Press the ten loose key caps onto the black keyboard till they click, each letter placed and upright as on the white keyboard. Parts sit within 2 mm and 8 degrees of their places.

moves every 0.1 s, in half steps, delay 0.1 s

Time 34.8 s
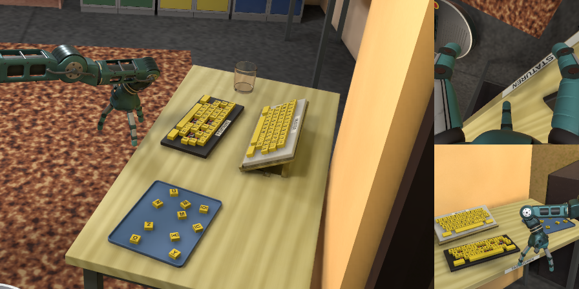C535 R441769657500600500600500495148t500416653i573542653m427542653e404694622

hold
R500496500
R500484500e500484500
R500468500e500470500
R500454500e500452500
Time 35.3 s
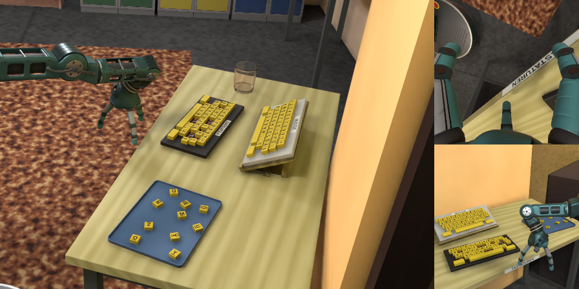C535 R441766657500600500600500495148t500416653i573542653m427542653e405692622

R498446500e504428502
R500446500e502432500
R500452500e502446500
R498464498e500462500
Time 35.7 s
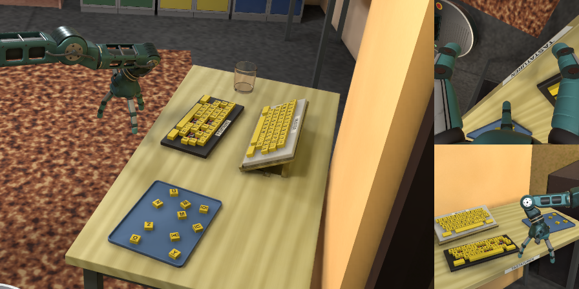C535 R441756657500600500600500495148t500416653i573542653m427542653e405680623

R500460498e500460500
R500454500e500454500
R500454500e500456500
R498460500e500462500
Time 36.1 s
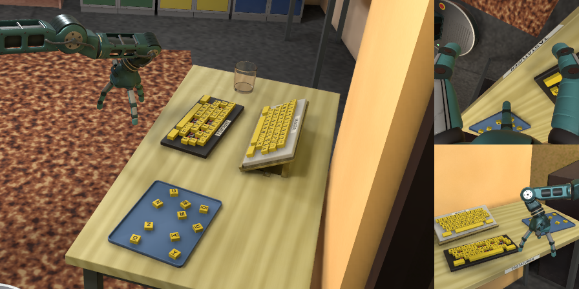C535 R441747657500600500600500495148t500416653i573542653m427542653e405671623

R498464500e498474498
R500472500e496488498
R500486500e496496498
hold
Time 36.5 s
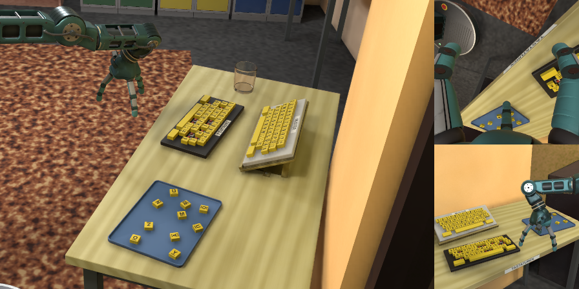C535 R441740657500600500600500495148t500416653i573542653m427542653e405665622

R502498500
hold
hold
hold
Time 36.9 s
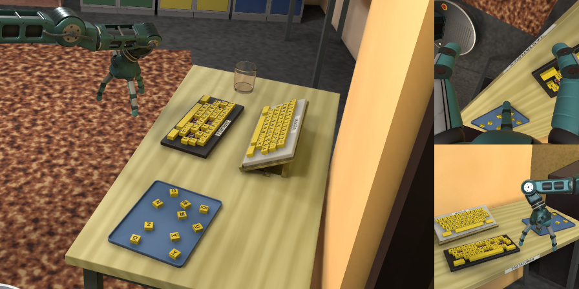C535 R441740657500600500600500495148t500416653i573542653m427542653e404666622

R502498498500502500500
R513498491496506496500
R528500480493516491500
R545498468489526487500e506514480
R558496455487536483500e508524477
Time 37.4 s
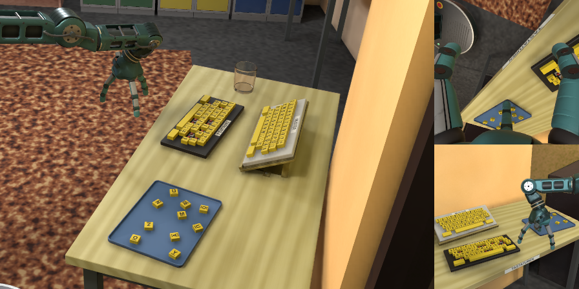C535 R445740654504600497599496488148t500416653i573542653m427542653e405666621

R570494440484546479500e509528471
R577488428482556474500e509530465
R580484415482564472500
R577476404485572471500
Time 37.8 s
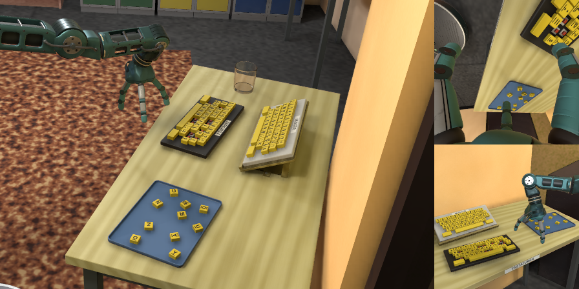C535 R460738641516597482587478456148t500416653i573542653m427542653e407671616

R570472394487582469500
R560468387489590469500
R546466384493594469500
R532464386499594470500
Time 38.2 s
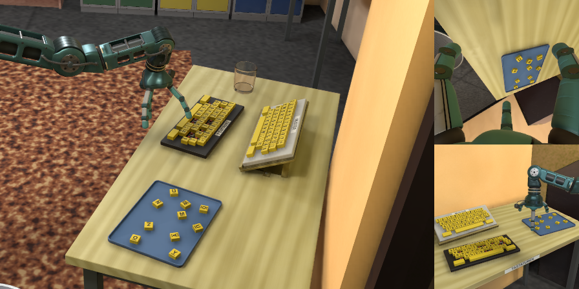C535 R473732618518591462541458419148t500416653i573542653m427542653e408680605

R520466391505596470500
R509466398509594471500
R500466408513590471500
R495468417517584471500
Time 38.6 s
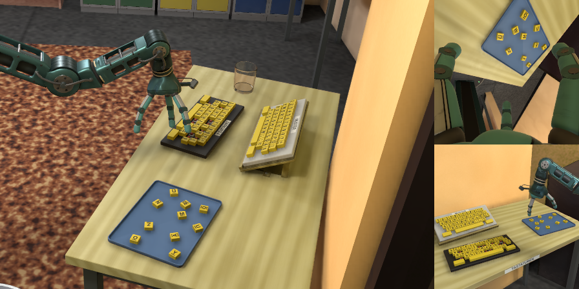C535 R477725596509590456473460412148t500416653i573542653m427542653e407689594

R492470427520578474500
R489474439522570476500
R490476451520560476500
R491478461518550479500
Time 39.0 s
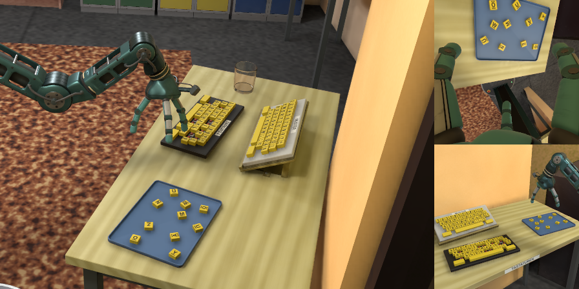C535 R475719582505594467425482436148t500416653i573542653m427542653e404696585

R493482469516540483500
R494488477513530487500
R495492486509518491500
R499496494
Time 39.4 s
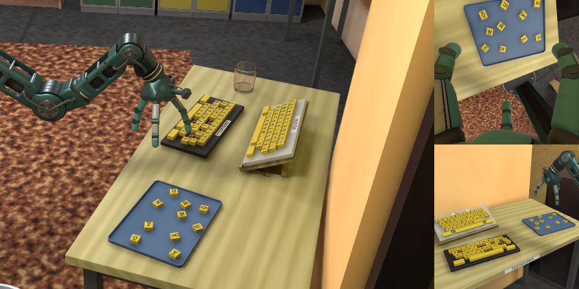C535 R474716576509597476410497457148t500416653i573542653m427542653e401700581

R500498498500502500500
R500500500
hold
hold
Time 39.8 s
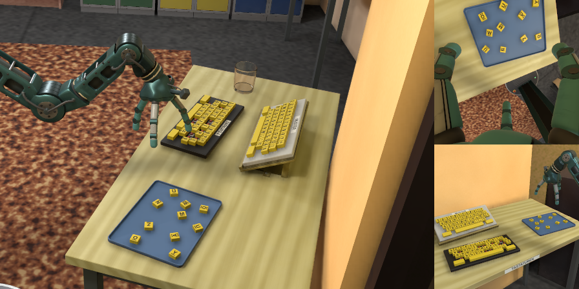C535 R474716575509597476409498459148t500416653i573542653m427542653e401701580

hold
B500500501
B502500506
B506500515
B511500527
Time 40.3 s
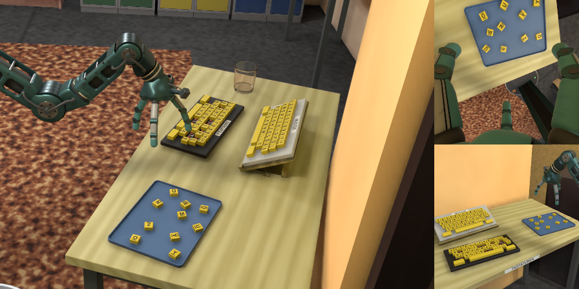C535 R474715577509597476409498458148t500416653i573542653m427542653e401701581

R504502504 B515500538
B518501548
R503502505 B521501556
B524501564
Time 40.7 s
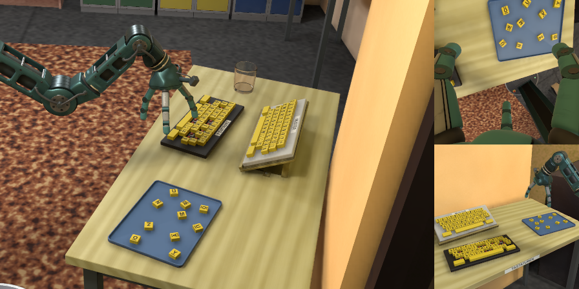C535 R480716596512597478415498448148t500416653i573542653m427542653e406701589

B527502570
R499500502 B529502577
B531502579
B532502582
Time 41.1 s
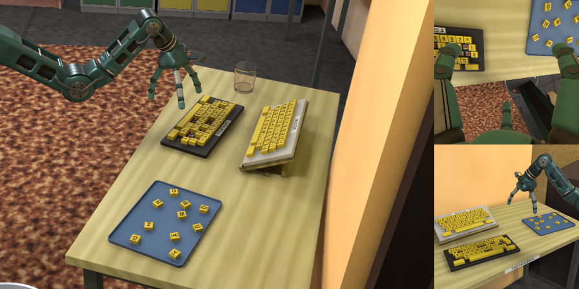C535 R484715630516597481427498432148t500416653i573542653m427542653e413701608

R501500503 B533503585
R499500502500498500500 B532503585
B532503582
B530502578
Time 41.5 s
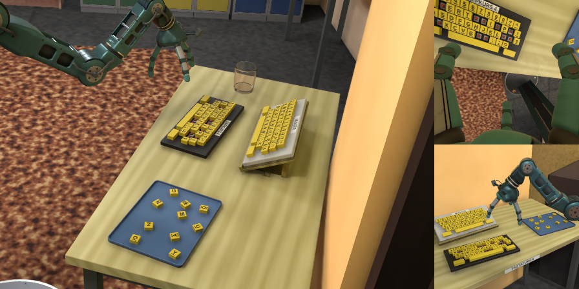C535 R480716671520597485446498416148t500416653i573542653m427542653e416701632

B529502574
B527502569
B524502563
B521502554
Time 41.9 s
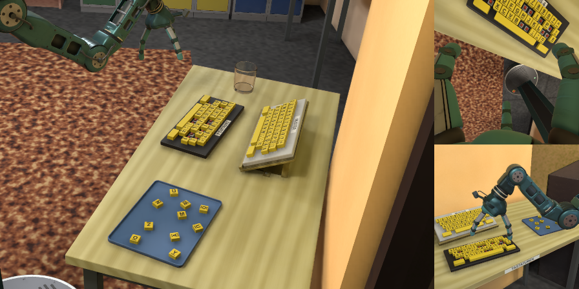C535 R469716705523597490465498406148t500416653i573542653m427542653e414701654

R499498498 B518501545
B514501535
R502498496 B510501525
R502498496500502500500 B506501515
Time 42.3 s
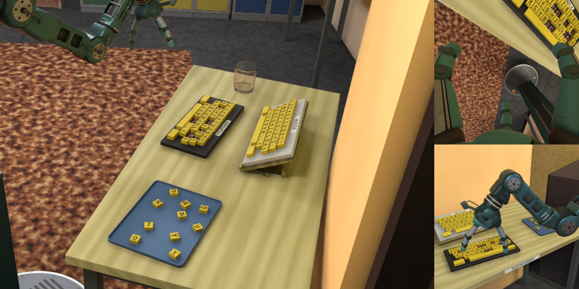C535 R459716723524597492477498403148t500416653i573542653m427542653e411701667

R501498494 B503501504
B506501491
B515500476
R503500501 B526500460
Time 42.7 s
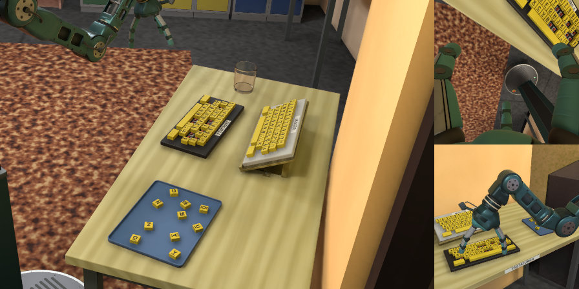C535 R460715724524597492477498403148t500416653i573542653m427542653e411701670

R511506505 B534499445
B541498434
R511506502 B547497424
B550497419
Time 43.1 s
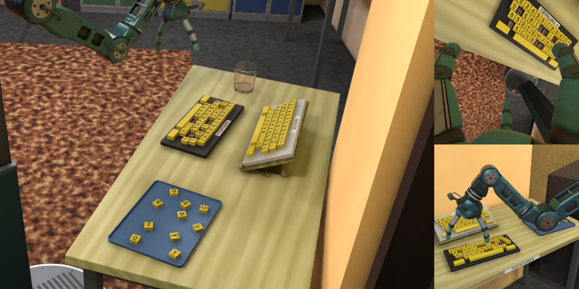C535 R488716719523597489462498407148t500416653i573542653m427542653e429701672

B552496417
B551496418
B549496422
B544496429
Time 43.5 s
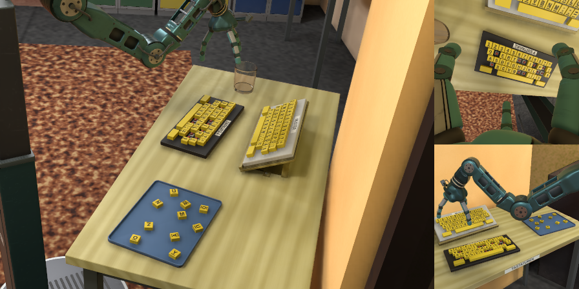C535 R527716701520597484443498418148t500416653i573542653m427542653e458701669

B538497439
B531498452
R492494498 B523498466
B513499481
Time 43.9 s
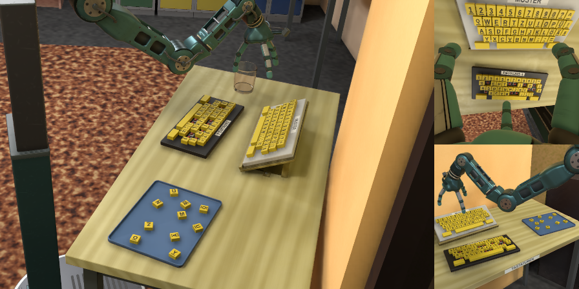C535 R552716683516597481430498429148t500416653i573542653m427542653e481701662

R492496503
R493498506
hold
hold
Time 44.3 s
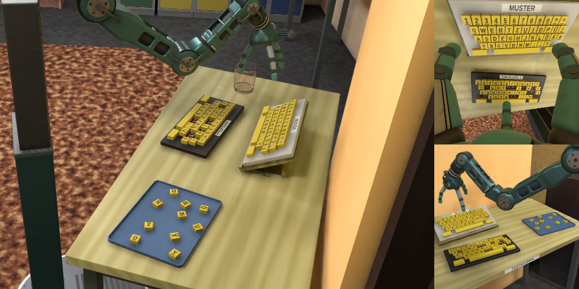C535 R554716681516597481428498430148t500416653i573542653m427542653e485701660

hold
hold
hold
hold
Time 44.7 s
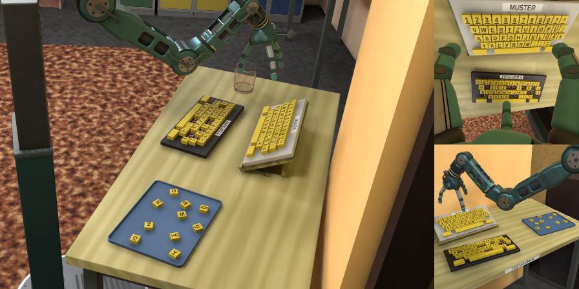C535 R555716681516597481428498430148t500416653i573542653m427542653e485701660

hold
hold
hold
hold
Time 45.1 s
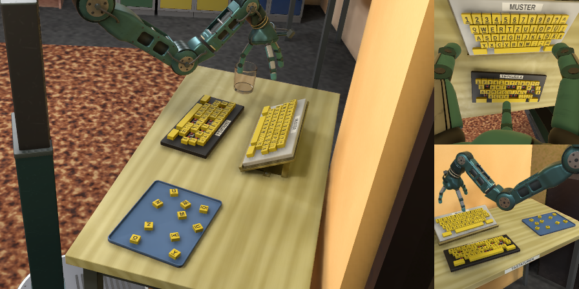C535 R554716681516597481428498430148t500416653i573542653m427542653e485701660

hold
hold
hold
R489506477502502501500
R478512452505504503500
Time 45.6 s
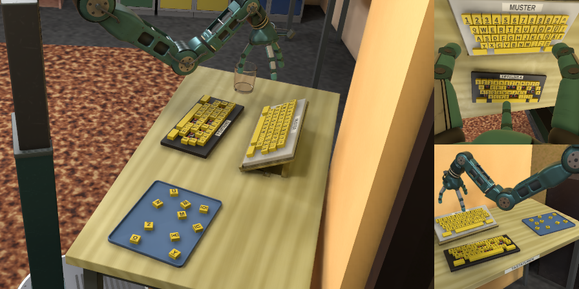C535 R554716681516597481428498430148t500416653i573542653m427542653e485701660

R470518428508504506500
R464520417508504506500
R457524409506506505500
R452524405506508505500
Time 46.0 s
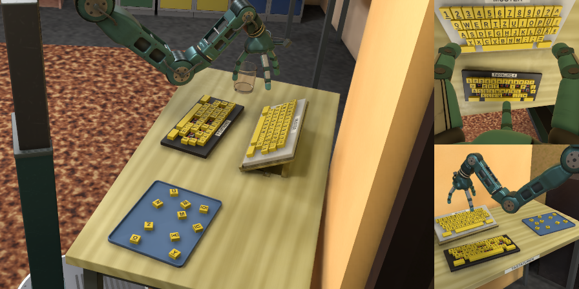C535 R549719668513598485427499432148t500416653i573542653m427542653e482707652

R452524405506508505500
R452524405505506504500
R449524406504506502500
R447524405504508502500
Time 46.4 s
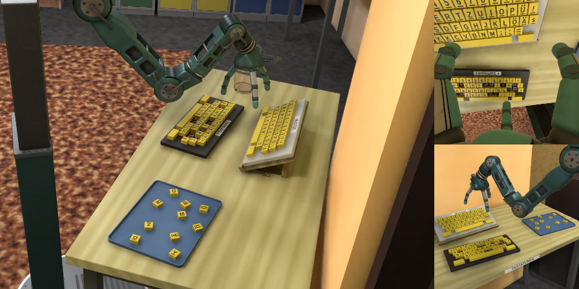C535 R539724649510599489423501436148t500416653i573542653m427542653e475716640

R447522405502508501500
R447522407500508500500
R446522408500508500500
R446522408501508498500
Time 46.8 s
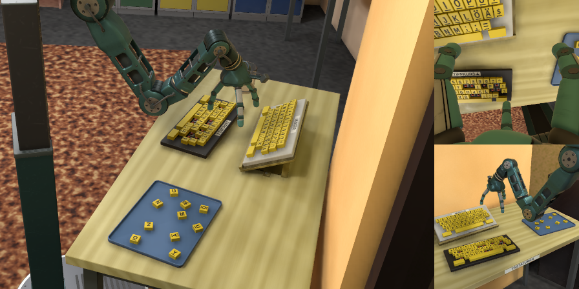C535 R528729629510599490420502440148t500416653i573542653m427542653e465722629

R444520407499506497500
R441520408497508496500
R440518410495508496500
R440518410494508495500
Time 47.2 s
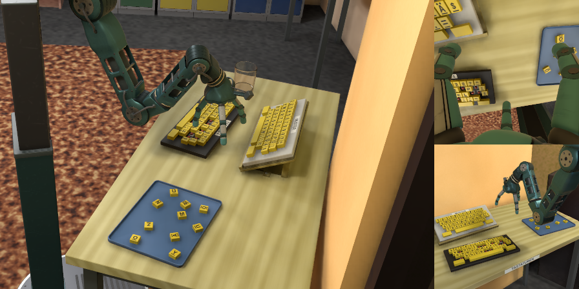C535 R516733610512599490417504444148t500416653i573542653m427542653e455727622

R438516411494508493500
R438516411493508492500
R437516413491510491500
R435514412489510490500
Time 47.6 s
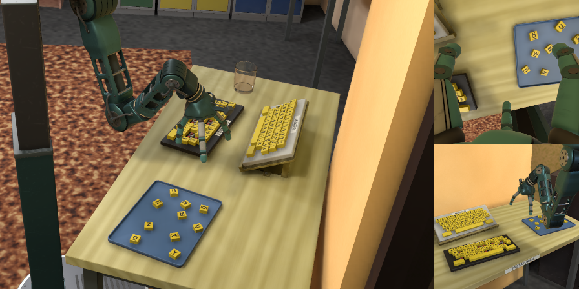C535 R503736592516598485414507449148t500416653i573542653m427542653e444730618

R434514414488508488500
R437512418486508487500
R444510427486508487500
R448508436488508488500
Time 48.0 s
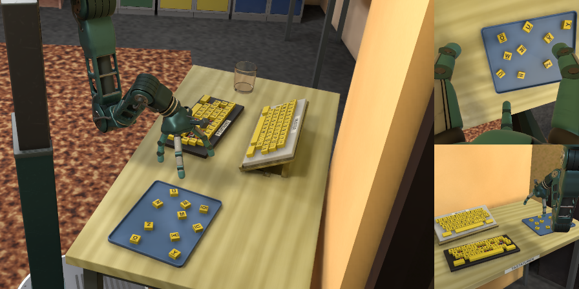C535 R490739574524594477412511453148t500416653i573542653m427542653e434732618

R458508449489506490500
R468506461490506493500
R482502476
hold
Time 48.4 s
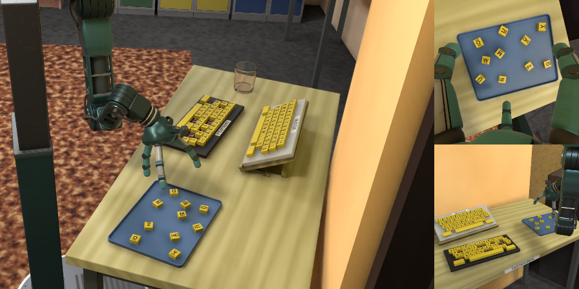C535 R481741562530590468411514457148t500416653i573542653m427542653e428733619

R500500500500500500500
hold
hold
R506506496506504505500t500503500i498499500m502499500
R513514491513506510500t500508500i493496500m507496500
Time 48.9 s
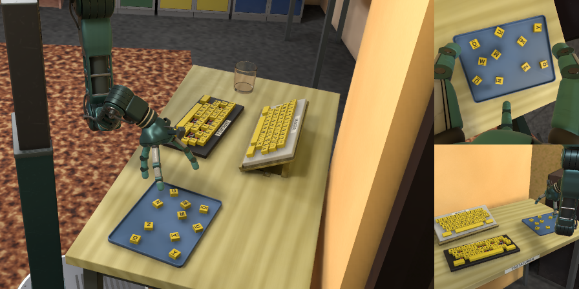C535 R481741561530590467411514457148t500416653i573542653m427542653e428733619

R519518487518510513500t500512500i490494500m510494500
R523522484520512514500t500510500i490495500m510494500
R530526479522516515500t500508500i491495500m509495500
R533530476524518516500t500505500i491495500m509495500
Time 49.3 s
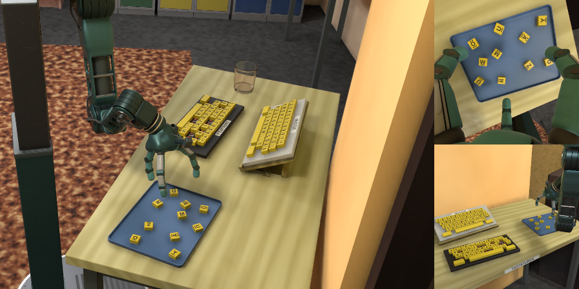C535 R484744559520595477407511464128t500428653i563536653m437536653e432731613

R539534474524522515500t500505500i491495500m509495500
R544538472520524514500t500506500i491495500m509495500
R552540469517526510500t500507500i490495500m510495500
R553542467514528509500t500508500i490494500m510494500
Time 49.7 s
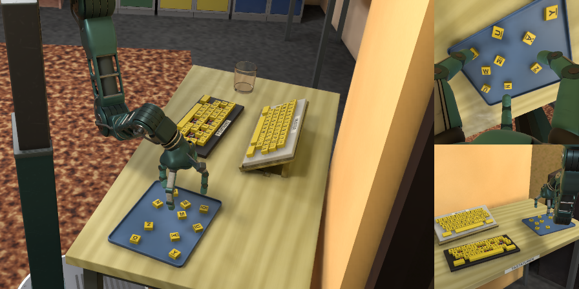C535 R491752554507599491402505480107t500435653i552530653m448530653e440727605

R550538468509528504500t500508500i490494500m510494500
R544534472505524503500t500508500i490494496m510494496
R535528477504520502500t500508500i490494491m510494491
R526524483502516501500t500508500i490494487m510494487
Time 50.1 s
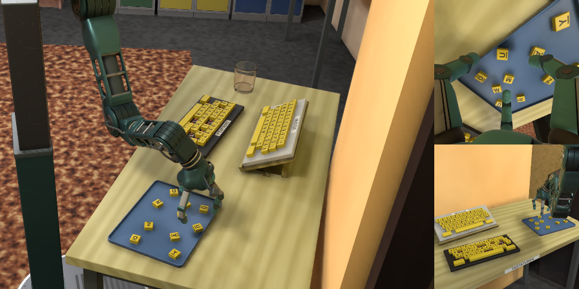C535 R501760548501600499400501499081t500445653i540523652m460523652e447723599

R515514492t500511497i490494488m510494488
R506504496500504500500t500512491i490494492m510494492
Rt500512488i492495496m508496496
Rt500512487i498499499m502499499
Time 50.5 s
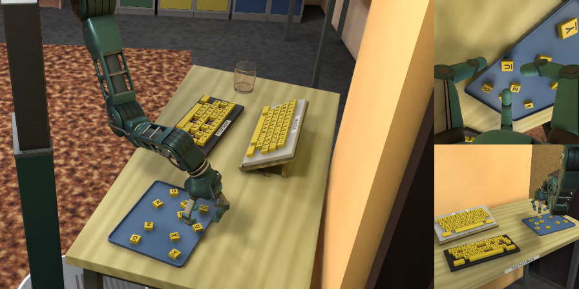C535 R505763545500600500400500507052t500458649i526515638m474515638e449721598

Rt500510492i498499500m502499500
Rt500508496
Rt500504500
Rt500496503i496498498m504498498
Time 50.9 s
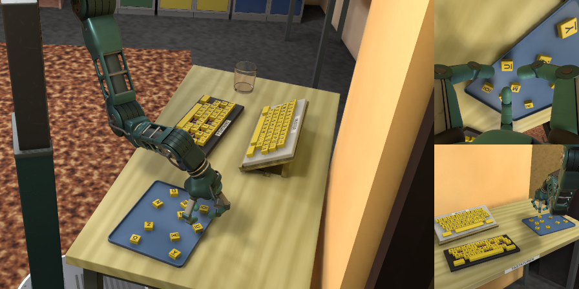C535 R505763545500600500400500507037t500472637i523513637m477513637e449721598

Rt500497500i499500500m501500500
Rt500503498
Rt500505498
hold
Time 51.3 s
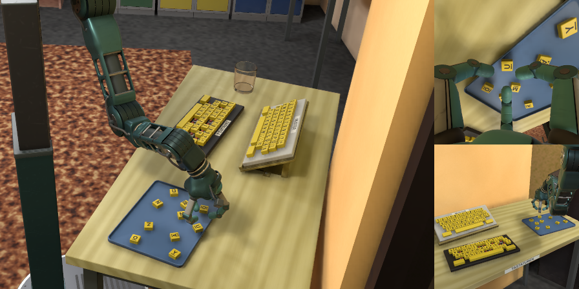C535 R505763545500600500400500507035t500471637i521512636m479512636e449721598

hold
R499514502500498500500
R499526502
R497532501500498500500
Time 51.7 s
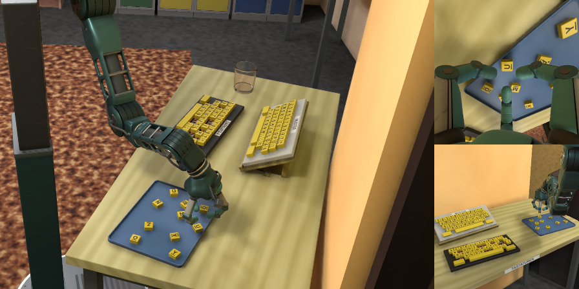C535 R505764545500600500400500507033t500475637i521512637m479512637e449721598

R498528499
R500518500500498500500
hold
R500500500
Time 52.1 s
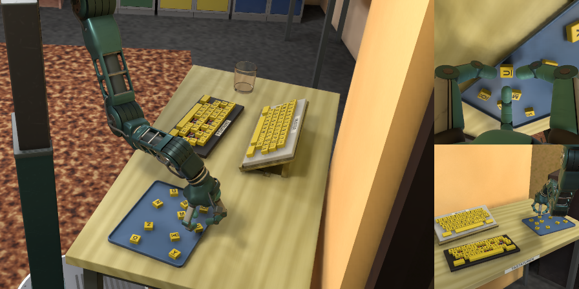C535 R505769546500600500400500505033t500475637i521512637m479512637e448722599

hold
R499502502t500502500i499499500m501499500
R500510500500502500500t500502499i497498498m503498498
R500518500t500501500i499499500m501500500
R500520500500502500500
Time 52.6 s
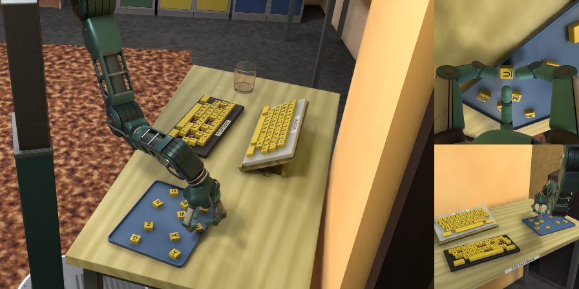C535 R505771545500600500400500506029t500476636i520511636m480511636e448722599

R500516500
R500512500
hold
hold
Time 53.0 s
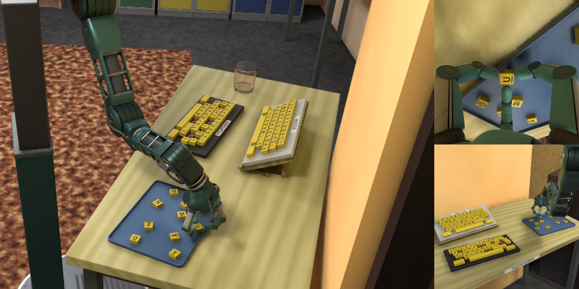C535 R505774545500600500400500506030t500476636i520511637m480512636e448722599

R500500500
Rt500505500i496497500m504497500
hold
Ri495497500m504497500
Rt500499499i499499499m501500499
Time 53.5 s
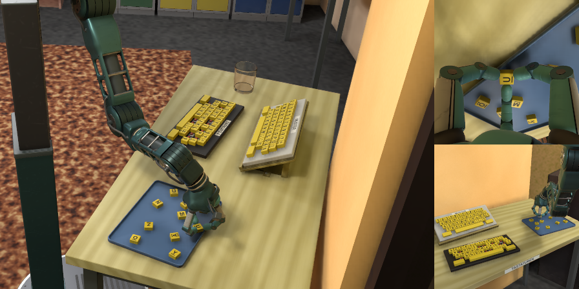C535 R505774545500600500400500506024t500480637i518510637m483510637e448722599

Rt500501498i496498497m503498498
Rt500503498i495497496m504498497
hold
Ri496497497
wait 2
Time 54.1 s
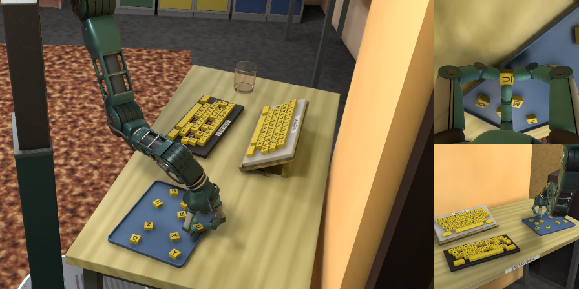C535 R505774545500600500400500506023t500479636i517510637m483510636e448722599

R500486500496492500500
R500470500492482503500
R501460503488474503500
R500458504488470503500
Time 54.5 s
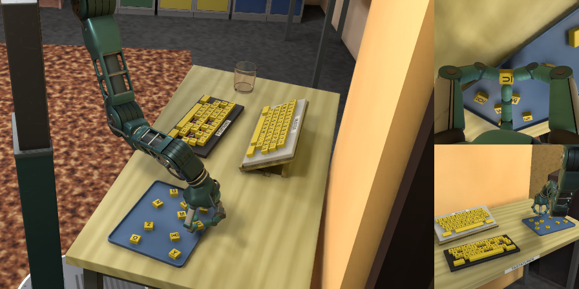C535 R505770545499600496400499498023t500479636i517510637m483510636e448722599

R499460506485466504500
R501462507485464504500
R503470512483464503500
R504476515483466503500
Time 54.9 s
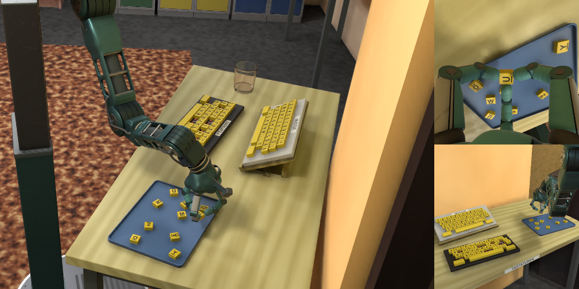C535 R505763546499599486403496477023t500479636i517510637m483510636e449722600

R503480517483466503500
R505482518483464503500
R506486520483464503500
R507490523483464503500
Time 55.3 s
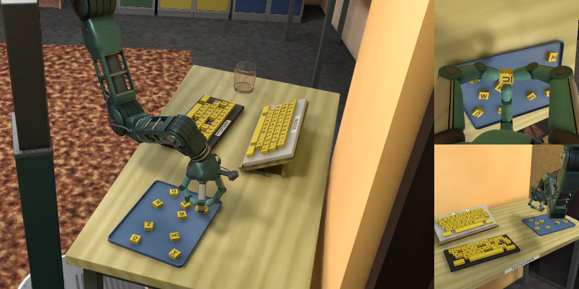C535 R506758550503596473413489452023t500479636i517510637m483510636e449724603

R508492526483464503500
R509494528483466503500
R508496530485466504500i496496497m503497498
R508496530483464503500i496496496m503497498
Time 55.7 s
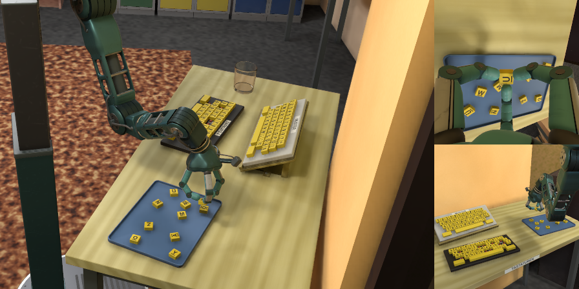C535 R508756555509592462428480434023t500479636i517510637m483510636e448726608

R508498535482464505500i496496496m503497498
R508498535482466505500i496496497m503497498
R507500536484466506500t500503498i496496497m503497498
R509500537483464503500i496496498m503497499
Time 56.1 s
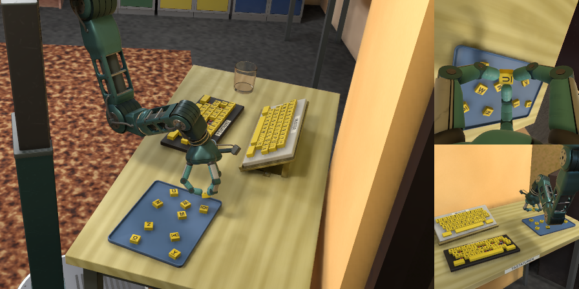C535 R510756561517587454448469421023t500479637i517510636m483510636e446728613

R507500536483464503500i496496498m503497499
R507500536483464503500i496496497m503497498
R506500538482466505500i496496497m503497498
R508500539483466503500i496496497m503497498
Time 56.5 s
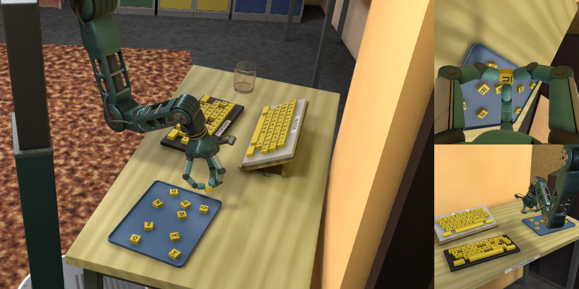C535 R511755569527582449470457415023t500479637i517510637m483510637e444730618

R507500536481466502500i496496497m503497498
R507500536481464502500i496496497m502497498
R507498536480464504500i496496497m502497498
R507498536480466504500i497496497m502497498
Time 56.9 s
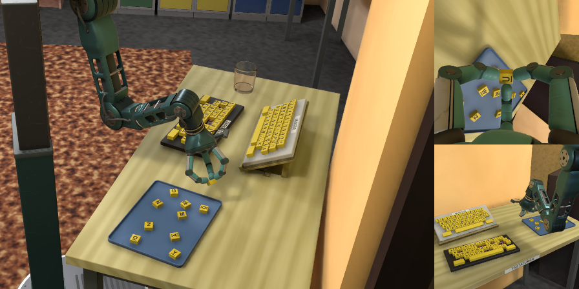C535 R513755577539575447492445417023t500479637i517510637m483510637e440732623

R507498536481466502500i497496497m502497498
R505498536483466503500i497496497m502497498
R506498534483466503500i497496497m502497498
R506498534480466504500i497496497m502497498
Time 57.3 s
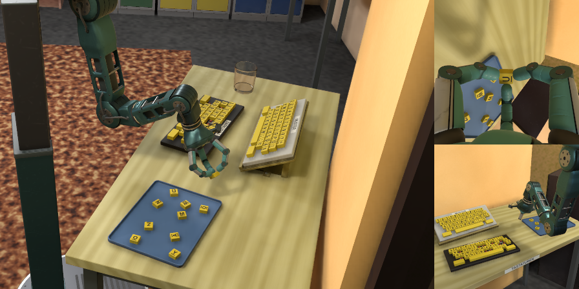C535 R515754584550569448513435425023t500479636i517510636m483510637e436733627

R505498536480466504500i497496497m502497498
R505498536480464504500i497496497m502497498
R505498537482464505500i497496498m502497498
R505498536482466505500i497496498m502497498
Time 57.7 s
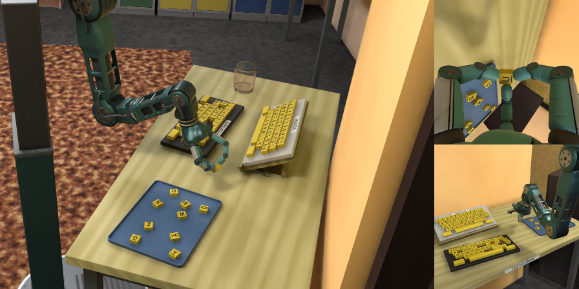C535 R516754592561564453532426441023t500479636i517510636m483510637e433734630

R504498535482466505500i497496498m502497498
R504500535480466504500i497496497m502497498
R504500535482466505500i497496497m502497498
R503500537482466505500i497496497m502497498
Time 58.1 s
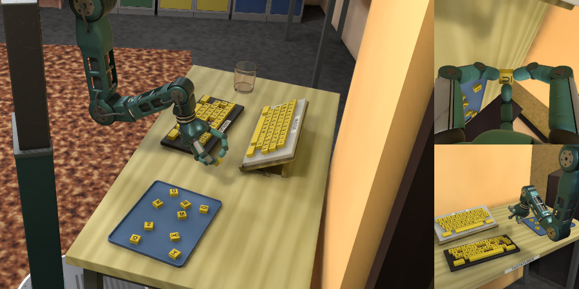C535 R518754599569560461547421461023t500479636i517510636m483510636e430734632

R503498537481464507500i497496497m502497498
R504500535481464507500i497496497m502497498
R502500534481466507500t500504498i497496498m502497499
R502500534483466508500i497496498m502497499
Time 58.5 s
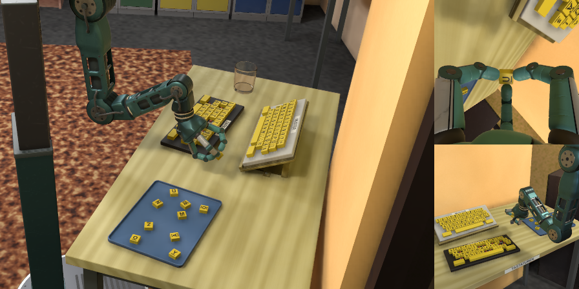C535 R518753607575559471558420485023t500479636i517510636m483510636e428734633

R502500534483466508500t500503498i497496498m502497499
R504502535483466508500i497496498m502497498
R504502535483466508500i497496498m502497498
R503502532483464508500t500504498i497496498m502497498
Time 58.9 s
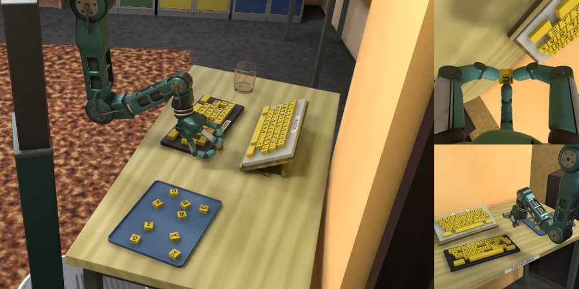C535 R519754614578561483563423510023t500479636i517510636m483510637e427734634

R503500532483464508500i497496498m502497498
R502502534483466508500i497496498m502497498
R504502535483466508500t500503498i497496497m502497498
R504502535482464509500i497496497m502497498
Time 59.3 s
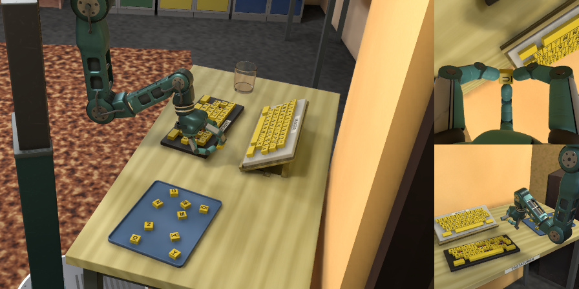C535 R519754622577564495561429535023t500479637i517510637m483510637e427734634

R502502534482466509500i497496497m502497498
R502502534482466509500i497496497m502497498
R502504534482466509500i497496497m502497498
R502504534484466510500i497496497m502497498
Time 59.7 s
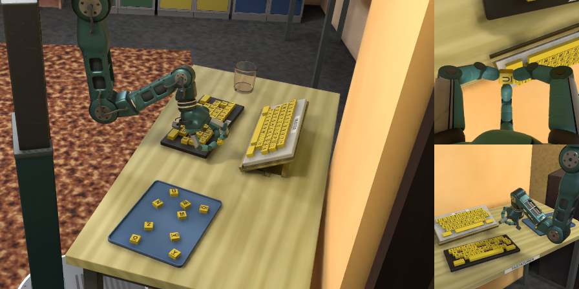C535 R520755629573569505554439558023t500479636i517510636m483510636e428734635

R501504536484466510500t500504498i497496498m502497499
R501502536484464510500i497496498m502497499
R501504536482464509500i497496498m502497498
R500504538483466508500t500503498i497496498m502497498
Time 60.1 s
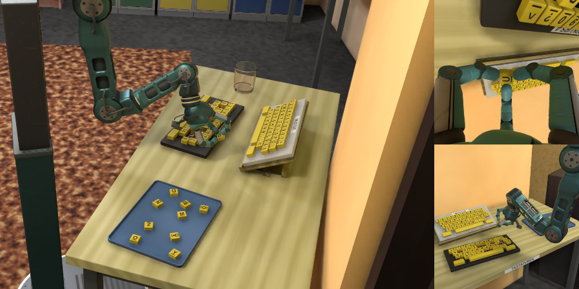C535 R520756637565575514541450577023t500479636i517510636m483510637e431734636

R500502538485466508500i497496498m502497498
R500502538484466510500i497496498m502497498
R499504539483466512500t500504497i497496497m502497498
R497504539482466509500i497496497m502496498
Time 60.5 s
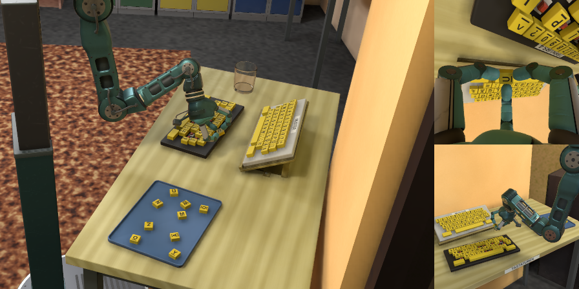C535 R519757645555581519523463590023t500479636i517510637m483510637e434734637

R497502540484466510500t500503498i497496498m501496498
R497502540484466510500i497496498m502496498
R497500540483466512500i497496498m502496498
R497500540483466512500t500504498i497496498m501496498
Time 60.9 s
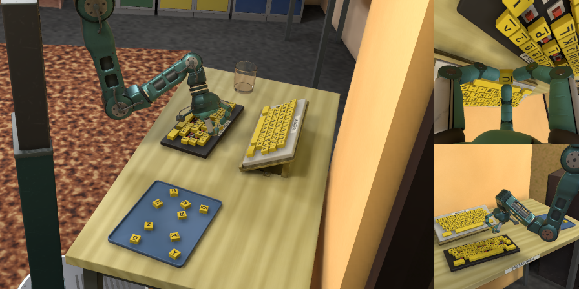C535 R518757653544587521503475597023t500479636i517510637m483510636e437733640

R496500542483466512500i497496498m501496498
R493500543483466512500i497496498m501496498
R491500542482466514500t500503498i497496498m502496499
R492500540484468515500i497496498m501496499
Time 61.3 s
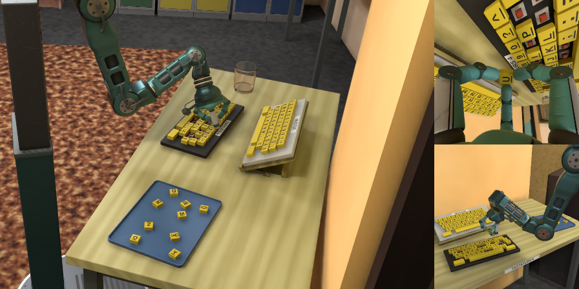C535 R517757662531593519480487597023t500479636i517510637m483510636e441732643

R492502540484468515500t500504498i497496498m501496499
R490504540483468517500i497496497m501496498
R489508537482468516500i497496497m501496498
R487514533482470516500t500503498i497496497m501496498
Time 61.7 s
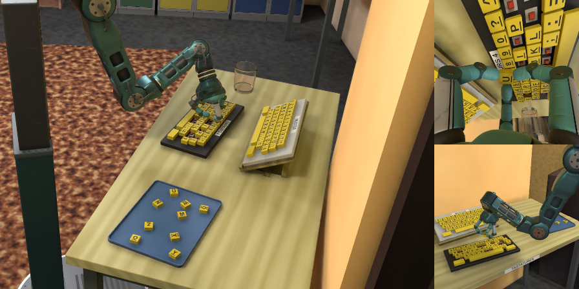C535 R514758670516598513460495591023t500479636i517510637m483510636e446730648

R486518529483474517500i497496497m501496498
R490520522486478516500i497496498m501496499
R492518516490482513500t500504498i497496498m501496499
R493518510492488507500i497496498m501496499
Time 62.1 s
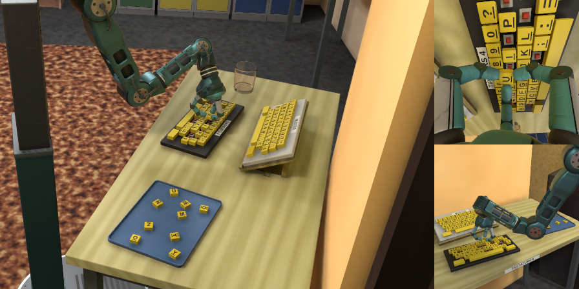C535 R512762675503600503444499583023t500479636i517510636m483510636e449728653

R496510505496494505500i497496498m501496499
Rt500503498i497496497m501496498
Ri497496497m501496498
Ri497496497m501496498
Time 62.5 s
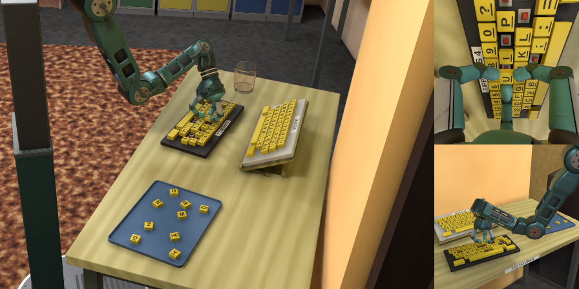C535 R511764676500600500440500580023t500479636i517510636m483510636e449728654

Rt500504498i497496498m501496499
Ri497496498m501496499
R500502500500498500500i497496498m501496499
Rt500503498i497496498m501496499
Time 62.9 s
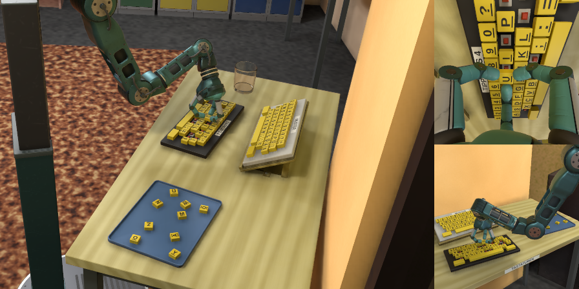C535 R511764676500600500441500580023t500479636i517510637m483510636e449728654

Ri497496497m501496498
Ri497496497m501496498
Ri497496497m501496498
R500502500t500504498i497496498m501496499
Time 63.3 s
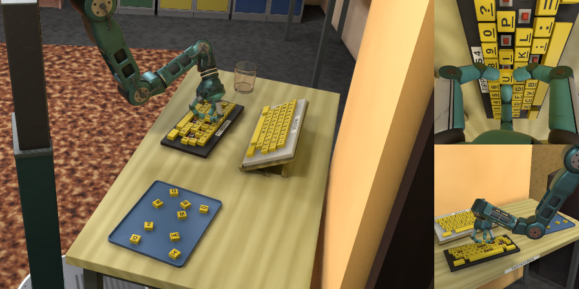C535 R511764676500600500440500580023t500479636i517510636m483510636e449728654

R500510500500498500500i497496498m501496499
R499518502500496500500t500503498i497496498m501496499
R500520500i497496498m501496499
R500516500i497496497m501496498
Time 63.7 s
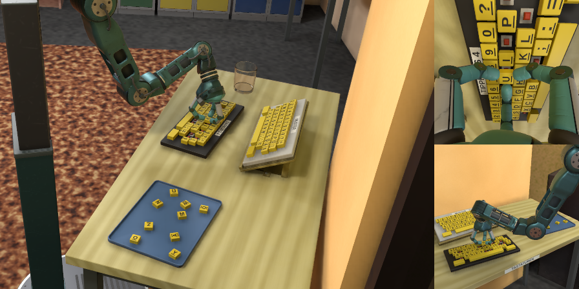C535 R511766676500600500438500579023t500479636i517510637m483510637e448728654

R500510500i497496497m501496498
R500506500i498497498m500498499
R500506500i498497498m500498499
Ri498497498m501498499
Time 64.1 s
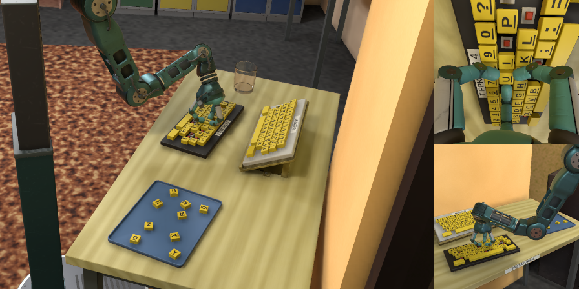C535 R511769676500600500438500579023t500479636i517510636m483510636e448728653

Ri498497498m501498499
R500502500i498497498m501498499
Ri497497498m501498499
Rt500502499i497497498m501498499
Ri498498499m501498499
Rt500501500i499499500m500499500
Rt500499500i501500500m499500500
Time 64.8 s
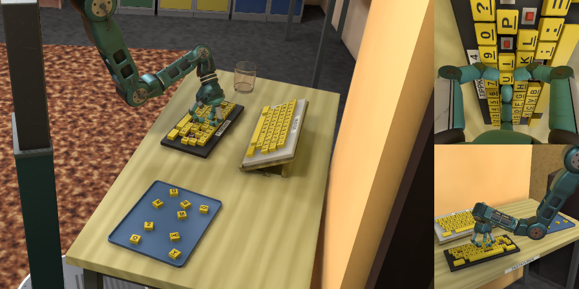C535 R511769676500600500438500579024t500479636i517510636m483510636e448728653

Rt500498500i501501500m499501500
Rt500497500i502501500m498501500
Rt500498500i502501500m498501500
Ri502501500
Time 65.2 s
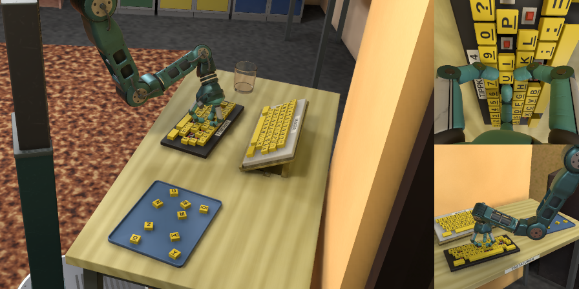C535 R511769676500600500438500579027t500477636i518511636m482511636e448728653

Ri502501500
hold
R500494500
R500490500t500503500i498499500m502499500
R502490501t500505500i496498500m504498500
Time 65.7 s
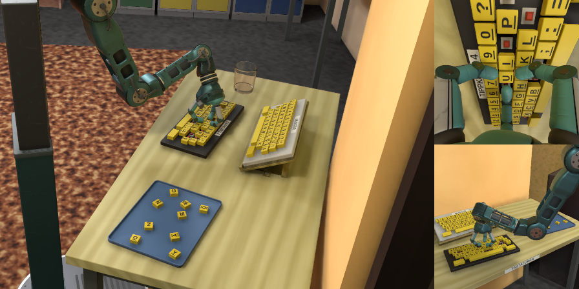C535 R511768676500600500438500579029t500476636i520512636m481511636e448728653

R502494501t500505500
Rt500504500i496498500m504498500
Rt500503500i496498500m504498500
R502502501t500503500i496498500m504498500
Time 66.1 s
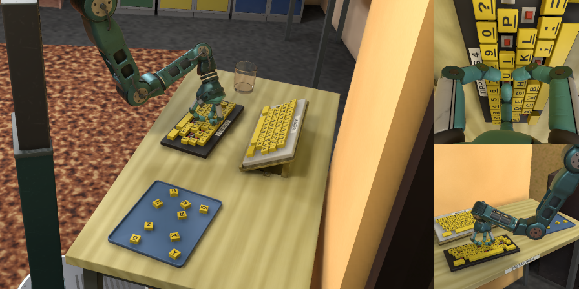C535 R511767676500600500438500579020t500482636i516510636m484509636e448728653

Rt500503500i496498500m504498500
R500502500t500504500i496498500m504498500
R500504500t500504500i496498500m504498500
Rt500504500i496498500m504498500
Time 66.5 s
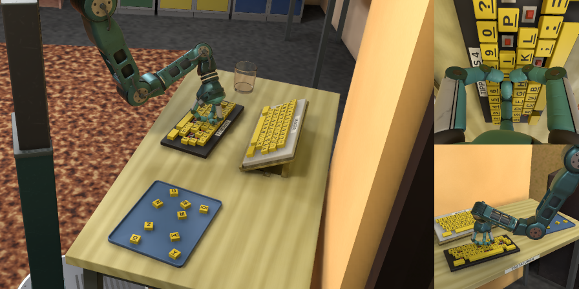C535 R511768676500600500438500579009t500486636i511507636m490506636e448728653

R498506499t500504500i496498500m504498500
R498508499t500504500i496498500m504498500
R500512500t500504500i496498500m504498500
R500518500t500505500i496498500
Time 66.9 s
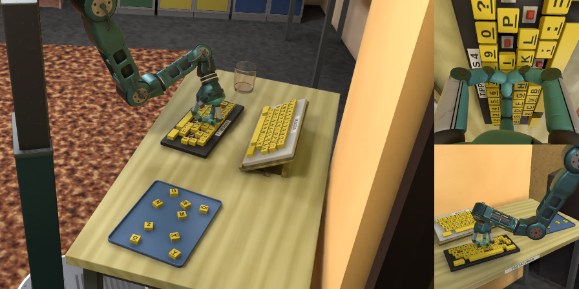C535 R511769676500600500438500579001t500491636i508505637m493504637e448728653

R500526500t500501499i498499498m502499498
R499528502t500504497i494497496m506497496
Rt500505496i492495494m508495494
Ri492495495m509495495
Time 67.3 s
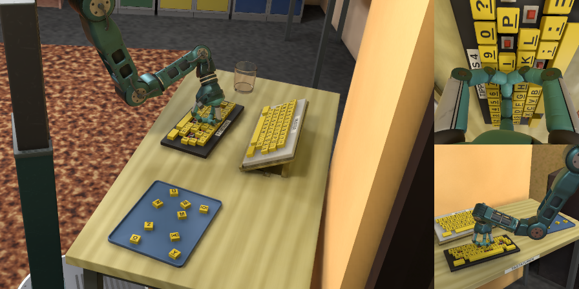C535 R511769676502600501439500579000t500492635i507504634m494504635e448728653

Rt500505498i492496496
R498520499i493496497m508495496
R500504500t500499500i498499499m503499499
R501486498t500490502i508504501m493504501
R506464487499504502500t500484502i514508502m486508502
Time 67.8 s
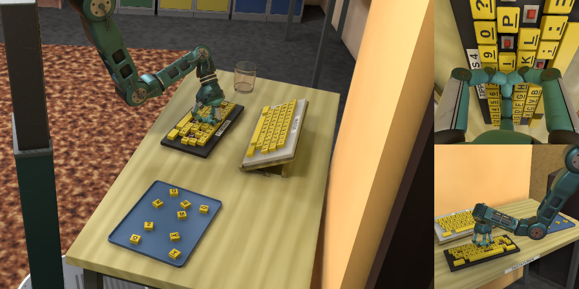C535 R511769676501600501438500579000t500492635i507504634m494504635e448728653

R511446472501512498500t500486501i514508502m486508501
R517450444499520497500
R525466419499524497500t500497500
R530484399498528499500
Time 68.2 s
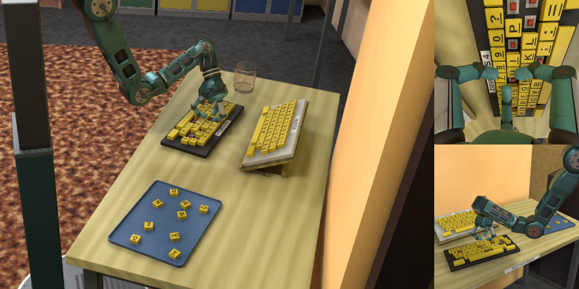C535 R513761671501600500445501583030t500476636i520512636m480511636e451728653

R527496391498530499500
R522500387498534499500
R514502385497534501500
R506502384497534501500
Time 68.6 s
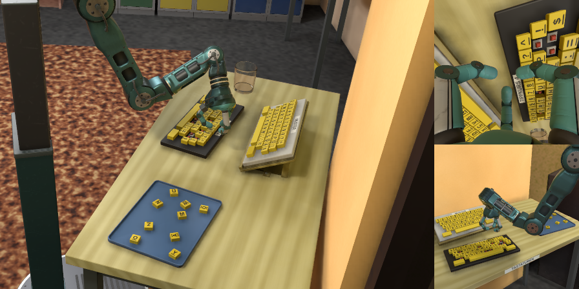C535 R519759649502600500464501593033t500475637i522513637m479512636e454728646

R501500385497534501500
R496500386497536501500
R492500386497536501500
R485500387497534501500
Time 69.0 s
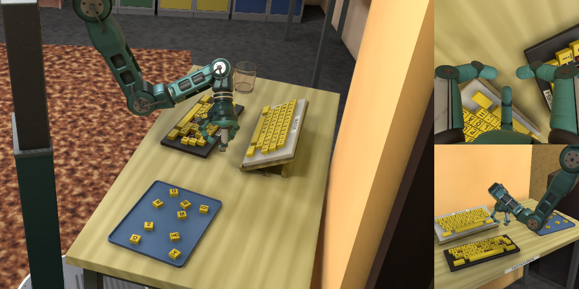C535 R519759625501600498488502599033t500475637i522513637m479512636e456727638

R477500388497534501500
R473500388498536499500
R468500390498536499500
R462498392497536501500
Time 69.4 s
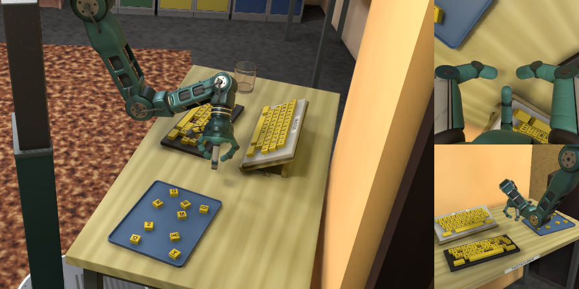C535 R515759601500600498513502599033t500475637i522513637m479512636e457727629

R459500395497536501500
R454500397497536501500
R446500398498536499500
R440500401500536500500
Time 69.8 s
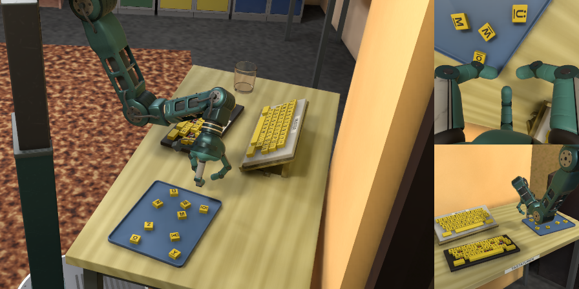C535 R507759579499600497538503592033t500475637i522513637m479512636e457726620

R436498406500536500500
R432498409498536499500
R428496409498536499500
R426494412498536499500
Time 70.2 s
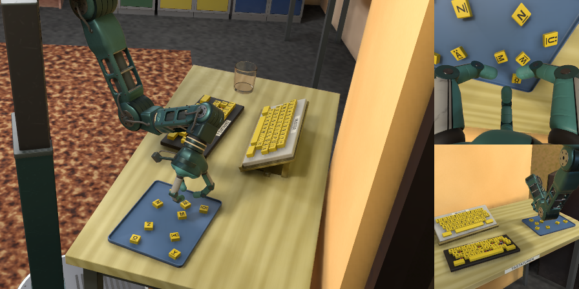C535 R493759559499600498561502579033t500475637i522513637m479512636e455724611

R423494415500536500500
R419498422500536500500
R419504429500538500500
R426514441498540499500
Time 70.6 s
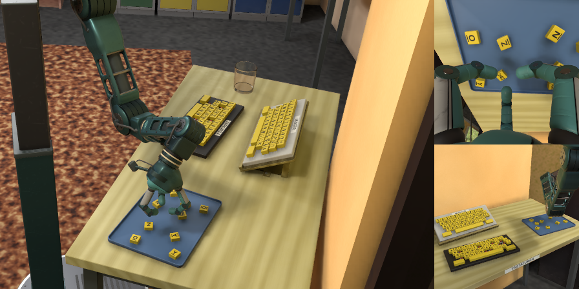C535 R478758541499600499579502561033t500475637i522513637m479512636e451722601

R438524453501538498500
R456534471501534498500
R472540485500532500500
R486540496500526500500
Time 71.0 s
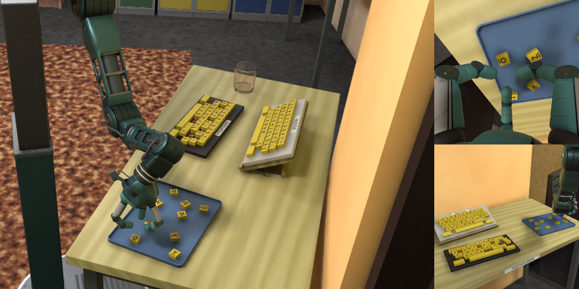C535 R464763531500600499593500538033t500475637i522513637m479512636e447719593

R495532502502520501500
R499518502
R500508500500504500500
hold
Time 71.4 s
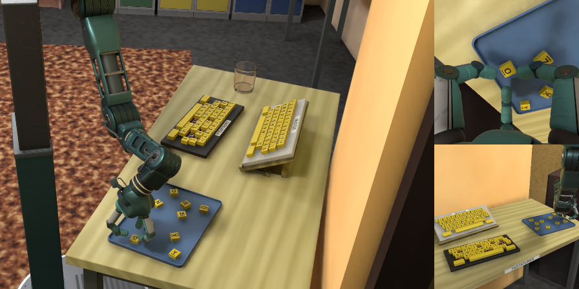C535 R462769531500600500597500524033t500475637i522513637m479512636e447719592

hold
R499508502t500501500
R499518502500502500500t500503499i497498498m503498499
R499522502t500501500i498499500m501499500
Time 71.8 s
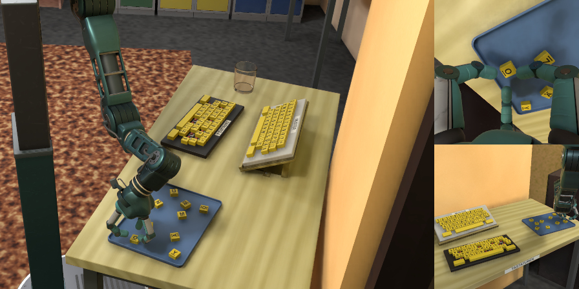C535 R462770531500600500597500523033t500475637i522513637m479512636e447719592

R500516500t500502499i497498499m502499499
R500510500t500499501i500500501m499500501
R500506500
hold
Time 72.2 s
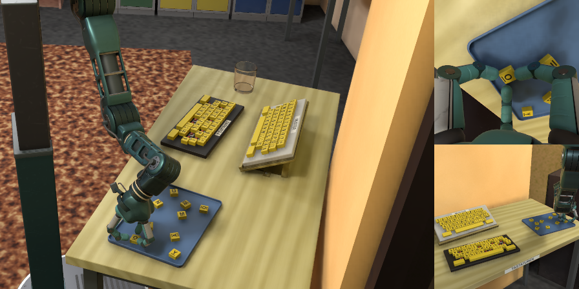C535 R462774531500600500597500522028t500478636i519511636m481511636e446719592

hold
Rt500503500i498499500m502499500
Rt500506500i496497500m504497500
hold
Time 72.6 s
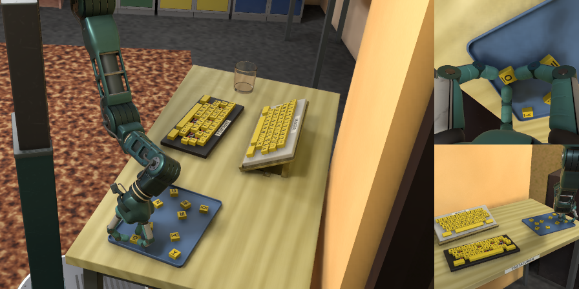C535 R462774531500600500597500522027t500478637i519511637m481511637e446719592

Rt500504500i495497500m502499500
Rt500501498i498499498m503498498
Rt500502497i496498497m506497496
hold
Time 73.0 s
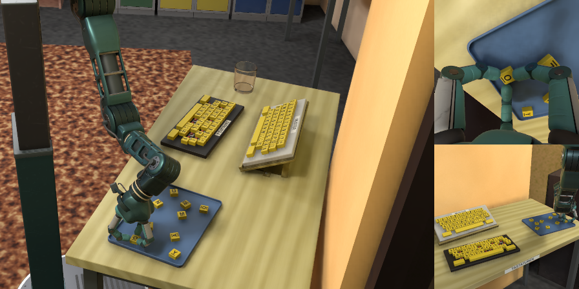C535 R462774531500600500597500523023t500480637i516509637m482511637e446719592

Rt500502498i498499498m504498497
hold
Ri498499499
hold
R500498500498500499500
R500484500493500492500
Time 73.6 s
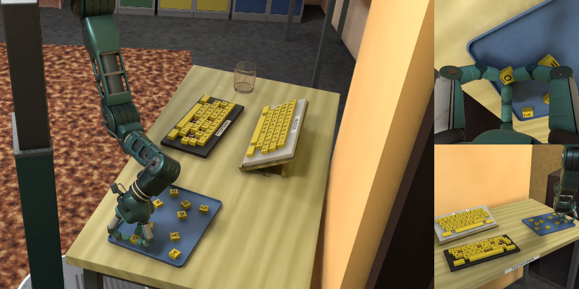C535 R462774531500600500597500523023t500480636i517510636m482511636e446719592

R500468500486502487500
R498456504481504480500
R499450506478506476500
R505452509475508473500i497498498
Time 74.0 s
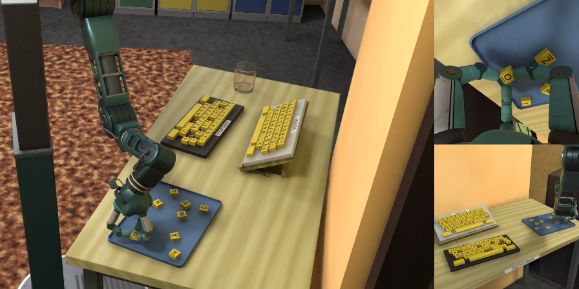C535 R463768531509599491597493521022t500481636i516509636m483510635e443722596

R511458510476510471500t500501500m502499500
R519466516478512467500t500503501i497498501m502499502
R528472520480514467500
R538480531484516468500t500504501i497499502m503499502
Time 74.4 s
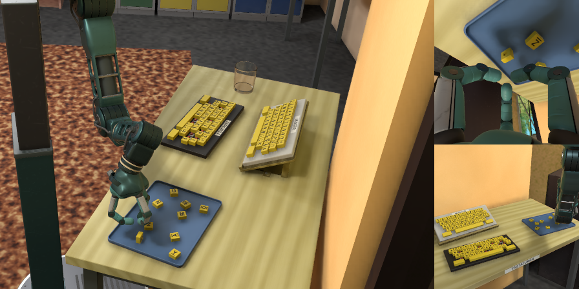C535 R465759532527592473596477517016t500483635i513508635m486508635e438727605

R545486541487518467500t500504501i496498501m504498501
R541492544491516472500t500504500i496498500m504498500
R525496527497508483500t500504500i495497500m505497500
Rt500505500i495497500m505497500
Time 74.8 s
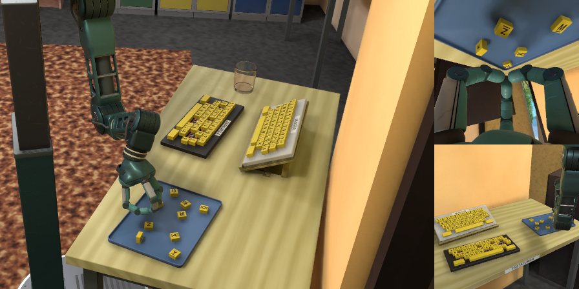C535 R474756539543581460590457509007t500488636i510506637m490506637e434731614

Ri495497500m505497500
R501500498500500500500i499499499m502499499 B500500500
R496502498500496504500t500494499i506504498m495503498
R493504497502490510500t500488500i511506498m490506498
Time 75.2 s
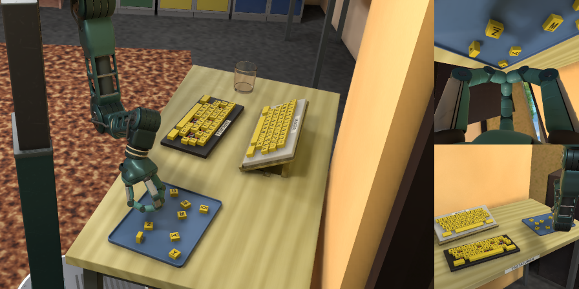C535 R475755540544580460589455509000t500491637i507504638m493504638e434731615

R488506492506484516500t500483501i515509499m485508499
R485506491506482520500t500484500i514508500m485508500
R483506490507478523500t500490500
R482504492509476524500t500496499
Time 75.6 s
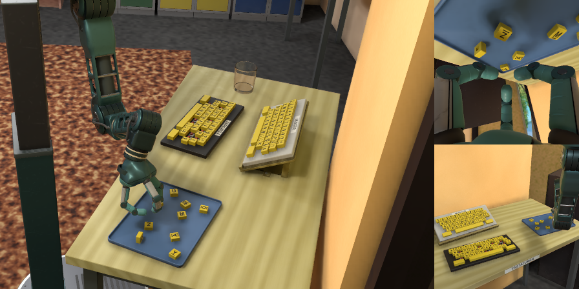C535 R473757539540585466592464516032t500475637i521512636m479512636e435730612

R483504494510474525500
R485504495510474525500
R485504495509474524500
R486504493509472524500
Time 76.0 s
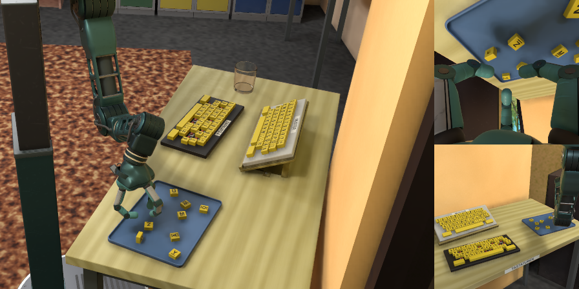C535 R469758538529593479592478531042t500470636i525515636m474515636e438728607

R485504491507472523500
R486504487508472521500
R487508485509470519500
R490510484509470519500
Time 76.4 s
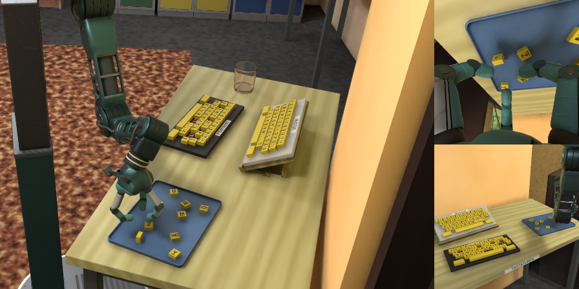C535 R466759537517598489587490548042t500471636i525515636m474515636e440727604

R492514485507474519500
R493518486508476517500
R495522487507480512500
R499524488504484511500
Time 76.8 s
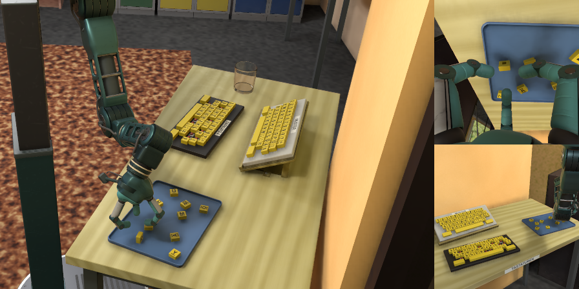C535 R463762534505600497577498564042t500471636i525515636m474515636e442725600

R501518494501490507500
R501508498
R500502500500500500500
hold
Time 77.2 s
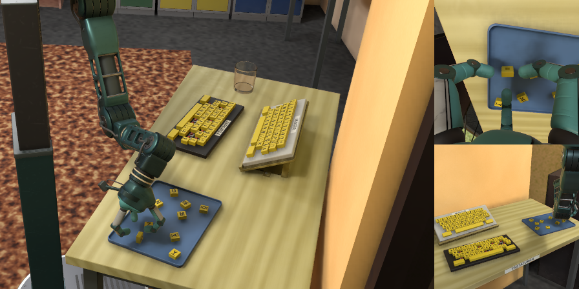C535 R463765532500600500571500570042t500471636i525515636m474515636e443724599

hold
R500510500
R499526502
R499534502
R499528502
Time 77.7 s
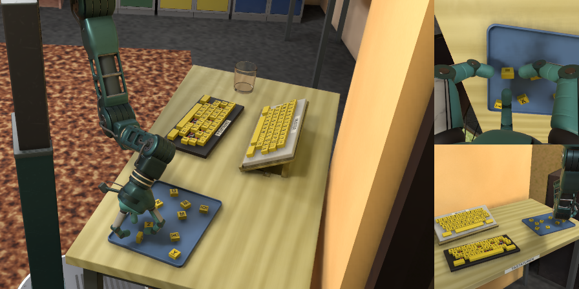C535 R463768532500600500571500570042t500471636i525515636m474515636e442724600

R499520502
R495512502
R490506502
R488500503
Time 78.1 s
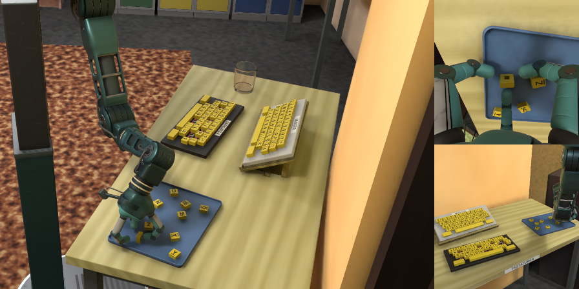C535 R463773533500600500571500570042t500471636i525515636m474515636e442725601

R488498503
R489496504
R489496504
R487496505
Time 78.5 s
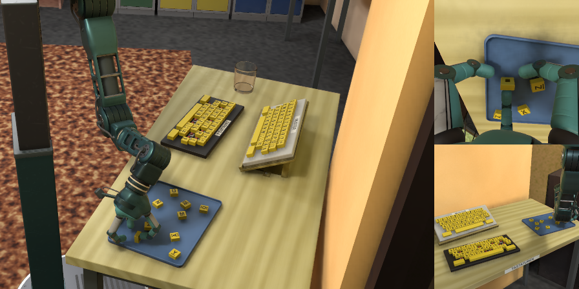C535 R460772533500600500571500570042t500471636i525515636m474515636e440726602

R484498506
R484498506
R488492503
R493482501
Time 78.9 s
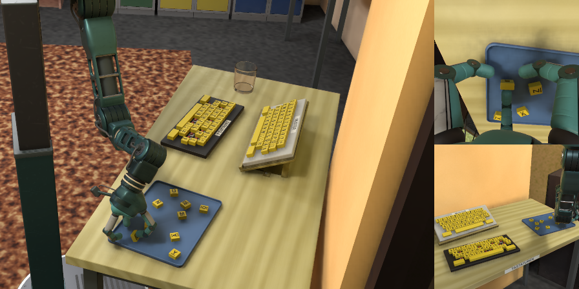C535 R457772534500600500571500570042t500471636i525515636m474515636e439727603

R500470500
R508460497
R511466496
R505482498
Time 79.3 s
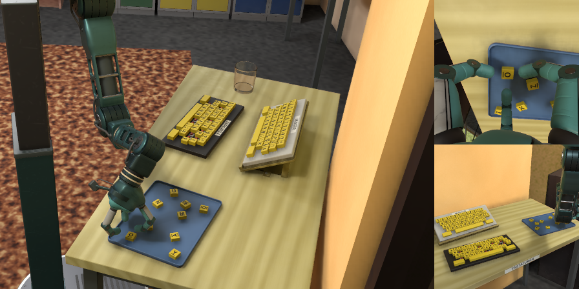C535 R457766534500600500571500570042t500471636i525515636m474515636e439726602

R502496501
hold
Rt500502500
R500496500500506500500t500505500i496498500m504498500
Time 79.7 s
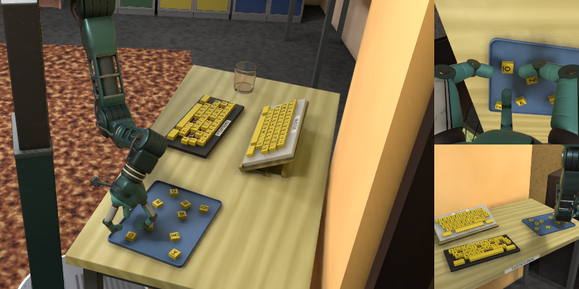C535 R458764534500600500571500570042t500471636i525515636m474515636e440726602

R503490499501514498500
R505486498501522498500t500499500i499500500m501499500
R506486496500526500500t500501499i498499499m502499499
R505496498500530500500t500501500i499500500m501499500
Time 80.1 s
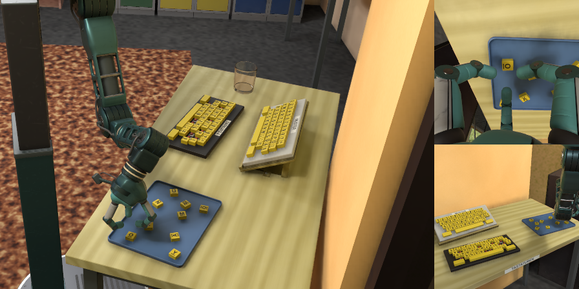C535 R458762534501600500579499562036t500474636i523513636m477513636e441725600

R503506499498534499500t500501499i498499499m502499499
R502514501500534500500t500503499i495497498m505497498
R502518501500534500500t500501500i499500500m501500500
R502520501500530500500t500502499i497498499m503498499
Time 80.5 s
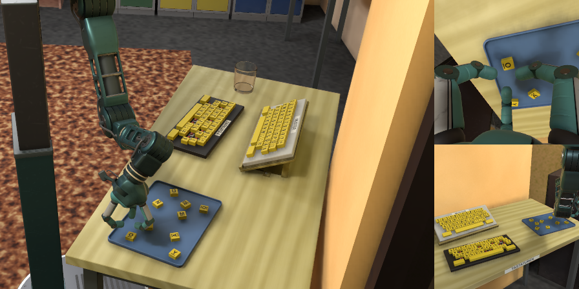C535 R459763533501600500591499542029t500476635i519511635m480511635e443723597

R501524498500528500500t500499501i502501502m498501502
R501522498502522501500
R501520498502518501500
R500514500502512501500
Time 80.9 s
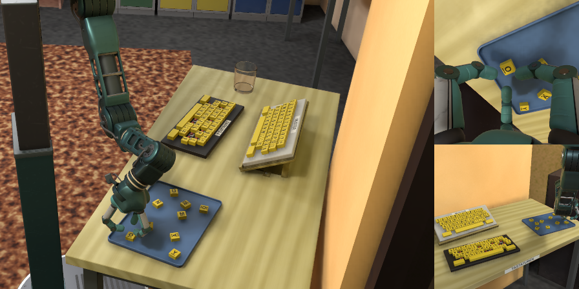C535 R459768533500600500597500524031t500476636i520512636m479512636e444721595

hold
hold
R502502501t500501500i499500500m501500500
R502510501498500499500
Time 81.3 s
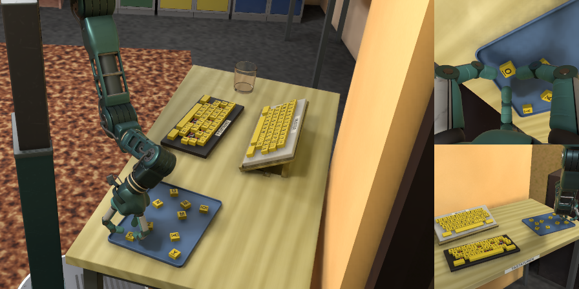C535 R459769533500600501598500520032t500476636i521512637m479512637e445720594

R502518501498502499500
R499520502
R500518500
R500512500
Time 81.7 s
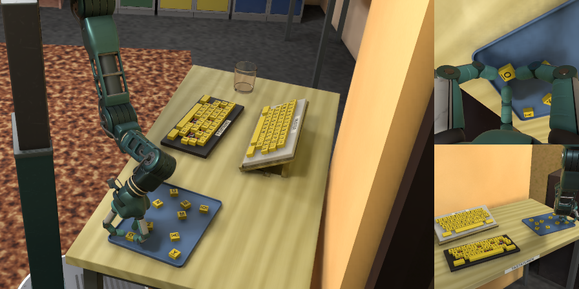C535 R460773533501600500598500519030t500477636i520512636m479512636e444721594

R500506500
hold
hold
Rt500502500i498499500m502499500
Rt500504500i496498500m504498500
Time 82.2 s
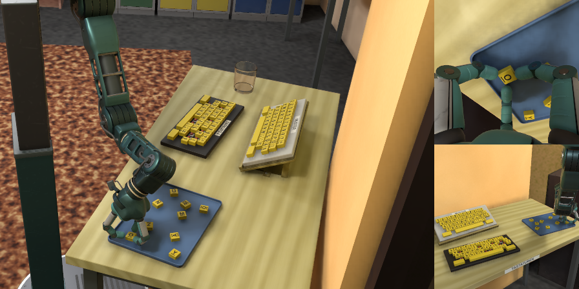C535 R460774533501600500598500519030t500477636i520512636m479512636e444721594

Rt500504500i496497500m504498500
Rt500504500i496497500m504497500
Rt500499500i499500500m501499500
Rt500501498i497498497m504498497
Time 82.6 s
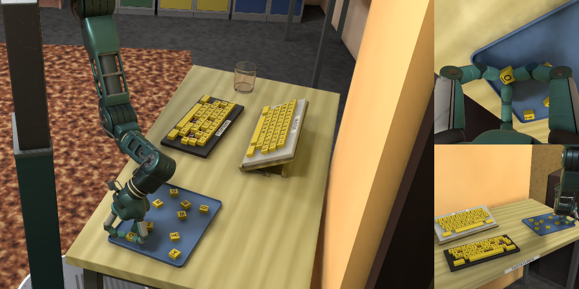C535 R460774533501600500598500519023t500480637i517510637m482510637e444721594

Rt500502497i496498497m505497496
Rt500502499i498499498m503498498
hold
hold
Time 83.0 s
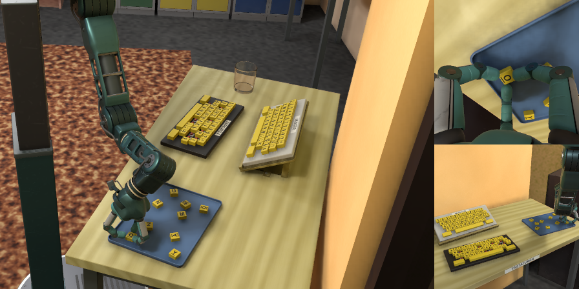C535 R460774533501600500598500519024t500479636i517510636m482510637e444721594

R499486502494500495500
R497468501486500487500
R498456504478500481500
R498450508475502477500
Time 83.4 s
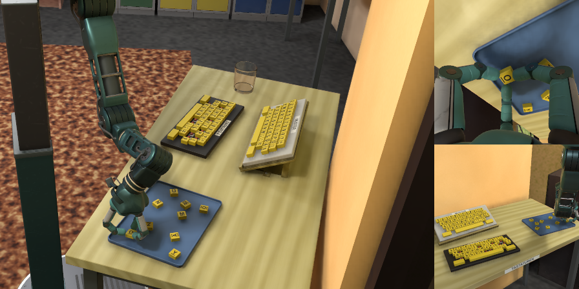C535 R460770533506600493598495520024t500479636i517510636m482510637e443723597

R504450511475506473500
R512454512474508470500
R522464515477512469500
R531472519480514468500
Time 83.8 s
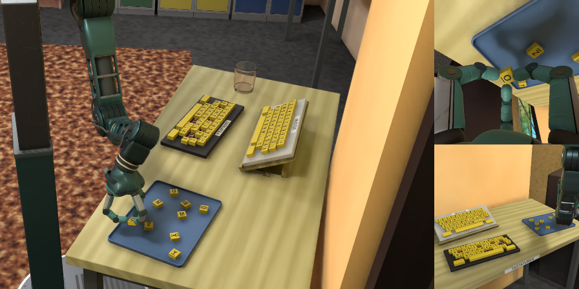C535 R461760535524594474596480518024t500479636i517510636m482510637e437728605

R537480529484516468500
R543486540487516467500
R549490552490518464500
R553494562495518464500
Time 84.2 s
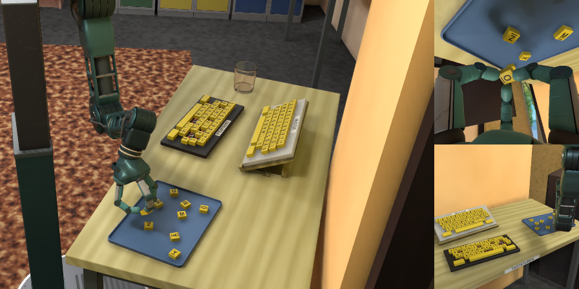C535 R470756541541582460591460510024t500479636i517510636m482510637e433731615

R555498570499520464500
R556500575503520466500
R552498577505520465500t500502498i497498499m504498497
R549496578509520467500t500503498
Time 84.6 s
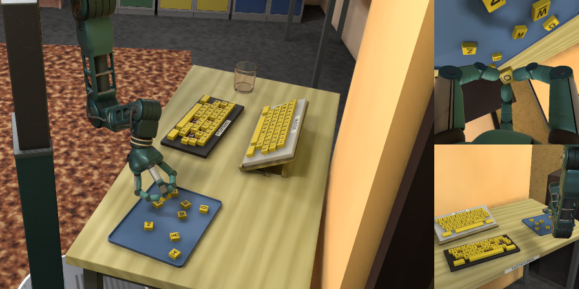C535 R482755555553570453579439498024t500479636i517510636m482510637e428734626

R548496578513520467500
R547496579517520468500i497498498
R542496579520520472500
R540498580523520473500
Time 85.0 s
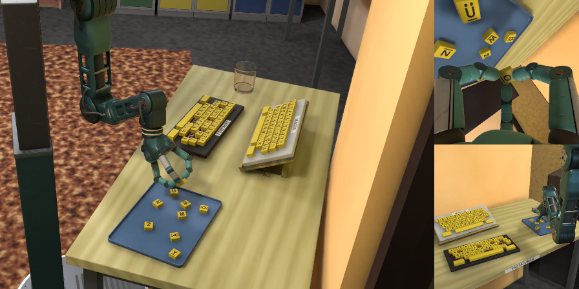C535 R492753572561562450561424481023t500479636i517510636m482510636e423735634

R536500583527520475500
R531500585528518478500
R527502588531518481500
R525502587534518485500
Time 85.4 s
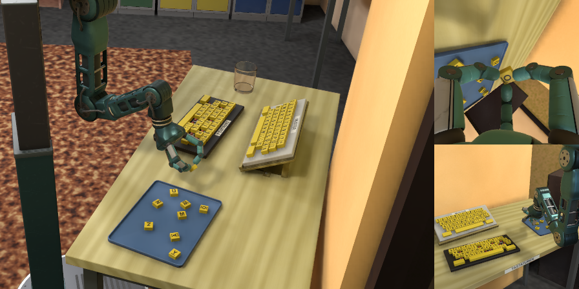C535 R499753589564560453544420459023t500479636i517510636m482510636e418734637

R521502587536518490500
R519504586537518493500
R518504588537518495500
R518504590538516500500
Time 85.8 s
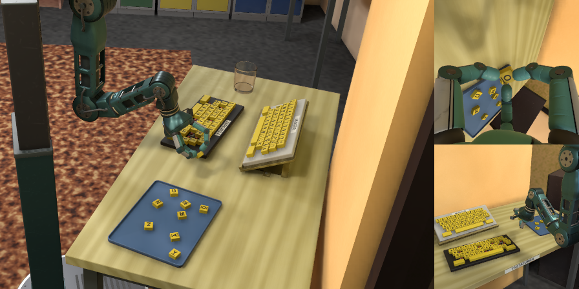C535 R503754608562567459532431435023t500479636i517510636m482510636e417734636

R515506591536516504500
R514506593536516508500
R511506594535516514500
R510506593534516518500
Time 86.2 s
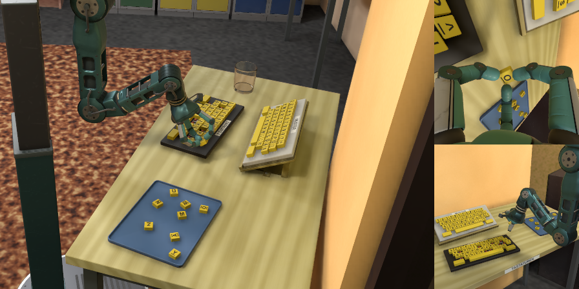C535 R506756627555578471525451416023t500479636i517510636m482510636e420735635

R509506590532516522500
R508506587529516523500
R504506586528514526500
R502506580524514529500
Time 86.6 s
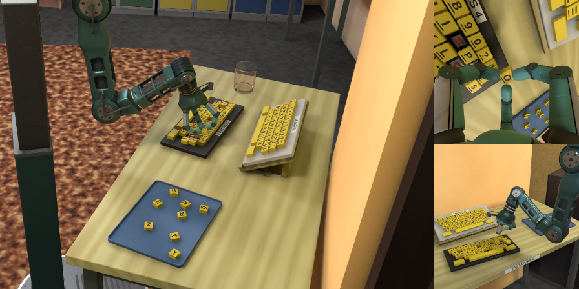C535 R507757647540590483520474406023t500479636i517510636m482510636e430734635

R502510572522512533500
R502514561520510533500
R501520545516508532500
R502524529511504529500t500502499i498498499m503498499
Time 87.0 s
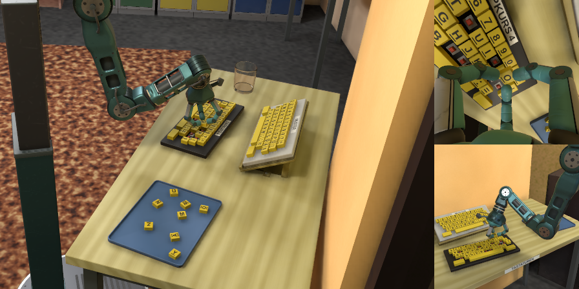C535 R507760661517598494516492402023t500479636i517510636m482510636e441732638

R499524515509502524500
R499518506506502516500
R499512502505502509500
R499506502503500504500
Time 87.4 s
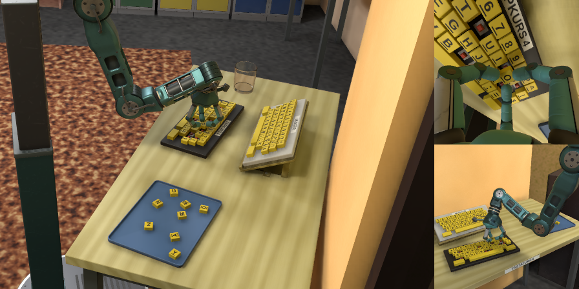C535 R506764664501600499514499401023t500479636i517510636m482510637e447731638

hold
hold
R500508500
R498514499
R498516499
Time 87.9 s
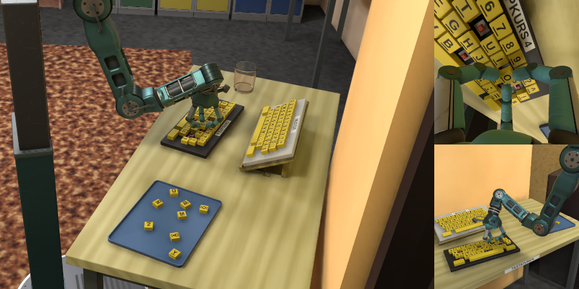C535 R506765665501600500514500401023t500479636i517510636m482510637e447731638

R498514499
R500510500
R500508500
hold
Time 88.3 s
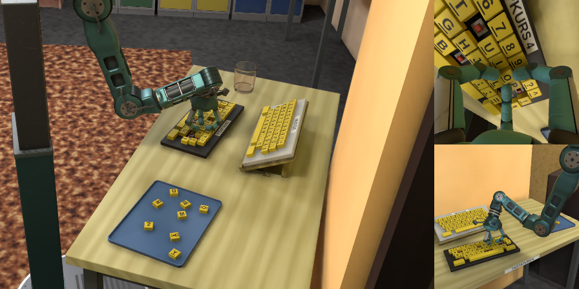C535 R506768664501600500514500401023t500479636i517510636m482510637e446731638

R500504500
hold
hold
Rt500501499m502498498
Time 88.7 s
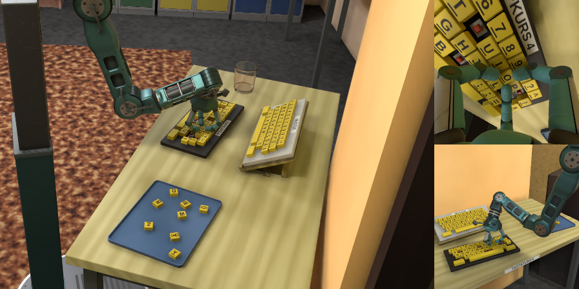C535 R506769664501600500515500401023t500479636i517510636m482510637e446731638

Rt500501500i499499500m501499500
Rt500499500i501500500m499500500
Rt500499500i501501500m499501500
Rt500498500i502501500m498501500
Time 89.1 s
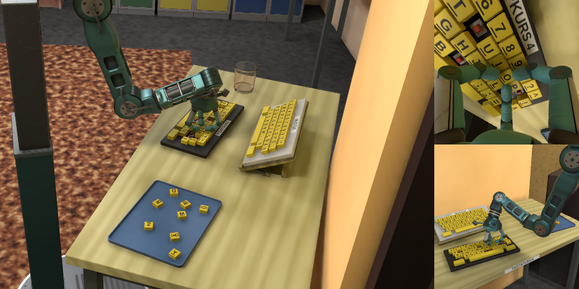C535 R506769664501600500515500401024t500479636i517510637m482510637e446731638

Ri502501500
Ri502501500m498501501
Rm498501501
Rm498501501
R500496500m497501501
R500492500t500503500i498499500m502499500
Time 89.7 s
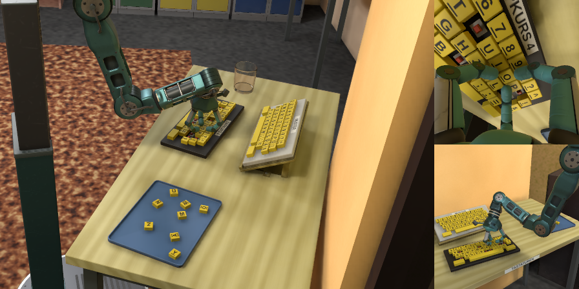C535 R506769664501600500515500401028t500477636i519511636m481511636e446731638

R502490501t500505500i496498500m504497500
R503492499t500505500i496498500
Rt500504500i496497500m505497500
R502500501t500504500i496497500m505497500
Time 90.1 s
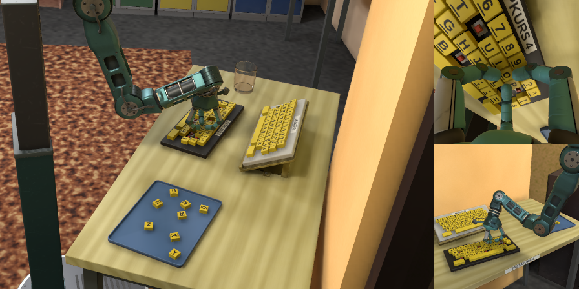C535 R506767664501600500515500401020t500482636i516509636m484509637e446731638

Ri496497500m505497500
R500502500t500504500i496497500m505497500
R500502500t500504500i496497500m505497500
R500504500t500504500i496497500m505497500
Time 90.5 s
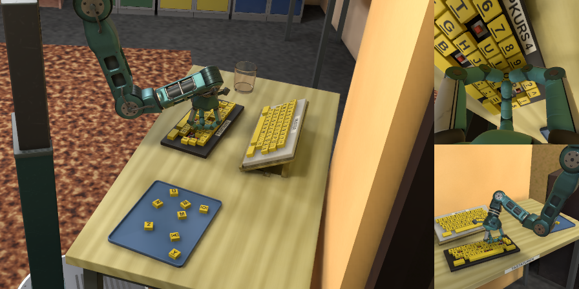C535 R506768664501600500515500401009t500486636i511506637m490506637e446731638

R500504500t500504500i495497500m505497500
R500506500t500505500i495497500m504497499
R500508500t500505500
R500512500t500505500
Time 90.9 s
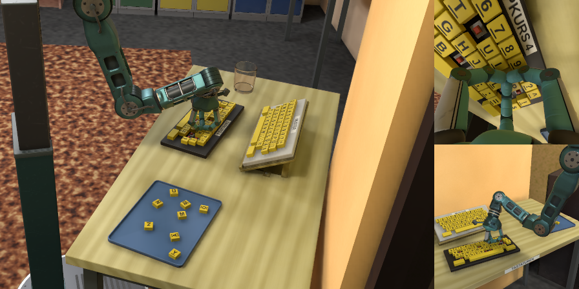C535 R506768664501600500515500401000t500491637i507504638m493504638e446731638

R498522499499500502500t500502498i495497497m505497497
R500528500t500502498
R500528500i495497497m506497497
hold
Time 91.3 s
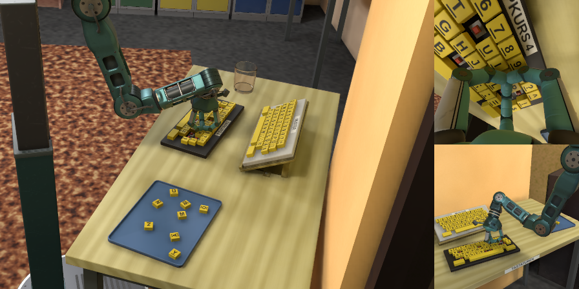C535 R506769664501600500515500401000t500493636i507504636m493504636e446731638

hold
R500508500t500499500i497498499m503498499
R500488500t500492501i504503500m496503500
R503468493502510501500t500485501i512507500m487507500
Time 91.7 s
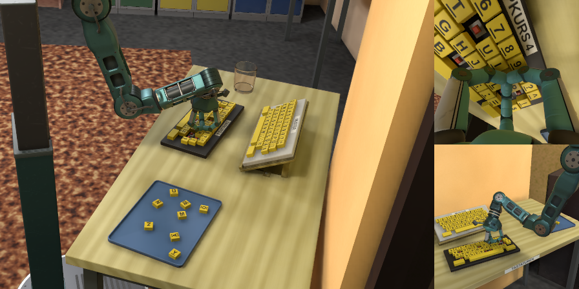C535 R506769664501600500515500401000t500491636i507504637m494504636e446731638

R509452480504520497500t500484502i514508500m485509500
R516452457504528497500t500490501m489506501
R524460434502532496500t500496500
R533476411501534498500
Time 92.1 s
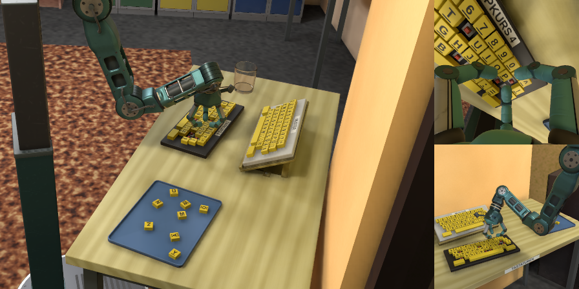C535 R509760659502600502500502400031t500475637i520512637m480512636e447731637

R535492397502534501500
R531502386502532501500
R526502384500530500500
R519502385498528499500
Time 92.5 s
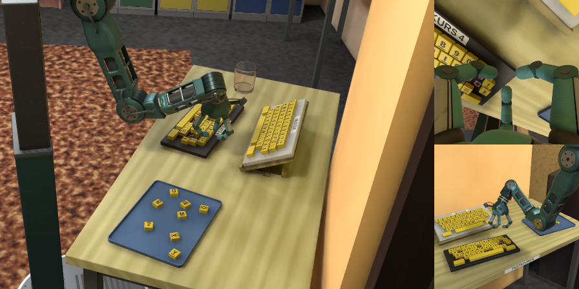C535 R516759637503600503476503403033t500475637i521512637m479512637e450729630

R514502385497526501500
R510502383499524502500
R506502384499524502500
R502502384500524500500
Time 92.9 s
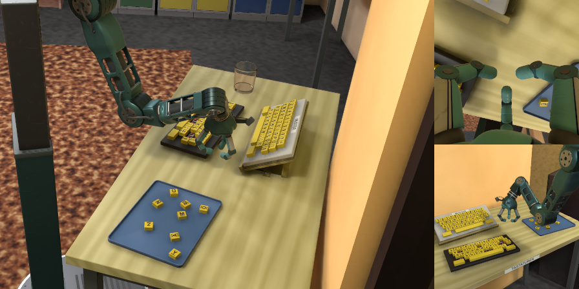C535 R518759613502600503459503409033t500475637i521512637m479512637e454727622

R495500383497524501500
R488500384499522502500
R483498386499520502500
R477500388499520502500
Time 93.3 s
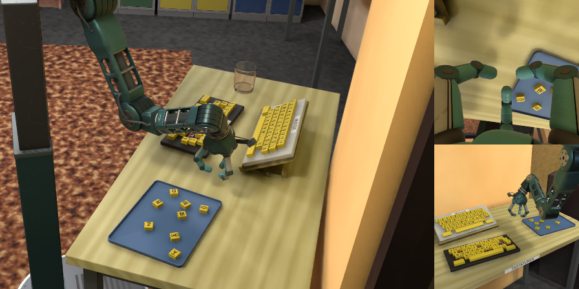C535 R517759589502600503444503417033t500475637i521512637m479512637e456724611

R474500386499520502500
R469500388499520502500
R466496389497522501500
R461496389497522501500
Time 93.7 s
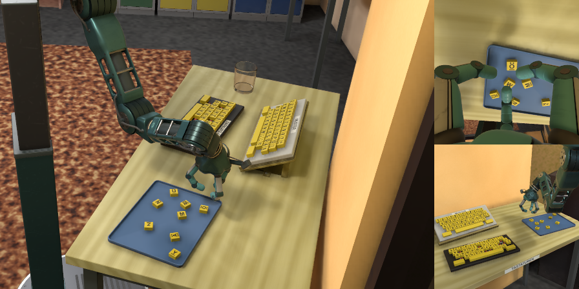C535 R511759565501600503433502426033t500475637i521512637m479512637e456719599

R459494390497520501500
R455494393499520502500
R454494395497522501500
R454500397497524501500
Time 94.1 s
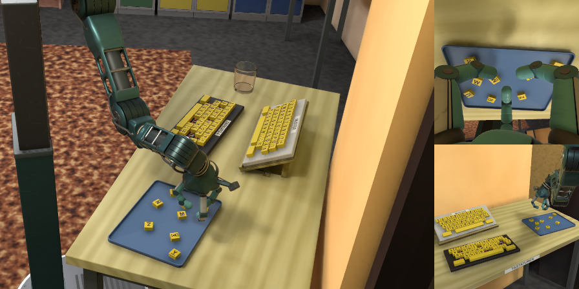C535 R502758543500600502422501437033t500475637i521512637m479512637e454712587

R452510400497524501500
R456526415497524501500
R464542435496522498500
R477550459498518499500
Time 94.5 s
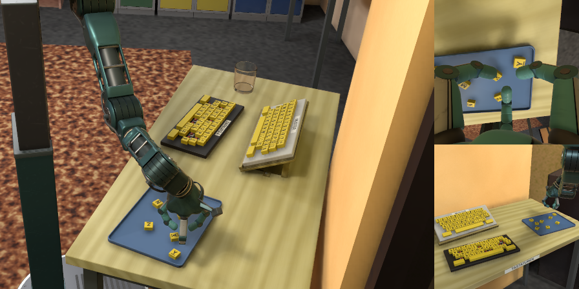C535 R493762524500600501413500451033t500475637i521512637m479512637e450704575

R488548479497512501500
R494530493497506501500
hold
hold
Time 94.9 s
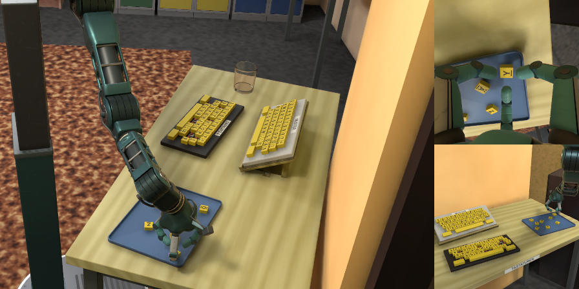C535 R490769519500600500409500458033t500475637i521512637m479512637e449700572

hold
hold
R500510500500502500500t500502500i499500500m501500500
R500520500
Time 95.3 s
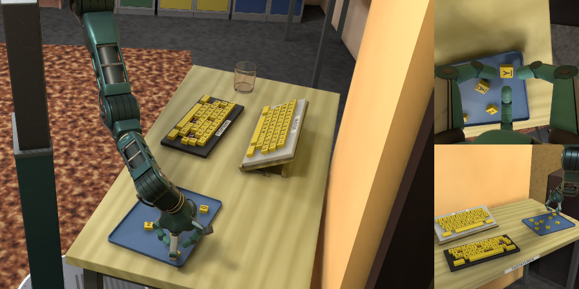C535 R490769519500600500409500458033t500475637i521512637m479512637e448701572

R500522500
R500516500
R500510500
hold
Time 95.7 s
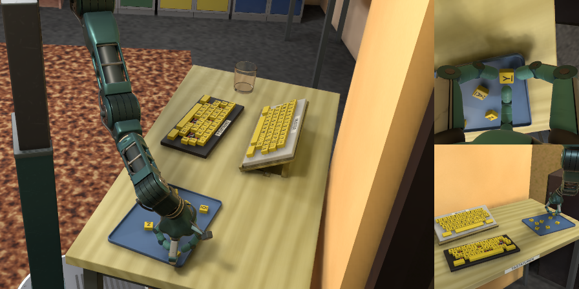C535 R490773519500600500409500459030t500477637i521512637m480512637e449699571

R502502501
hold
Rt500505500i495497500m504497500
hold
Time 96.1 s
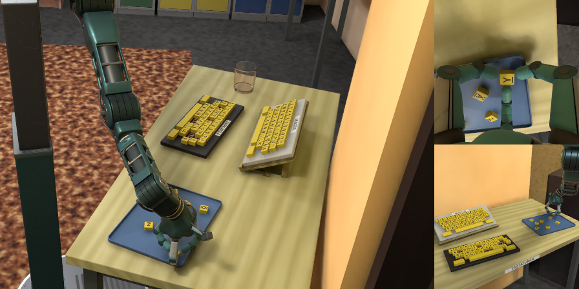C535 R490774520500600500409500459030t500477637i521512637m480512637e449699571

Rm504497500
Rt500499499i499499499m501500499
Rt500501498i496498497m503498498
Rt500503497i495497496m504498497
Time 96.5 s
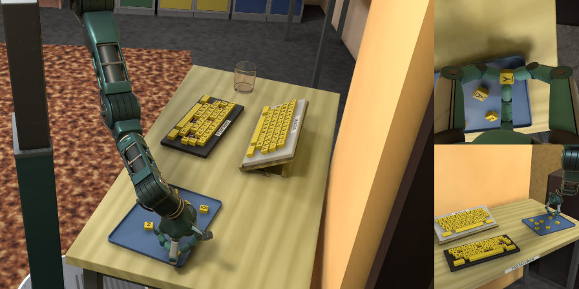C535 R490774519500600500409500459024t500480637i518510637m483510636e449699571

Rt500503498i496497497
Rm503498498
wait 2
R501484498500490500500
R501468498500480500500
R502456496497472501500
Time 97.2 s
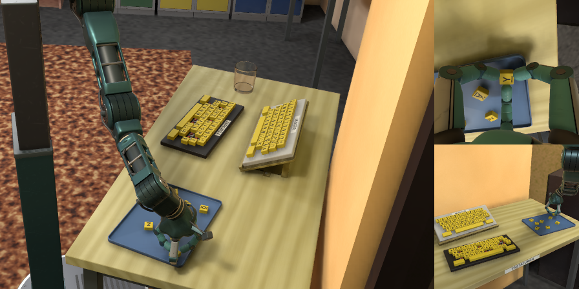C535 R490773520500600500410500457023t500480636i518510636m483510636e449699571

R504456502496468503500
R507458503495462502500
R513462506495460502500
R518470508495460502500
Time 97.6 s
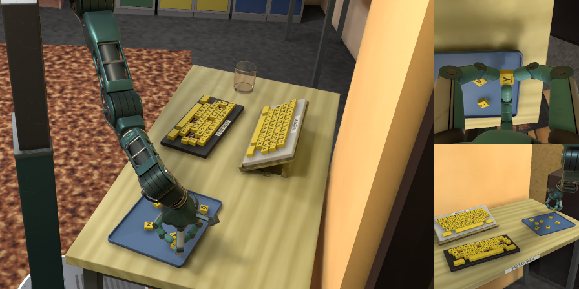C535 R491764519499600497422498438023t500480636i518510636m483510636e451696569

R522476510493462501500
R523484513493462501500
R526488515492462503500
R533490515492462503500
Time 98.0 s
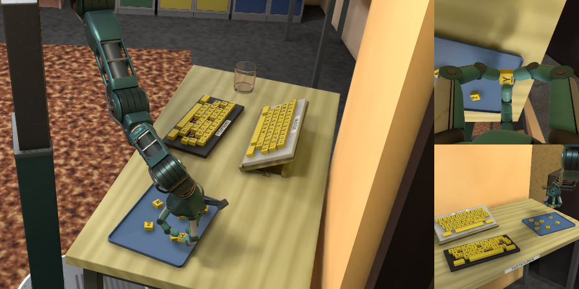C535 R495759521500600492442493418023t500480636i518510636m483510636e455694570

R536494517491460500500
R536496517491460500500i496496497m503497498
R537498520491462500500i496496497m503497498
R539496520491462500500i496496497m503497498
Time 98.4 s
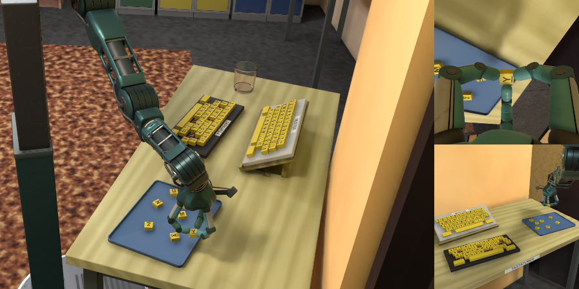C535 R502758524502599486468487406023t500480636i518510636m483510636e461692572

R539498520490462502500i496496497m503497498
R541498521490462502500i496496497m503497498
R543498522490462502500i496496497m503497498
R540498523491460500500i496496497m503497498
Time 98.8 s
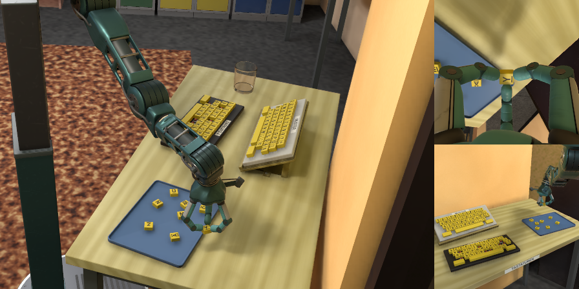C535 R511757528506598480494481402023t500480636i517510636m483510636e467690575

R540498523491460500500i496496497m503497498
R539500525490462502500i496496497m503497498
R541498526488462501500i496496497m503497498
R539498525488462501500i496496497m503497498
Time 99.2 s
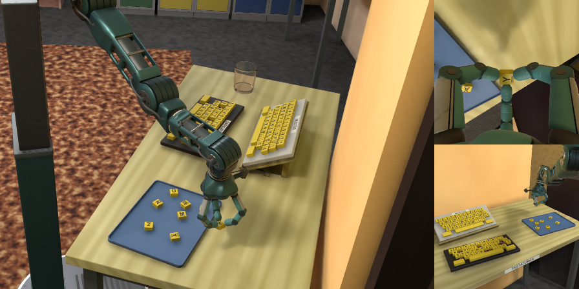C535 R519757533512596476522474406023t500480636i517510636m483510636e472689579

R539498525490462502500i496496497m503497498
R538500527490462502500i496496497m502497498
R536498526489462499500i496496497m502497498
R534498527489462499500i496496497m502497498
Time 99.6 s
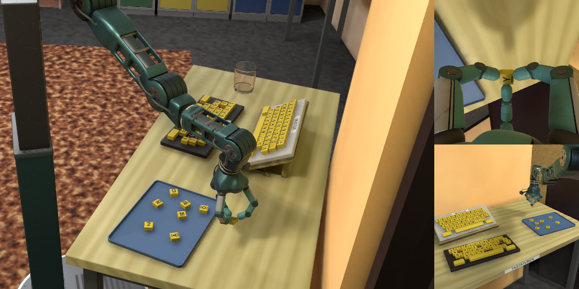C535 R528757538518595473547468418023t500480636i517510636m483510636e477689583

R534498527490462502500i496496497m502497498
R535498530488462501500i496496497m502497499
R533498529488462501500i496496497m502497499
R529500531488462501500i496496497m502497499
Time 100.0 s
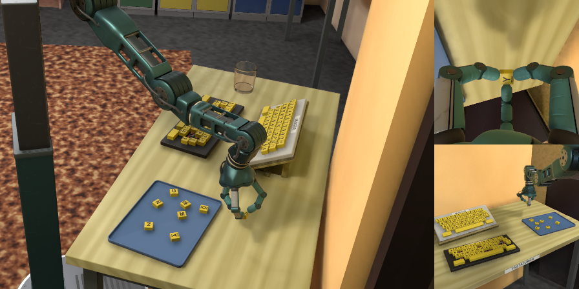C535 R535756543525593472567462436023t500480636i517510636m483510636e481691589

R529498531489462499500t500502499i497497498m501498499
R526500534489462499500i497497498m501498499
R526500534488462501500i497497498m501498499
R522500537488462501500i497497498m501498499
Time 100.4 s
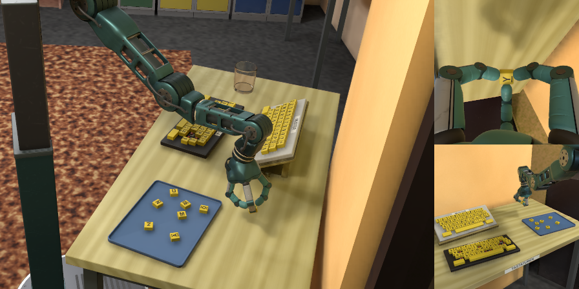C535 R541756550533590473582458460023t500480636i517510636m483510636e482695595

R520500538490462502500i497497498m501498499
R516500541490462502500i497497498m501498499
R516500541489462499500i497497498m501498499
R512500545489462499500i497497498m501498499
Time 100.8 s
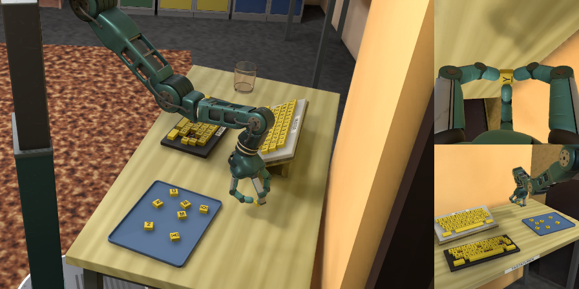C535 R546756558539589476590457487023t500480636i517510636m483510636e482700602

R508500548489462499500i497497498m501498499
R505498551488462501500i497497498m501498499
R502498552488462501500i497497498m501498499
R499496555490462502500i497497498m501498499
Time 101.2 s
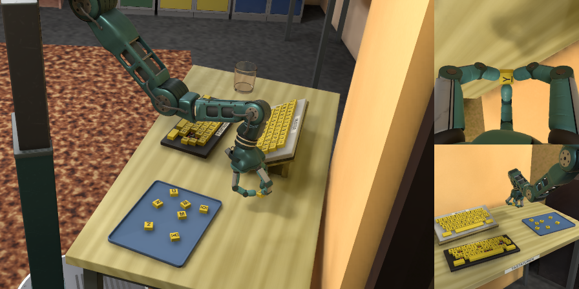C535 R548756568545587481589457515023t500480636i517510636m483510636e478707609

R498496556490462502500i497497498m501498499
R496494560490460502500i497497498m501498499
R494492561490460502500i497497498m501498499
R493492563489462504500i497497498m501498499
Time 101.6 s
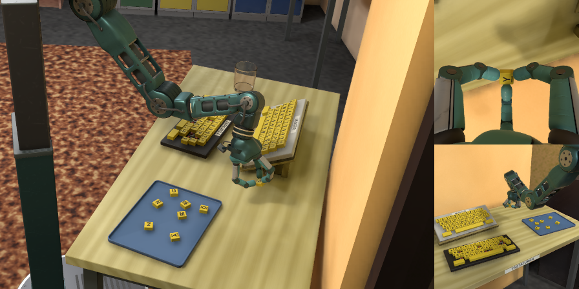C535 R548755580548587487582461543023t500480636i517510636m483510636e474714616

R491490566489462504500i497497498m501498499
R490490568489462504500i497497498m501498499
R491490571489462504500i497497498m501498499
R490490573491462505500i497497498m501498499
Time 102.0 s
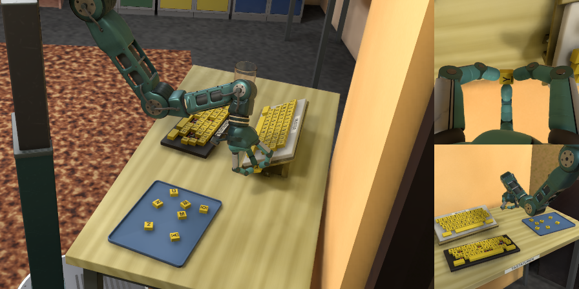C535 R546753592549587493569466564023t500480636i517510636m483510636e469719623

R489490576491462505500i497497498m501498499
R489490579491462505500i497497498m501498499
R490492582490462507500i497497498m501498499
R491496586492462507500i497497498m501498499
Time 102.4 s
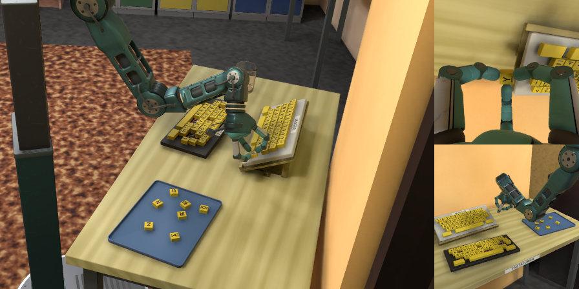C535 R544751609546589501548474584023t500480636i517510636m483510636e466722630

R491500591491462509500i497497498m501498499
R491502595491462509500i497497498m501498499
R492504598489462508500i497497498m501498499
R489508603491462509500i497497498m501498499
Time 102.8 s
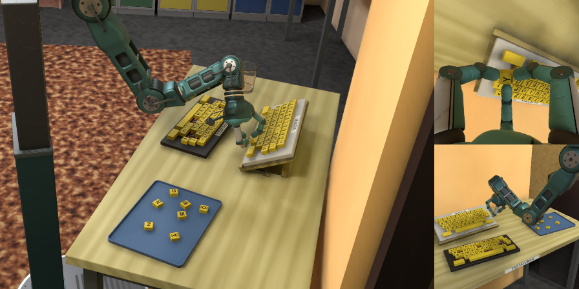C535 R541750628540592506524483595023t500480636i517510636m483510636e464723637

R488510607490462511500i497497498m501498499
R486510610490464511500i497497498m501498499
R485508612490464511500i497497498m501498499
R480508612492464512500i497497498m501498499
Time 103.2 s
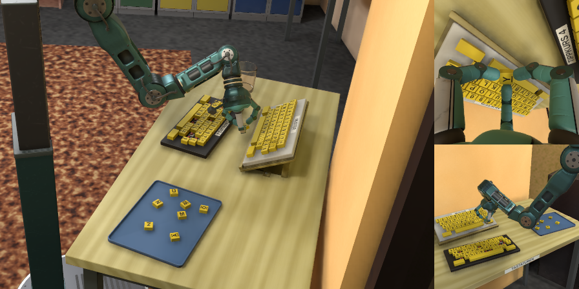C535 R539752650531595509499491600023t500480636i517510636m483510636e463723646

R476506612491464514500i497497498m501498499
R470504612491466514500i497497498m501498499
R466502610492466512500i497497498m501498499
R461506607492468512500i497497498m501498499
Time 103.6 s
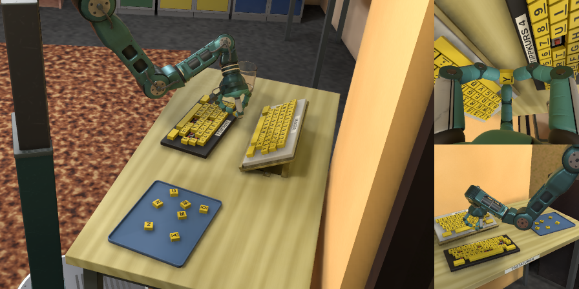C535 R534754673520598509474497597023t500480636i517510636m483510636e463720657

R457510606491468514500i497497498m501498499
R452516601491470514500i497497498m501498499
R449524595491472514500i497497498m501498499
R450532583492478512500i497497498m501498499
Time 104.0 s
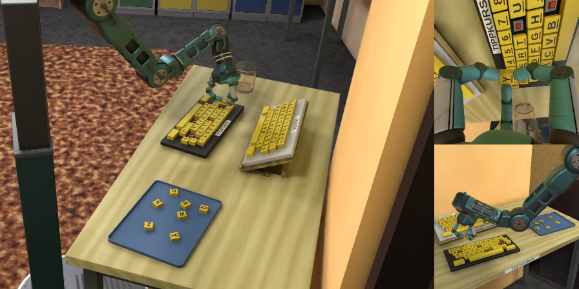C535 R524756695509599505453499588023t500480636i517510636m483510636e462717668

R453534567494482508500i497497498m501498499
R463532547495486506500i497497498m501498499
R472526531497490505500i497497498m501498499
R483518517i497497498m501498499
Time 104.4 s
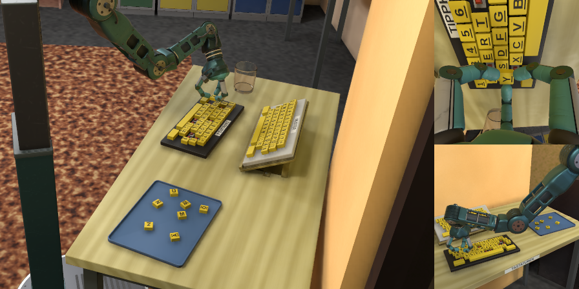C535 R515763709502600500442501581023t500480636i517510636m483510636e459714675

R492508507500498500500i497497498m501498499
R497504501500498500500i497497498m501498499
Ri497497498m501498499
Ri497497498m501498499
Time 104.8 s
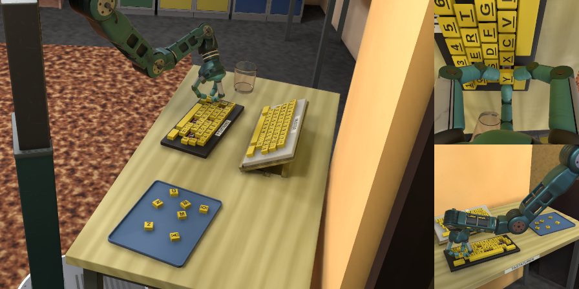C535 R512765712501600500439501579023t500480636i517510636m483510636e458714676

Ri497497498m501498499
Ri497497498m501498499
R500506500i497497498m501498499
R500512500i497497498m501498499
R500514500i497497498m501498499
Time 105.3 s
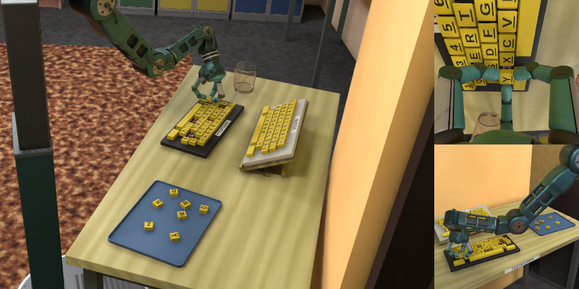C535 R512766712500600500439500579023t500480636i517510636m483510636e458714676

R500512500i497497498m501498499
R500510500i497497498m501498499
R500508500i497497498m501498499
Ri497497498m501498499
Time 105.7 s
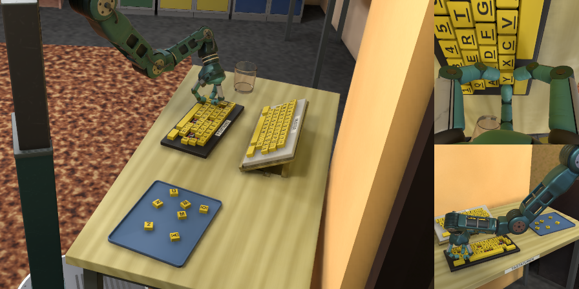C535 R512768712500600500439500579023t500480636i517510636m483510636e458714676

R500502500i497497498m501498499
R500502500i497497498m501498499
Ri497497498m501498499
Ri497497498m501498499
Ri497497498m501498499
Ri498498498m501498499
Rt500501500i499499500m500499500
Rt500499500i501500500m499500500
Rt500498500i501501500m499501500
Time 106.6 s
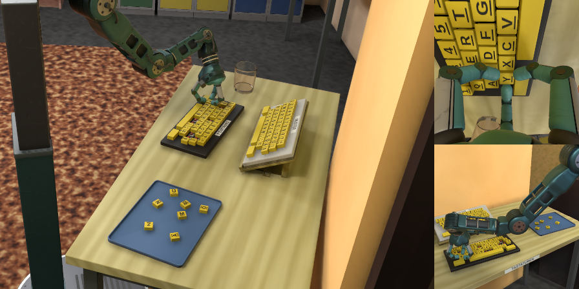C535 R512769712500600500439500579024t500480636i518510637m483510636e458715676

Rt500497500i502501500m498501500
Rt500498500i502501500m498501500
Rm498501500
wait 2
R501494498
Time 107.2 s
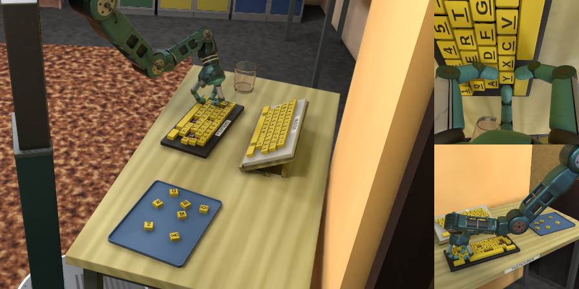C535 R512769712500600500439500579029t500477636i520511636m480511636e458715676

R500490500t500503500i498499500m502499500
R502490501t500506500i496497500m504498500
R501494503m504498500
Rt500504500i496497500m504498500
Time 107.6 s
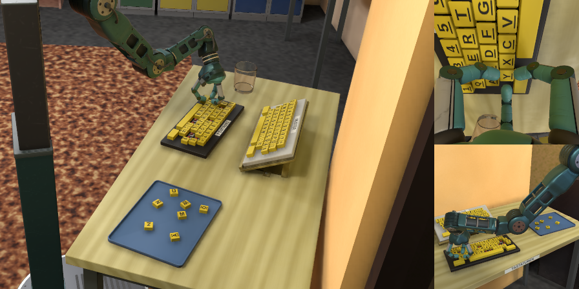C535 R512767712500600500439500579023t500481636i517510637m482510636e458714676

Rt500503500i496497500m504497500
Rt500503500i496497500m504498500
R500502500t500504500i496497500m504497500
R500504500t500504500i495497500m504497500
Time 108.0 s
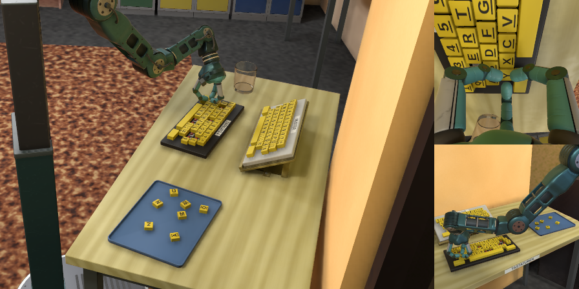C535 R512767712500600500439500579013t500485636i512507637m487508637e458714676

R500504500t500504500i495497500m504497500
R500504500t500504500i495497500m505497500
R500504500t500505500i495497500m505497500
R500508500t500505500m505497500
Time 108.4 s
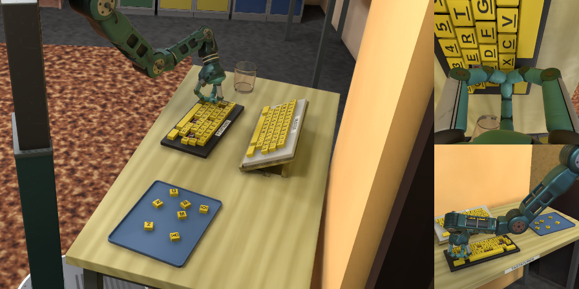C535 R512768712500600500439500579001t500490636i507504637m492505637e458714676

R500512500t500505500i497498499
R500520500t500502498i495497497m505497497
R500528500t500502497i494497496m505497496
R500528500499500502500t500502498
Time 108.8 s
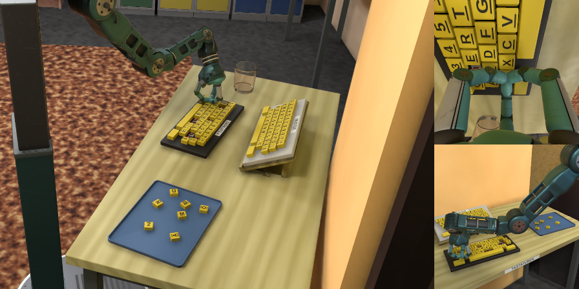C535 R512769712501600500439500579000t500493637i507504637m493504637e458714677

hold
hold
R501508498t500501500i497498499m503498499
R502488496t500493501i504503500m496502500
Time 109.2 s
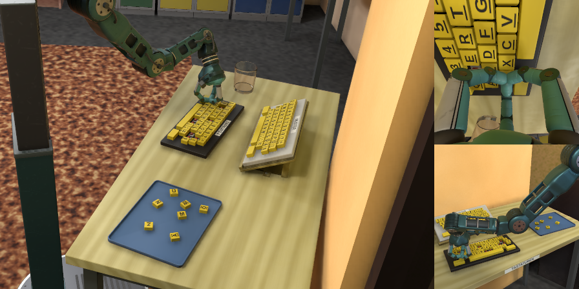C535 R512769712501600501439500579000t500493635i506504636m493504636e458714677

R509466486500504500500t500485501i513507500m488507500
R515448472501506498500t500484502i515509500m486508500
R522450444502510496500t500489501
R529464419503512495500t500496499
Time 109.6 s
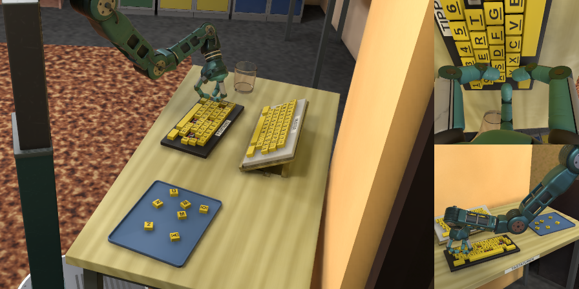C535 R515762708501600501441500581026t500477637i518510636m482510636e459715675

R534482399503516495500t500499499i502501500
R533494392501518494500
R528500387500520496500
R522500387500520496500
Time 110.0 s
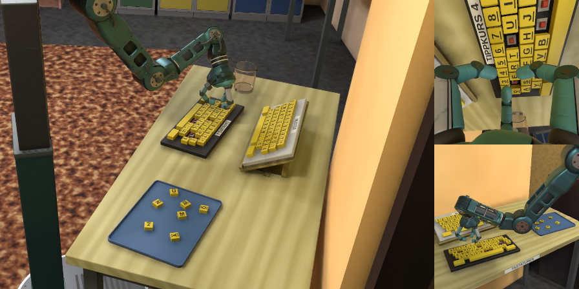C535 R521758688506600502451501587033t500475636i522512636m479512637e459719665

R514500385500522496500
R510500383500522496500
R506500384499524497500
R503502384498526499500
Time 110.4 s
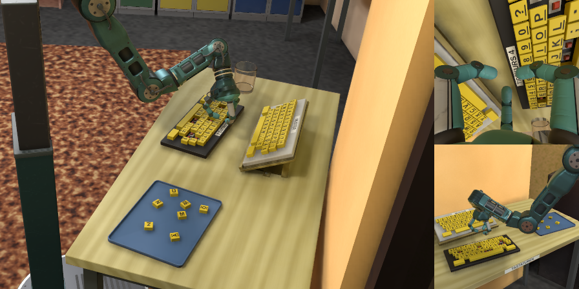C535 R524758664509600502466501594033t500475636i522512636m479512637e458724654

R499502385498526499500
R497500384498526499500
R493500384498528499500
R487500386500530500500
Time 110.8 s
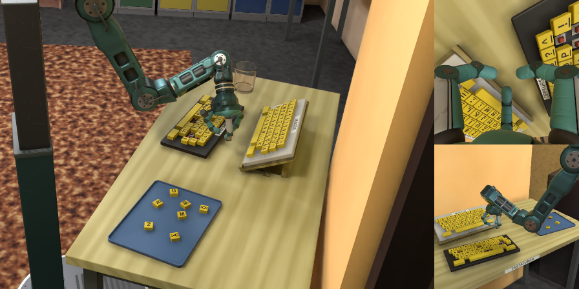C535 R524759640509600500484502599033t500475636i522512636m479512637e457726644

R483500386500530500500
R483500386499530502500
R479500384499532502500
R477500388499532502500
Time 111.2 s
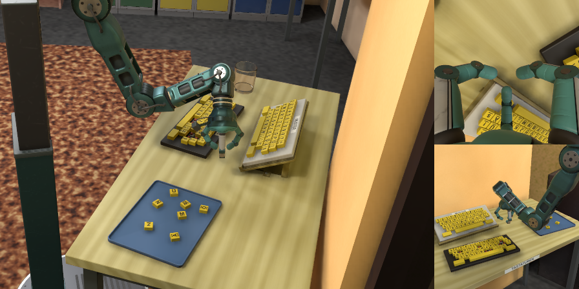C535 R521759616509600499506501600033t500475636i522512636m479512637e456727636

R473500388499534502500
R470500389499534502500
R466500389499536502500
R465500391499536502500
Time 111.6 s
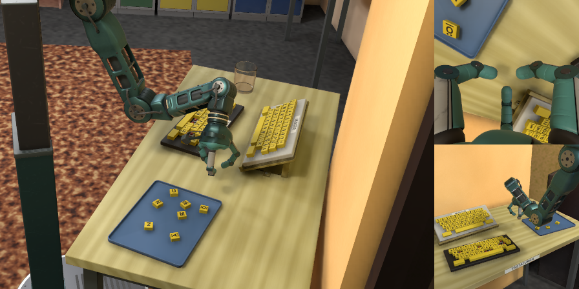C535 R515759593507600497529500596033t500475636i522512636m479512637e457727627

R461500389501536503500
R461498391501536503500
R458496392501536503500
R457496394500536500500
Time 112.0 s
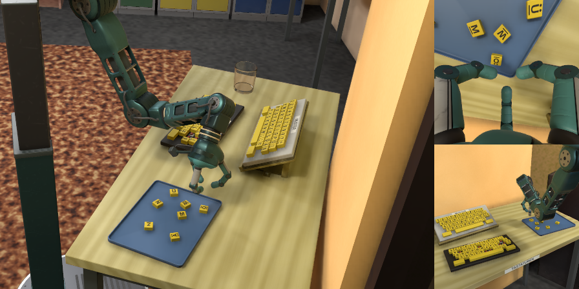C535 R507759570505600497553500585033t500475636i522512636m479512637e458724617

R454496395502538501500
R453498398501538503500
R454504410501540503500
R457512422501540503500
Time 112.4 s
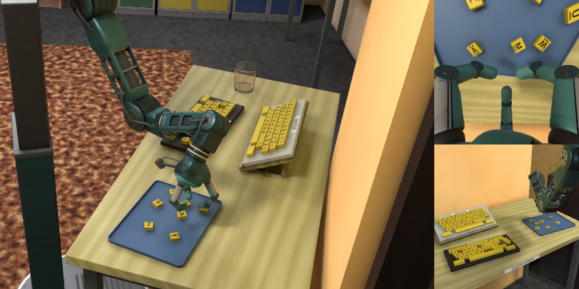C535 R497758548503600498574499568033t500475636i522512636m479512637e460719604

R465522442504540502500
R474530457504538502500
R483536474501536503500
R491534487499532502500
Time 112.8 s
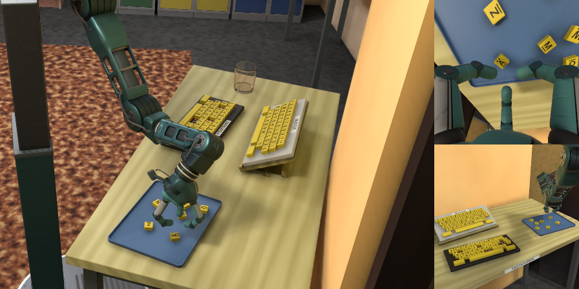C535 R491763537501600500590499544033t500475636i522512636m479512637e461713594

R495530497499526502500
R499524502500520500500
R501514503
hold
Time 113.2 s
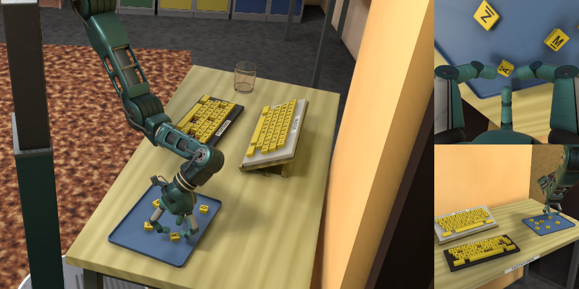C535 R490769536500600500596500528033t500475636i522512636m479512637e462710590

R500500500
hold
R499502502t500501500m501500499
R499510502t500503499i497498499m503498498
R499518502502502501500t500501500i499499500m501499500
R500520500t500502499i498499499m502499499
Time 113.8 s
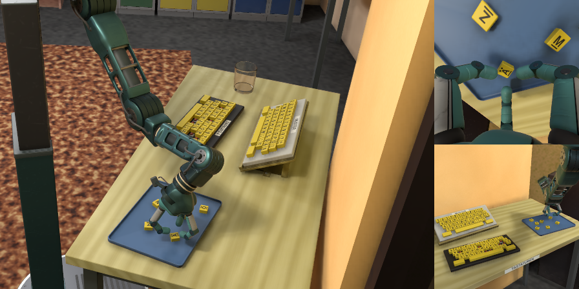C535 R489770536500600500596500528031t500476636i521512636m479512636e462710590

R501516498t500500501i500500501m499500501
R500512500
R500506500
hold
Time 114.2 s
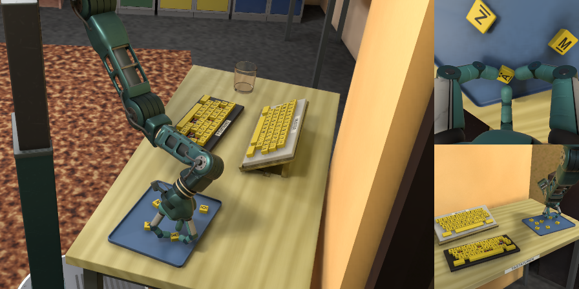C535 R490774536500600501596500527029t500477637i520512637m480511636e463709589

hold
Rt500503500i497498500m502499500
Rt500505500i495497500m504497500
Rt500505500
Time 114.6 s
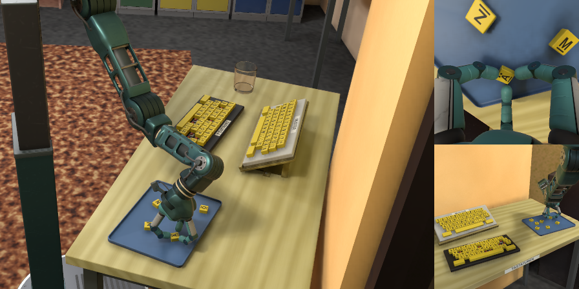C535 R490774536500600500596500527027t500479637i519511637m481511637e463709589

Rt500504500i495497500m504497500
R499502502t500500498i497498497m502499498
Rt500502497i494497496m505497496
hold
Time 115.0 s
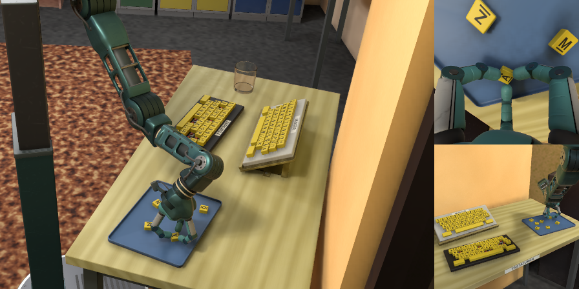C535 R489774536500600500596500527023t500480637i517510637m482510637e463709589

Ri496497497
hold
hold
R500482500500490500500
R502460501498480499500
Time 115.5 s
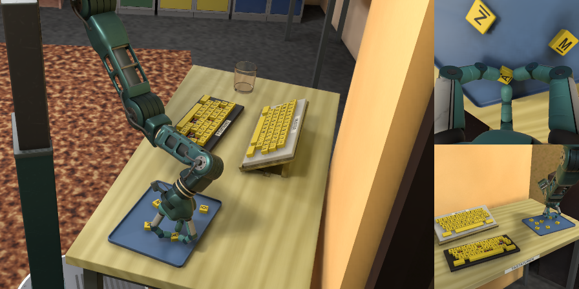C535 R489774536500600501596500527023t500480636i517510637m482510636e462709589

R508444506497472501500t500502499m504498498
R514442513499468502500
R524450524500464500500
R532462535500462500500
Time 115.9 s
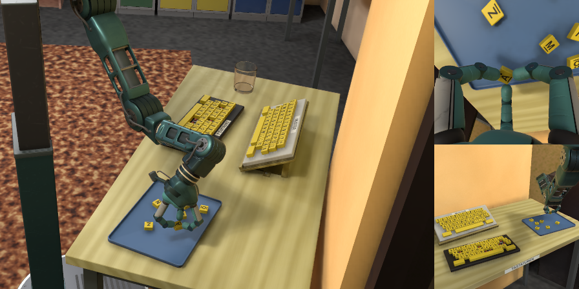C535 R491763538500600499588500547023t500480636i517510637m482510636e462712593

R540478552500462500500m504497497
R545488565500460500500t500503499
R545498578501460498500
R543502582501462498500
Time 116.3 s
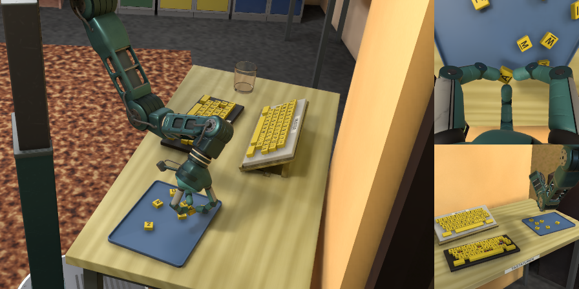C535 R500758549500600499572500570023t500480637i517510637m482510636e462716601

R540504585501462498500
R538504584503462499500
R534502582503460499500
R531500581501460498500
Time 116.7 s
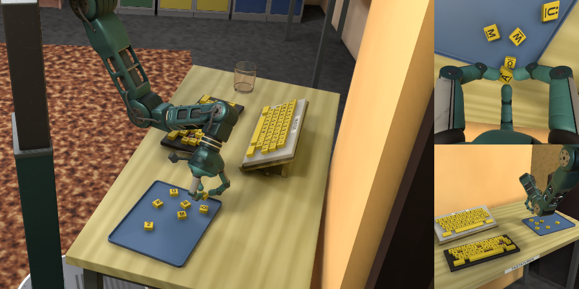C535 R508759567501600500550499586023t500480637i517510637m482510636e462721611

R524500580501462498500
R519500582503462499500
R515500580502462501500
R513500581500460500500
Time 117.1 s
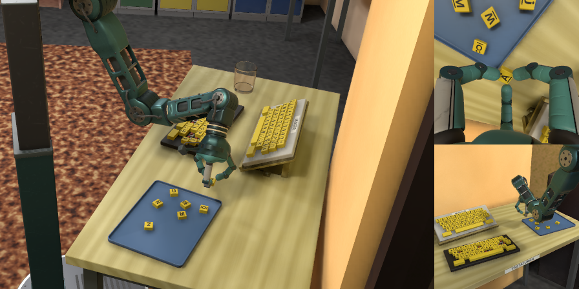C535 R513759583501600501524499597023t500480637i517510637m482510636e459724620

R507500580501460498500
R503500579503462499500
R499500577502462501500
R495500577502462501500
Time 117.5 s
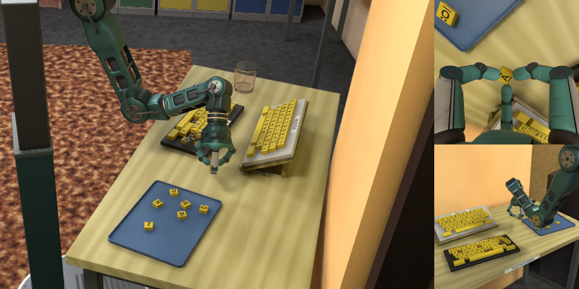C535 R514759600501600502497498600023t500480637i517510637m482510636e454728628

R490500577502460501500
R487500575500460500500
R483500574500460500500
R479500572502462501500
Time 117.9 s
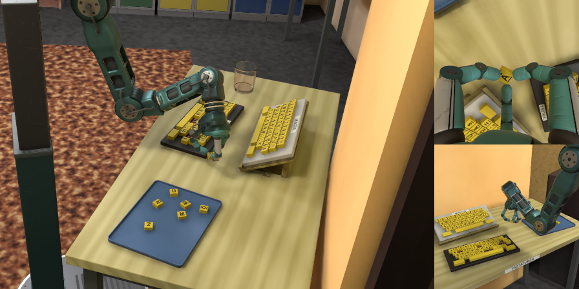C535 R512759616500600501468499595023t500480637i517510637m482510636e448730633

R479500569502462501500
R477500569500462500500
R473500567500462500500
R469500565500462500500
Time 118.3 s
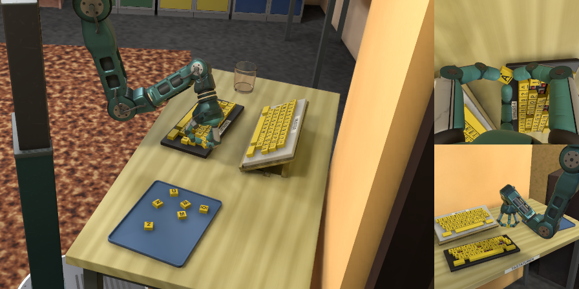C535 R508759628499600501447499584023t500480637i517510637m482510636e441732637

R467500566502460501500
R465500565502460501500
R463502560501462498500t500503498i496496497m504496498
R466506555501462498500i496496497m504496498
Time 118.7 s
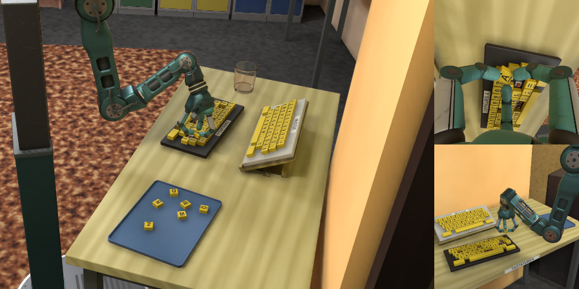C535 R500759644499600501423499564023t500480637i517510637m482510636e434734638

R471514544500466500500i496496497m504496498
R478520534500470500500i496496497m504496497
R484524524500478500500i496496497m504496497
R491524515500484500500i496496497m504496497
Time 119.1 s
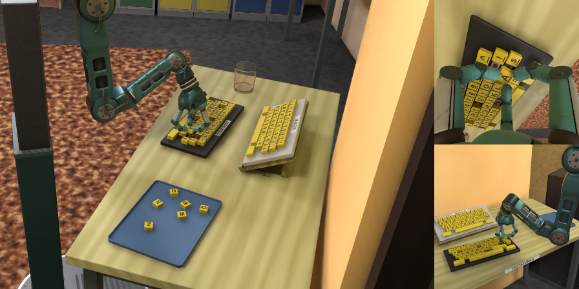C535 R495762652500600500410500544023t500480637i517510637m482510637e426734637

R495516506500490500500i496496497m504496497
R498508504i496496497m504496497
Ri496496497m504496497
Ri496496497m504496497
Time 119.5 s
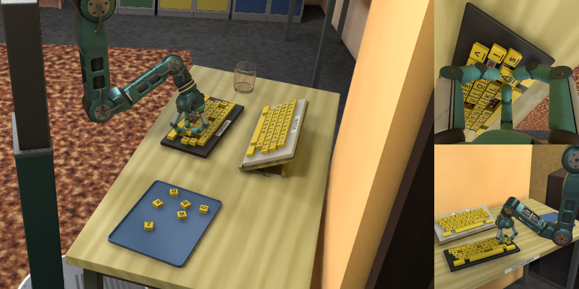C535 R494765654500600500408500538023t500480637i517510637m482510637e423734636

R500500500i496496497m504496497
Ri496496497m504496497
R500502500500498500500i496496497m504496497
R500506500i496496497m504496497
R501512498i496496497m504496497
R501514498i496496497m504496497
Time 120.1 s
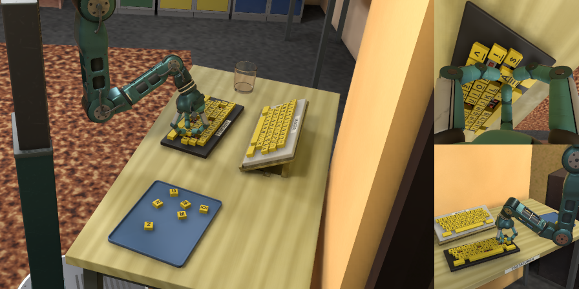C535 R494766654500600500407500538023t500480637i517510637m482510637e423735635

R500514500i496496497m504496497
R500510500i496496497m504496497
R500508500i496496497m504496497
R498506499i496496497m504496497
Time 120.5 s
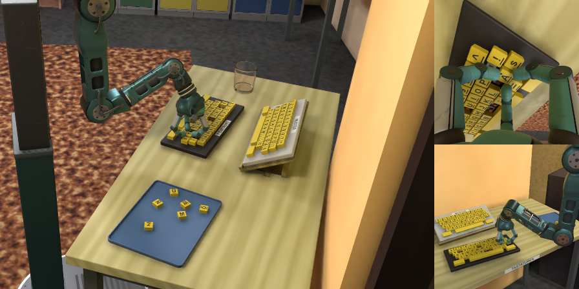C535 R494768654500600500407500538023t500480637i517510637m482510637e422735635

Ri496496497m504496497
R500502500i496496497m504496497
Ri496496497m504496497
Ri496496497m504496497
Ri496496497m504496497
Rt500502499i497497498m503497498
Rt500501499i499499499m501499499
Rt500499500i501500500m499500500
Rt500498500i501501500m499501500
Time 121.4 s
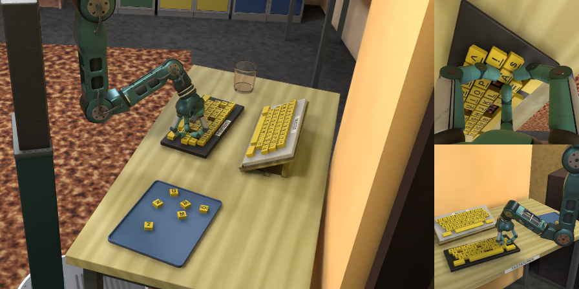C535 R494769654500600500407500538023t500480637i517510637m482510637e422735635

Rt500497500i502501500m498501500
R500500500
Ri502501500m498501500
R500494500
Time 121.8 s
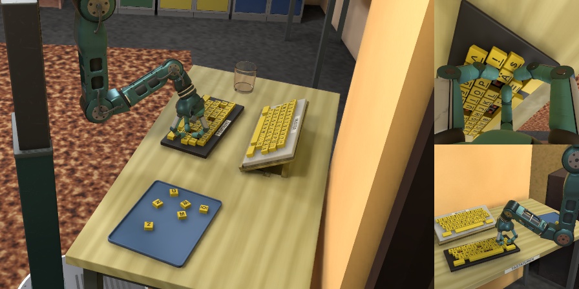C535 R494769654500600500407500538027t500477637i518510636m481511636e422735635

R500490500t500504500i497499500m502499500
R503490499t500506500i496498500m504498500
R504494500i496497500
R504498500t500504500i496497500m504498500
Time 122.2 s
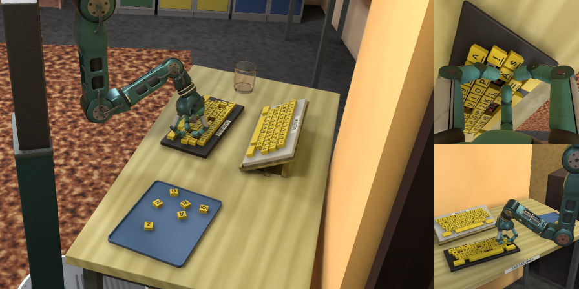C535 R494768654500600500407500538024t500480637i517510637m482511636e422735635

Rt500504500i496497500m504498500
R500502500i496497500m504498500
R500502500t500504500i495497500m504498500
R500504500t500504500i495497500m504497500
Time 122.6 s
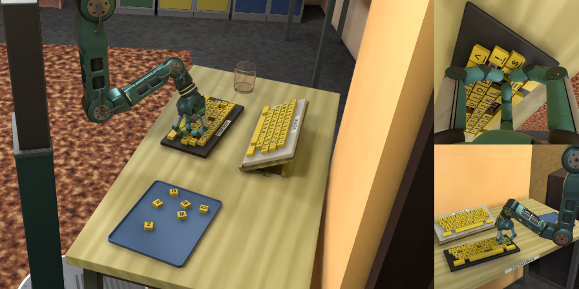C535 R495767654500600500407500538013t500485637i512507637m486508636e423735635

Rt500505500i495497500m504497500
R500504500t500505500i495497500m504497500
R500504500t500505500m504497500
R500508500t500505500m505497500
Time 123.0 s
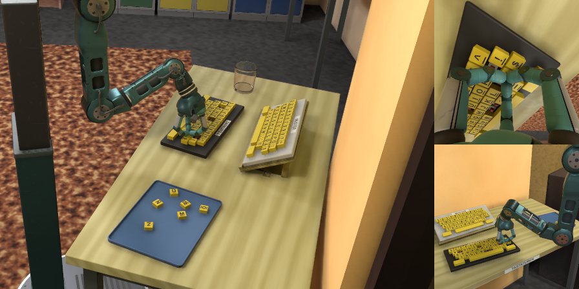C535 R495768654500600500407500538002t500491637i507504637m491505637e422735635

R500512500t500502499i498499498m501499499
R498520499t500504497i494496496m504497496
R498528499t500506495i491495493m508496493
R498528499t500507495i489494493m509495493
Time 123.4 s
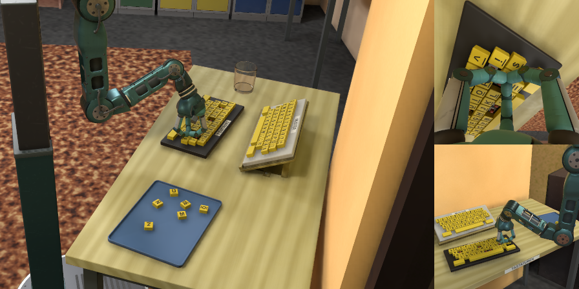C535 R495769654501600500407501538000t500492637i507504637m492505637e422734635

Rt500507496m509495494
hold
hold
R500506500t500504498i492496496m506497497
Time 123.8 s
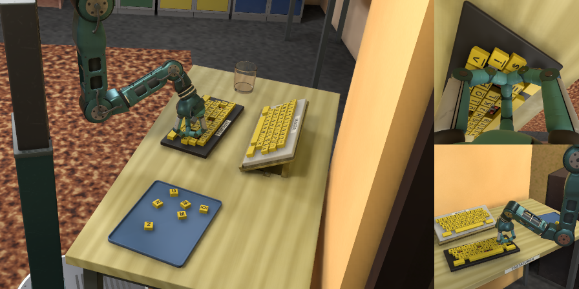C535 R495769654501600500407501538000t500493635i506504635m493504635e422734635

R500486500t500495501i502501500m498501500
R500466491499510502500t500486502i512507501m489507501
R501450478501520498500t500483502i515509501m486508501
R498450457501528498500t500487501
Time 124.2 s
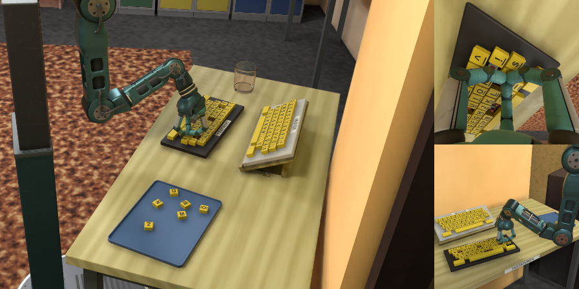C535 R495767653500600500408500540006t500488636i509505635m490505635e423735635

R494460438500532500500
R493474421499538502500t500499499
R492486413499540502500t500500499
R490496405499540502500
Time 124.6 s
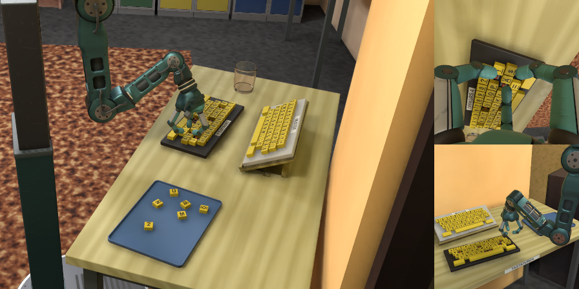C535 R494758641500600500420500559032t500475637i521512637m479512636e425734636

R484502402499540502500
R482502401497540501500
R482502401497540501500
R482502401497540501500
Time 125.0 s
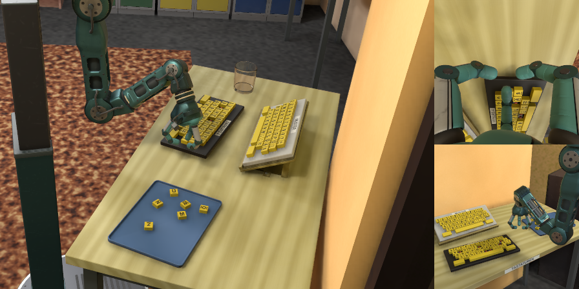C535 R491758622499600501440499580032t500475636i521512637m479512636e424734635

R482502401497540501500
R480502400497540501500
R479500399497540501500
R476500400497540501500
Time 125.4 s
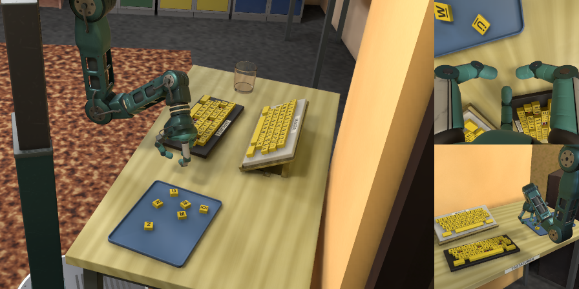C535 R487758601499600501465499594032t500475636i521512637m479512636e427734633

R474500400497540501500
R471500396497540501500
R470498395497540501500
R468498394497540501500
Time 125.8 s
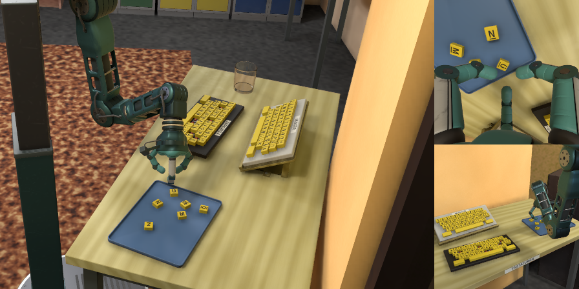C535 R481758580499600501493499600032t500475636i521512637m479512636e433733628

R467498396497540501500
R467504401498540499500
R468514408498538499500
R473528426498536499500
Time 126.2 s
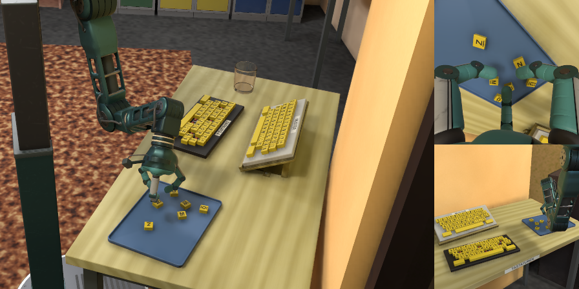C535 R475758559499600501522500598032t500475636i521512637m479512636e438731618

R480540444498530499500
R487548465498524499500
R493546481498518499500
R498530495498510499500
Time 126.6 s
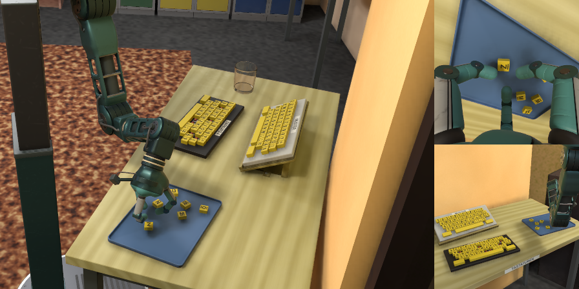C535 R470766546500600501543499590032t500475636i521512637m479512636e440729611

hold
hold
hold
R500510500t500501500i499499499
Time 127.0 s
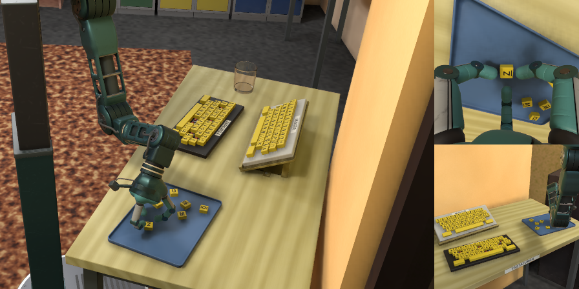C535 R470770545500600500547500588032t500475636i521512637m479512636e439729611

R500518500t500503499i496498498m503498498
R500522500t500501500i499500500m501500500
R500516500
R500510500
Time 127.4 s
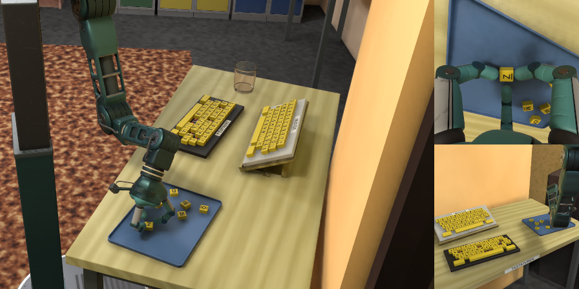C535 R470772545500600500547500588028t500477636i519511636m480511635e439730612

R500506500
hold
hold
Rt500502500i498499500m502499500
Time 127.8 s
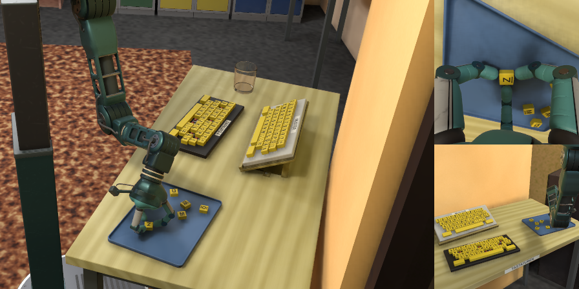C535 R470774545500600500547500588030t500477636i520512636m480512636e439730612

Rt500504500i496498500m504498500
Rt500504500i496497500
Rt500504500i496497500m504498500
Rt500499500i499499499m501500500
Rt500501498i496498497m503498498
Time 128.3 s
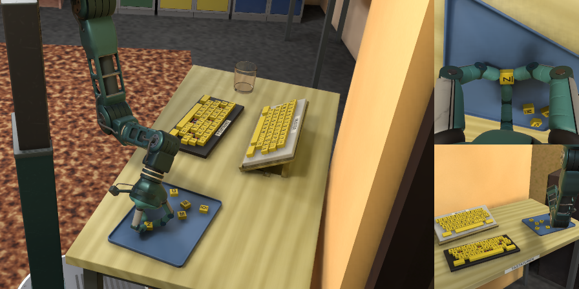C535 R470774545500600500547500588023t500480637i518510637m483510637e439730612

Rt500502498i495497496m504498497
hold
Ri496498498m503498498
Rt500502499i497498498m502499499
hold
R500496500
R503474504500496500500
R507450510499490502500
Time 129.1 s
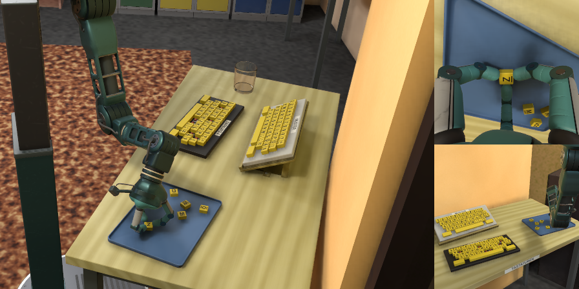C535 R470774545500600500547500588024t500479636i517510637m483510636e439730612

R516432527499486502500
R524430547499482502500
R538446571500478500500
R545468587502476501500i497497498m503498498
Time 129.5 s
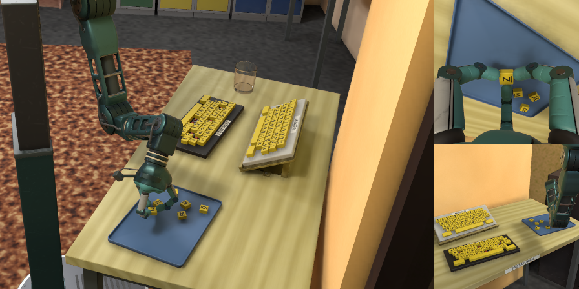C535 R473761550499600499539501592024t500479636i517510637m483510636e440730613

R549488598502476501500i496497498m503498498
R548500600502476501500t500503498i496497497
R547506602502476501500i496497497m503497498
R547506602500476500500i496497497
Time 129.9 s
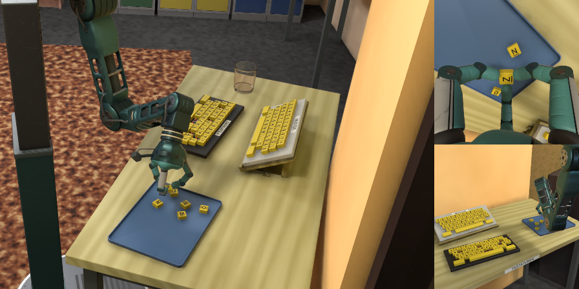C535 R482757569499600499522501597023t500479636i517510637m483510636e440731621

R546506601501476498500i496497497
R546504601503476499500
R545502603503474499500
R545502603503474499500
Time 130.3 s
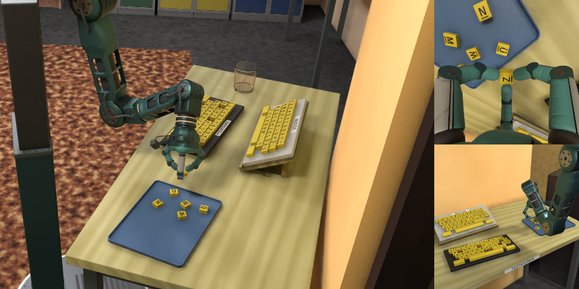C535 R492759590499600499505502600023t500479636i517510637m483510636e439733629

R542504604504474497500
R540502603502476496500
R538500604502476496500
R538500604503474499500
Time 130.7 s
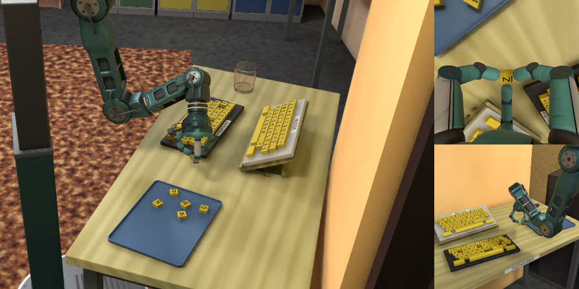C535 R501759612500600499487501599023t500479636i517510637m483510636e440733634

R534502606503474499500
R532500606501474498500
R531500607502476496500
R528498606504476497500i496496497m503497498
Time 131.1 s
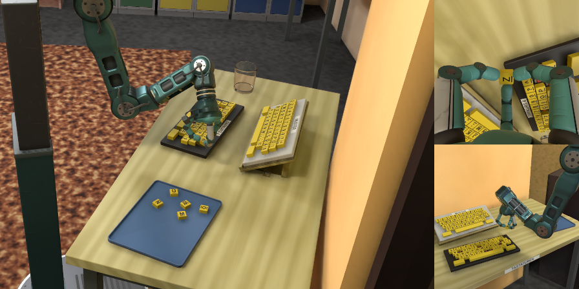C535 R508759634502600499469501595023t500479636i517510637m483510636e444731639

R524498609503476499500i496496497m503497498
R520500609501478498500i496496497m503497498
R514500611500480500500t500502499i497497497m502497498
R510502606502482501500i497496497m503497498
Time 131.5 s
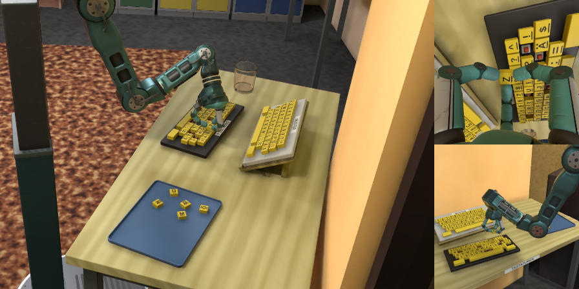C535 R513759656503600500453501588023t500479636i517510637m483510636e449729647

R503508597501484503500i498497498m501498499
R498516581501486503500i497497498m502498499
R495522557501492503500i498497498m501498499
R496526536501496503500i498497498m501498499
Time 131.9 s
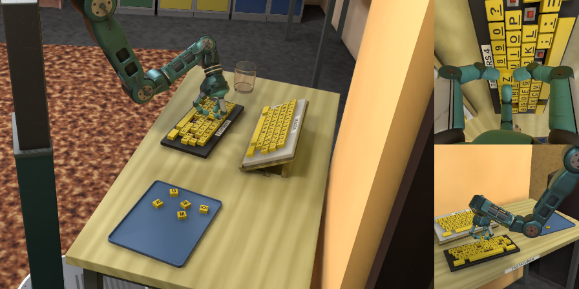C535 R514761676501600500443501582024t500479636i517510636m483510636e452726656

R499520517i498497498m501498499
R498512508502498501500i498497498m501498499
Ri498497498m501498499
Ri498497499m501498499
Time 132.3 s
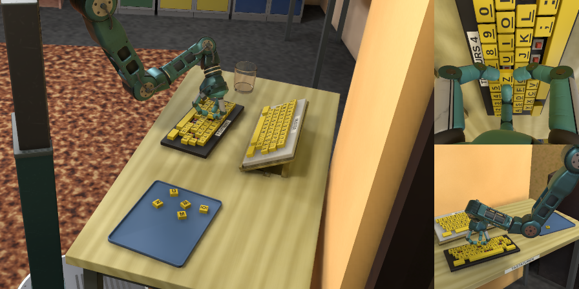C535 R513765682500600500441500581024t500479636i517510636m483510636e452725658

Ri498497499m501498499
Ri498497498m501498499
Ri498497498m501498499
R501506498i498497498m501498499
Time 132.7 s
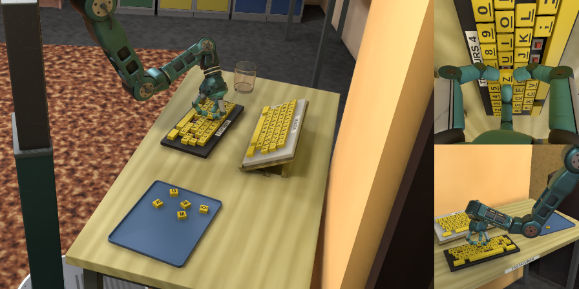C535 R513765682500600500441500581023t500479636i517510637m483510636e452726658

R501512498500498500500i498497498m501498499
R500516500i498497498m501498499
R500514500i498497498m501498499
R500510500i498497498m501498499
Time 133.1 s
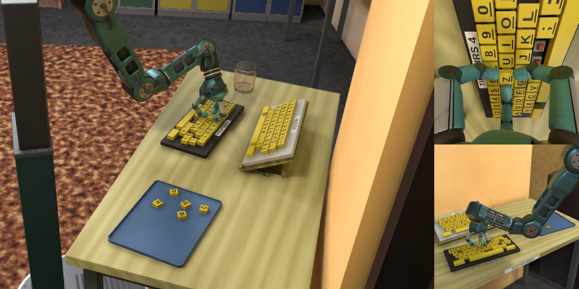C535 R513767681500600500441500580024t500479636i517510636m483510636e452726657

R500506500i498497498m501498499
R500504500i498497498m501498499
R500504500i498497499m501498499
Ri498497499m501498499
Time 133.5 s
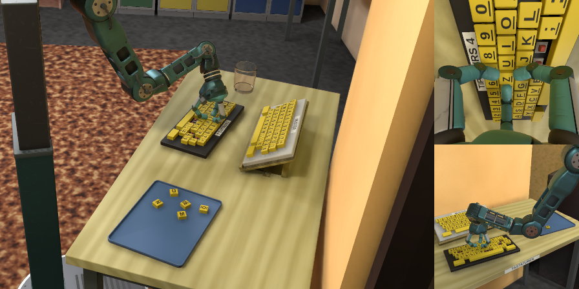C535 R513769682500600500441500580024t500479636i517510636m483510636e451726657

Ri498497499m501498499
Ri498497498m501498499
Ri498497498m501498499
Ri499498498m501498499
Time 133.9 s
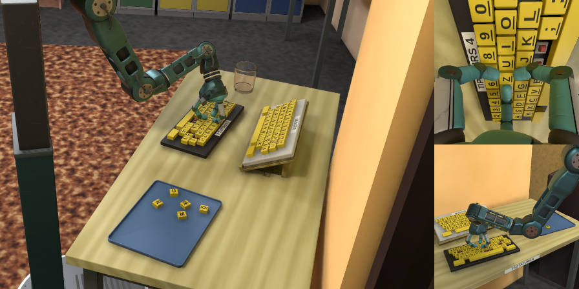C535 R513769682500600500441500580023t500479636i517510637m483510636e451726657

Rt500501500i499499500m500499500
Rt500499500i501500500m499500500
Rt500498500i501501500m499501500
Rt500497500i502501500m498501500
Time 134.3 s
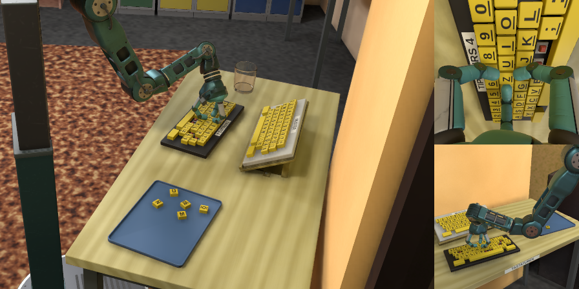C535 R513769682500600500441500580024t500479636i517510637m483510636e451726657

Rt500498500i503502500m497502500
Ri502501500
hold
hold
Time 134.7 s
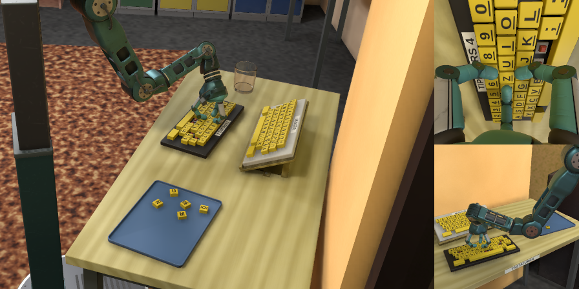C535 R513769682500600500441500580030t500476636i520512637m480512636e451726657

R500496500
R500492500t500503500i498499500m502499500
R501490503t500506500i496497500m504498500
hold
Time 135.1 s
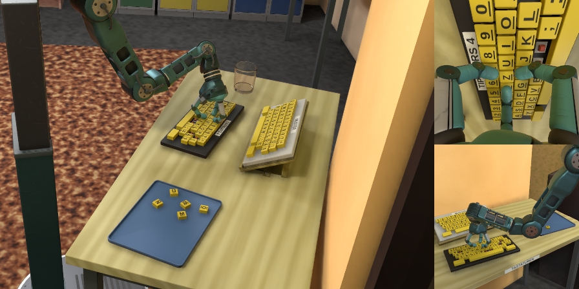C535 R513768682500600500441500580028t500478636i519511637m480511636e452726657

R501496503t500504500i496497500m504498500
R502500501t500503500i496497500m504498500
Rt500503500i496497500m504498500
R500502500t500503500i495497500m504498500
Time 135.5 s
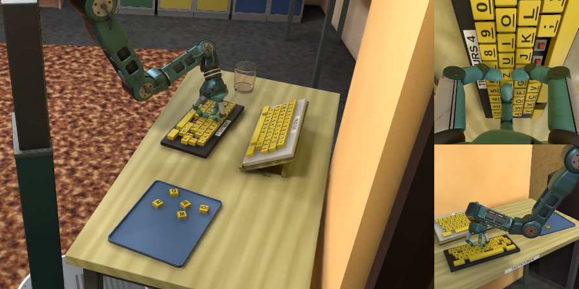C535 R514767682500600500441500580017t500484636i514508637m485509636e452726658

R500502500t500504500i495497500m504498500
R500504500t500504500i495497500m504498500
R500504500t500504500i495497500m504497500
R500506500t500504500i495497500m504497500
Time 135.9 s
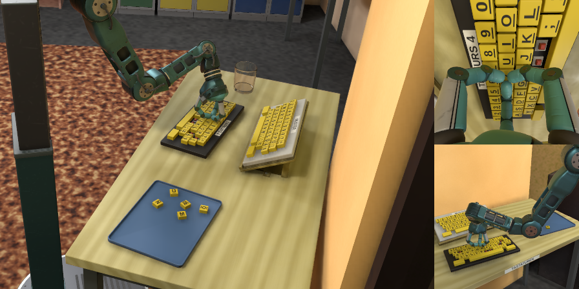C535 R514768682500600500441500580006t500488636i508505637m489506637e452726658

R500508500t500504501m504497500
R500512500t500504500m505497500
R498518499i499499499m502499499
R498526499t500503498i495497497m504497497
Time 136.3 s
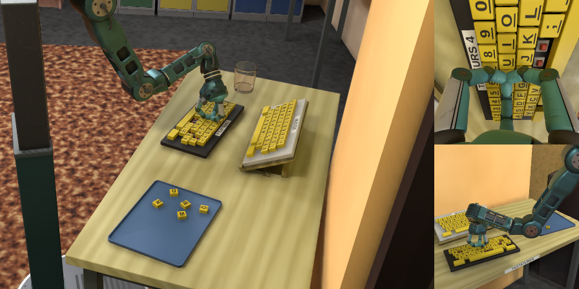C535 R514769682500600501441500580000t500491637i506504637m492505638e452726657

R498528499t500505496i492495494m507496494
Rt500506496i490494494m509495494
hold
hold
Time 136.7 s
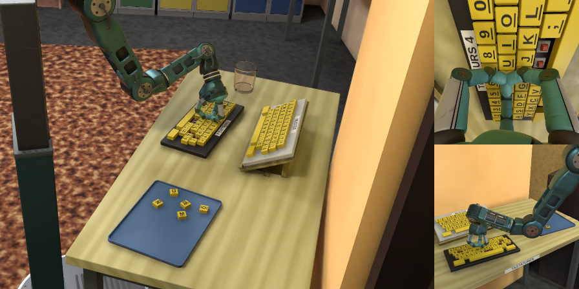C535 R514769682501600501441500580000t500492635i505503635m493504635e452726657

R498506499t500503498i493496496m506496496
R499486497t500495500i502501499m498501499
R505466489499504502500t500486502i512507501m489506501
R514448475501510498500t500484503i516509501m486508501
R522450448499516497500t500488501
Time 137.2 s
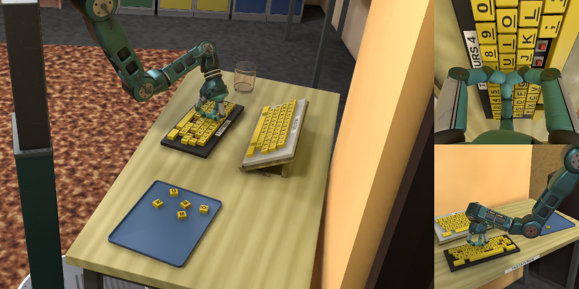C535 R514767681500600501441500581006t500487636i508505635m490506635e452726657

R529464423499520497500
R532482404501524498500
R530494395500528500500
R523500389498530499500
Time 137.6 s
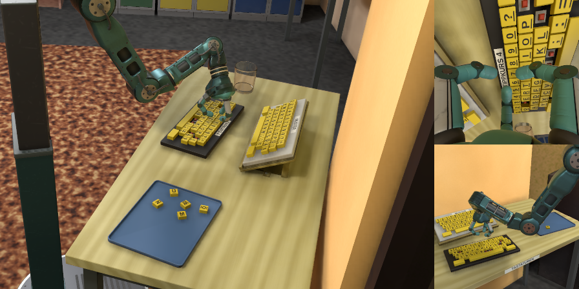C535 R519759667502600501453500588032t500475637i521512636m479512637e456725653

R517502389498530499500
R508502389497532501500
R503502389497532501500
R500500387498532499500
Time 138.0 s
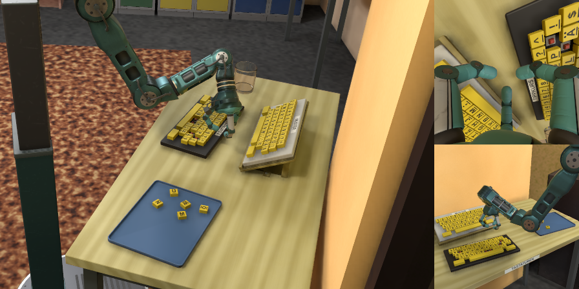C535 R523759644502600500473500596033t500475637i521512636m479512637e458726645

R497500388498530499500
R490500389497530501500
R486500389497532501500
R478500390498532499500
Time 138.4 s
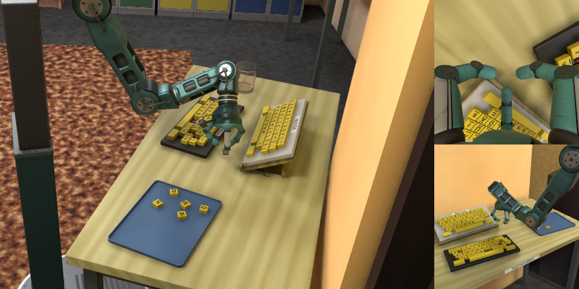C535 R523759621501600499495501600033t500475637i521512636m479512637e459726637

R473500392498532499500
R466500394497532501500
R461500394497534501500
R458500396499532502500
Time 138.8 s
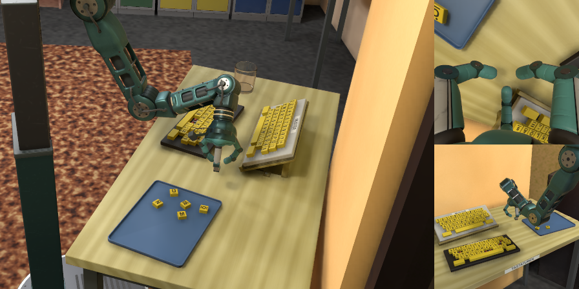C535 R517759599501600498518502598033t500475637i521512636m479512637e459726628

R454498399500532500500
R449496401500532500500
R444496403498532499500
R443504409500534500500
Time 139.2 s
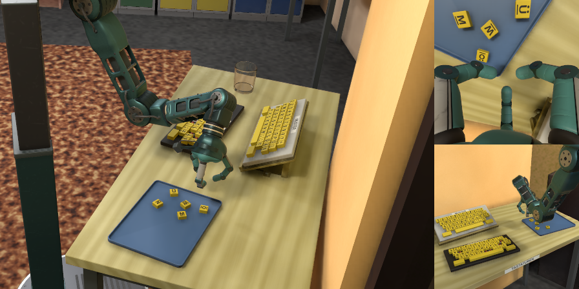C535 R508759577501600499541501591033t500475637i521512636m479512637e458725619

R442514420500536500500
R453526440502534501500
R464538459502530501500
R477544478502524501500
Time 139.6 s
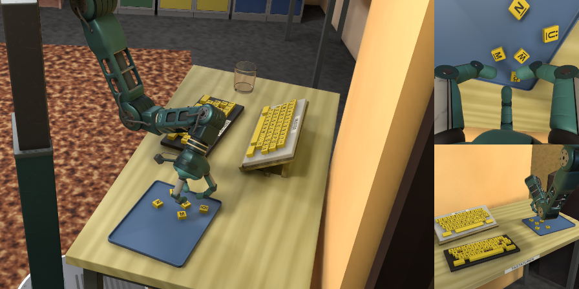C535 R496761561501600499562500579033t500475637i521512636m479512637e455724611

R487544490500518500500
R495528497
hold
hold
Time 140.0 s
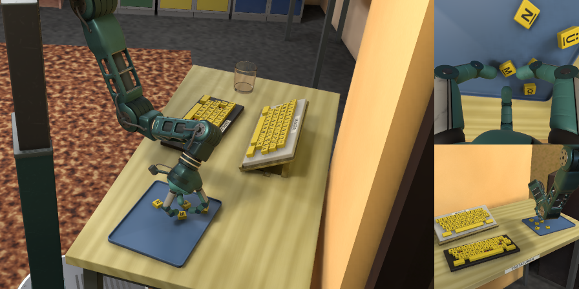C535 R493769558500600500571500570033t500475637i521512636m479512637e454724610

hold
R500510500t500502500i499499500m501499500
R500520500
R500522500
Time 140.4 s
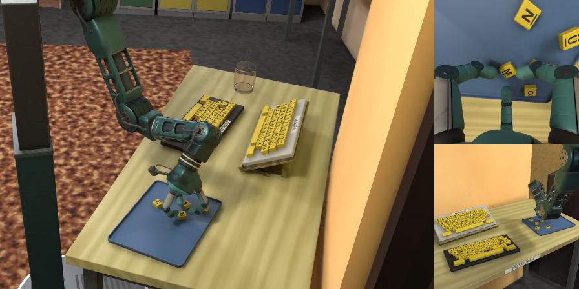C535 R493771558500600500571500570032t500476637i521512636m479512637e454724610

R502516501
R500510500
R500506500
hold
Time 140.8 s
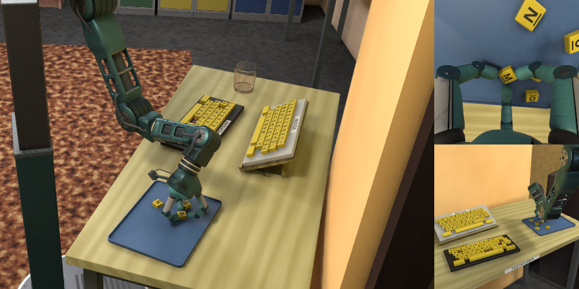C535 R493774558500600500571500570030t500477637i520512636m480512637e454724610

hold
Rt500502500i498499500m503499500
Rt500505500i496498500m504497500
Ri496498500m504497500
Rt500504500i496498500m504497500
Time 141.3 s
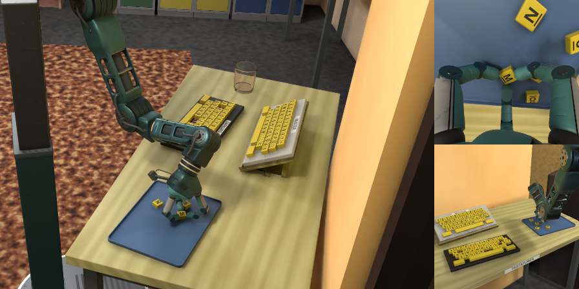C535 R493774558500600500571500570025t500480637i518511636m482510637e453724610

Rt500500499i498499499m502499498
Rt500502497i496498497m505497496
hold
Rt500502498i498499498m504498497
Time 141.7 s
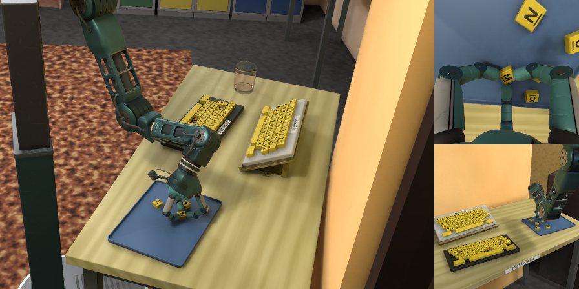C535 R493774558500600500571500570023t500479636i517510636m483510636e454724610

Rt500502499i498499499m503498498
hold
Rm502498499
R500496500
R502474496497502492500
R503450493495506482500
R507438494494510475500
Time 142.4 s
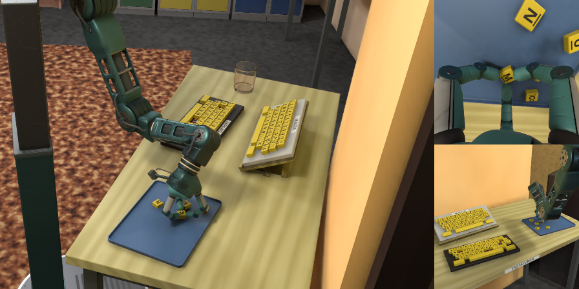C535 R493772557502600499572499570024t500479636i518510636m483510636e453725610

R514440498495512469500
R527452499495514464500
R539466503496516465500
R547478513499518464500
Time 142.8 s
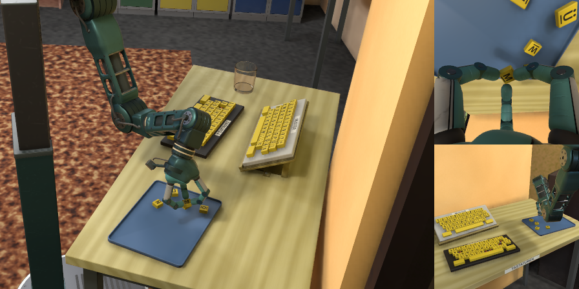C535 R497760556523597494575486564024t500479636i518510636m483510636e450726611

R554486521501520465500
R557490529505522465500
R559492534507522466500
R557494542510522469500
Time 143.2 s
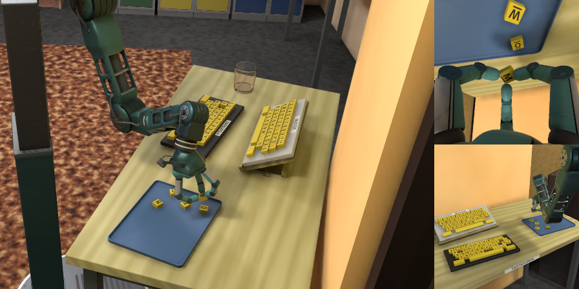C535 R508756560545589489578467553024t500479636i518510636m483510636e449727613

R556496546512524470500
R556496550514526471500
R554498554515526472500
R550496559518528475500
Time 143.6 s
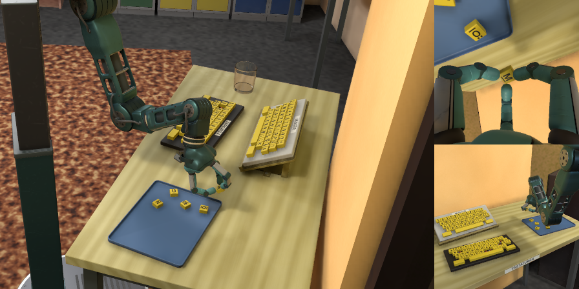C535 R520755569561578486576446536024t500479636i518510636m483510636e449728617

R544496561520528476500
R541496563521528479500
R535498567521528479500
R529498571522528482500
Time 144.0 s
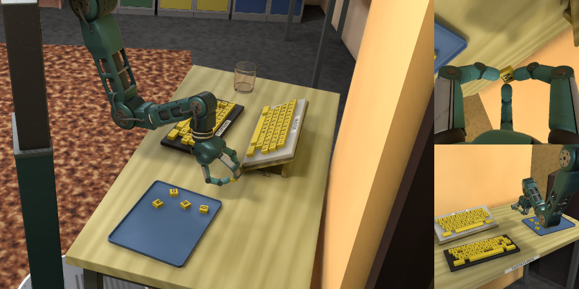C535 R530754582570569483571431513024t500479636i518510636m483510636e449729621

R522498575523528484500
R515498577526530488500
R508500581527530489500
R501500582527530490500i498498498m502497498
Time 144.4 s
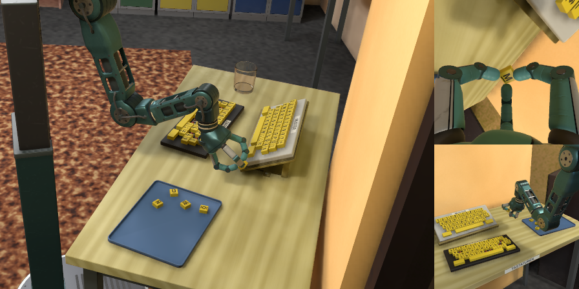C535 R536754597574564478562423487024t500479636i518510636m483510636e447730626

R497500582528528493500
R490502583529528496500i497497498m503497498
R485502584529528498500i497497498m503497498
R482502585530528503500i497497498m503497498
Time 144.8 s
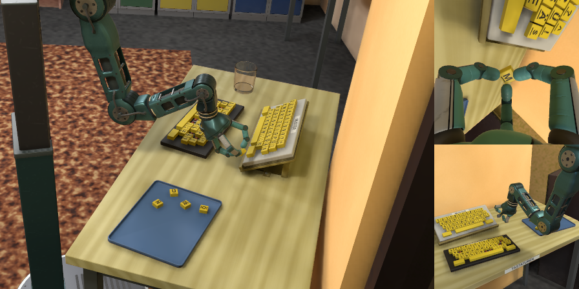C535 R535754614572564475553425460024t500479636i518510636m483510636e444732631

R478504585529528505500i497497498m503497498
R474504583528528506500i497497498m503497498
R471504581529528509500i497497498m503497498
R467504580529526514500i497497498m503497498
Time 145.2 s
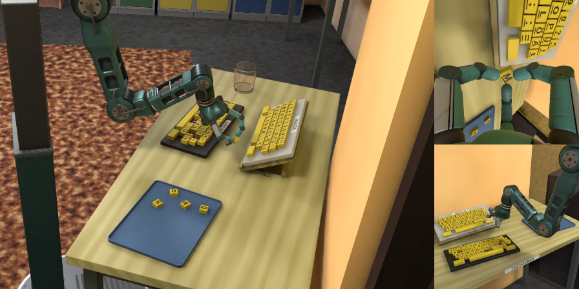C535 R530755632565571474544437436024t500479636i517510636m483510636e442732635

R463506580528526515500i497497498m503497498
R459506578526524519500i497497498m503497498
R456506574526524521500i497497498m503497498
R453504571525522523500t500503499i497497498m503497498
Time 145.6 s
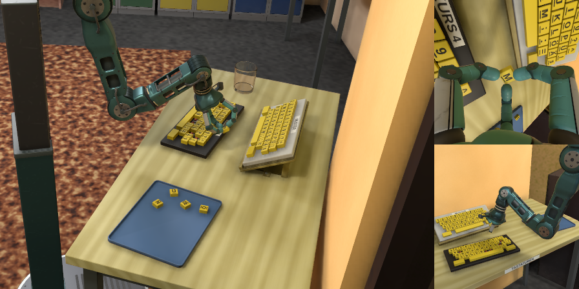C535 R522756648553582478536455418024t500479636i517510636m483510636e441732638

R450504569524522524500i497497498m503497498
R445504565522522528500i497496498m503496498
R445504560521520530500i497496498m503496498
R448506555520520532500i497496498m503496498
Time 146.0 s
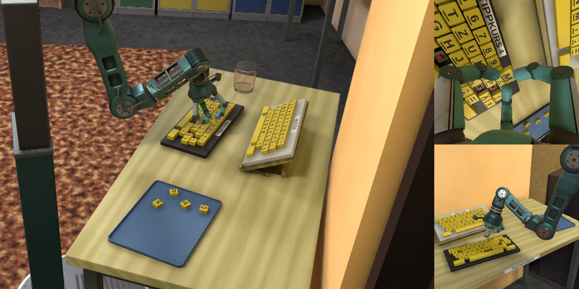C535 R512757663534593486527475407023t500479636i517510636m483510636e441732640

R451510548519518531500i497496498m503496498
R458518538515516529500i497496497m503496497
R467524529512514526500i497496497m503496497
R477528520510512520500i497496497m503496497
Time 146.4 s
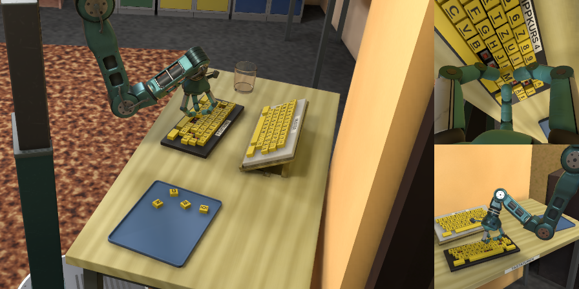C535 R501760674512599495518493402023t500479636i517510636m483510636e441732641

R486526511508508515500i497496498m503496497
R493518506505506509500i497496498m503496497
R497508501i497496498m503496497
R499504502i498497498m502497498
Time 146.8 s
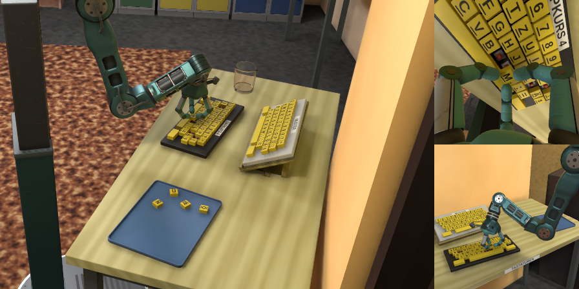C535 R497764677501600500512500401023t500479636i517510636m483510636e441732641

Rt500502499i499497499m502497499
Ri499497499m502497499
Ri499497499m502497499
Ri499497499m501497498
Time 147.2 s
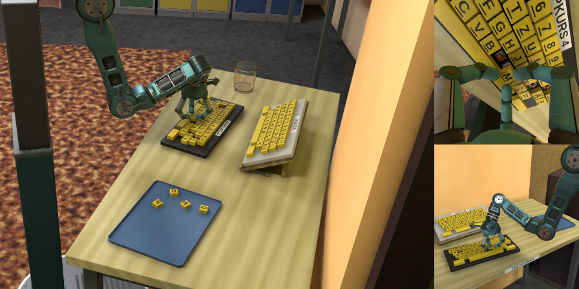C535 R497765677500600500512500401023t500479637i518510636m483510636e440732641

R500506500i499497499m501497498
R500512500i499497499m501497498
R500516500499498502500i499497499m501497499
R500514500i499497499m501497499
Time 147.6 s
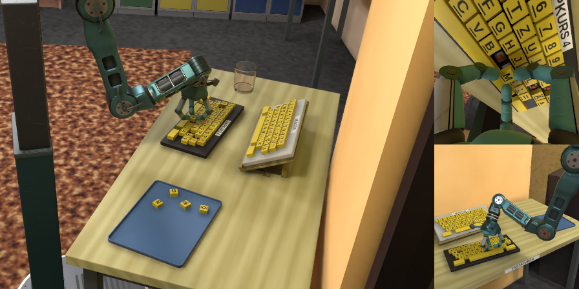C535 R497766677500600500512500401024t500479637i518510636m483510636e440732641

R500510500i499497499m501497499
R500506500i499497499m501497499
R500504500i499497499m501497499
R500504500i499497499m501497499
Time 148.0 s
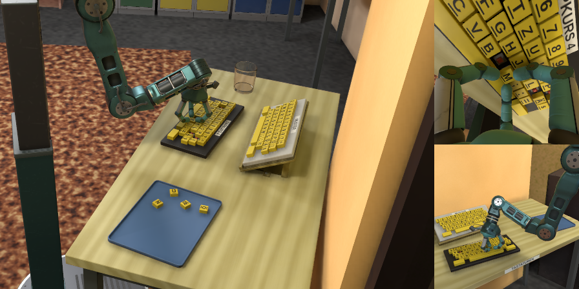C535 R497768677500600500513500401024t500479637i518510636m483510636e440732641

Ri499498499m501497499
Ri499498499m501497499
Ri499497499m501497499
Ri499497499m501497499
Ri499498499m501498499
Rt500501500i500499500m500499500
Rt500499500i501500500m499500500
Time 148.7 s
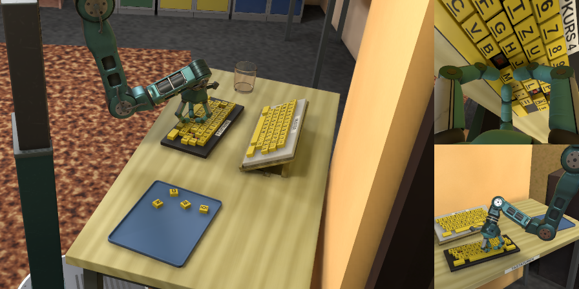C535 R497769677500600500513500401024t500479637i518510636m483510636e440732641

Rt500498500i501501500m499501500
Rt500497500i502501500m498501500
Rm498501500
hold
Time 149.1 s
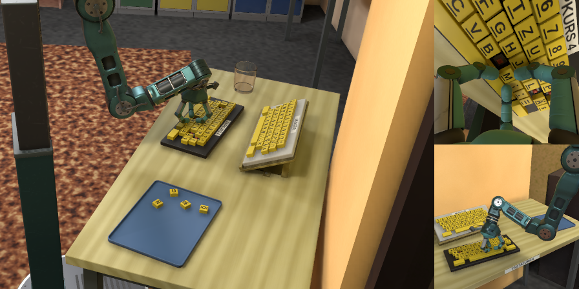C535 R497769677500600500513500401028t500477637i519511636m481511636e440732641

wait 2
R500496500
R500490500t500504500i498499500m502499500
R503490499t500506500i496498500m504498500
R505494498
Rt500504500i496498500m504498500
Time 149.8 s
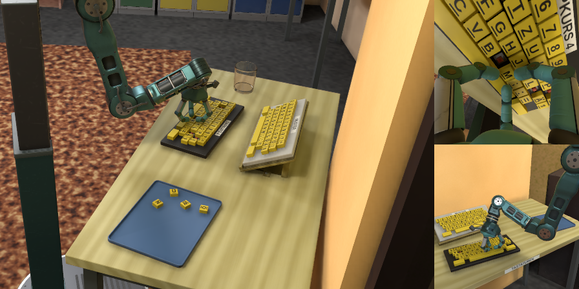C535 R497768677500600500513500401024t500480637i518510636m482510636e440732641

Rt500504500i496498500m504498500
R502500501i496498500m504498500
R502502501t500504500i496498500m504498500
Rt500504500i496498500m504498500
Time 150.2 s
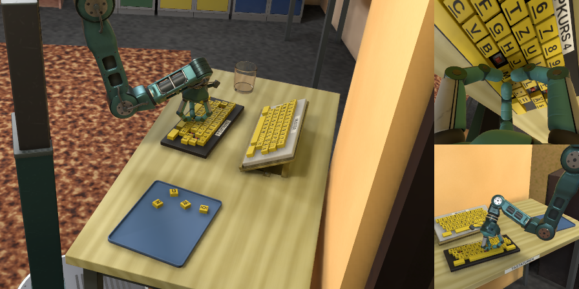C535 R497767677500600500513500401014t500485637i513508636m487508636e441732641

R500504500t500504500i496498500m504498500
R500504500t500505500i496498500m504497500
R500506500t500505500i496498500m504497500
R498508499t500505500i496498500m504497500
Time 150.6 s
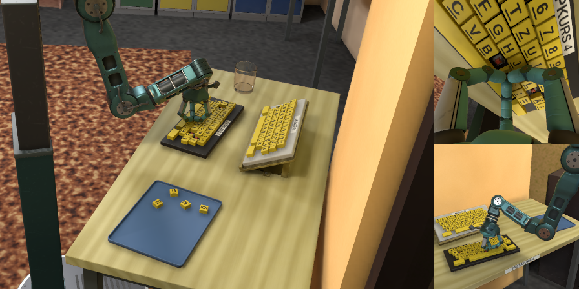C535 R498768677500600500513500401004t500490637i509505636m491505637e441732641

R498512499t500502500i498499500m502499500
R498520499t500503498i496498497m504498497
R498528499t500505496i493496495m507496495
R498526499t500507496i492495494m509495494
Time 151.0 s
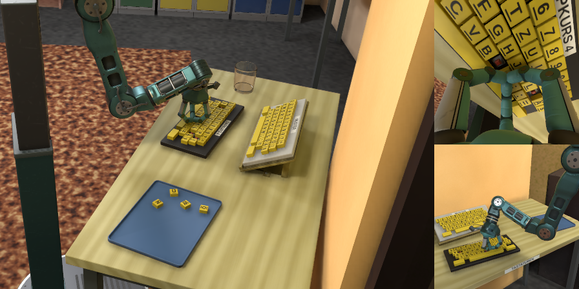C535 R498769677500600500513500401000t500493637i507504637m492504637e440732641

hold
hold
R498506499t500503498i494496496m507496496
R499488497499502502500t500495500i502501499m499501499
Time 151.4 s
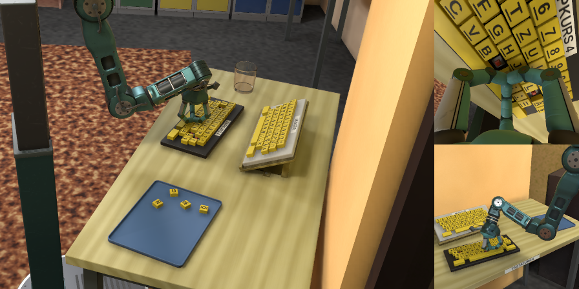C535 R498769677501600500513500401000t500494635i507504635m492505635e440732641

R505464489500508500500t500485501i511507501m489507501
R510446474500514500500t500483502i514508501m486508501
R518448447500520500500i512507502
R525462423502524501500t500494500
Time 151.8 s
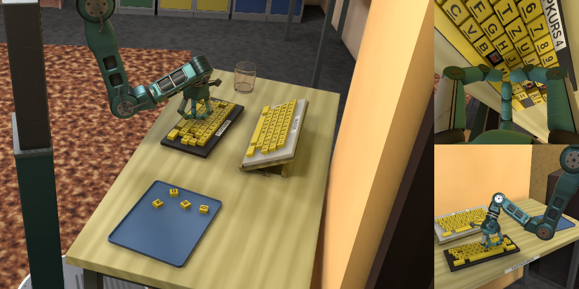C535 R499763674500600500508500400019t500481637i515509636m485509636e441732640

R533480407501528498500
R537496398499528497500
R535504393498528499500
R531504391498528499500
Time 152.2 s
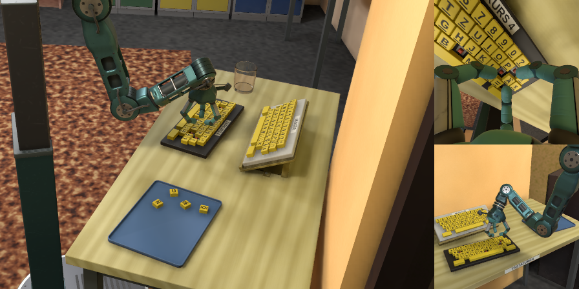C535 R505758656501600501489501401032t500475637i521512637m479512636e444732636

R529502392499528497500
R529502392499526497500
R525502390499526497500
R521500389498524499500
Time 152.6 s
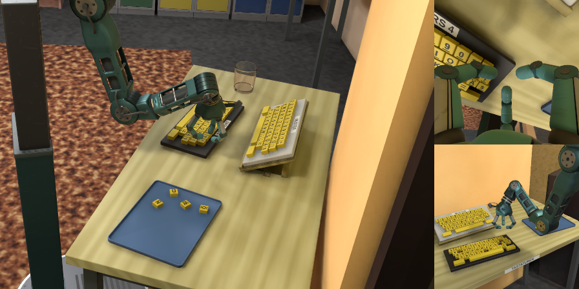C535 R511759634502600501470502405033t500475637i521512637m479512636e447731629

R517500389498524499500
R514500390498522499500
R507500391498522499500
R503498389498520499500
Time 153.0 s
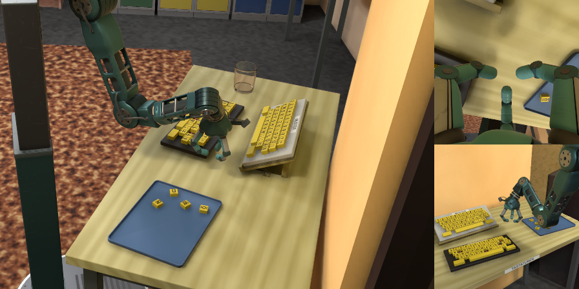C535 R515759611503600500454502411033t500475637i521512637m479512636e450728621

R497498388497520501500
R493498388497518501500
R487500390499516502500
R483508395499514502500
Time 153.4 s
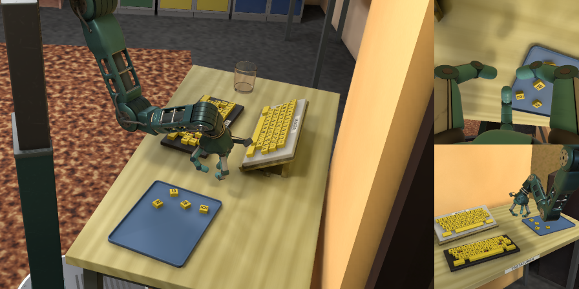C535 R515759588503600499442501419033t500475637i521512637m479512636e453725611

R480524411500512504500
R479540433500508504500
R484548459499504502500
R488544479
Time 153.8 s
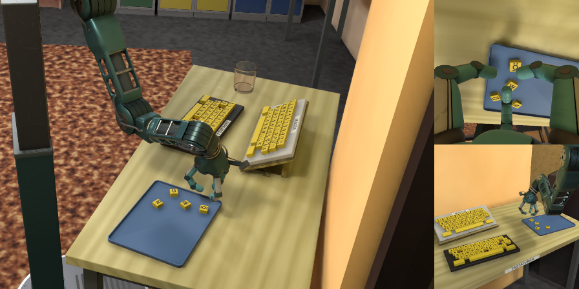C535 R511763569500600500435500424033t500475637i521512637m479512636e454721601

R494528493500502500500
hold
hold
hold
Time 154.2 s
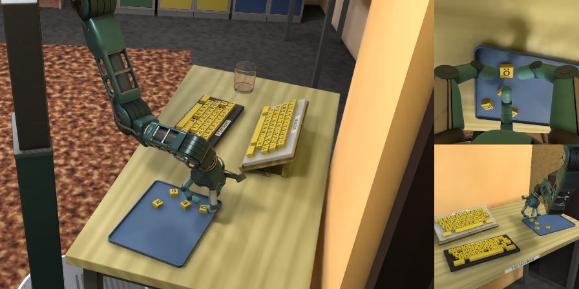C535 R509770566500600501434500425033t500475637i521512637m479512636e453721601

R500510500500498500500t500502500i499499500m501500500
R500520500
R500522500498498499500
R502516501
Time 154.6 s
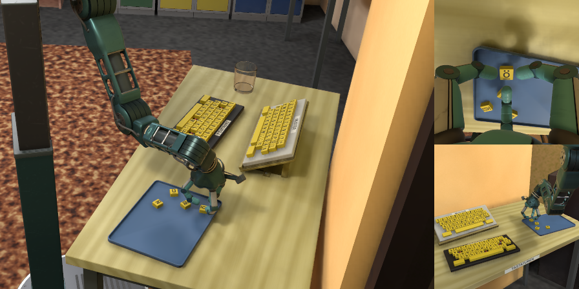C535 R509771566500600501435500424031t500476637i521512637m479512636e453721601

R502510501
R500506500
hold
hold
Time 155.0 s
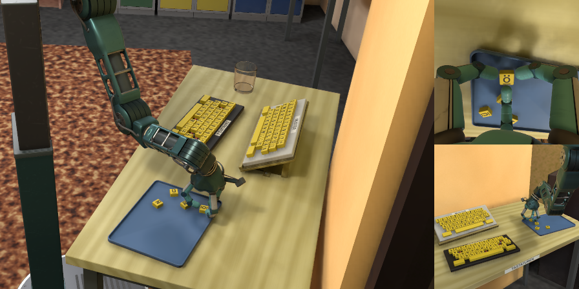C535 R509774566500600500435500424030t500477637i520512637m480512636e453721601

Rt500502500i497499500m502499500
Rt500504500i496497500m504498500
Rt500504500i495497500m504498500
Rt500504500i495497500m504498500
Rt500500499i498499499m501499499
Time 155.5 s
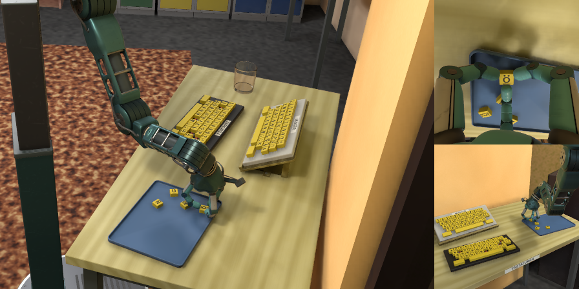C535 R509774566500600500435500424024t500480637i518510637m482510637e453721601

Rt500502498i496498497m503498498
Ri495497496m504498497
Rt500503498
Ri496497497
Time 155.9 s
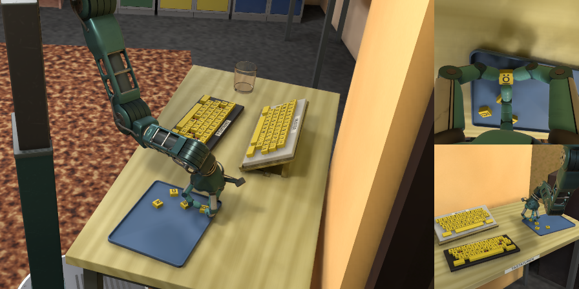C535 R509774566500600500435500424023t500479636i517510637m483510636e453721601

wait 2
R499476506
R499450515500504500500
R503432530497506501500
R506432549497508501500
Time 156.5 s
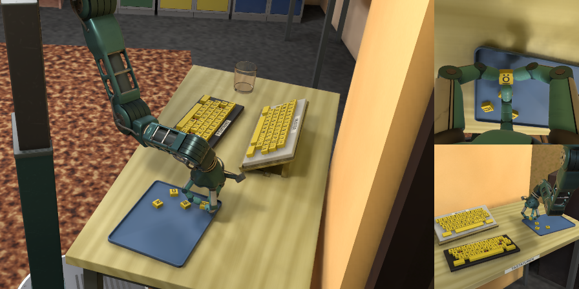C535 R509769567500600500434500425023t500479636i517510637m483510636e453722602

R509450575497508501500
R510474595498508504500
R510492606498508504500
R508500610499508502500
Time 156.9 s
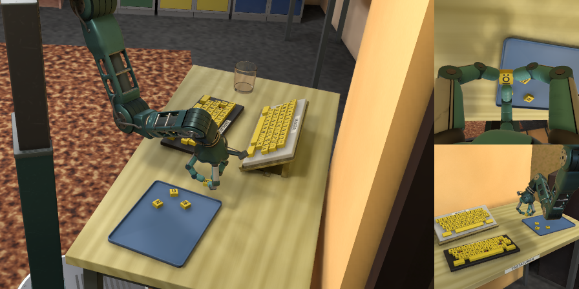C535 R511759581499600497430497428023t500479636i517510637m483510636e452725610

R505502608499506502500
R503502607502506501500
R498502607502506501500
R492502607502506501500
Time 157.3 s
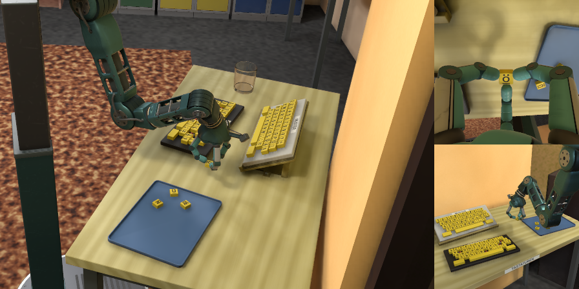C535 R512759604498600497427496432023t500479636i517510637m483510636e448729621

R488500607503506499500
R481500606503506499500
R475498605503504499500i496496497m503497498
R470498603504504497500i496496497m503497498
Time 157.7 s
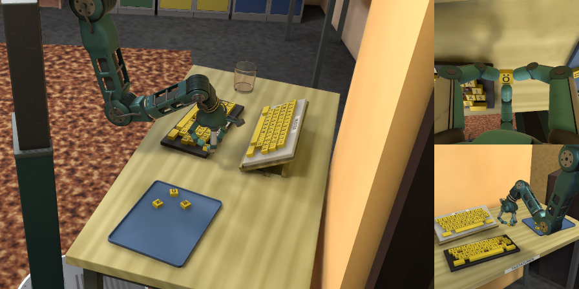C535 R510759626497600497424496435023t500479636i517510637m483510636e441732630

R467500599504506497500i496496497m503497498
R464504596504506497500i496496497m503497498
R466510586503504499500i496496497m502497498
R469518571503504499500i496496497m502497498
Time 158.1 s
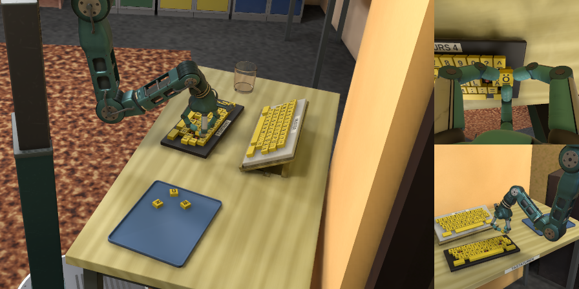C535 R503759647499600499421499438023t500479636i517510637m483510636e432734635

R479524550503504499500i496496497m502497498
R486528531i496496497m502497498
R493520514500502500500i496496497m502497498
R497510507i496496496m502497498
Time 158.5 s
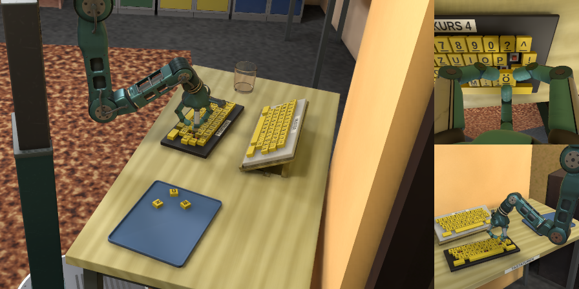C535 R498763658500600500420500440023t500479636i517510637m483510636e426734636

Ri496496497m502497499
R500502500i496496497m502497499
Rt500502499i498497498m501498500
Ri498497498m501498499
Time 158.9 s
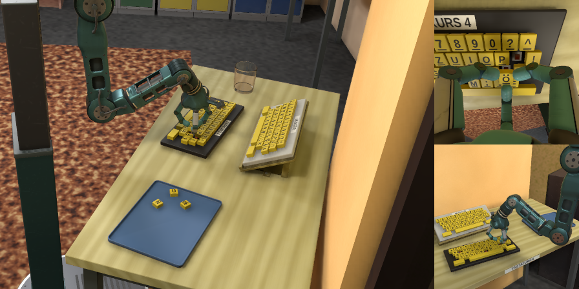C535 R498765659500600500420500440023t500479636i517510636m483510636e425734636

R500502500i498497498m501498499
R500508500i498497498m501498499
R500514500i498497498m501498499
R500514500i498497498m501498499
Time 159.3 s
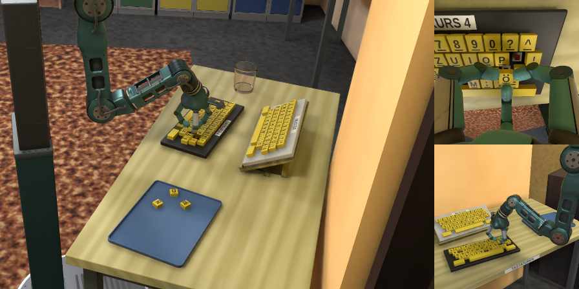C535 R498766659500600500420500440023t500479636i517510636m483510637e425734635

R500512500i498497498m501498499
R500510500i498497498m501498499
R500508500i498497498m501498499
Ri498497498m501498499
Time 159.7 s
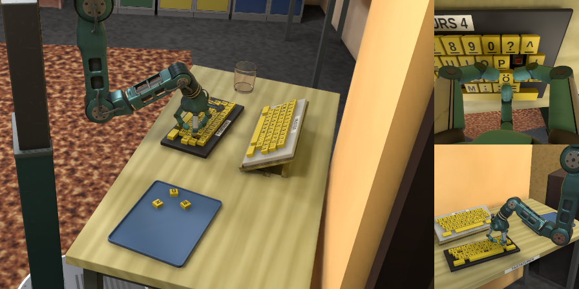C535 R498768659500600500420500440023t500479636i517510636m483510637e424734635

R500502500i498497499m501498499
R500502500i498497499m501498499
Ri498497498m501498498
Ri498497498m501498499
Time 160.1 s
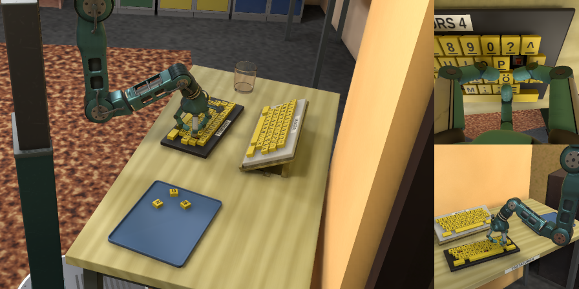C535 R498769659500600500420500440023t500479636i517510637m483510637e423734635

Ri498497498m501498499
Ri499498499m501498499
Rt500501500i499499500m500499500
Rt500499500i501500500m499500500
Rt500498500i501501500m499501500
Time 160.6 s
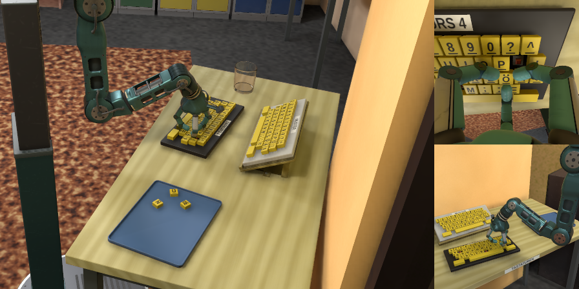C535 R498769659500600500420500440023t500479636i517510636m483510636e423734635

Rt500497500i502501500m498501500
Ri502501500m498501500
Ri502501500
Rt500499500
hold
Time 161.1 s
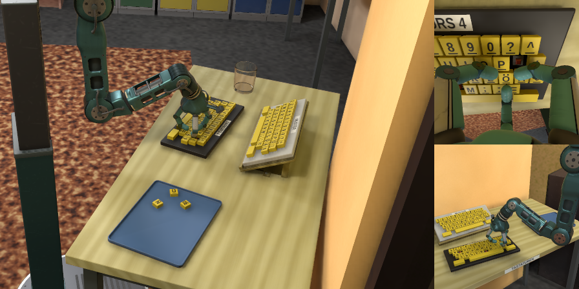C535 R498769659500600500420500440029t500476636i519511636m481511636e423734635

R500496500
R500490500t500503500i498499500m502499500
R499490502t500506500i496498500m504498500
R496494503
Rt500504500i496498500m504498500
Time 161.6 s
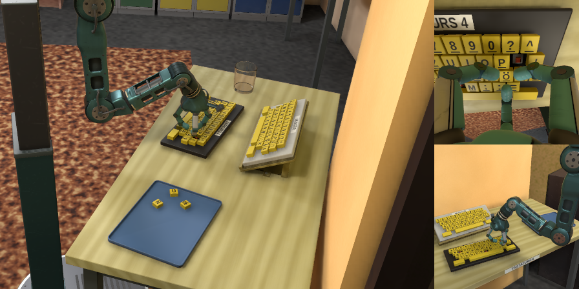C535 R497768659500600500420500440023t500480636i517510636m483510636e424734635

Rt500503500i496498500m504498500
Rt500503500i496498500m504498500
R500502500t500504500i496498500m504498500
Rt500504500i496498500m504498500
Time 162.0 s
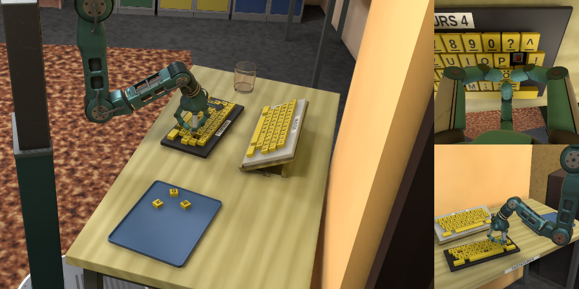C535 R497767659500600500420500440015t500484636i514508636m487508636e424734635

R500504500t500504500i496498500m504498500
R500504500t500504500i496497500m504498500
R500506500t500504500i496497500m504497500
R500508500t500504500i496497500m504497500
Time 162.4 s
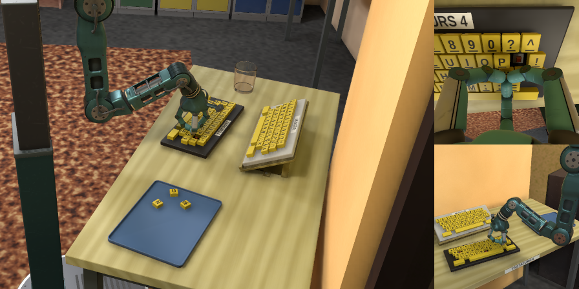C535 R497768659500600500420500440003t500489636i508505637m492505637e423734635

R500512500t500504500i496498500m504498500
R500518500i498499499m502499499
R500526500t500502498i496497497m504498497
R500528500t500504497i492496495m507496495
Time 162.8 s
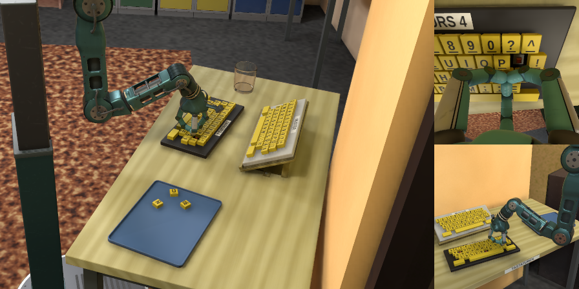C535 R497769659501600500420501441000t500492637i508504637m493504637e423734635

Rt500506496i490494494m510494494
Rt500505497i491495495m509495495
Rm508495496
R500520500i492495496
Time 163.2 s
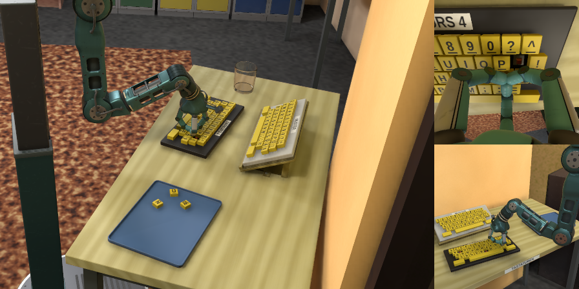C535 R497770659501600500420501441000t500493635i507504635m494504634e423734635

R500506500t500500499i497498498m503499498
R498486499499502502500t500490502i507504501m492504501
R499464488500508500500t500484502i514508502m486508502
R496446471502514501500t500485502i514508502m486508502
R490450442502520501500t500491500
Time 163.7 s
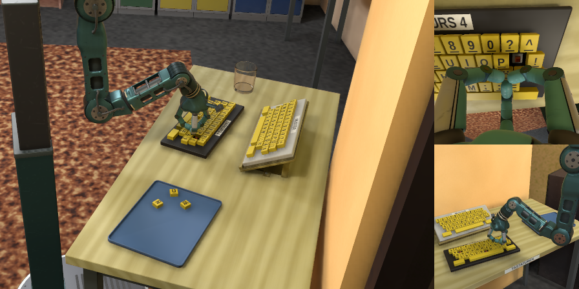C535 R497766659500600500418500442012t500484636i512507635m488507635e423735635

R484462417500524500500
R480480400499528502500i502501500
R479494393499528502500
R477500388499528502500
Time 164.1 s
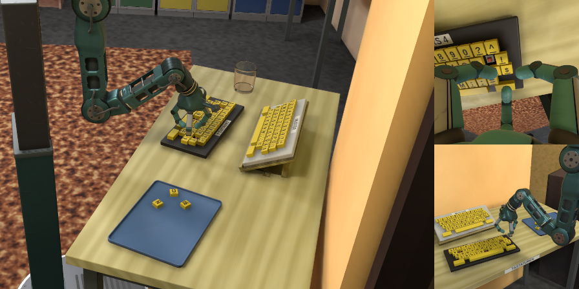C535 R495758646500600501411501454032t500475636i521512637m479512637e422735635

R476500387497530501500
R476500387497530501500
R473502388497530501500
R473502388497530501500
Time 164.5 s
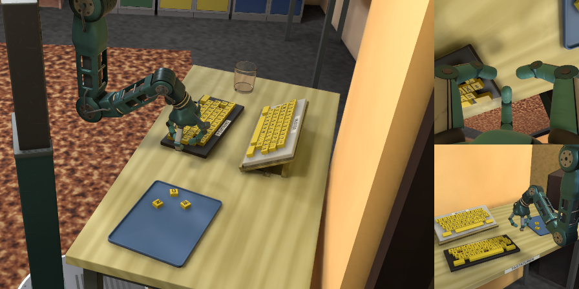C535 R489758620500600501403500476033t500475636i522513637m479512637e420734636

R473502388497528501500
R471500387497528501500
R471500387497528501500
R470504389497528501500
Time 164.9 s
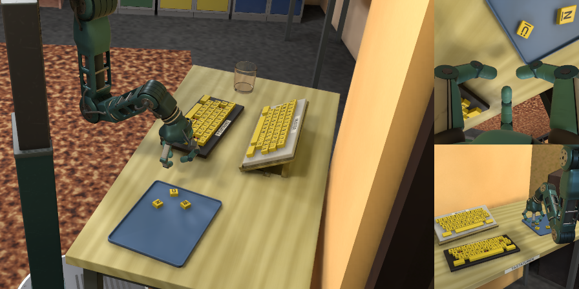C535 R484758597500600501400500497033t500475636i522513637m479512637e423734633

R470510393497528501500
R474524410497526501500
R478540430498524499500
R485550456498518499500
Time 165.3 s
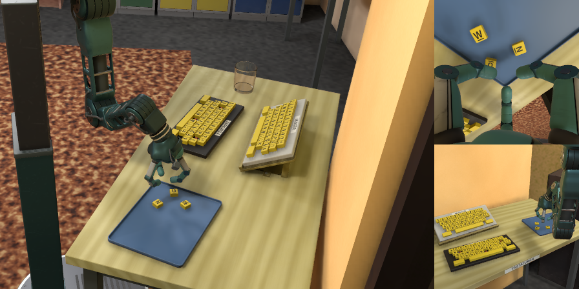C535 R478761576500600500401500517033t500475636i522513637m479512637e427734627

R490548478500514500500
R497530492
hold
hold
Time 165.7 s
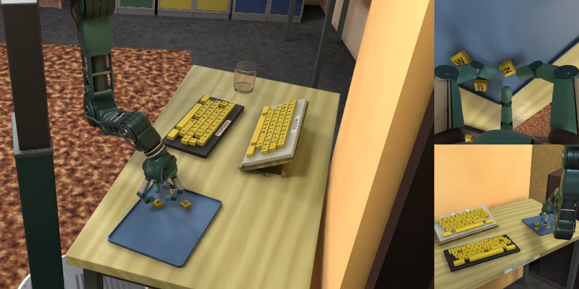C535 R475769570500600501404500527033t500475636i522513637m479512637e426734627

hold
R500508500t500502500i498499499m502499499
R500518500t500504498i495497497m505497497
R500522500t500502500i498499499m502499499
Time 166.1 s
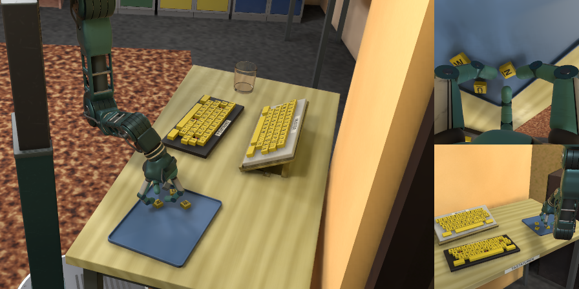C535 R475771570500600500404500526031t500476636i521512636m480512636e426734627

R500518500i500500501m499500501
R500510500t500499501
R500506500
hold
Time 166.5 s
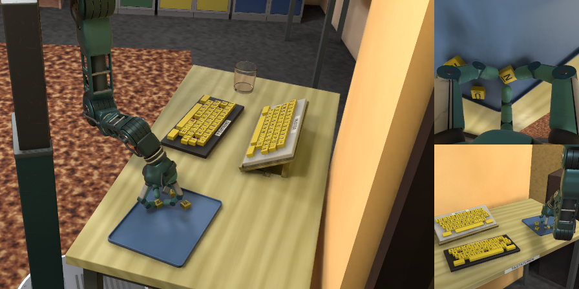C535 R475774570500600501404500526029t500477636i520511637m480511636e425734628

hold
Rt500503500i497498500m502499500
Rt500505500i495497500m504498500
Rt500505500m504497500
Rt500504500i495497500m504497500
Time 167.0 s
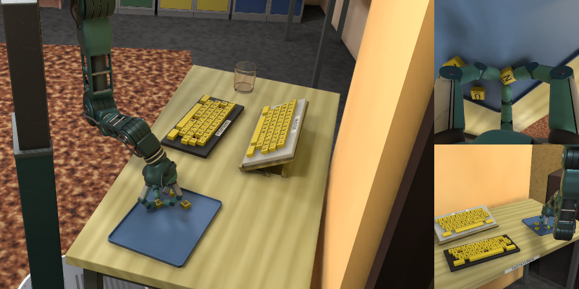C535 R475774570500600500404500526024t500480637i517510637m482511637e425734628

Rt500501499i498499498m503498498
Rt500502497i496497496m505497495
Rt500503497
Ri496498498m505497497
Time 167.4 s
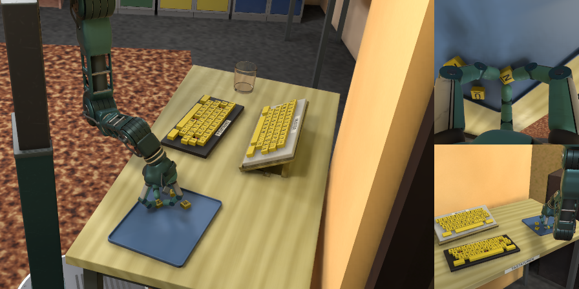C535 R475774570500600500404500526023t500479637i516509636m482510637e425734628

hold
hold
R502474505499492502500
R504446511499484502500
R510430525497474501500
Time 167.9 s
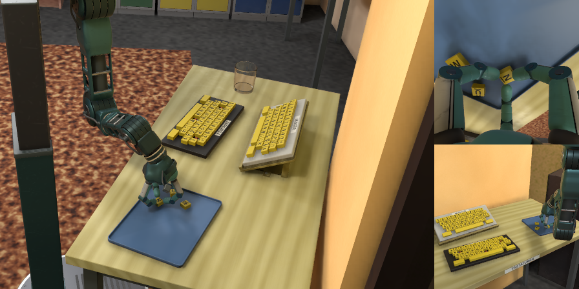C535 R476770570499600500403499523023t500479637i516509637m482510637e426734628

R516432541500466500500
R525446560500462500500
R530464574502460501500
R531484585503460504500
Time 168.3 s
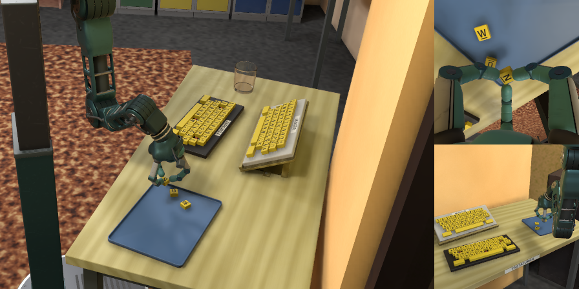C535 R479758580500600499400500499023t500479637i516509637m482510637e428734626

R532496588501460503500
R531502590502460501500
R531504590503460499500
R529506589504460500500
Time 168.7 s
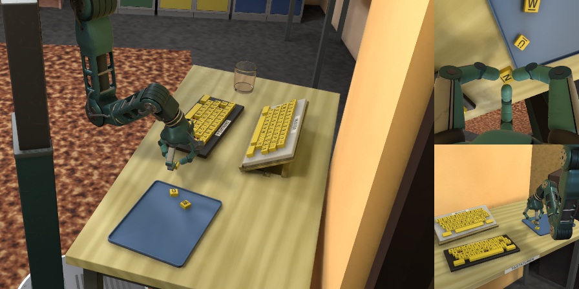C535 R485757595498600498403498474023t500479637i516509637m482510637e428734629

R526506585503460499500i497498498m504496497
R525506584503460499500
R524504586503460499500m504496497
R522504585504460500500i497497498m504496497
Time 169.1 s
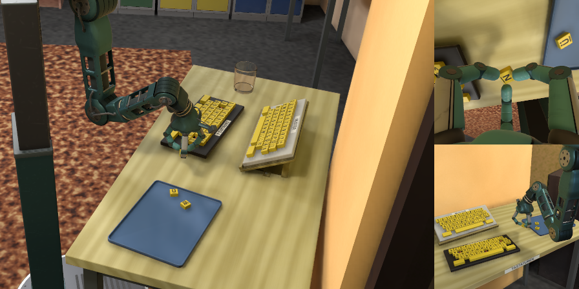C535 R491758616499600499417498445023t500479637i516509637m482510637e427734632

R520504584503460499500t500504497i497497498m504496497
R517502585503460499500i497497498m504496497
R515502586503460499500i497497498m504496497
R515500586503462499500i497497498m504496497
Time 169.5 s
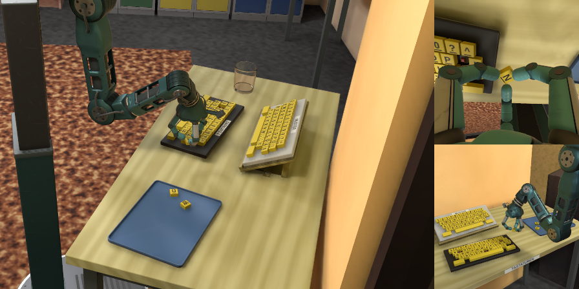C535 R495759634499600500436499423023t500479636i516509637m482510637e429734633

R515500586503462499500i497497498m504496497
R512500587503460499500i497497498m504496497
R511498589503460499500i498497498m504496497
R509498590503460499500i498497499m504496497
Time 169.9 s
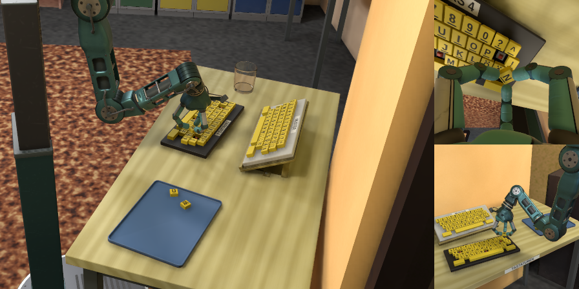C535 R498759652499600500460500408023t500479636i516509637m482510637e433734635

R508498592503460499500i498497499m504496497
R505502588501460498500i498497499m504496497
R504504586501462498500i498497498m504496497
R503510574501464498500i498497498m504496497
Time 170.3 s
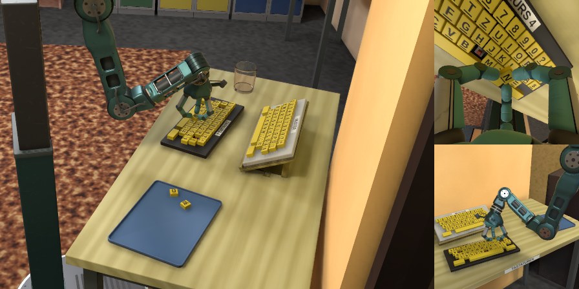C535 R499759670500600500488500401023t500479636i516509637m482510637e440732639

R501518560500468500500i498497498m504496497
R501524540500476500500t500503498i498498498m503496497
R502524525502484501500t500502499i499498499m502497498
R501518512502490501500i499498499m502497498
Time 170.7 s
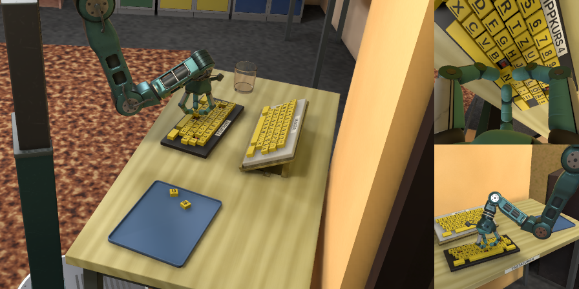C535 R500763682500600499508499400023t500479636i516509637m482510637e444731643

R500510504500494500500t500503498i499498499m502497498
Ri499498499m502497498
Ri499498499m502497498
Ri499498499m502497498
Ri499498499m502497498
R498502499i499498499m502497498
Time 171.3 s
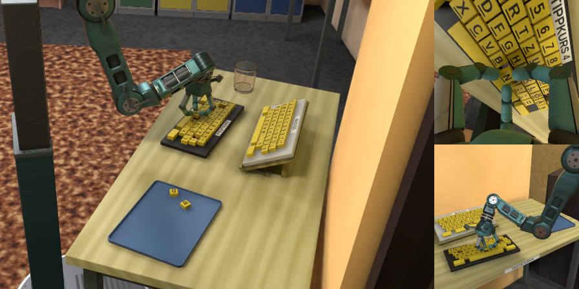C535 R500765683500600500512500401023t500479636i516509637m482510636e445731644

R498508499499500497500i499498499m502497498
R499512502500498496500i499498499m502497498
R499514502i499498499m502497498
R500512500i499498499m502497498
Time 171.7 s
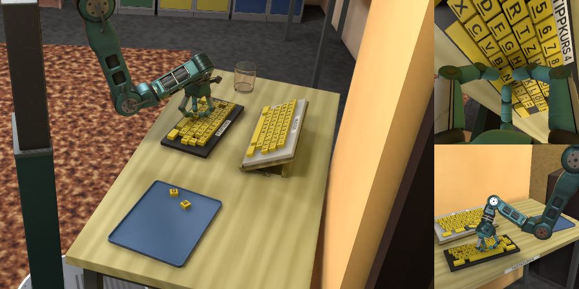C535 R500767683501600500513499401023t500479636i516509637m482510636e443731643

R500510500i499498499m502497499
R500508500i499498499m502497499
Ri499498499m502497499
R500502500i499498499m503497498
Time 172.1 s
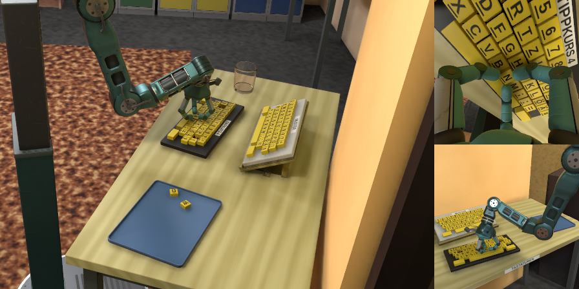C535 R500769683502600500513499401023t500480636i517510637m482510637e443731643

R500502500i499498499m503497498
Ri499498499m503497498
Ri499498499m503497498
Ri499498499m503497498
Rt500502499i499498499m502498498
Rt500501500i500499500m501499500
Rt500499500i501500500m499500500
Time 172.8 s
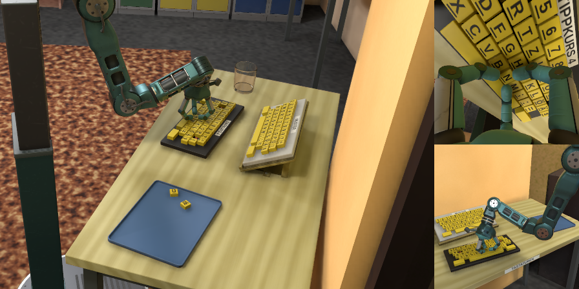C535 R500769683502600500513499401023t500480636i517510637m482510636e442732643

Rt500498500i501501500m499501500
Rt500497500i502501500m498501500
Rt500498500i502501500m498501500
Ri502501500m498501500
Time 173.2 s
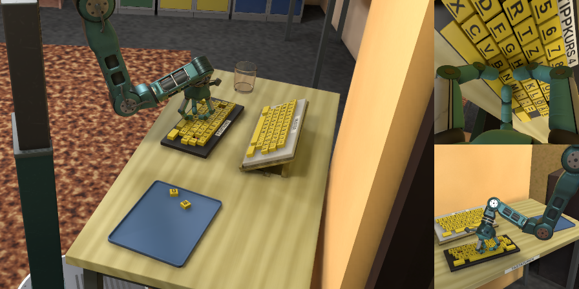C535 R500769683502600500513499401026t500477636i518510637m481511636e442732643

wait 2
R500496500
R500490500t500503501i497498500m502499501
R503490499499500502500t500505501i495497500m504498501
R503492499501500503500t500505500m504498500
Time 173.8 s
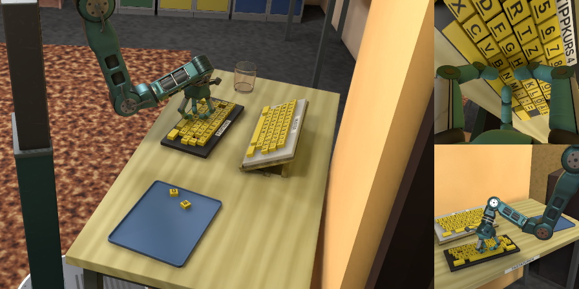C535 R500768683502600500513499401026t500478637i518510637m480511637e443731643

R503496499501500503500t500504500i495497500m505497500
R502500501t500504500i495497500m505497500
Rt500504500i495497500m505497500
R500502500t500504500i495497500m505497500
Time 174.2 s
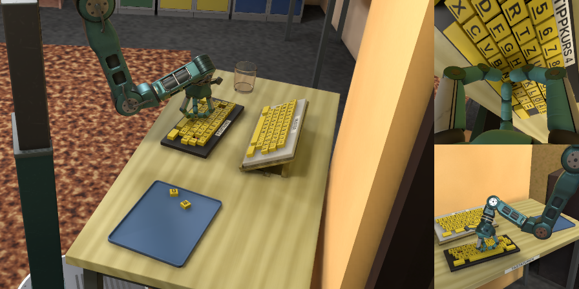C535 R500767683500600500513500401013t500484637i512507637m486508637e444731643

R500502500t500504500i495497500m505497500
R500504500t500505500i495497500m505497500
R500504500t500505499i496498499m505497499
R498506499t500505500m505497499
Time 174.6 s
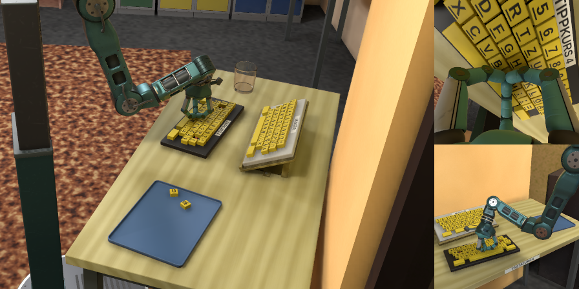C535 R500768683500600500513500401002t500489637i506504637m492505637e444731643

R498508499t500505500
R500512500t500501499i497498498m503498498
R500520500t500503497i493496496m506497496
R500528500t500506495i491495493m509495493
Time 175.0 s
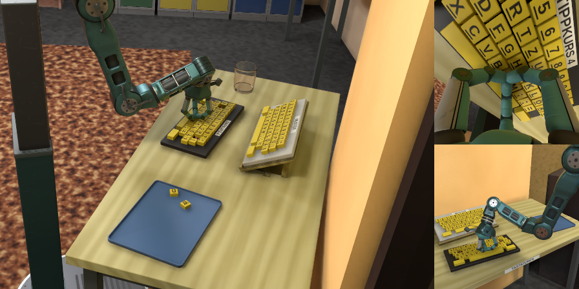C535 R500769683500600500513500401000t500492638i506504638m492504638e443731643

R500528500i489494493m510494493
hold
hold
R500506500t500504498i493496496m507496496
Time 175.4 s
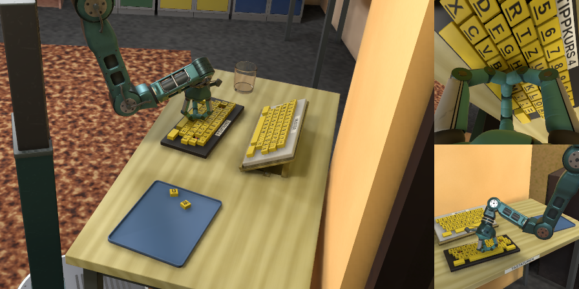C535 R500769683501600501513500401000t500492635i506503635m493504635e443731643

R501486498498502504500t500495500i502501499m498501499
R501464487499508502500t500486502i512507501m489507501
R505446471500514500500t500484502i516509501m485508501
R505450443500522500500t500488501
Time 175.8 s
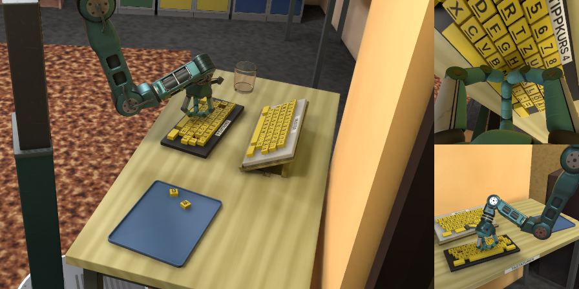C535 R501765681500600500509500400012t500483637i511507636m488507635e444731643

R508460417500526500500
R510480399500528500500
R512494391500530500500
R511504388498530499500
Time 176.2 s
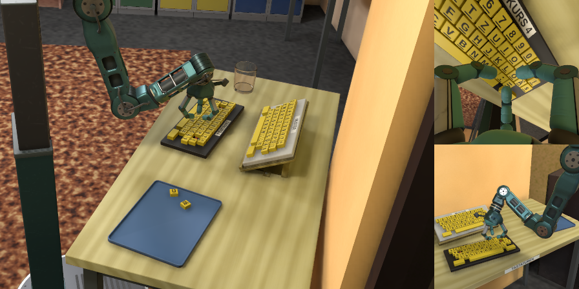C535 R502758664501600501491501400033t500475637i521512637m479512636e443732639

R509506387498530499500
R510504385498530499500
R508504384499530497500
R507502386497530496500
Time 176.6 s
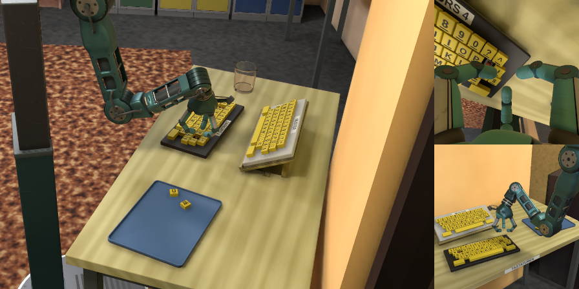C535 R504759640501600501470501405033t500475637i522513637m479512636e441732633

R504502387497530496500
R502500386497530496500
R500500387496530498500
R496498386496528498500
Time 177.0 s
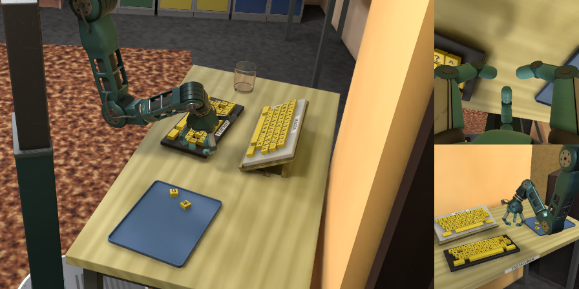C535 R505759617504600500450502413033t500475637i522513637m479512636e440732627

R492498386497528496500
R489498387497526496500
R486498388496524498500
R479500389498522499500
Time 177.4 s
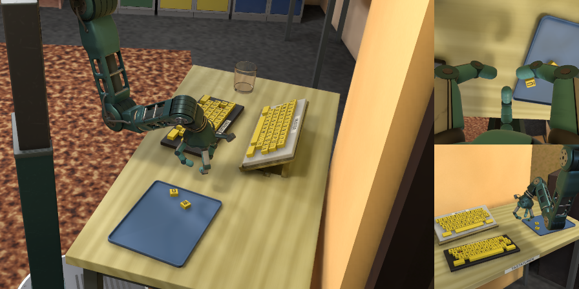C535 R503759593505600498434502425033t500475637i522513637m479512636e442731619

R474508395499518502500
R470524413500512504500
R470540437501504507500
R475548464504500506500
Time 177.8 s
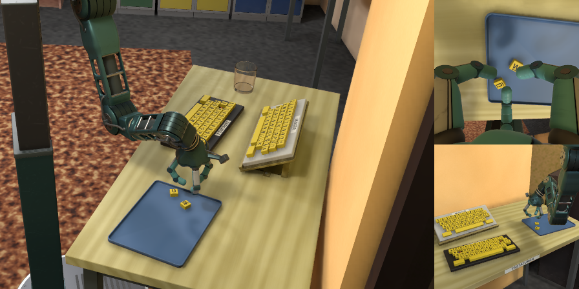C535 R498762573503600498426501433033t500475637i522513637m479512636e443728610

R485546484504498506500
R493530497
hold
hold
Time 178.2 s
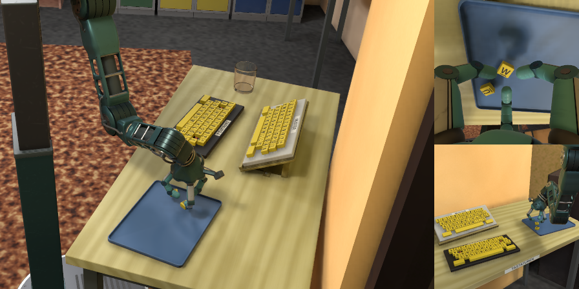C535 R495770570500600500427500432033t500475637i522513637m479512636e442728608

hold
R500510500t500502500i498499500m501499500
R500518500
R500520500
R500516500
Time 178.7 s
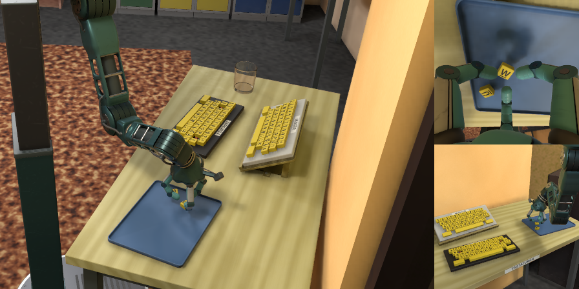C535 R495771570500600500427500432031t500476637i521512637m479512636e442728608

R500512500
R500506500
hold
hold
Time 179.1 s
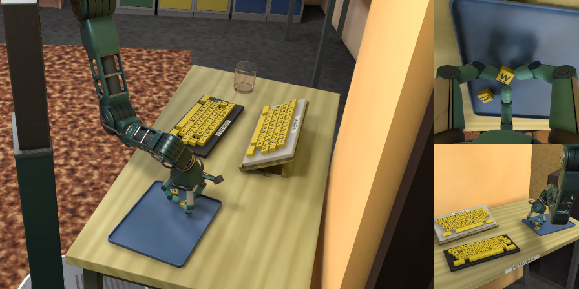C535 R495774570500600500427500432030t500477637i520511637m480512636e442728609

R500500500t500502500i497498500m502499500
Rt500505500i495497500m504498500
Rm504498500
Rt500504500i495497500m504498500
Rt500500499i497498498m502499499
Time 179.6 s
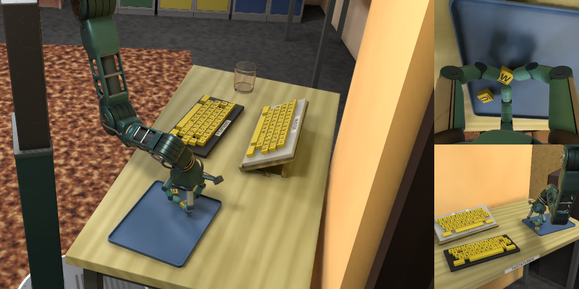C535 R495774570500600500427500432024t500480637i517510637m482511637e442728609

Rt500501497i494497495m505497496
Rt500501498
Rt500503498i496498497
hold
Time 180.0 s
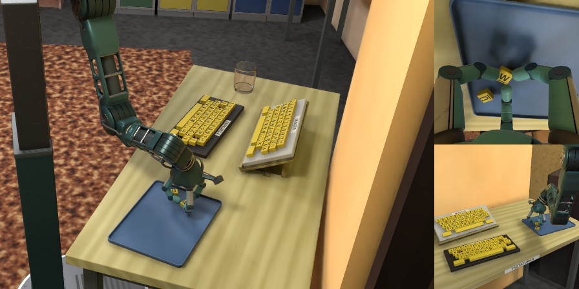C535 R495774570500600500427500432023t500479636i516509636m482510636e442728609

Rm504498498
hold
R502498501
R505474504498502499500
R511448510497504496500
R520432529
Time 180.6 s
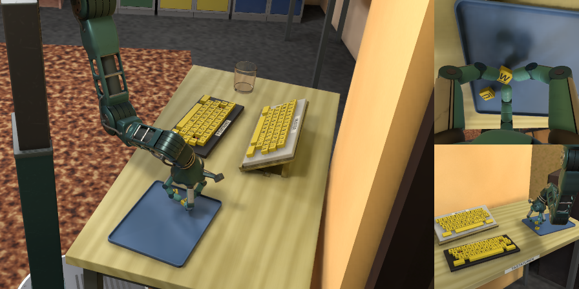C535 R495770570500600499426500433023t500479636i516509637m482510636e442728609

R529434551497502496500
R536452579498498499500
R537476599500494500500
R535494609502490501500
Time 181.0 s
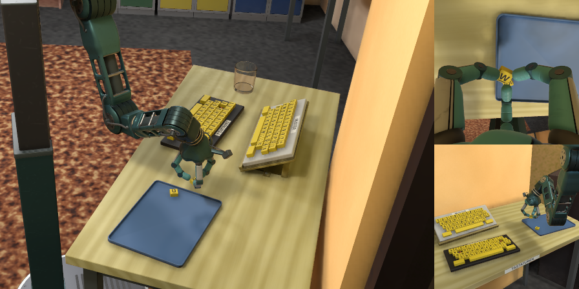C535 R501759582502600498426500433023t500479636i516509637m482510636e444728612

R532502610502488501500
R528504610502488501500
R527502612502488501500
R525498611502488501500
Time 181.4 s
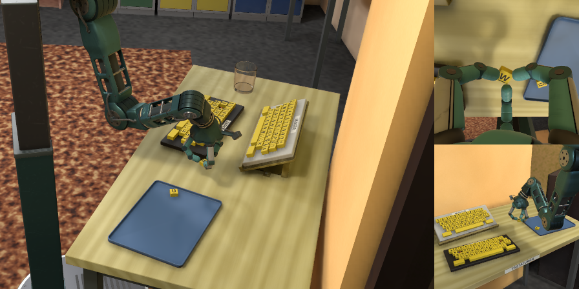C535 R508759605501600498432499427023t500479636i516509637m482510636e444731621

R525498611502488501500
R524498613502488501500m504497497
R524500613502488501500
R523500612502488501500
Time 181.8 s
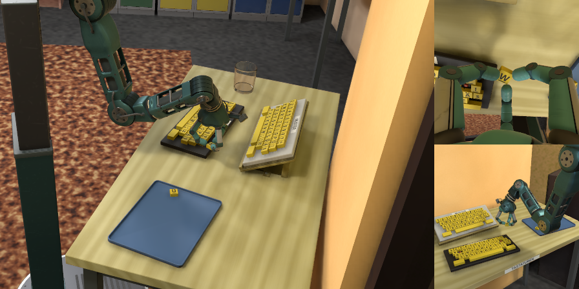C535 R513759628500600498438499421023t500479636i516509637m482510636e445731628

R521500611502488501500
R520498613502488501500
R517498614503488499500
R517496614503490499500
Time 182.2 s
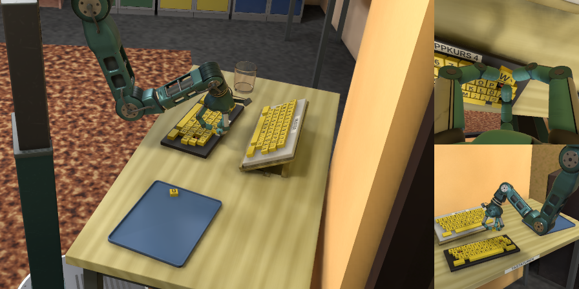C535 R517759652499600499445498416023t500479636i516509637m482510636e448730635

R517498614503490499500
R515496613503488499500
R514498612502488501500t500503499i496497498m504496497
R514500612502490501500m504496497
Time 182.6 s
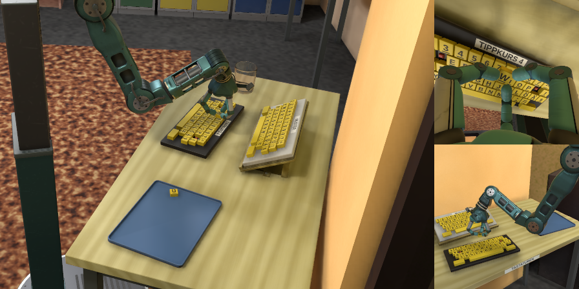C535 R520758675499600500452499412023t500479636i516509637m482510636e454728643

R513504610501490498500i496497497m504496497
R509512599501490498500i496497497m504496497
R507520585501490498500i496497497m504496497
R505528560t500503498i496497497m504496497
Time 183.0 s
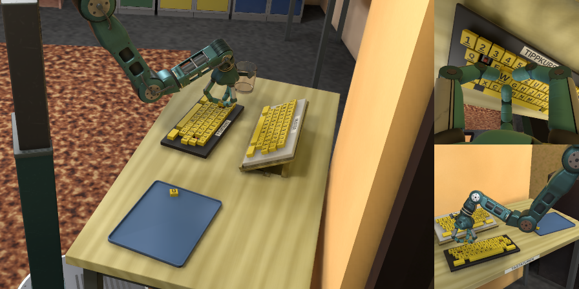C535 R523760697499600499459499409023t500479637i516509637m482510636e459724653

R503528537503496499500i496497497m504496497
R500522518i497497497m504496497
R501510507i497497497m504496497
R501504503i497497498m504496497
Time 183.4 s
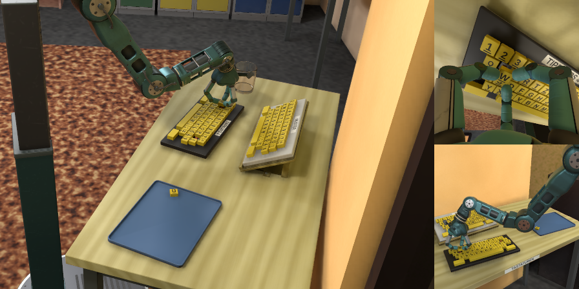C535 R523765704500600500461500408023t500479637i516509636m482510636e461722657

Ri497497498m504496497
Ri497497498m504496497
Ri497497498m504496497
Ri497497498m503496497
R500506500t500502499i498498499m502497498
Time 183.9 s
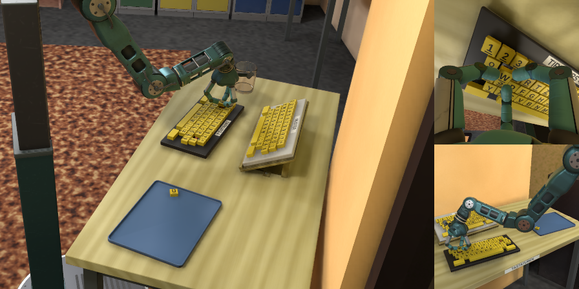C535 R524765705500600500461500408023t500479637i516509636m482510636e461722657

R500512500i498498499m502497498
R500516500i498498499m503497498
R498514499t500502498i498498499m502497498
R498510499i498498499m502497498
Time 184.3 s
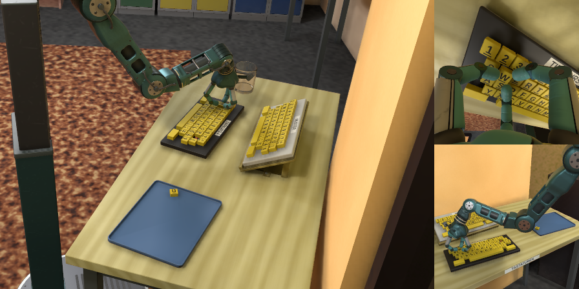C535 R524768705500600500461500408023t500479637i516509637m482510636e460722657

R500506500i498498499m502497498
R500504500i498498499m502497498
R500504500i498498499m502497498
Ri498498498m502497498
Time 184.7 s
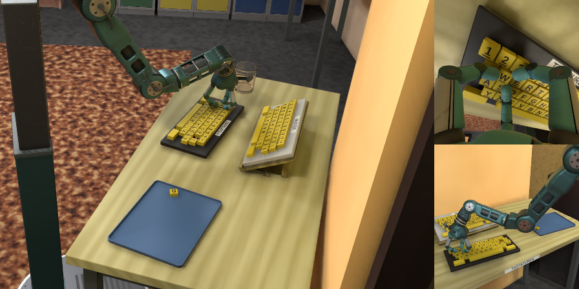C535 R524769705500600500461500408023t500479636i516509637m482510636e460722656

Ri498498498m502497498
Ri498498498m503497498
Ri498497499m503497498
Rt500502499i499498499m502498498
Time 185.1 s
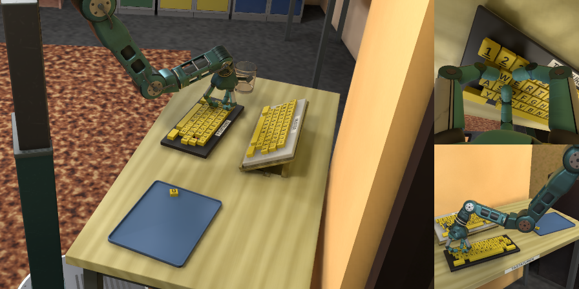C535 R524769705500600500461500408023t500479636i516509636m482510636e460722656

Rt500501500i499499500m501499500
Rt500499500i501500500m499500500
Rt500498500i501501500m499501500
Rt500497500i502501500m498501500
Rt500498500i502501500
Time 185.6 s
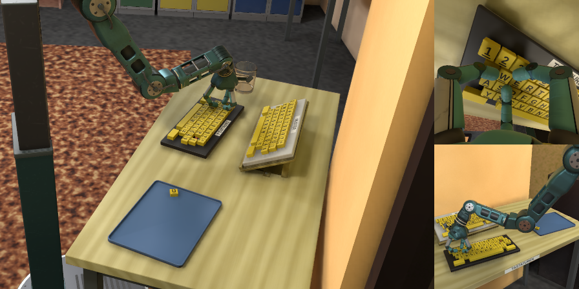C535 R523769705500600500461500408025t500478636i517510636m481511636e460722656

Ri502501500
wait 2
R500496500
R500490500t500503500i498499500m502499500
R503490504t500506500i496498500m504498500
R504492506
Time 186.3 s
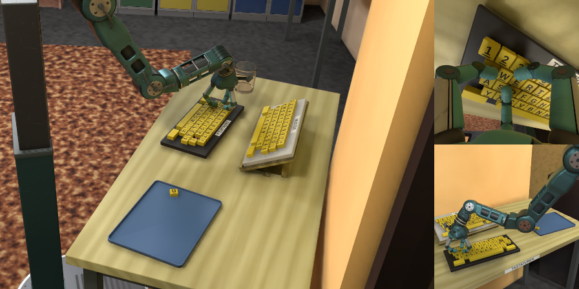C535 R523768705500600500461500408028t500477636i518511636m480511636e460722656

R502496505t500504500i496498500m504498500
Rt500503500i496498500m504498500
R499502502t500503500i496498500m504498500
Rt500504500i496498500m504498500
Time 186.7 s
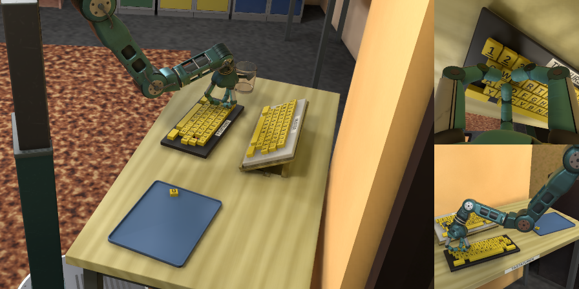C535 R524767706500600500461500408017t500483636i514508636m485509636e461722657

R500502500t500504500i496498500m504498500
R500504500t500504500i496498500m504498500
R500506500t500504500i496498500m504498500
R500506500t500504500i496498500m504498500
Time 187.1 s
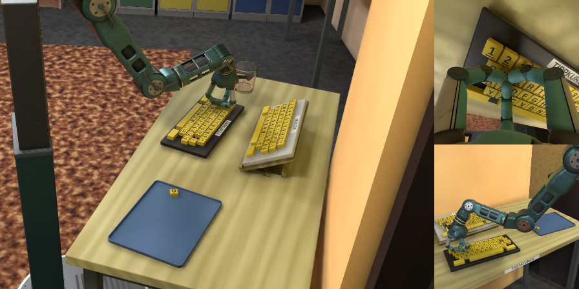C535 R524768706500600500461500408007t500488636i509505636m489506636e461722657

R498508499t500504500i496498500m504498500
R498510499t500505500i496498500m504497500
R498518499t500501499i498499498m502499498
R498528499t500504497i494497496m506497496
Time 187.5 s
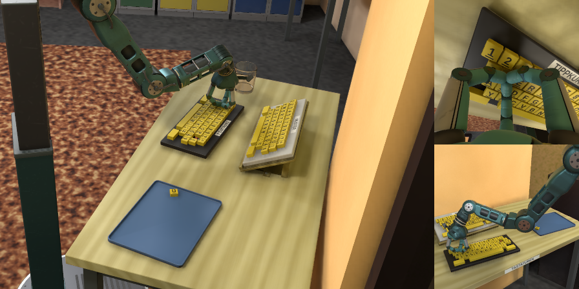C535 R524769706500600501461501408000t500492637i507504637m492504637e460722657

R498528499t500506495i491495493m509495493
hold
Rt500506497
hold
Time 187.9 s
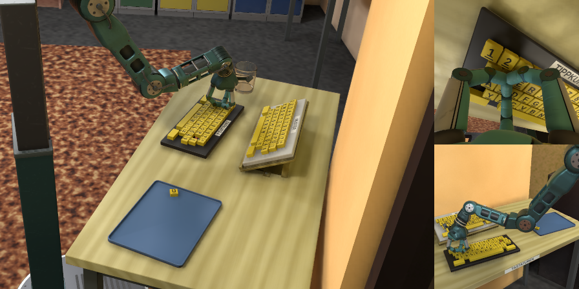C535 R524769706501600501461501408000t500493635i506504635m493504635e460722657

R498520499t500505498
R498506499t500500499i497498498m502499498
R501486498t500490502i507504501m493504501
R507464490497494501500t500483502i514508502m486508502
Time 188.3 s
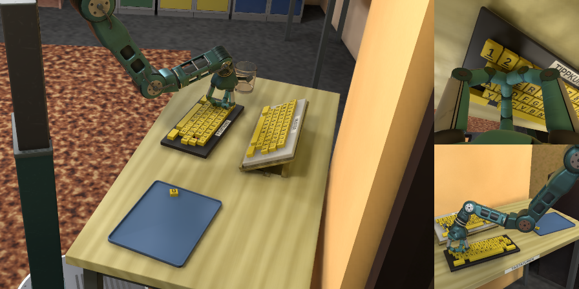C535 R524769706500600500461500408000t500492635i506504635m493504635e460722657

R516446475498490499500t500485502i514508502m486508502
R526448448499484497500t500491500i510506501
R538458427500480496500
R548468412498476495500
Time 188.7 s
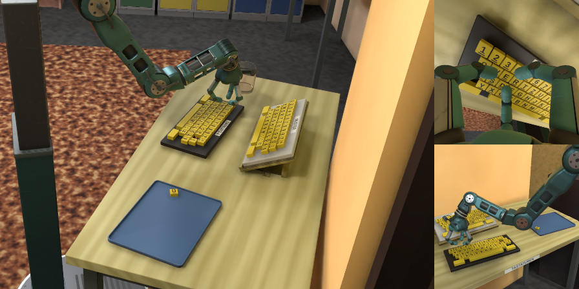C535 R528760699502600500469500405031t500475637i520512637m479512637e463721656

R553474410497476492500
R549480415498478490500
R542482425496482489500
R532484440496486489500
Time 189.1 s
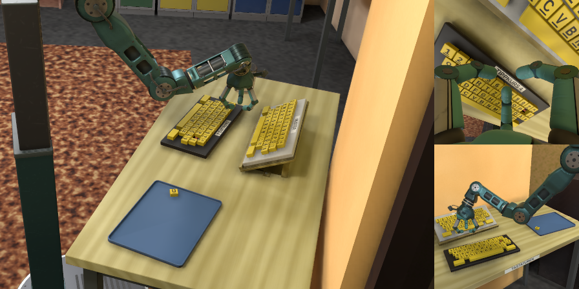C535 R538755681508600499485500401033t500475637i522512637m478513637e470718648

R524488454496488489500
R512496475
R506498492499498497500
hold
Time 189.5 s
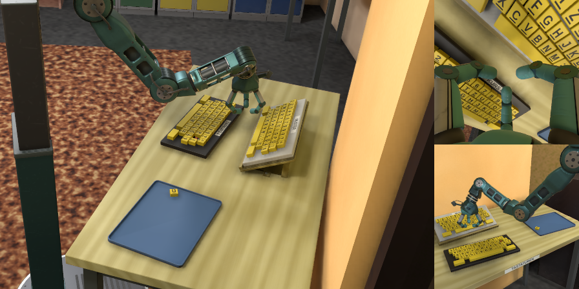C535 R542753673514599498492499400033t500475637i522512637m478513637e472717644

hold
B499500499
B493500491
B482500476
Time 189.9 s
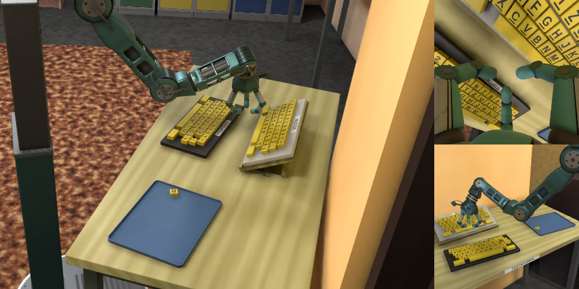C535 R543753672514599498492499400033t500475637i522512637m478513637e472717644

R497498497 B468501458
B457502443
B449503434
R491494495 B444504429
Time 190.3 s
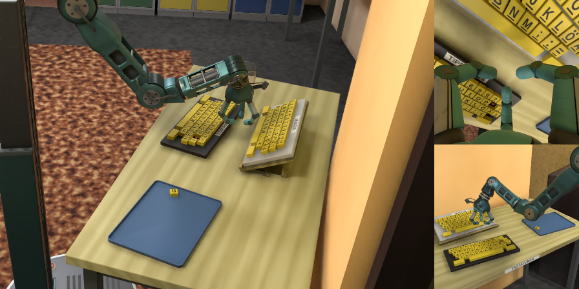C535 R534753651513599496479499402033t500475637i522512637m478513637e462717634

B443504428
B448503434
B456502444
B465502456
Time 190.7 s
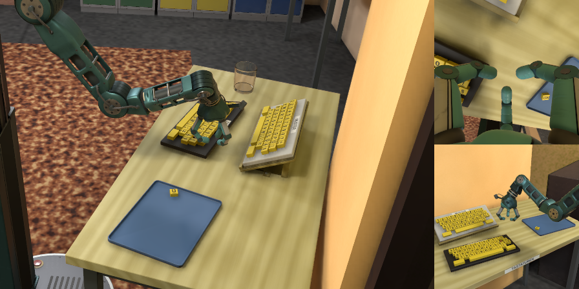C535 R513752619513599494460499408033t500475637i522512637m478513637e440717617

R506504503 B478501471
R506504502 B491501488
R506504504
hold
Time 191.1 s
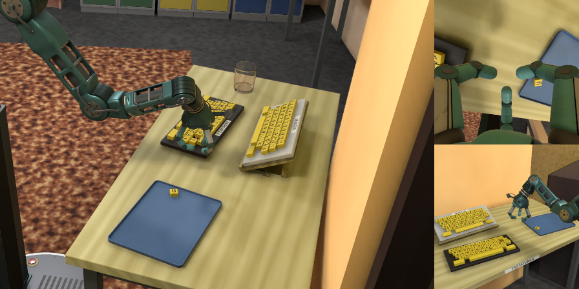C535 R504752610513599493454500411033t500475637i522512637m478513637e429717611

hold
hold
hold
R479504481504496504500 B500500500
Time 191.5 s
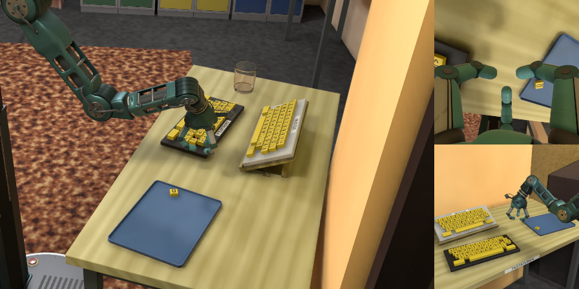C535 R505753610512599493454499411033t500475637i522512637m478513637e429718612

R468514461506494510500
R454522442507490514500
R447524434507488514500
R437526425506488512500
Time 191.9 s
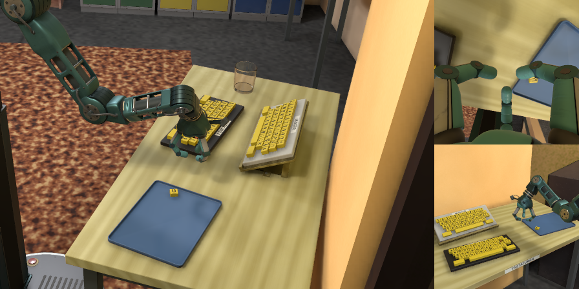C535 R498756602505600497459500409033t500475637i522512637m478513637e428718608

R435526423504488510500
R451532430
R472540443502498504500
R492546462500502502500
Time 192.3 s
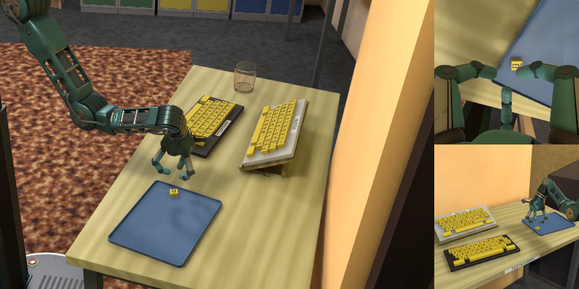C535 R486762587500600500465500406033t500475637i522512637m478513637e423719601

R503544478
R504528490498502498500
hold
hold
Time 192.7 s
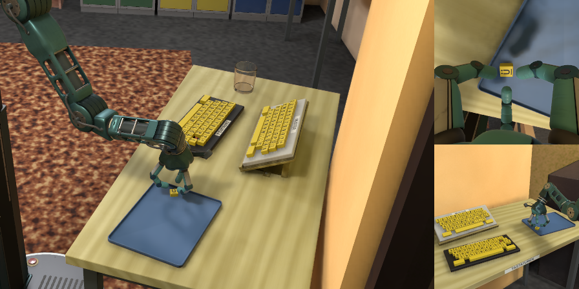C535 R486769583500600500463500407033t500475637i522512637m478513637e422719598

hold
R502512502500498500500t500501500m501500500
R504522502500496500500t500503499i497498498m503498498
R504524502t500502500i499499500m501499500
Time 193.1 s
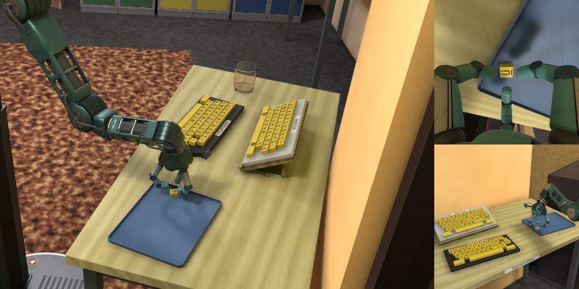C535 R486771583500600500464500407033t500475637i522512637m479512637e422719598

R502518502t500502499i497499499m502499499
R500510500t500500501i500500501m500500501
R500506500
hold
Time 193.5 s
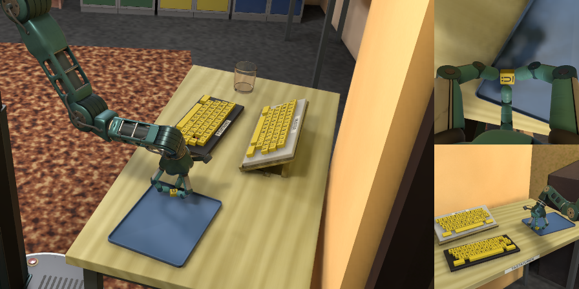C535 R486774583500600500465500406028t500477636i519511636m480511636e422719599

hold
Rt500503500i497499500m503498500
Rt500505500i496497500m505497500
Rt500505500i495497500
Rt500500499i499500499m501499499
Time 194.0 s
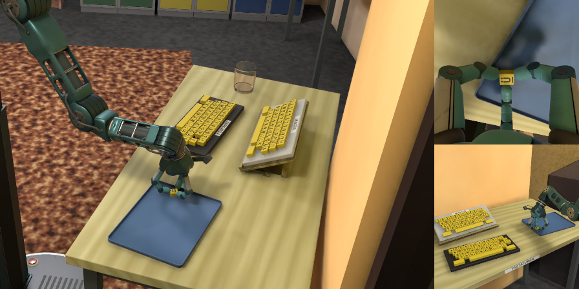C535 R487774583500600500465500406025t500479637i518511637m482510637e422719598

Rt500501498i497498497m503498497
Rt500503497i495497496m505497496
Rt500502499i497498498m502499499
hold
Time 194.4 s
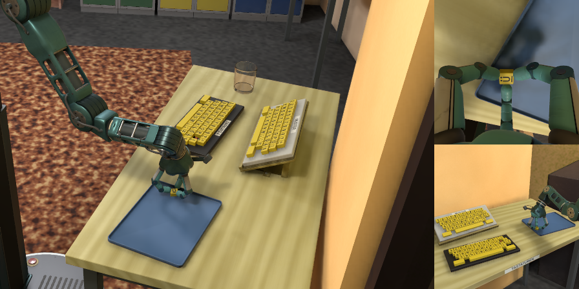C535 R487774583500600500465500406023t500479636i518510636m483510636e422719598

hold
R502474500496494496500
R508446500492486492500
R518434503488478490500
R526442505487474487500
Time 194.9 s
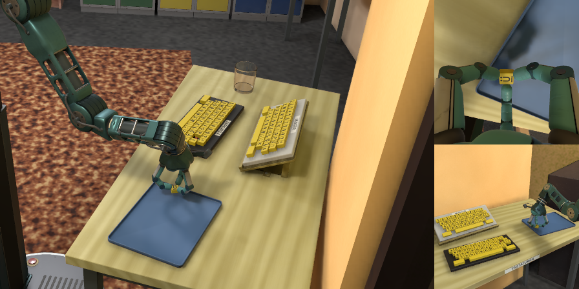C535 R487769583503600497469499405023t500479637i518510636m483510636e422719599

R538456510485470485500
R548468512485468485500
R551482514485466485500
R551490514485466485500
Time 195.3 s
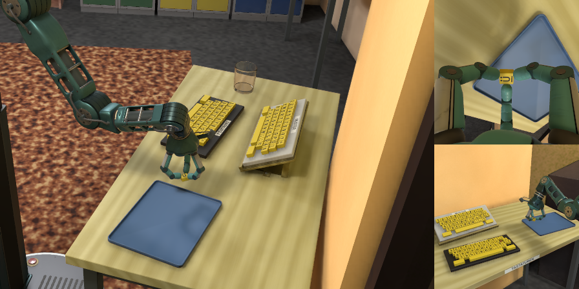C535 R495759585515598489489490401023t500479637i518510636m483510636e426717600

R545496518485466487500
R543496518485464487500
R539498520485464487500
R535498519484464489500
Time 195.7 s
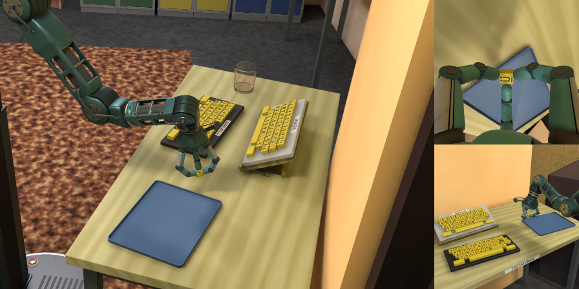C535 R505757588527595483512479403023t500479637i518510636m483510636e431714603

R531496521484464489500
R527496521484464491500
R523498523484464491500
R521496523484464491500
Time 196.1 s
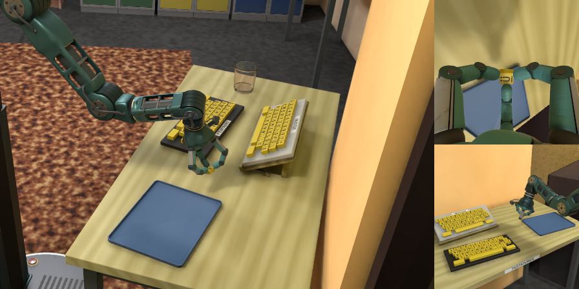C535 R512757592539590482534467412023t500479637i518510636m483510636e434712606

R521496523484464491500
R519496521484464493500
R519498523486464493500
R517496523486464493500t500502498i497497498m501499499
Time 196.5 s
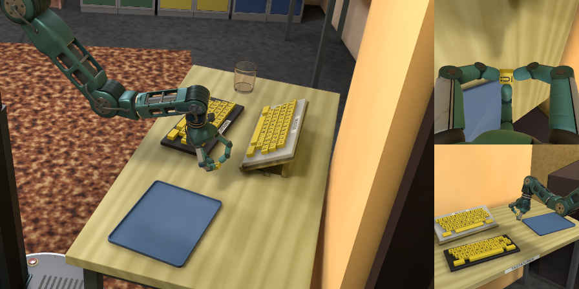C535 R517756597549586483553456428023t500479637i518510636m483510636e435712609

R517496525484462493500i497497498
R515496525484462495500i497497498
R513498525484464495500i497497498
R511498524486464495500i497497498
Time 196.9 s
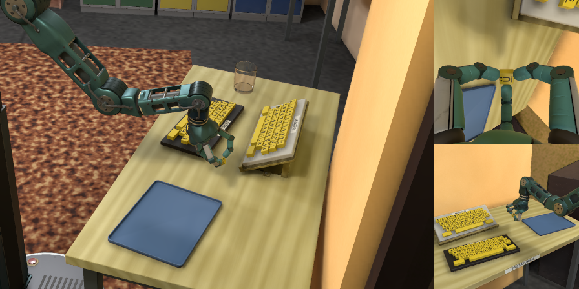C535 R520755602556582488568446450024t500479636i518510636m483510636e436711611

R509500524486462497500i497497498
R509498524486462497500i497497498
R507498526484464497500i497497498m501499500
R505500526484464499500i497497498
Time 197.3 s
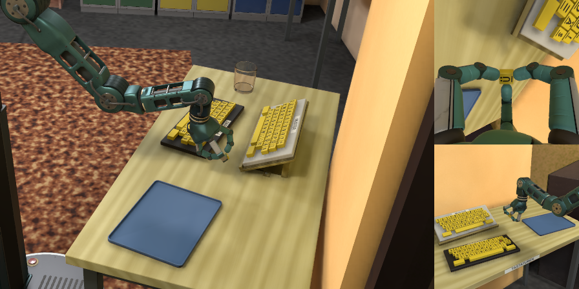C535 R523755607560580496577441475024t500479636i518510636m483510636e437711614

R503500528486462499500i497497498
R501500526486462499500i497497498m501499499
R499500526486462501500i497497498m501499499
R497500528486462501500i497497498m501499499
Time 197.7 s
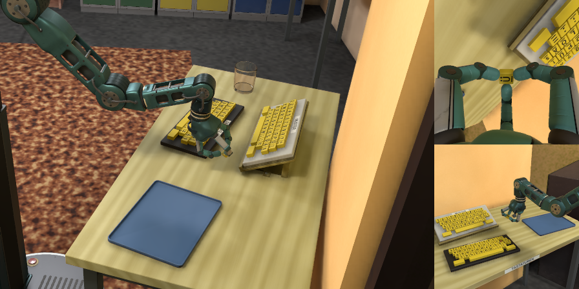C535 R524755613561579504579439502023t500479636i518510636m483510637e438711617

R495500528486464503500i497497498
R493502530486464503500i497497498
R491502530486462503500i497497498m501499499
R491502530486462503500i497497498m501499499
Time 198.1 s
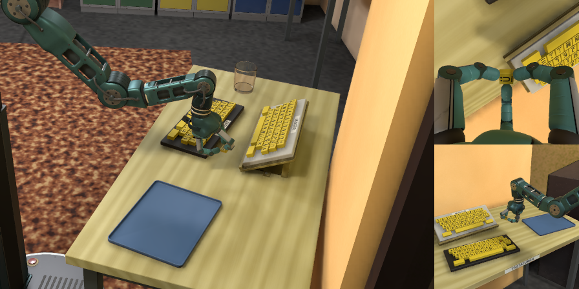C535 R522755619557581512576442530023t500479636i518510636m483510636e438711620

R489502530486462505500i497497498
R487500527486464505500i497497498
R485502527486464505500i497497498
R485502529486464505500i497497498m500499500
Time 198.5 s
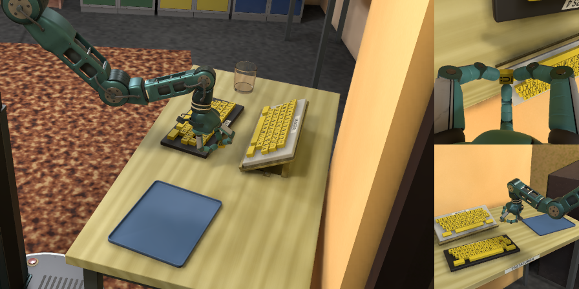C535 R520755625550584518566449555024t500479636i518510636m483510636e438711623

R485502529486462507500i497497498m500499500
R485502529486462507500i497497498m500499500
R485502529486464507500i497497498m501498499
R483502529486464507500t500502499i498497498m501498499
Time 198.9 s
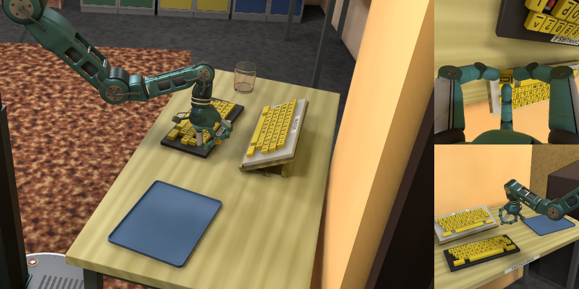C535 R516756631541589522551458575023t500479636i517510636m483510637e437711627

R483502527488462506500
R483502527488462506500
R485504527486464507500i498497498m501498498
R485502527486464507500i498497498m501498498
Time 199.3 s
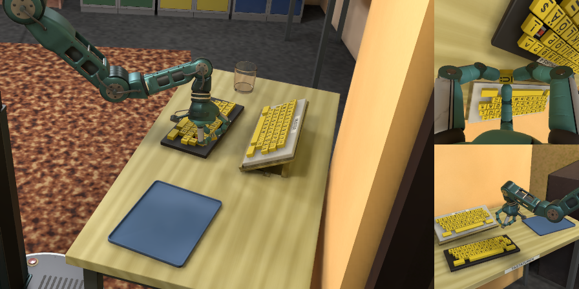C535 R513757637531592523530468590023t500479636i517510636m483510637e436712631

R485502527486462505500i498497498m501498499
R483502525488462506500i498497498m501498499
R481504525488462508500i498497498m501498499
R483504525486464507500i498497498m501498499
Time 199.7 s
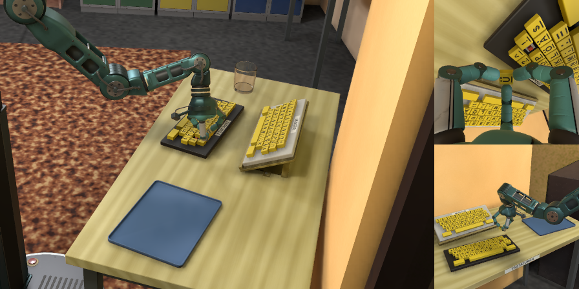C535 R509757642520596520506478597024t500479636i517510636m483510636e435712634

R483504525486464505500i498497498m501498499
R483504525486462505500i498497498m501498499
R483506521488462506500i498497498m501497499
R485508521488462506500i498497498m501497499
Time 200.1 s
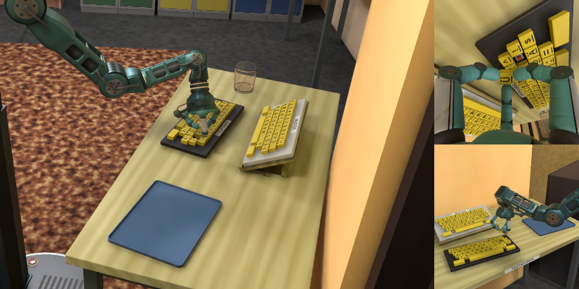C535 R505758647511598514480488597024t500479636i517510636m483510636e433713638

R487512517486464505500i498497498m501497499
R489516516486464505500i498497498m501497499
R492520512488468506500i498497498m501497499
R494520510490472504500i498497498m501497499
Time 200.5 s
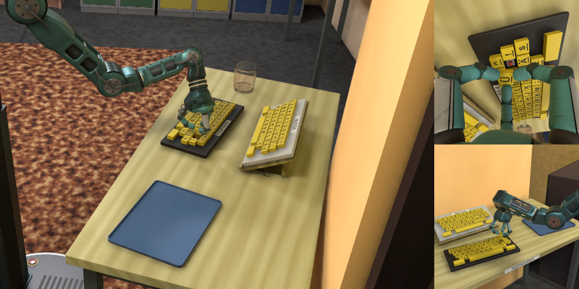C535 R502761651504600507456496590024t500479636i517510636m483510636e431714641

R496518506492476504500i498497498m501497499
R496514504494482502500i498497498m501497499
R498508502498490502500i498497498m501497499
Ri498497498m501497499
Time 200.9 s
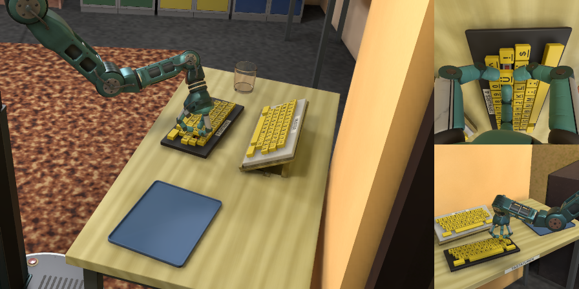C535 R501764652500600501441500581024t500479636i517510636m483510636e429715642

R500502500500498500500i498497499m501497499
R500502500i498497499m501497499
Ri498497499m501497499
Ri498497498m501497499
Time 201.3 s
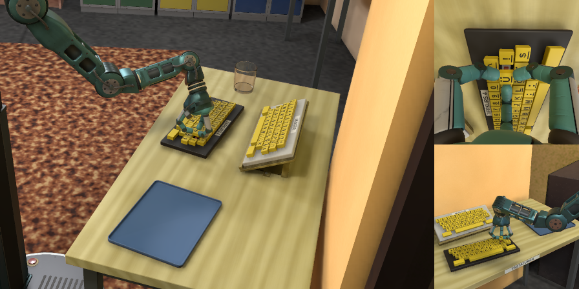C535 R501765652500600500439500579024t500479636i517510636m483510636e429715642

Ri498497498m501497499
R500506498500502500500i498497498m501497499
R500512498500504500500t500502500i498497498m501497499
R500514498i498497498m502497499
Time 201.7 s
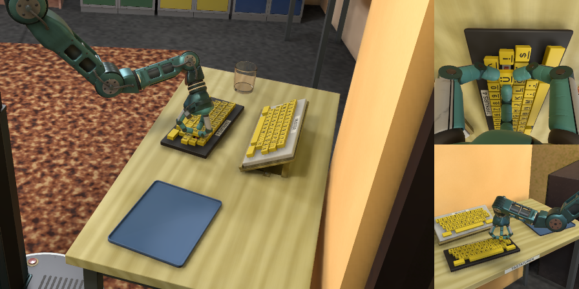C535 R501765652500600500439500579024t500479636i517510636m483510636e429715642

R500512500i498498498m502497499
R500510500t500502499i498498498m501497499
R500508500i498497498m501497498
R500504500i498498498m501497498
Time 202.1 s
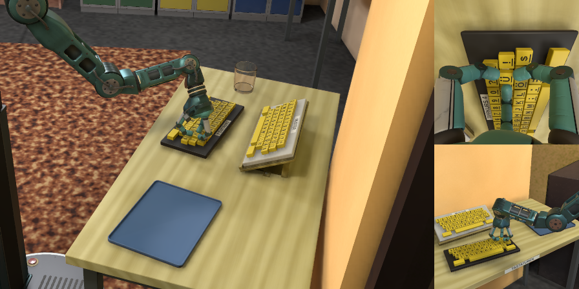C535 R501768652500600500440500580023t500479637i517510636m483510637e429715642

R500502500i498498499m502497499
R500502500i498498499m501497499
Ri498498499m501497499
Ri498498499m501497499
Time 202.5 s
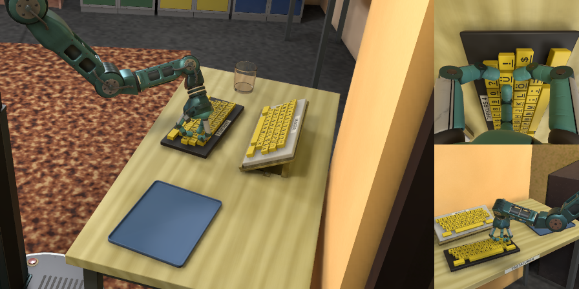C535 R501769652500600500440500580023t500479637i517510636m483510636e429715642

Ri498498499m502497499
Ri499498499m501498499
Rt500501500i500499500m500499500
Rt500499500i501500500m499500500
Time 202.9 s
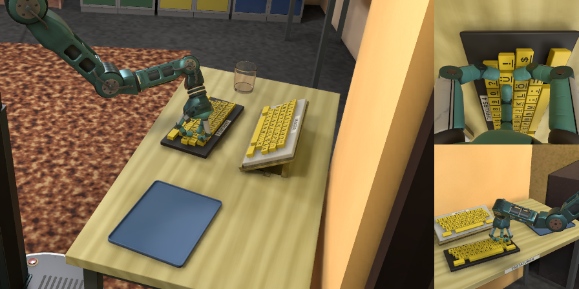C535 R501769652500600500440500580023t500479637i517510636m483510636e429715642

Rt500498500i501501500m499501500
Rt500497500i502501500m498501500
Ri502501500m498501500
hold
hold
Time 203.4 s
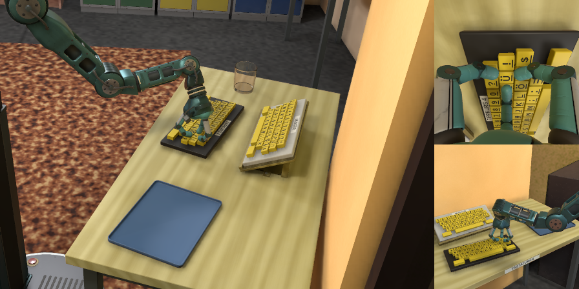C535 R501769652500600500440500580028t500477637i519511636m481511637e429715642

hold
R500494500
R500490500t500504500i498499501m503499500
R500490502t500506500i496498501m504497500
R502494502t500506500i496498500
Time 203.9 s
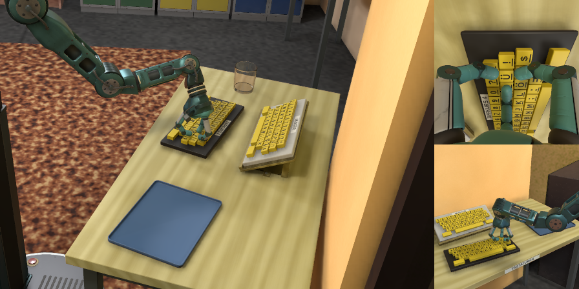C535 R501768652500600500440500580026t500479637i519511637m482511637e429715642

Rt500504500i495497500m505497500
Rt500504500i495497500m505497500
R500502500t500504500i495497500
Rt500504500i495497500m505497500
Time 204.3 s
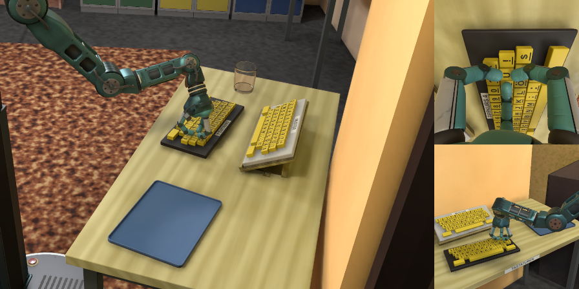C535 R501767652500600500440500580013t500485637i513508637m487507637e429715642

R500504500t500505500i495497500m505497500
Rt500505500i495497500m505497500
R500504500t500505499i495497499m505497499
R500504500t500505499i496497499m504498499
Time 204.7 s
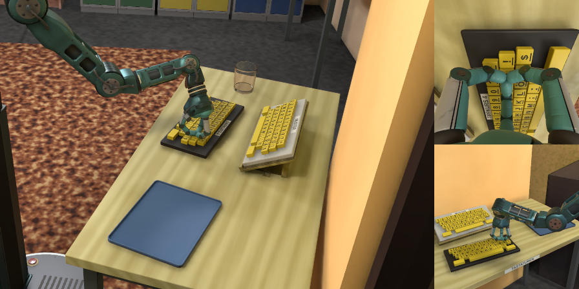C535 R501768653500600500440500580001t500491637i508504637m492504637e429715642

R500508500t500502499i497498498m503498498
R500512500t500503498i495497497m504498497
R500520500m505497497
R498526500t500505497i493496495m507496495
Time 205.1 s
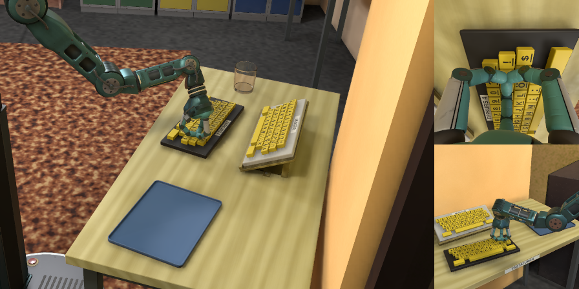C535 R501769653500600500440500580000t500492637i507504637m493504637e429715642

R500526500t500507495i490494493m510494493
R500526500
hold
hold
R500506500t500500503i496498501m504498501
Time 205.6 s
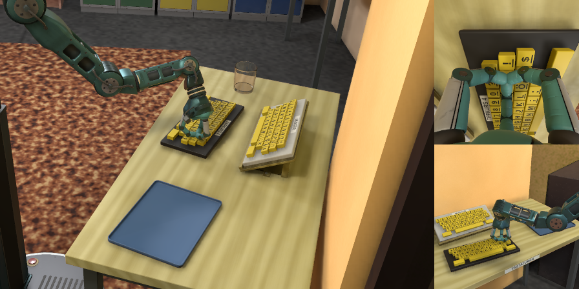C535 R501769653501600500440501580000t500493635i506504635m494504635e429715642

R500486500500498504500t500474517i521512518m479512518
R504468506498492504500t500440520i549528520m451528520
R505458514498482502500t500433514i564537512m436537512
R503464528496474504500t500436498i560534498m442534498
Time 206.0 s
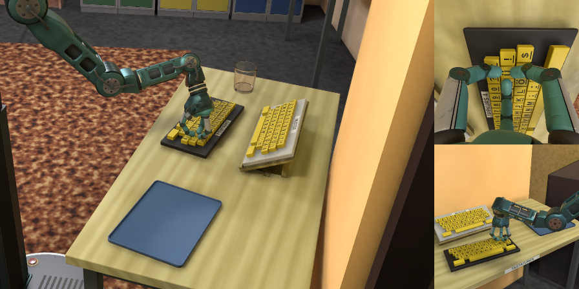C535 R502765653500600500438500579036t500471651i522513651m478512651e430715643

R508462542496470504500t500468493i534519492m463521491
R512462557494466504500t500490497i509505496m489506496
R510466560492464504500t500503501i497498501m502499501
R507468562490464504500
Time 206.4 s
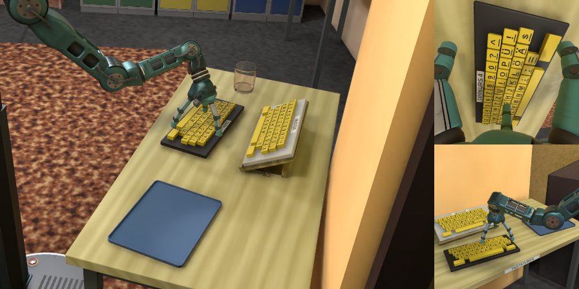C535 R503758661498600497424501564148t500411651i578545650m421546650e432711647

R506468558490466504500m504498502
R506468556488466504500
R502470552486466505500
R500472548484468505500
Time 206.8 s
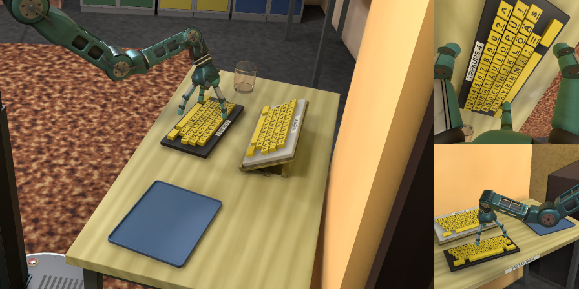C535 R505751673497599488410503543148t500415652i573542652m426543653e434706655

R498474544482472505500
R497478536482476505500
R497480530482478505500
R497484522486484503500
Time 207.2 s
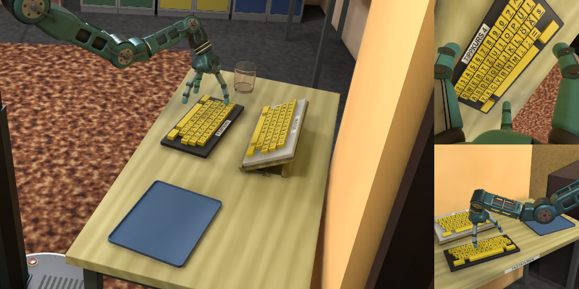C535 R504746682497597475403503523148t500415652i573542652m427542653e435699663

R497488516488488502500
R498494506
R500498504498496500500
R500500500
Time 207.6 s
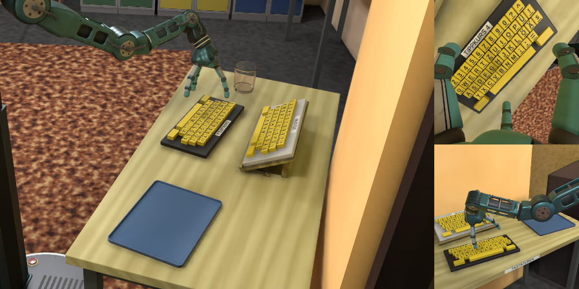C535 R504743685498594466401503514148t500415652i573542652m427542653e436695667

hold
hold
hold
hold
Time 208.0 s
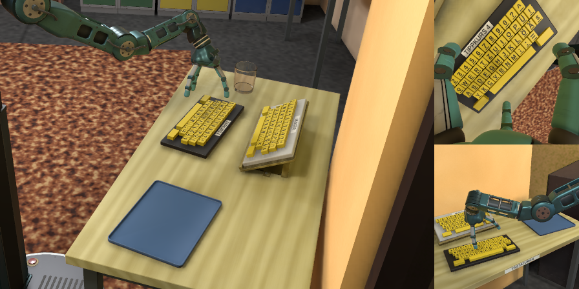C535 R504743685498594466401503513148t500415652i573542652m427542653e435695667

hold
hold
hold
hold
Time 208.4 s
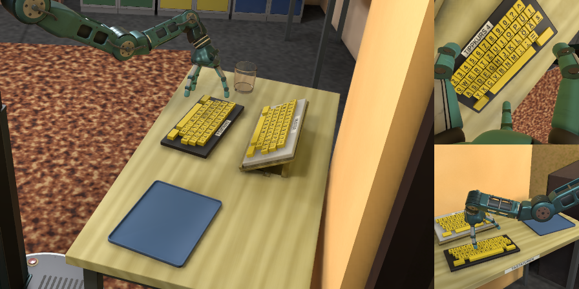C535 R504743685498594466401503513148t500415652i573542652m427542653e435695666

hold
hold
hold
hold
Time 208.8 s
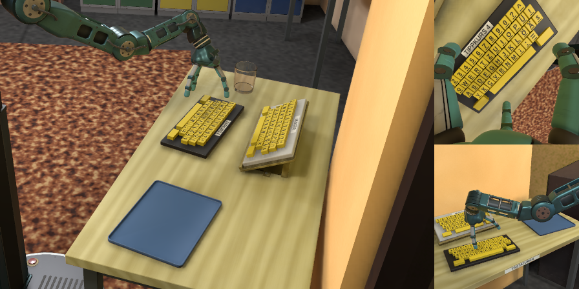C535 R504743685498594466401503513148t500415652i573542652m427542653e435695666

done
